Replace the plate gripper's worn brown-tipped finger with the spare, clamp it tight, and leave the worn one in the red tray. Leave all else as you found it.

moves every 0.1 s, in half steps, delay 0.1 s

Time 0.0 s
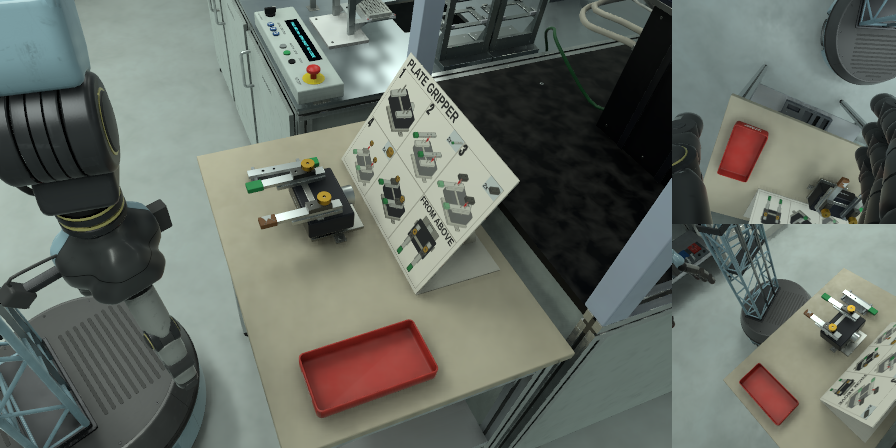C548 R446633335500600501434499575152t500408676i530590678m500590678r470590678e427460382

hold
R504502512500490500500t500503500i500497500m500497500r500497500
R514508528500476500500t500507500i500493500m500493500r500493500
R526514553500458500500t500510500i500490500m500490500r500490500
R538520575500440500500t500510499i500490499m500490499r500490499
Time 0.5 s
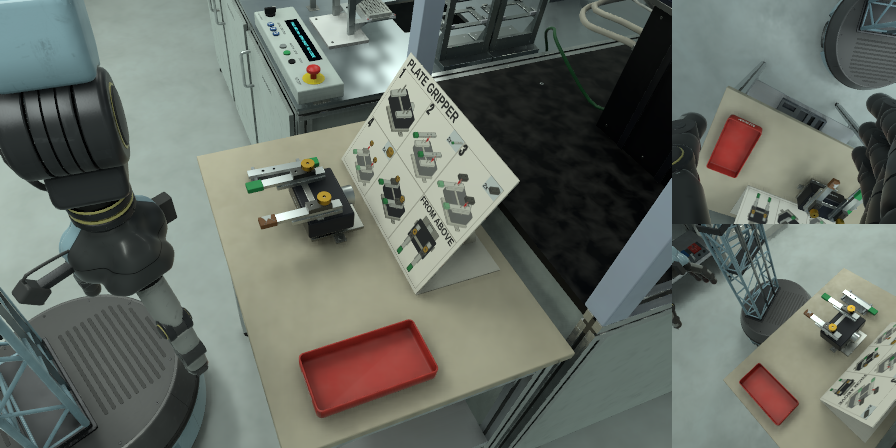C548 R448634339500600501425499566149t500413677i530585679m500585679r470585679e427460383

R547524590500426500500t500509499i500490499m500490499r500490499
R547526597500422500500t500508500i500490500m500490500r500490500
R547526597498422499500t500507500i500490500m500490500r500490500
R549526597501422498500t500507500i500489500m500489500r500489500e522512527
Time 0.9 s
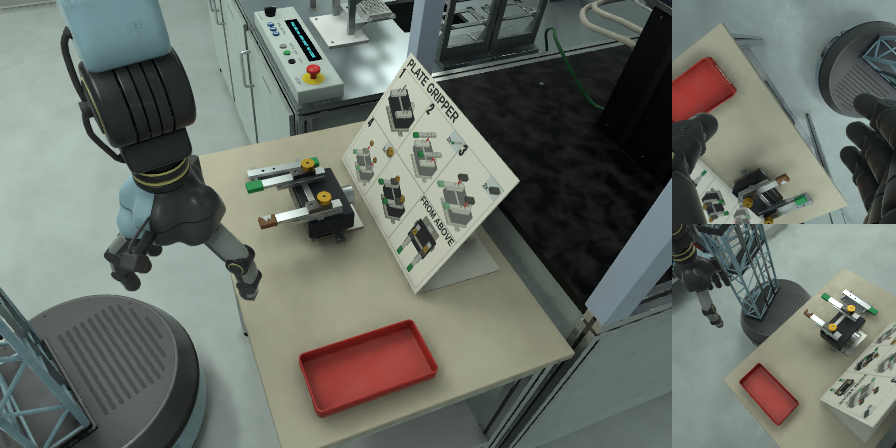C548 R457639358499600500402499519125t500424676i530572678m500572678r470572678e431462388

R549526597500422500500t500507500i500489500m500489500r500489500e524516528
R547526597500422500500t500507499i500488500m500488500r500488500e527518533
R547526597501420498500t500508499i500488500m500488500r500488500e529520540
R547524597501422498500t500509500i500488500m500488500r500488500e530522542
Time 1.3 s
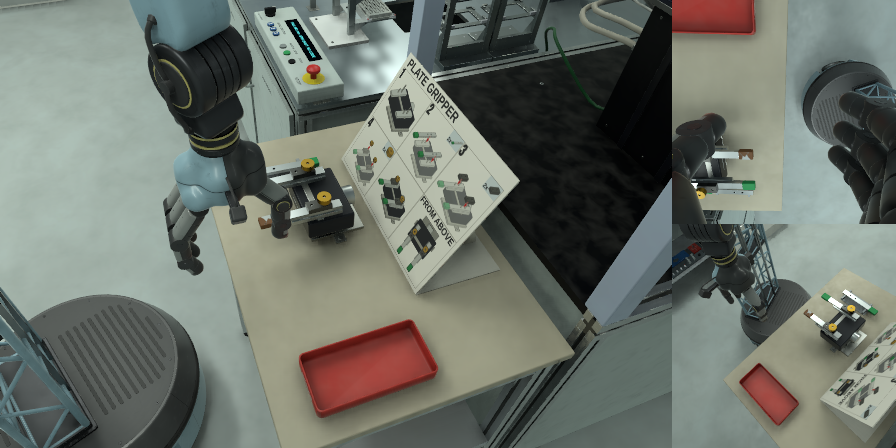C548 R467645378499600499408499461103t500432676i530558678m500558678r470558678e436465395

R547526597500422500500t500509500i500489500m500489500r500489500e529524544
R547526597500422500500t500510500i500489500m500489500r500489500e528526546
R547526597501422498500t500511500i500489500m500489500r500489500e528526546
R547524597501422498500t500511500i500488500m500488500r500488500e528528546
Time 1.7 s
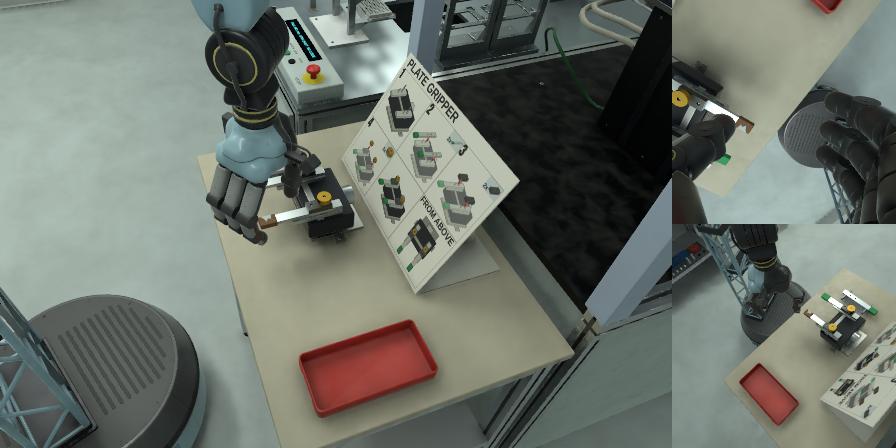C548 R476651398499600499445499416080t500442676i530544678m500544678r470544678e443470405

R547524597500422500500t500510500i500488500m500488500r500488500
R547526595500422500500t500511500i500489500m500489500r500489500
R543524589501428498500t500511500i500495500m500495500r500495500
R535520576501438498500t500512500i500496500m500496500r500496500
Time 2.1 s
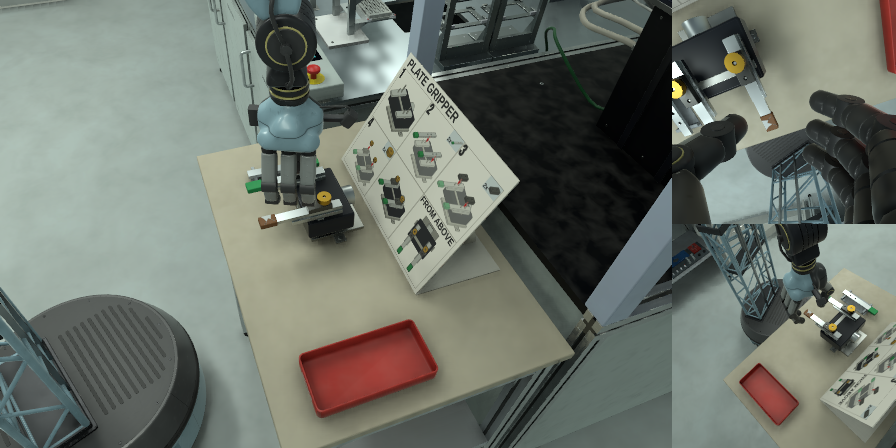C548 R486656419500600499500499400054t500453676i530531678m500531678r470531678e448477416

R526514558501454498500t500512500
R520510539500468500500t500501500i500499500m500499500r500499500
R511506523500482500500t500504499i500497500m500497500r500497500
Rt500502500i500500501m500500501r500500501
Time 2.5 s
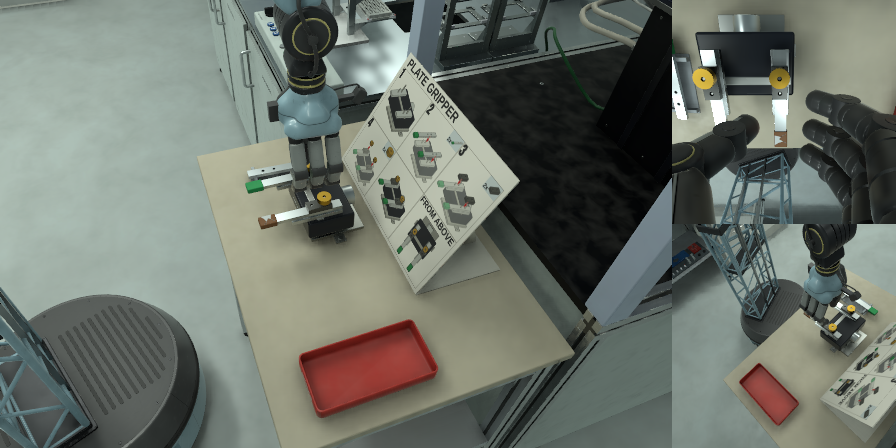C548 R492659430500600499531499405043t500463676i530529678m500529678r470529678e452481422

R499500502503498499500t500505500i500501500m500501500r500501500
Rt500505500i500501500m500501500r500501500
R501500498500500500500t500502499i500499499m500499499r500499499
Rt500506498i500496499m500496499r500496499
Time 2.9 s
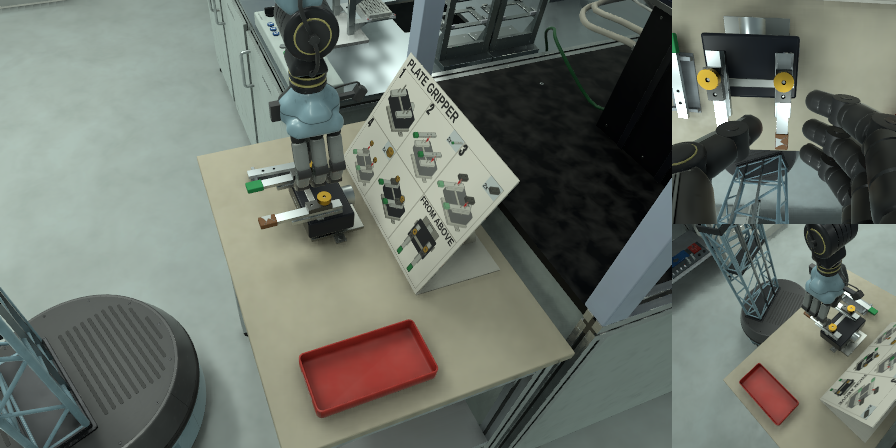C548 R492659430500600500533500406038t500467676i530529678m500529678r470529678e452482422

Rt500502500i500501500m500501500r500501500
R502506501500520500500i500501500m500501500r500501500
R508516503500552500500
R512526508500578500500
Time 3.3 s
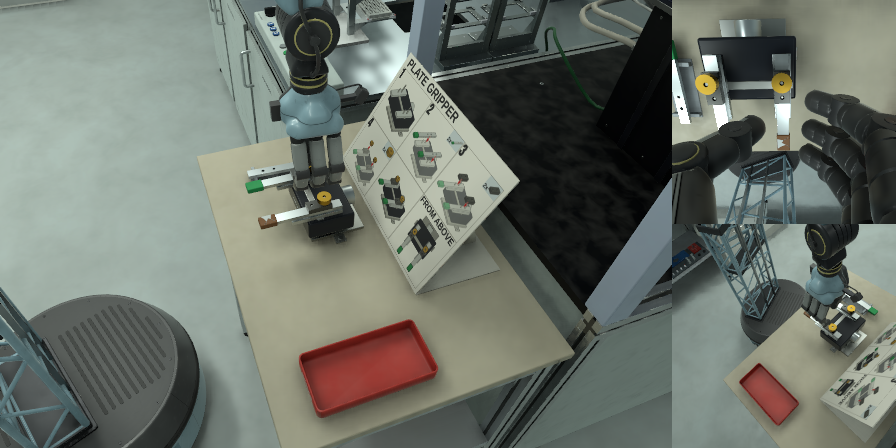C548 R492660430500600500523500403035t500469675i530528678m500528678r470528678e452482423

R514532509498594499500e515532548
R514534507497602501500
R514534507497606501500
R514534507497606501500
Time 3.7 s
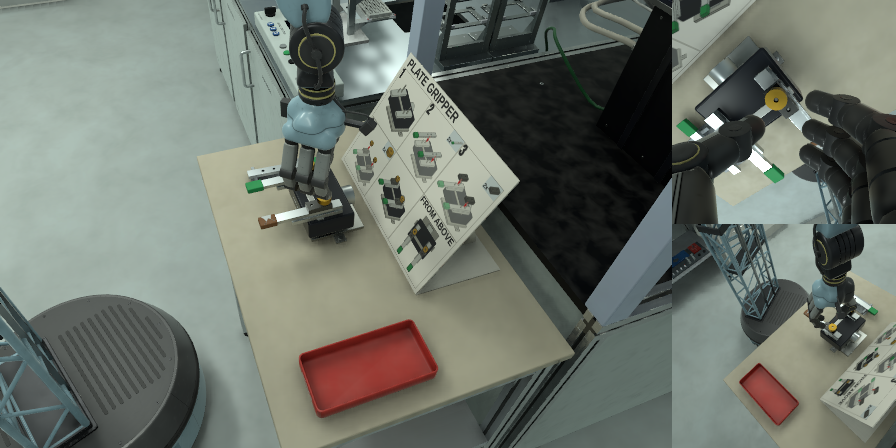C548 R495667432499600499455498411036t500469676i530528678m500528678r470528678e455488432

R513536507499602502500
R509534503500590500500
R504532499498570499500
R500528500498542499500
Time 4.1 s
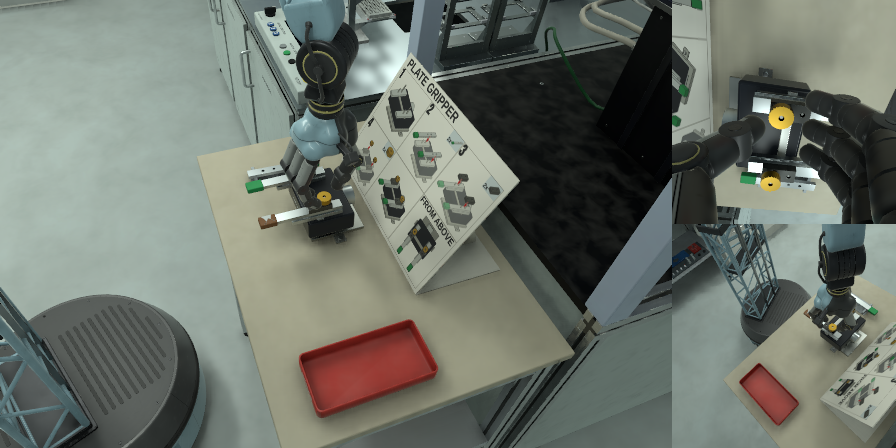C548 R498674433497600499408497462036t500469676i530528678m500528678r470528678e458497442

R499528502500518500500
R500520500
hold
R500500500
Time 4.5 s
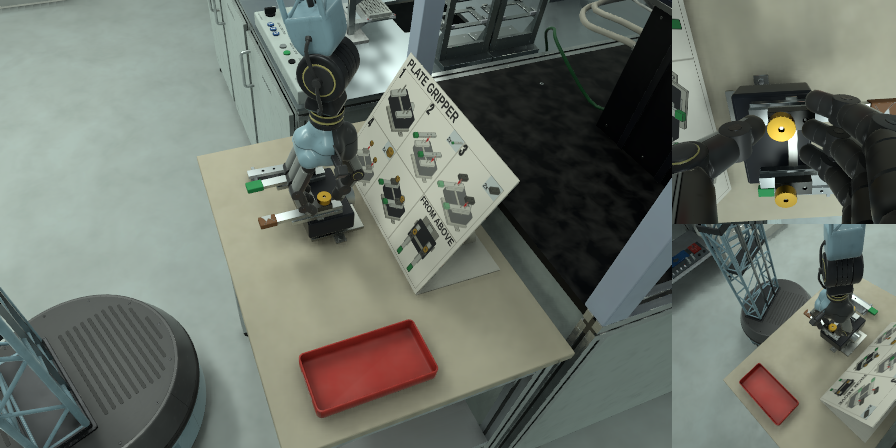C548 R498679433497600499403497475036t500469676i530528678m500528678r470528678e459502445

hold
hold
R502500501500496500500t500503500i500497500m500497500r500497500e500498494
R502498501500492500500t500507500i500493500m500493500r500493500e500498494
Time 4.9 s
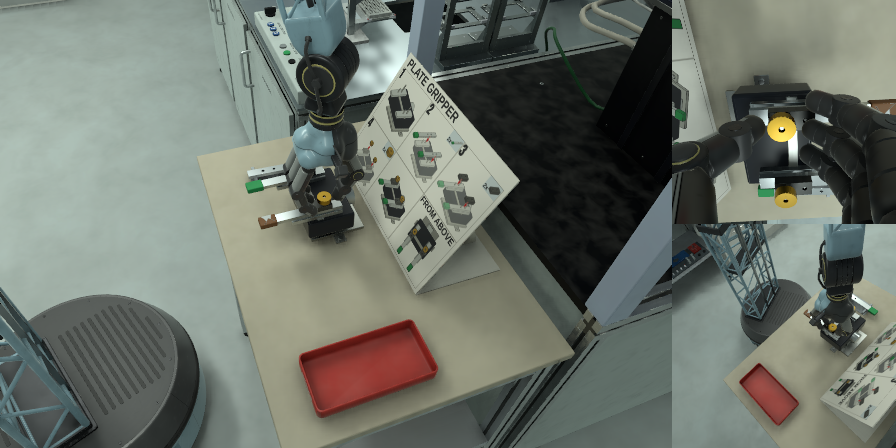C548 R498679433497600499403497474036t500469676i530528678m500528678r470528678e459502445

R504496501500488500500t500510500i500490500m500490500r500490500e499496496
R502498501500484500500t500501500i500501500m500501500r500501500
R502500501500472500500t500506498i500498499m500498499r500498499
R501500503500458500500t500516493i500494497m500491496r500494497
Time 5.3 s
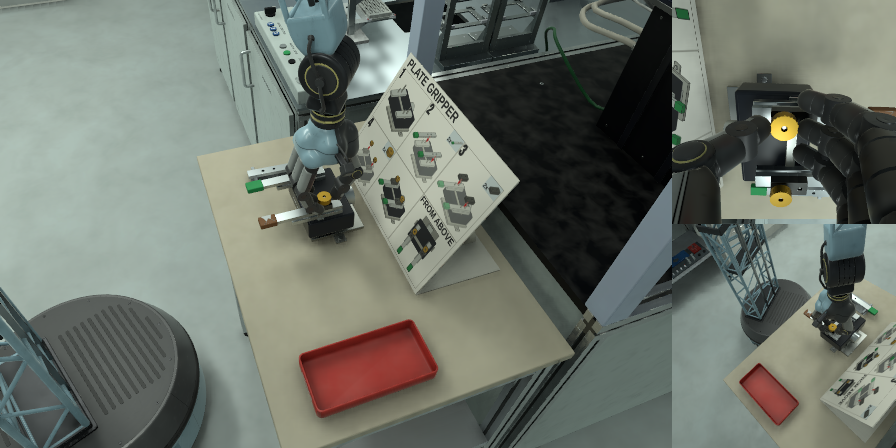C548 R498679433497600499407497464027t500475676i530523678m500524678r470523678e459502444

R501500503500432500500t500526488i500487495m500486495r500487495
R499500502498406499500m500485495
R496498501498390499500i500492498m500482495r500492498
R494498498500386500500t500520492m500479494e501492454
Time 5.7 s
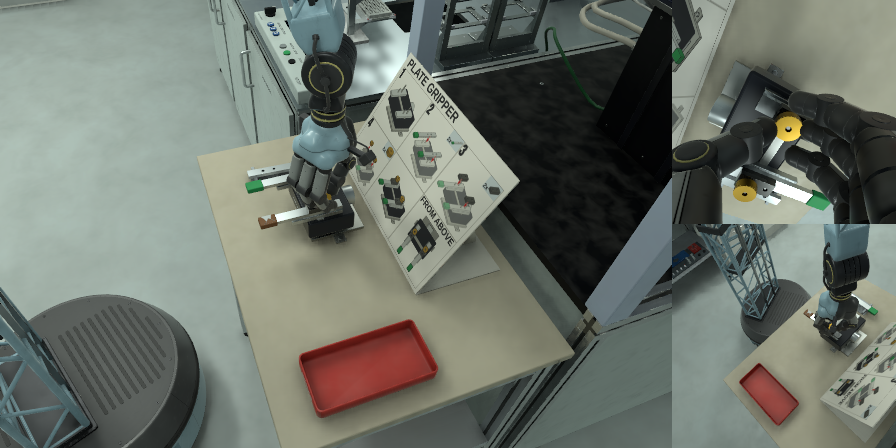C548 R499679434498600497440497420021t500482673i530511673m500526678r470511673e460502441

R495500496500386500500i500497500m500477493r500497500
R496502492500386500500t500517493i500498500m500475492r500498500
R496504492500386500500t500518493i500498500r500498500
R498504493500386500500i500498500m500475491r500498500
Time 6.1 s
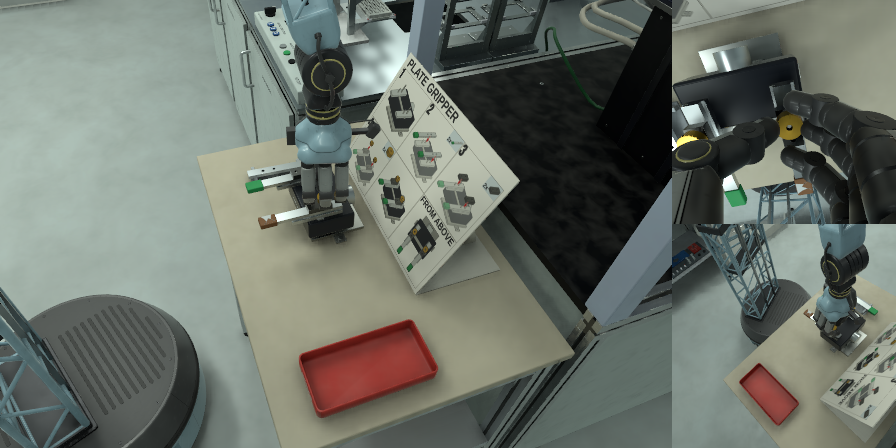C548 R498679434500600497520497402020t500484673i530508673m500526679r470508673e460500433

R500504494500384500500m500474491e501502448
R500504494501384498500
R502504494501386498500
R504504495499386497500e500510439
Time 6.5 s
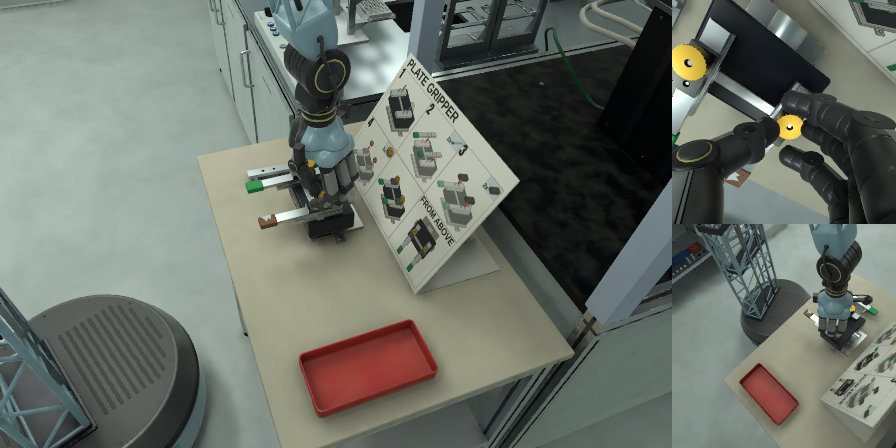C548 R497679433502600499586497450020t500484673i530506673m500527679r470506673e460500422

R505504498498386499500
R505504498500388500500
R505504498501394498500
R506504500501400498500
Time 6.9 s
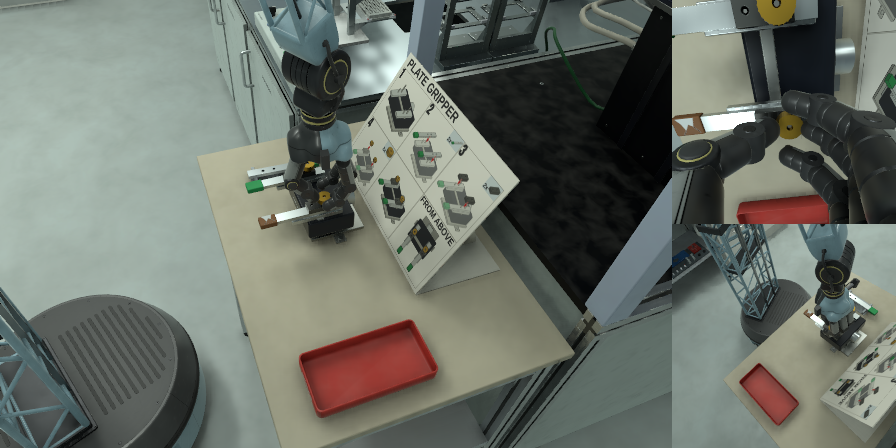C548 R497679432502600501596498529020t500484673i530506673m500527679r470506673e460502408

R506504502500404500500t500517493m500473490e493528428
R505504504500406500500
R503504503501410498500e491534433
R502504505501412498500
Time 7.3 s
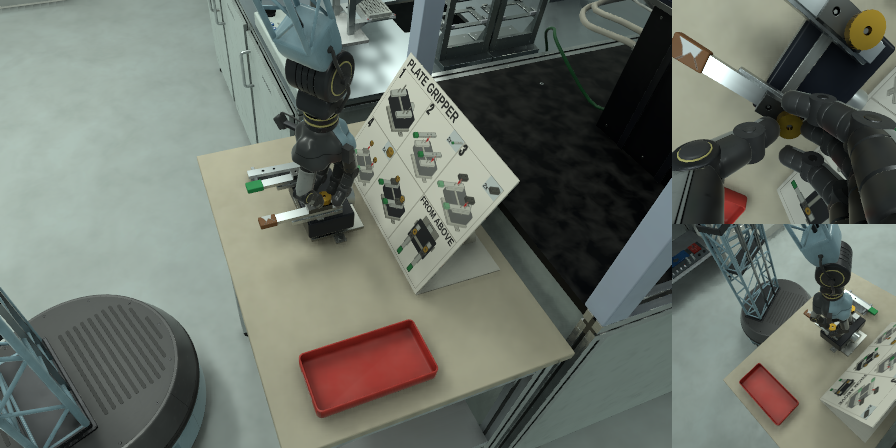C548 R498679432501600502554498584020t500484673i530506673m500527679r470506673e458506394

R501504504502414501500
R501504504502414501500
R498504506500414500500t500518493i500498500m500472489r500498500
R498504506500414500500e492532461
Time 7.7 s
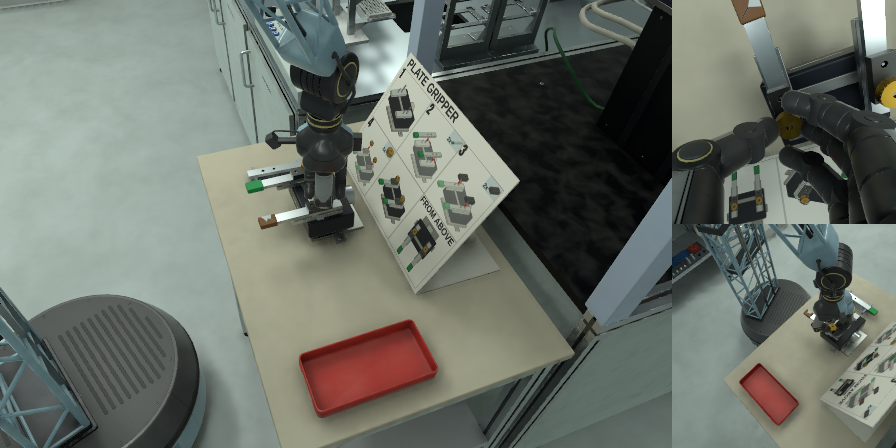C548 R498678432500600503494497600020t500484673i530506673m500527679r470506673e456512383

R498504506500416500500e489540452
R497504503502416501500
R495506502502414501500t500516493i500501500r500501500e493530470
R494506504500414500500t500513495i500503501m500474490r500503501
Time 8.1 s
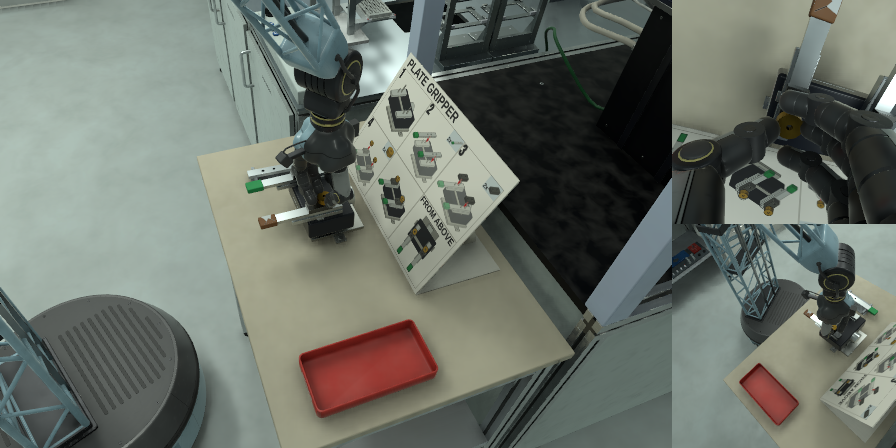C548 R499678432498600502437497578019t500484674i530504673m500526679r470504673e455518375

R494506504500416500500t500512495e496524482
R493506502499416502500t500512496i500503501m500475491r500503501
R493506502499422502500e496520486
R494506500499434502500t500514495i500501500r500501500
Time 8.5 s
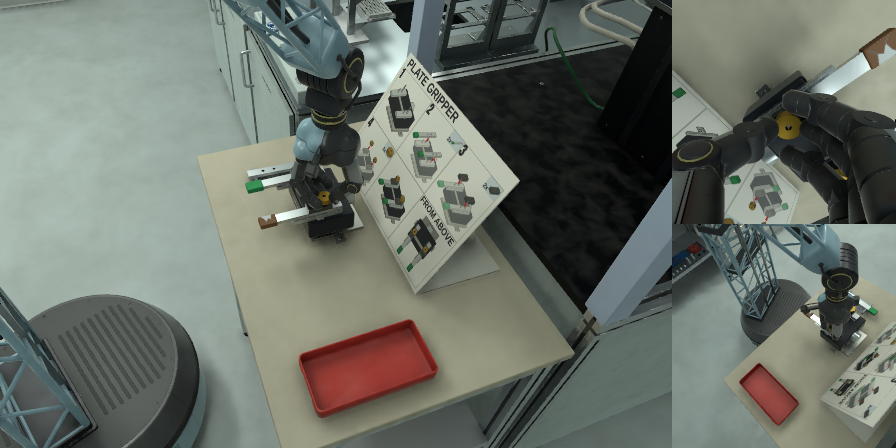C548 R499678433498600501404498527020t500482675i530507674m500525679r470507674e454522372

R494506500499458502500
R494506498499482502500
hold
hold
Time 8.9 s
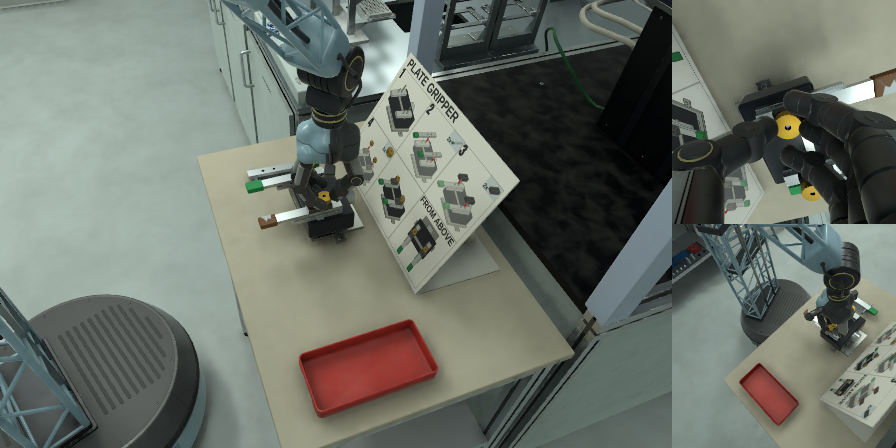C548 R499678433498600500400498501020t500482675i530508674m500525679r470508674e454523371

R500500500500500500500
hold
Rt500516494i500498500m500474490r500498500
hold
Rt500511497i500500501m500475491r500500501
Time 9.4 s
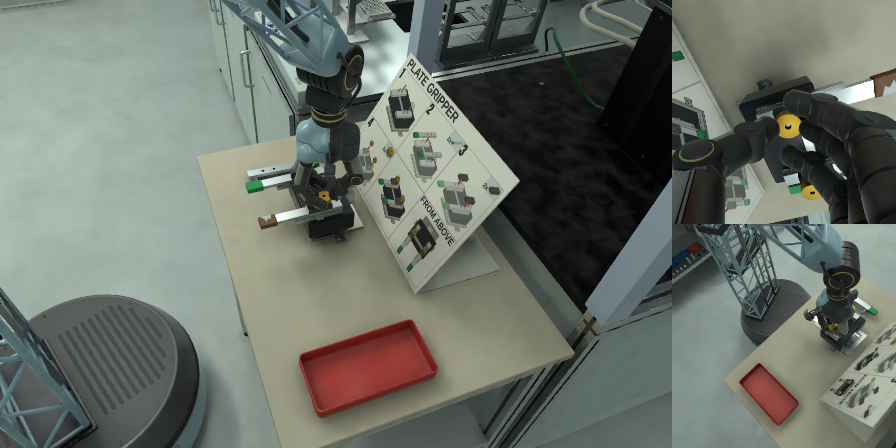C548 R499678433498600500400498501018t500484674i530508674m500525679r470508674e454523371

Rt500507497i500502501m500487497r500502501
hold
hold
R498512499500506500500t500505497i500502501m500491499r500502501
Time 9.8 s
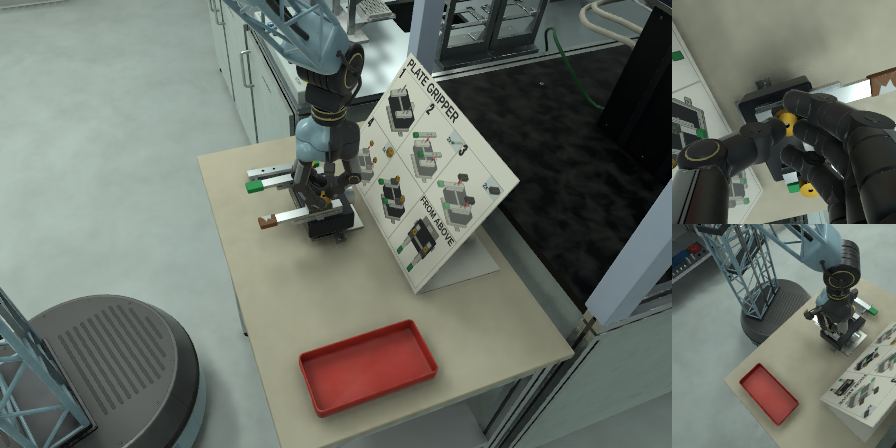C548 R499677433497600500400497501006t500490673i530508675m500519677r470508675e453523371

R494516498500512500500t500496500i500508502m500498500r500508502
R494516498500530500500t500485503i500516503m500506501r500516503
R494516498500550500500t500481503i500518502m500510501r500518502
R496516499500570500500t500479504m500512502e516466550
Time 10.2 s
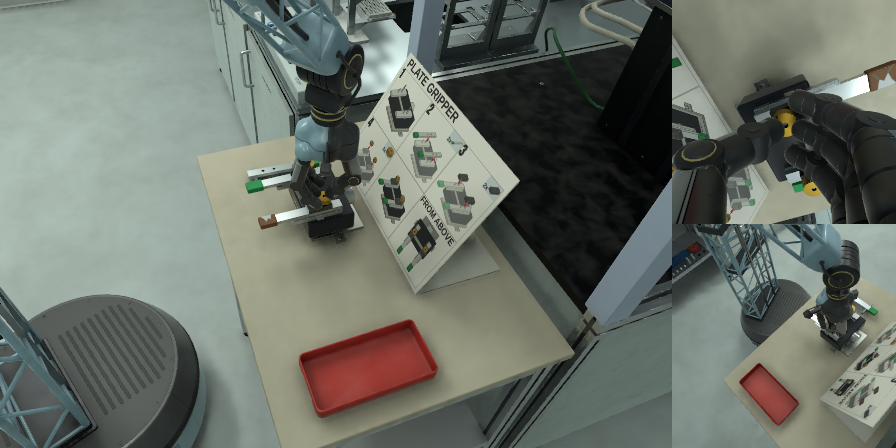C548 R498677433497600500401497511006t500488672i530515677m500517676r470515677e454522371

R498514499500584500500t500477505m500511502e522450576
R501512498499590502500t500475506m500503501e517460565
R502512494501590503500t500474506
R499510496501590503500t500486503
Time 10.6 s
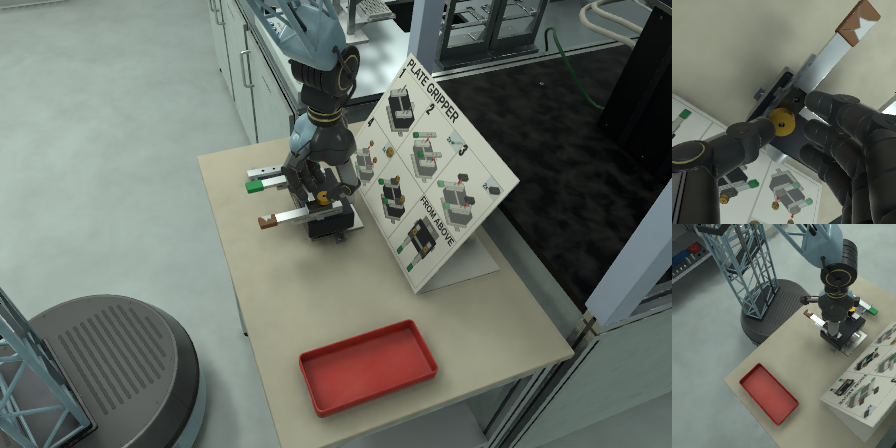C548 R498678434498600501422498562034t500473674i530528678m500530678r470528678e456513383

R498498499502592501500t500502500
R497498503502592501500t500508499e506476542
R499500502500592500500t500509499
R501500498499594502500
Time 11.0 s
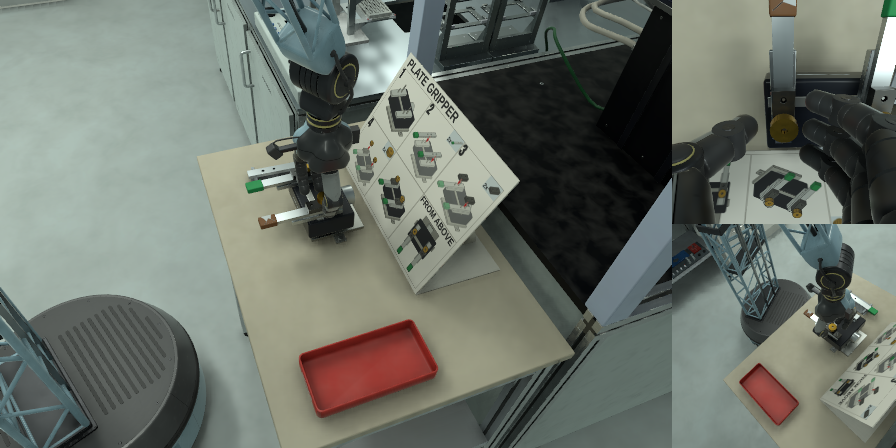C548 R498679433499600503478497598042t500464676i530528678m500529678r470528678e458509391

R499498502500596500500e506476555
R497498501500598500500
R497500501502602501500
R499502502502608501500t500501500
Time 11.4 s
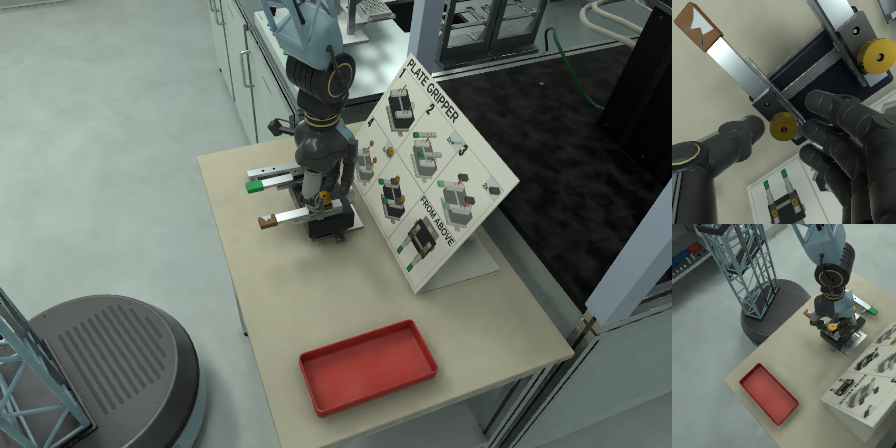C548 R498679433502600502547497588037t500469676i530528678m500529678r470528678e459504404

R499500502500612500500
R499500502500614500500
R500500500500614500500
R501500498502614501500
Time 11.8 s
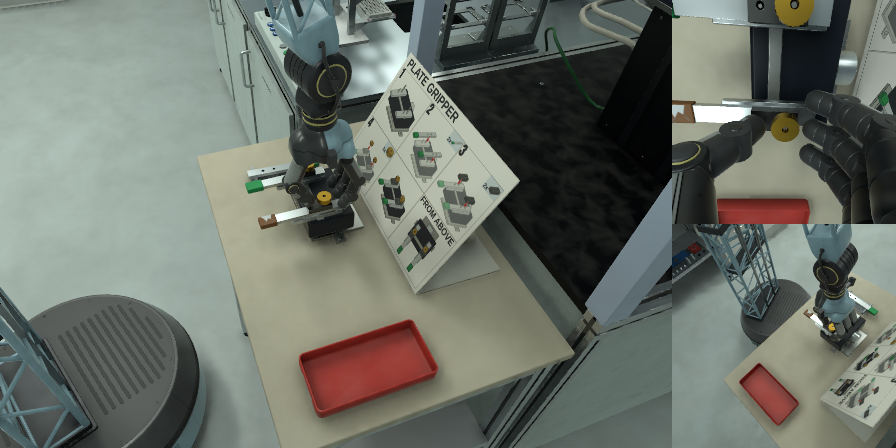C548 R498679433503600501597497525036t500470676i530528678m500529678r470528678e460501418

R500500500502614501500
R500500500499616502500
R499500502499614502500
R501500503500614500500
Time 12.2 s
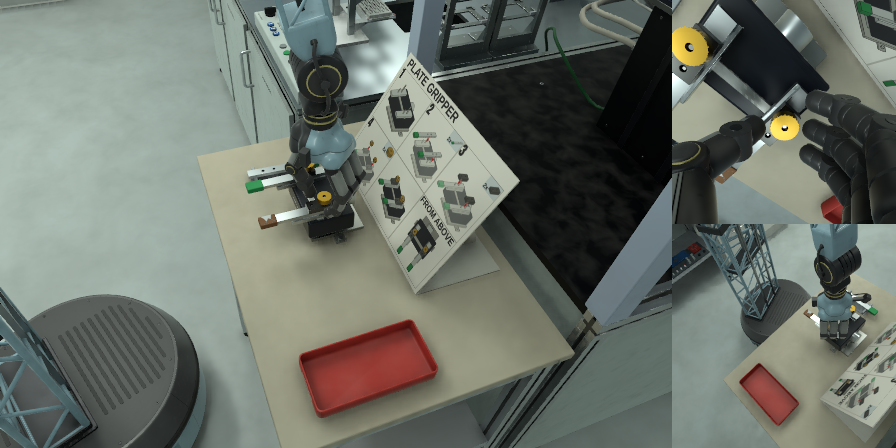C548 R498679433502600499583497444036t500470676i530528678m500529678r470528678e460500430

R500500500500614500500
R500500500500614500500
R499500502500614500500e496506547
R499500502500614500500
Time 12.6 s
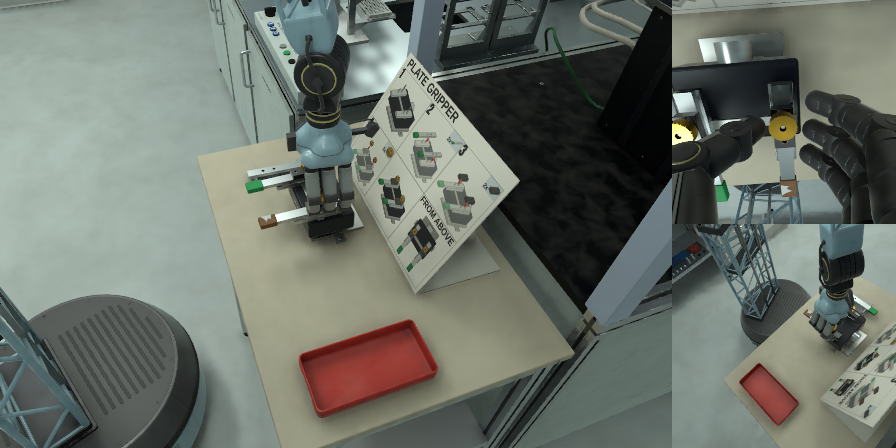C548 R498679433500600497512497401036t500470676i530528678m500529678r470528678e459501441

R500498500500616500500
R502500501500616500500
R502500501500614500500e494514549
R500500500500596500500
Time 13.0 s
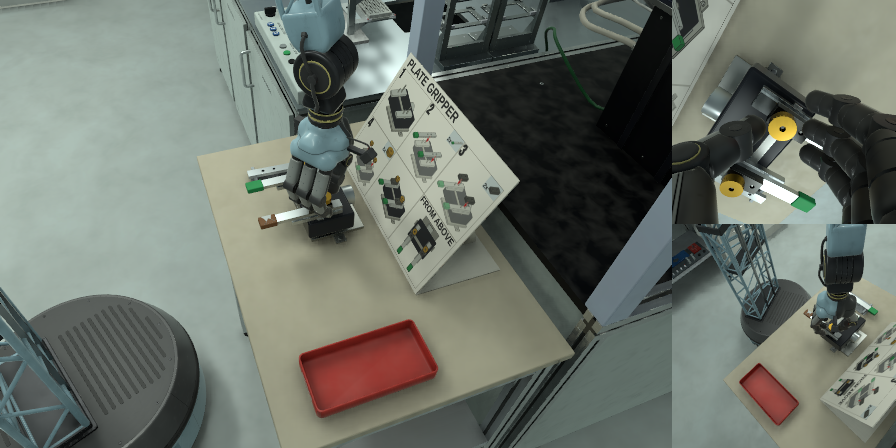C548 R498679433498600498433497426036t500470676i530528678m500529678r470528678e458503451

R500498500500572500500
R499500502499542502500
R500500500499518502500
hold
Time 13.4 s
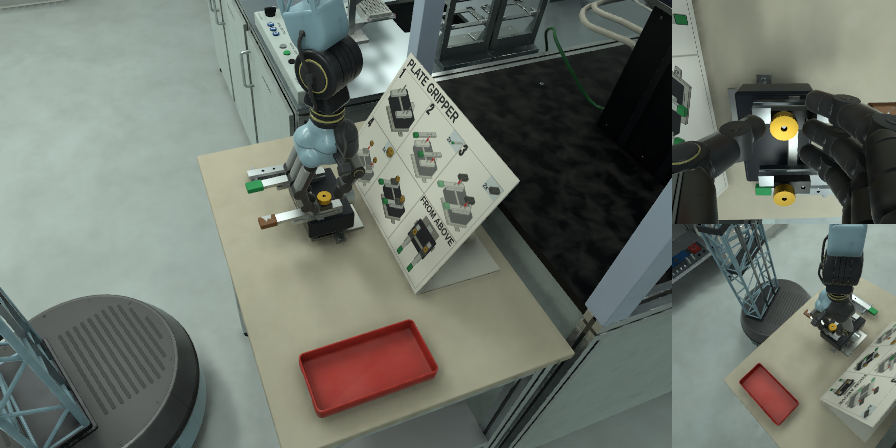C548 R498679433497600499404497473036t500470676i530528678m500529678r470528678e457505458

hold
R497500501500494500500t500501500m500499500
R499500502500490500500t500504500i500497501m500495500r500497501
R500500500500486500500t500505500i500493501m500494500r500493501
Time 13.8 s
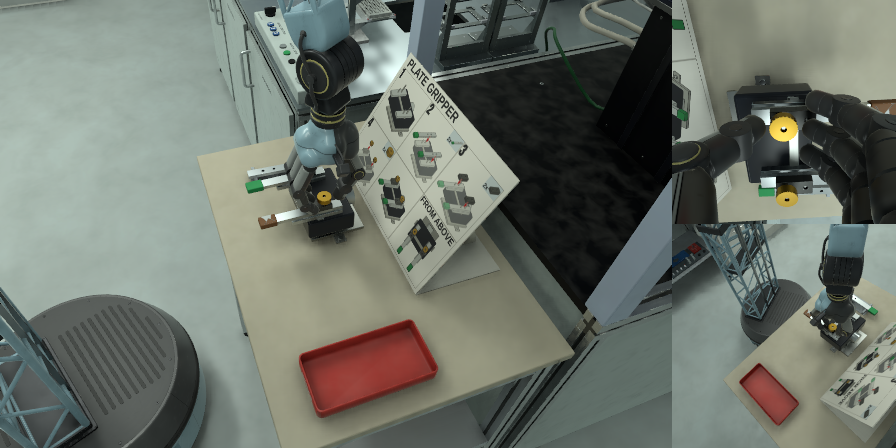C548 R498679433497600499404497473035t500470676i530528678m500528678r470528678e457505459

R503500499500480500500t500505500i500490500m500494500r500490500
R502500501500466500500t500505500i500494500m500494500r500494500
R501500503501448498500t500505500i500495500m500499500r500495500
R499500502501420498500t500501500i500499500m500498499r500499500
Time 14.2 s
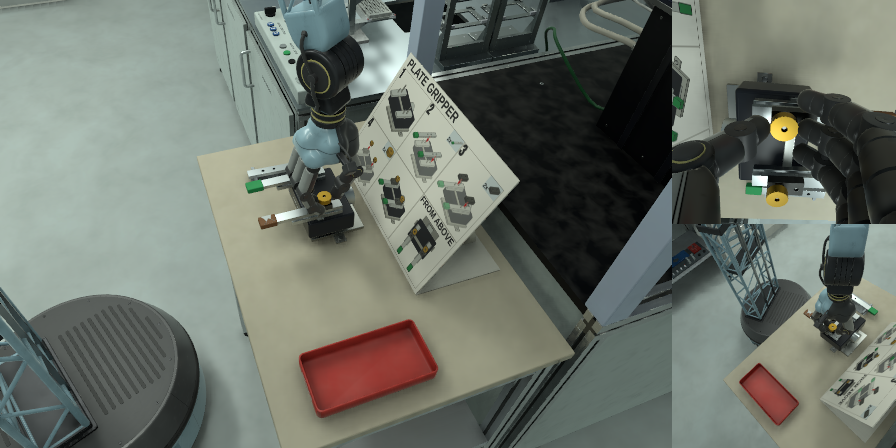C548 R499679433497600499409497458026t500475676i530520678m500524679r470520678e457505457

R498500499500398500500t500504498i500497499m500494498r500497499
R497500501500388500500t500509496i500495498m500491497r500495498
R497500501500386500500t500514495i500494498m500490497r500494498
R496500501500386500500i500495498r500495498e506488447
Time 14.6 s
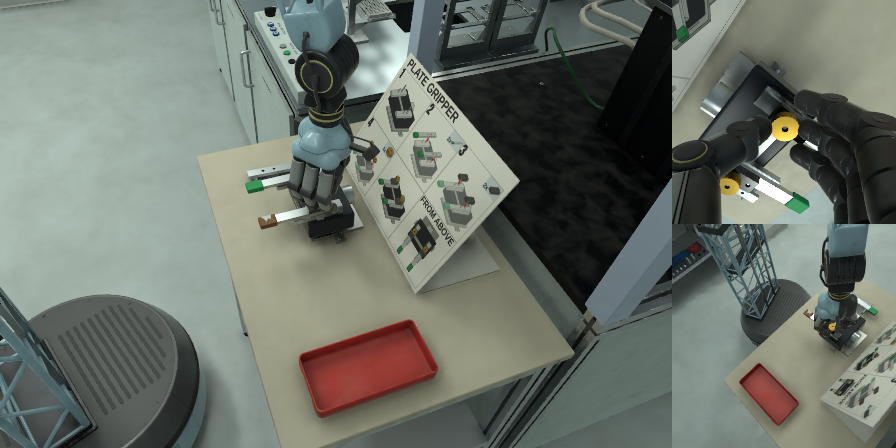C548 R498679433499600497457497410024t500477675i530517678m500524679r470517678e458502448

R496500499500386500500i500496499m500488497r500496499
R496500499500386500500t500512496m500487496
R497500497500388500500
R497500497500388500500i500499500m500486496r500499500
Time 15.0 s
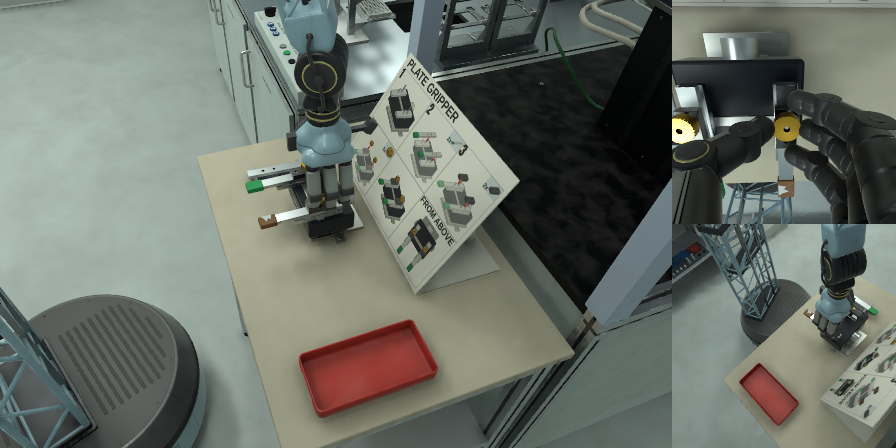C548 R498679434501600497539497408022t500479675i530512676m500524679r470512676e459500439

R497500497500386500500i500499500r500499500
R499500497500386500500
R499498497500386500500
R499500497500386500500e500504428
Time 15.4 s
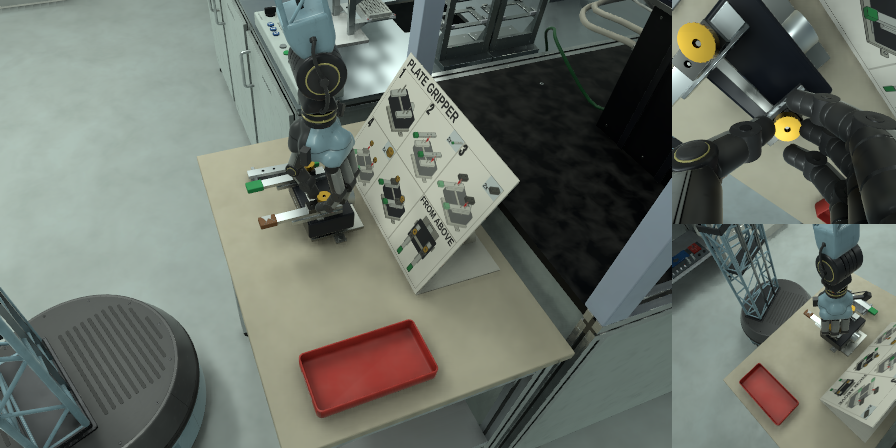C548 R497679433503600498595497468022t500479675i530511676m500525679r470511676e460500429

R501500498500388500500t500510497m500485496
R501498498500386500500t500509497m500487496
R501500498500386500500t500508497i500501500m500486496r500501500
R501500498500390500500m500488496
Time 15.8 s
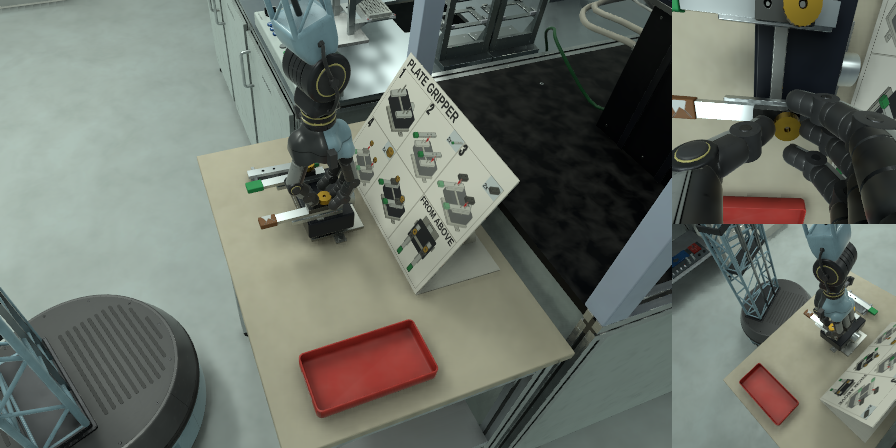C548 R497679432503600501587497549022t500479675i530510676m500525679r470510676e460501415

R500498500500396500500t500506498i500502501m500489497r500502501
R500500500499400502500m500487496
R500500500499404502500
R500500500500406500500t500508497
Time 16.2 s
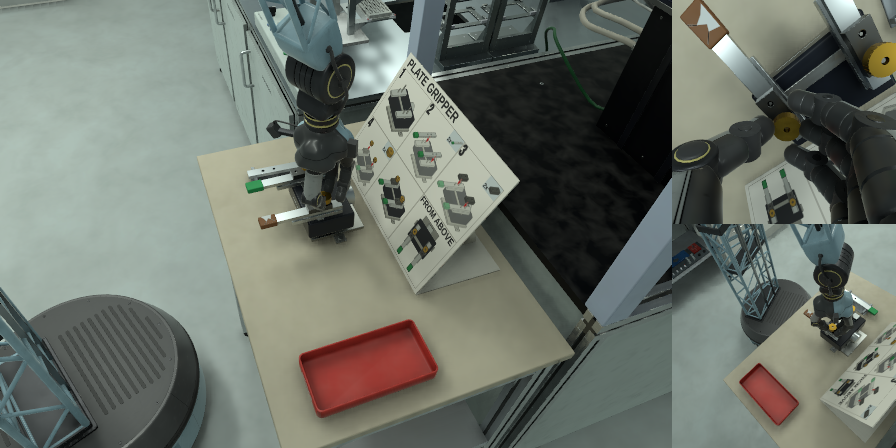C548 R498679432501600503527497596023t500479676i530512676m500525679r470512676e459505400

R500500500500408500500
R499500502500408500500t500507498m500488497
R499500502500410500500e492526455
R497500501498412499500
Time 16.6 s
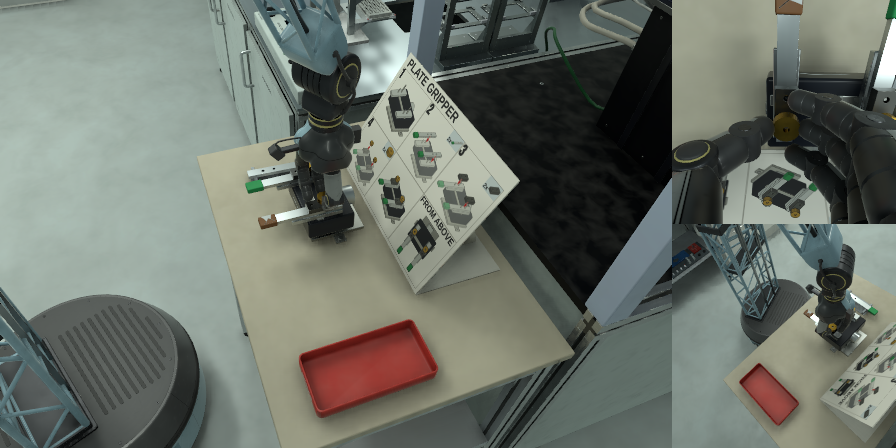C548 R498679432499600503459497591023t500478676i530512677m500524679r470512677e457510388

R497500501498414499500t500506498m500490497e493522466
R499500502500412500500i500501500r500501500
R497500501500414500500t500505498m500491497e491532459
R497500501500422500500i500502500r500502500
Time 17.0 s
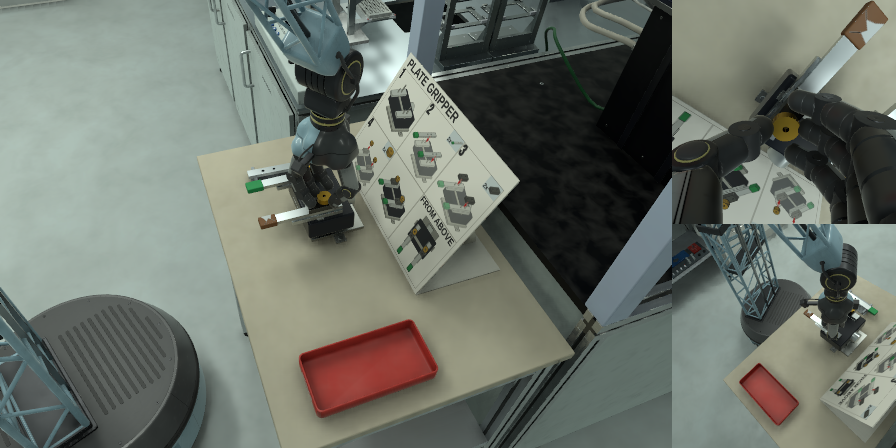C548 R498679433497600501412497548023t500478676i530512677m500524679r470512677e456516380

R499500502498434499500t500506498i500501500m500490497r500501500
R500500500498458499500t500508497i500499500m500490497r500499500e497508490
R500500500500484500500t500511496i500497499m500488496r500497499
Rt500512496
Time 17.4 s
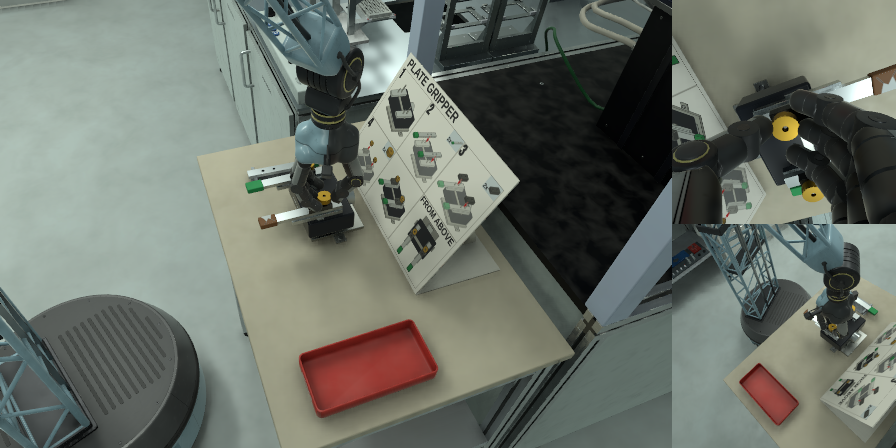C548 R498679433497600500400497502023t500477676i530514677m500523679r470514677e455520376

R498498499500500500500m500487496
Rt500510497m500488497
R498500499500502500500t500504499m500495499
R498500499500508500500t500499500i500501500m500500499r500501500
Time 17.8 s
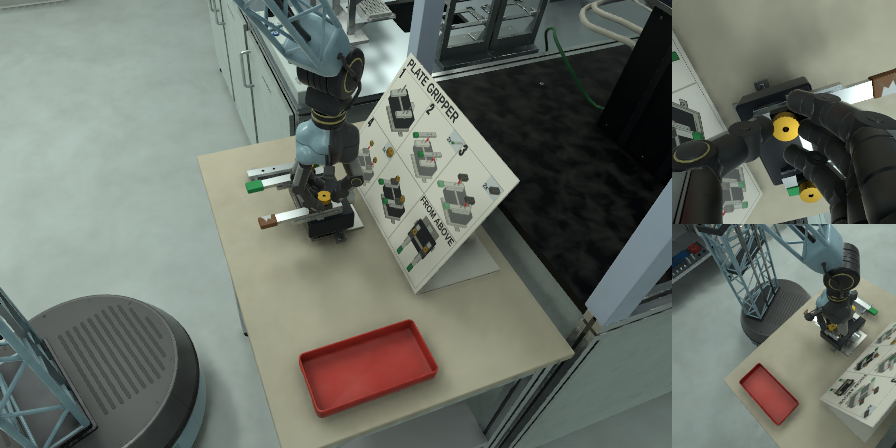C548 R498679433497600500400497501022t500478676i530511676m500523679r470511676e455520375

R496500499500524500500m500501500
R496500499500542500500i500502500r500502500
R496500501500564500500t500500499i500502500m500501500r500502500e508468537
R496500499500580500500t500499500i500503501m500502500r500503501e512462551
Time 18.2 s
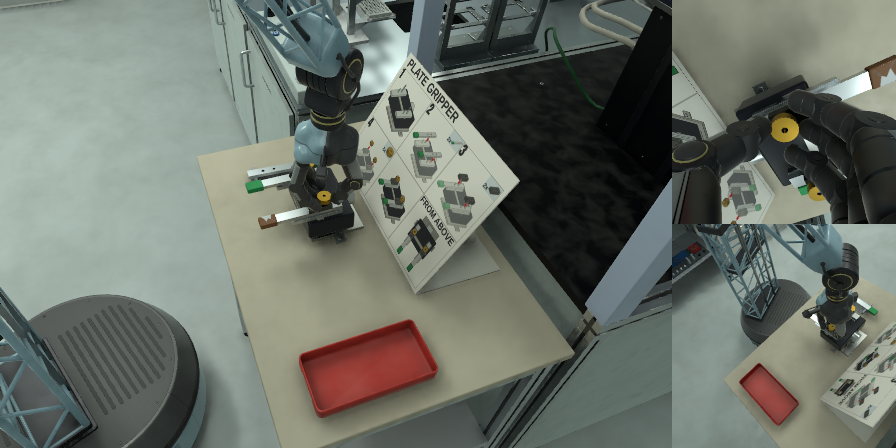C548 R498679433497600500402497518026t500476676i530512676m500525679r470512676e455519376

R497498501502586501500t500495500i500508501m500505500r500508501
R498498499502590501500t500492499i500513501m500506499r500513501
R499500497500592500500t500492499i500512501m500503499r500512501
R499500502500592500500t500496499i500508501m500500499r500508501
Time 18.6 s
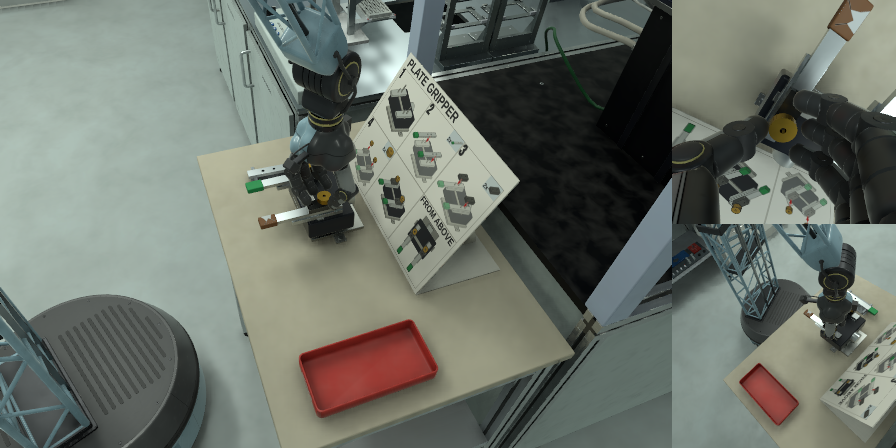C548 R498679433498600502430497572034t500471676i530519677m500529679r470519677e457512385

R499500504502592501500t500501500i500504501r500504501
R500498500502592501500e506478544
R501500498499596502500m500499500
R500500500499598502500
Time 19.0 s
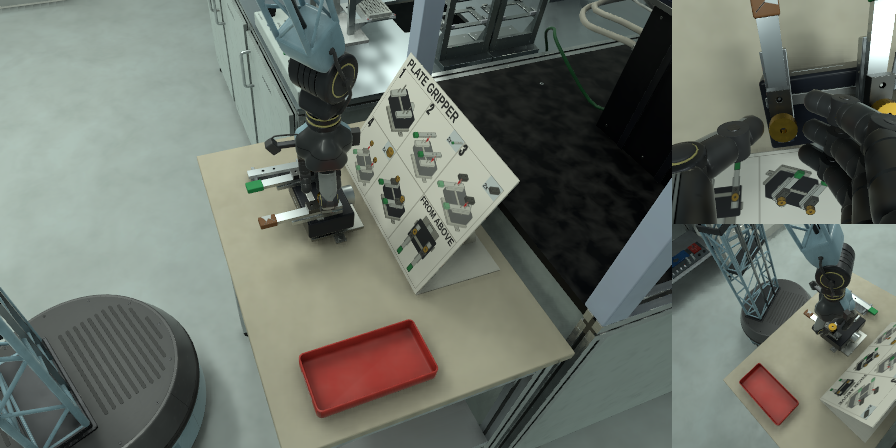C548 R498679433500600503491497600037t500469675i530527678m500529678r470527678e459506396

R499498502500602500500
R497500501500608500500
R497500501500612500500
R499500502502612501500
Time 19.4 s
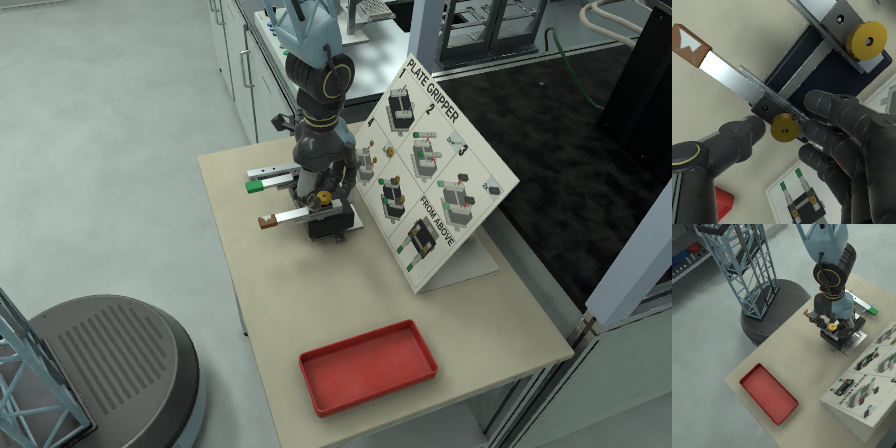C548 R498679433502600502563497578036t500470675i530527678m500528678r470527678e460502410

R499498502502614501500
R500500500500614500500
R500500500500614500500
R499500502500614500500
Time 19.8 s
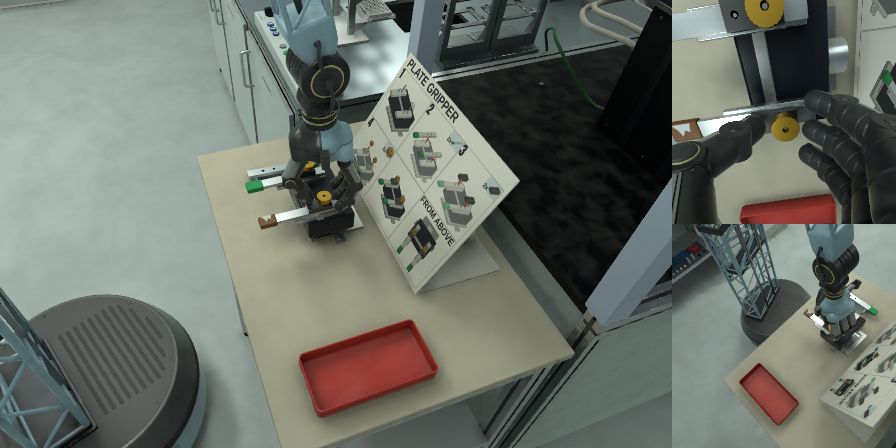C548 R498679433503600501600497505036t500470675i530527678m500528678r470527678e460500424

R500500500499614502500e498500548
R500500500499614502500
R500500500500616500500
R499498502500616500500
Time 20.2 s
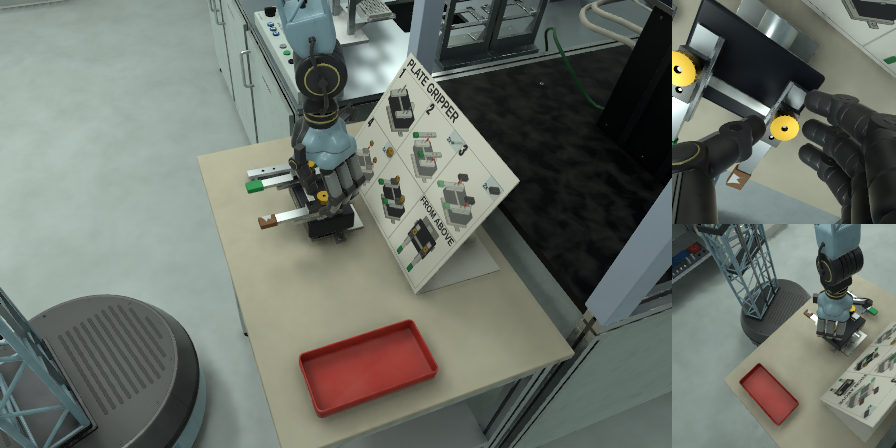C548 R498679433502600498569497428036t500470675i530527678m500528678r470527678e460500434

R499498502500614500500
R502500501500614500500
R500500500500614500500
R500500500500614500500
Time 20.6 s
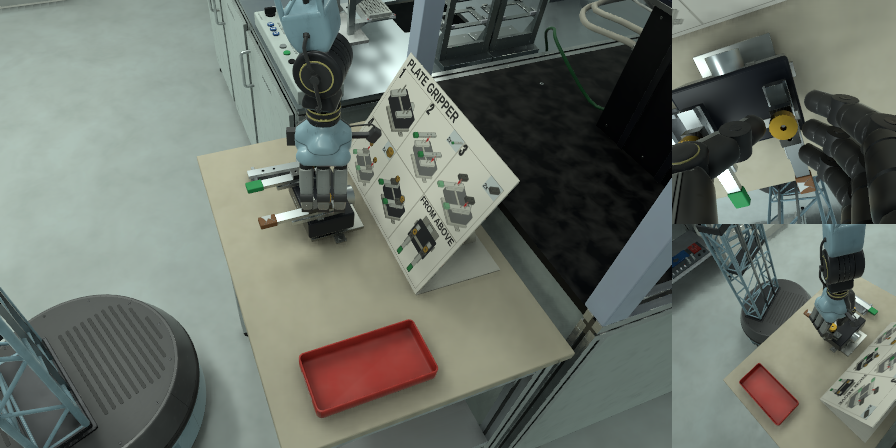C548 R498679433500600497491497400036t500470675i530527678m500528678r470527678e459501445

R500500500500614500500
R502500501500614500500e493516551
R502500501500598500500
R500500500500574500500
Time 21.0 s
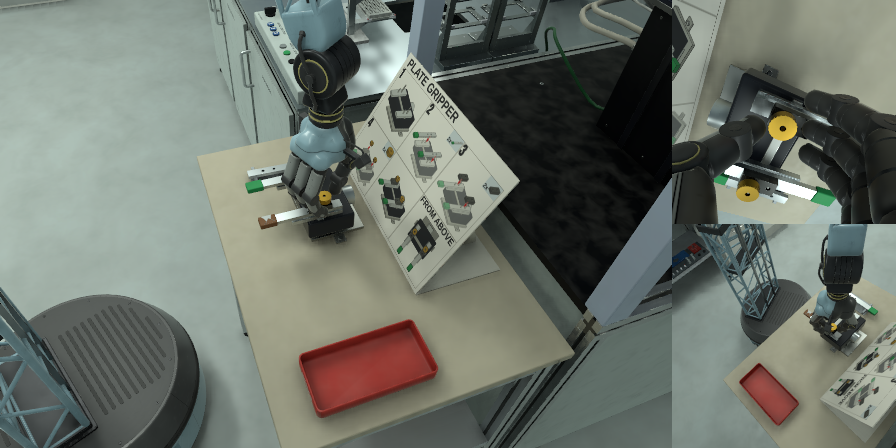C548 R498679433498600499419497441035t500470675i530527678m500528678r470528678e457504455

R500500500500542500500
R500500500500516500500
hold
hold
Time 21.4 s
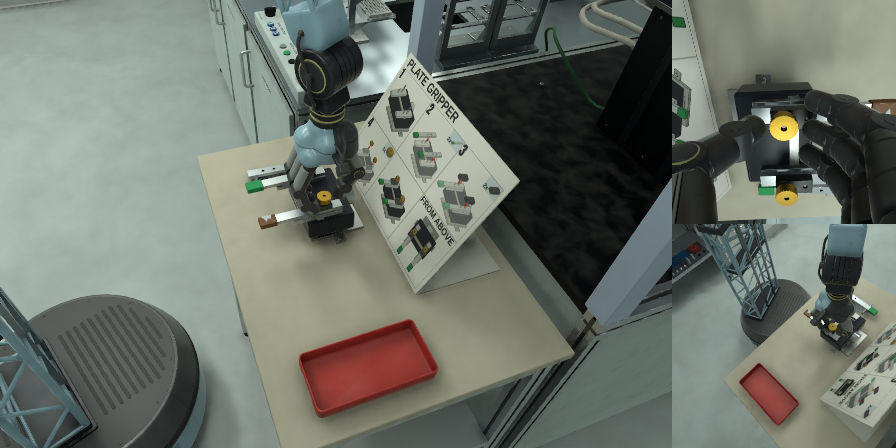C548 R498679433497600500403497474035t500470675i530527678m500528678r470528678e457506460

R498498499500494500500i500499500r500499500
R500498500499490502500t500503500i500496500m500496500r500496500
R500498500499486502500t500507500i500495500m500493500r500495500
R502500501500480500500t500510500i500495500m500494500r500495500
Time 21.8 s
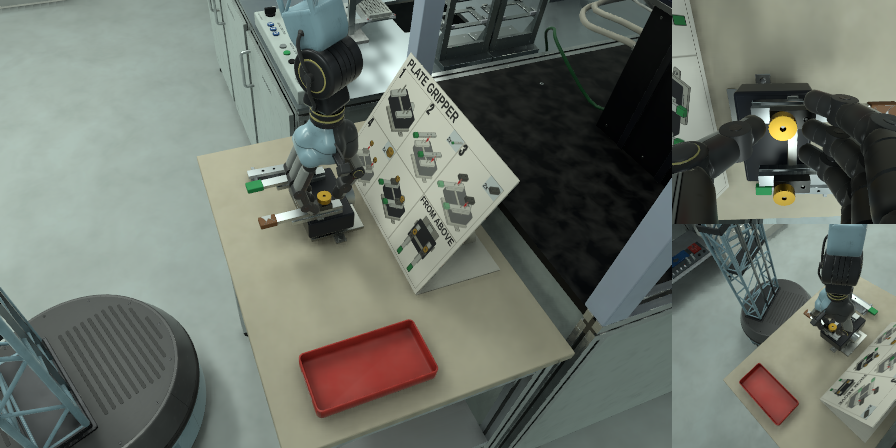C548 R498678433497600499404497471034t500470675i530526678m500528678r470526678e457506460

R502500501501466498500t500504500i500495500m500495500r500495500
R502500501500448500500t500499500i500495500m500499500r500495500
R499500502498422499500t500502499i500499500m500497499r500499500
R497500503498398499500t500509497i500498499m500495498r500498499
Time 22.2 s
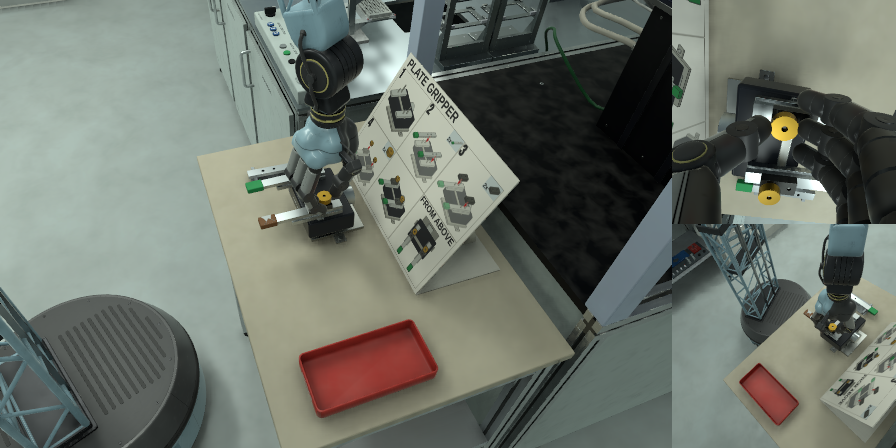C548 R499678433497600499415497448025t500475676i530520678m500523679r470520678e457505457

R497500501500388500500t500514495i500496498m500492497r500496498
R498500499500386500500t500513495m500492497
R496500499500386500500t500513496i500496499m500490498r500496499
R496500499500386500500t500511496m500489497
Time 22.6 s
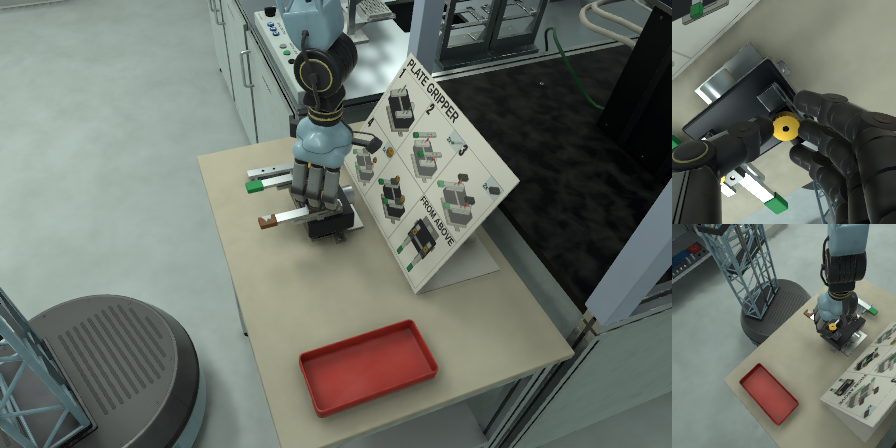C548 R498679434499600497477497403022t500478675i530517676m500524678r470517676e458502449

R497500497500386500500
R497500497500386500500t500511496i500498499m500487496r500498499
R497500497500388500500
R499500497500388500500i500499500e504496434
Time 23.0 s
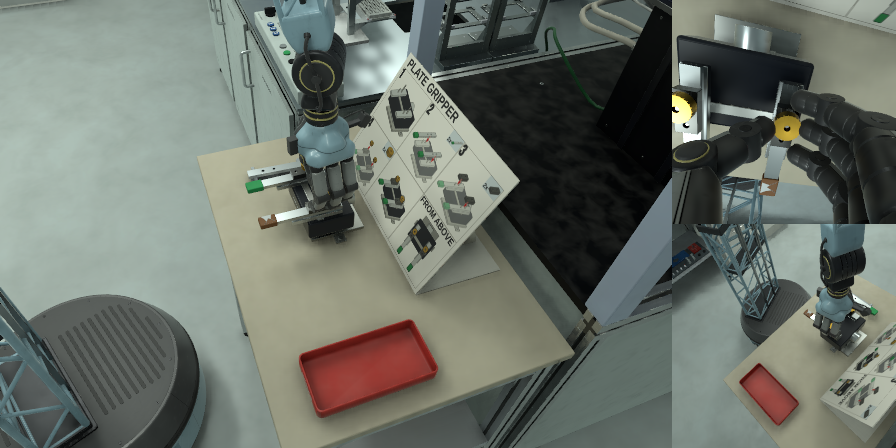C548 R497679433502600497558496418022t500480675i530514676m500525678r470515676e459500439

R499500497500386500500
R499500496500384500500
R501500498500384500500
R501498498500386500500
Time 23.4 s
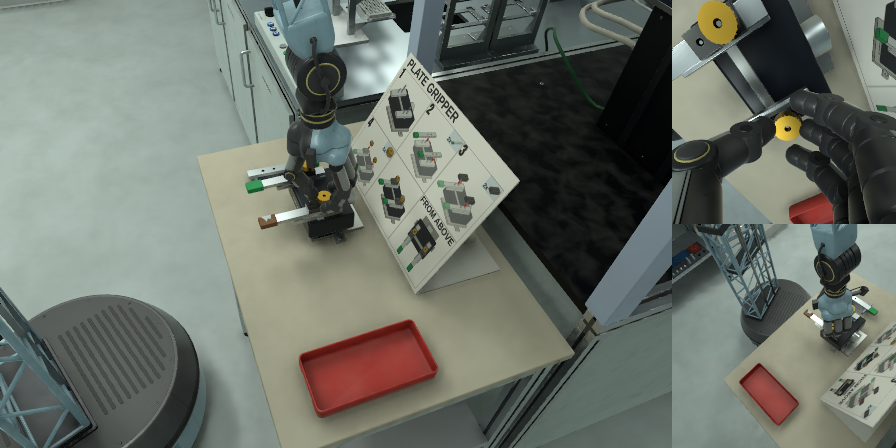C548 R497679433503600499599496488022t500480674i530514676m500525679r470513675e460499427

R501498498500386500500
R500500500499388502500
R500500500499390502500
R500500500500392500500
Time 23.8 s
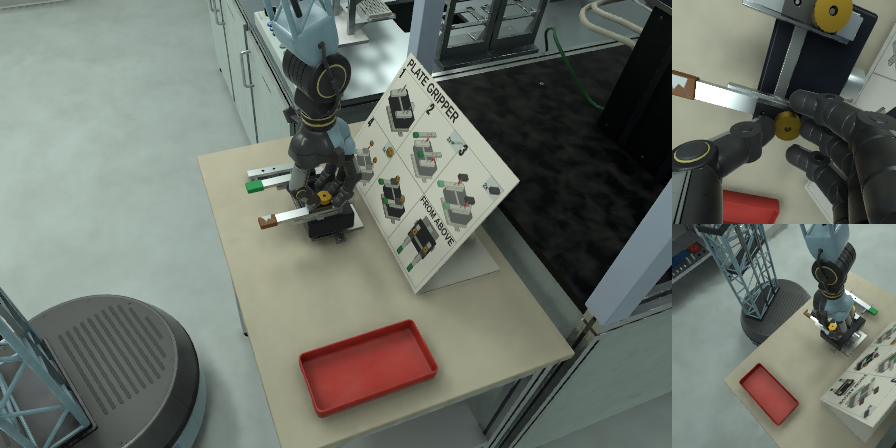C548 R497679432503600502575497566022t500480675i530514676m500525679r470513675e460501413

R500498500500394500500
R499498502500398500500
R497500501500404500500
R497500501500408500500
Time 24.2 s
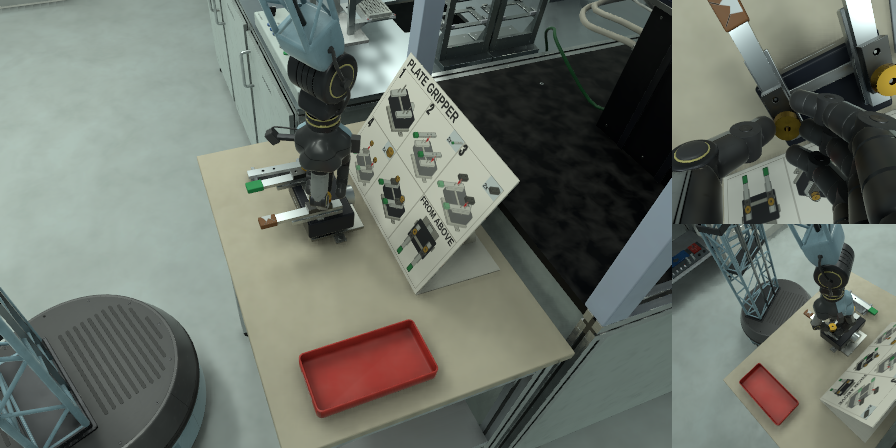C548 R498679432501600503506497600022t500480675i530514676m500525679r470513675e459505398

R497500501499408502500
R497500501497410501500e493532449
R497500501498410499500
R496500501500410500500
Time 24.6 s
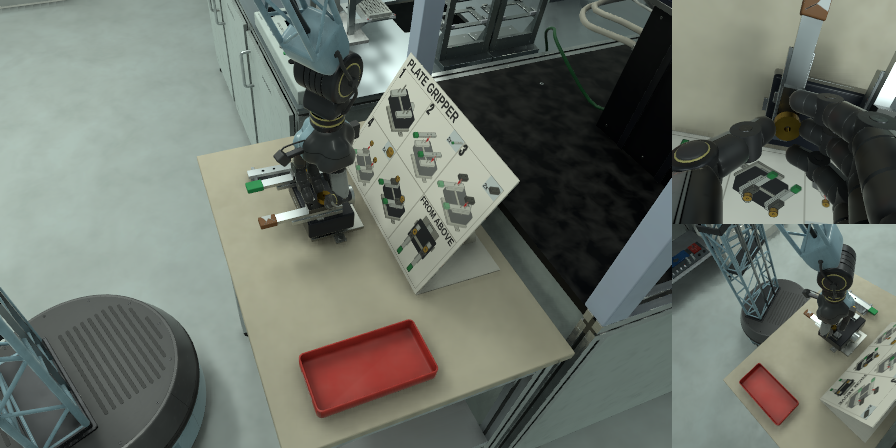C548 R499679433498600502442497581022t500480675i530514676m500525679r470513675e457511386

R495498502500410500500
R496500501498412499500e493528466
R496500501498424499500
R496500501499442502500
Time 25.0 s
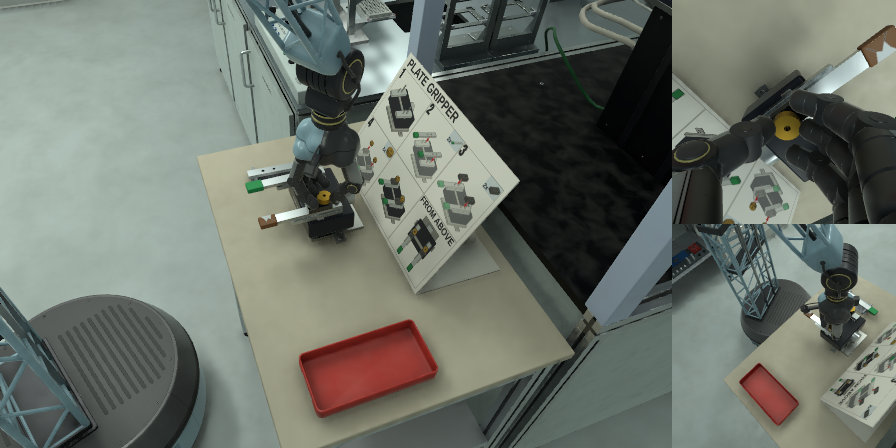C548 R499679433498600501404497528022t500480675i530514676m500525679r470513675e456517379

R496500501499470502500
Rt500510497m500486496
R494500498500500500500
Re498500495
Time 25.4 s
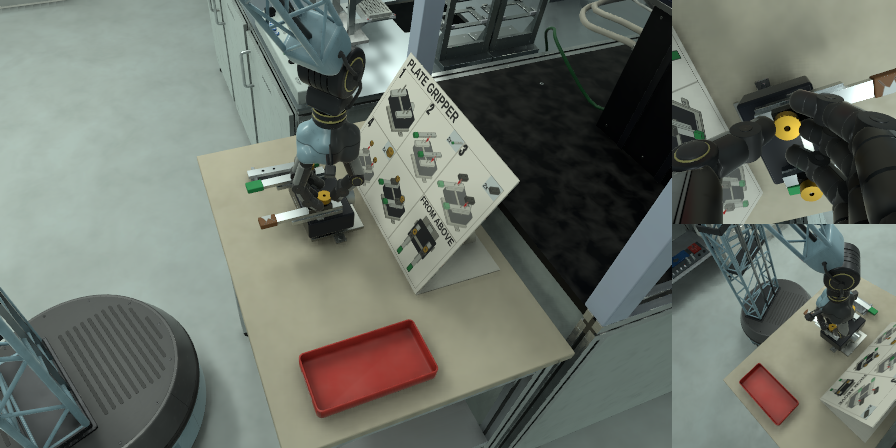C548 R499678433497600500400497501022t500480675i530514676m500525679r470513675e456519377

hold
hold
R494500498499506502500t500508497i500499500m500490497
R494500498499512502500t500502499i500499500m500497499
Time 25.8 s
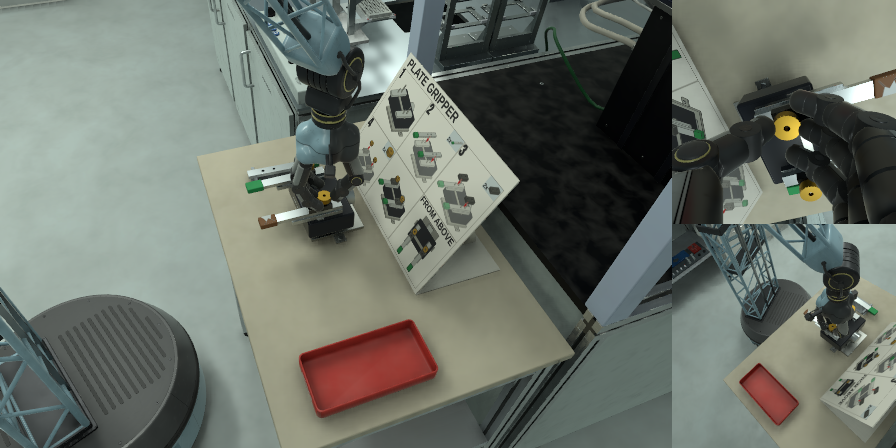C548 R499678433497600500400497500022t500479675i530514676m500524679r470513675e455519376

R494500498500530500500t500499500i500501500m500501500
R492500497500552500500r500501500
R492502497499572502500t500499500i500502500m500501500r500502500e509466541
R494502500501586503500i500502500m500501500e512466551
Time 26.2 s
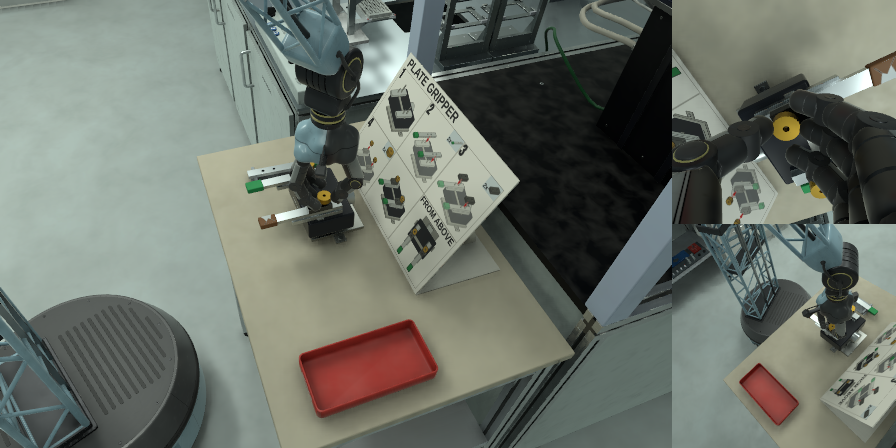C548 R498678433498600501402498521025t500477676i530514676m500526679r470513675e456517378

R496500501501594503500t500498499i500504500m500504500r500504500
R496500499502594501500t500494499i500510501m500506499r500509501
R496500499500594500500t500493499i500511501m500504499r500510502e506476542
R497500501499594502500t500495500i500509501m500501499r500509502
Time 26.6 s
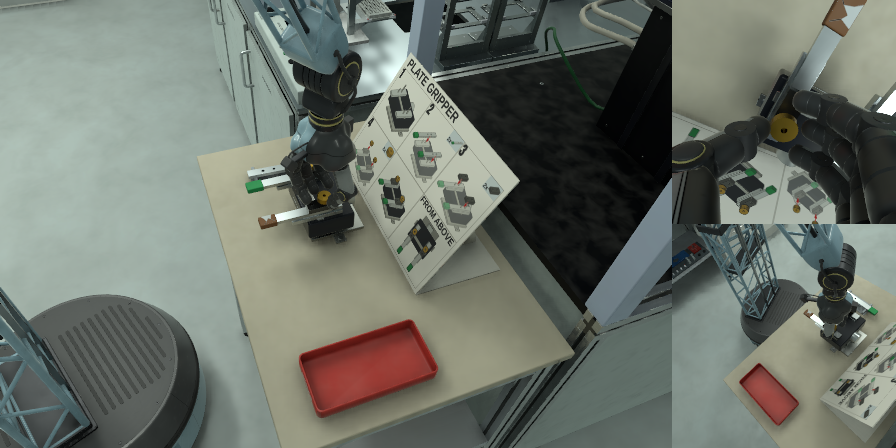C548 R498679433498600503435497576032t500474675i530518676m500529679r470518676e458510388

R499498502499596502500t500498501i500505501m500498500
R500498500502598501500r500503501
R500500500502602501500r500502501
R498500499500606500500
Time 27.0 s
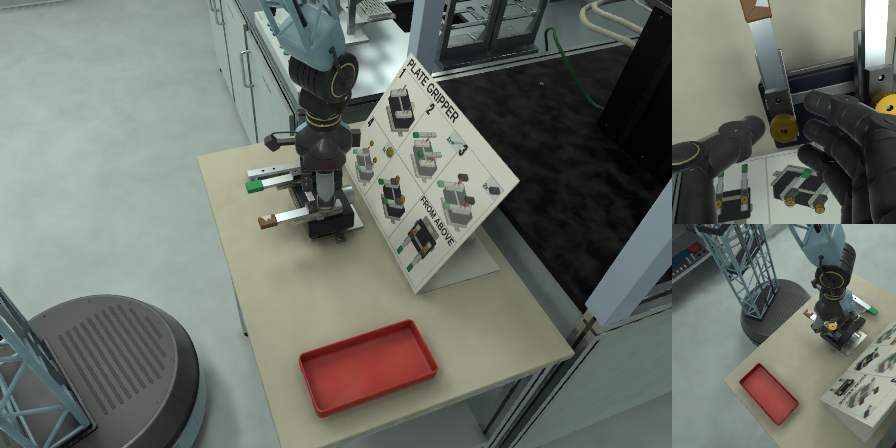C548 R498679433500600503500497600037t500469676i530527677m500529678r470527677e459505399

R497500501499610502500
R499500502500614500500
R500500500500614500500i500501500
R500500500500614500500
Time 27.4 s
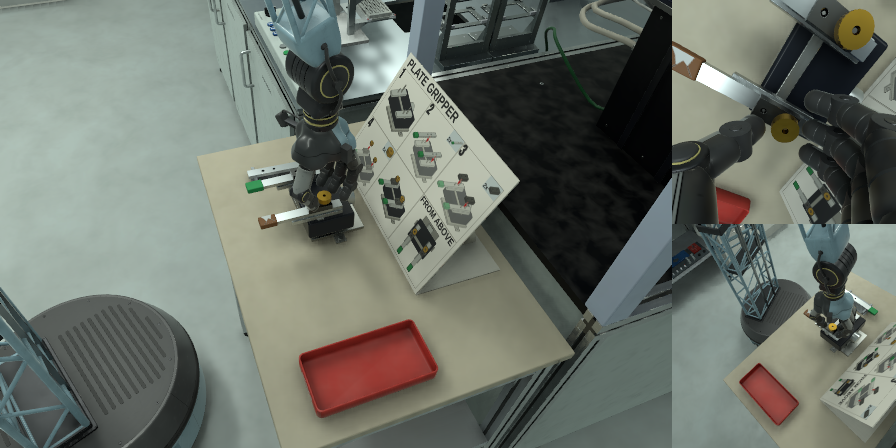C548 R498679433502600502573497568036t500469676i530527678m500528678r470528678e460501414

R499500502500614500500
R499498502502614501500
R500498500502614501500
R501500498500616500500
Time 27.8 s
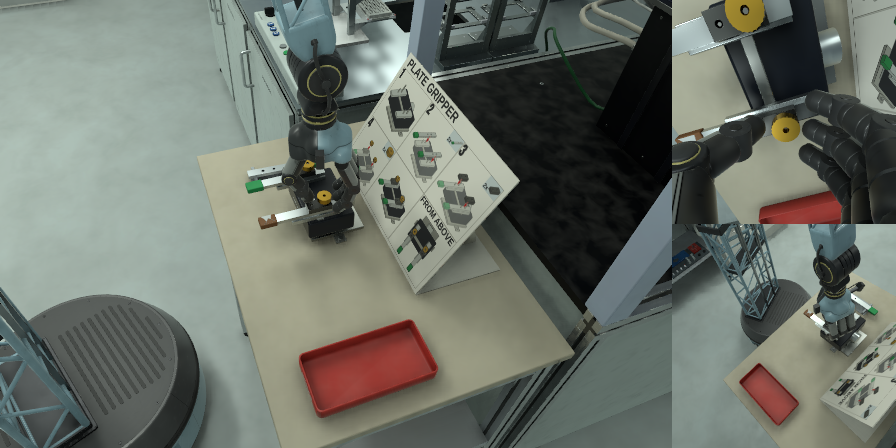C548 R498679433503600500599497490036t500469676i530528678m500528678r470528678e460500426

R499500502499616502500
R499500504499614502500e497504550
R500500500500614500500
R501500498500614500500
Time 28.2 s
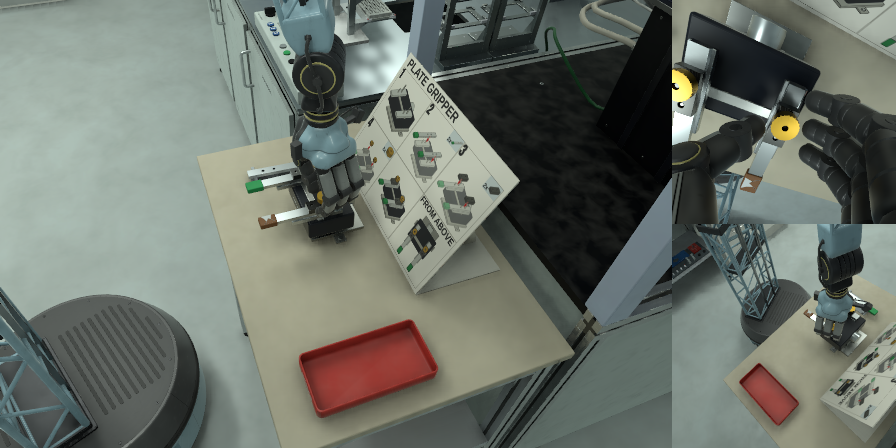C548 R498678433501600498558497418036t500469676i530528678m500528678r470528678e459500437

R502500501500614500500
R501500503500614500500
R500500500500614500500
R500498500500614500500
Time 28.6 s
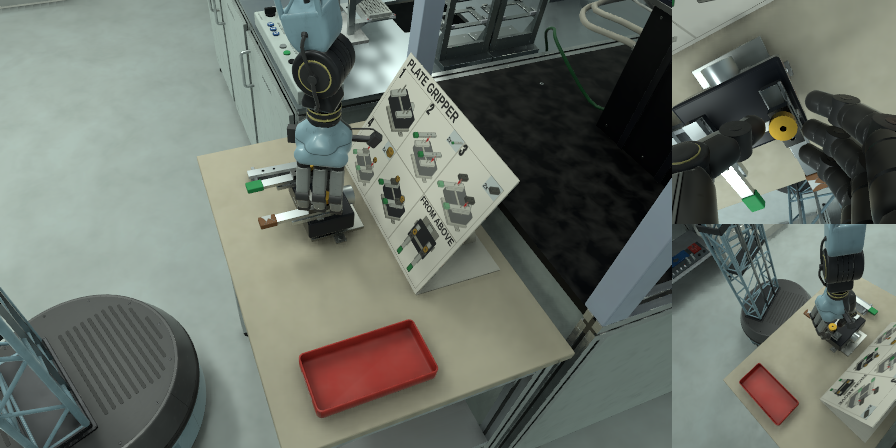C548 R498679433499600497477497403036t500469676i530528678m500528678r470528678e458502448

R502498501500612500500
R501500503500602500500
R500500500499580502500
R498500499499554502500e497510522
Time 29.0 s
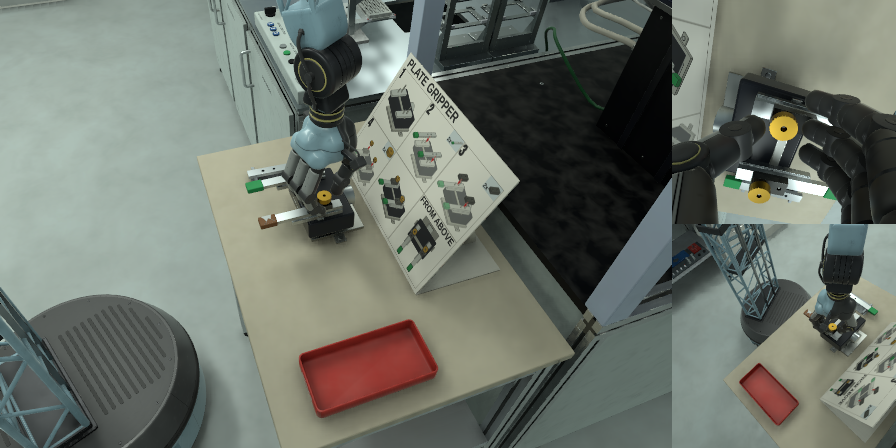C548 R498678433498600499413497450036t500469676i530528678m500528678r470528678e456505459

R501500498500526500500
hold
hold
hold
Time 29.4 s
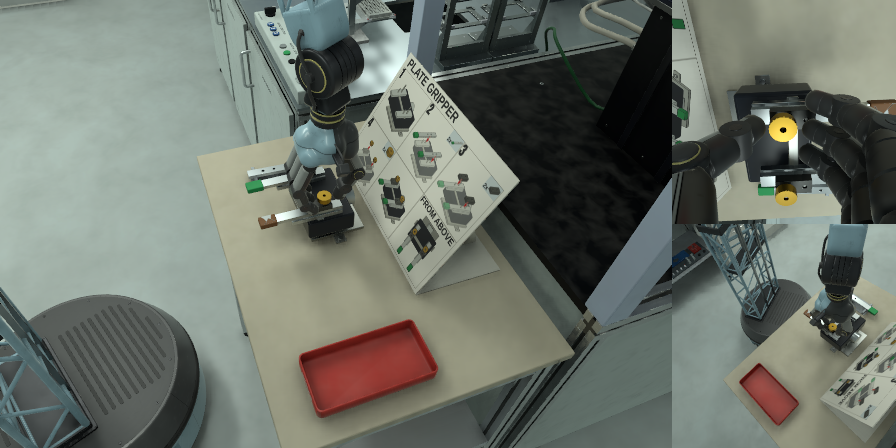C548 R498678433497600499404497474036t500469676i530528678m500528678r470528678e456506462

hold
R499498502500496500500t500501500m500499500r500499500
R499498502500492500500t500505500i500496500m500496500r500495500
R499500502500486500500i500493500m500492500
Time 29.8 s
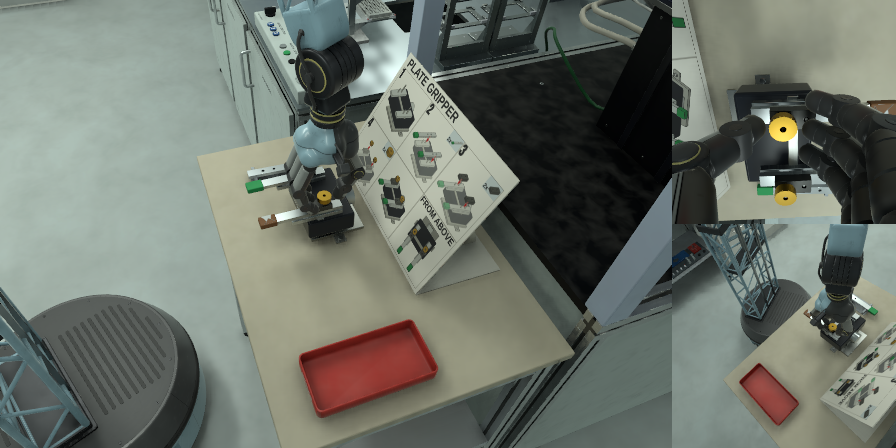C548 R498678433497600499404497472035t500470676i530528678m500528678r470528678e456506462

R502500501498480499500t500505500i500491500m500495500r500495500
R502500501498466499500t500505500i500496500m500495500r500495500
R502500501500448500500t500505500i500496500m500499500r500495500
R500500500500422500500t500502499i500499500m500498499r500499499
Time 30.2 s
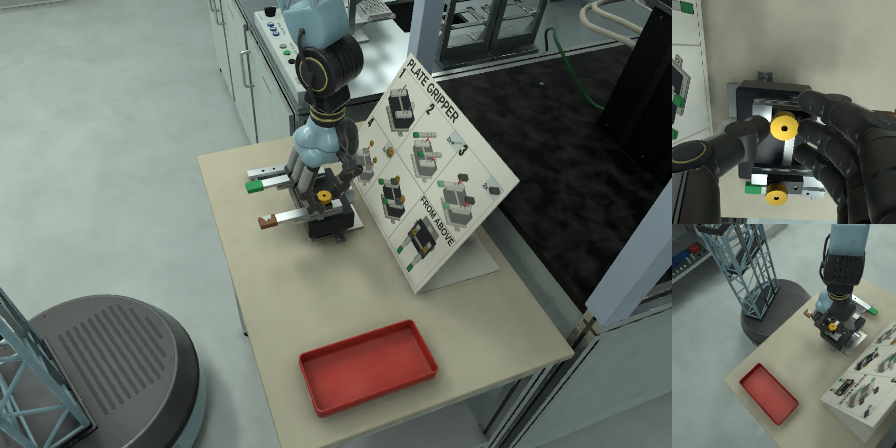C548 R498678433497600498410497457025t500475676i530521678m500523678r470522678e456505461

R498500499500400500500t500507497i500497499m500494498r500498498
R497500501500388500500t500511495i500495498m500491497r500496498
R497500501500386500500t500513495i500495498m500491497r500495498
R496500499500386500500i500496499m500490497r500495499
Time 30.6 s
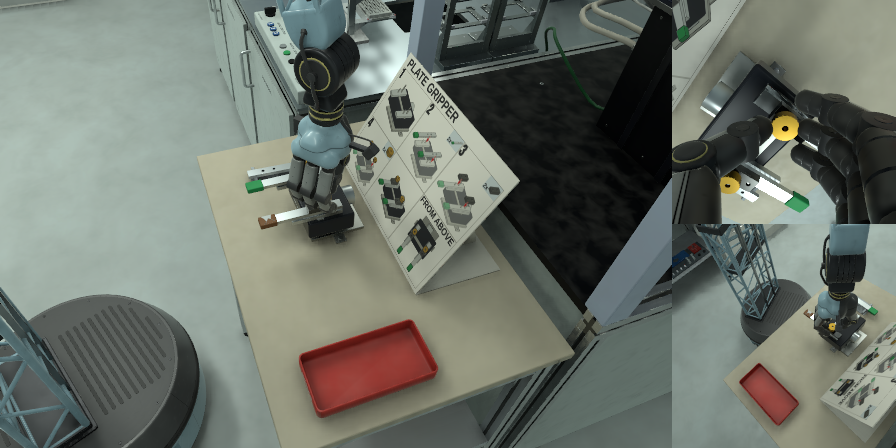C548 R498678434499600497457497410023t500477675i530518677m500523678r470518677e458503452

R496498499500386500500m500489497
R496498499500386500500i500498500
R496500499500386500500m500488497
R497500497500386500500m500487496r500499500
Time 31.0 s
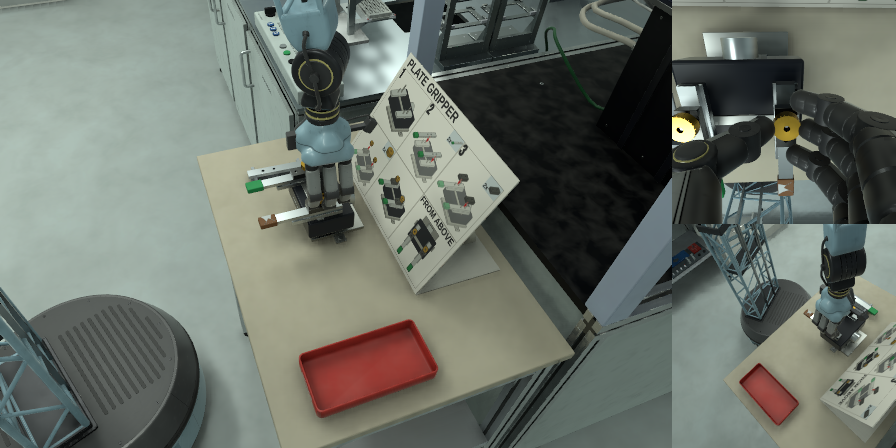C548 R498678434501600497539496408022t500479675i530514676m500524678r470514676e459500442

R497498497502388501500i500499500
R499498497502388501500
R499500497500386500500
R499498497500386500500
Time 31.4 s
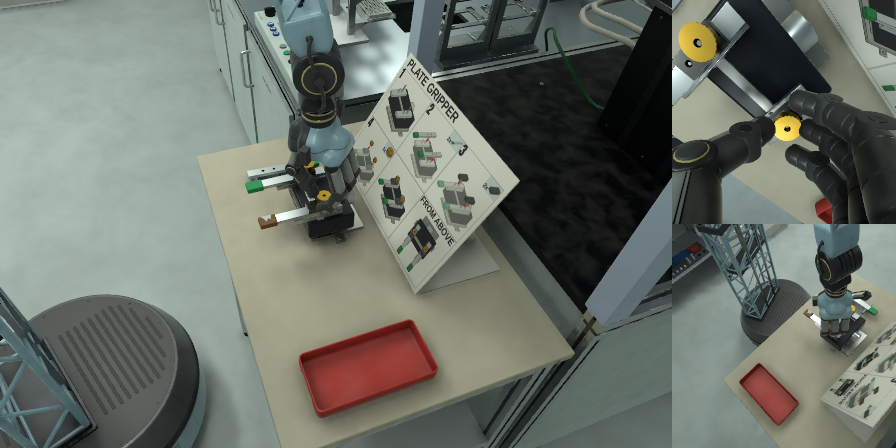C548 R497679433503600499595497467022t500479675i530513676m500525679r470513676e460499431

R500498500500386500500
R501500498500386500500e500508428
R501498498500388500500
R500498500500388500500
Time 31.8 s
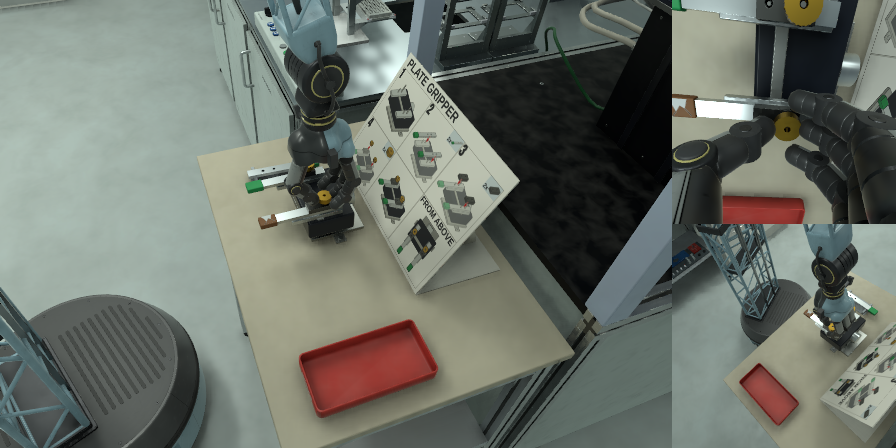C548 R497679432503600501587497549022t500480675i530512676m500525679r470513676e460500418

R500500500500388500500
R500498500500390500500
R499498502498394499500t500510497m500485496
R499498502498400499500
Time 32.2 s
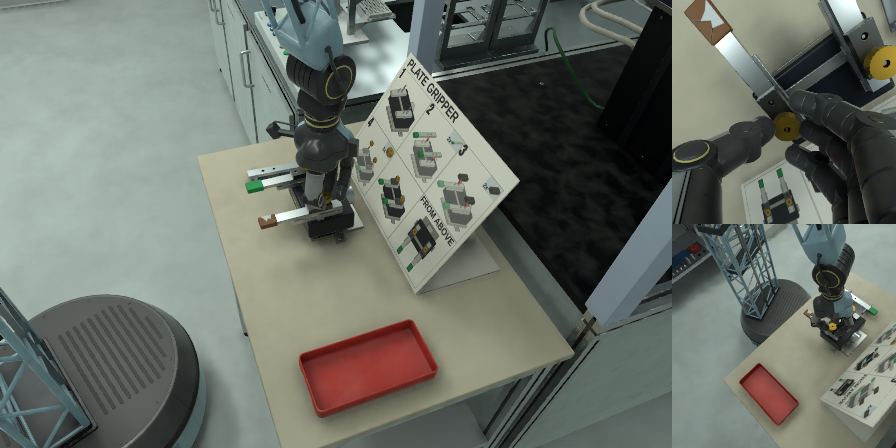C548 R498678432501600503523497597022t500479675i530512676m500525679r470513676e459503403

R497500501499404502500
R498500499499406502500e493534436
R498500499500408500500
R497500501498410499500
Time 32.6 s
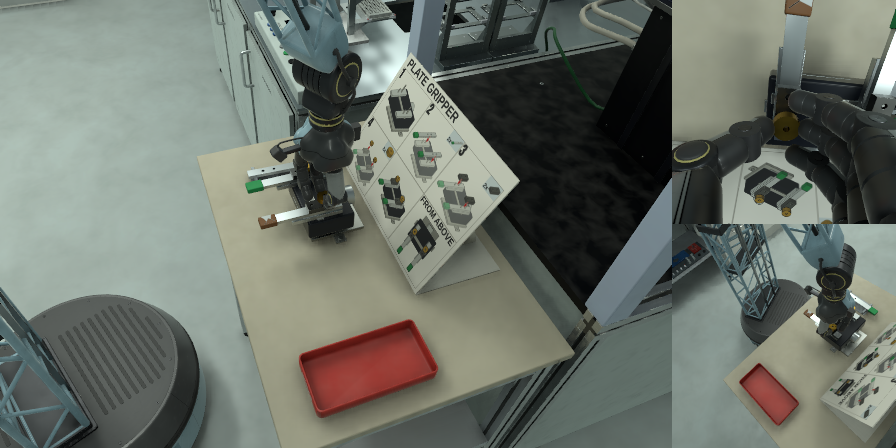C548 R498678433498600503452497588022t500479675i530512676m500524679r470513676e458509390

R497500501498410499500
R497500501500410500500t500512496i500499500m500485495r500499500e494526464
R497500501500416500500
R497500501500428500500
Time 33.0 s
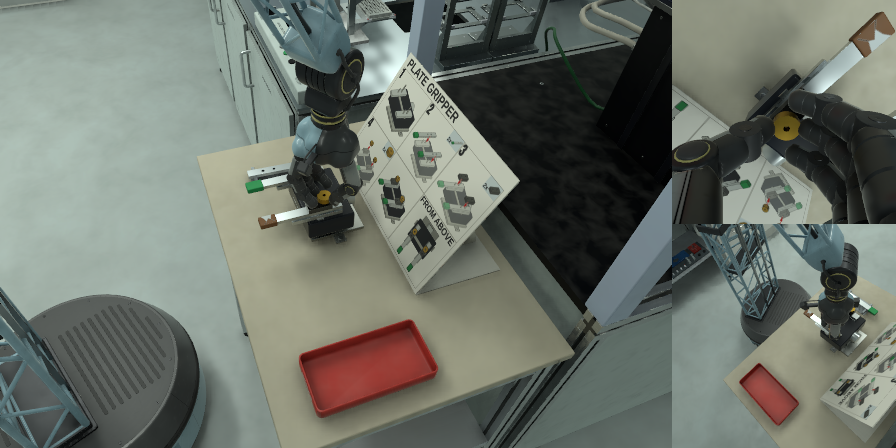C548 R499678433497600501408497538022t500479675i530512676m500524679r470513676e457514382

R496500501498450499500
R496500499498476499500t500510496
R496500499t500510497
Rt500509497i500501500m500486495r500501500
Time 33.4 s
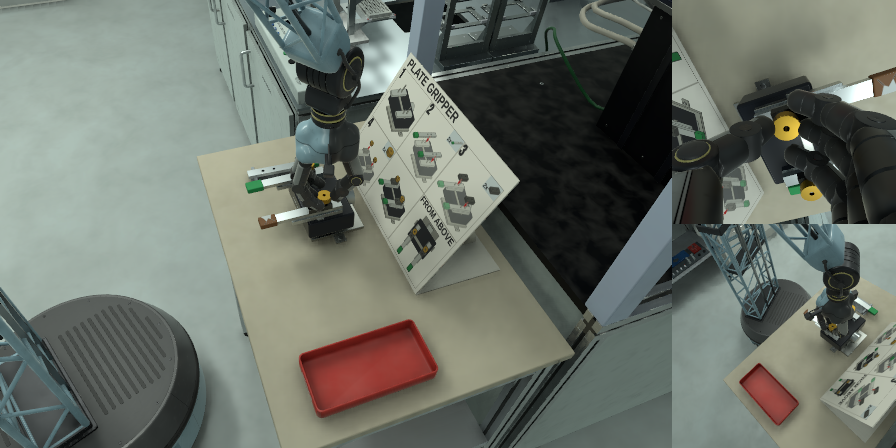C548 R499678433497600500400497501022t500479676i530512676m500524679r470512675e456516380

hold
R496500499499504502500t500505498m500492498
R496500499499508502500t500501500i500499500m500499500r500499500e498504493
R496500499500518500500t500500499i500499500m500501500r500499500e498500495
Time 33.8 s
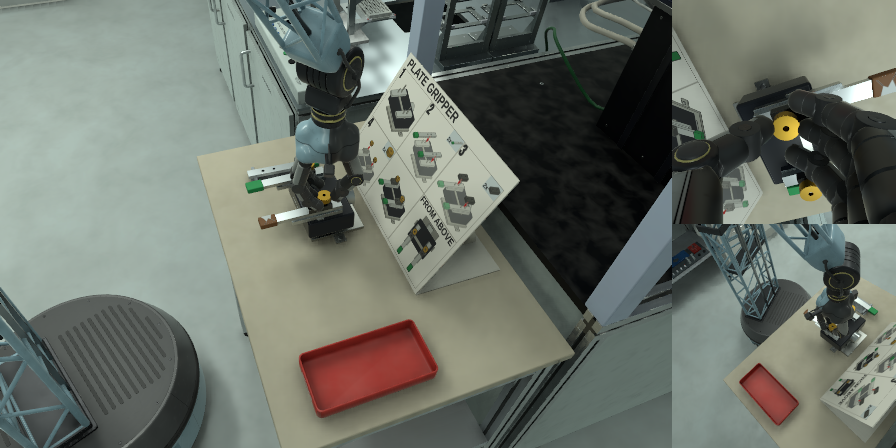C548 R499678433497600500400497502023t500478676i530512676m500524679r470513676e456516380

R495500496502538501500t500500499i500501500m500501500r500501500
R494500498502558501500t500500499i500502500m500501500r500502500
R496500499500576500500t500500499m500502500
R496500501500586500500t500497500i500505500m500505500r500505500
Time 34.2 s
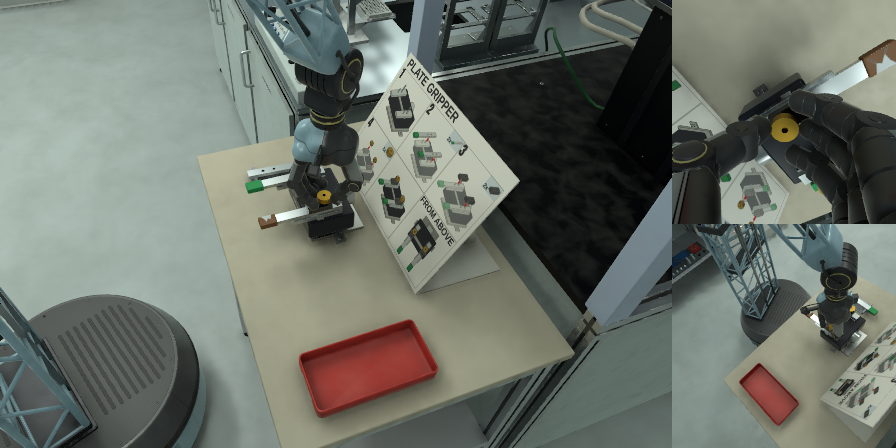C548 R498678433497600501406497533026t500476676i530513676m500525679r470513676e456515381

R497500501502590501500t500493500i500512501m500506499r500511501e506478532
R498500499502592501500t500492500i500512502m500503499r500512502
R498500499501594503500t500494500i500510502m500500499r500510502e506480536
R499500502499594502500t500499500m500498500
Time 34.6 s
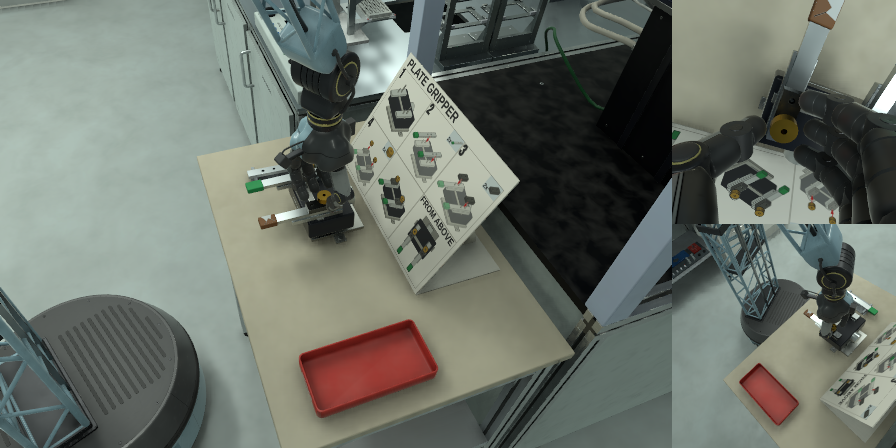C548 R497678433498600503446497584037t500469676i530524677m500530678r470524677e457510388

R502500501500596500500
R499500502500598500500m500499500e506476555
R498498499502598501500i500501500
R498498499502602501500t500501500
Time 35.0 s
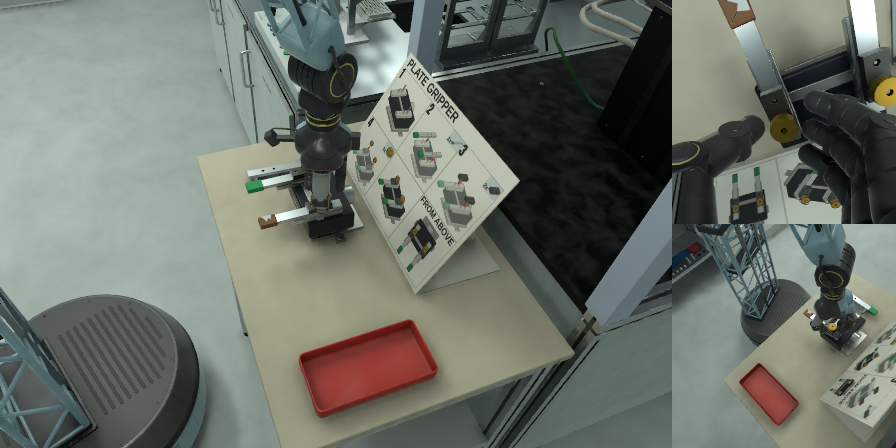C548 R498679433500600503515497599036t500469676i530527678m500528678r470527678e459505399

R498500499500606500500
R499500504499610502500
R499500502499612502500
R500500500500614500500
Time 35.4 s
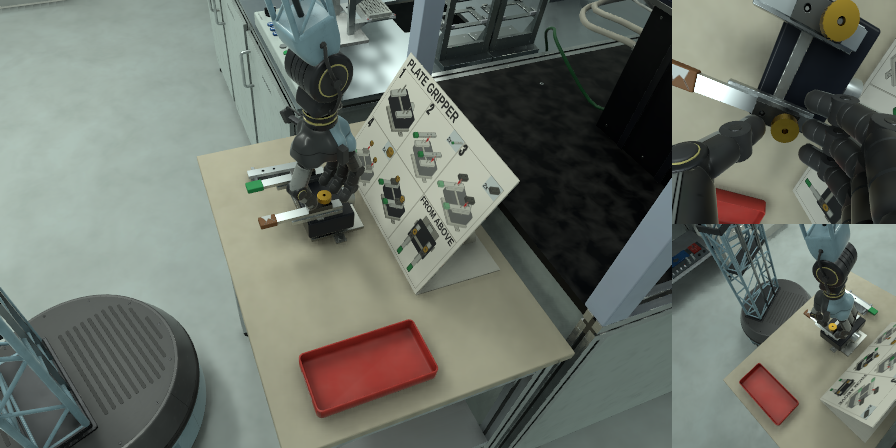C548 R498678433502600502581497558035t500470676i530528678m500528678r470527678e460501413

R500500500500614500500
R499498502500614500500
R499498502500614500500
R500500500500614500500
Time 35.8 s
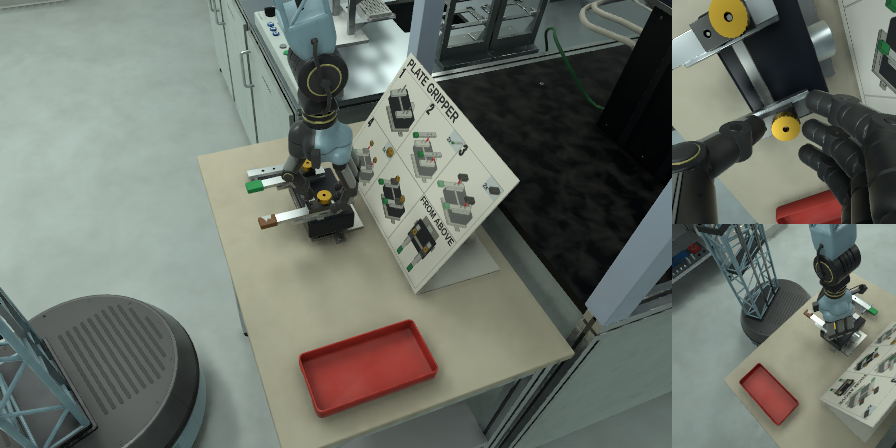C548 R498678433503600499597497477035t500470676i530528678m500528678r470527678e460499426

R500500500500616500500
R502500501500616500500
R501500503500614500500
R499500502500614500500e497506545
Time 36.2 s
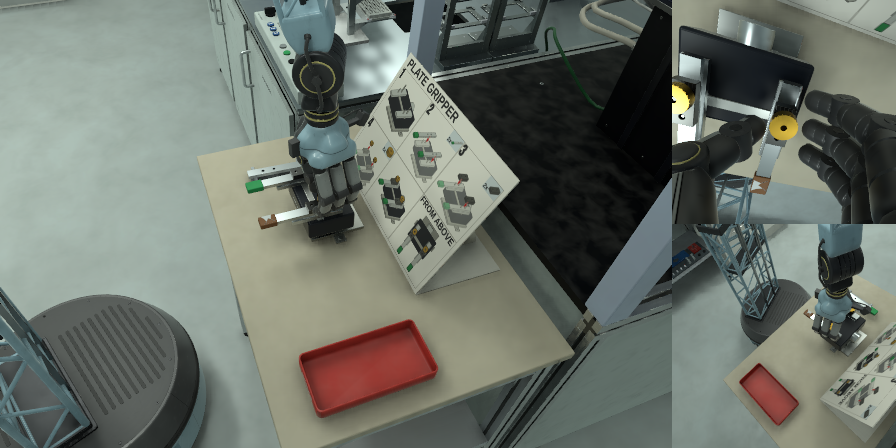C548 R498678433502600497546497412035t500470676i530528678m500528678r470527678e459500438

R499500502500614500500
R500500500500614500500
R500500500500614500500
R502500501500614500500
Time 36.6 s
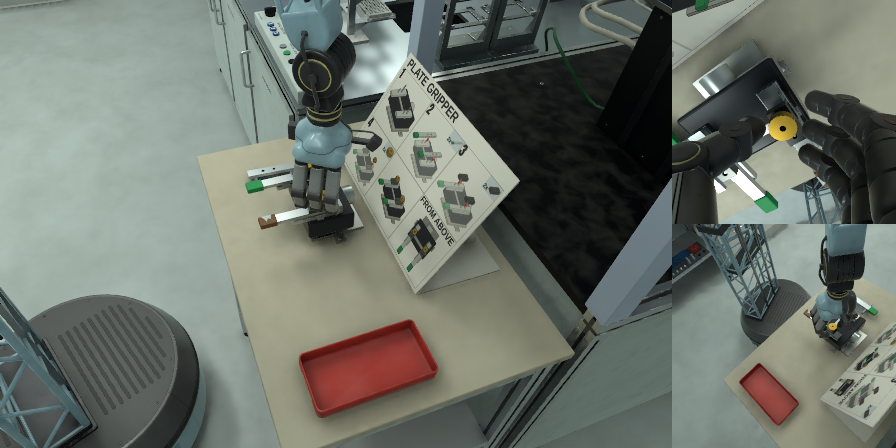C548 R498678433499600497464497407035t500470676i530528678m500528678r470527678e458501448

R502498501500614500500
R502498501500602500500
R500500500500580500500
R498500499500550500500
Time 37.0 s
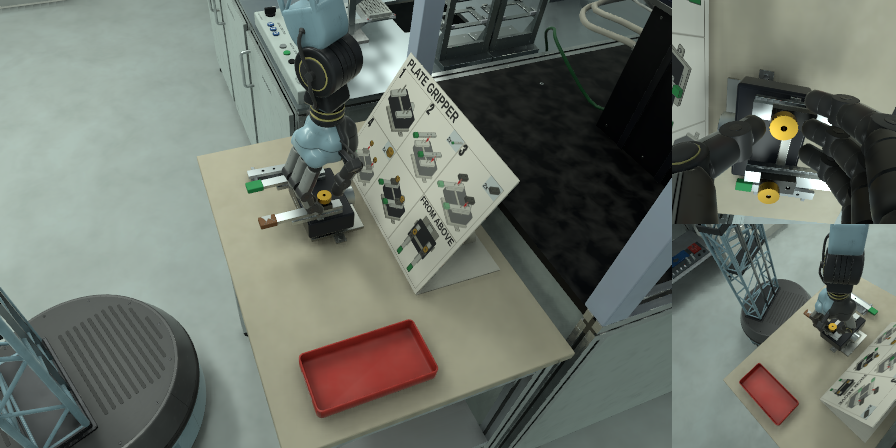C548 R498678433497600499409497459035t500470676i530528678m500528678r470527678e457505459

R499500497500520500500
R500500500
hold
hold
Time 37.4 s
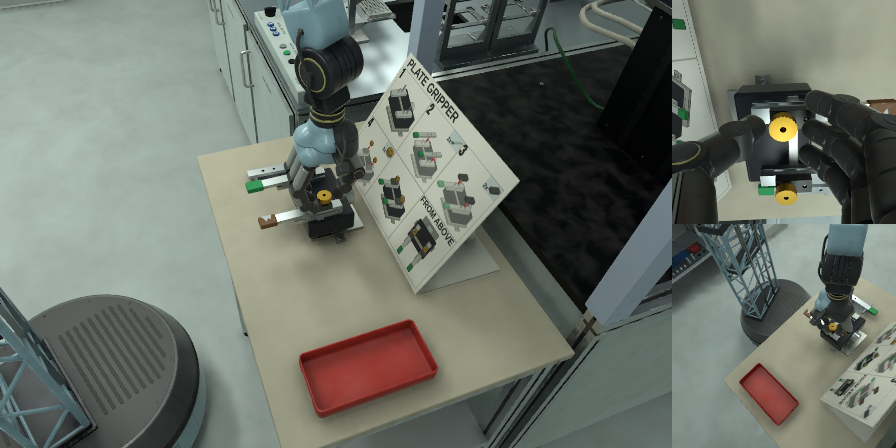C548 R498678433497600499404497474035t500470676i530528678m500528678r470527678e456506462

hold
R500500500500496500500t500501500i500499500m500498500r500499500
R500500500500492500500t500505500i500495500m500494500r500496500
R500498500500486500500t500508500i500492500m500491500r500492500
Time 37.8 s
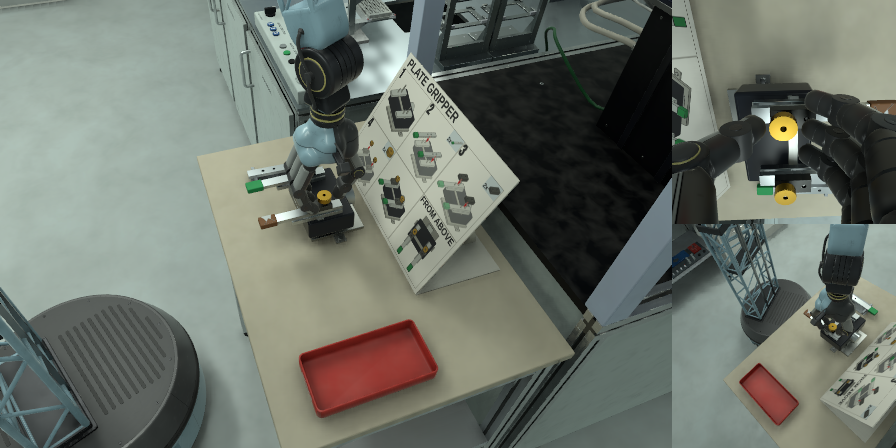C548 R498678433497600499404497472034t500470676i530527678m500527678r470527678e456506462

R500498500500480500500t500510500i500494500m500495500r500491500
R502500501500466500500t500505500i500495500m500494500r500496500
R502500501500448500500t500499500i500495500m500499499r500496500
R499500502500422500500t500505498i500498499m500495498r500500499
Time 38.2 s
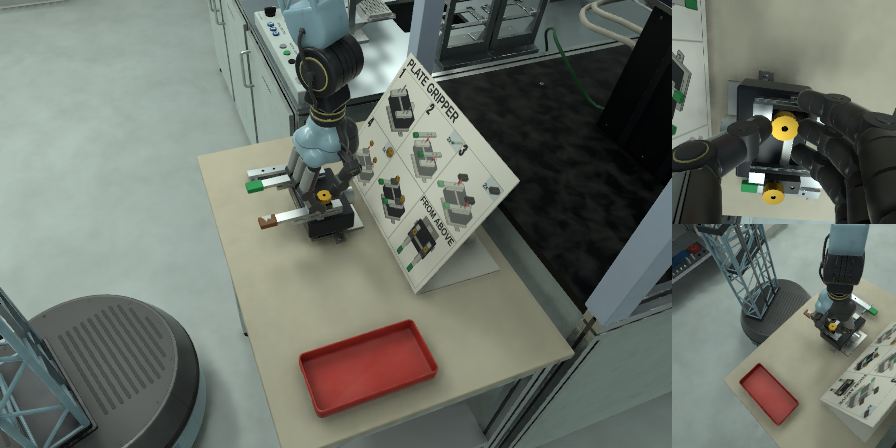C548 R499678433497600499412497453024t500476676i530520678m500523679r470519678e456505460

R497500501500400500500t500510496i500497498m500492497r500497499
R497500501498388499500t500515494i500496498m500489497r500496498
R497500501498386499500t500514495
R496500499500386500500i500497499r500497499
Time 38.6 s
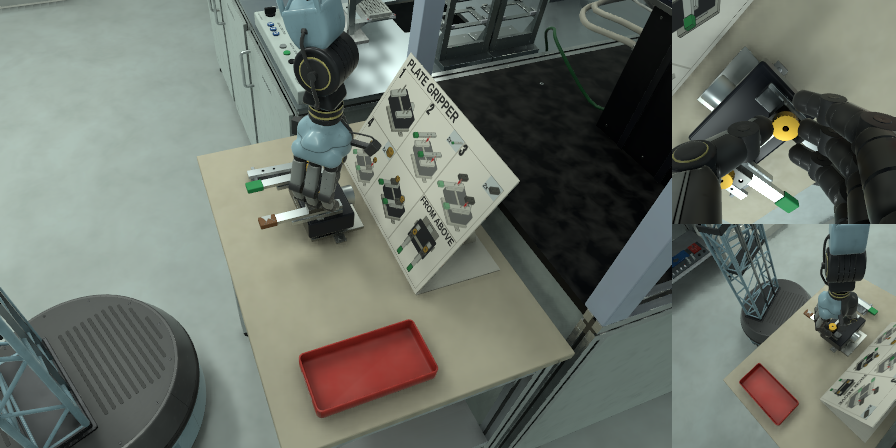C548 R498678434499600496466496406022t500478675i530516676m500524679r470516676e458502452

R496500499500386500500m500487496r500498500
R497500497500386500500e506490434
R497500497500386500500i500499500m500486496
R497500497502386501500
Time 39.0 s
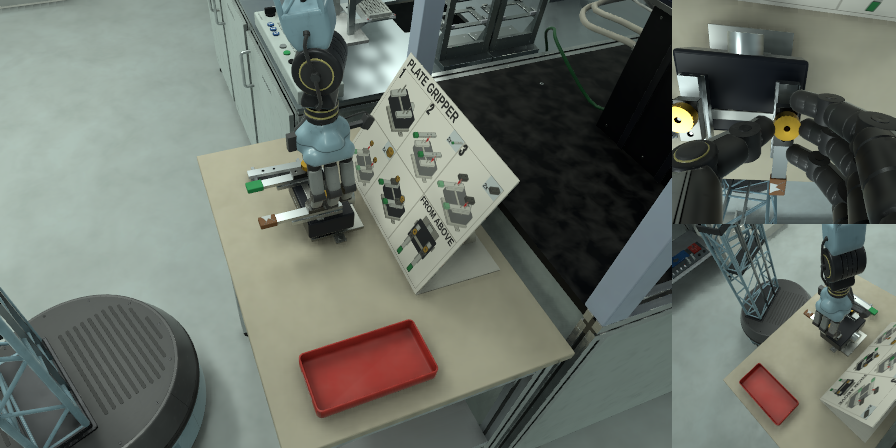C548 R498678433502600496548496412022t500479675i530514676m500524679r470514676e459500442

R497500497502386501500
R499500497500388500500
R499500497500388500500
R499500497500386500500
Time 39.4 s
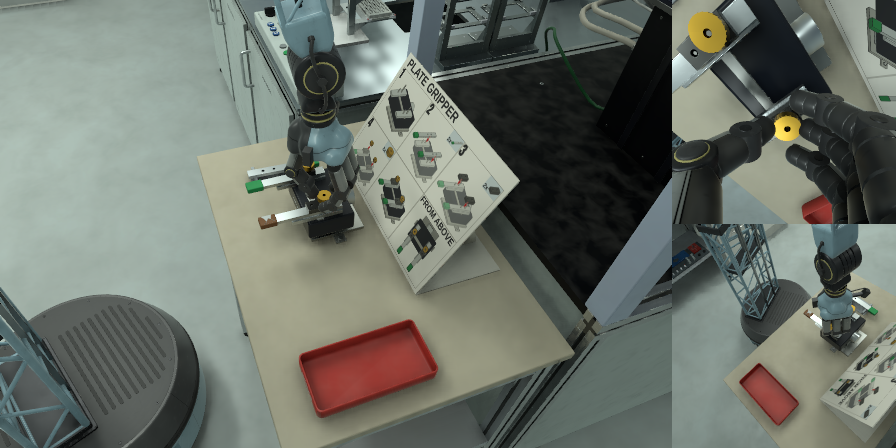C548 R497678433503600499597496478022t500479675i530513676m500525679r470513676e460499430

R499500497500386500500
R500500500500386500500
R500500500499388502500i500499500m500484495r500499500
R500500500499390502500
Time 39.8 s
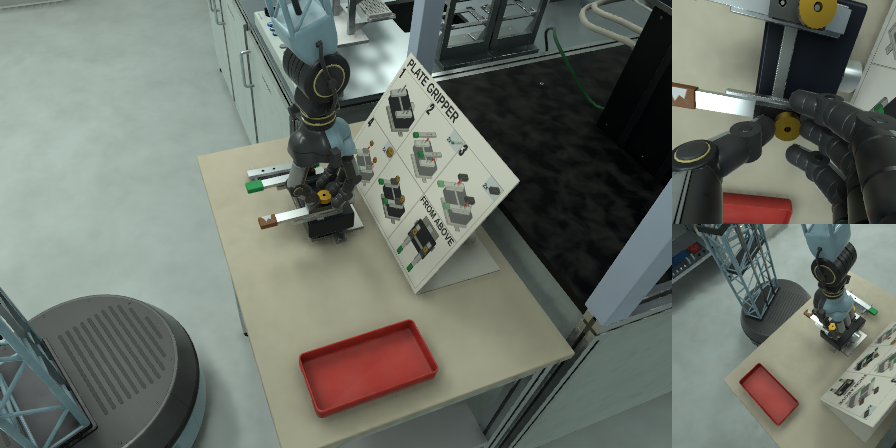C548 R497678432503600502581496558022t500480675i530513676m500525679r470513676e460500417

R500500500500392500500
R500500500500394500500
R499500502500398500500e493526428
R499500502498402499500
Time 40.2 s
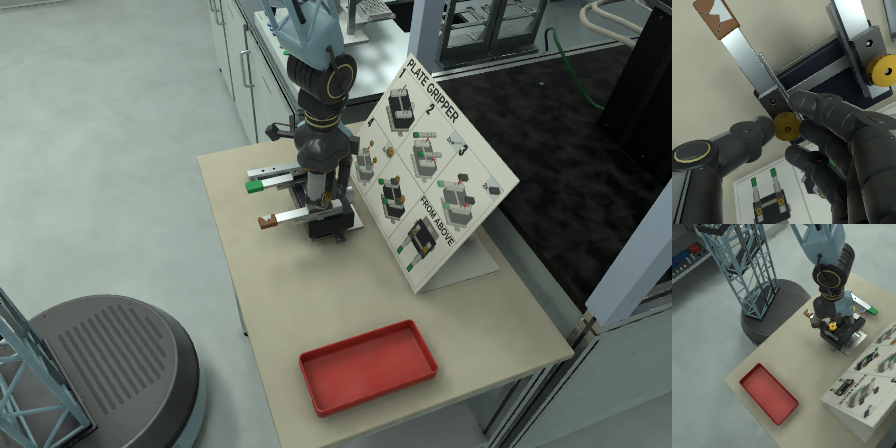C548 R498678432500600503515497599022t500480675i530512676m500525679r470513676e459503402

R500502500498406499500
R499502502500406500500e493534440
R499502502499408502500
R497502501500410500500
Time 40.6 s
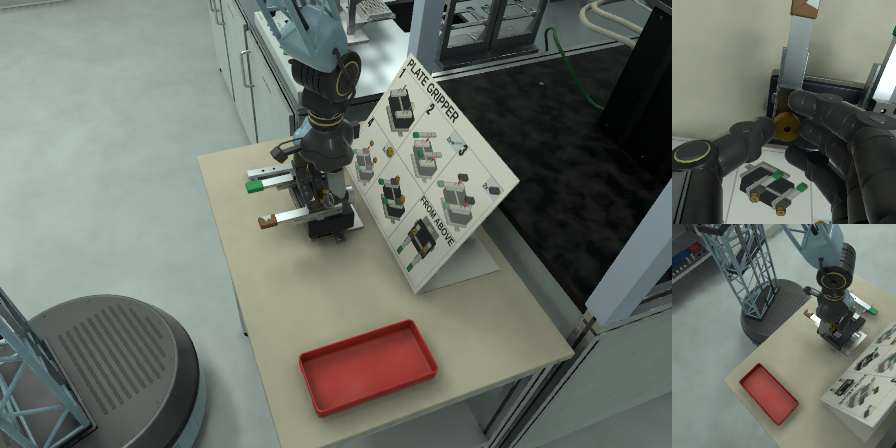C548 R498678432498600503447497585022t500480675i530512676m500524679r470512676e458509390

R497500501500410500500e494526464
R497500503500408500500
R497500501498414499500e495522473
R497498503498426499500
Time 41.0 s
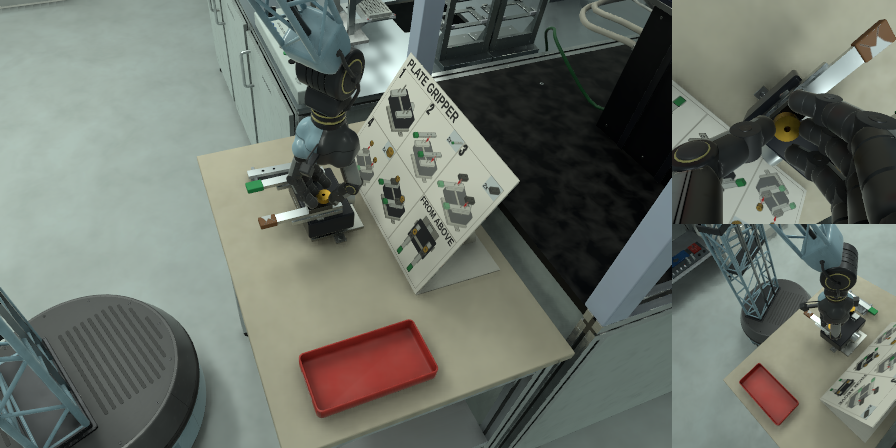C548 R499678433497600501406497534022t500480675i530512676m500525679r470512676e456514382

R497498501500446500500
R498498499500472500500
hold
hold
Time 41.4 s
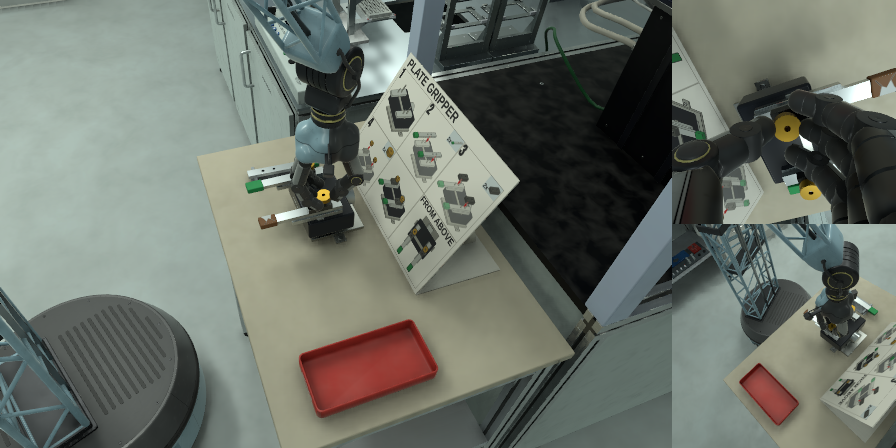C548 R499678433497600500400497501022t500480675i530512676m500525679r470512676e456516379

R497480501t500510497m500483494
R498462495
R500456481499508502500
R502466469499518502500
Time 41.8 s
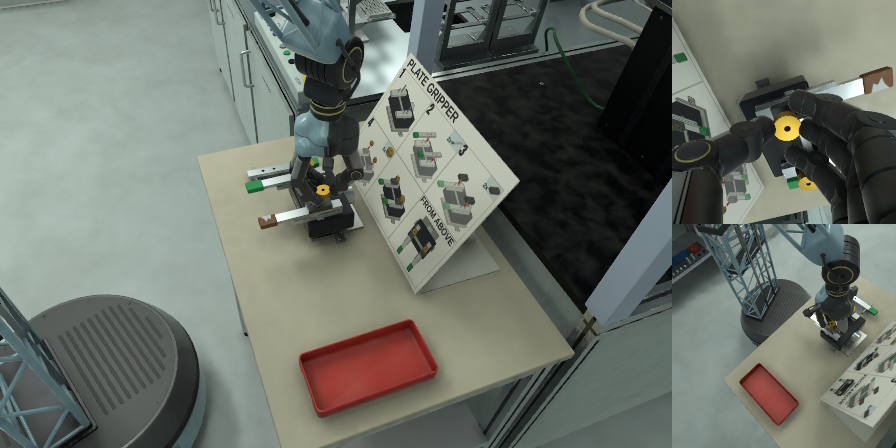C548 R498673432497600500400497502022t500480675i530512676m500524679r470512676e455513378

R505480461501526503500
R504496457501530503500e486502468
R507510443501542503500
R509520427501556503500
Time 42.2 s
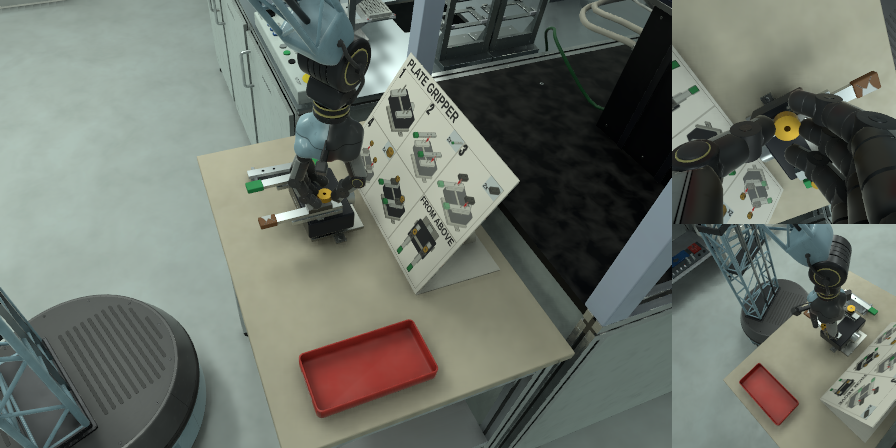C548 R499670424496600501403496522022t500479675i530512676m500524679r470512676e451509373

R510536423501564503500
R507550431501566503500
R506562447503562503500e500550477
R506568460502558501500e503552484
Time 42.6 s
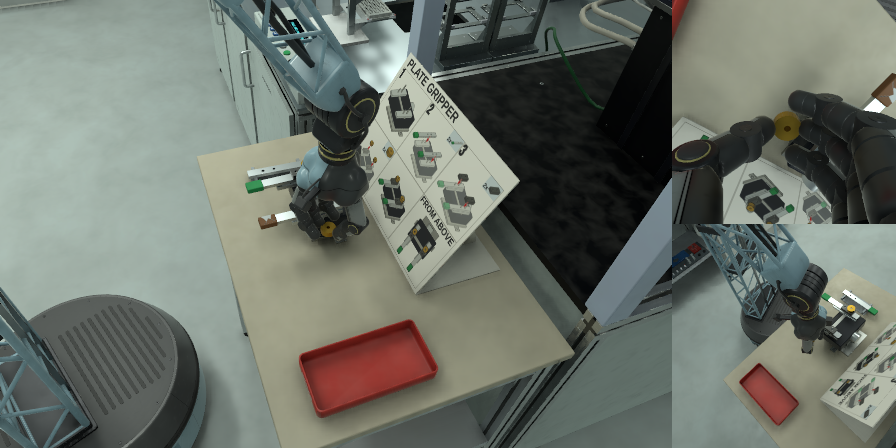C548 R501678409495600504423493563022t500479675i530512676m500524679r470512676e450514367

R502570471502554501500e511552500
R500568481502552501500e513548507
R500566487502546501500
R501562485501538498500
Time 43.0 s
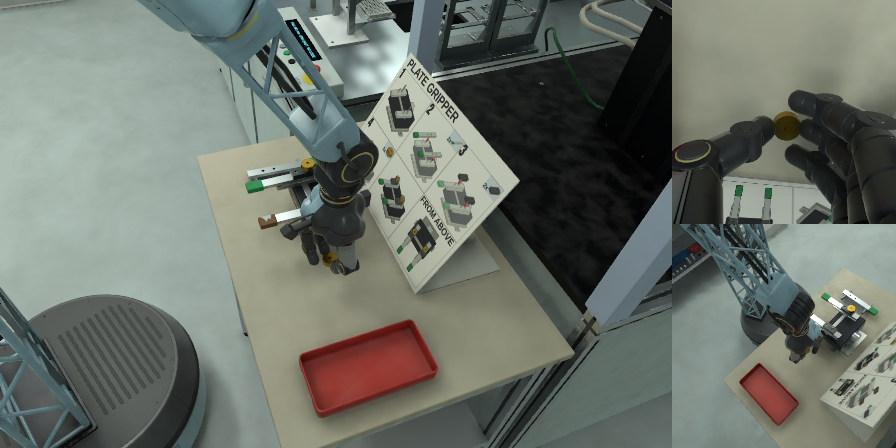C548 R502693404495600507454491588022t500479675i530512676m500524679r470512676e451526365

R500550489501522498500
R500534494
R499516496
R501504498
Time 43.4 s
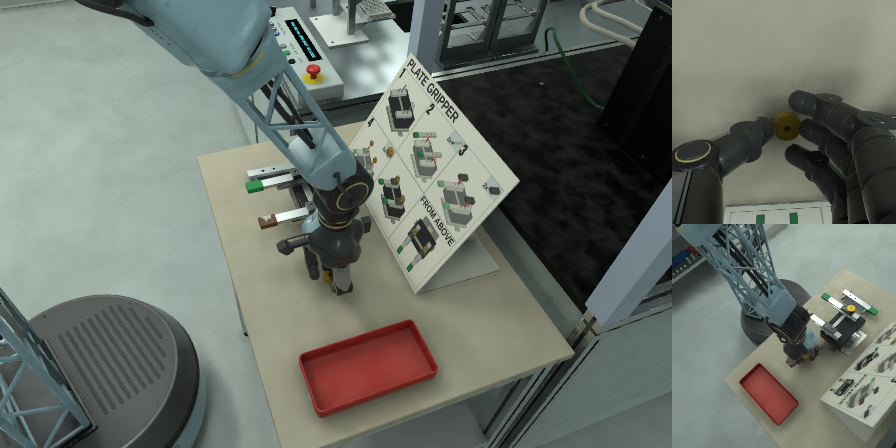C548 R502703402497600509466491594022t500479675i530512676m500524679r470512676e453534366

hold
R499500502
hold
hold
R500500500498500499500
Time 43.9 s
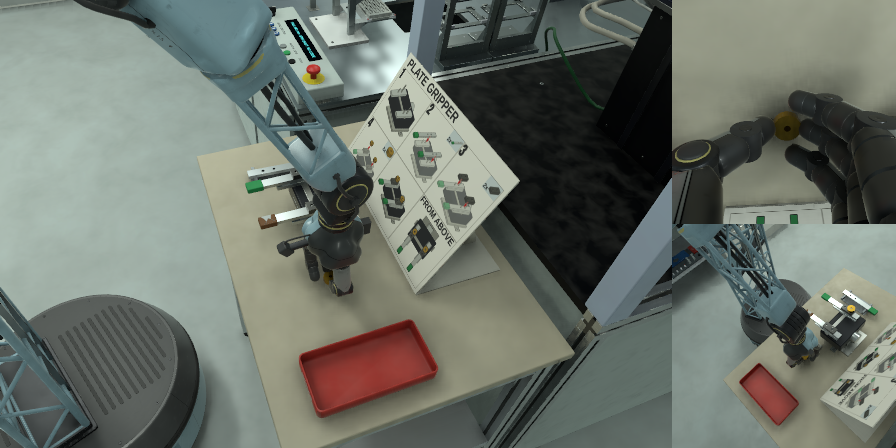C548 R502703402497600508466491594022t500479675i530512676m500524679r470512676e453535366

R499504502496500499500
R501508503
R501510503
R500510500i500499500m500482494r500499500
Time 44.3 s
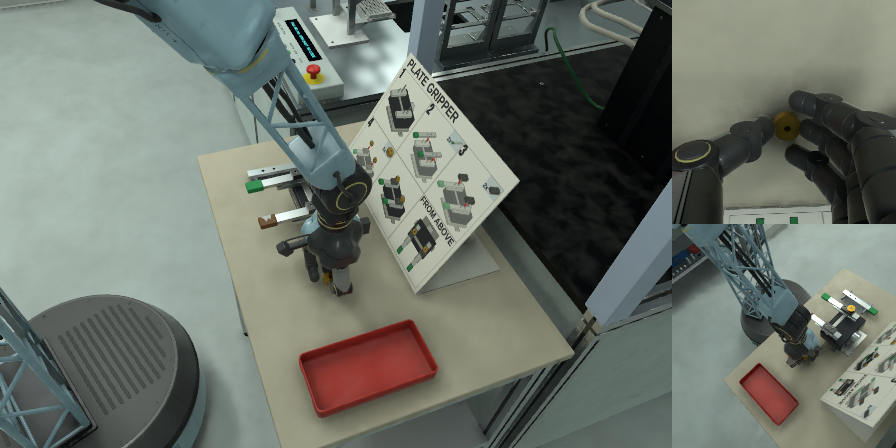C548 R502704402498600507466493594022t500479675i530512676m500524679r470512676e454534369

R500510500
R499510502
R499498502
hold
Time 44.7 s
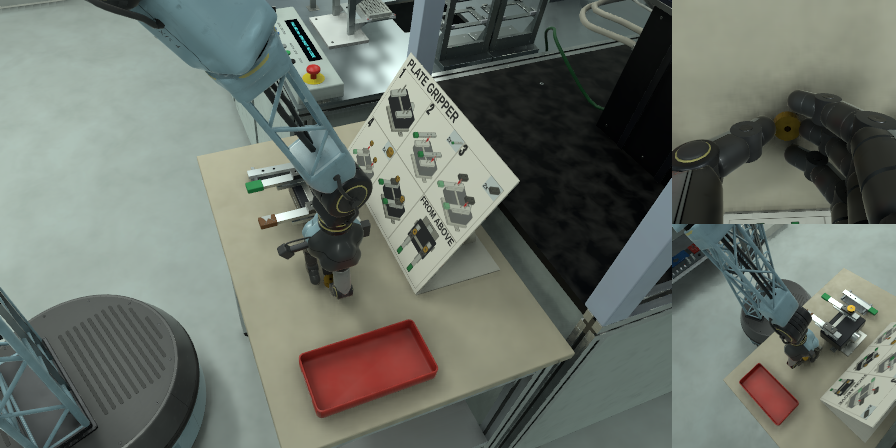C548 R502706402498600506466493594022t500480675i530512676m500525679r470512676e454536369

R500500500
hold
hold
hold
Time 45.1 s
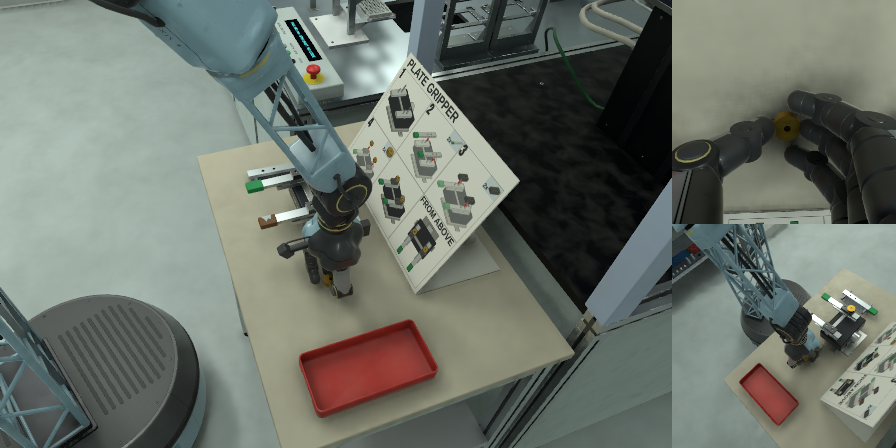C548 R502705402498600507466493594022t500479675i530511676m500524679r470512676e454536369

Rt500507498m500487496
Rt500502499m500496499
Rt500499500m500501500
Ri500501500r500501500
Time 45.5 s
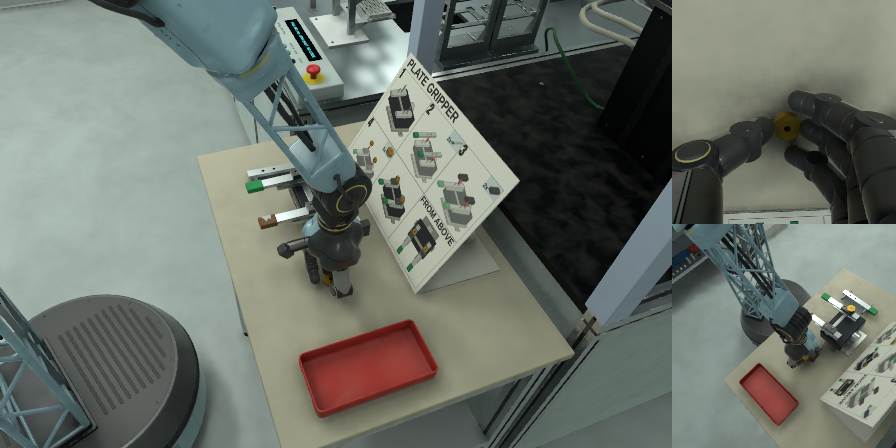C548 R502705402498600507466493594023t500479675i530511676m500525679r470512676e454536369

Rt500499500i500502500r500502500
Rt500499500m500500499
Rt500496500i500504500m500503499r500504500
Rt500491500i500511501m500506499r500511501
R500496500t500489500i500513502r500513502
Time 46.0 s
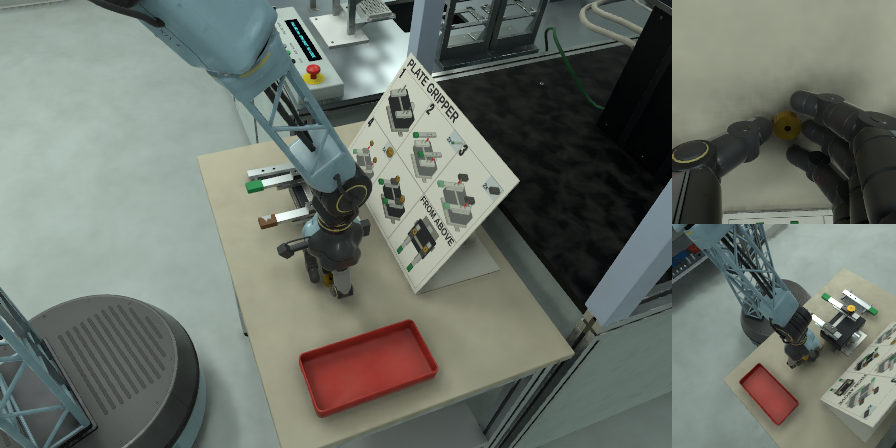C548 R502705402498600507466493594028t500477675i530515676m500528679r470515676e454536369

R500488500t500489500i500511502m500502500r500511502
R500472500t500495500i500507501m500499499
R499454502t500500501m500497500r500503501
R499430510t500503500r500502500
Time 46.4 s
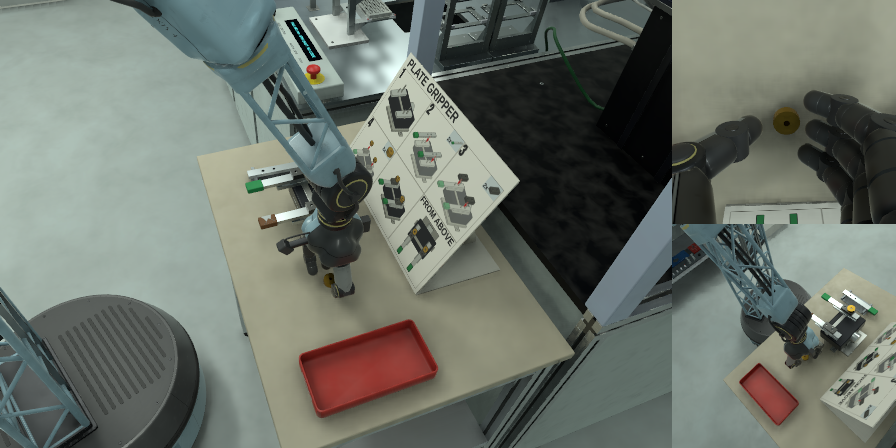C548 R502701402498600507466493594041t500466676i530527677m500531678r470527678e454533369

R495410520m500498500
R494400530
R491402539497500501500i500500501e489412519
R487416557
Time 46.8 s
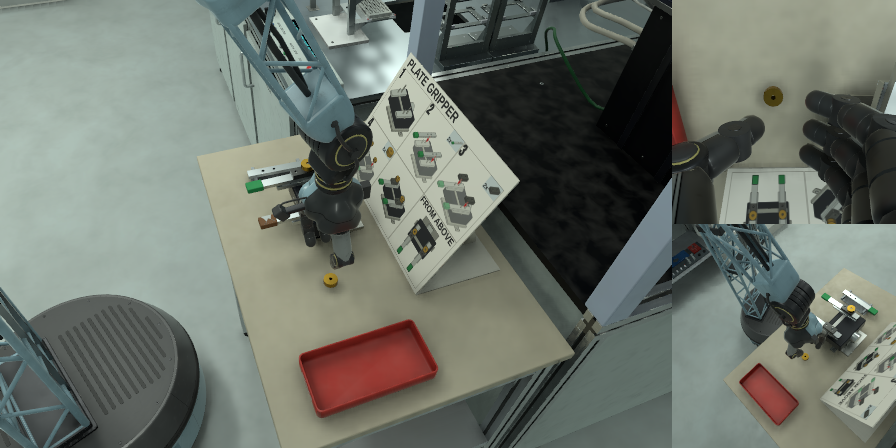C548 R501683406498600506466493594037t500469676i530528678m500529678r470528678e452517370

R483432573
R484456577
R484474571
R487490555500500500500
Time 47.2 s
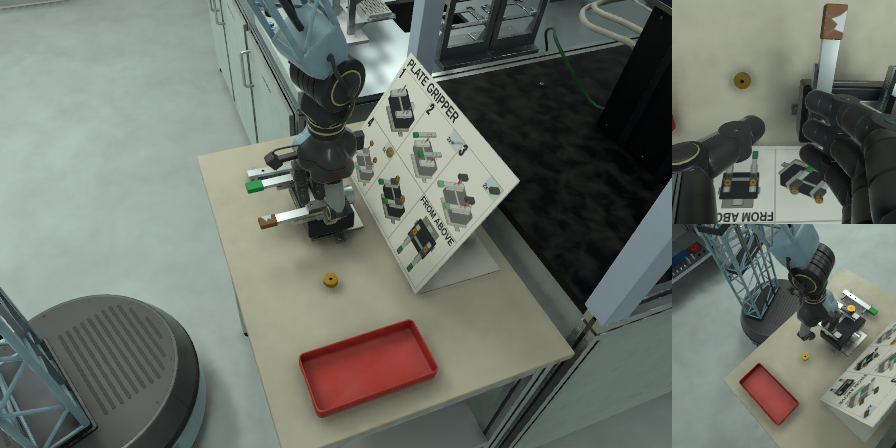C548 R498670421498600505466495594037t500469676i530528678m500529678r470528678e452502380

R492500542498500499500
R489518538
R491534539
R495550526
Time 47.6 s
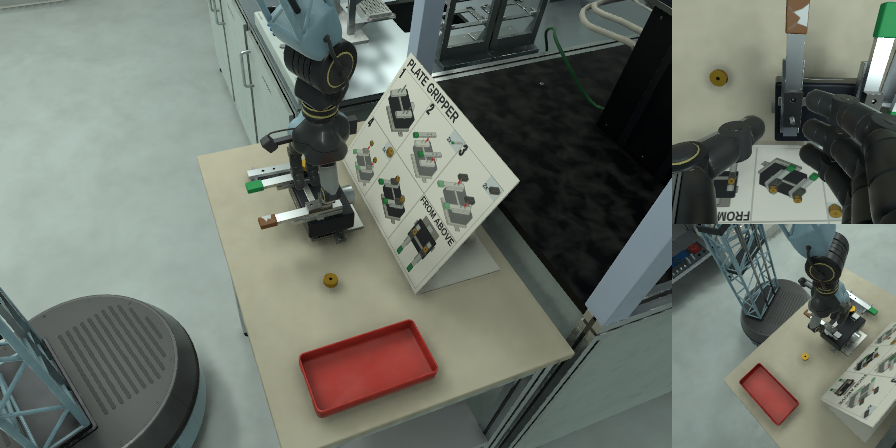C548 R495672430498600504466496594036t500469676i530528678m500529678r470528678e455500390

R499558510
R497550501
R500534500
R499516502
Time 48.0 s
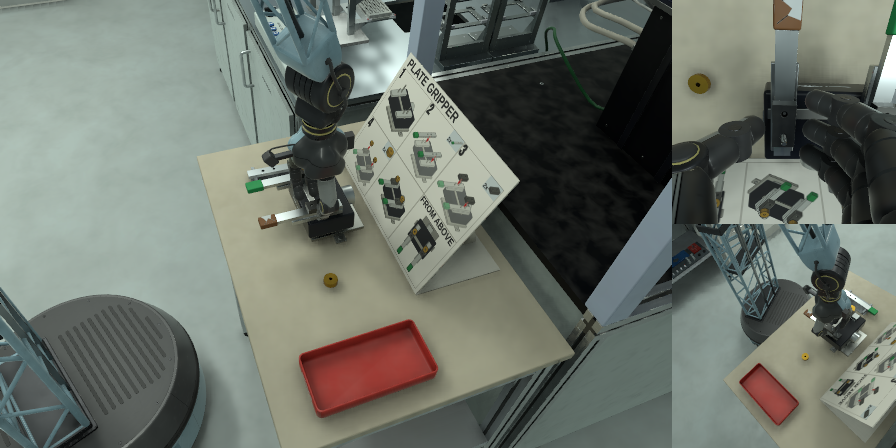C548 R495682432498600504466495594036t500469676i530528678m500529678r470528678e459508395

R500506500
hold
hold
R500498500t500501500i500497500m500498500r500499500
R503498499t500505500i500494500m500495500r500495500
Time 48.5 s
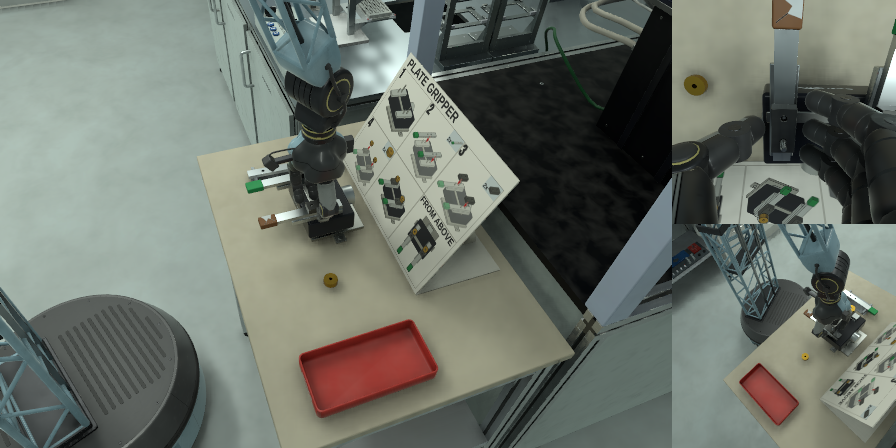C548 R495684432498600504466495594036t500469676i530528678m500529678r470528678e460510396

Rt500508500i500491500m500491500r500492500e498502493
Rt500511500i500494500m500489500r500489500
Rt500504500i500494500m500495500r500495500
Rt500504500m500500499r500495500
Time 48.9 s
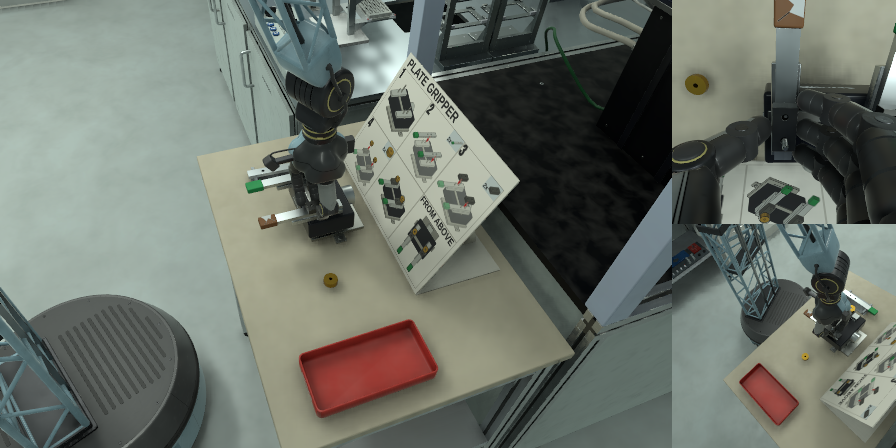C548 R495684432498600504466495594021t500477676i530520679m500521679r470520678e460510395

Rt500506498i500496499m500496498r500497499
Rt500513495i500494497m500492497r500494497
Rt500519492i500490496m500488496r500491496
hold
R500496500m500488497r500491497
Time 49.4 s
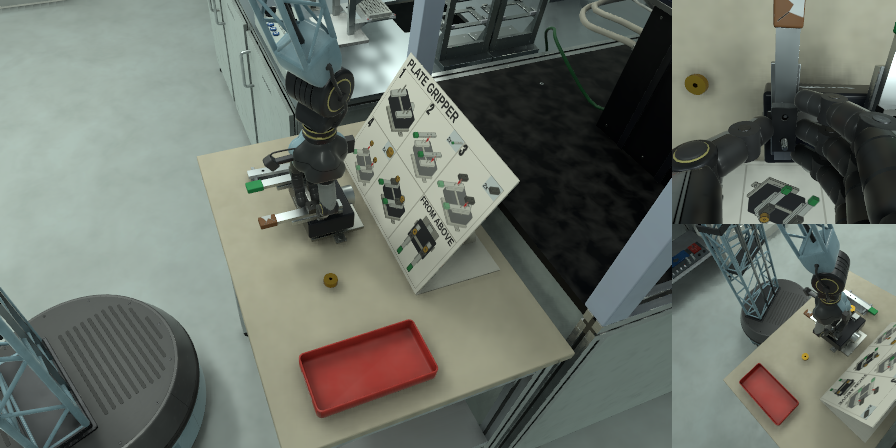C548 R495684432498600504466495594019t500478675i530518678m500520678r470519678e460510395

R500480500
R500462500
R500446500
R499444496
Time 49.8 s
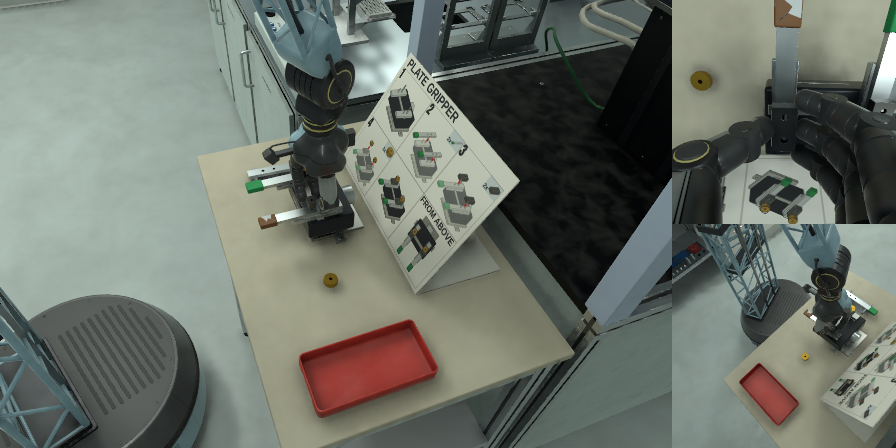C548 R496679432499600504466496594018t500478675i530518678m500520678r470519678e458507394

R506450483
R511464470
R515482463
R515498457
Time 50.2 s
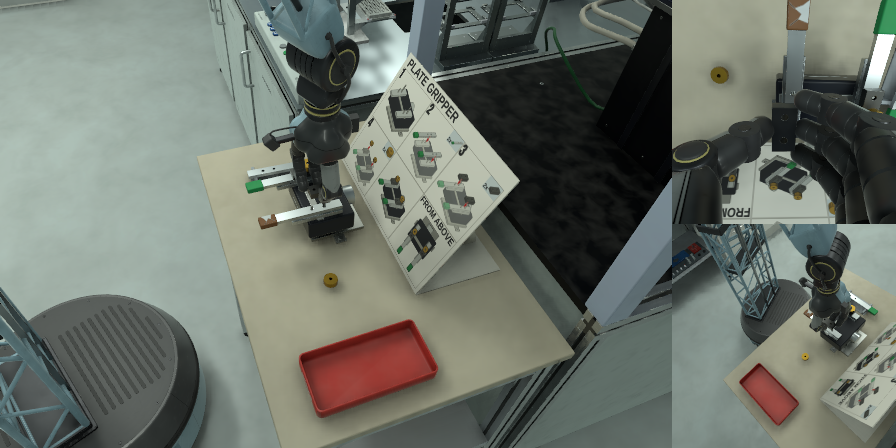C548 R497669428499600504466496594018t500478675i530518678m500520678r470519678e455499390

R521512446502500501500e489530441
R526522431
R526540426502500501500
R524554438
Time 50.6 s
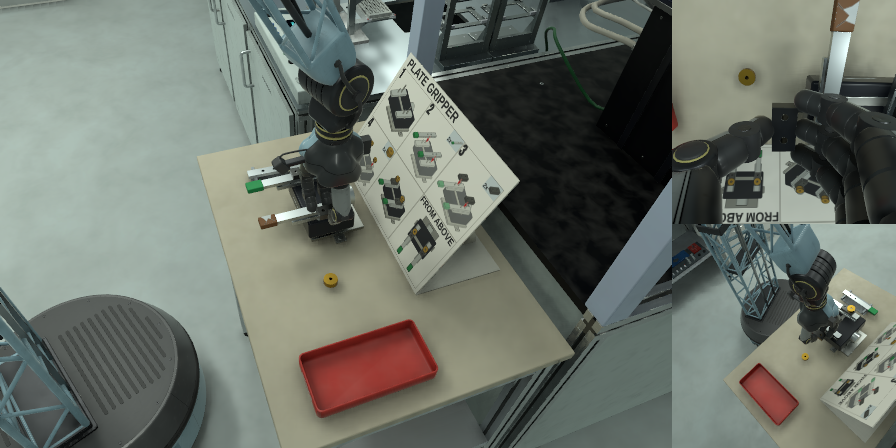C548 R502673415498600505466495594018t500478675i530518678m500520678r470519678e452505378

R518566455502500501500
R514568467
R509568475
R506564483501500498500
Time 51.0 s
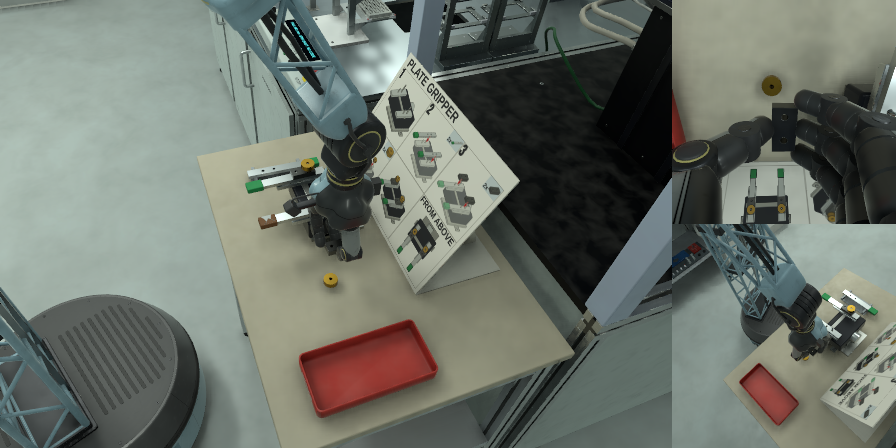C548 R506687406497600507466493594018t500478675i530518678m500520678r470519678e453519370

R503550491
R502534494
R501516498
hold
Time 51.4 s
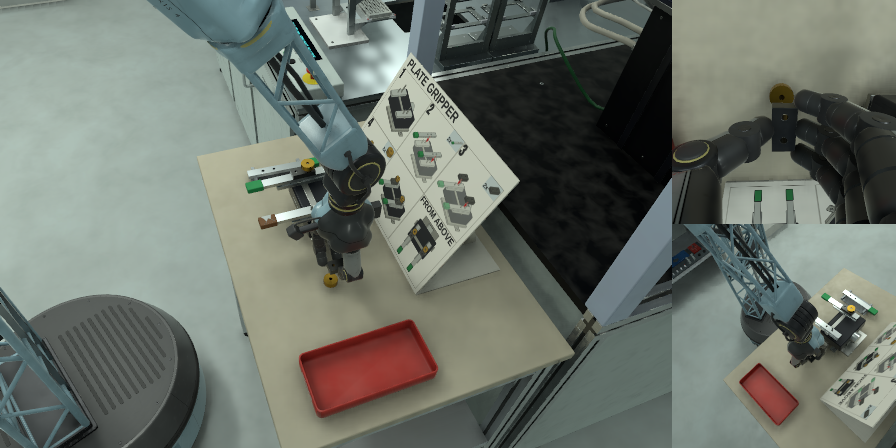C548 R506696404497600507466492594018t500478675i530518678m500520678r470519678e454529370

hold
hold
R489504496
R479512493e496502492
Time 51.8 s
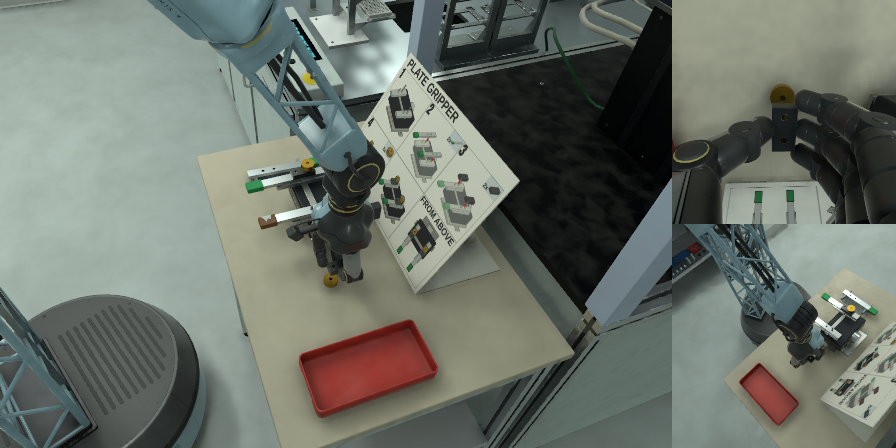C548 R506697404498600507466493594018t500478675i530518678m500520678r470519678e454529370

R475520491e497512490
R479526495
R486528497
R496520501
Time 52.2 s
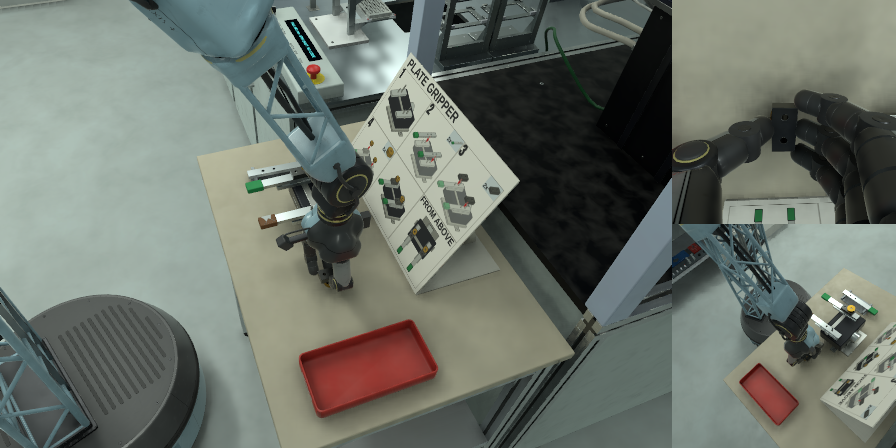C548 R502701402497600507466493594018t500478675i530518678m500520678r470519678e454531369

R500510500
hold
hold
Rt500509497i500495499m500494498r500495499
R500500500t500500501i500499500m500499500r500499500
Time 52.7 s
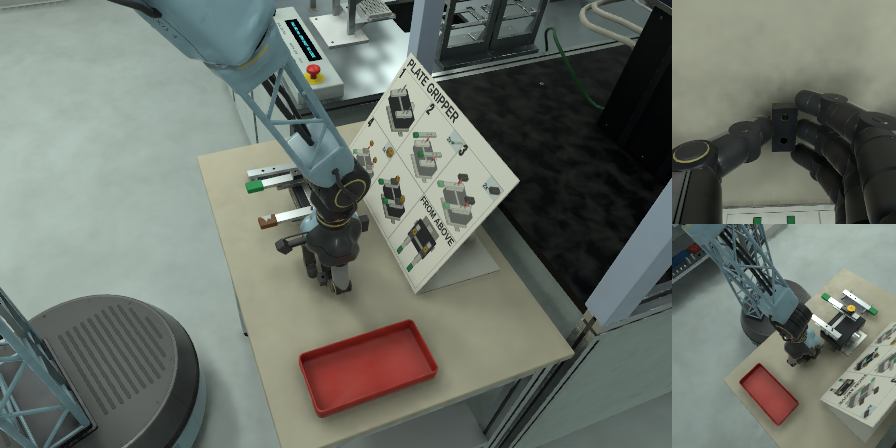C548 R502703403498600507466493594019t500478675i530518678m500520678r470519678e454533369

Rt500499500i500501500m500501500r500501500
R500500500
R500496500t500500499i500501499m500501499r500501499
R500486500t500499500i500501500m500501500r500501500
R500466500t500495500i500505500m500505500r500505500
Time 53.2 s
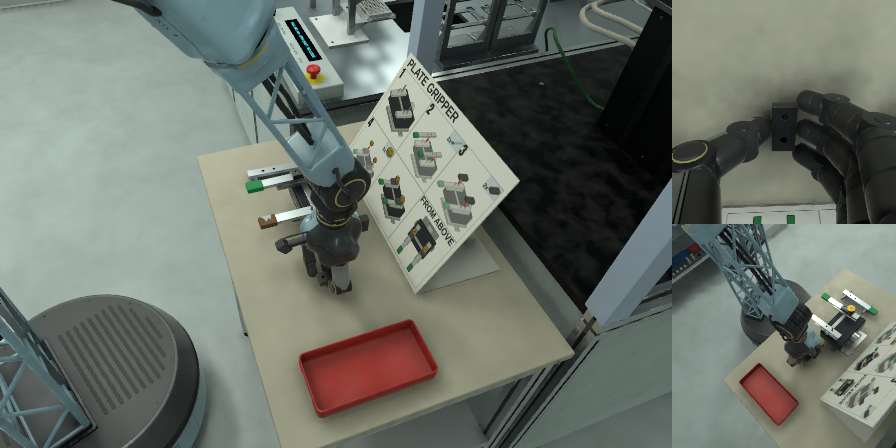C548 R502703403498600507466493594023t500476676i530520678m500522678r470521678e454533369

R497446503t500492500i500509500m500507500r500508500
R488422509t500493500i500508500r500507500
R480404516498500499500t500497500m500503500
R467398527t500499500
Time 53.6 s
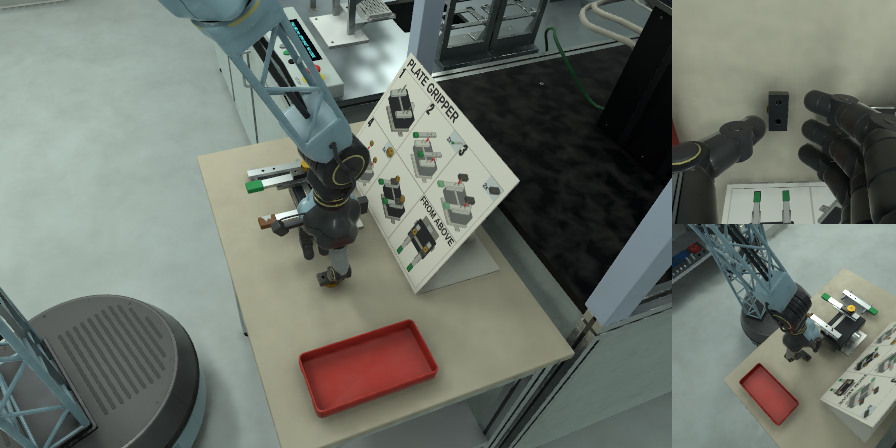C548 R500690403498600507466493594036t500470676i530528678m500528678r470528678e453523369

R451406538e481398523
R434426549499500502500e487410538
R423450558e497422563
R417474566499500502500e509440584
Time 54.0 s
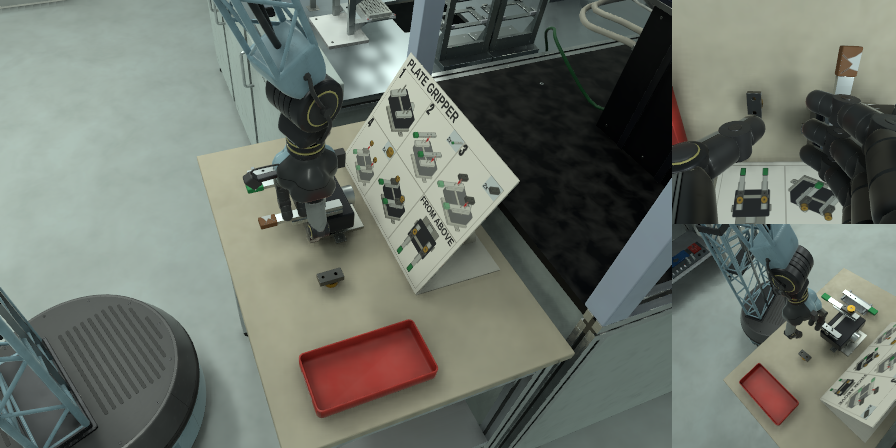C548 R489672412499600506466494594036t500469676i530529678m500529678r470528678e450500376

R421494563497500501500e517458597
R437522548e526490596
R460546530e532520590
R480564516e534546567
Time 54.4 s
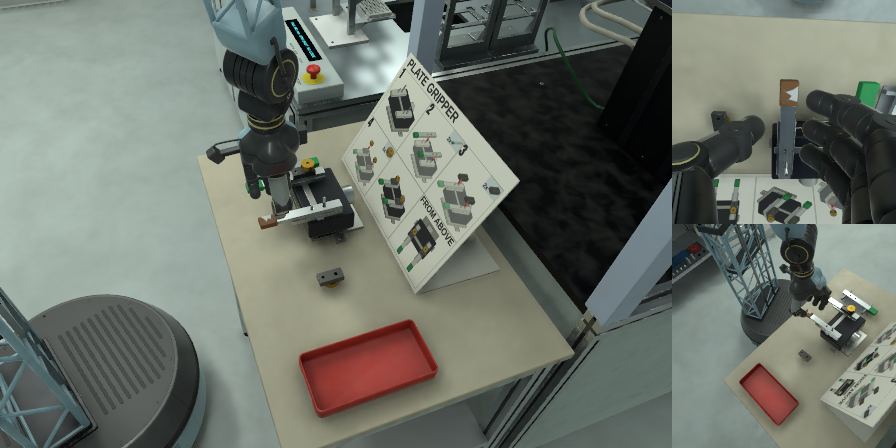C548 R474673423499600504467496594036t500469676i530529678m500529678r470529678e453491397

R494566506e531556545
R496556499e524548529
R500538500e517534525
R500520500e509516518
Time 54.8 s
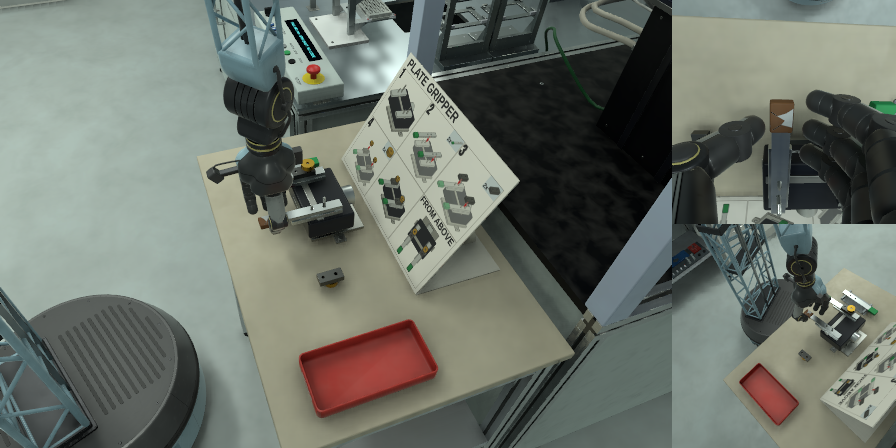C548 R472685424498600504467495594036t500469676i530529678m500529678r470529678e459501407

Re504506514
hold
hold
R501498498t500501500i500498500m500498500r500499500
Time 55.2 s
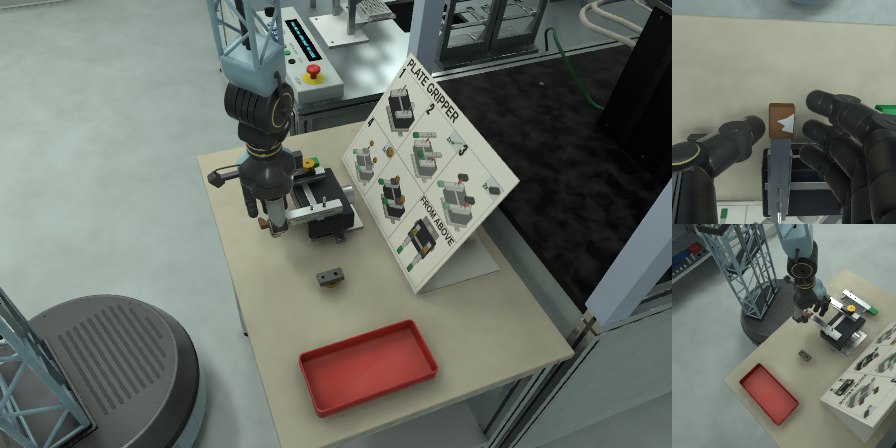C548 R473687424499600504467495594036t500469676i530529678m500529678r470529678e460503409

R501498496t500505500i500494500m500494500r500495500
Rt500508500i500491500m500491500r500492500
R501500498t500511500i500489500m500489500r500490500
Rt500506500i500494500m500494500r500496500
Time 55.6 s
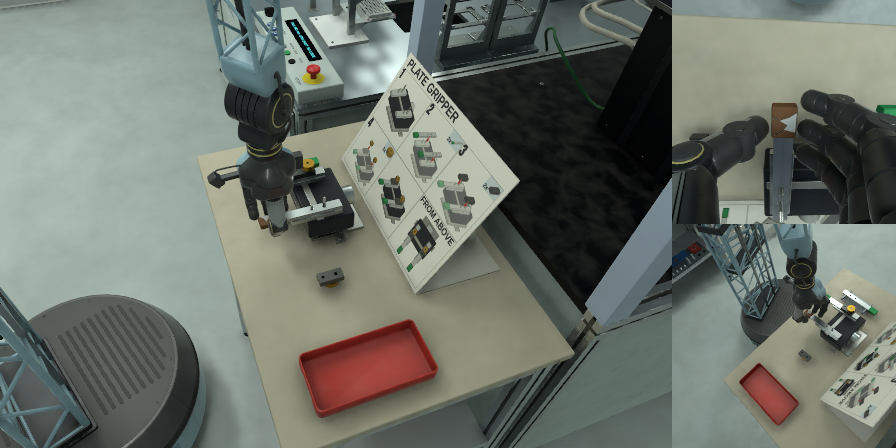C548 R473686423499600504466496594025t500474676i530522678m500522678r470523678e460503409

Rt500499500i500495500m500499500r500495500
Rt500504499i500498499m500496499r500499500
Rt500511496i500495498m500493498r500496499
Rt500519493i500492497m500490496r500493497
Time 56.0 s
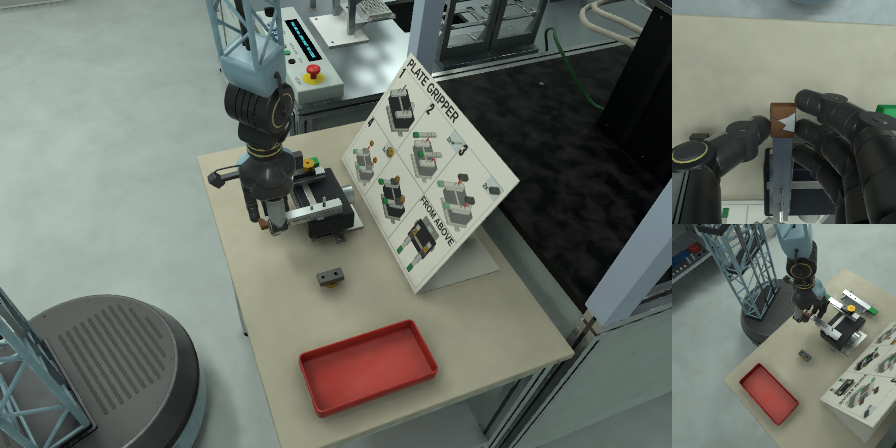C548 R473686423499600504466495594021t500476676i530518678m500520679r470520678e460503409

Rt500519493i500491497m500489496r500492497
Rt500518493i500490497m500488496r500491497
R500494500i500490496
R500488500
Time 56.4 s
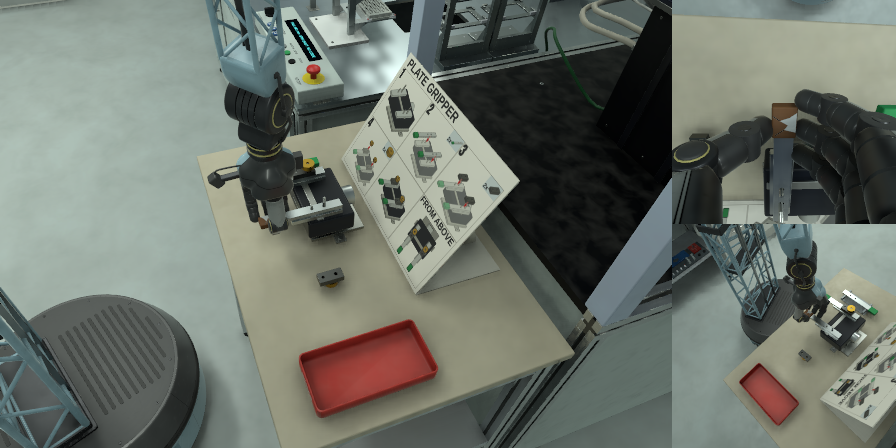C548 R473686423499600504466495594018t500478676i530518678m500520679r470519678e460503408

R500476500
R500466500
R500452500
R501446498
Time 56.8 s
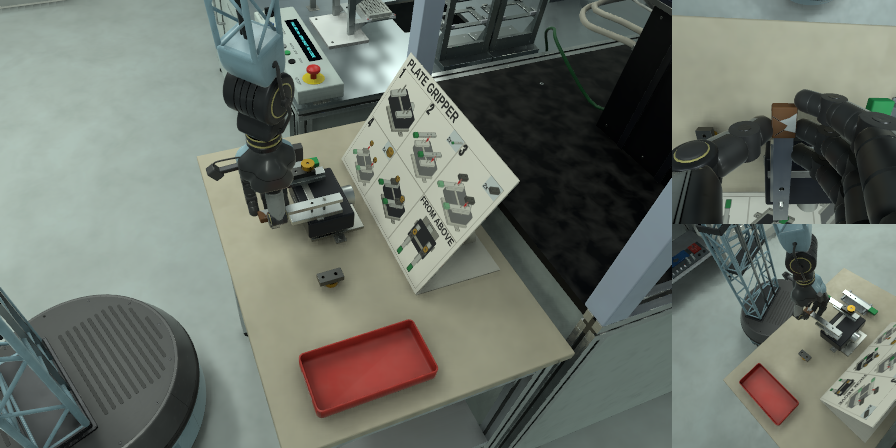C548 R473681423499600504467496594018t500478676i530518678m500520679r470519678e458499406

R503444491499498502500
R509450480
R512468470
R516488465
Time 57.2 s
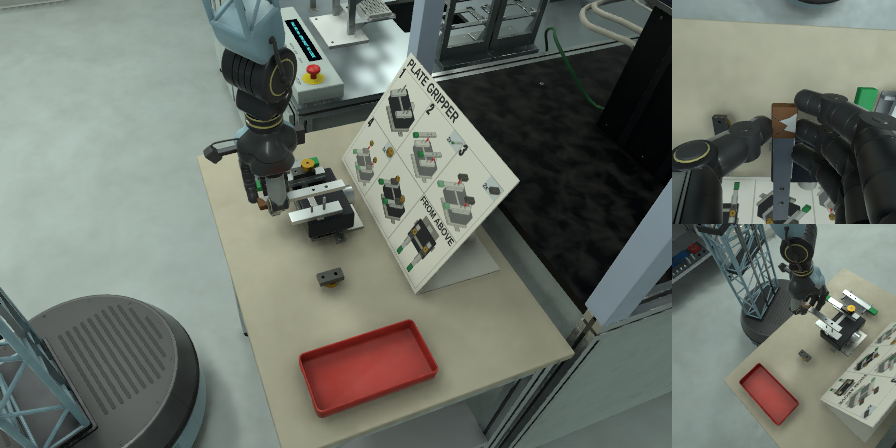C548 R474670421498600504466496594018t500478676i530518678m500520679r470519678e453490396

R521500452
R529504436
R536508421499500502500
R538514416
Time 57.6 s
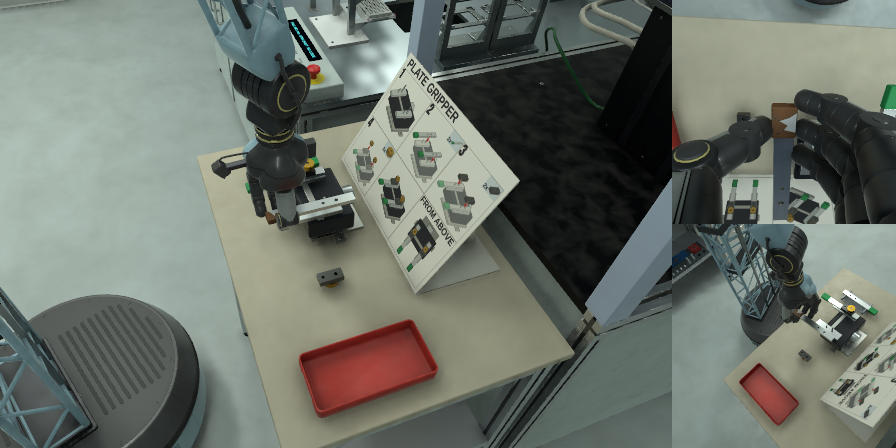C548 R479670410497600504466496594018t500478676i530518678m500520679r470519678e449492382

R537518420
R535520423
R532522426
R530524432498500499500
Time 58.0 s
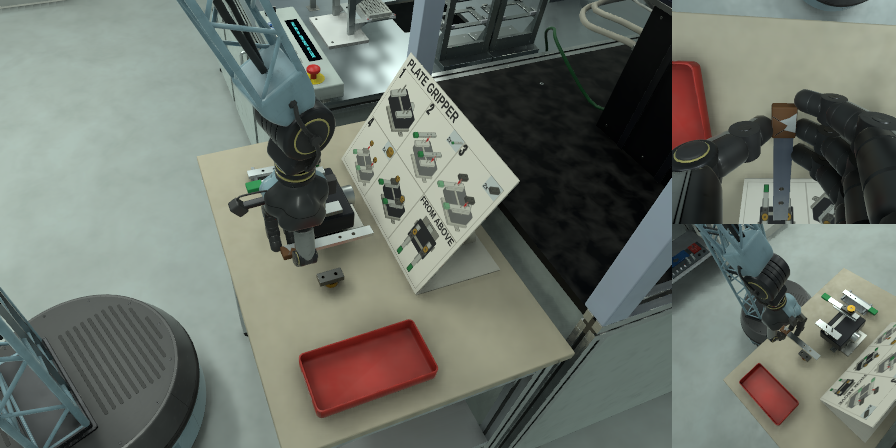C548 R487674393496600504466495594018t500478676i530518678m500520679r470519678e444501365

R529524434497500501500
R527526440
R527526440
R527526440e487546464
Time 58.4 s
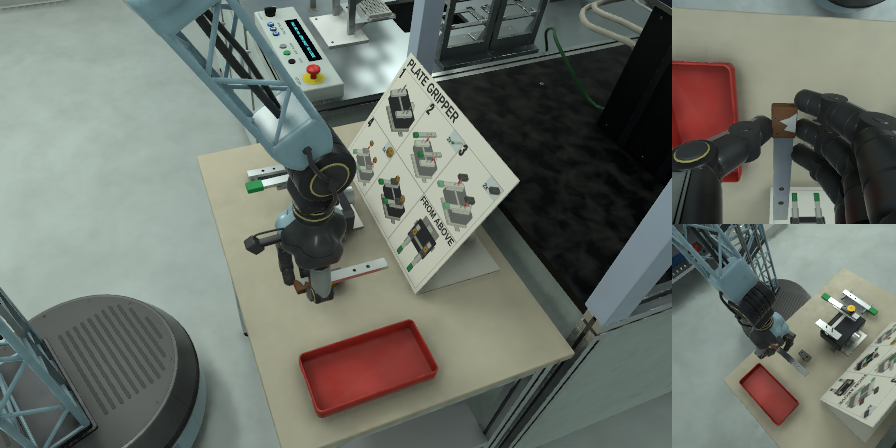C548 R493679379495600503465495594018t500478676i530518678m500520679r470519678e442510356

R527526440500500500500e485548463
R528526438e491548471
R527526440498500499500e491546476
R526528439497500501500
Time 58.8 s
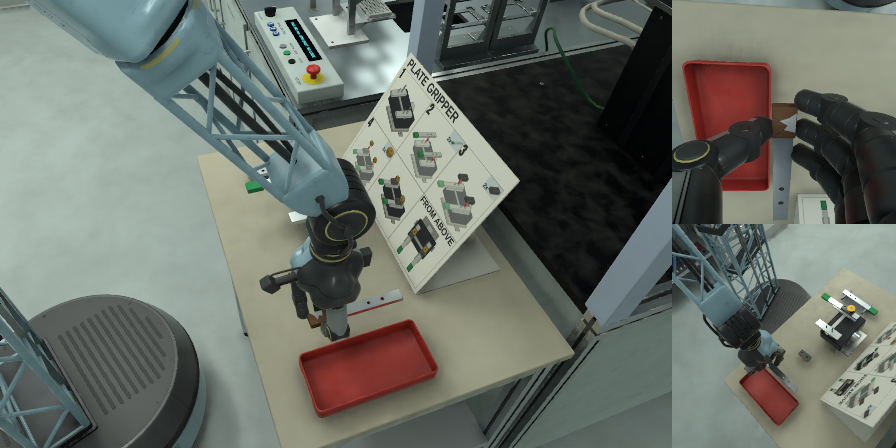C548 R500685367494600503465495594018t500478676i530518678m500520679r470519678e439520349

R525526441
R526524443
R520520456
R513512469
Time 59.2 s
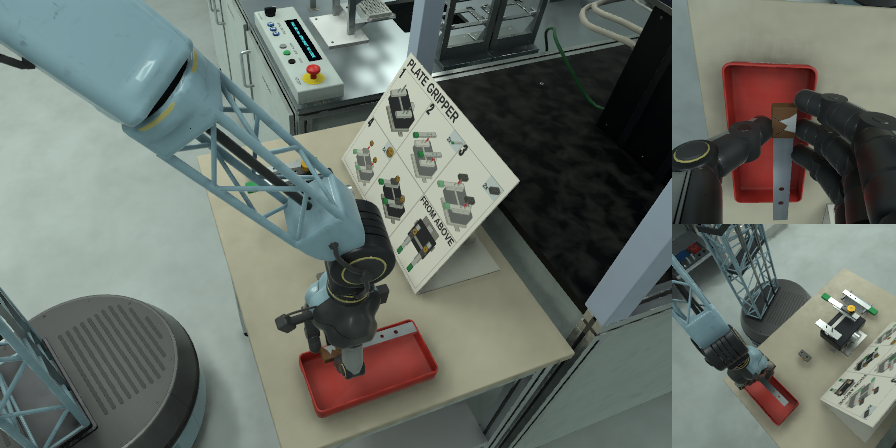C548 R505691355493600503465495594018t500478676i530518678m500520679r470519678e437531344

R508504484
hold
R500500500498500499500
hold
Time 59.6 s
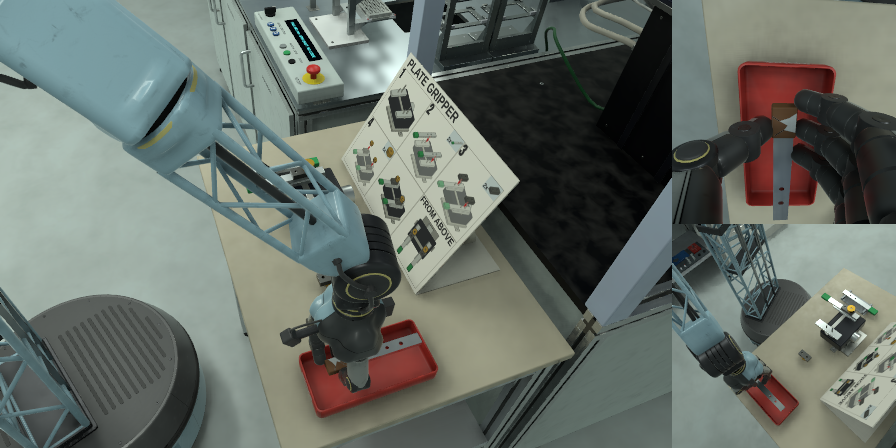C548 R507692352493600503465495594018t500478676i530518678m500520679r470519678e437534343

R499502502
R499516504
R498534506500502500500
R498544506
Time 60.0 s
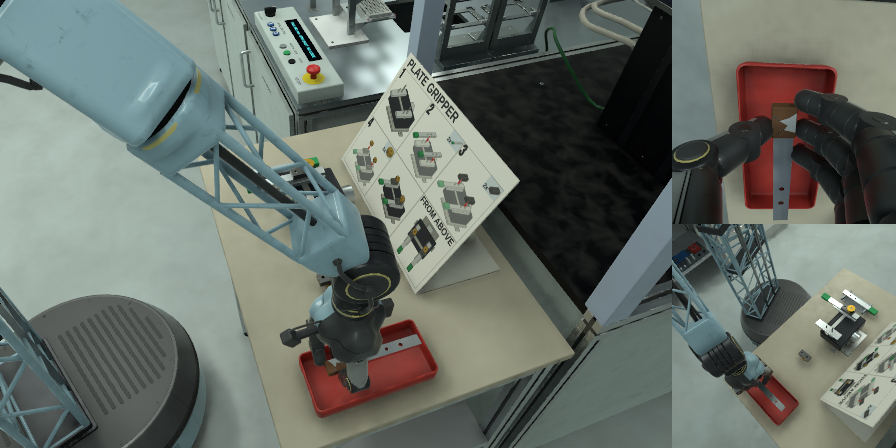C548 R506694352493600502465496594018t500478676i530518678m500520679r470519678e437535344

R499544504
R499538502
R499530502
R499516502
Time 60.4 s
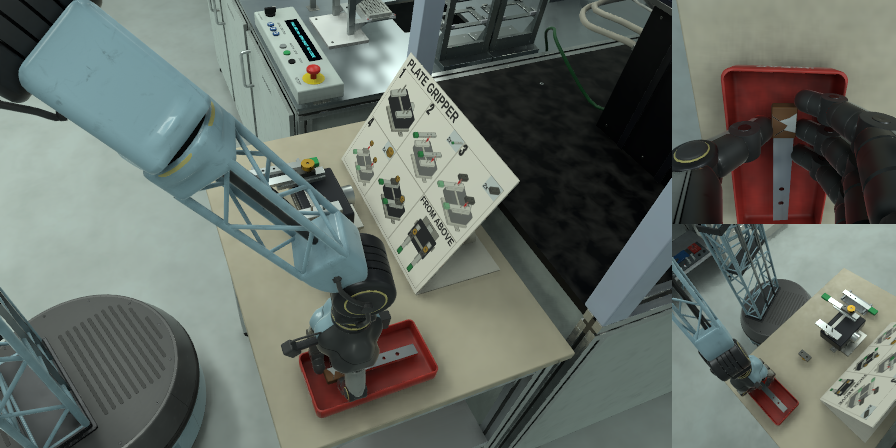C548 R506703353493600502466495594018t500478676i530518678m500520679r470519678e439543345

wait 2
R500500500
Rt500513495i500493498m500490497r500494498
Rt500504498i500498499m500497499r500498499
Rt500499500i500501500m500501500r500501500
hold
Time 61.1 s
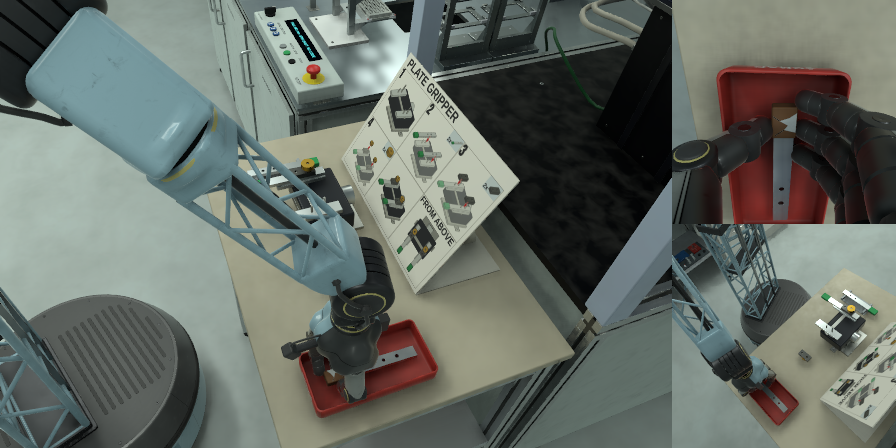C548 R506705353493600502466496594020t500477676i530519678m500520679r470519678e439544346

R500496500t500499500i500501500m500501500r500501500
R500480500r500501500e490488486
R499460502502504501500t500497500i500503500m500503500r500503500
R495444513502514501500t500494500i500506500m500506500r500505500
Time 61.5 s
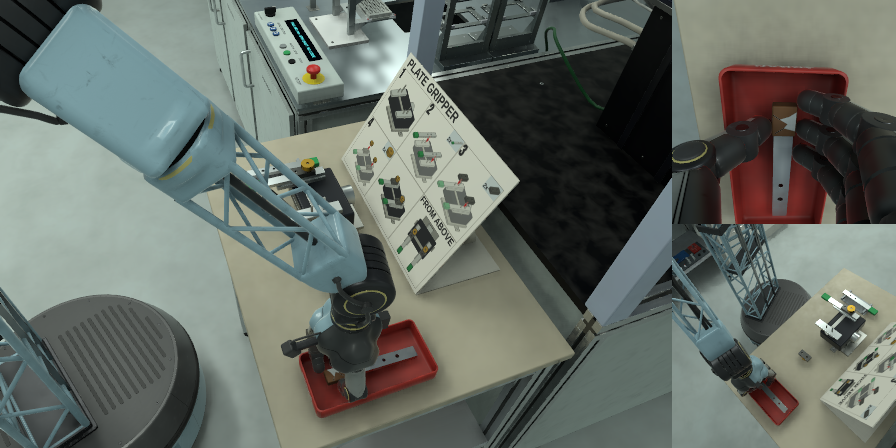C548 R506702353493600502466496594023t500476676i530520678m500522679r470521678e439543345

R490440535500528500500t500495500m500505499r500505500
R486444565501546498500t500497500
R479450586503558499500
R475452597502564501500r500501500
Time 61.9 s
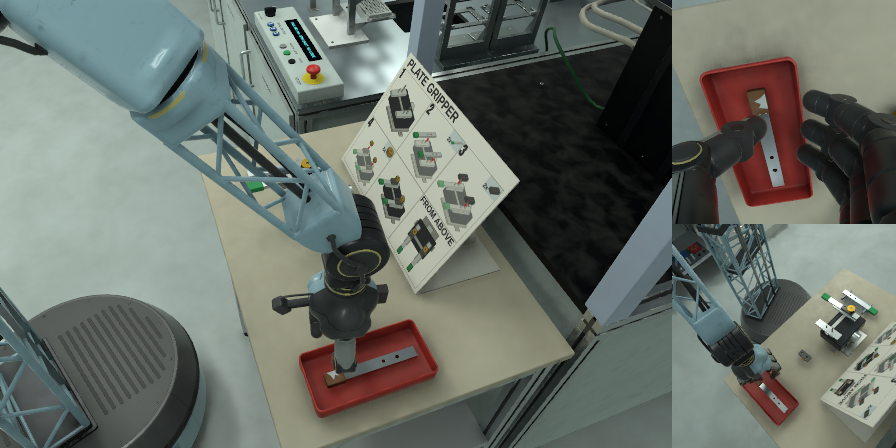C548 R504690362495600504491496600032t500471676i530526678m500527678r470526678e439529347

R476452600502566501500
R475452601502566501500
R474454599502566501500
R473456601500564500500m500499500
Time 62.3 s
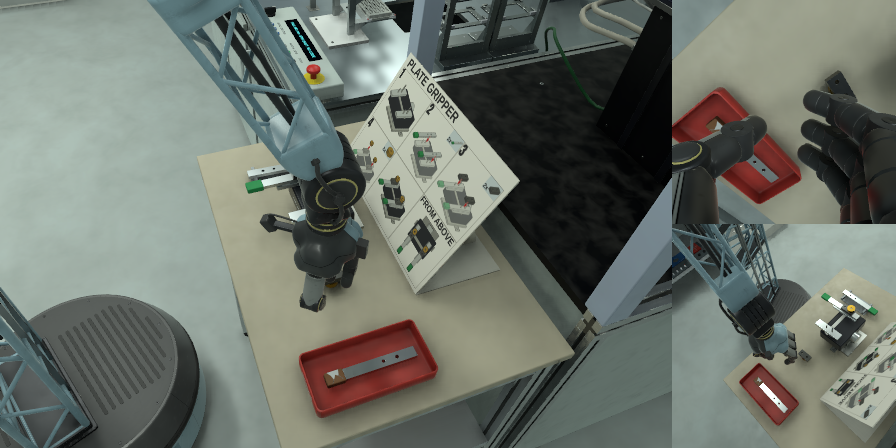C548 R498680383499600506539495592033t500471676i530526678m500527678r470526678e446511362

R473460603500564500500
R474464605502566501500
R474470605501566503500
R473480603499564502500
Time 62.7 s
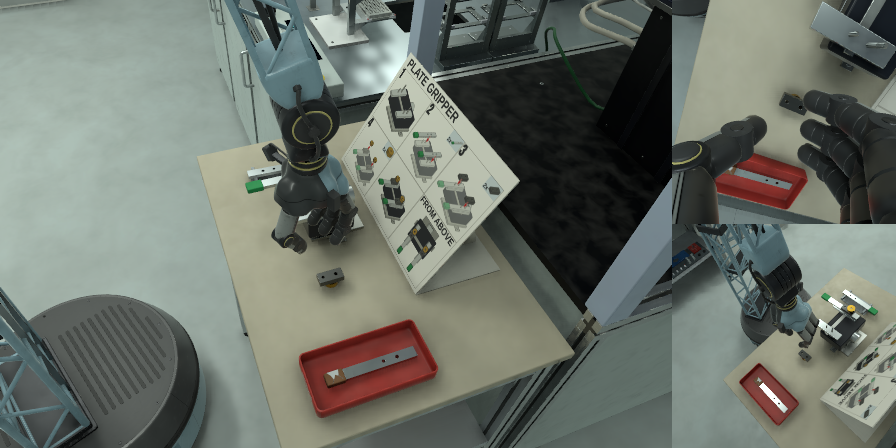C548 R493672404502600506577495563032t500471676i530526678m500526678r470526678e452496386

R474486605500562500500
R474492605500560500500
R472496605499562502500
R473500607499562502500
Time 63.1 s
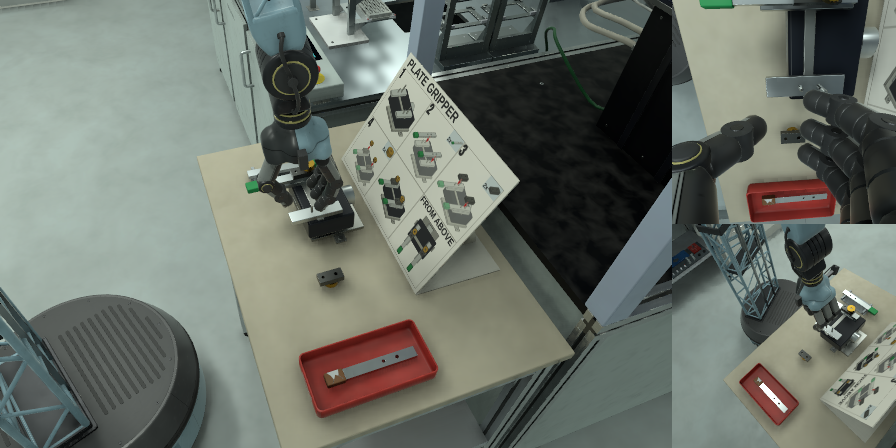C548 R487669426504600504598495522032t500471676i530526678m500526678r470526678e455489413

R474500610500564500500
R473500609500564500500
R471500608499564502500
R471502608499564502500
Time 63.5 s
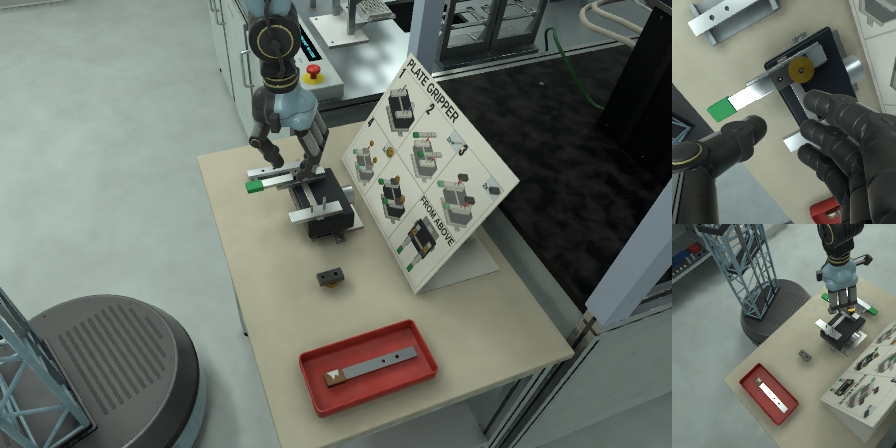C548 R481669448505600501596496474032t500471676i530526678m500526678r470526678e454487440

R473508607497564501500
R474522599497560501500
R476538587499558502500
R483554568500554500500
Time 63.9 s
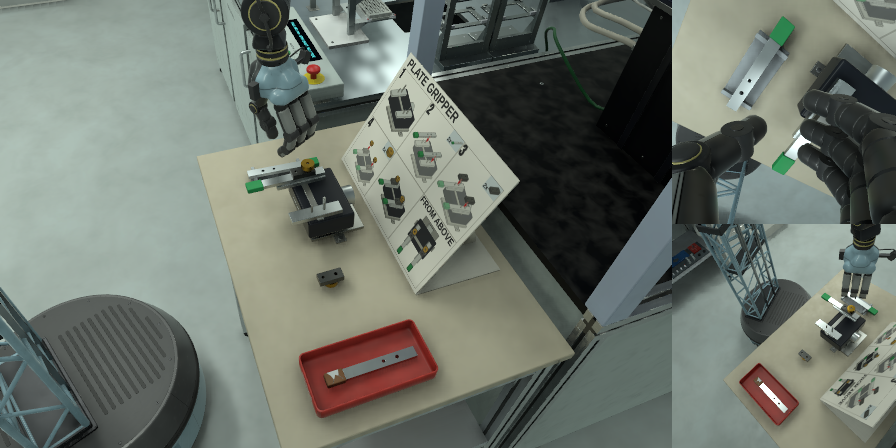C548 R475672470504600498575496434032t500471676i530526678m500526678r470526678e448489467

R489564551500550500500
R492570535500546500500
R495570521500542500500
R496556511500534500500
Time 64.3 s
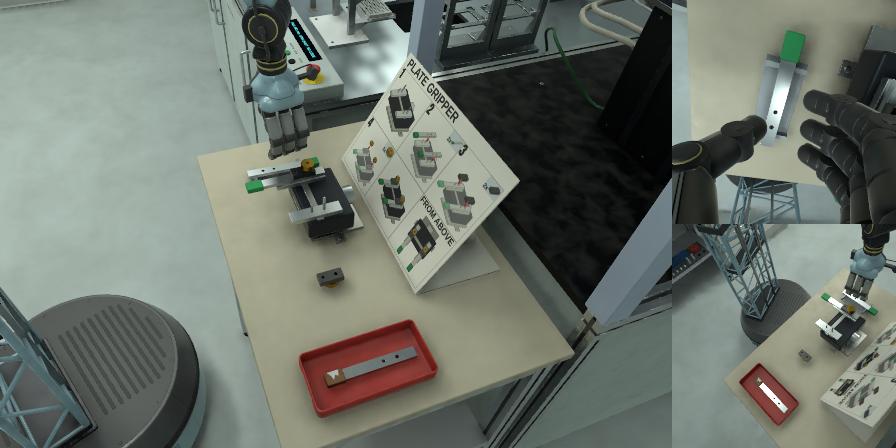C548 R473686480502600496545496411032t500471676i530526678m500526678r470526678e446502482

R496540505500524500500
R499522504501514498500
hold
hold
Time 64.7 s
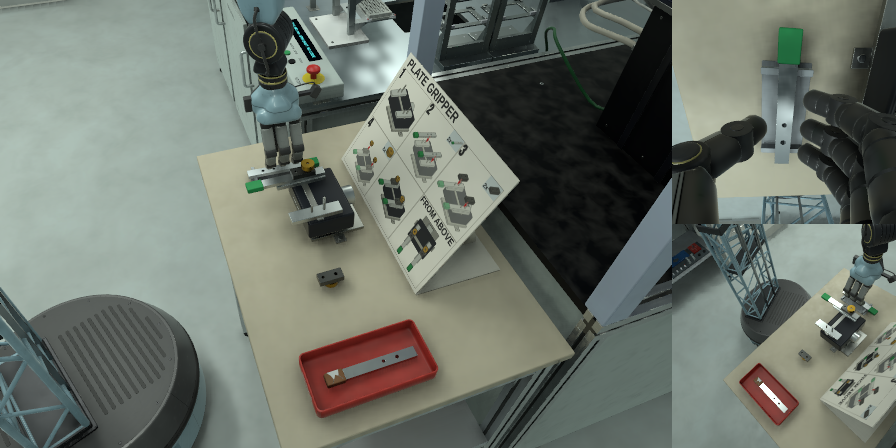C548 R472694481502600496531495405032t500471676i530526678m500526678r470526678e447511486

hold
R495512496
R489526494500502500500
R489536494
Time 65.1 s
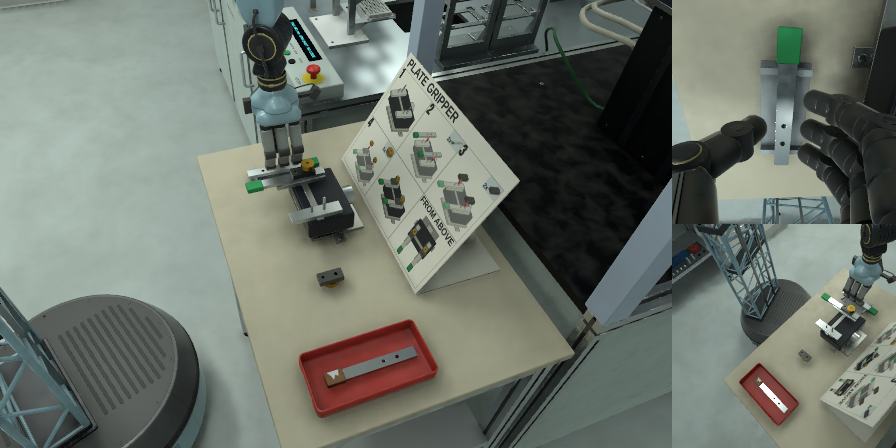C548 R472695480502600496531495405032t500471676i530526678m500526678r470526678e448512485

R495536496502502501500
R499532497
R501524498
R500512500500500500500
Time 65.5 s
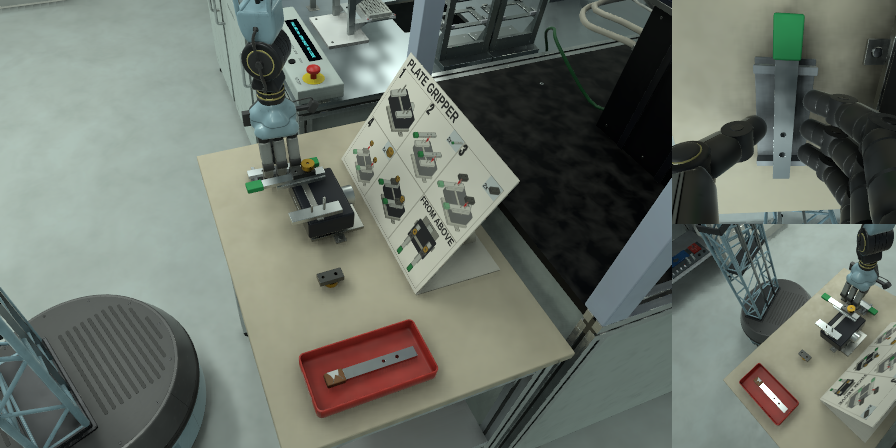C548 R471702480501600496529496405032t500471676i530526678m500526678r470526678e451519483

hold
hold
R500500500
Rt500502500i500497500m500498500r500498500
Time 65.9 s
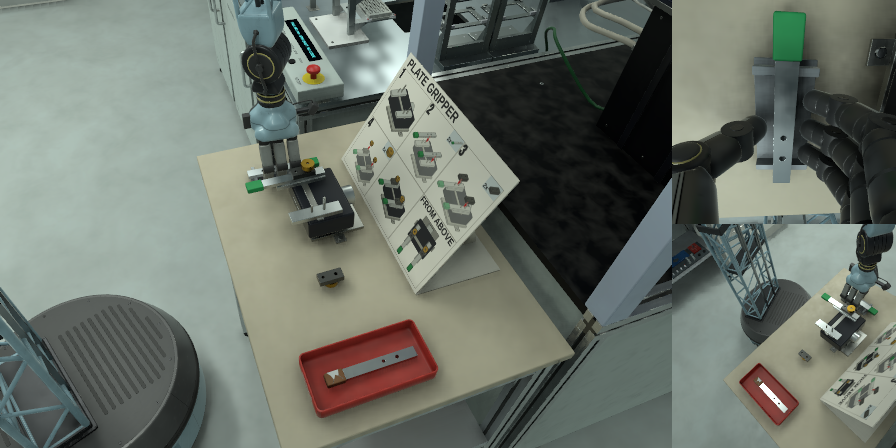C548 R471703480501600496529496404032t500471676i530526678m500526678r470526678e451520483

Rt500505500i500494500m500495500r500495500
R500500500498500499500t500508500m500492500r500491500
Ri500494500m500495500r500495500
Rt500505500i500494500m500495500r500495500
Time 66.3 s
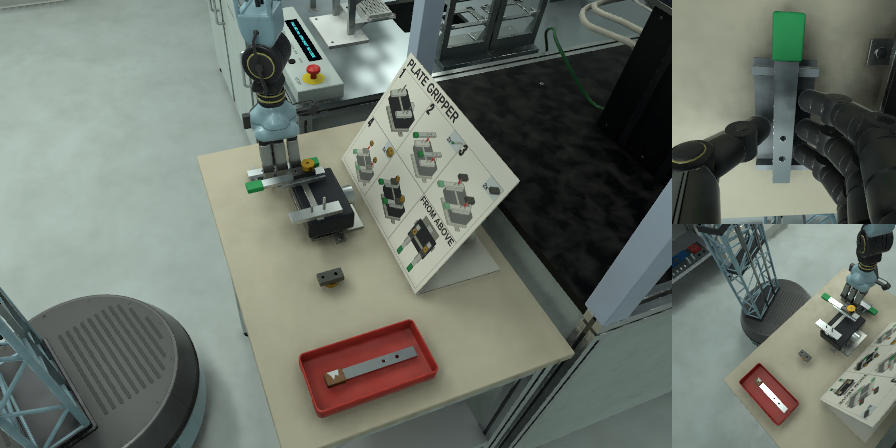C548 R471704480501600496529495405021t500476676i530521678m500521678r470521678e450520484

Rt500505500m500496500r500496500
Rt500504499i500498499m500498499r500498499
Rt500510496i500495498m500496498r500495498
Rt500517493i500492497m500493497r500492497
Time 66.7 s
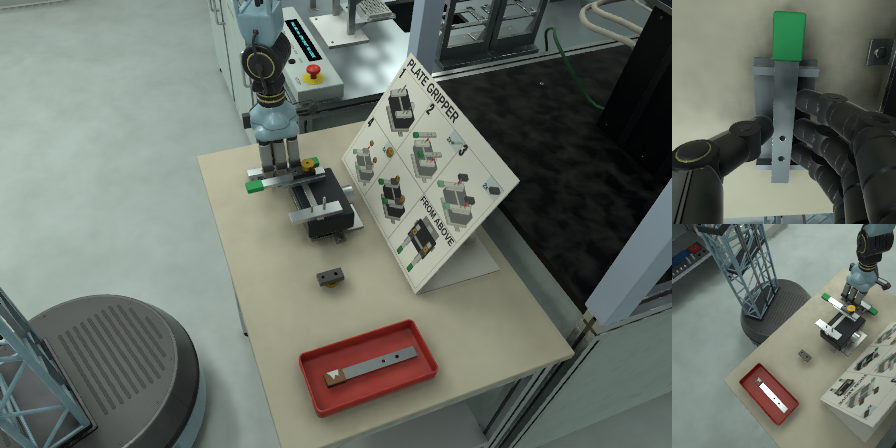C548 R471703480501600495529495405017t500478676i530518679m500518678r470518678e450520484

Rt500518492i500491496m500492497r500491497
Ri500490496m500490497r500490497
R500496500
R500480500
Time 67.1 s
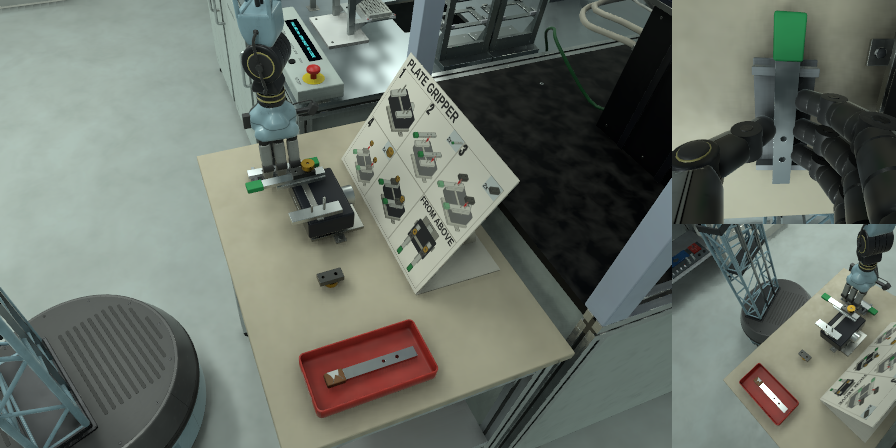C548 R471704480501600495529495405015t500480675i530518678m500518678r470518678e450521485

R500460500500498500500
R501444498500488500500
R499434496500474500500
R503428492500446500500
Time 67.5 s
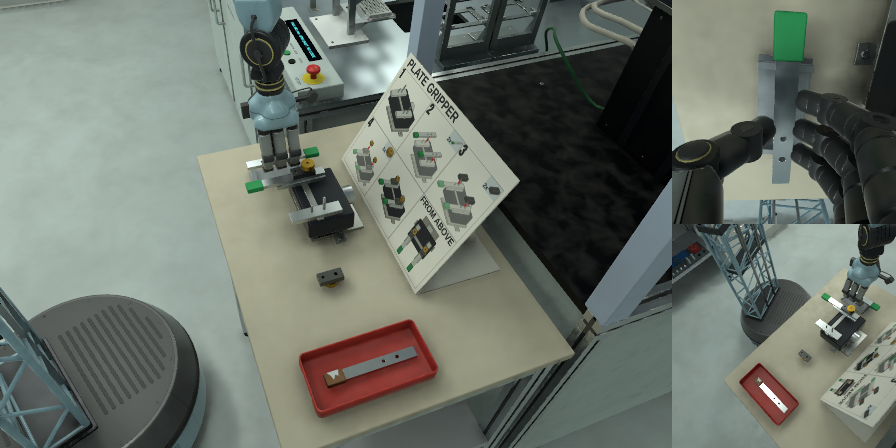C548 R471695479502600496535495406015t500480675i530518678m500518678r470518678e449514484

R504426489498418499500
R507426479498400499500
R511430470498394499500
R516438453498392499500
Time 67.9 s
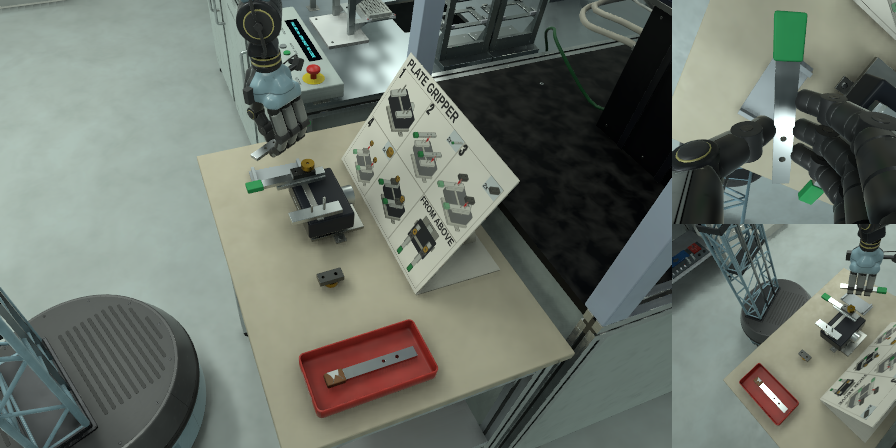C548 R472679476505600497583494444015t500480675i530518678m500518678r470518678e447498478

R521450440498392499500
R526466431500394500500
R528480425500394500500
R528490425500398500500
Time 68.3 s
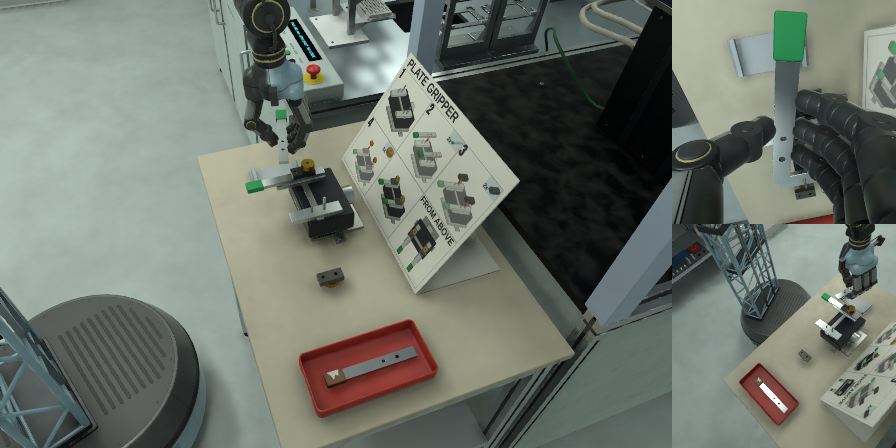C548 R477670464506600501598494520015t500480675i530518678m500518678r470518678e449488460

R528496427500402500500
R524500432500408500500
R523500434500414500500
R524500438500418500500
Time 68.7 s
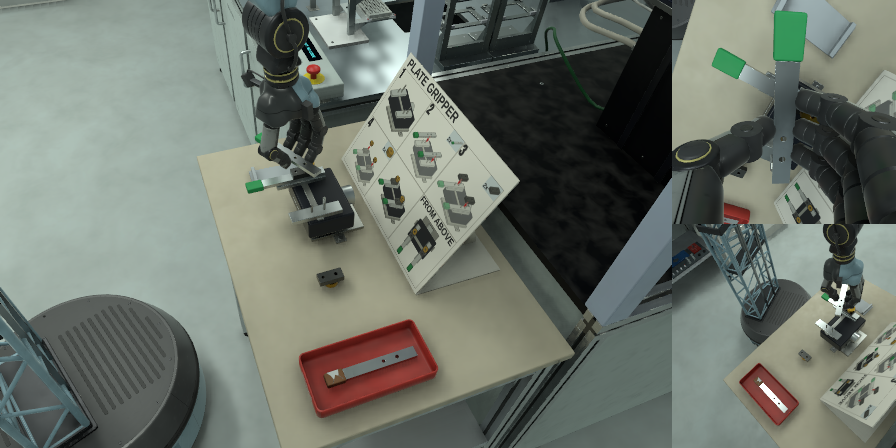C548 R482669449504600505561494579015t500480675i530518678m500518678r470518678e454488435

R523498440501420498500e503520365
R520500441501422498500e498526361
R522508442500422500500e494538365
R521520446502418501500e494552377
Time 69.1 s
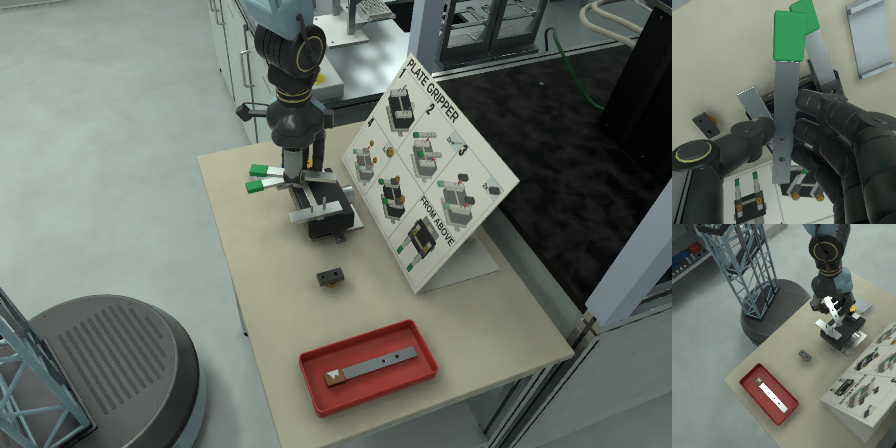C548 R487669436501600506505494600015t500480675i530518678m500518678r470518678e455491408

R516528459502434501500e497554410
R508530477500464500500e503544455
R502522494500486500500e505524487
R499510502e503508503
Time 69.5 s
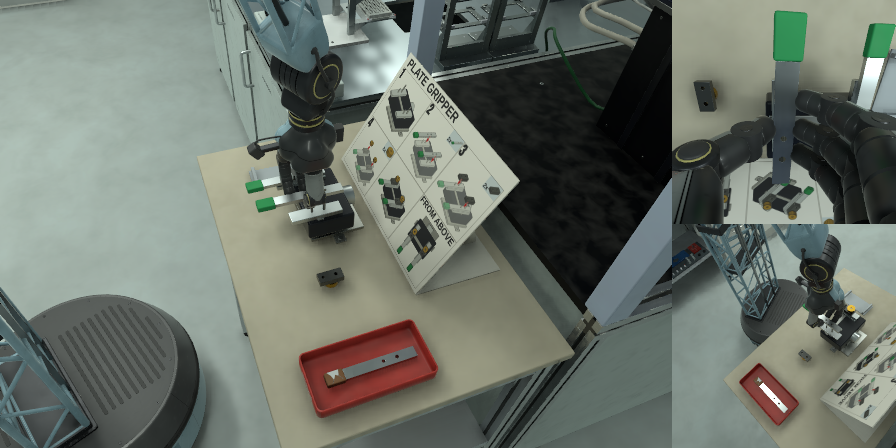C548 R490675429497600507467493594015t500480675i530518678m500518678r470518678e455502389

Re501498504
hold
hold
R499502502
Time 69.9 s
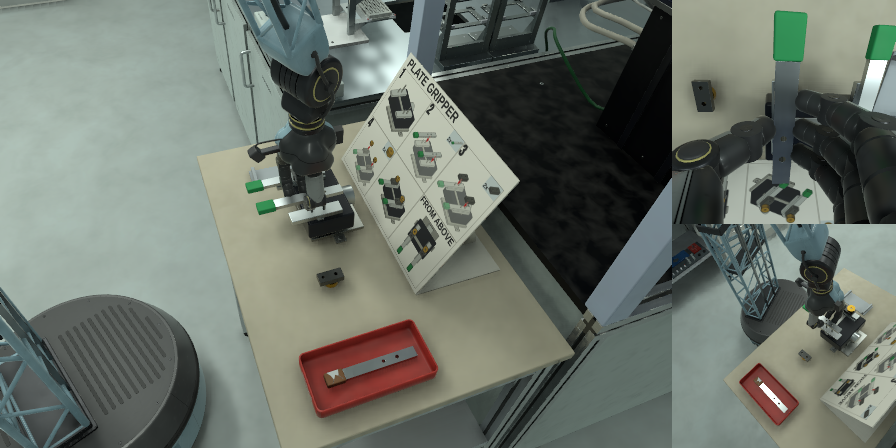C548 R490676429497600507466492594015t500480675i530518678m500518678r470518678e455503389

R497506501
R497508501
R497510501
R500510500
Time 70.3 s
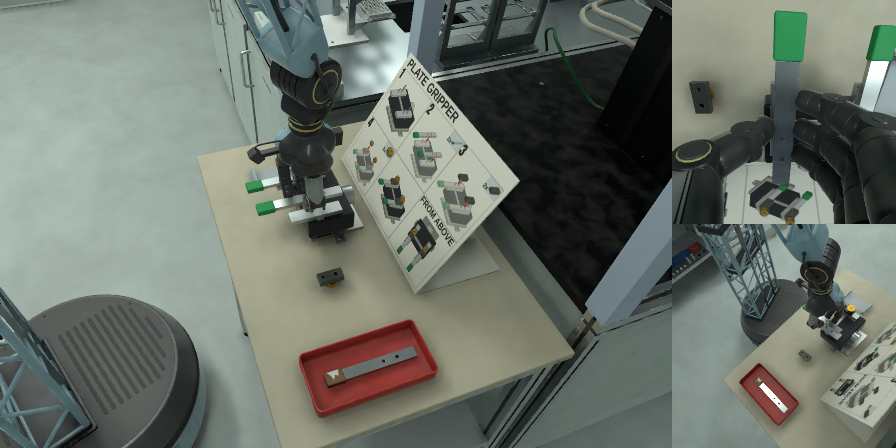C548 R489677430497600507466492594015t500480675i530518678m500518678r470518678e456503389

R500510500
R500510500
R498510499498498499500
R498510499
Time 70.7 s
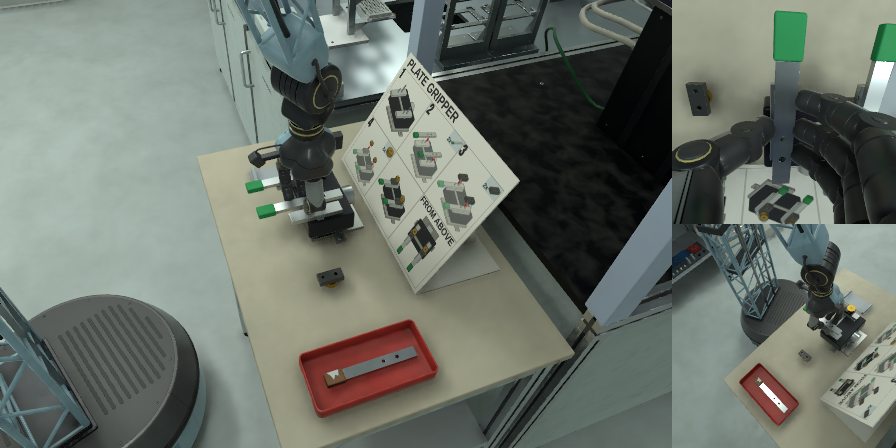C548 R490679430497600507466493594014t500480675i530518678m500518678r470518678e457505390

R498510499500500500500
R498510499
R498510499
R498510499t500516494r500489496
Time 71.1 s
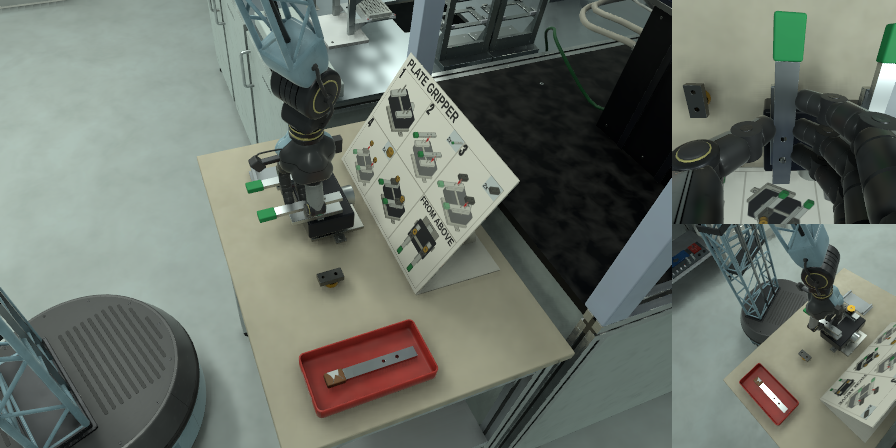C548 R490682430498600507466493594014t500480675i530518678m500518678r470518678e458507391

R498510499
R500498500
R498496499
hold
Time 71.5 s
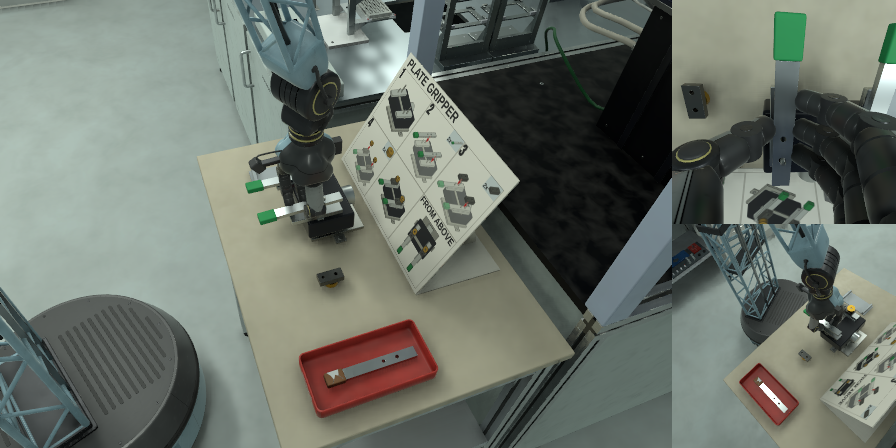C548 R490682430498600507466493594015t500480675i530518678m500518678r470518678e458507392

hold
hold
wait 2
R498500499497500503500
R498498499495500507500
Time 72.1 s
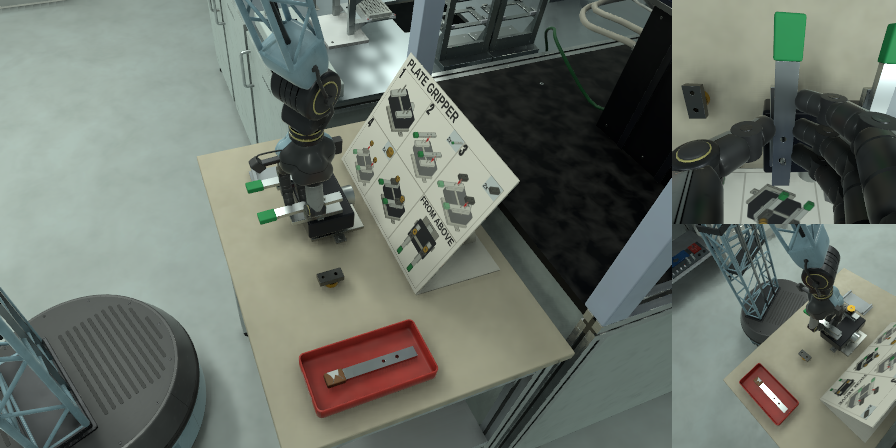C548 R490682430497600507466493594015t500480675i530518678m500518678r470518678e458507392

R500500500
R504500501
R501500503
R499500502
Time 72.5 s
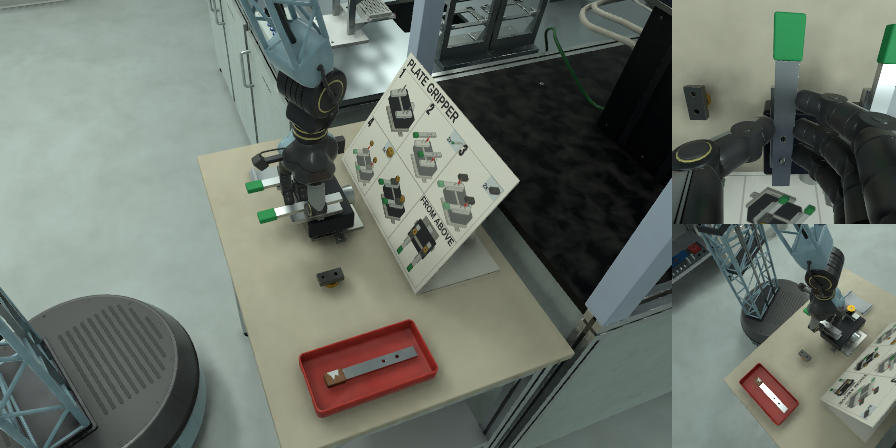C548 R490682430495600505466494594015t500480675i530518678m500518678r470518678e458509391

R498502499
R499500496
R501500498
R500502500
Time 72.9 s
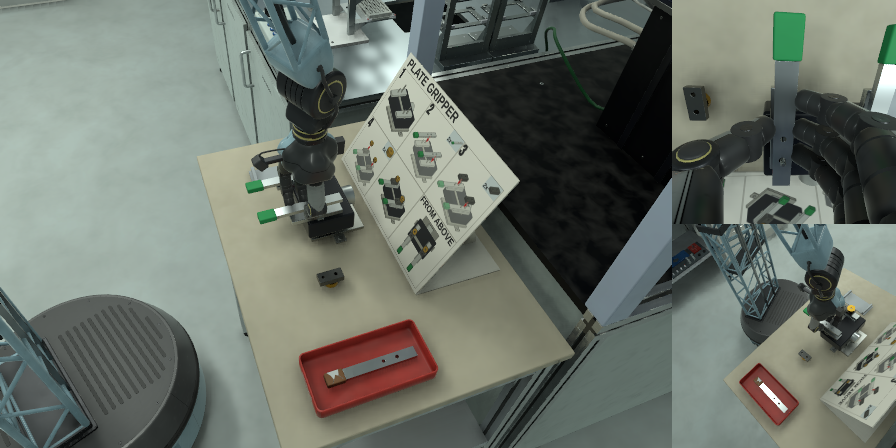C548 R490682430495600505466494594015t500480675i530518678m500518678r470518678e458509391

R500506500
R500508500
R500510500
R500510500
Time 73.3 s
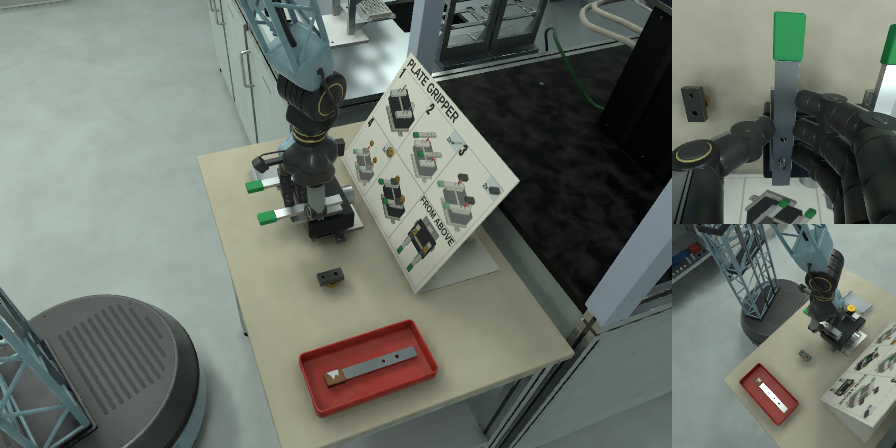C548 R490684430495600505466494594015t500480675i530518678m500518678r470518678e458510391

R500510500
R500510500
R498510499
R498512499
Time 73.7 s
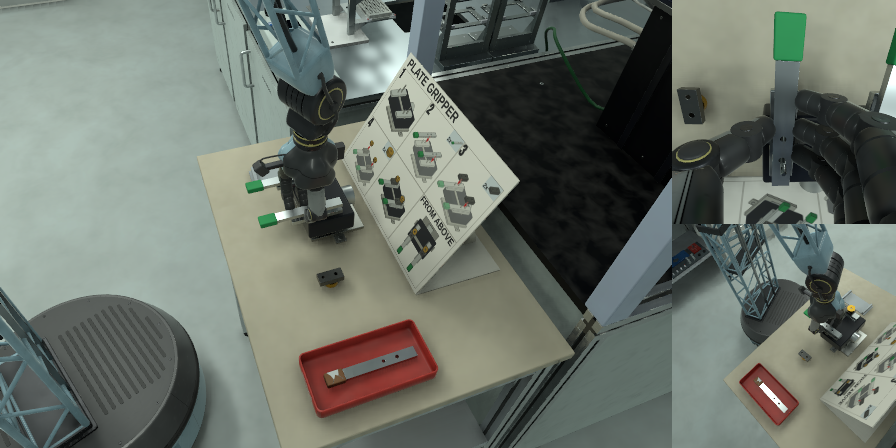C548 R490686430495600505466494594015t500480675i530518678m500518678r470517678e459511392

R500500500
hold
hold
R498500499
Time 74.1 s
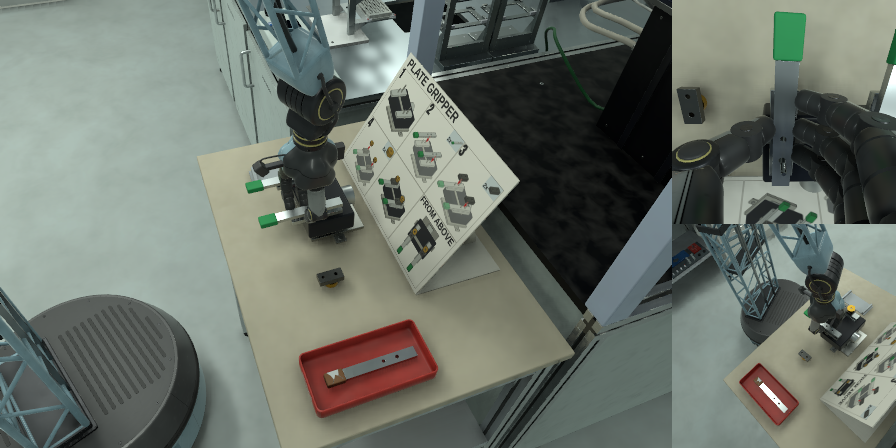C548 R490686430495600505466493594015t500480675i530518678m500518678r470517678e459511392

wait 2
R498504499t500511496i500494498m500494498r500493498
R498508499t500503499i500499499m500498499r500498499
Rt500499500i500501500m500501500r500501500
hold
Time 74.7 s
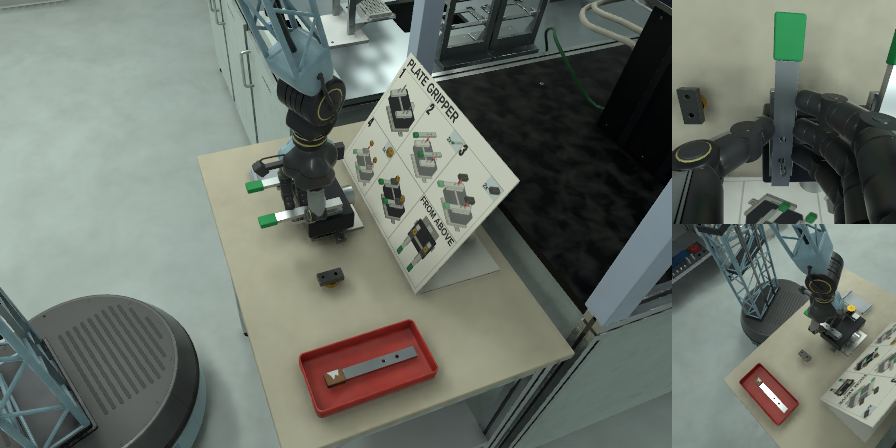C548 R490686430495600505466493594015t500480676i530518678m500518678r470518677e459512392

Rt500499500i500501500m500501500r500501500
R498502499t500499500m500501500r500501500
R498486499t500496500i500504500m500504500r500504500
R500466500t500492500i500508500m500509500r500509501
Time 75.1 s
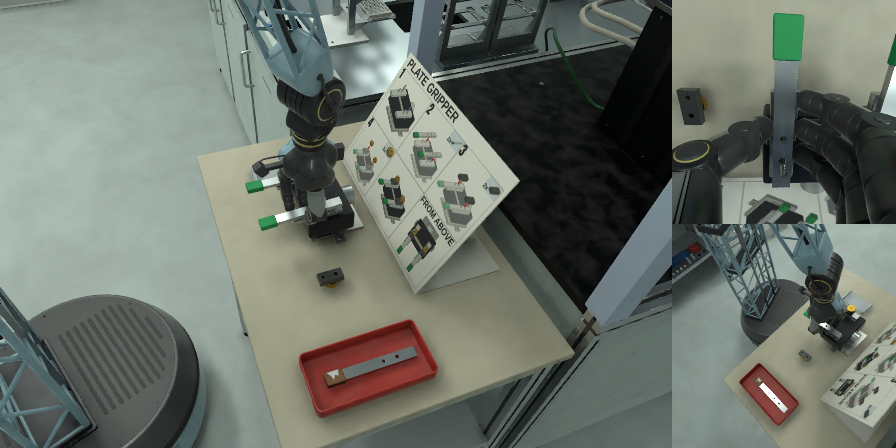C548 R490686430495600505466494594019t500478676i530520678m500520678r470520677e459512392

R500450500t500491500i500508500r500509500
R500444500t500494500r500506500
R503444492r500502500
R507448481500500500500
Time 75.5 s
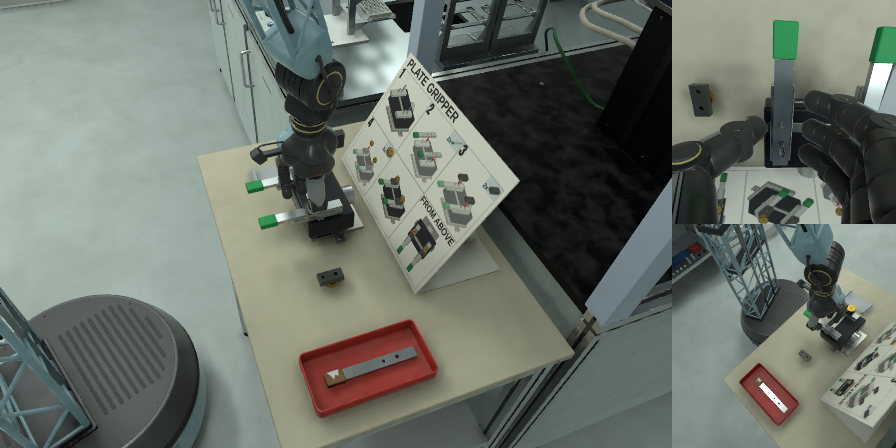C548 R489677430495600505466494594035t500470676i530528678m500528678r470528678e457504391

R507466473
R510486465500500500500
R516500453499500497500
R520510441
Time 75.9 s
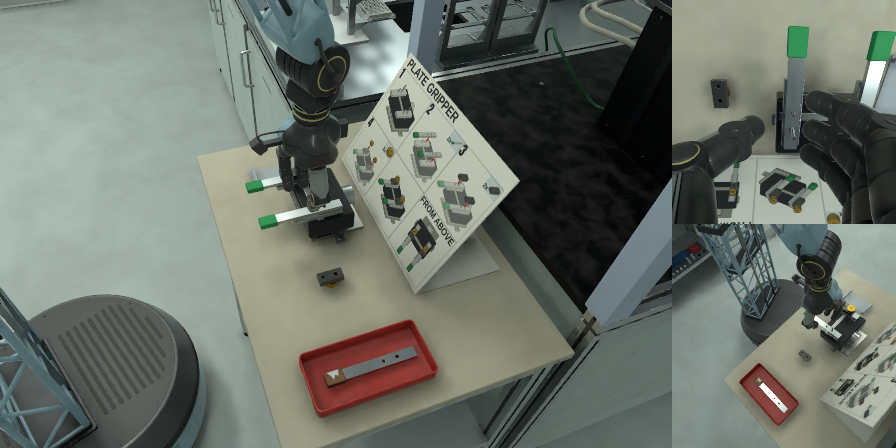C548 R491669424495600505466494594036t500469676i530528678m500529678r470529678e453499385

R521526429
R522540425501500498500e494548445
R520556437499500497500e500556458
R515564452499500497500e507558475
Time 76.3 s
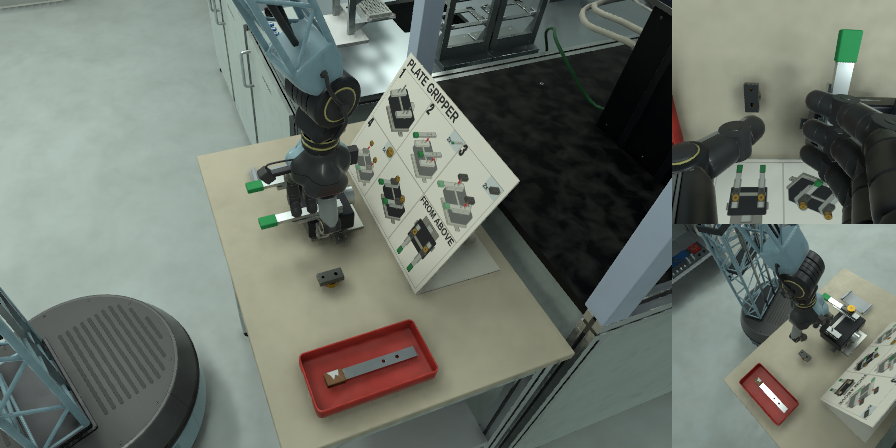C548 R496674411496600505466494594037t500469676i530528678m500529678r470529678e451505376

R509568469499500497500e512556491
R508564477
R505552485499500497500
R503536492
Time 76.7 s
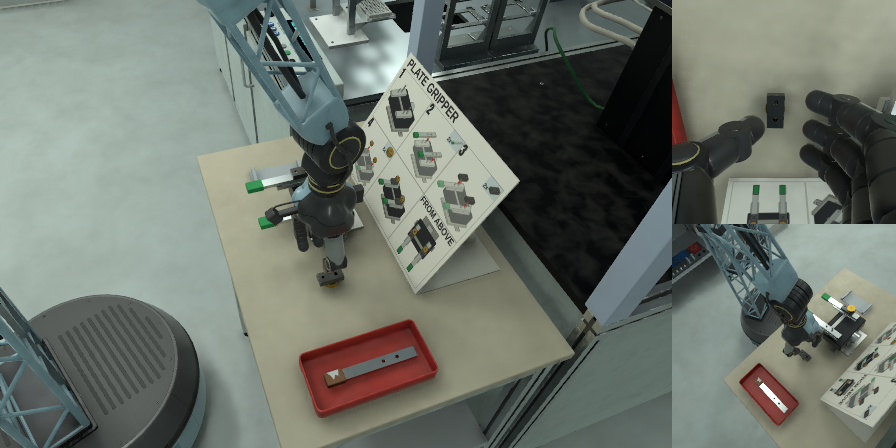C548 R498688403497600504466495594037t500469676i530528678m500529678r470529678e453518371

R501518498
hold
hold
hold
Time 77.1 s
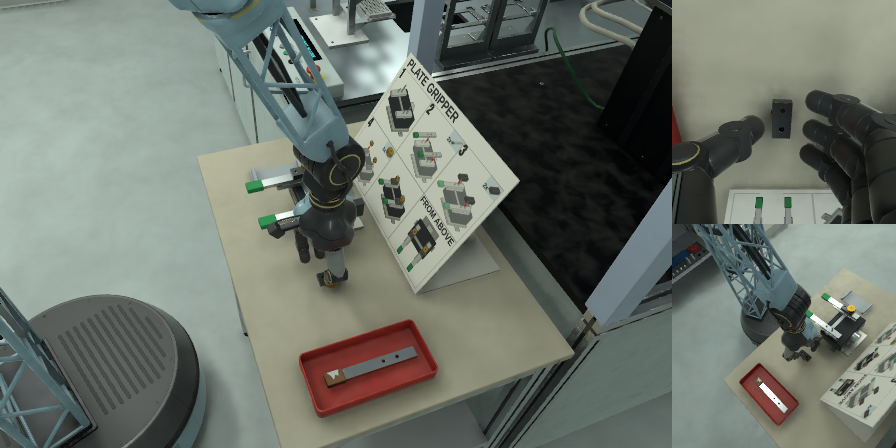C548 R499693402498600504466495594037t500469676i530528678m500529678r470529678e454522372

R508512503
R515524505
R513534505500502500500
R508538503
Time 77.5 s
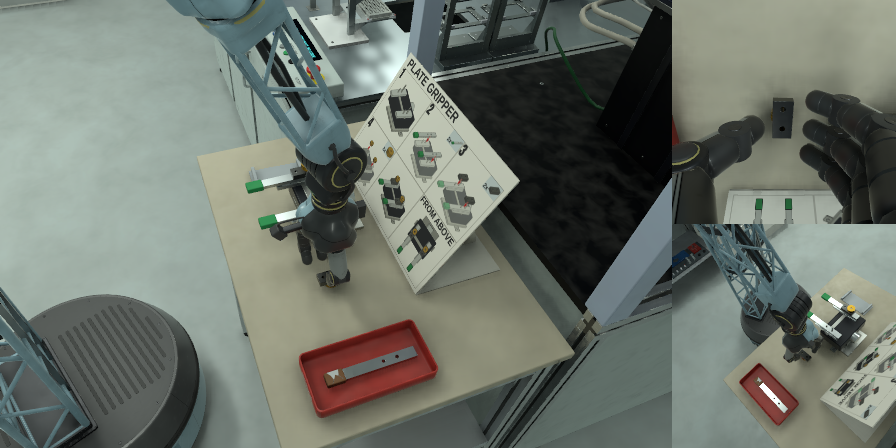C548 R501696402498600504465496594037t500469676i530528678m500529678r470529678e455524372

R504532501
R500526500
hold
hold
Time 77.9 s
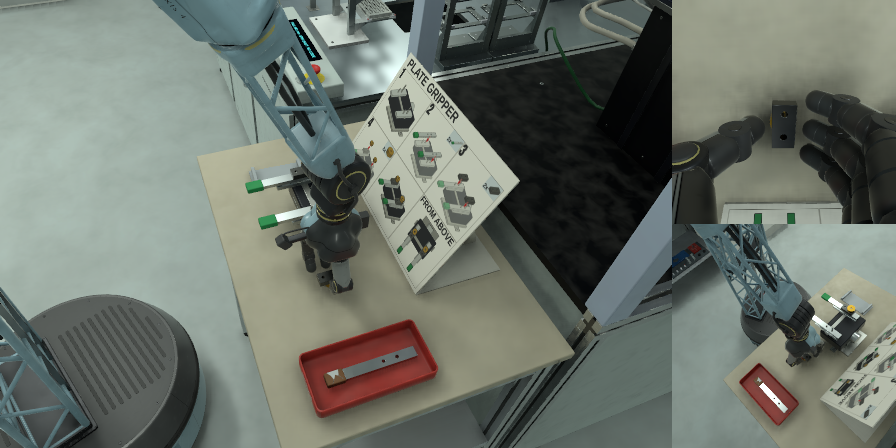C548 R502702402498600504466496594037t500469676i530528678m500529678r470529678e456531374

R499500502
R499500502
hold
hold
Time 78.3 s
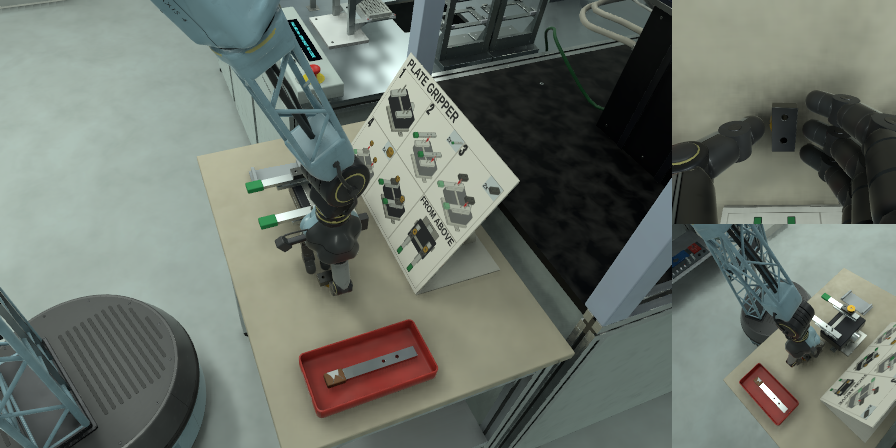C548 R502703403498600504466496594037t500469676i530528678m500529678r470529678e456531374

Rt500503500i500496500m500497500r500497500
R502500501t500507500i500493500m500493500r500493500
Rt500510500i500490500m500490500r500490500
Rt500510500i500494500m500495500r500495500
Rt500505500i500494500m500495500r500495500
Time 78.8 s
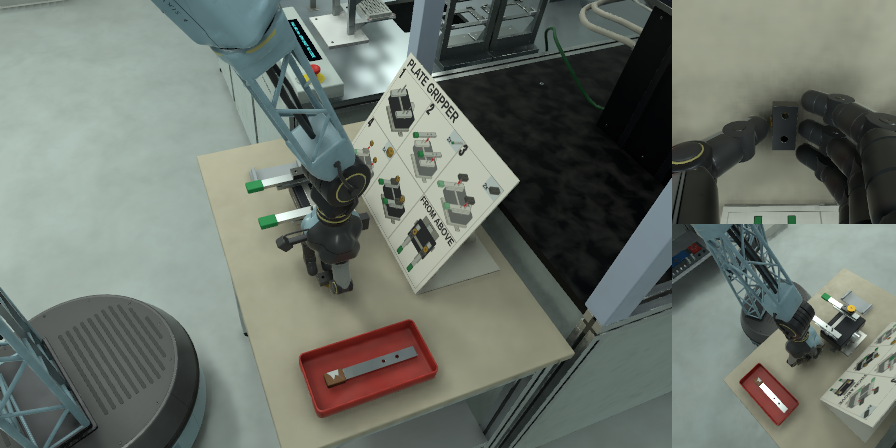C548 R502703403498600504466496594026t500474676i530522678m500523678r470523678e456531374

Rt500502499i500498499m500498499r500499499
Rt500509496i500494498m500493498r500495498
Rt500516493i500491496m500490496r500492497
Rt500518492i500491496m500489496r500492497
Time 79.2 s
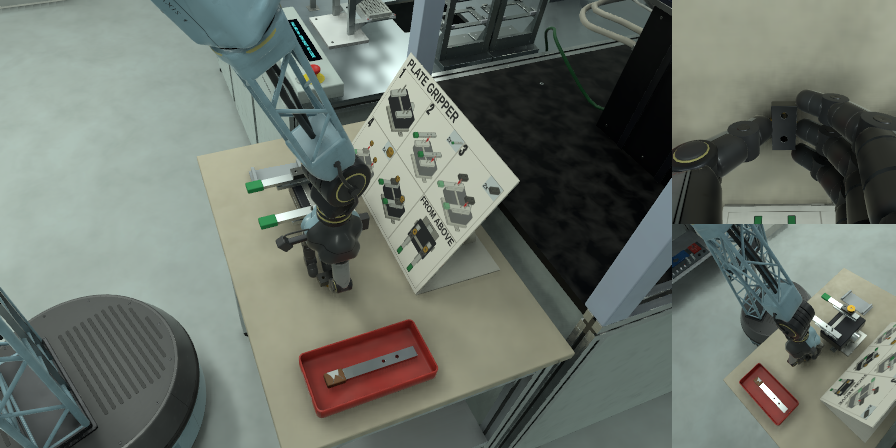C548 R502703403498600504466496594020t500477676i530519678m500521678r470519677e456531374

Rt500518493i500490497m500489496r500492498
R500496500t500512495i500494498m500491497r500496499
R500480500t500512496
R499458502
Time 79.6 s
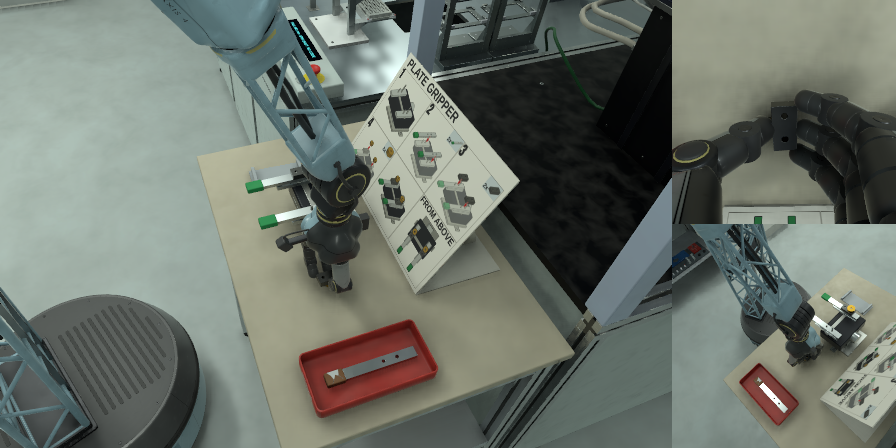C548 R502703403498600504466496594019t500479675i530518678m500521678r470517677e456531374

R498434506503500499500
R498416512t500513495i500493498e480428485
R495404521t500515495i500492498m500490497r500495499e480424491
R494404536501500503500t500517493i500491497m500489496r500494498e482424502
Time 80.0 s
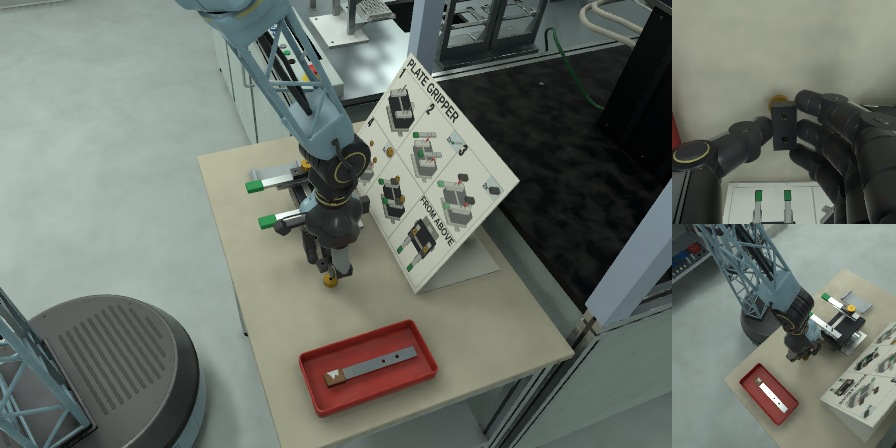C548 R502691404499600505466495594019t500479675i530518678m500521678r470517677e454520372

R490414554m500488496
R486430569
R484454571502498501500
R486476565
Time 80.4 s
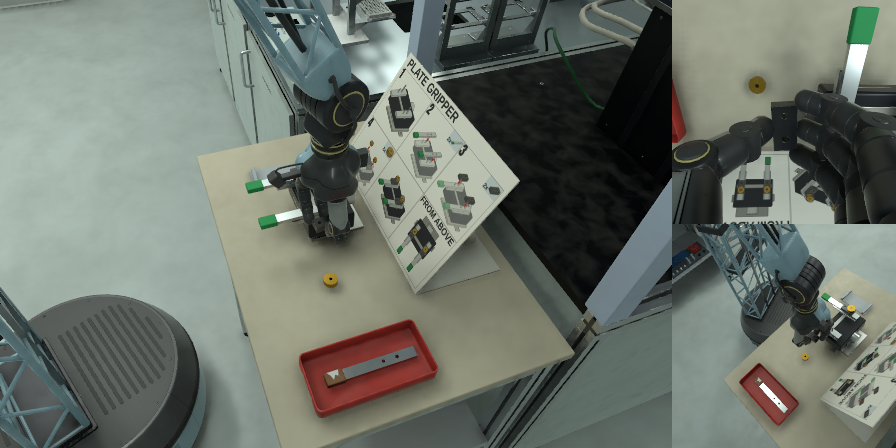C548 R499673414499600505467494594019t500479675i530518678m500521678r470517677e451504377

R489490551501500503500
R492498542
R492512542502500501500
R491522544502500501500
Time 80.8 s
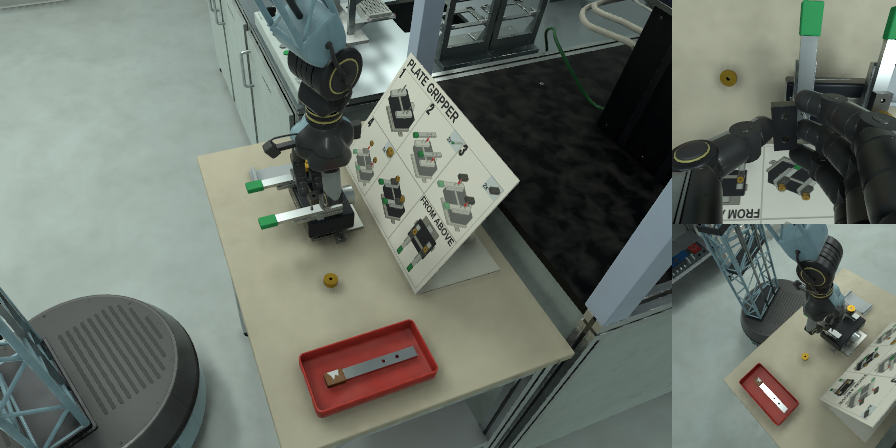C548 R497669425498600506466494594019t500479675i530518678m500521678r470517677e453500385

R493528532502500501500
R497526516
R499516504
hold
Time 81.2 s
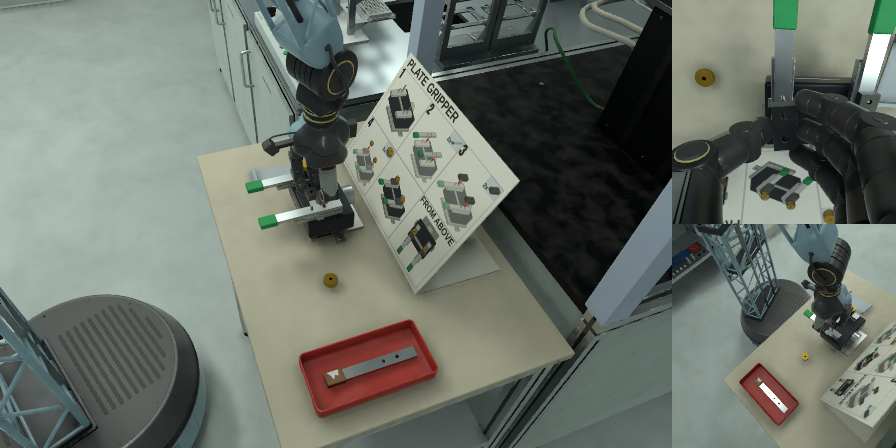C548 R496675432498600507466493594019t500479675i530518678m500521678r470517677e456504390

hold
hold
R501500498500504500500
R501504498502510501500
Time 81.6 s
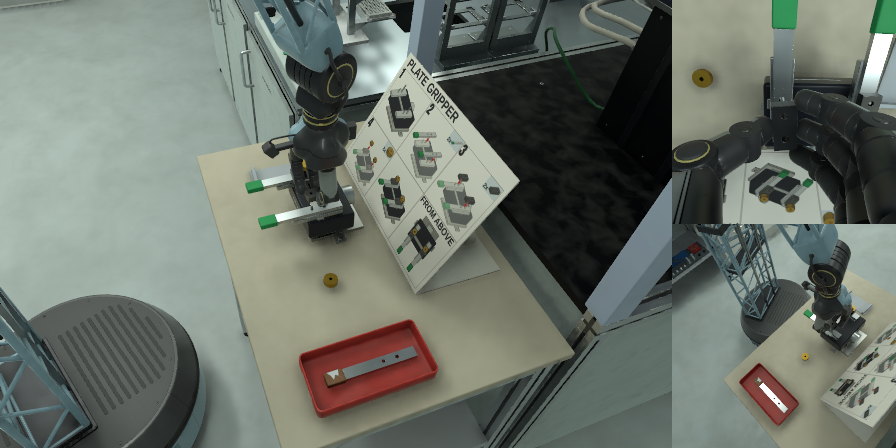C548 R496675432498600507466493594019t500479675i530518678m500521678r470517677e456505390

R501508498502510501500
R500510500
R500508500
R499508502
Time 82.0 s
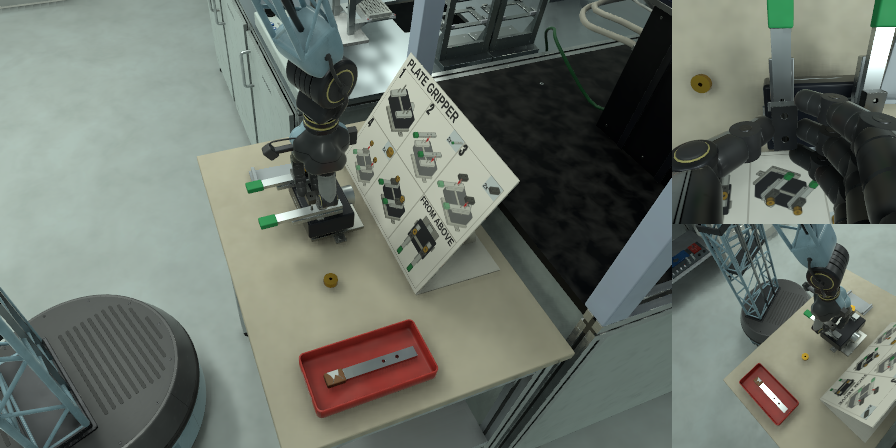C548 R496677432498600508471492595019t500479675i530518678m500521678r470517677e457506390

R500510500
R500510500
R499510502
R499510502
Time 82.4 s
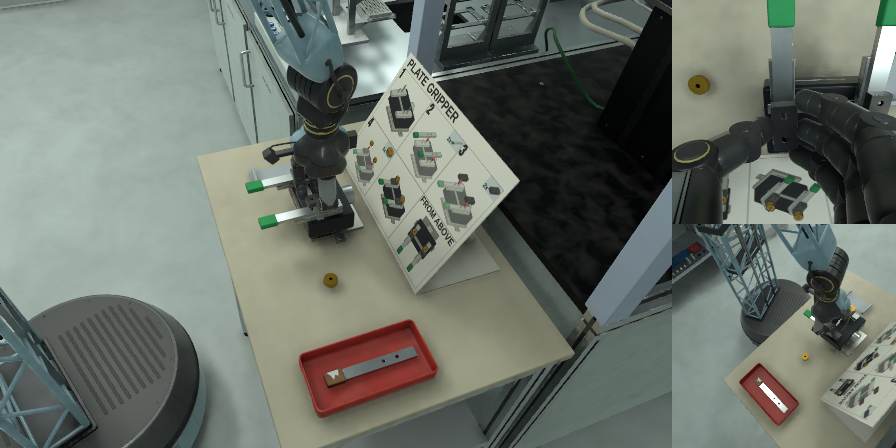C548 R496679432498600508471492595018t500479675i530518678m500521678r470517677e457508390

R500508500
hold
R500500500
hold
R497500501
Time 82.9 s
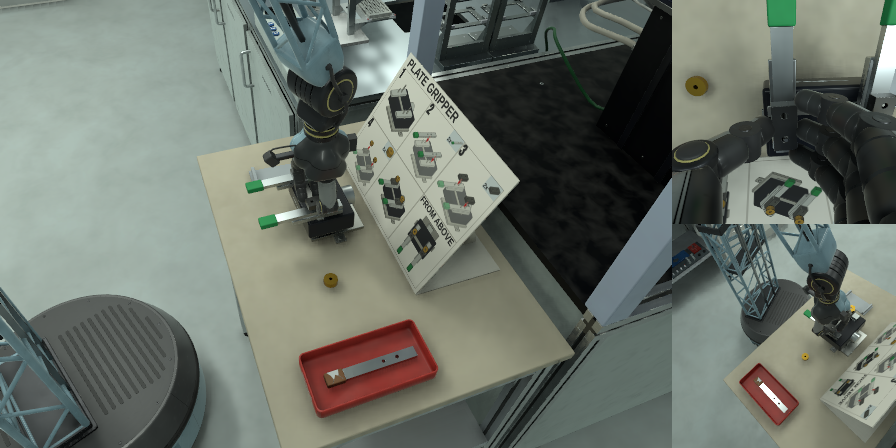C548 R496681432498600508471492595018t500479675i530518678m500521678r470517677e458509391

R498500499
R499500497
Ri500490496m500487495
R501502498
R501504498
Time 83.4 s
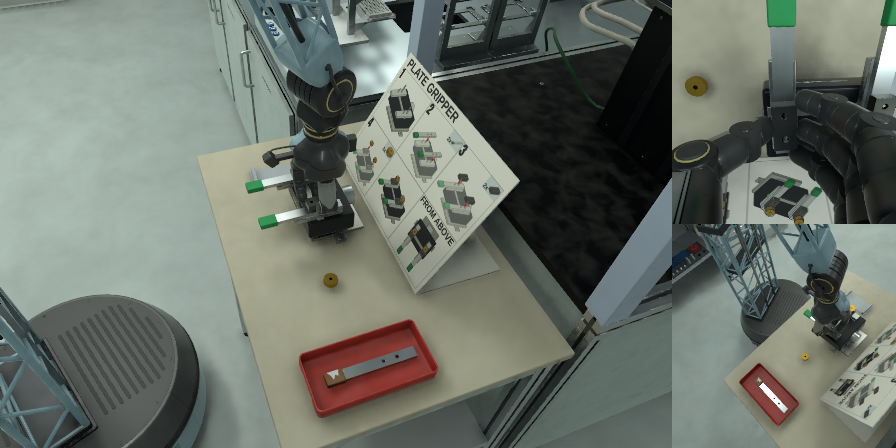C548 R496681432498600508471492595018t500479675i530518678m500521678r470517677e458509391

R500506500
R500508500
R500510500
R500510500
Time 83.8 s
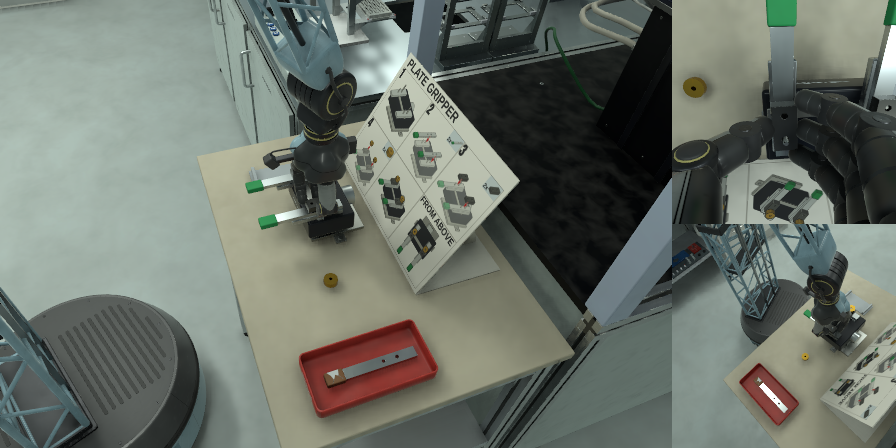C548 R496683432498600508471492595018t500479675i530518678m500521678r470517677e458510391

R498506499
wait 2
R500500500t500512495i500493497m500490496r500497499
Rt500504499i500498499m500496499r500499500
Rt500499500i500501500m500501500r500501500
R498498499
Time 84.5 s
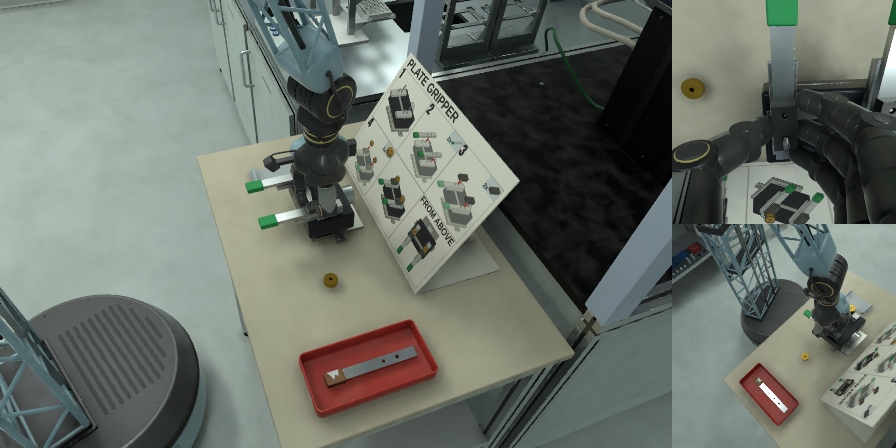C548 R496684432498600508471492595019t500479675i530519678m500521678r470517677e459511391

R498482499t500499500r500501500
R498464499t500499500i500501500m500501500r500501500e486472480
R500448500t500497500i500503500m500503500r500503500e482462479
R501444496t500493500i500508500m500506500r500508500e481458483
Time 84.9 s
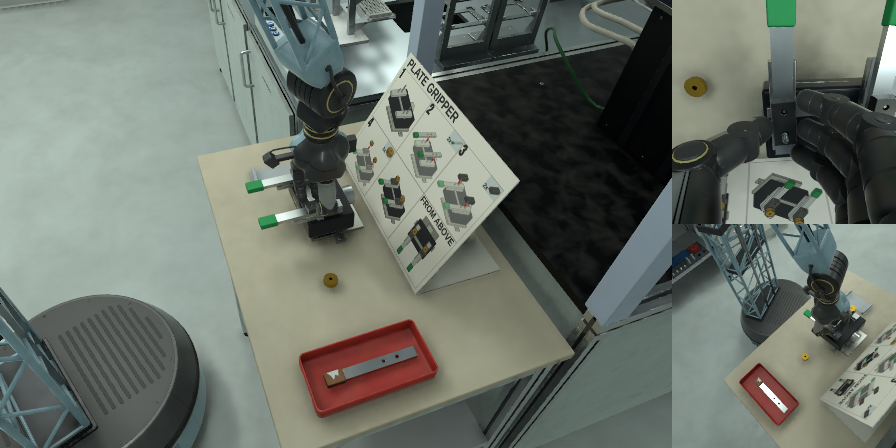C548 R496680432498600508471492595022t500477675i530520678m500523678r470519677e458509390

R501450484t500491500i500510500m500507500r500510500
R504462472498498499500r500508500
R502478463
R504494459r500503500
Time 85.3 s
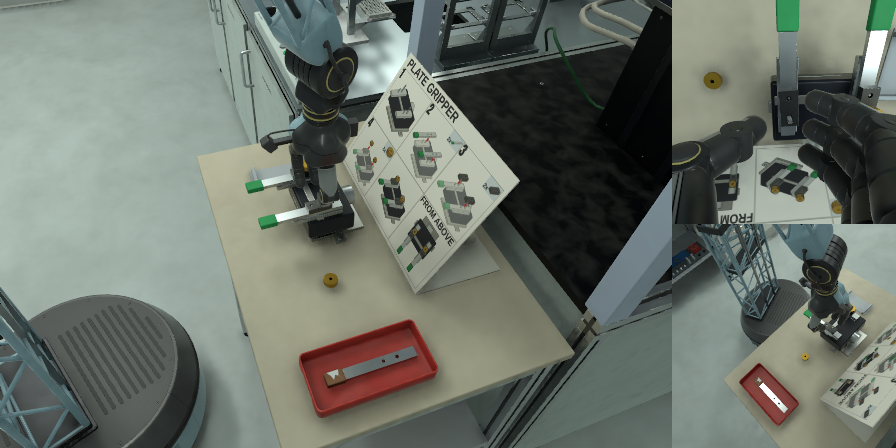C548 R496670428498600507471493595037t500470675i530529678m500529678r470528678e454500386

R507510443497498501500
R507522424
R506538424498498499500
R507550431496498499500
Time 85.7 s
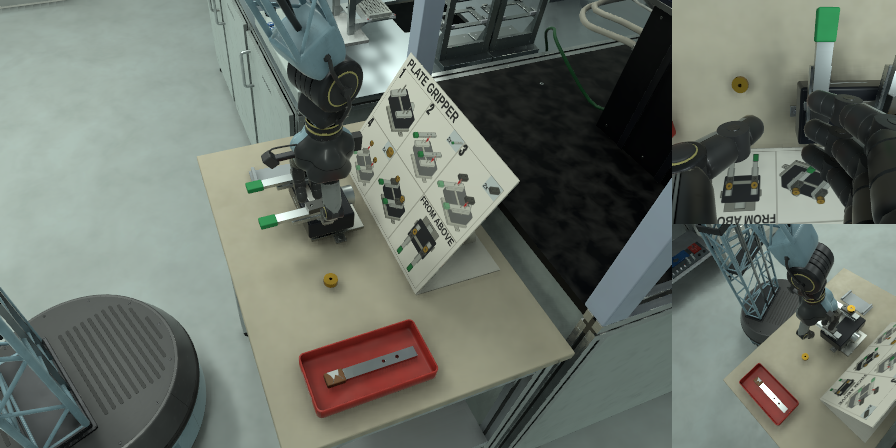C548 R497671417498600506470494595039t500468675i530530678m500530678r470531678e451502379

R505562449496496499500
R505566461
R501568473496498499500
R500564481
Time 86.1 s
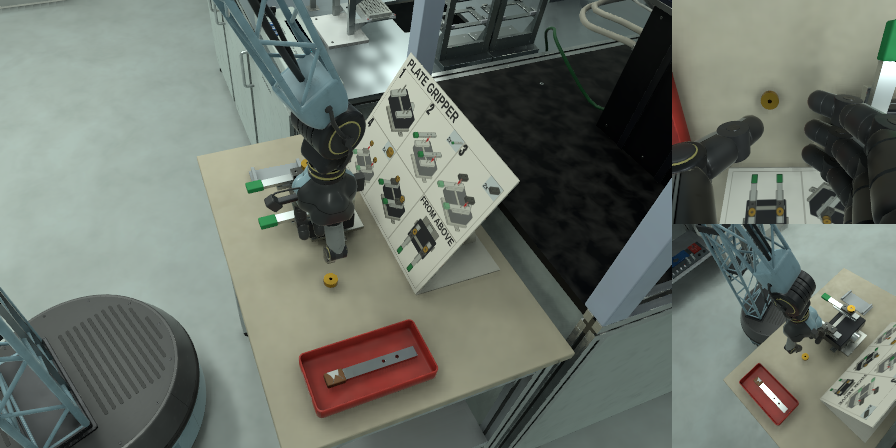C548 R499684405498600505468495594039t500468675i530530678m500530678r470531678e452513373

R501552492499498497500
R500536494499498497500e508530503
R499516496
R501504498
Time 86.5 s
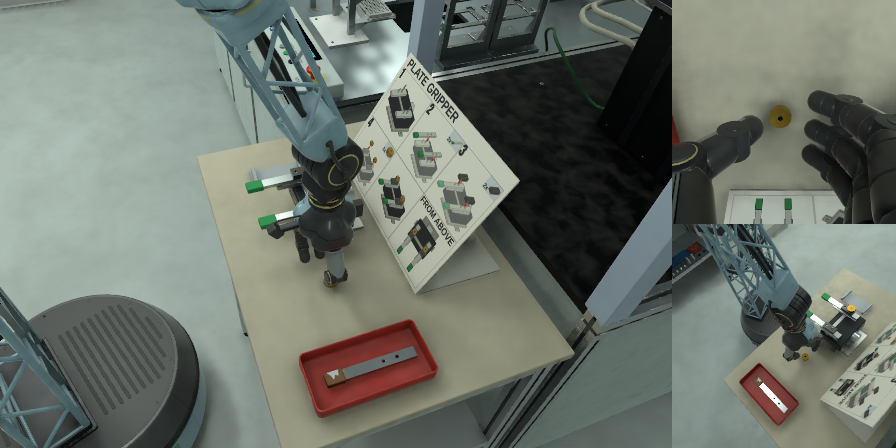C548 R499695402499600503466496594039t500468675i530530678m500530678r470531678e455522374

hold
hold
R508512503
R515526505
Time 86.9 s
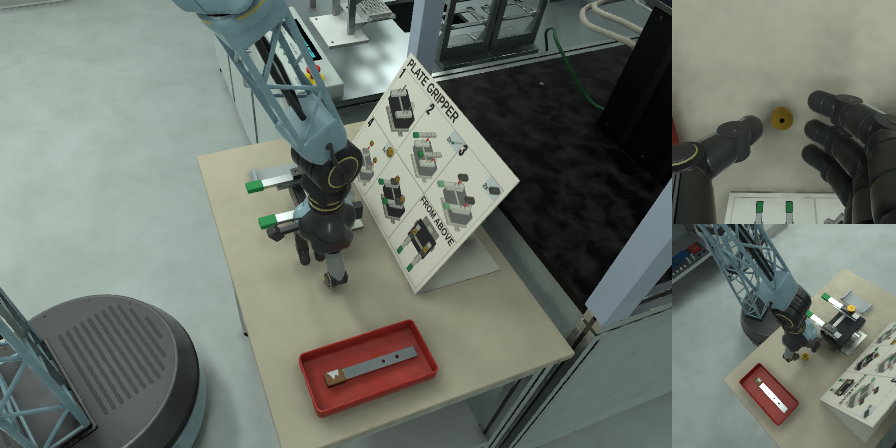C548 R499696402499600503466497594039t500468675i530530678m500530678r470531678e455523374

R515536505
R509536503
R502532501
R502524501
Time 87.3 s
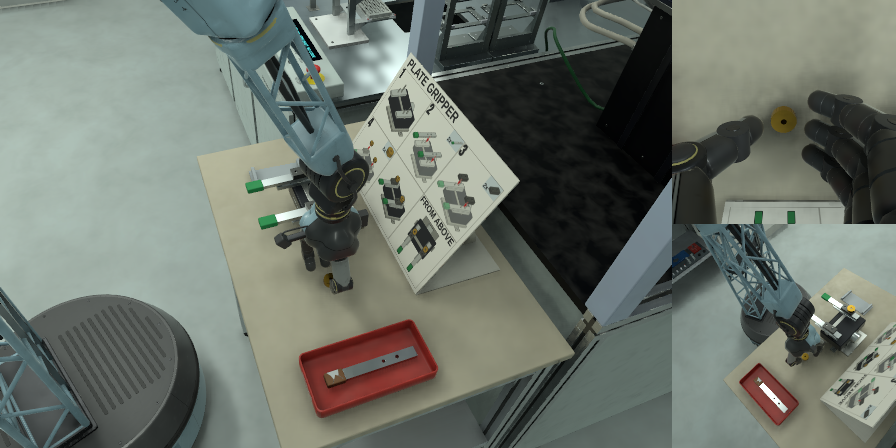C548 R502702402499600503466497594039t500468675i530530678m500530678r470531678e456530375

R500514500
hold
Rt500499501
hold
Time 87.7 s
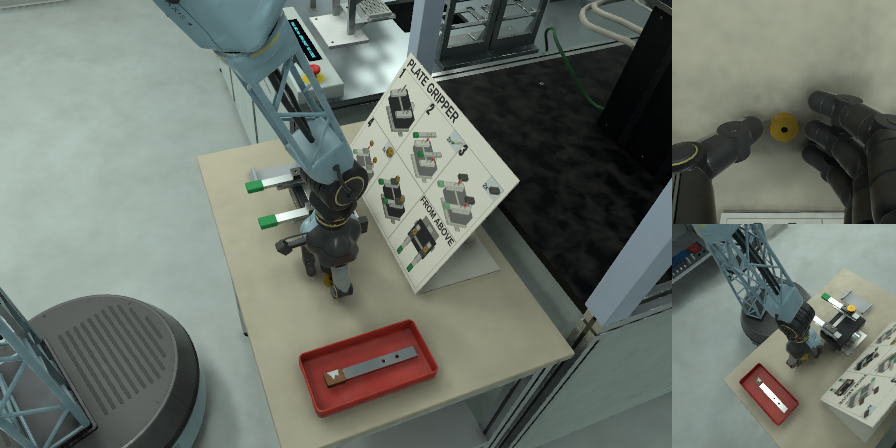C548 R502706402499600503466497594039t500468675i530530678m500530678r470531678e457533375

Rt500501500i500499500m500498499r500499500
Rt500504500i500495500m500494500r500496501
Rt500508500i500492500m500491500r500492500
Rt500511500i500489500m500489500r500490500
Rt500506500i500495500m500495500r500495500
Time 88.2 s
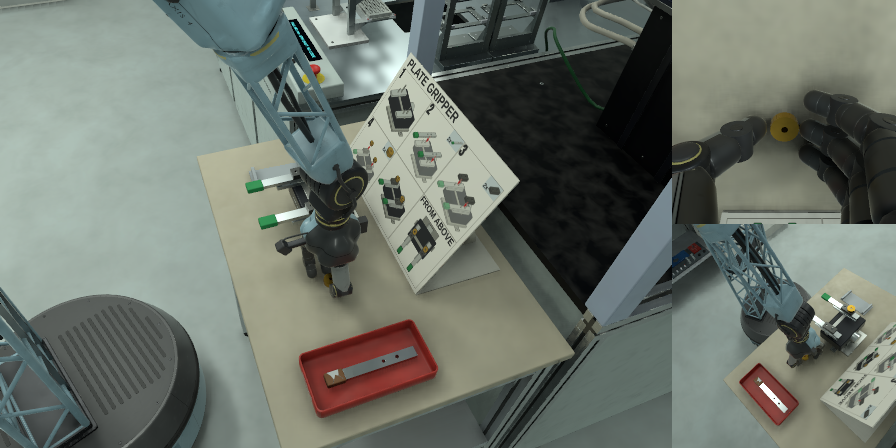C548 R502706402499600503466497594029t500472676i530525678m500524678r470526678e457533376

Rt500499500i500495500m500499500r500495500
Rt500501499i500501500m500498499r500501500
Rt500506498i500498499m500496498r500498499
Rt500512497i500496499m500494498r500497499
Rt500514496i500494498m500492498r500494498
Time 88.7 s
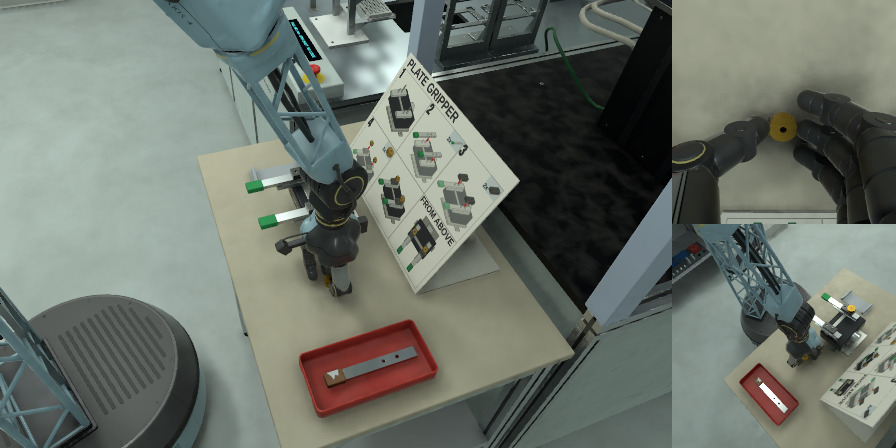C548 R502706402499600503466497594024t500475676i530520678m500522678r470521678e457533376

Rt500512496
R500496500i500497499m500488497
R499482502t500509497i500498500m500486496r500498500
R499460502500496500500
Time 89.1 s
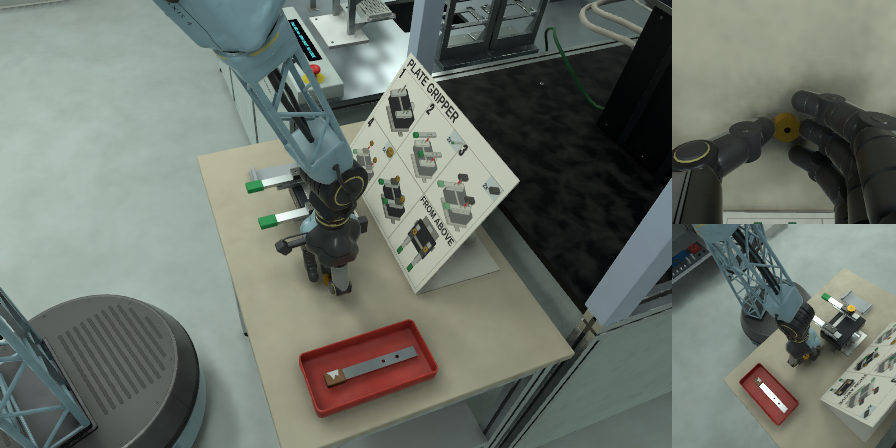C548 R502705402499600503466497594022t500480675i530515676m500525679r470516676e457533375

R500434506502478501500
R499414510501456503500
R498402518501438503500e468442457
R498400531503430503500
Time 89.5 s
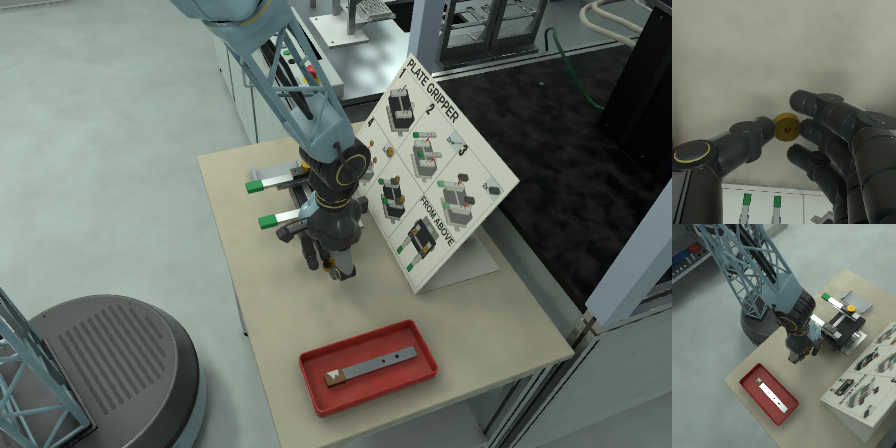C548 R502693404498600503452496587022t500480675i530514676m500525679r470515676e454523372

R497408550503426503500
R497422564501426503500i500499500m500484495r500499500
R494446576501434503500
R494466576501442504500
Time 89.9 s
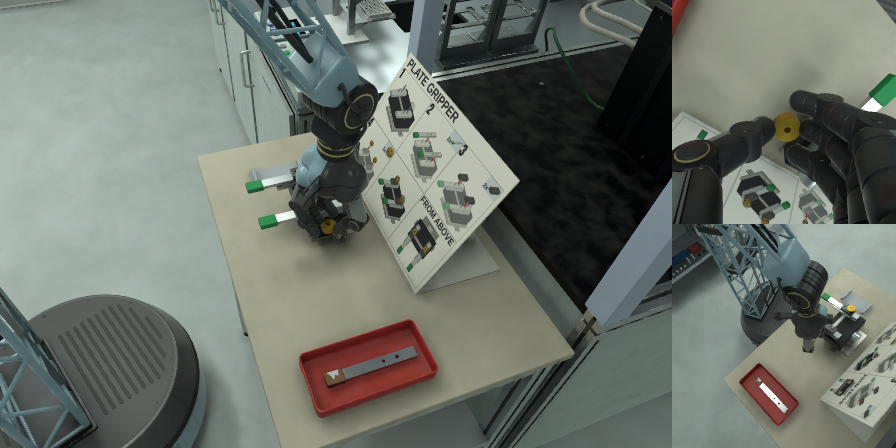C548 R501674413495600503414494551022t500480675i530513676m500525679r470515676e450512368

R495484562501456504500e512508519
R496496547501468503500e510510514
R495506545501470503500e513518517
R497514545500468500500e515520522
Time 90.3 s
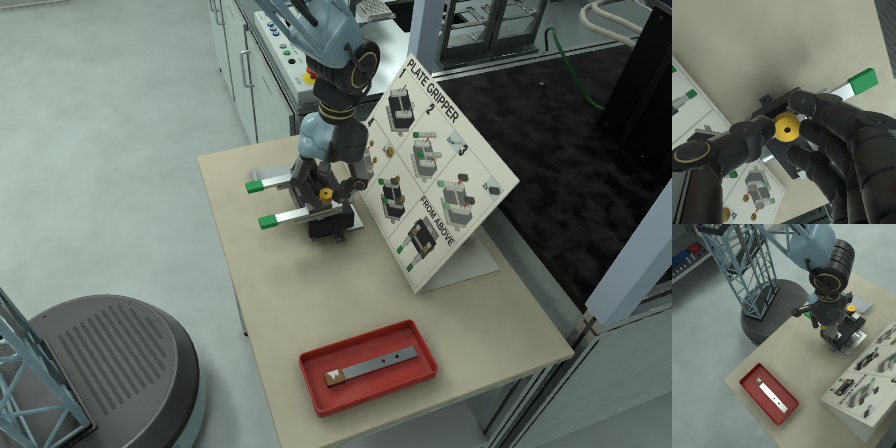C548 R500669426492600501402492519022t500479675i530513676m500524679r470514676e452511373

R499522534500476500500
R498524518
R498516506500498500500
hold
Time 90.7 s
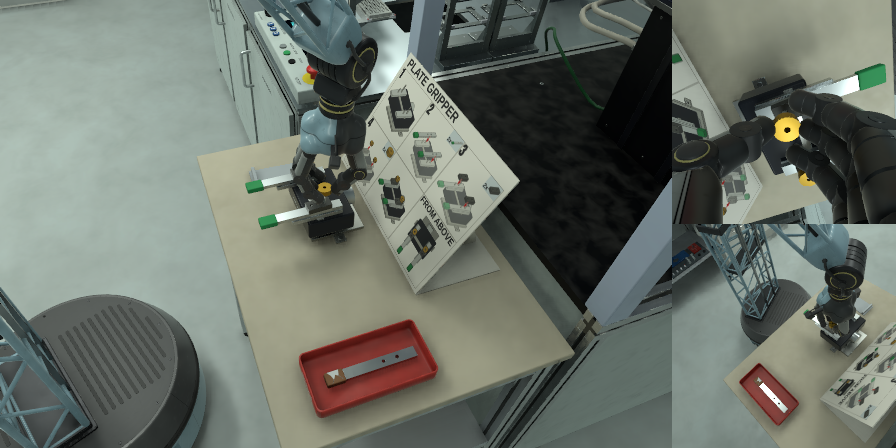C548 R499673433491600500400491502022t500479675i530513676m500524679r470514676e455516377

hold
hold
hold
R498502499501500503500
R498506499
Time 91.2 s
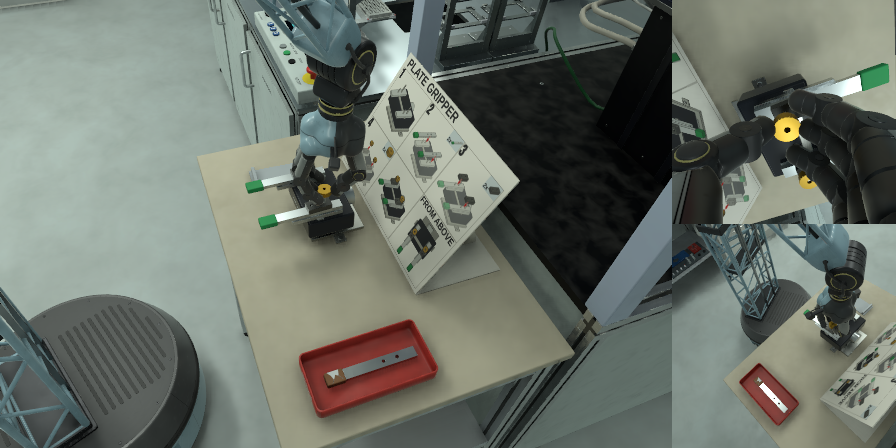C548 R499674433492600500400492502022t500479675i530513676m500524679r470514676e455517377

R501510498501498503500
R500510500
R500510500
R500508500
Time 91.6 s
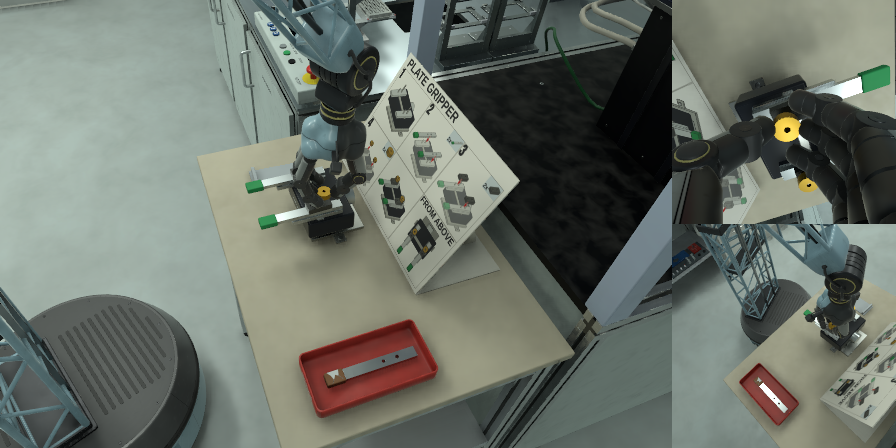C548 R499676433490599501401490501022t500479675i530513676m500524679r470514676e455519376

R500508500
R500508500
R500508500
R500508500
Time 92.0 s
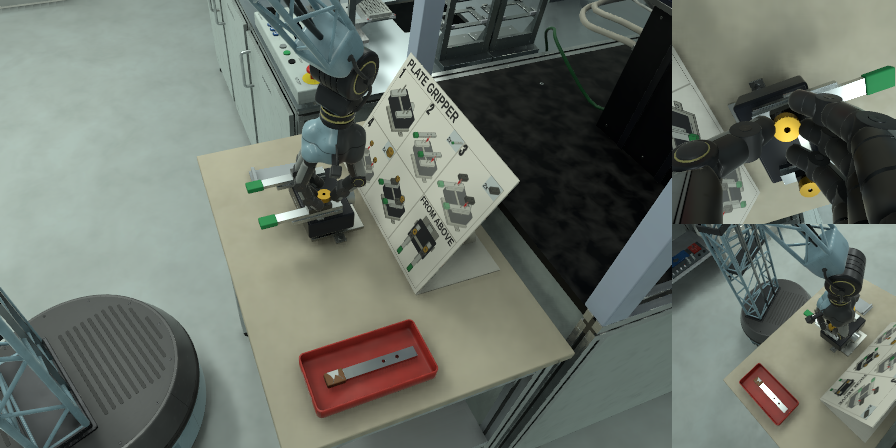C548 R499678433490599501401490501022t500479675i530513676m500524679r470514676e456520377

hold
R500500500
hold
Rt500508498m500483495
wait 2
R500500500
hold
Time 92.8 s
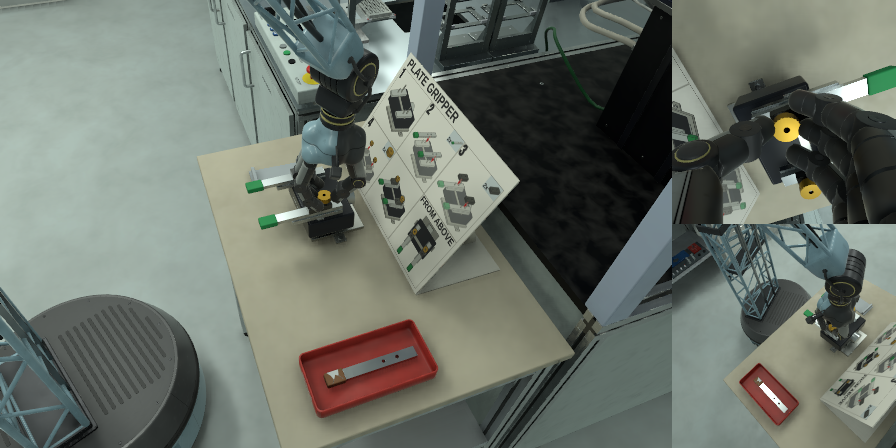C548 R499678433490599501401490501022t500479676i530513676m500524679r470514676e456521377

R499500497500512500500
R499500497500528500500
R499500497500550500500
R499500496500570500500
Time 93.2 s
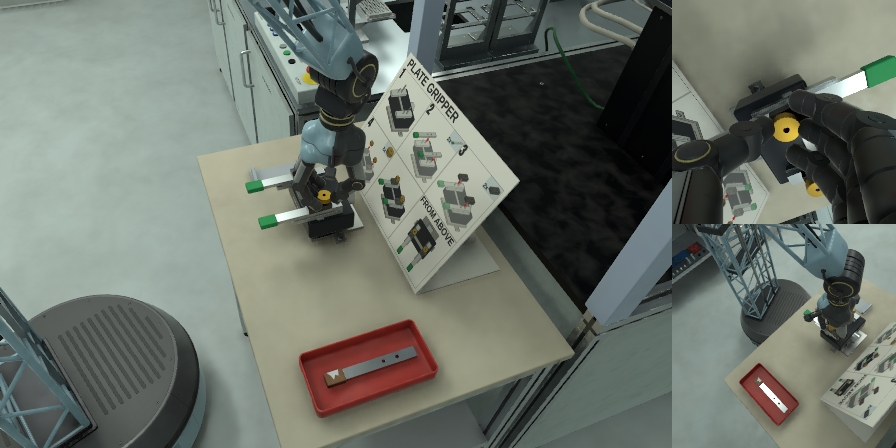C548 R499678433490599502402490515022t500479676i530513676m500524679r470514676e456520377

R498500495500586500500
R498500495502594501500
R498500495502596501500
R496500494502596501500
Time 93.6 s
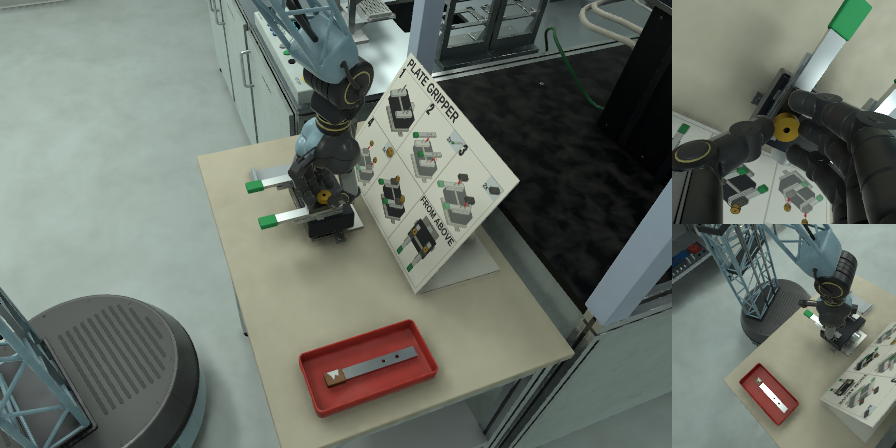C548 R499678432493599508430490570022t500479676i530513676m500524679r470514676e456515381

R495500496501598503500
R494500498499598502500
R494500498500598500500
R494502500500600500500
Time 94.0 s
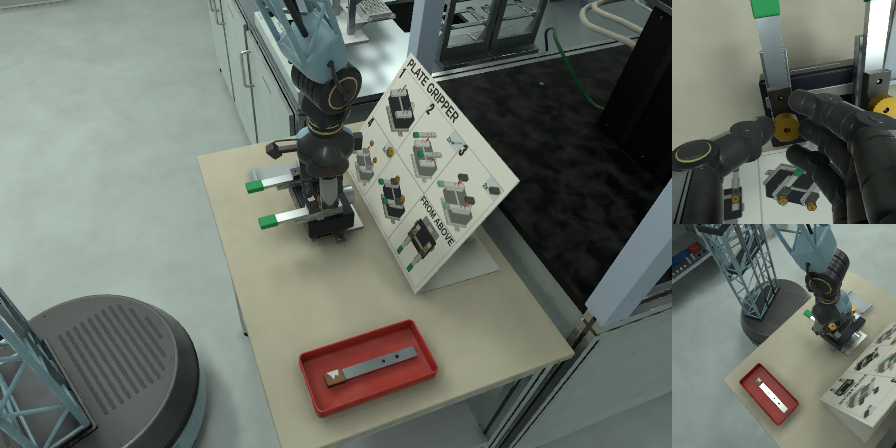C548 R498678432499599510493490599022t500479676i530513676m500524680r470514676e457507390

R493500502502604501500
R495502502500608500500
R494502504499610502500t500507498m500484494
R494502504499612502500
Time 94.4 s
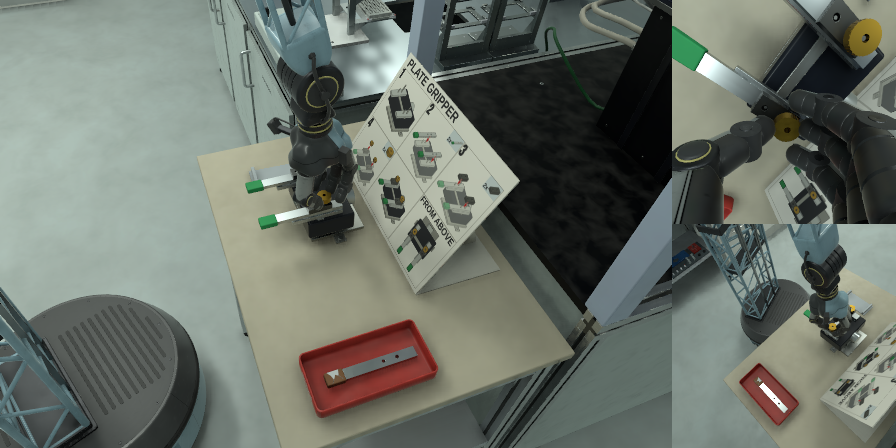C548 R497678432507599508564489576022t500479676i530513676m500524680r470514676e459500409

R494502504500612500500m500483494
R496502505500612500500
R496502505500612500500m500483494
R498502506499612502500
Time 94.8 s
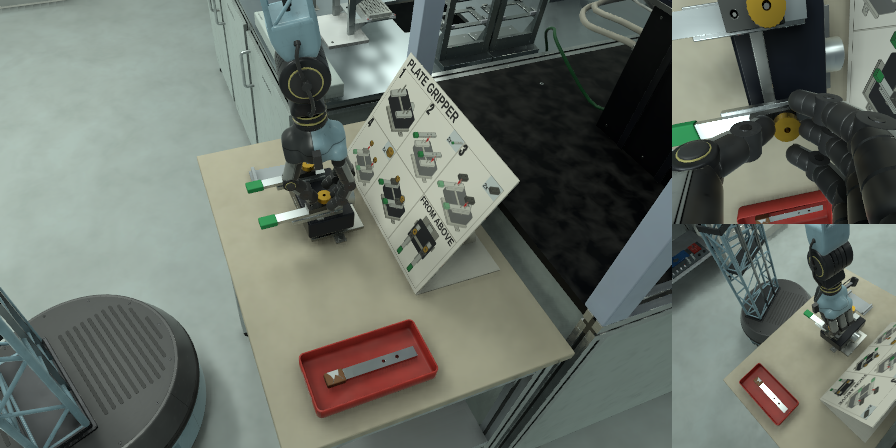C548 R497678433511599501599489505022t500479676i530513676m500524679r470514676e459498428

R498502506499612502500
R499502504500612500500
R499502504500612500500
R501502503499612502500
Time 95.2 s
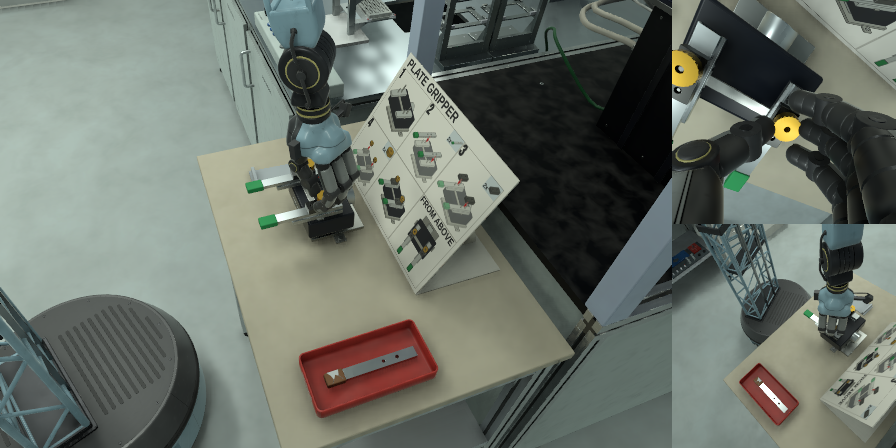C548 R497678433508599493571490431022t500479676i530513676m500524679r470514676e458499445

R501504503499612502500
R501504503499610502500
R502502501500608500500
R502502501500606500500
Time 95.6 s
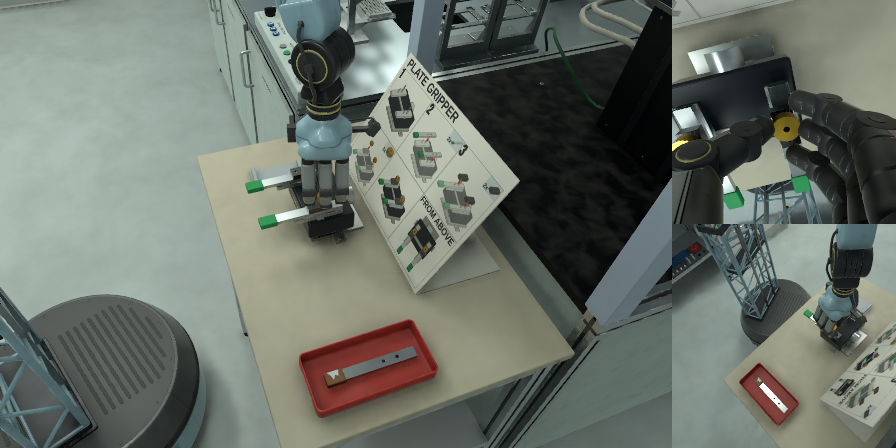C548 R498678434499600490498490400022t500479676i530513676m500524679r470514676e455504463

R503502499499602502500
R503502499499600502500
R503502499499602502500
R501502498500596500500
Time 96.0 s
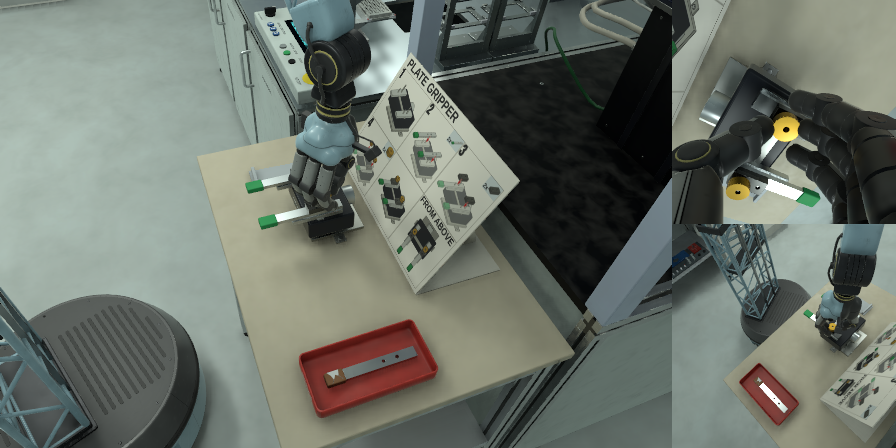C548 R499678434493599493430490429022t500478676i530513676m500523679r470514676e453512475

R501502498500578500500
R501502498500556500500
R501502498499530502500
hold
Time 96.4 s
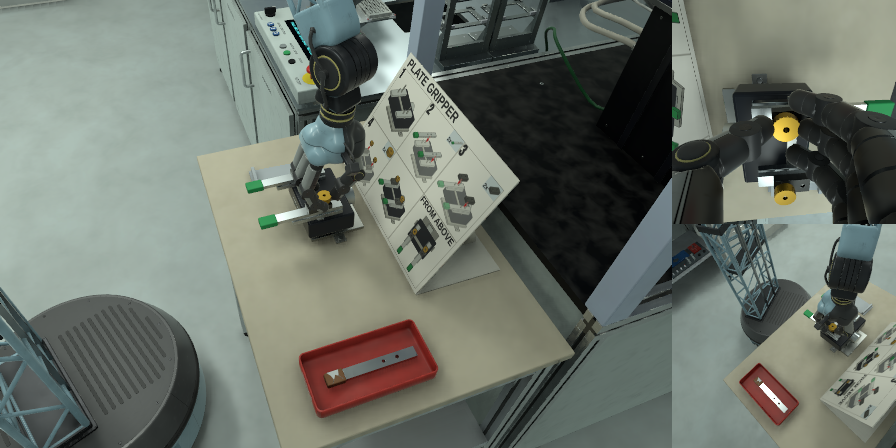C548 R499678433490600498404490473022t500479676i530513676m500523679r470514676e452517478

hold
R497500501499496496500m500485495
R496500501500494494500t500503499m500493498
R496500501503488492500t500499500m500500501
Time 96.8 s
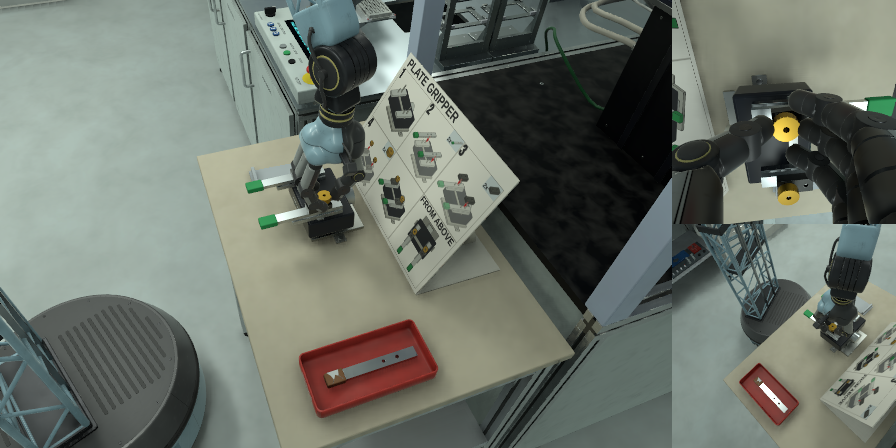C548 R499678433492600498404491474022t500478676i530513676m500523679r470514676e452517479

R496500499502480494500i500501500m500501500r500501500
R494500498502458494500m500501500
R494500500502434494500t500500499i500502500m500501499r500502500
R496500501501414496500t500499499i500503500m500502499r500503500
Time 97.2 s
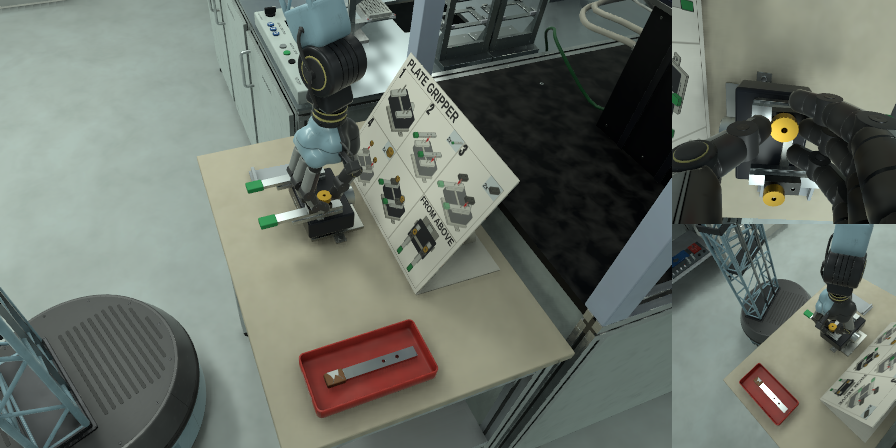C548 R499678433497600498412496453026t500476677i530513676m500525679r470514676e453512474

R496500499500404500500t500496500i500508501m500505500r500507501
R498500499500400500500t500494499i500512501m500506500r500511501
R498500499500398500500t500494499i500511501m500504499r500510501
R500500500500396500500t500497499i500507501m500500499r500507501
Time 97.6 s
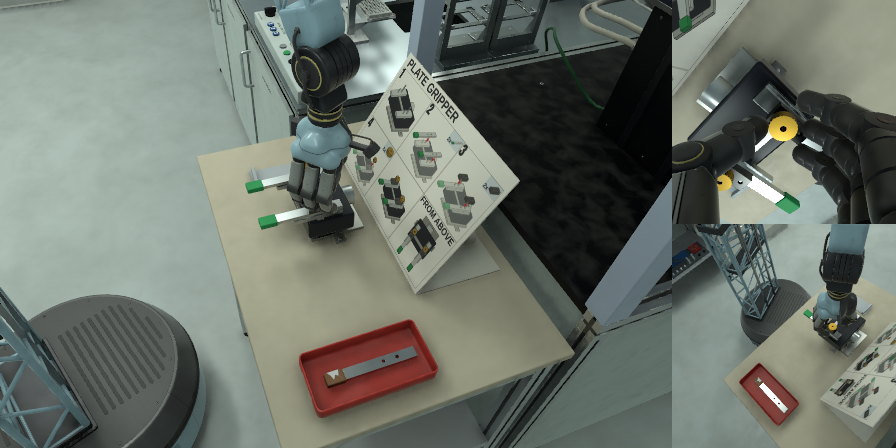C548 R498679433499600497463497407035t500471676i530522677m500529679r470523677e455506464

R500500500500392500500t500499500i500504501
R498500499500388500500t500501500
R498498499500388500500
R498498499500388500500
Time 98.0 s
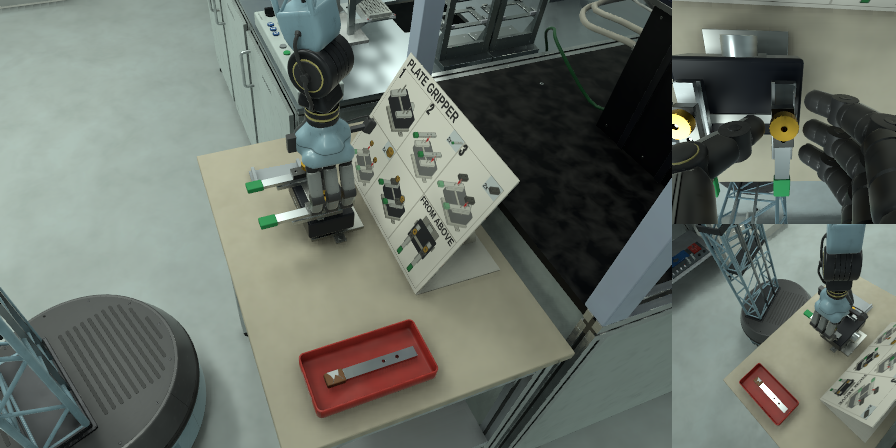C548 R498679433501600497542497409036t500469675i530528678m500529678r470527678e458502451

R500500500500388500500
R501500498500388500500
R501500498500388500500
R501500498500388500500
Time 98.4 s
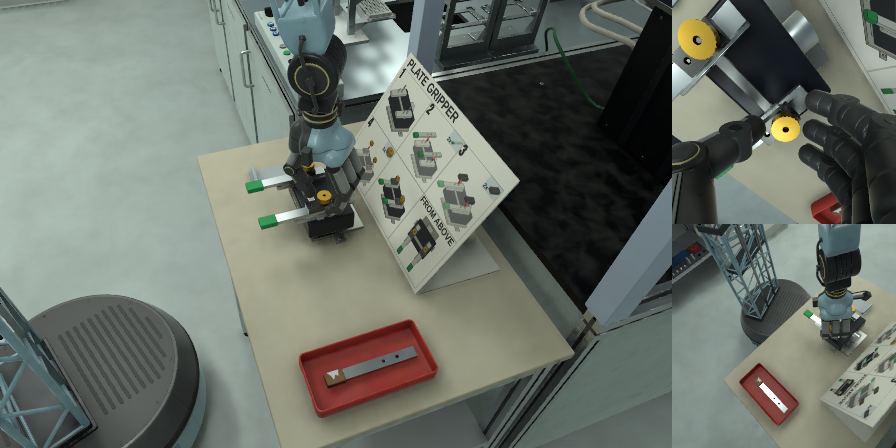C548 R498679433503600499595497470036t500470675i530528678m500529678r470527678e459500439

R500498500500388500500
R500498500500388500500
R501498498500388500500
R501500498500388500500
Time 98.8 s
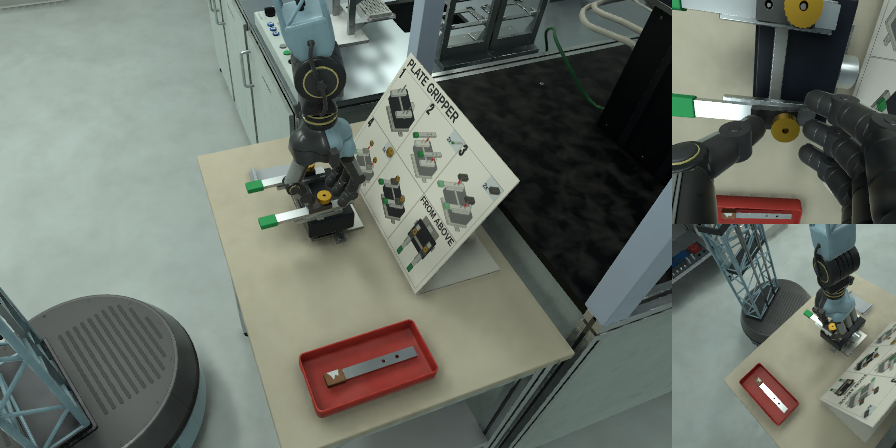C548 R498679433503600501586497551036t500470675i530528678m500529678r470527678e460500427

R503500499500388500500
R500500500500388500500
R500500500500388500500
R498500499498388499500
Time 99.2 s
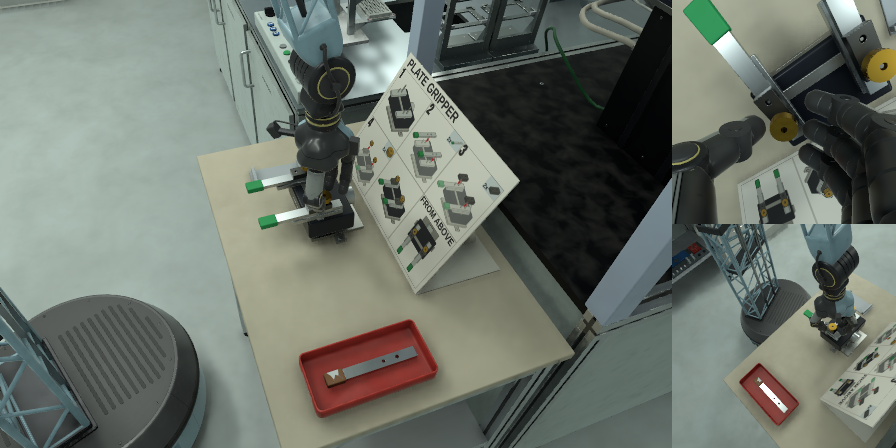C548 R498679433500600503520497598036t500470675i530528678m500529678r470527678e460501415

R500500500498388499500
R502500501500390500500
R502500501500392500500
R500500500500394500500
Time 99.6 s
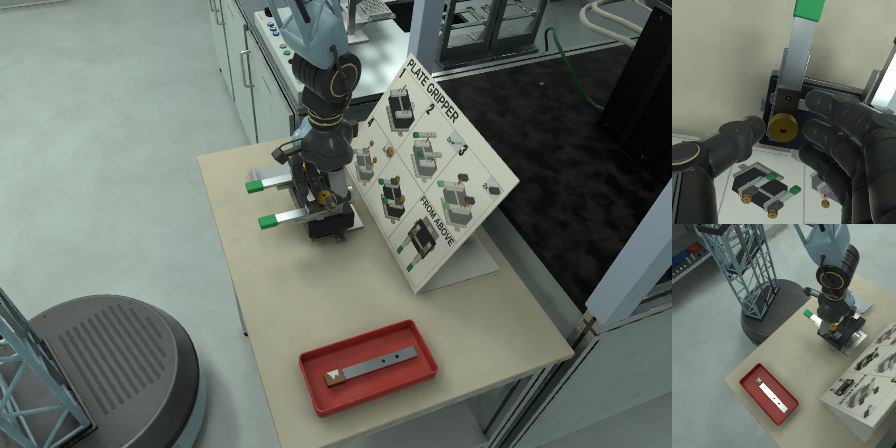C548 R498679433498600502441497581036t500470675i530528678m500529678r470527678e460504403

R499500502500396500500
R499500502500404500500
R499502502500422500500
R500500500501444498500
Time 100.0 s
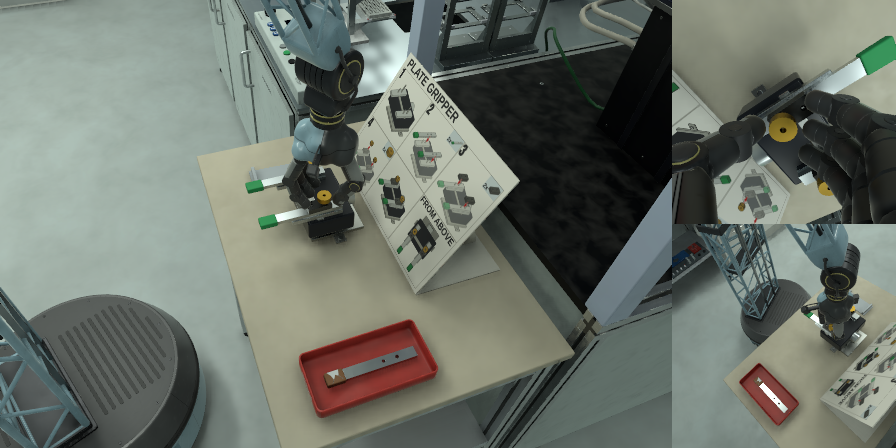C548 R498679433497600500402497521036t500470675i530528678m500529678r470527678e459509393

R499500502501470498500
hold
hold
hold
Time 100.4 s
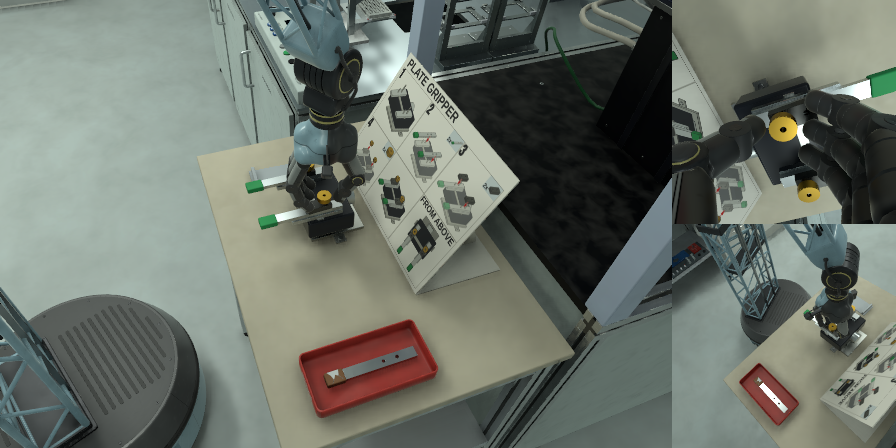C548 R498679433497600500400497501036t500470675i530528678m500529678r470527678e458510390

R501498498500504500500t500502500i500498500m500498500r500498500
R501498498500508500500t500505500i500495500m500495500r500495500
R501498498500514500500t500508500m500492500r500496500
R500500500500520500500t500504500i500495500m500496500r500496500
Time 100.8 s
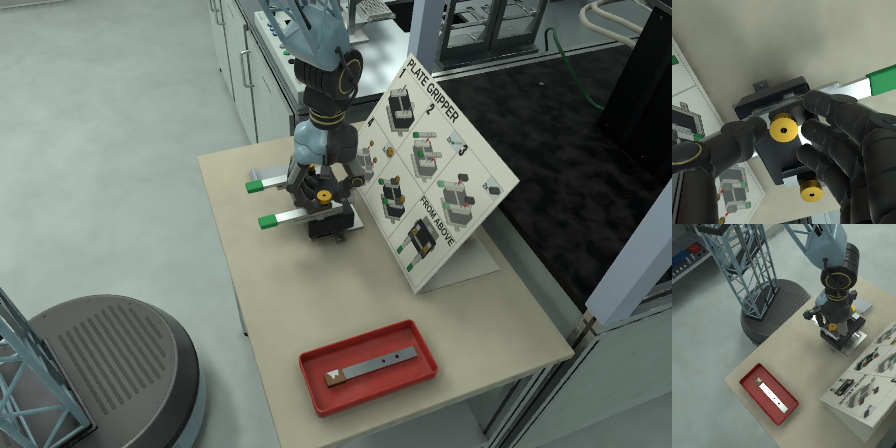C548 R498679433497600500400497506030t500472675i530525678m500526678r470525678e458510390

R502500501500534500500t500504500i500495500m500496500r500496500
R503500499499552502500t500499500i500495500m500501500r500496500
R501500498502574501500t500500501i500499500m500499500r500501500e502490518
R501500498502590501500t500505499i500499499m500496499r500499500
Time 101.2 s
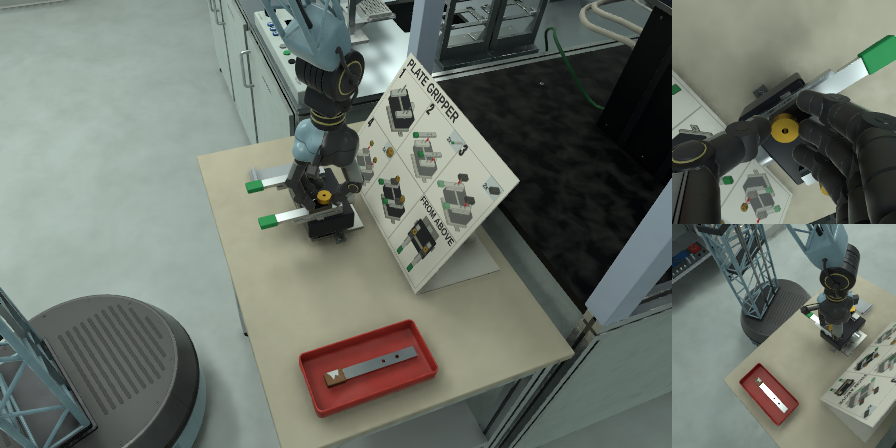C548 R498679433497600501407497536026t500475676i530519678m500525678r470520678e459509393

R497498497500600500500t500511496i500497498m500493498r500497498
R498498499500604500500t500514495i500494498m500491497r500494498
R498500499500608500500
R497498501502612501500i500496499m500490497r500496499
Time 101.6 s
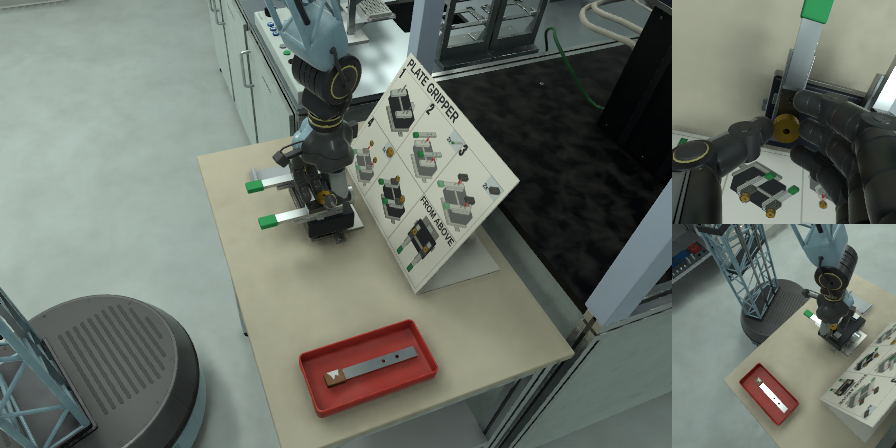C548 R498679432499600503455497589022t500479675i530516676m500525678r470517676e459505402

R497498501502614501500t500511496m500488497
R497498501500614500500i500498500r500498500
R499498504499614502500m500487497r500498500
R499500504499614502500
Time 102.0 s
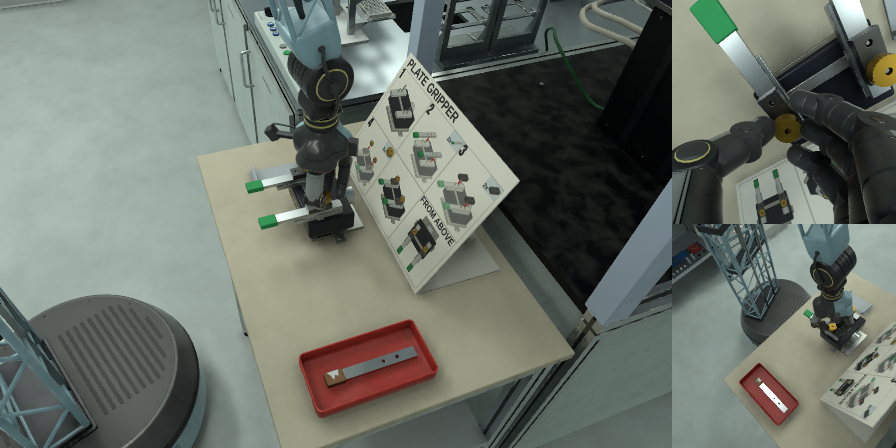C548 R497679432501600503537497593022t500480675i530513676m500525679r470514676e460501414

R499500502500614500500t500511496i500499500
R499500502500614500500m500486496r500499500
R499500502500614500500
R500500500500614500500
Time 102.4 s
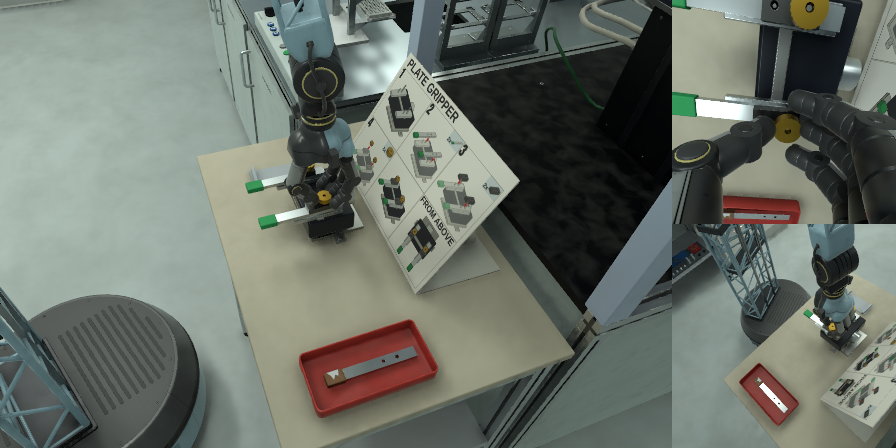C548 R497679433503600501594497534022t500480675i530512676m500525679r470513676e460500426

R500500500500614500500
R500500500500614500500
R501502498501614503500
R499502497501612503500
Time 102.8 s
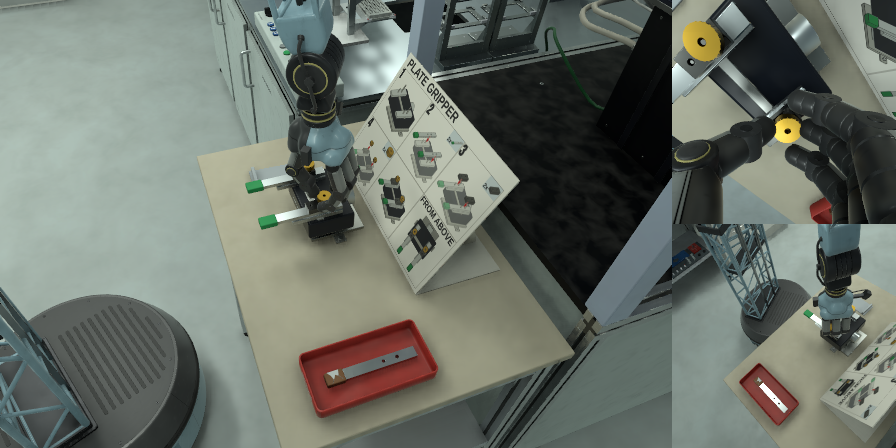C548 R497679434503600499588496452022t500480675i530512676m500525679r470513676e459500438

R499500497499612502500
R499500497499614502500
R499502497500614500500
R499502497500610500500
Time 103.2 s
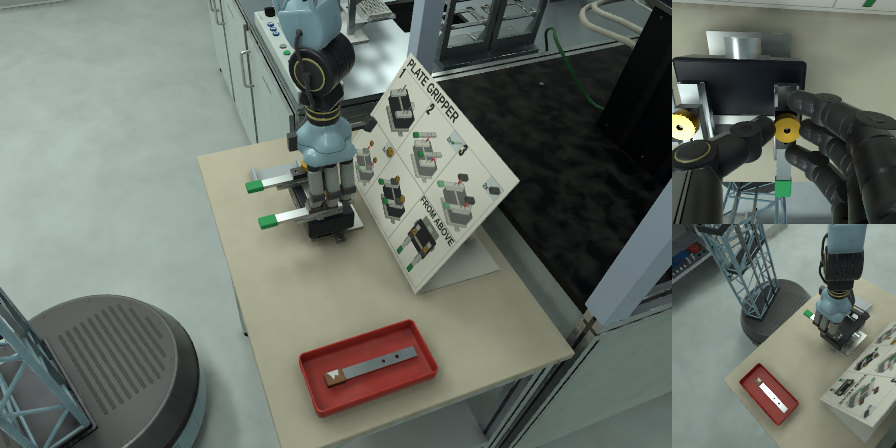C548 R498679434501600497523497403022t500480675i530512676m500525679r470513676e458502451

R497500497499606502500
R497500497499602502500
R497500497499600502500
R497500497500598500500
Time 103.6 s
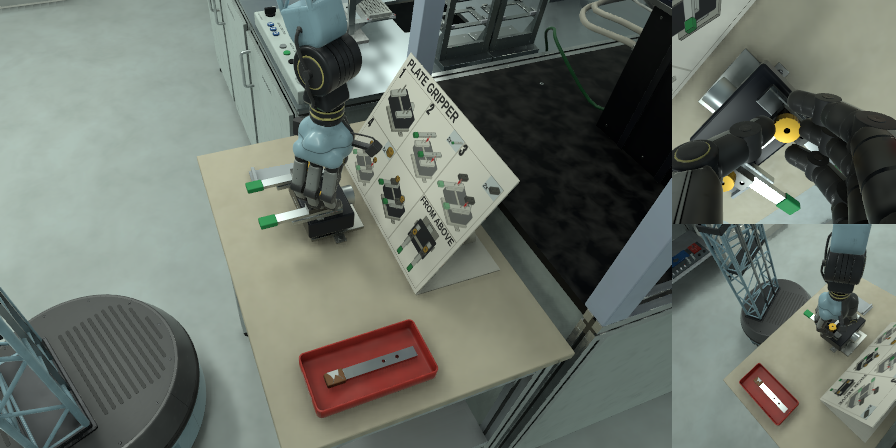C548 R499678434499600497448497415022t500479675i530512676m500524679r470513676e455506465

R497502497500594500500
R497500497502582501500
R496500499502564501500
R496500499499538502500
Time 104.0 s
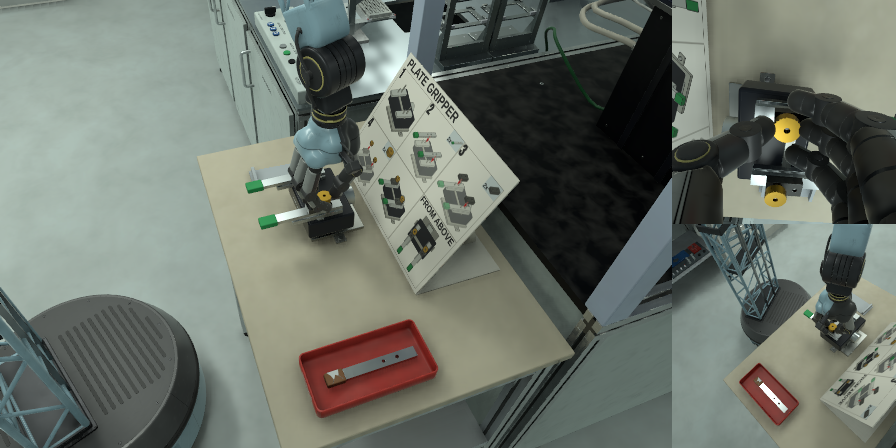C548 R499678433498600499407498464022t500479675i530512676m500524679r470513676e453511473

R496500501499516502500
hold
hold
R500500500500500500500
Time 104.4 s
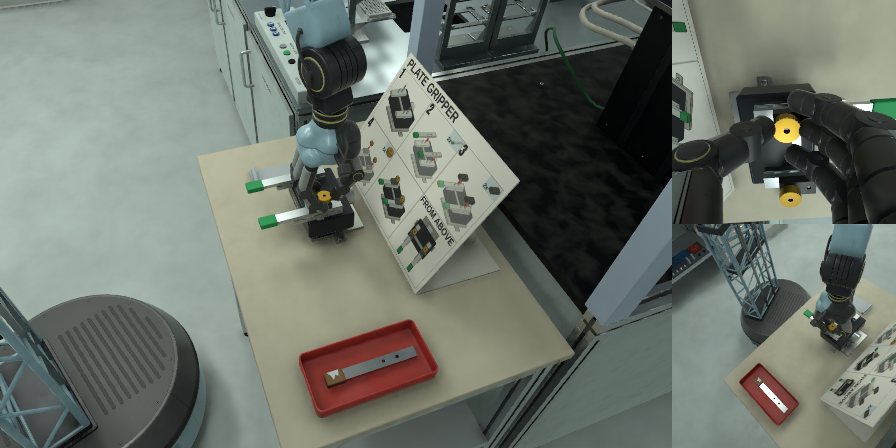C548 R499678433497600499403497476022t500479675i530512676m500524679r470513676e453513475

hold
hold
hold
R496500501500496500500t500508497i500499500m500490497
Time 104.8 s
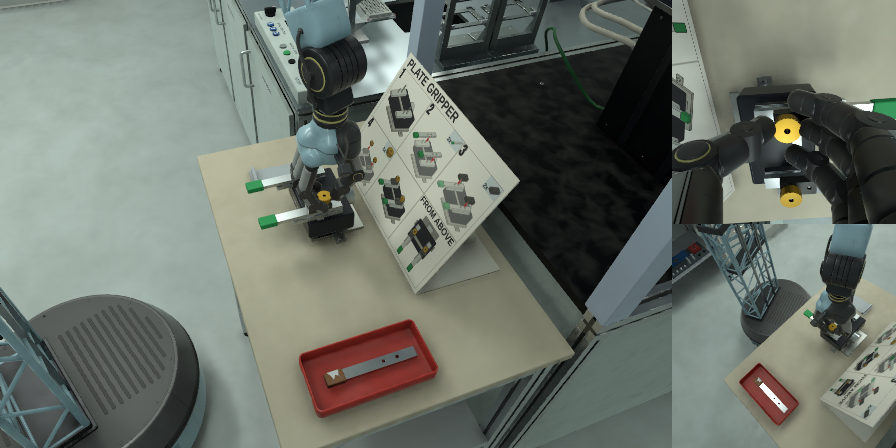C548 R500678433497600499403497476022t500480675i530512676m500525679r470513676e453513476

R495500502500492500500t500502499i500499500m500497499
R493500502500488500500t500499500i500501500m500501500
R494500500500480500500r500501500
R496500501500456500500i500502500m500502500r500502500
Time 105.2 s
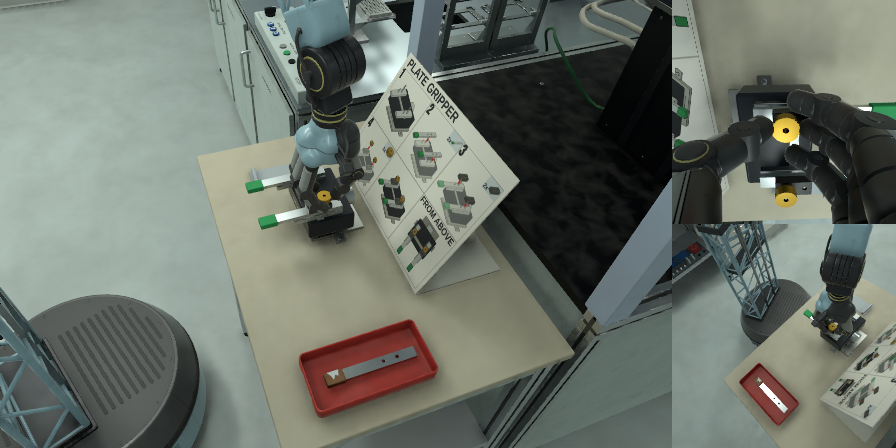C548 R499678433497600499405497470025t500477676i530512676m500525679r470513676e453513475

R496500501500434500500t500500499i500502500
R496500501500416500500t500498499i500504500m500504500r500504500
R494500500500406500500t500494500i500511501m500506500r500510501
R496500499500400500500t500493500i500512502m500504500r500511502
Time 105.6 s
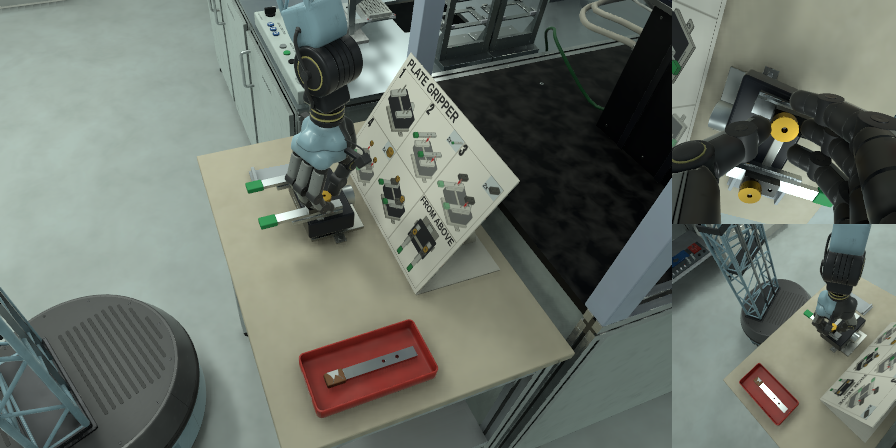C548 R498679433498600497432497427030t500475675i530515676m500528679r470516676e454509470

R498500499499398502500t500492500i500510502m500501499r500510502
R500500500500396500500t500497500i500506501m500498499
R499500502500394500500
R498500499500392500500t500502500i500502500m500498500r500502500
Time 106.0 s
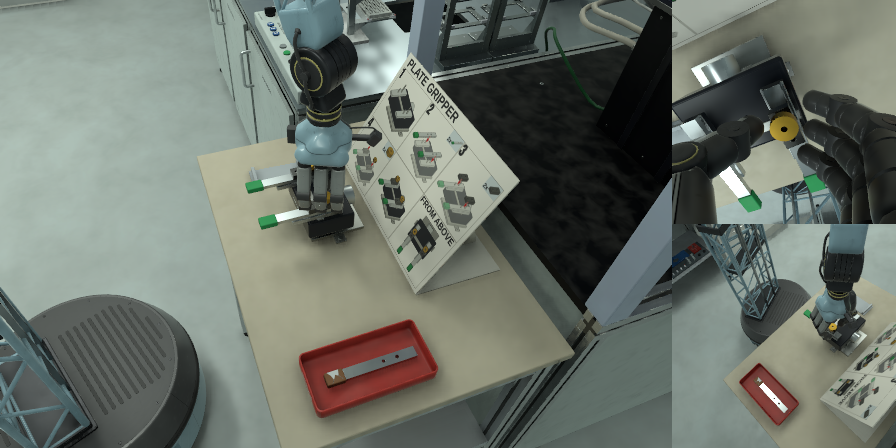C548 R498679433500600497501497400038t500468675i530526678m500530678r470527678e457504459

R498500499500390500500
R498500499500390500500
R498500499500388500500
R499500497500388500500
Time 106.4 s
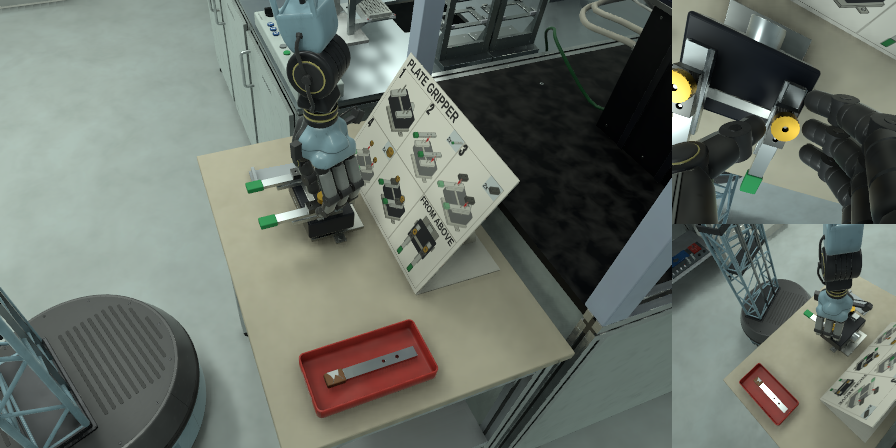C548 R498679433502600497573496432035t500470675i530528678m500528678r470528678e459501446

R501498498500388500500
R501498498500388500500
R500498500500388500500
R500500500500388500500
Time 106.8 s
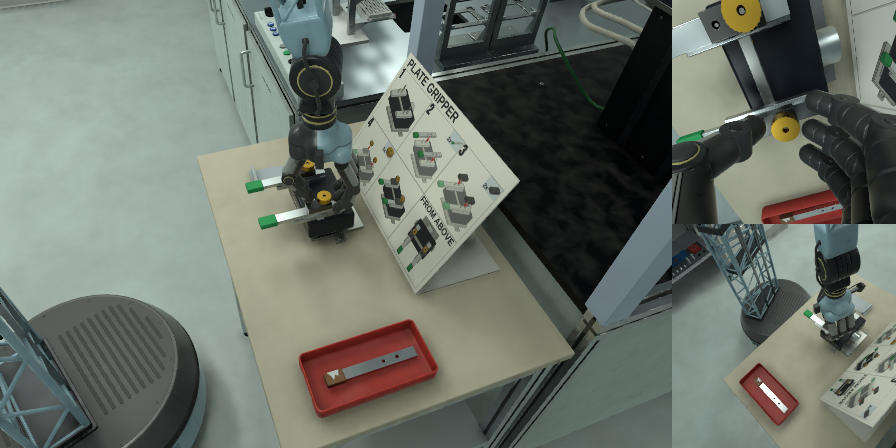C548 R498679433503600500600497509035t500470675i530528678m500528678r470528678e460500434

R503500499500388500500
R501500498500388500500
R501498498500388500500
R500498500500388500500
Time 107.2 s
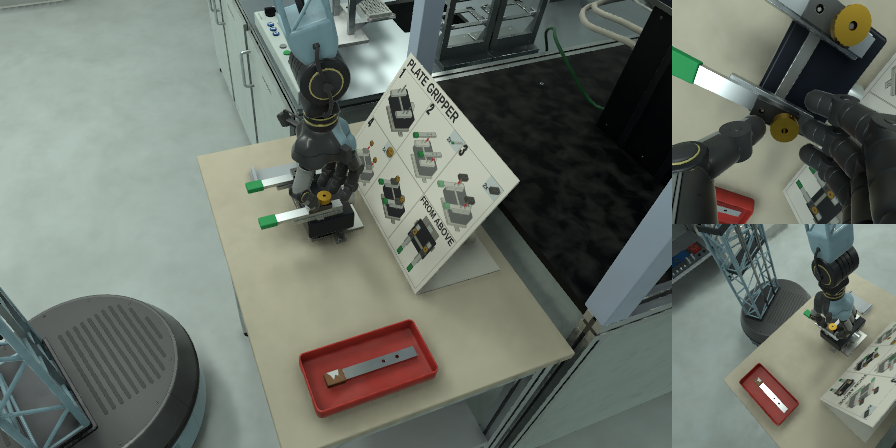C548 R498679433502600503560497580035t500470675i530528678m500528678r470528678e460500422

R500500500498388499500
R500502500498388499500
R500500500500388500500
R501498498500390500500
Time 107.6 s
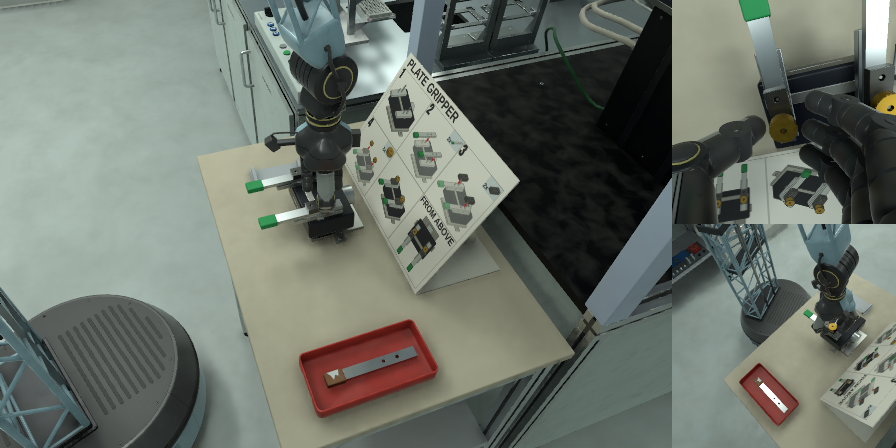C548 R498679433499600503481497598035t500470675i530528678m500528678r470528678e460502410

R501500498500392500500
R501502503500394500500
R501500503500396500500
R499500502500402500500
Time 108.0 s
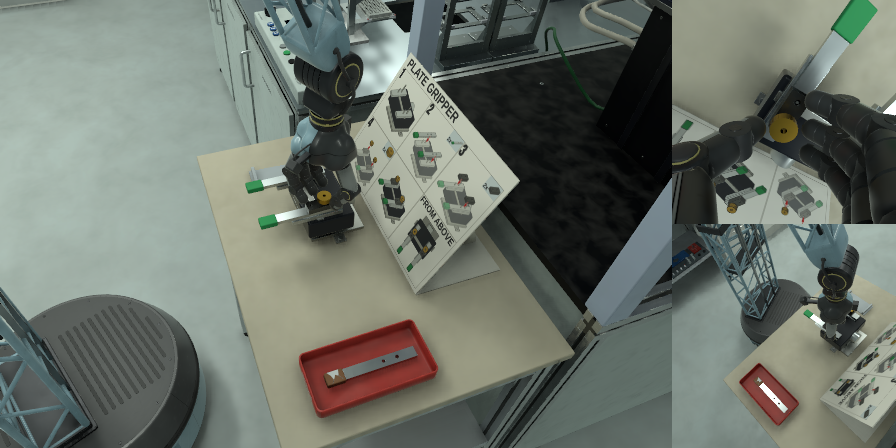C548 R498679433497600502416497554035t500470675i530528678m500528678r470528678e459507397

R497500501501418498500
R500500500501440498500
R500500500500468500500
hold
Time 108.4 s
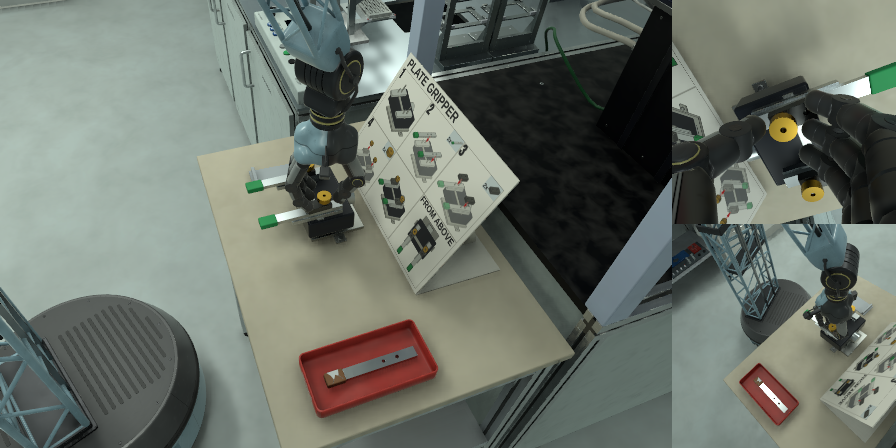C548 R498679433497600500400497503035t500470675i530528678m500528678r470528678e458510390

hold
Rt500499500
R499500502498506499500t500503500i500497500m500496500r500497500
R500498500498510499500t500506500i500493500m500495500r500493500
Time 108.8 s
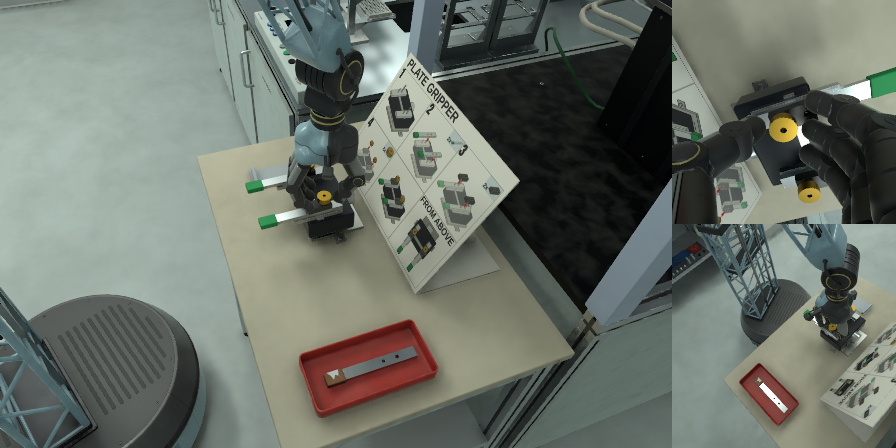C548 R498679433497600500400497502035t500470675i530528678m500528678r470528678e458511389

R500498500500514500500t500510500i500495500m500495500r500490500
R500498500500518500500t500504500i500495500m500495500r500496500
R503500499500534500500t500499500i500495500m500495500r500496500
R502500501500552500500t500502499i500499500m500498499r500499500
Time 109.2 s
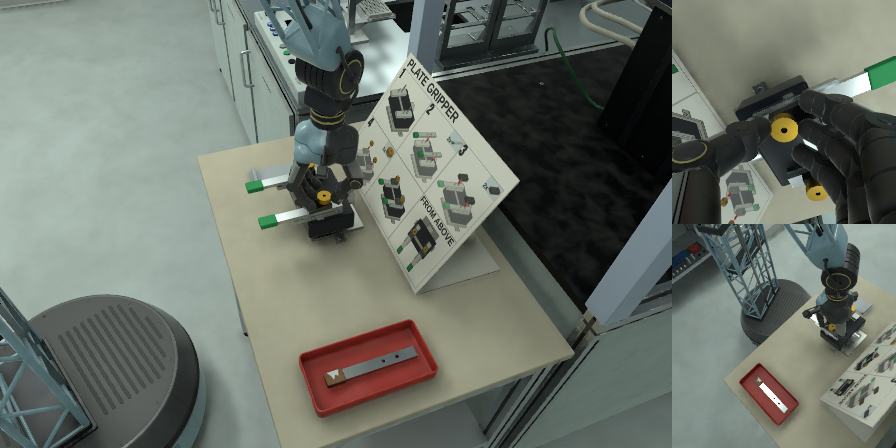C548 R498679433497600500401497514025t500475676i530522678m500523679r470520678e458510391

R501500498502574501500t500508497i500498499m500496498r500497499
R501498498502592501500t500514496i500496498m500493497r500495498
R499500497500604500500t500514495m500491497r500495498
R498500499500608500500t500512496i500496499m500489497r500496499
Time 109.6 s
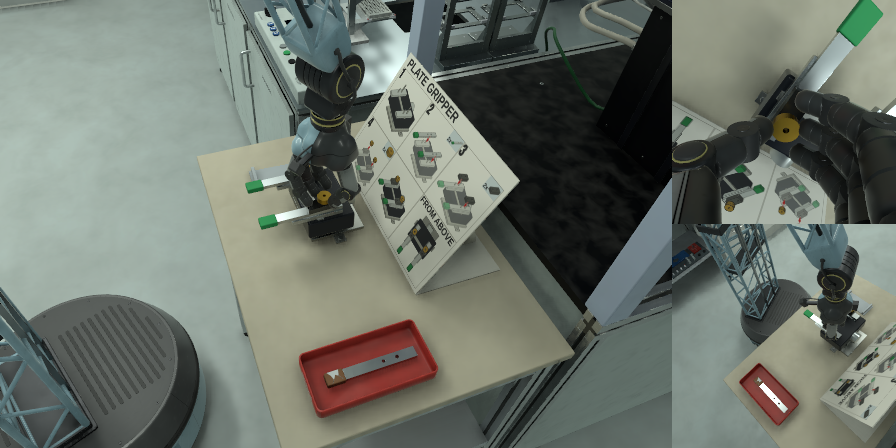C548 R498679432497600502426497567023t500478675i530518677m500525678r470517677e459507397

R496498501500610500500m500487496r500497499
R496498501500612500500i500498500
R497500501500614500500
R497498503502614501500r500499500
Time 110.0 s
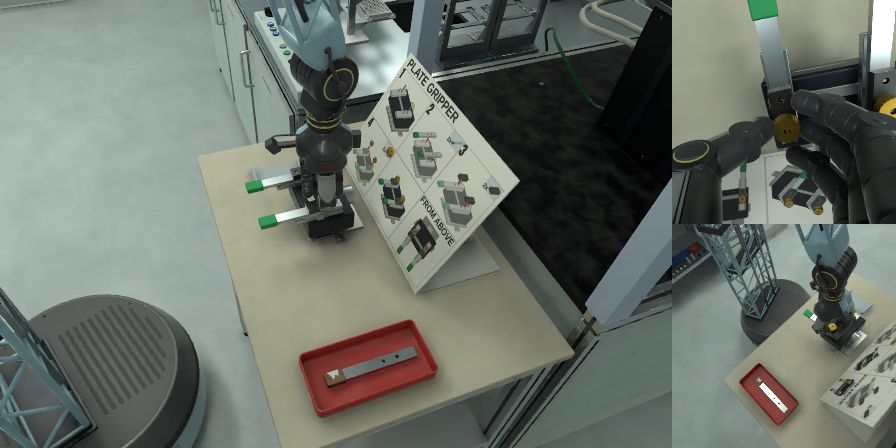C548 R498679432500600503498497600023t500479675i530515676m500525678r470513675e460503409

R497498503502614501500
R497500503500614500500
R499500504499612502500
R499500504499612502500
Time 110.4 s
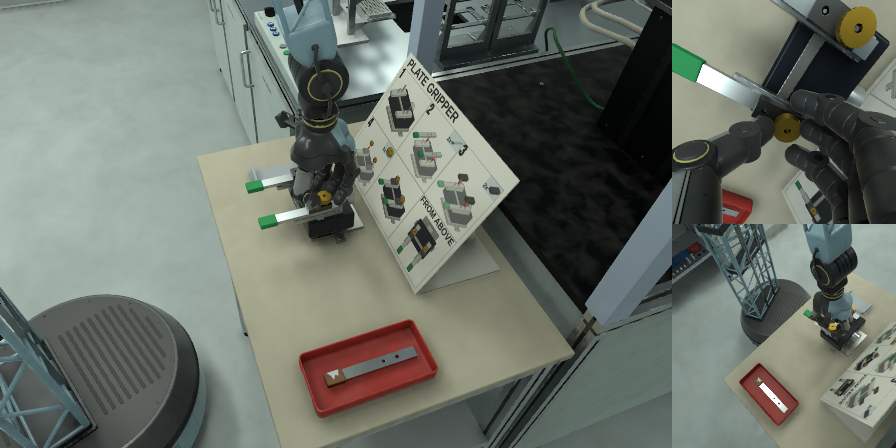C548 R497679433502600502574497568022t500479675i530514676m500525678r470513675e460500421

R499500502500614500500
R499500502500614500500
R499500502500614500500
R499500502500614500500
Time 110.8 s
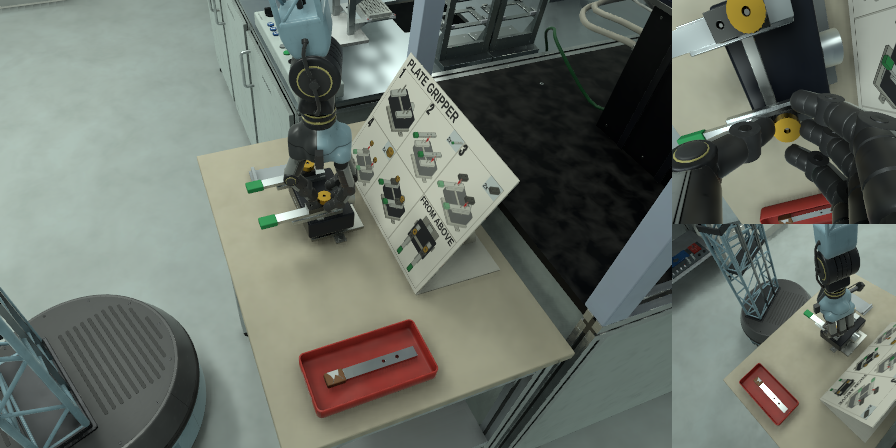C548 R497679433503600500599497490023t500479675i530514676m500525679r470512675e460500433

R500500500500614500500
R500502500500612500500
R500500500500612500500
R501500498500614500500
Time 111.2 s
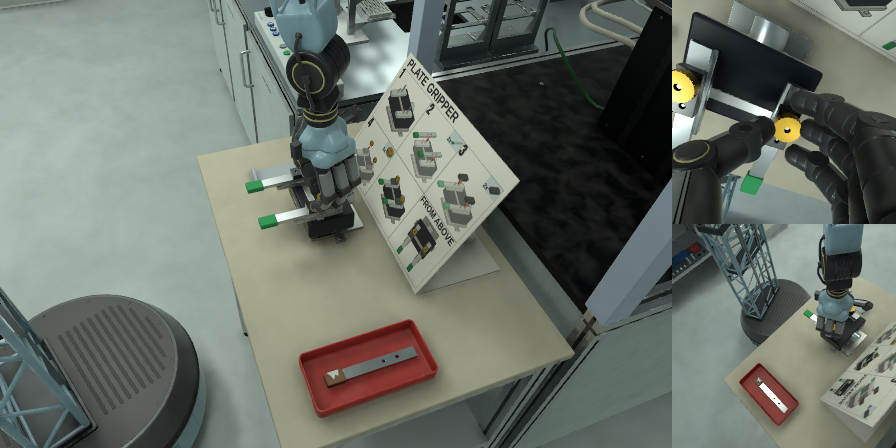C548 R498679434502600498559497419023t500479675i530514676m500525679r470512675e459501445

R501500498502612501500
R501500498499610502500
R499500497499606502500
R499500497500602500500
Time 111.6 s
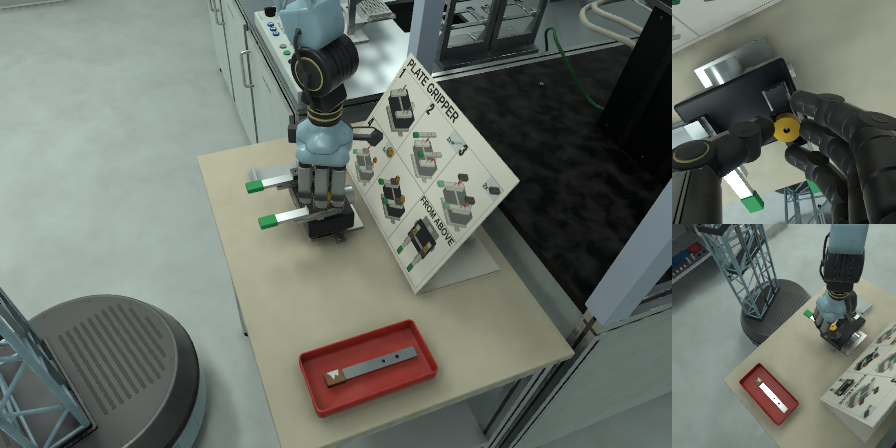C548 R499679434499600497481497402023t500479675i530514676m500525678r470512675e457504459

R499500497500598500500
R499500497499596502500
R499500497499594502500
R499500497500580500500
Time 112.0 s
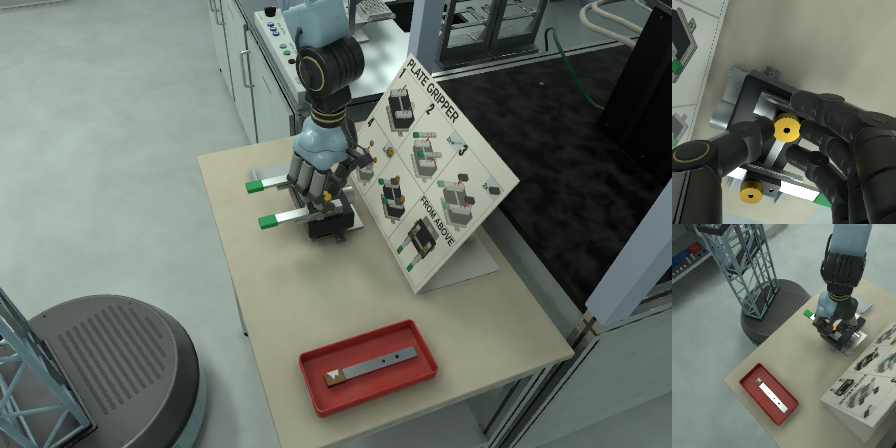C548 R499679433498600498420497440023t500479675i530514676m500525678r470512675e454510471

R499500497500562500500
R498500499500536500500
R497500501500514500500
hold
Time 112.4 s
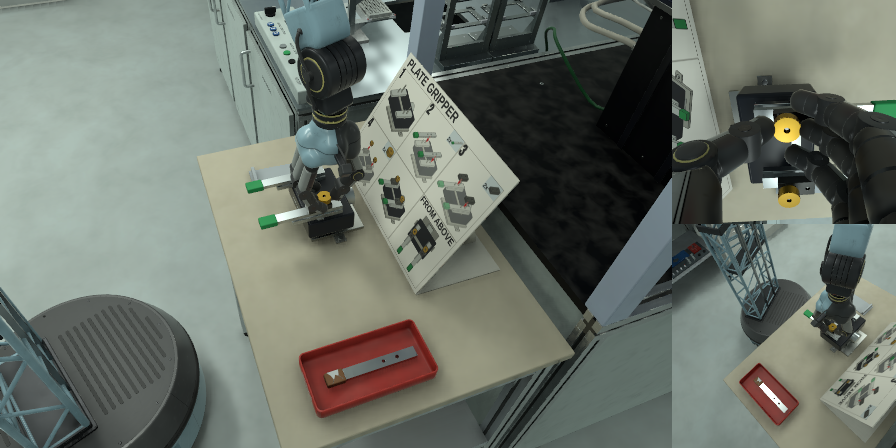C548 R499679433497600499403497475023t500479675i530514676m500525678r470512675e453513476

hold
R497500501500496500500t500506498m500492498
R496500501500494500500t500501500m500499500
R496500501500488500500t500499500i500501500m500501500r500501500
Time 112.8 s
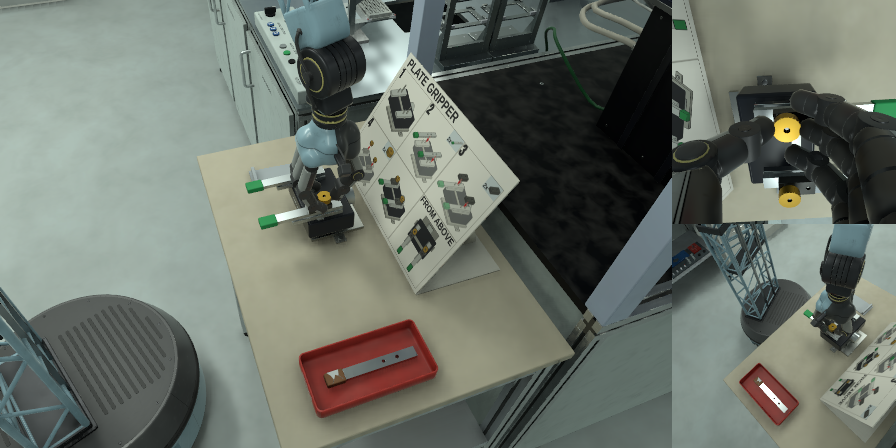C548 R499679433497600499403497474023t500479675i530514676m500525679r470512675e453513476

R496500501500480500500
R496500501500458500500t500500499i500502500m500501500r500502500
R496500499500434500500t500500499i500502500m500502500r500502500
R496500499500416500500t500496499i500505500m500505500r500505500
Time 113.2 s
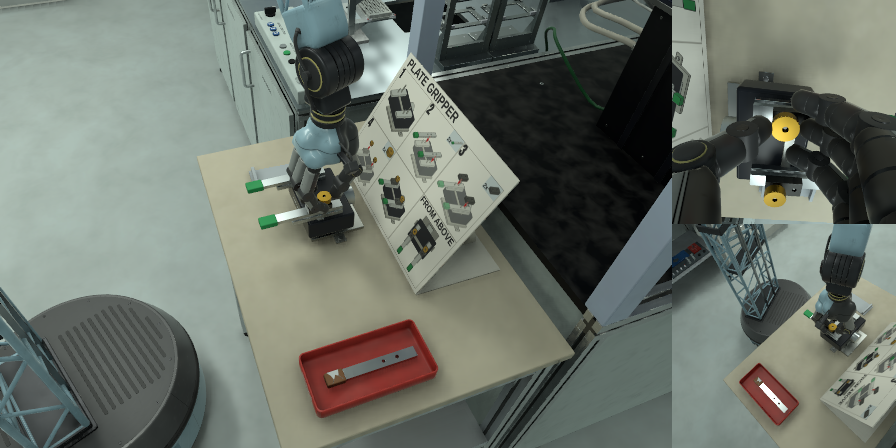C548 R499679433498600499412497453026t500476675i530516676m500526679r470514675e453512474

R496500499500410500500t500493500i500510501r500511501
R498500499500404500500t500493500i500510501m500502499r500511502
R500500500500400500500t500495501i500508502m500499500r500509502
R498500499498398499500t500499501i500504501m500498500
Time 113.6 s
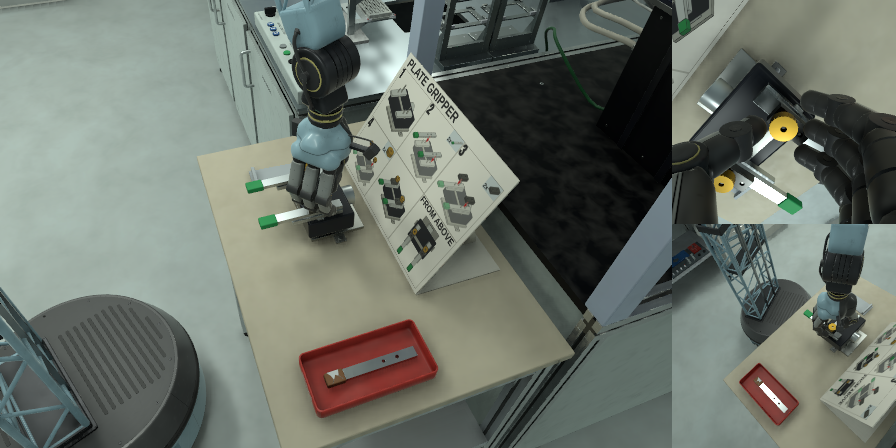C548 R498679433499600497461497408037t500470675i530525677m500530678r470524677e455507465

R498498499498396499500r500503501
R497498501500392500500
R498500499500390500500i500501500
R501500498500388500500
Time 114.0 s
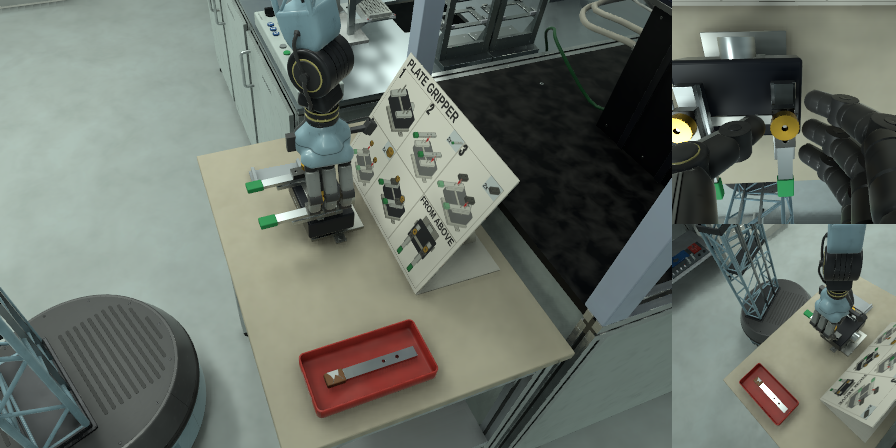C548 R498679433501600497538497407036t500469676i530527678m500528678r470528678e458503453

R500500500500388500500
R499500502500388500500
R500500500500388500500
R501498498500388500500
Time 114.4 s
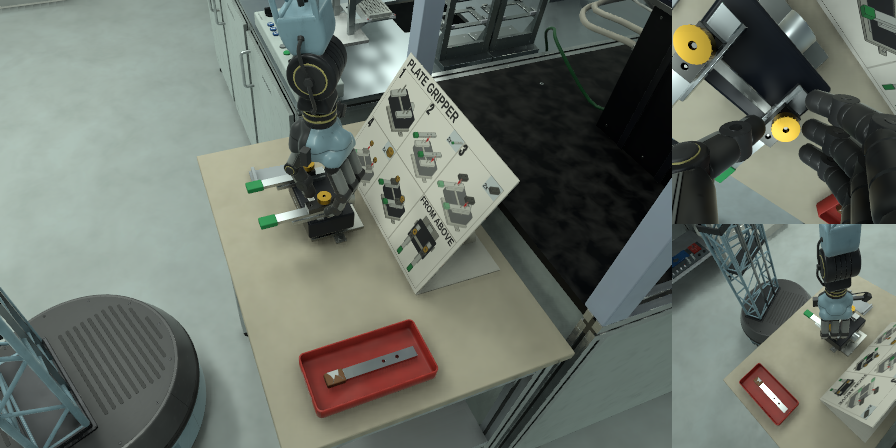C548 R498679433503600499594496466035t500469676i530528678m500528678r470528678e459500440

R501498498500388500500
R501498492500388500500
R505498480498386499500t500503499
R511498468496386499500
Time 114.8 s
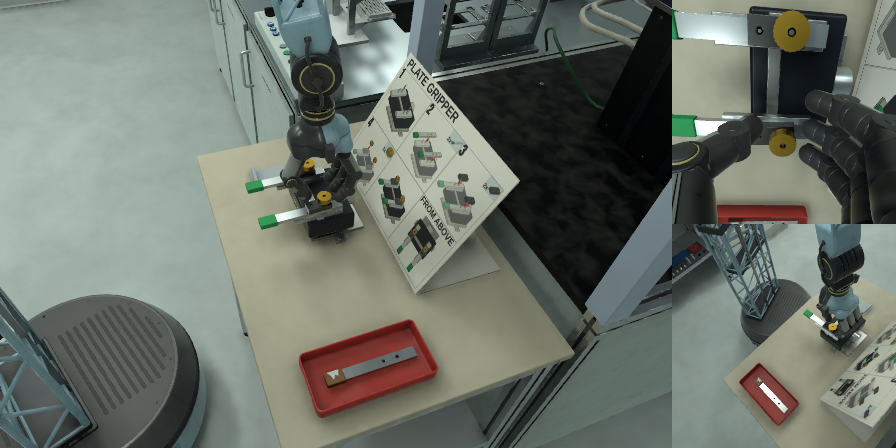C548 R496679438502600503589497546037t500468676i530528678m500528678r470528678e460500430

R522498457497384497500t500503499
R534498451498382495500
R503504491500382500500t500499500
R496498511499384497500
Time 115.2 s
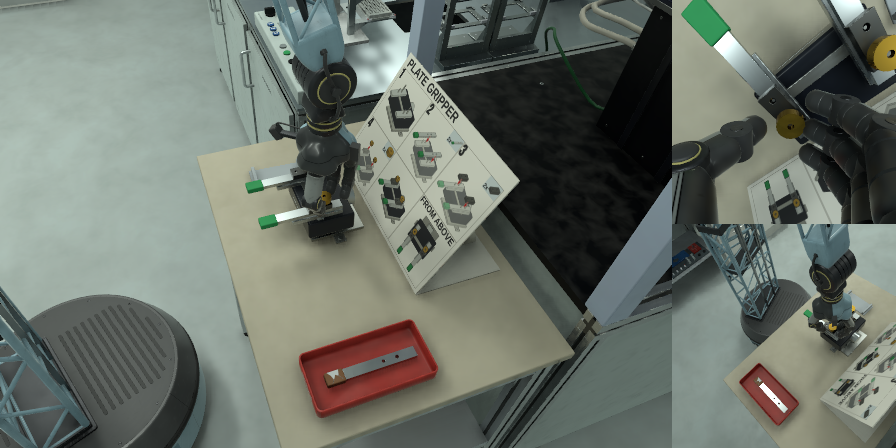C548 R499679431500600504527497596035t500471675i530528678m500529679r470528678e460501415

R496498511499384497500m500498499
R501500503498386499500
R503502497498390499500
R500500500498394499500
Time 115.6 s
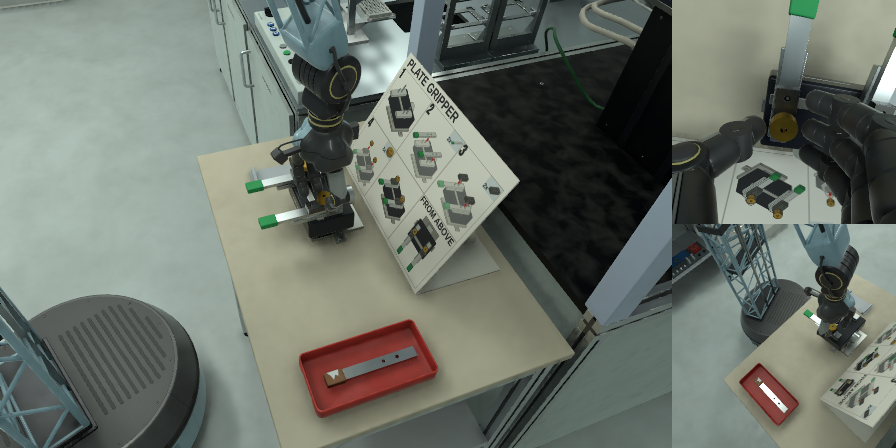C548 R498679433498600502445497583034t500470675i530528678m500528678r470528678e460504405

R498500499500396500500
R499500497500400500500
R501500498500418500500
R499500502500438500500
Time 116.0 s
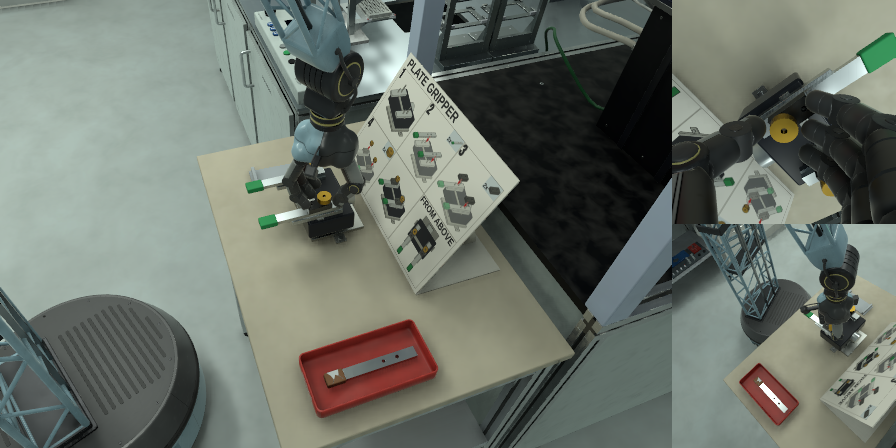C548 R498679433497600501403497523034t500470675i530528678m500528678r470528678e459509394

R499500504500466500500
hold
hold
R500498500500504500500t500501500i500499500m500499500r500498500
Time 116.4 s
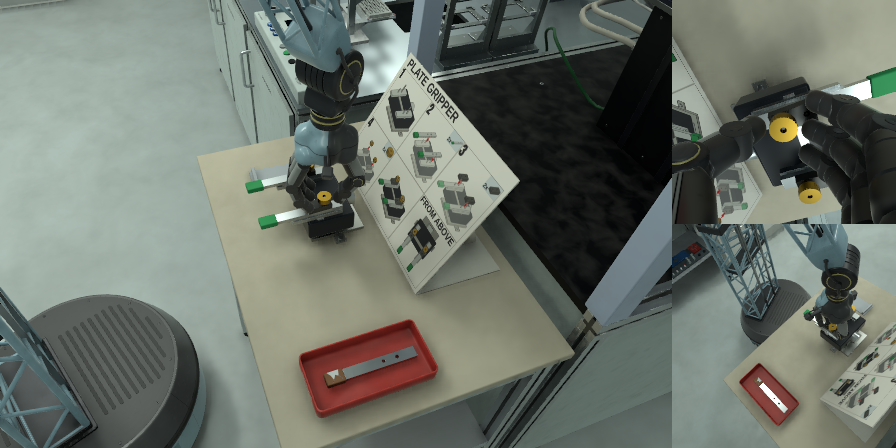C548 R498679433497600500400497502034t500470675i530528678m500528678r470528678e459511391

R500498500501508498500t500504500i500495500m500495500r500495500
R500500500501514498500t500508500i500492500m500492500
R500500500500520500500t500504500i500495500m500495500r500495500
R503500499499534502500t500504500i500495500m500495500r500495500
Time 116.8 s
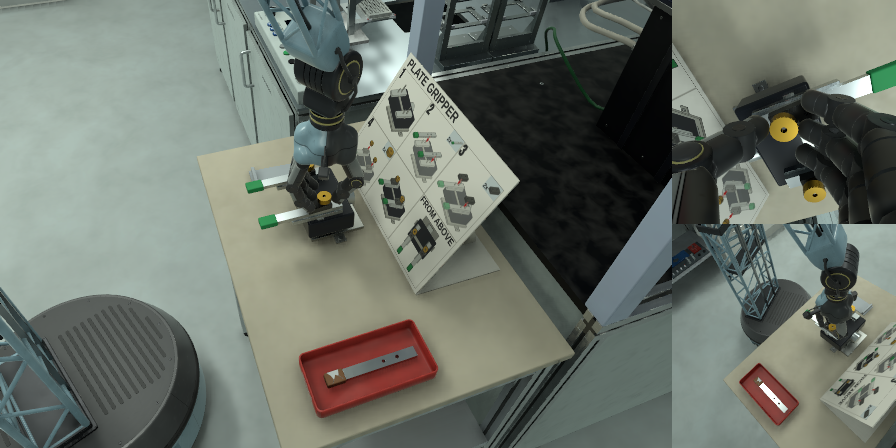C548 R498679433497600500401497510025t500474675i530523678m500523678r470524678e459510392

R503500499500552500500t500499500i500499500m500499500r500499500
R503498499500574500500t500505499i500498499m500496499r500499499
R501498498500594500500t500510497i500496499m500493498r500497499
R500500500502604501500t500514495i500494498m500490497r500494498
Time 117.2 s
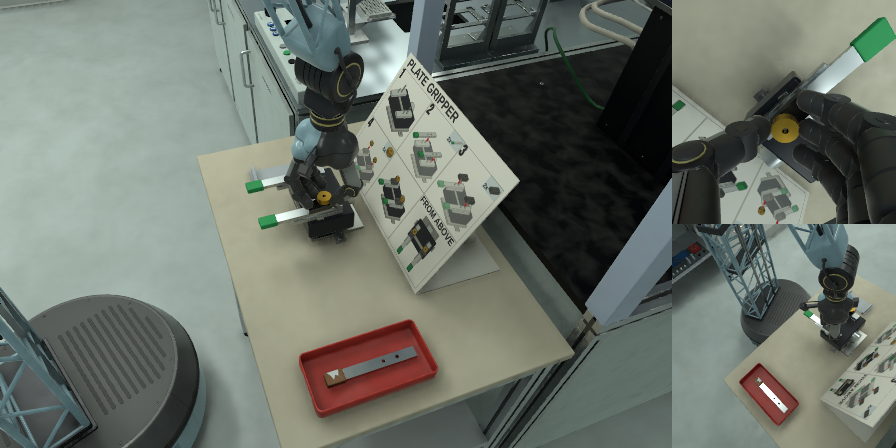C548 R498679433497600501414497551025t500476675i530520677m500524679r470521678e459508396

R498500499502608501500
R496500499500610500500t500512496i500496499m500488497r500495499
R497500501500612500500m500487496
R497500501500614500500
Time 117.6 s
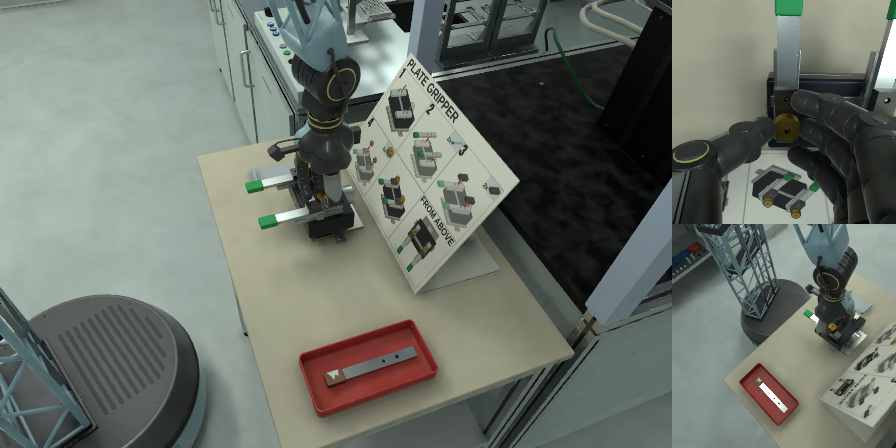C548 R498679432499600503478497597022t500479675i530514676m500524679r470515676e460503407

R497500501502614501500i500498500
R497500503502614501500m500486496r500499500
R497500503499612502500
R499500504499612502500
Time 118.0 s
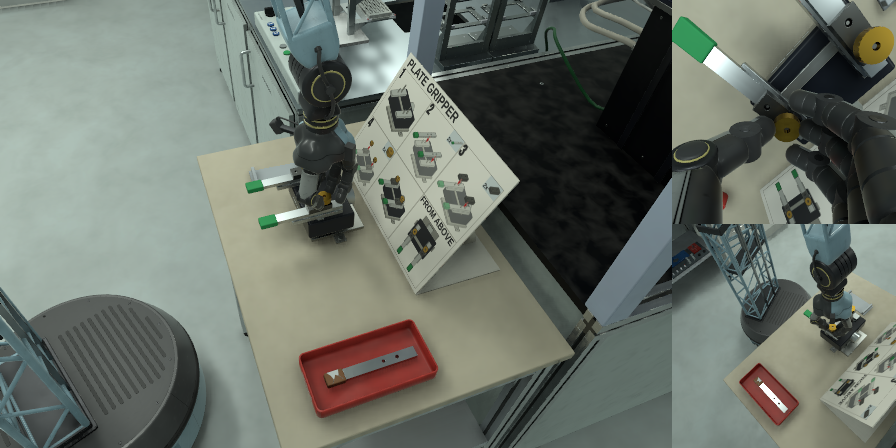C548 R497679432502600503558496581022t500480675i530513676m500524679r470513676e460501418

R499500504500614500500
R499500502500614500500
R499502502500614500500
R499502502500614500500
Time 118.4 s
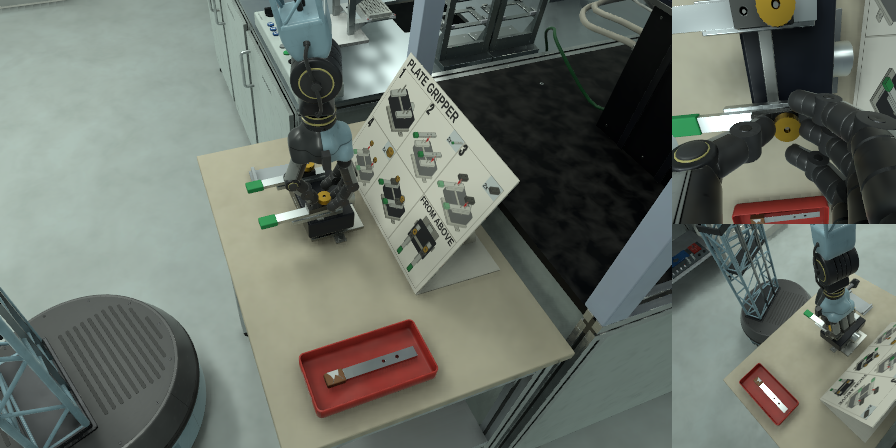C548 R497679433503600501599497511022t500480675i530512676m500525679r470513676e460500430

R499500502500614500500
R499502502501612503500
R500502500501612503500
R500502500500614500500
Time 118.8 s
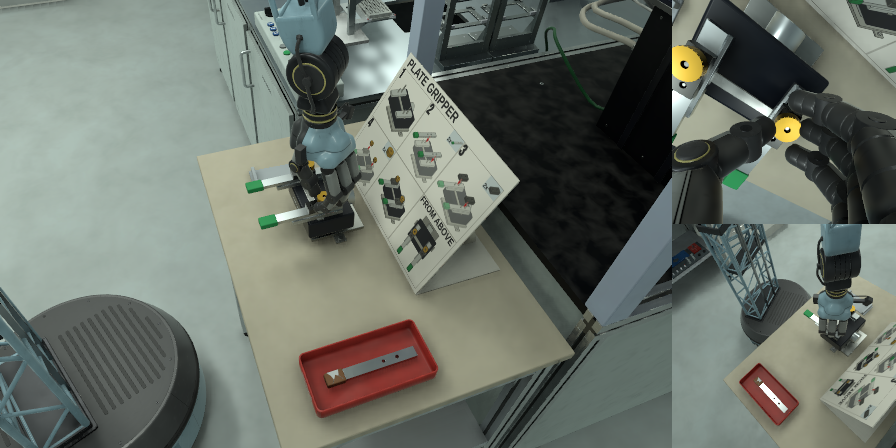C548 R498679434502600499574498433022t500480675i530512676m500525679r470513676e459500442

R501502498500614500500
R501500498499612502500
R501500498499610502500
R501500498500606500500
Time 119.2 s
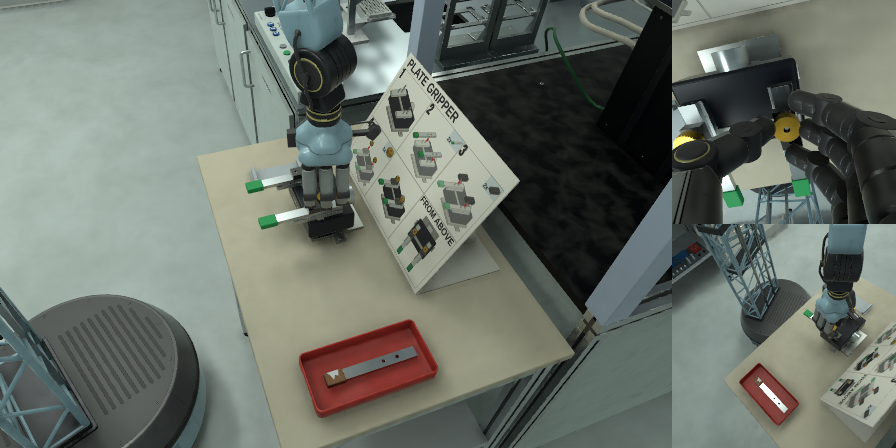C548 R498679434500600498500498400022t500479675i530512676m500524679r470513676e457503456

R501500498500602500500e490524552
R501500498499598502500
R499500497499596502500
R499500497500594500500
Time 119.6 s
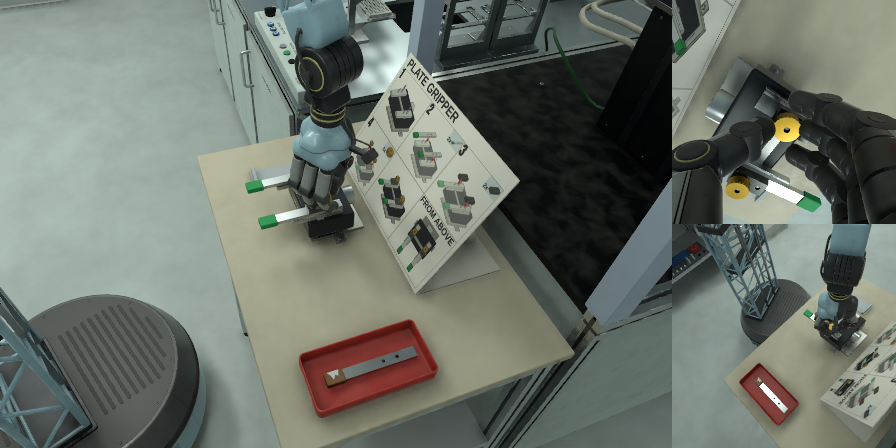C548 R499679434498600498432497427022t500479675i530512676m500524679r470513676e455509468

R499500497500580500500
R499500497500562500500
R498500499500536500500
R498500499500514500500t500512496m500485495r500499499
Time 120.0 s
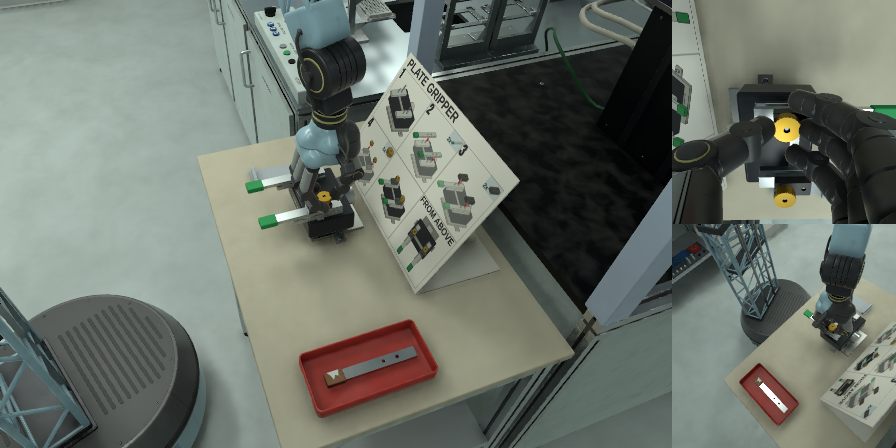C548 R499679433497600499404497472022t500479675i530512676m500524679r470513676e453513475

hold
hold
R497500501500496500500t500509497i500499500m500488497
R497500501500494500500t500503499m500495499
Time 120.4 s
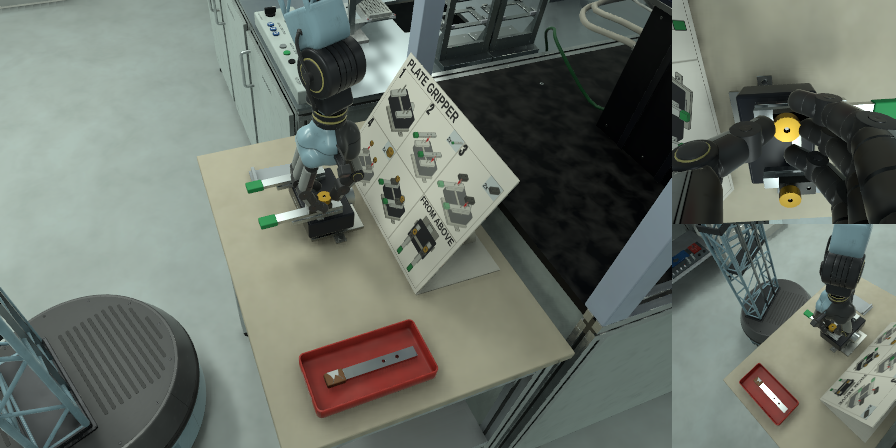C548 R499679433497600499403497475022t500479675i530512676m500524679r470512675e453513475

R496500501500488500500t500499500i500501500m500501500r500501500
R496500501500480500500
R496500501500458500500i500502500m500501500r500502501
R496500501500434500500t500500499i500502500m500501500
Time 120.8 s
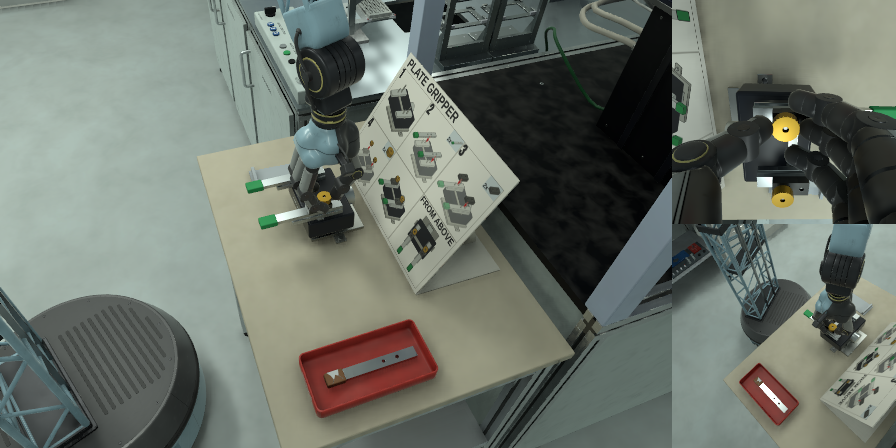C548 R499679433497600499407497464025t500477676i530513676m500525679r470512675e453512474

R496500499500416500500t500498499i500504500m500503500r500504500
R496502499500406500500t500494500i500509501m500506500r500510501
R496500499500400500500t500493500i500512501m500504499r500512501
R498500499500400500500t500492500i500510502m500501499r500510502
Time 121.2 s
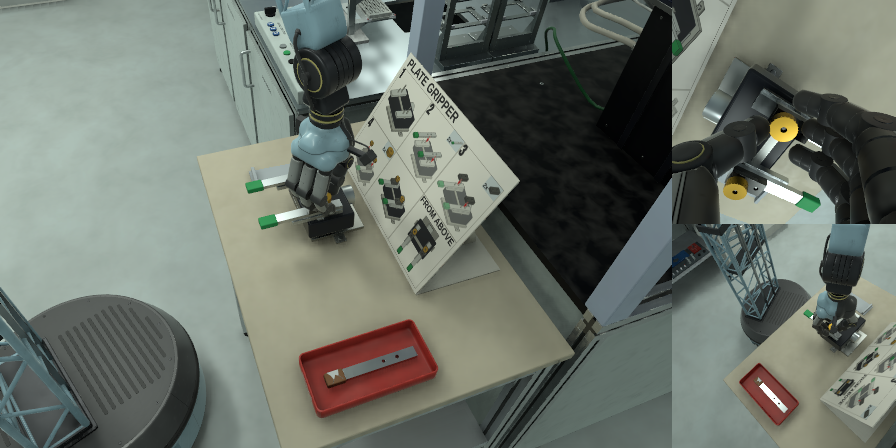C548 R498679433498600498445497416033t500473675i530519676m500529679r470519676e455508467

R498500499500398500500t500497500i500507501m500499499r500506501
R500500500500394500500t500500501
R500498500500390500500m500499500r500502501
R498500499500388500500t500501500m500499500
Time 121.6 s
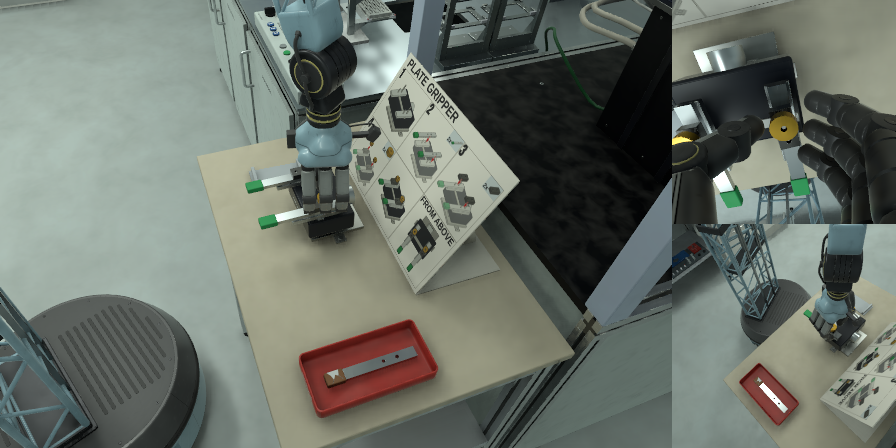C548 R498679433500600497519497402037t500469676i530527678m500529678r470527677e457504456

R498500499501386498500
R498500499501384498500
R500498500500384500500
R500498500500386500500
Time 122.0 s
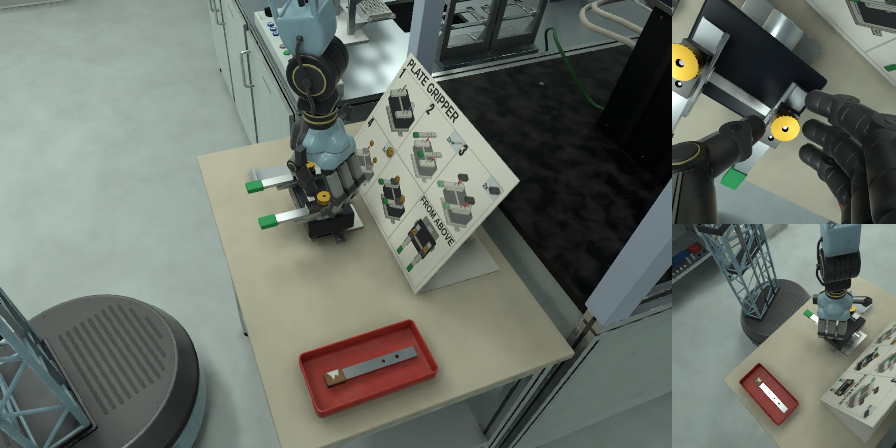C548 R498679433503600498587497450036t500469676i530528678m500528678r470528678e459501442

R503500499500386500500
R501500498500384500500
R501500490498384499500t500502500
R506500477498384499500t500503500
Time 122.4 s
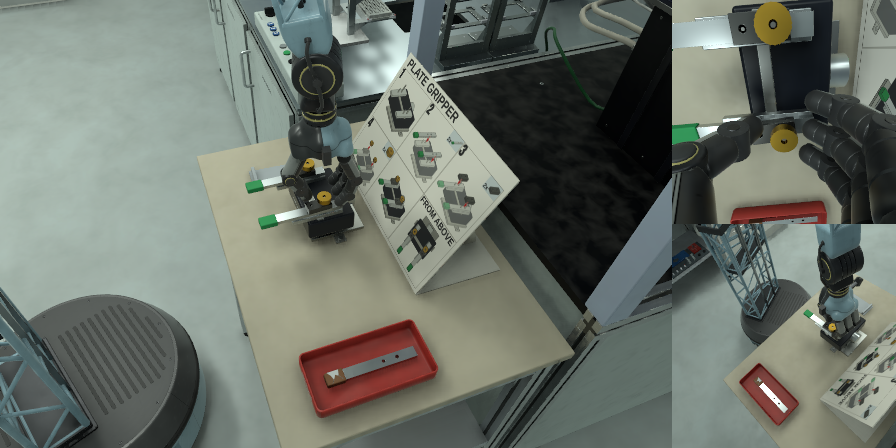C548 R497679437502600502595497532038t500467676i530528678m500528678r470528678e460500431

R513498462499382497500t500503500
R525498454498380495500t500502500
R527500461498378495500
R503504499498380499500t500499500
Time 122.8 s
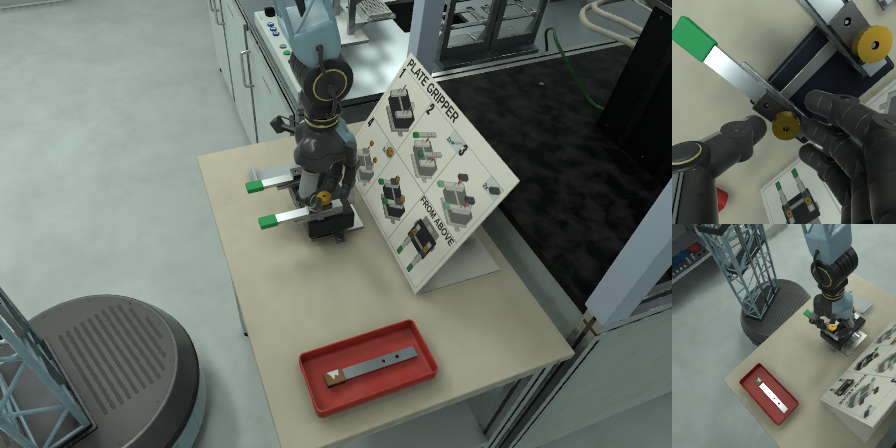C548 R498679431501600503539497592035t500471676i530528678m500529678r470528678e460501418

R494498511498380499500
R497498508498382499500
R503500499498384499500
R502502501500390500500
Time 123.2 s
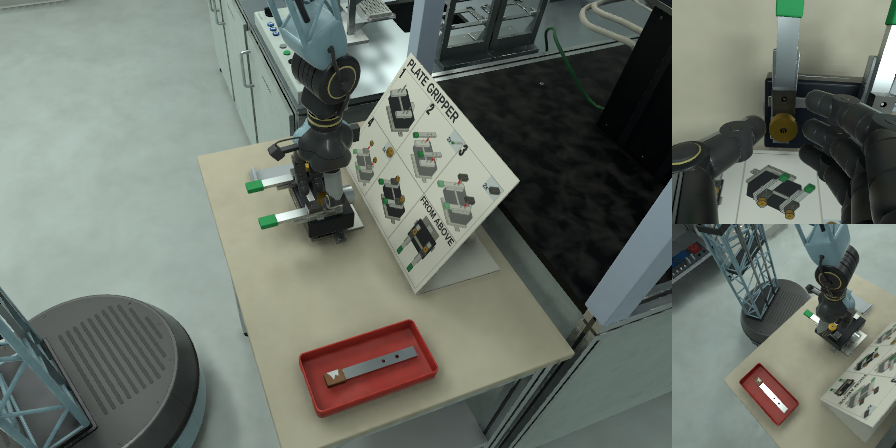C548 R498679433498600502454497589035t500470676i530528678m500529678r470528678e460504406

R499500502501398498500
R499500497501416498500
R501500498500436500500
R500500500500466500500
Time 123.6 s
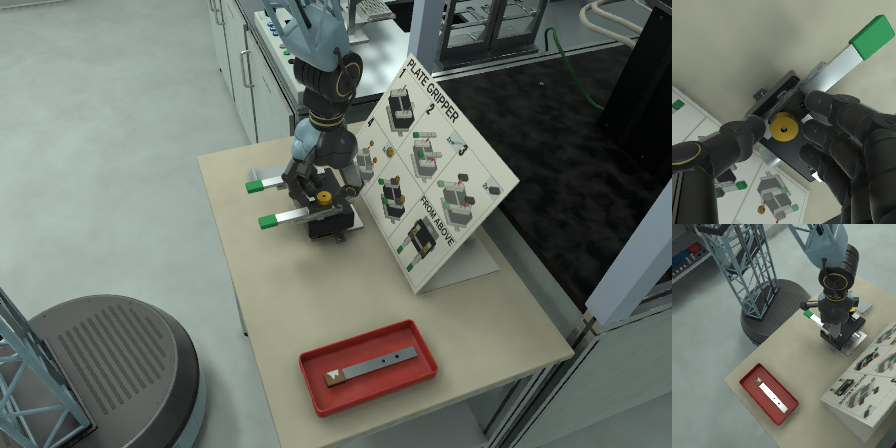C548 R498679433497600501408497539036t500470676i530528678m500529678r470528678e459508396

R499500502
R498500499500500500500
hold
hold
R500500500500504500500t500502500i500499500m500498500r500498500
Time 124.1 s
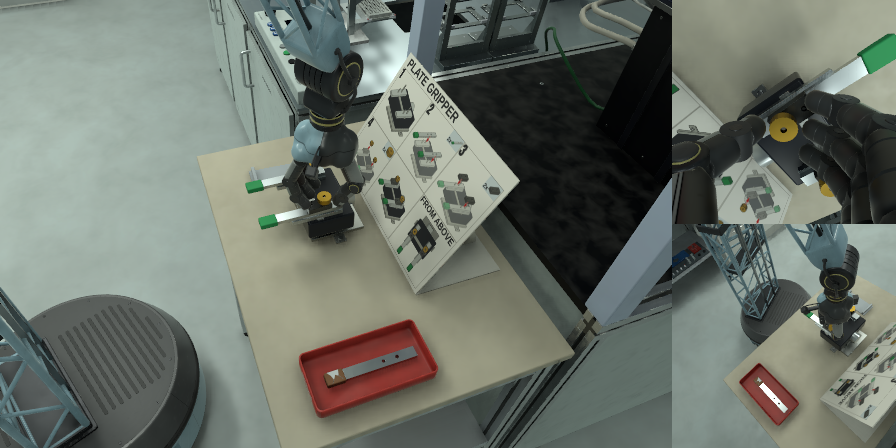C548 R498679433497600501405497530036t500470676i530528678m500529678r470528678e459509394

R500500500500508500500t500505500i500496500m500494500r500494500
R500500500500514500500t500509500i500492500m500491500r500491500
R503500499500520500500t500510500i500490500m500489500r500495500
R503498499500534500500t500505500i500496500m500498500r500494500
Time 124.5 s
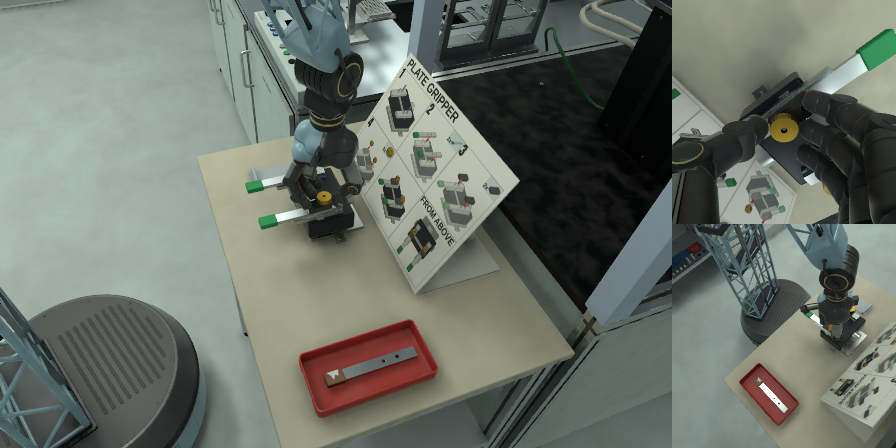C548 R498679433497600501406497535027t500474676i530524678m500524678r470523678e459509394

R503498499500552500500t500499500i500496500m500500499r500495500
R500500500500576500500t500506498i500499500m500493498r500497499
R498500499500596500500t500517494i500493498m500486496r500494497
R498500499500608500500t500527488i500489496m500481494r500489495
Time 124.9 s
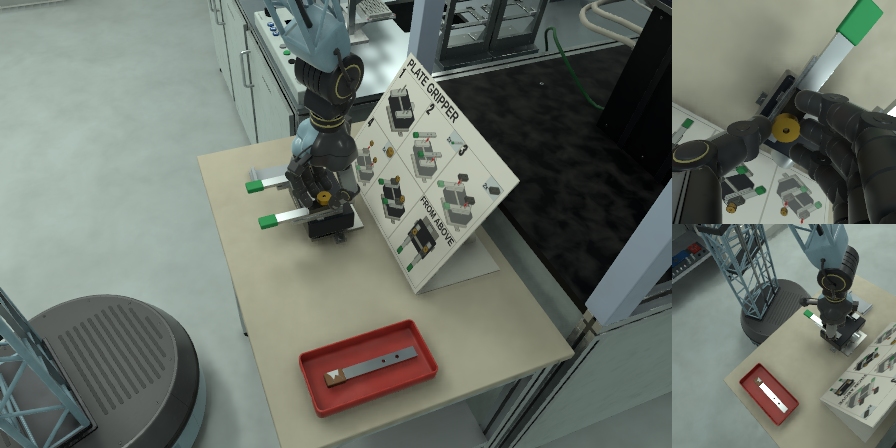C548 R498679433498600502426497567025t500477676i530518678m500525679r470517678e459506399

R498500499502612501500t500528487i500488495m500480493r500489495
R495498502502614501500i500491496m500477492r500491497
R496498505500616500500t500524489i500496499r500496499
R497498508500618500500t500521490i500499500r500499500
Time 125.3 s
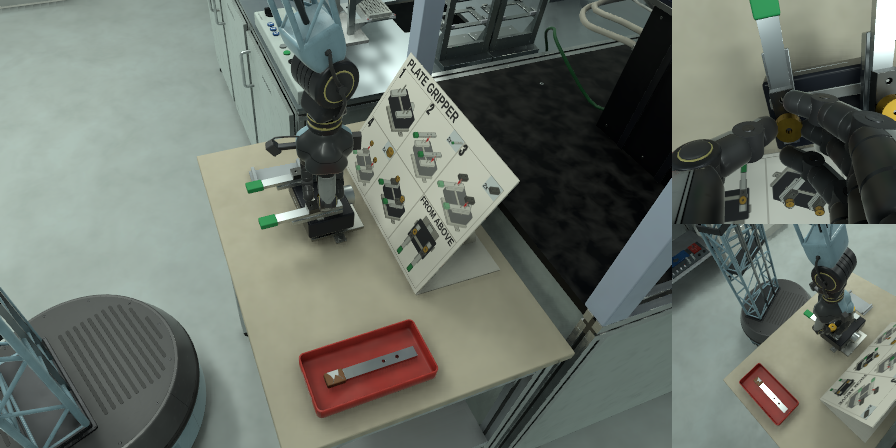C548 R498679432500600503498497600021t500482675i530507673m500526680r470506673e460503410

R497498508500618500500t500520491i500501501m500476492r500501501
R500500506500618500500t500518492i500502501m500477493r500502501
R500500506500618500500t500516493i500503501m500478493r500503501
R502500507500618500500t500515493i500503501m500479493r500503501
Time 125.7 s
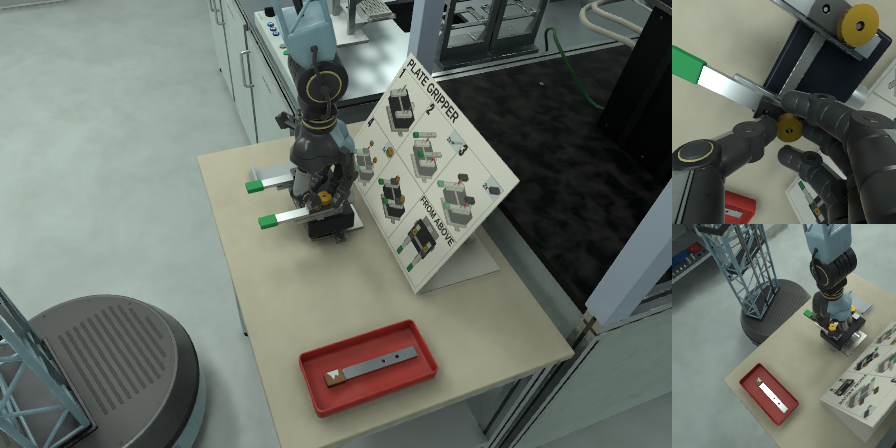C548 R497679432502600502575497566021t500482675i530506673m500526680r470505673e460500423

R502500505502620501500t500514494
R503500503502620501500t500515494
R503500503499618502500t500517493m500478493
R504500501499618502500
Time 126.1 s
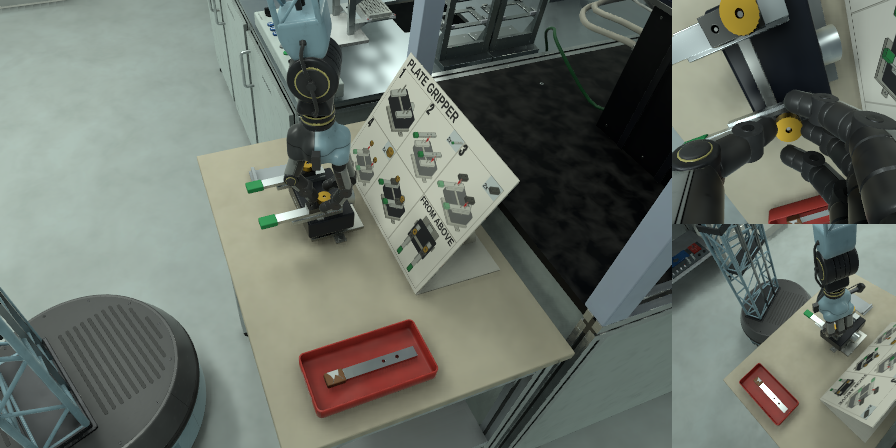C548 R497679433503600500599497484021t500481675i530509674m500526679r470508674e460500435

R502502501500618500500t500518492i500499500r500499500
R503500499500618500500
R503500499500618500500
R503500499500612500500t500517493
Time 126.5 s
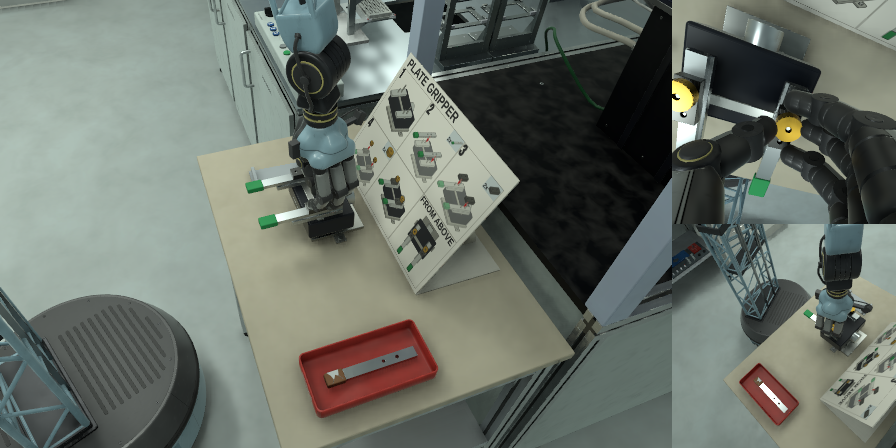C548 R498679434502600498551497414021t500481675i530508674m500525679r470507674e458502448

R501500496500602500500
R501500496499592502500
R499500496499582502500t500516494i500501501m500480494r500501501
R499500496500574500500t500515494i500502501r500502501
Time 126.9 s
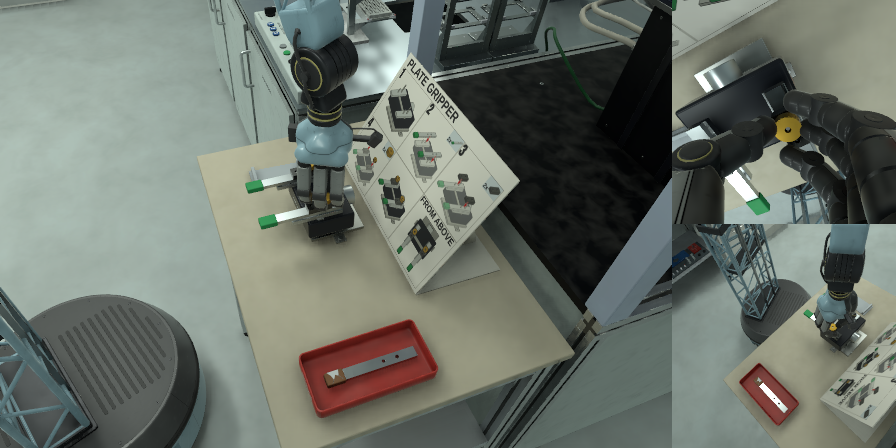C548 R499679434500600497477497403021t500481676i530508674m500525679r470507674e456506462

R498500495502568501500m500481494
R498500495502564501500t500513495m500482495
R499500496500560500500i500502500m500481494r500502500
R500500494500546500500t500513495m500482494
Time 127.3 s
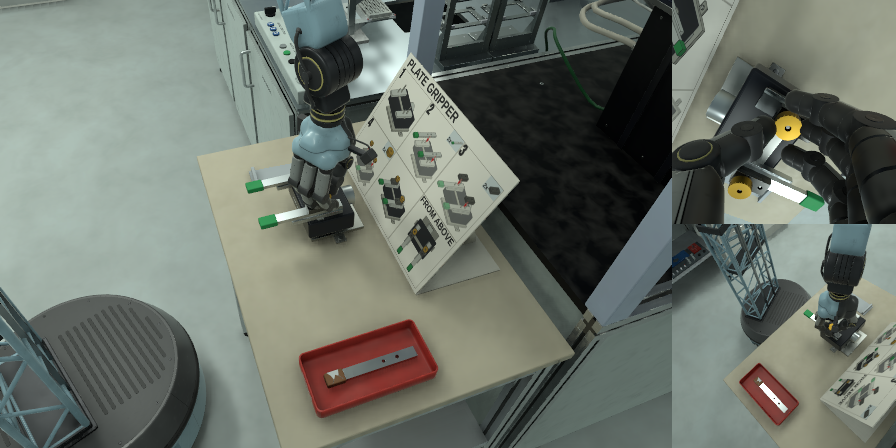C548 R499679434498600498433498426022t500480676i530509675m500525680r470509675e454509469

R499502496499530502500t500512495
R497502497499522502500t500513495m500481494
R496500499500520500500t500515494i500499500r500499500
R496500499500518500500t500516493i500498499m500480493
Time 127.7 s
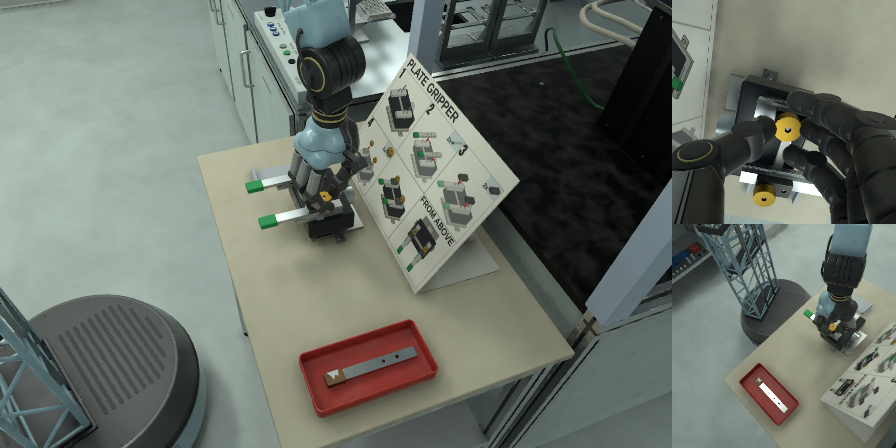C548 R499679434498600498415497447021t500480676i530511675m500525680r470510675e454512473

R496502499500518500500i500498500r500498500
R496502499500526500500
R496500499500538500500t500515494
R496500499501532503500
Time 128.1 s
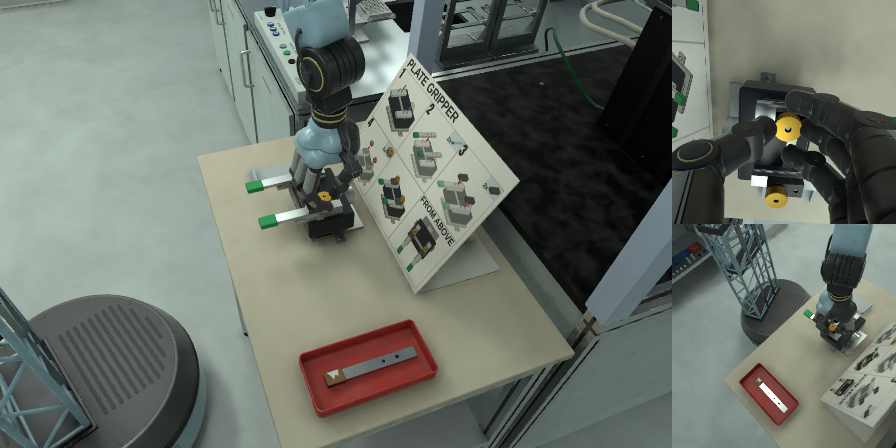C548 R500679434498600498408498461021t500481675i530509675m500525680r470509675e453512474

R500500500500486500500
hold
hold
hold
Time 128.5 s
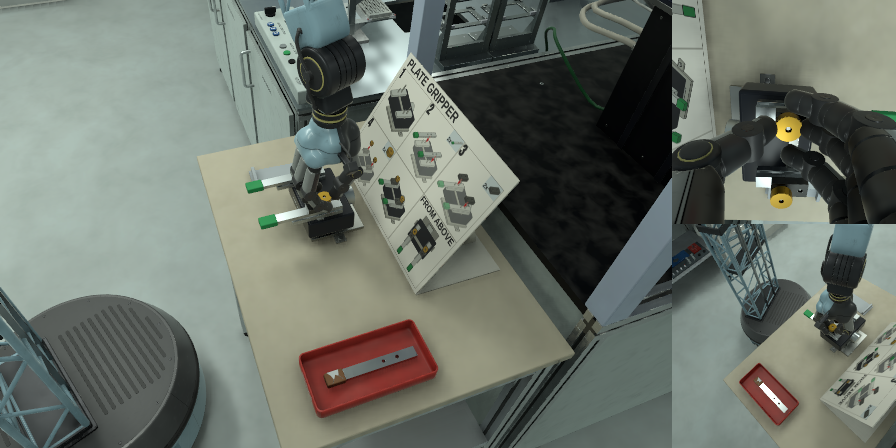C548 R500679433498600498407498462021t500481675i530509675m500526680r470508675e453513475

hold
R496500499500496500500t500508497m500488497
R496500499500494500500t500501500m500499500
R494500498500490500500t500499500i500501500m500501500r500501500
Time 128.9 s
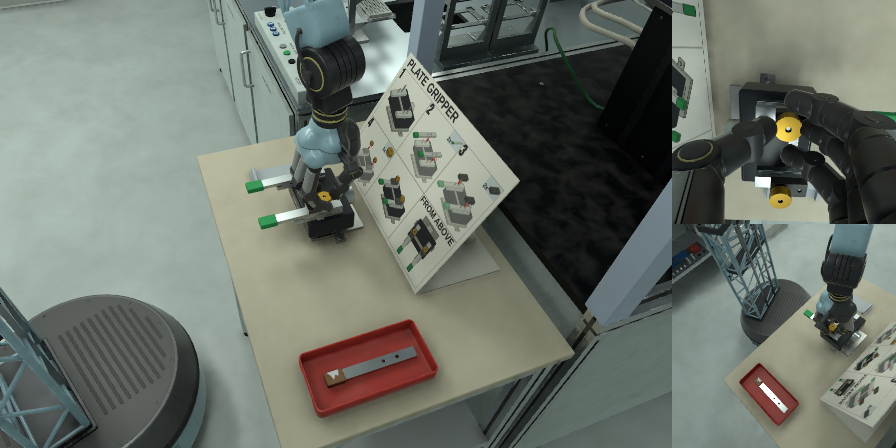C548 R500679433498600498408497462021t500481676i530509675m500526680r470508675e453512475

R494500498500480500500
R494500498500458500500t500500499i500502500m500501500r500502500
R492500497500434500500t500500499i500502500m500502500r500502500
R492502499500416500500t500497499i500505500m500505500r500505500
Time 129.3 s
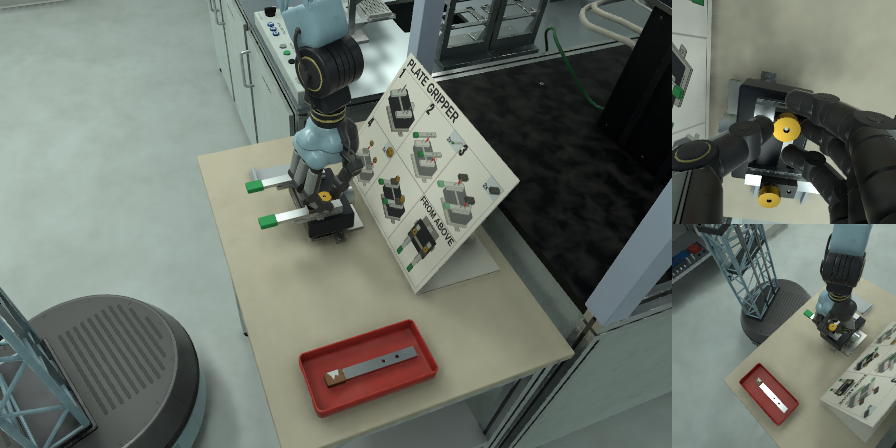C548 R499679433499600498415498447026t500478676i530510675m500527680r470509675e454511472

R494502500500406500500t500494499i500513502m500506499r500513502
R496500501500402500500t500492499i500514502r500515502
R498500499500400500500t500492499i500512502m500502498r500513502
R500500500500398500500t500497500m500499499
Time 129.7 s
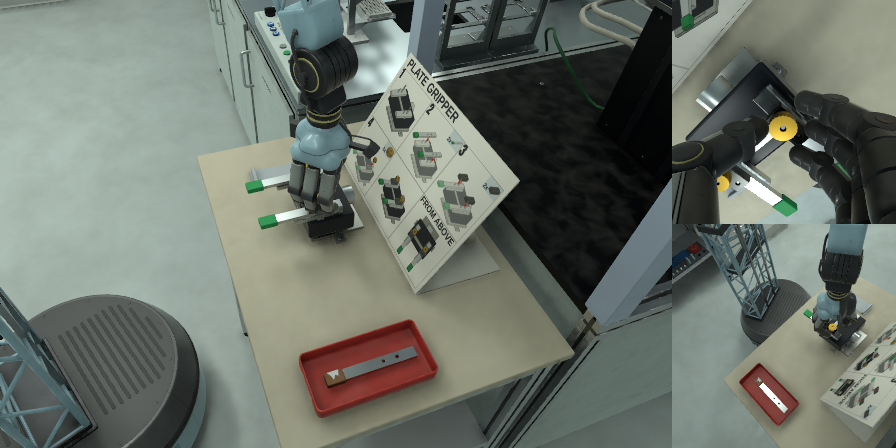C548 R498679433500600497465497406037t500472676i530521676m500532679r470520676e456506462

R498500499500396500500i500504501m500497499r500504501
R498500499500394500500t500502501m500497500
R498500499500394500500m500497500
R498500499500408500500
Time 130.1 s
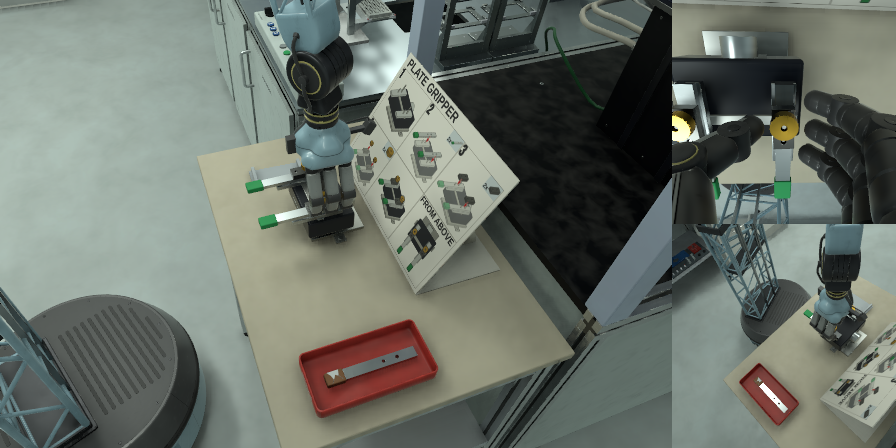C548 R498679433502600498541497409038t500468676i530527678m500530678r470527678e458502449

R500500500500430500500
R500498500500458500500
hold
hold
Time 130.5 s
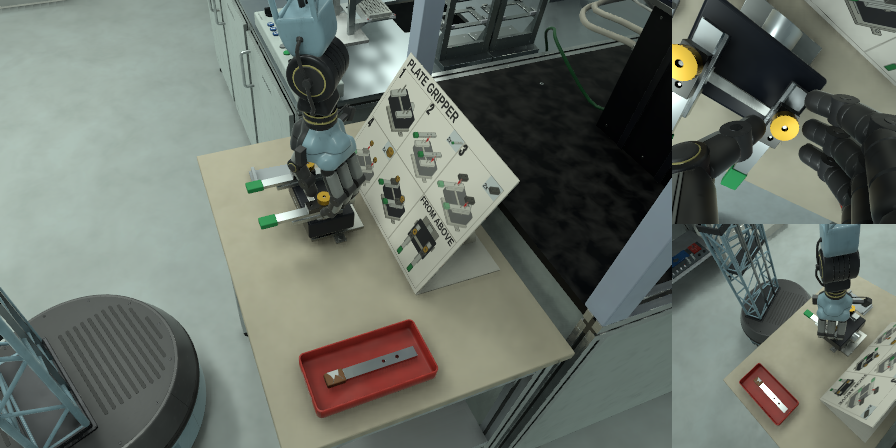C548 R498679433503600499582497442035t500470676i530528678m500528678r470528678e459501441

R500500500500504500500t500501500m500499500
R502500501500508500500t500505500i500496500m500496500r500496500
R501500503500514500500t500508500i500493500m500492500r500493500
R499498504500520500500t500511500i500490500m500490500r500490500
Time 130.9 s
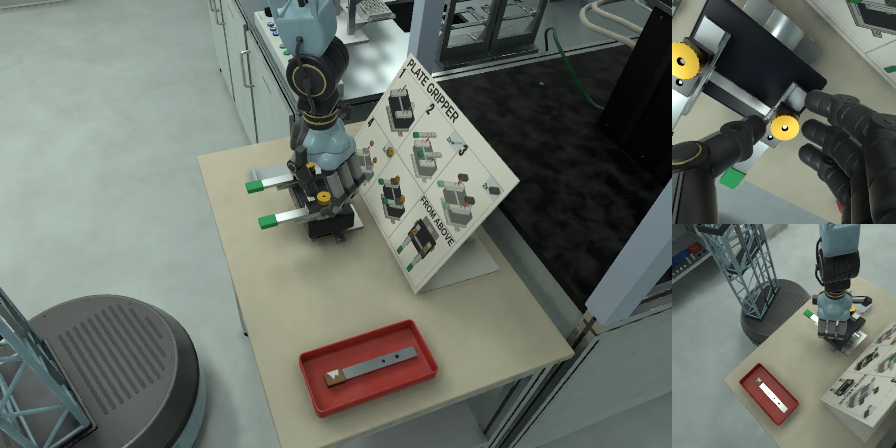C548 R498679433503600499581497441033t500471676i530527678m500527678r470527678e459501441

R497498503500534500500t500505500i500495500m500495500r500495500
R497500501499550502500t500500499i500495500m500500499r500495500
R499500502501560503500t500506498i500499500m500494498r500499500
R501500503500564500500t500517493i500493497m500488496r500493497
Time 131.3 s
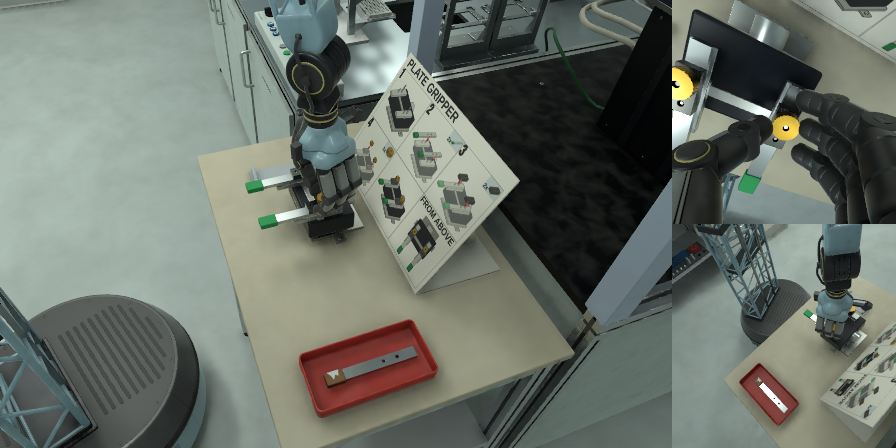C548 R498679433502600498564497423025t500476677i530519678m500524679r470519678e459501446

R500500500500566500500t500526489i500489495m500482494r500489495
R502500501500568500500t500527487i500488495m500480493r500488495
R504498499500578500500t500525488m500479493
R504498495500588500500i500496499m500476492
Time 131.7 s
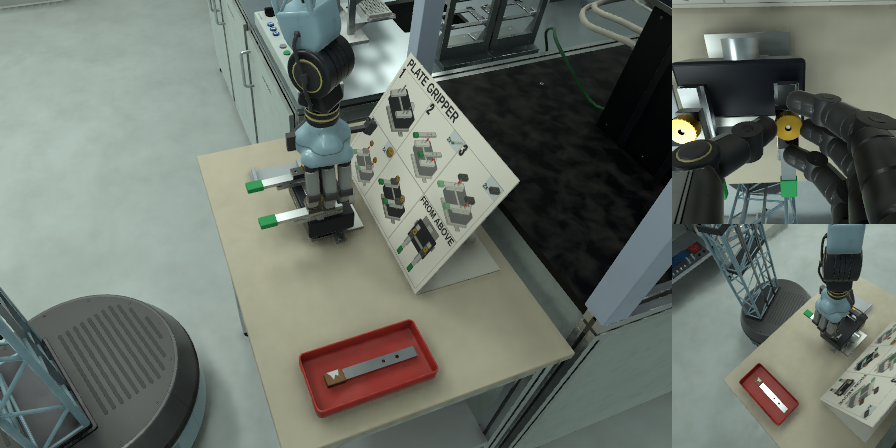C548 R498679434500600498521498402021t500482675i530509674m500526679r470509674e457503454

R504500495500586500500t500522490r500499500
R507500492498580499500
R508500490498574499500
R510498489498570499500
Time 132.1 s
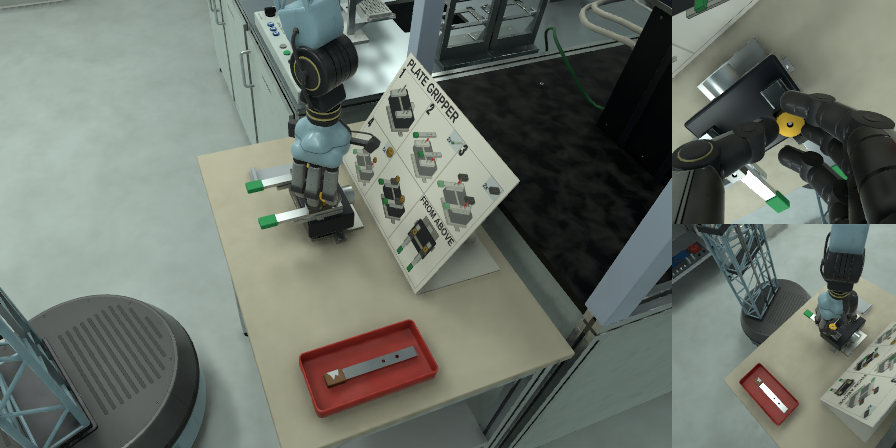C548 R497679435499600498461498408019t500483674i530505673m500526679r470506673e455507464

R507500486498564499500t500519492i500502501m500477492r500501501
R507500487498560499500t500517493
R505500487498558499500t500516493i500503501m500477492r500502501
R503502484498554499500i500501501
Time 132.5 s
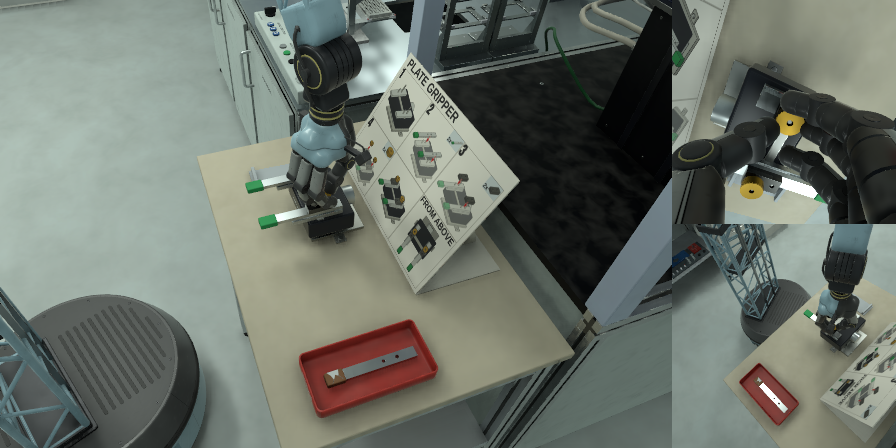C548 R498679435498600499423498436018t500484674i530506673m500526679r470506674e454510472

R502502482498540499500t500513494i500503501m500479492
R500502483498526499500t500512495r500502501
R499504485500518500500i500503501m500480493
R498504487499516502500
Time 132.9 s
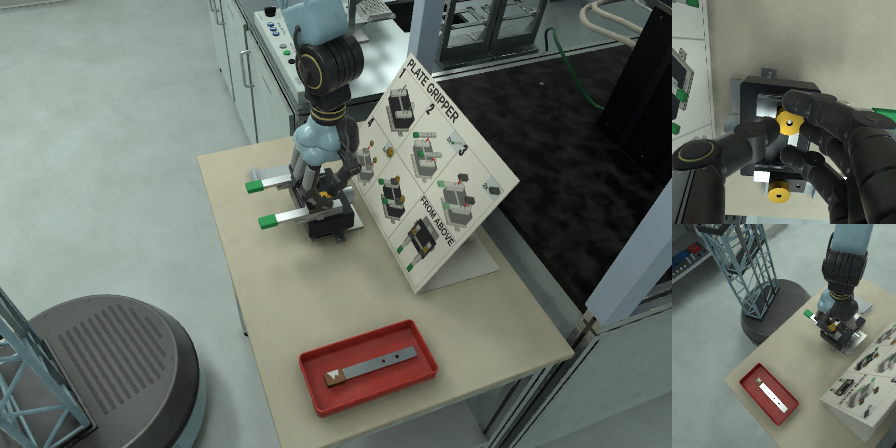C548 R499678435498600499408498461018t500484674i530508674m500525679r470508674e453512475

R498504487497516501500t500514494m500479492
R498504487497516501500i500499500r500499499
hold
R501500498500496500500m500478492
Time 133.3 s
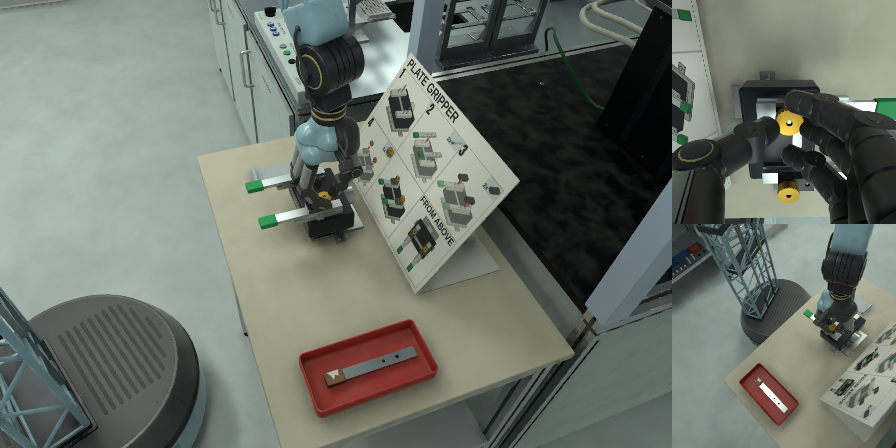C548 R499678435498600499404498472018t500484674i530509674m500525679r470509675e453512476

hold
Rt500515494m500476491r500499500
Rt500514495i500499500
hold
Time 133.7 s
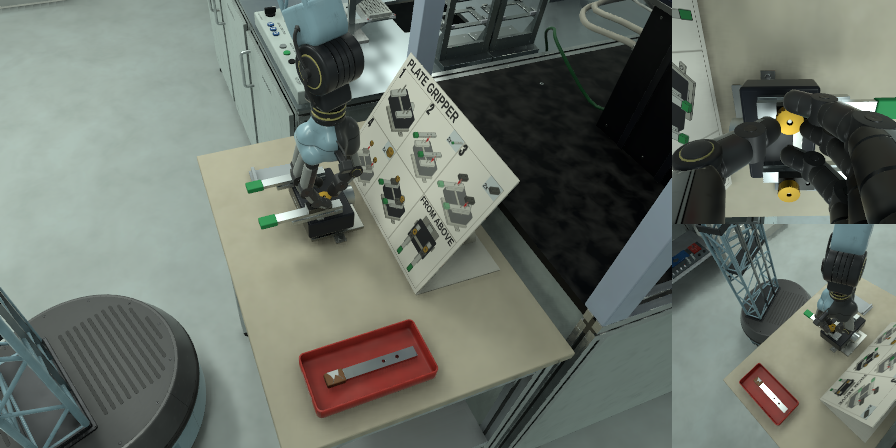C548 R499678435499600500404499471018t500485674i530508674m500526679r470508674e453512475

R500500500500500500500
hold
hold
Ri500499500m500474491r500499500
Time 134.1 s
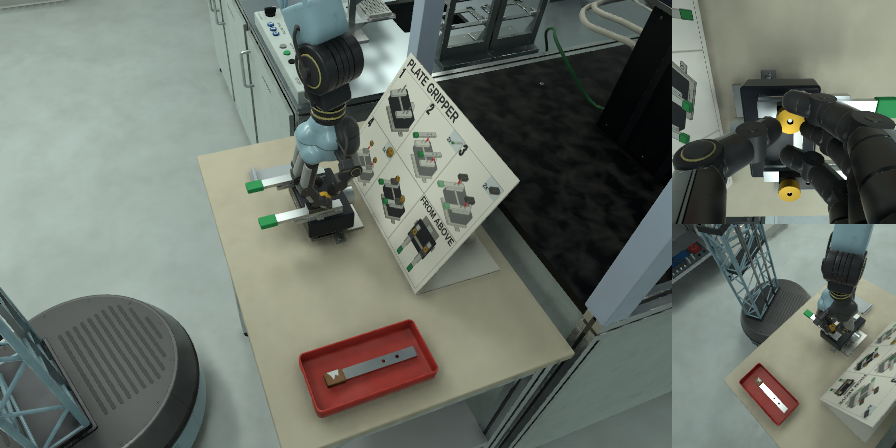C548 R500678435499600500404499471017t500486674i530507674m500526680r470507674e453512475

R500500500500500500500
hold
hold
Rt500509497m500473490
Rt500511495i500499500m500480494
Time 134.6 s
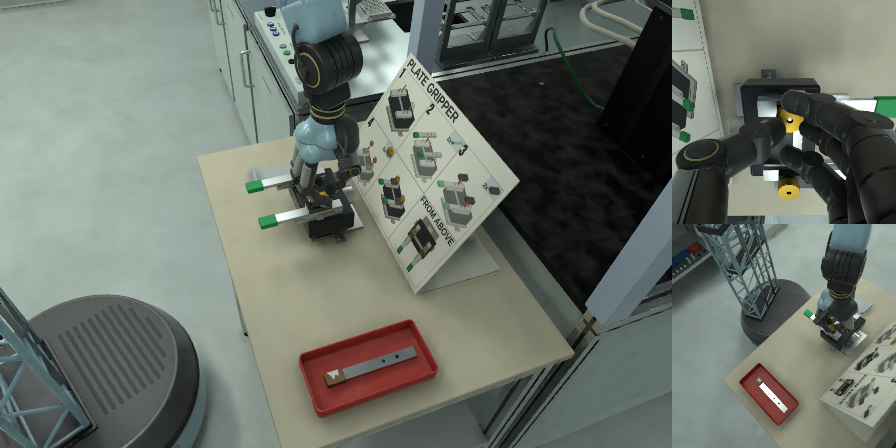C548 R499677435499600500404499471010t500491672i530506674m500525680r470506674e452511475

hold
Rt500509496m500486496r500499500
R501508498499498502500t500502499m500495499
Rt500499500i500501500m500499499r500501500
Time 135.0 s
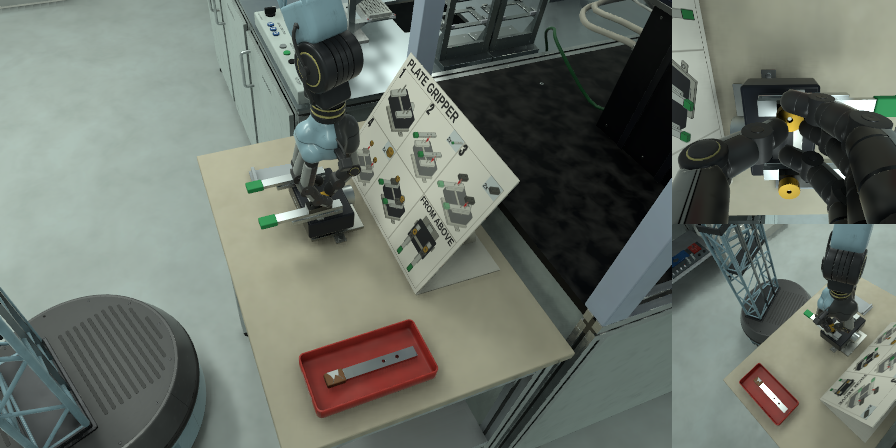C548 R499677435499600500404499471010t500492672i530505674m500525680r470506674e452511475

R499508496t500498500i500502500m500499499
R499508497499500502500m500499499r500502500
Rt500497501i500503500m500499499r500502500
R499502497t500494501i500504500m500502499r500504500
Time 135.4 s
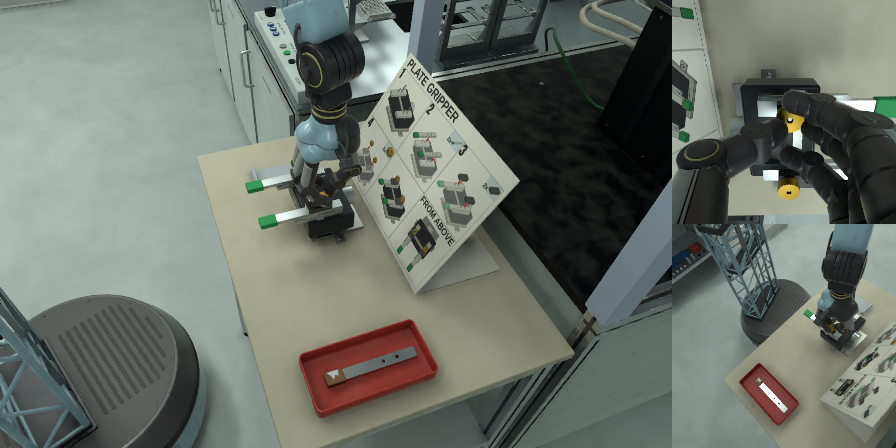C548 R499677435498600500404498471013t500492671i530507674m500527680r470507674e452512476

R499486497t500485503i500511502m500504499r500511502
R499466497t500477505i500516503m500507499r500516503
R499446497t500478504i500518503m500508499r500518503
R496432499t500483502i500517502m500509499r500517502
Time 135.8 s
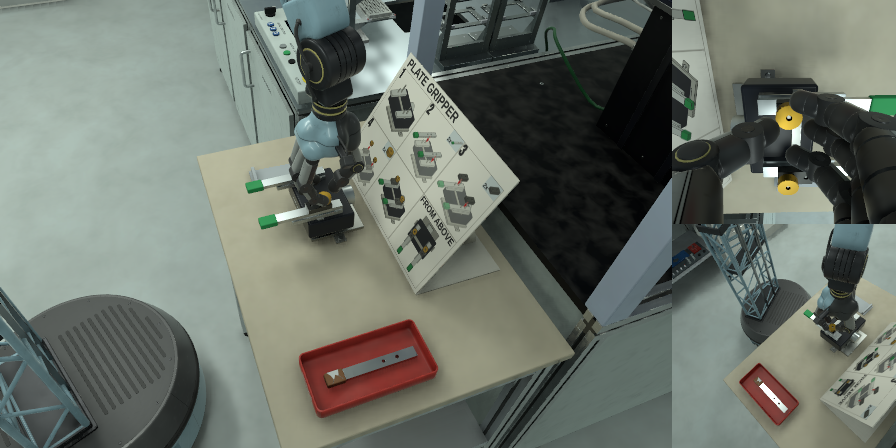C548 R499674435498600500404498471028t500480673i530516676m500531679r470516675e451509476

R489424496501500498500t500487501i500515501m500509500r500516502
R481418493t500489500i500513501m500509500r500513501
R470412488m500505500
R466412488498500499500m500502500
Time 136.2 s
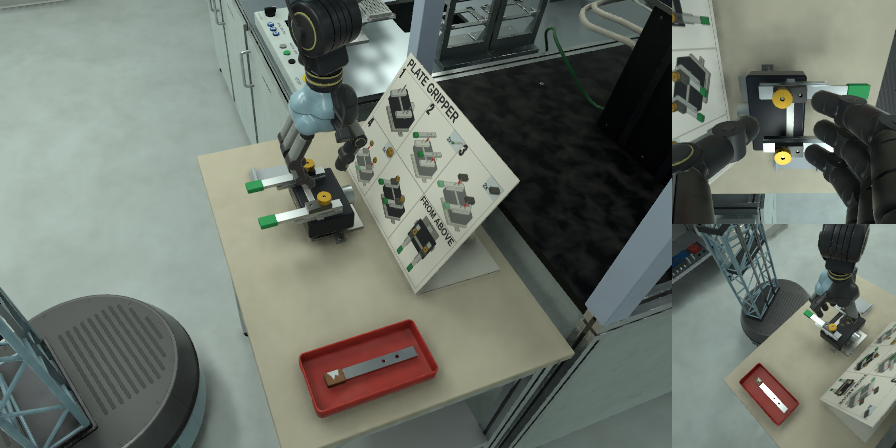C548 R497659434499600500404499471056t500462676i530536678m500541678r470536678e446495476

R466422488499500497500t500498500m500499500r500502500
R472436490m500498500
R479454493m500497500e475464504
R489472496m500498500e483482507
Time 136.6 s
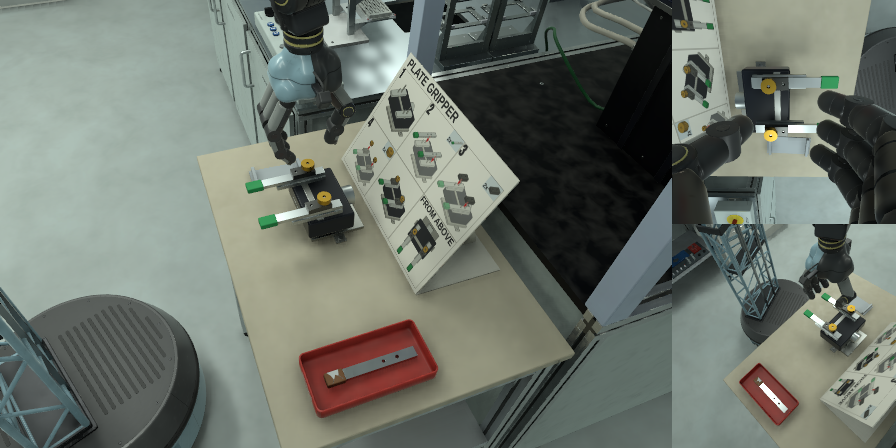C548 R490642431501600500404501471062t500458675i530540678m500543678r470540678e438479475

R494488498e492494504
Re499500502
hold
hold
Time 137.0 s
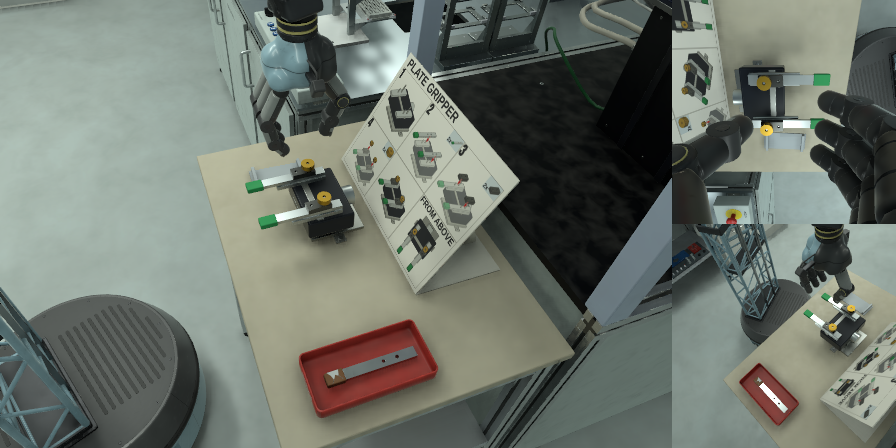C548 R489638431501600500404501471060t500458676i530540678m500541678r470540678e435477476

hold
hold
hold
hold
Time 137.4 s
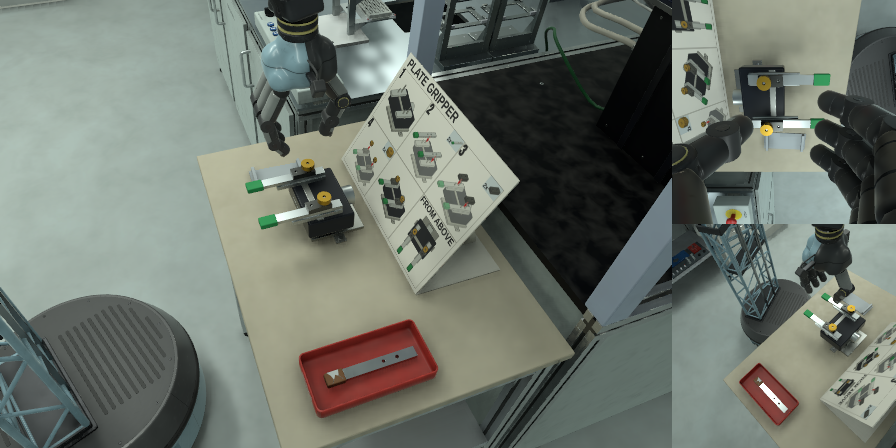C548 R489638431501600500404500471060t500458676i530540678m500541678r470540678e436477476

hold
hold
hold
hold
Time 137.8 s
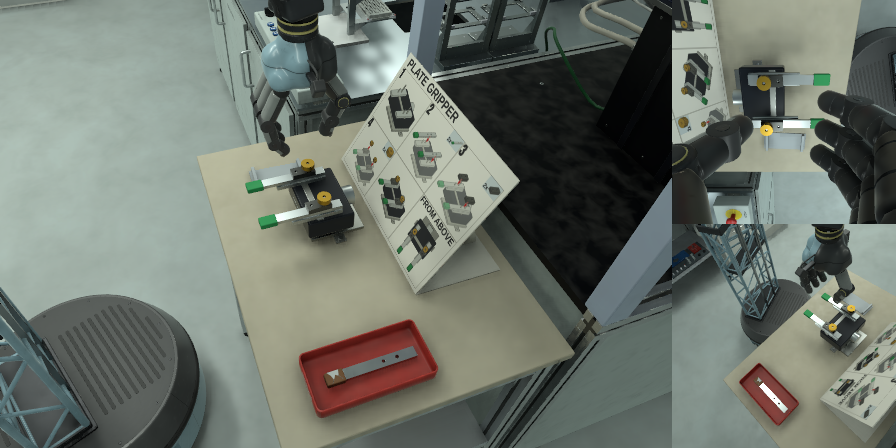C548 R489638431500600500404500471060t500458676i530540678m500541678r470540678e436477476

done
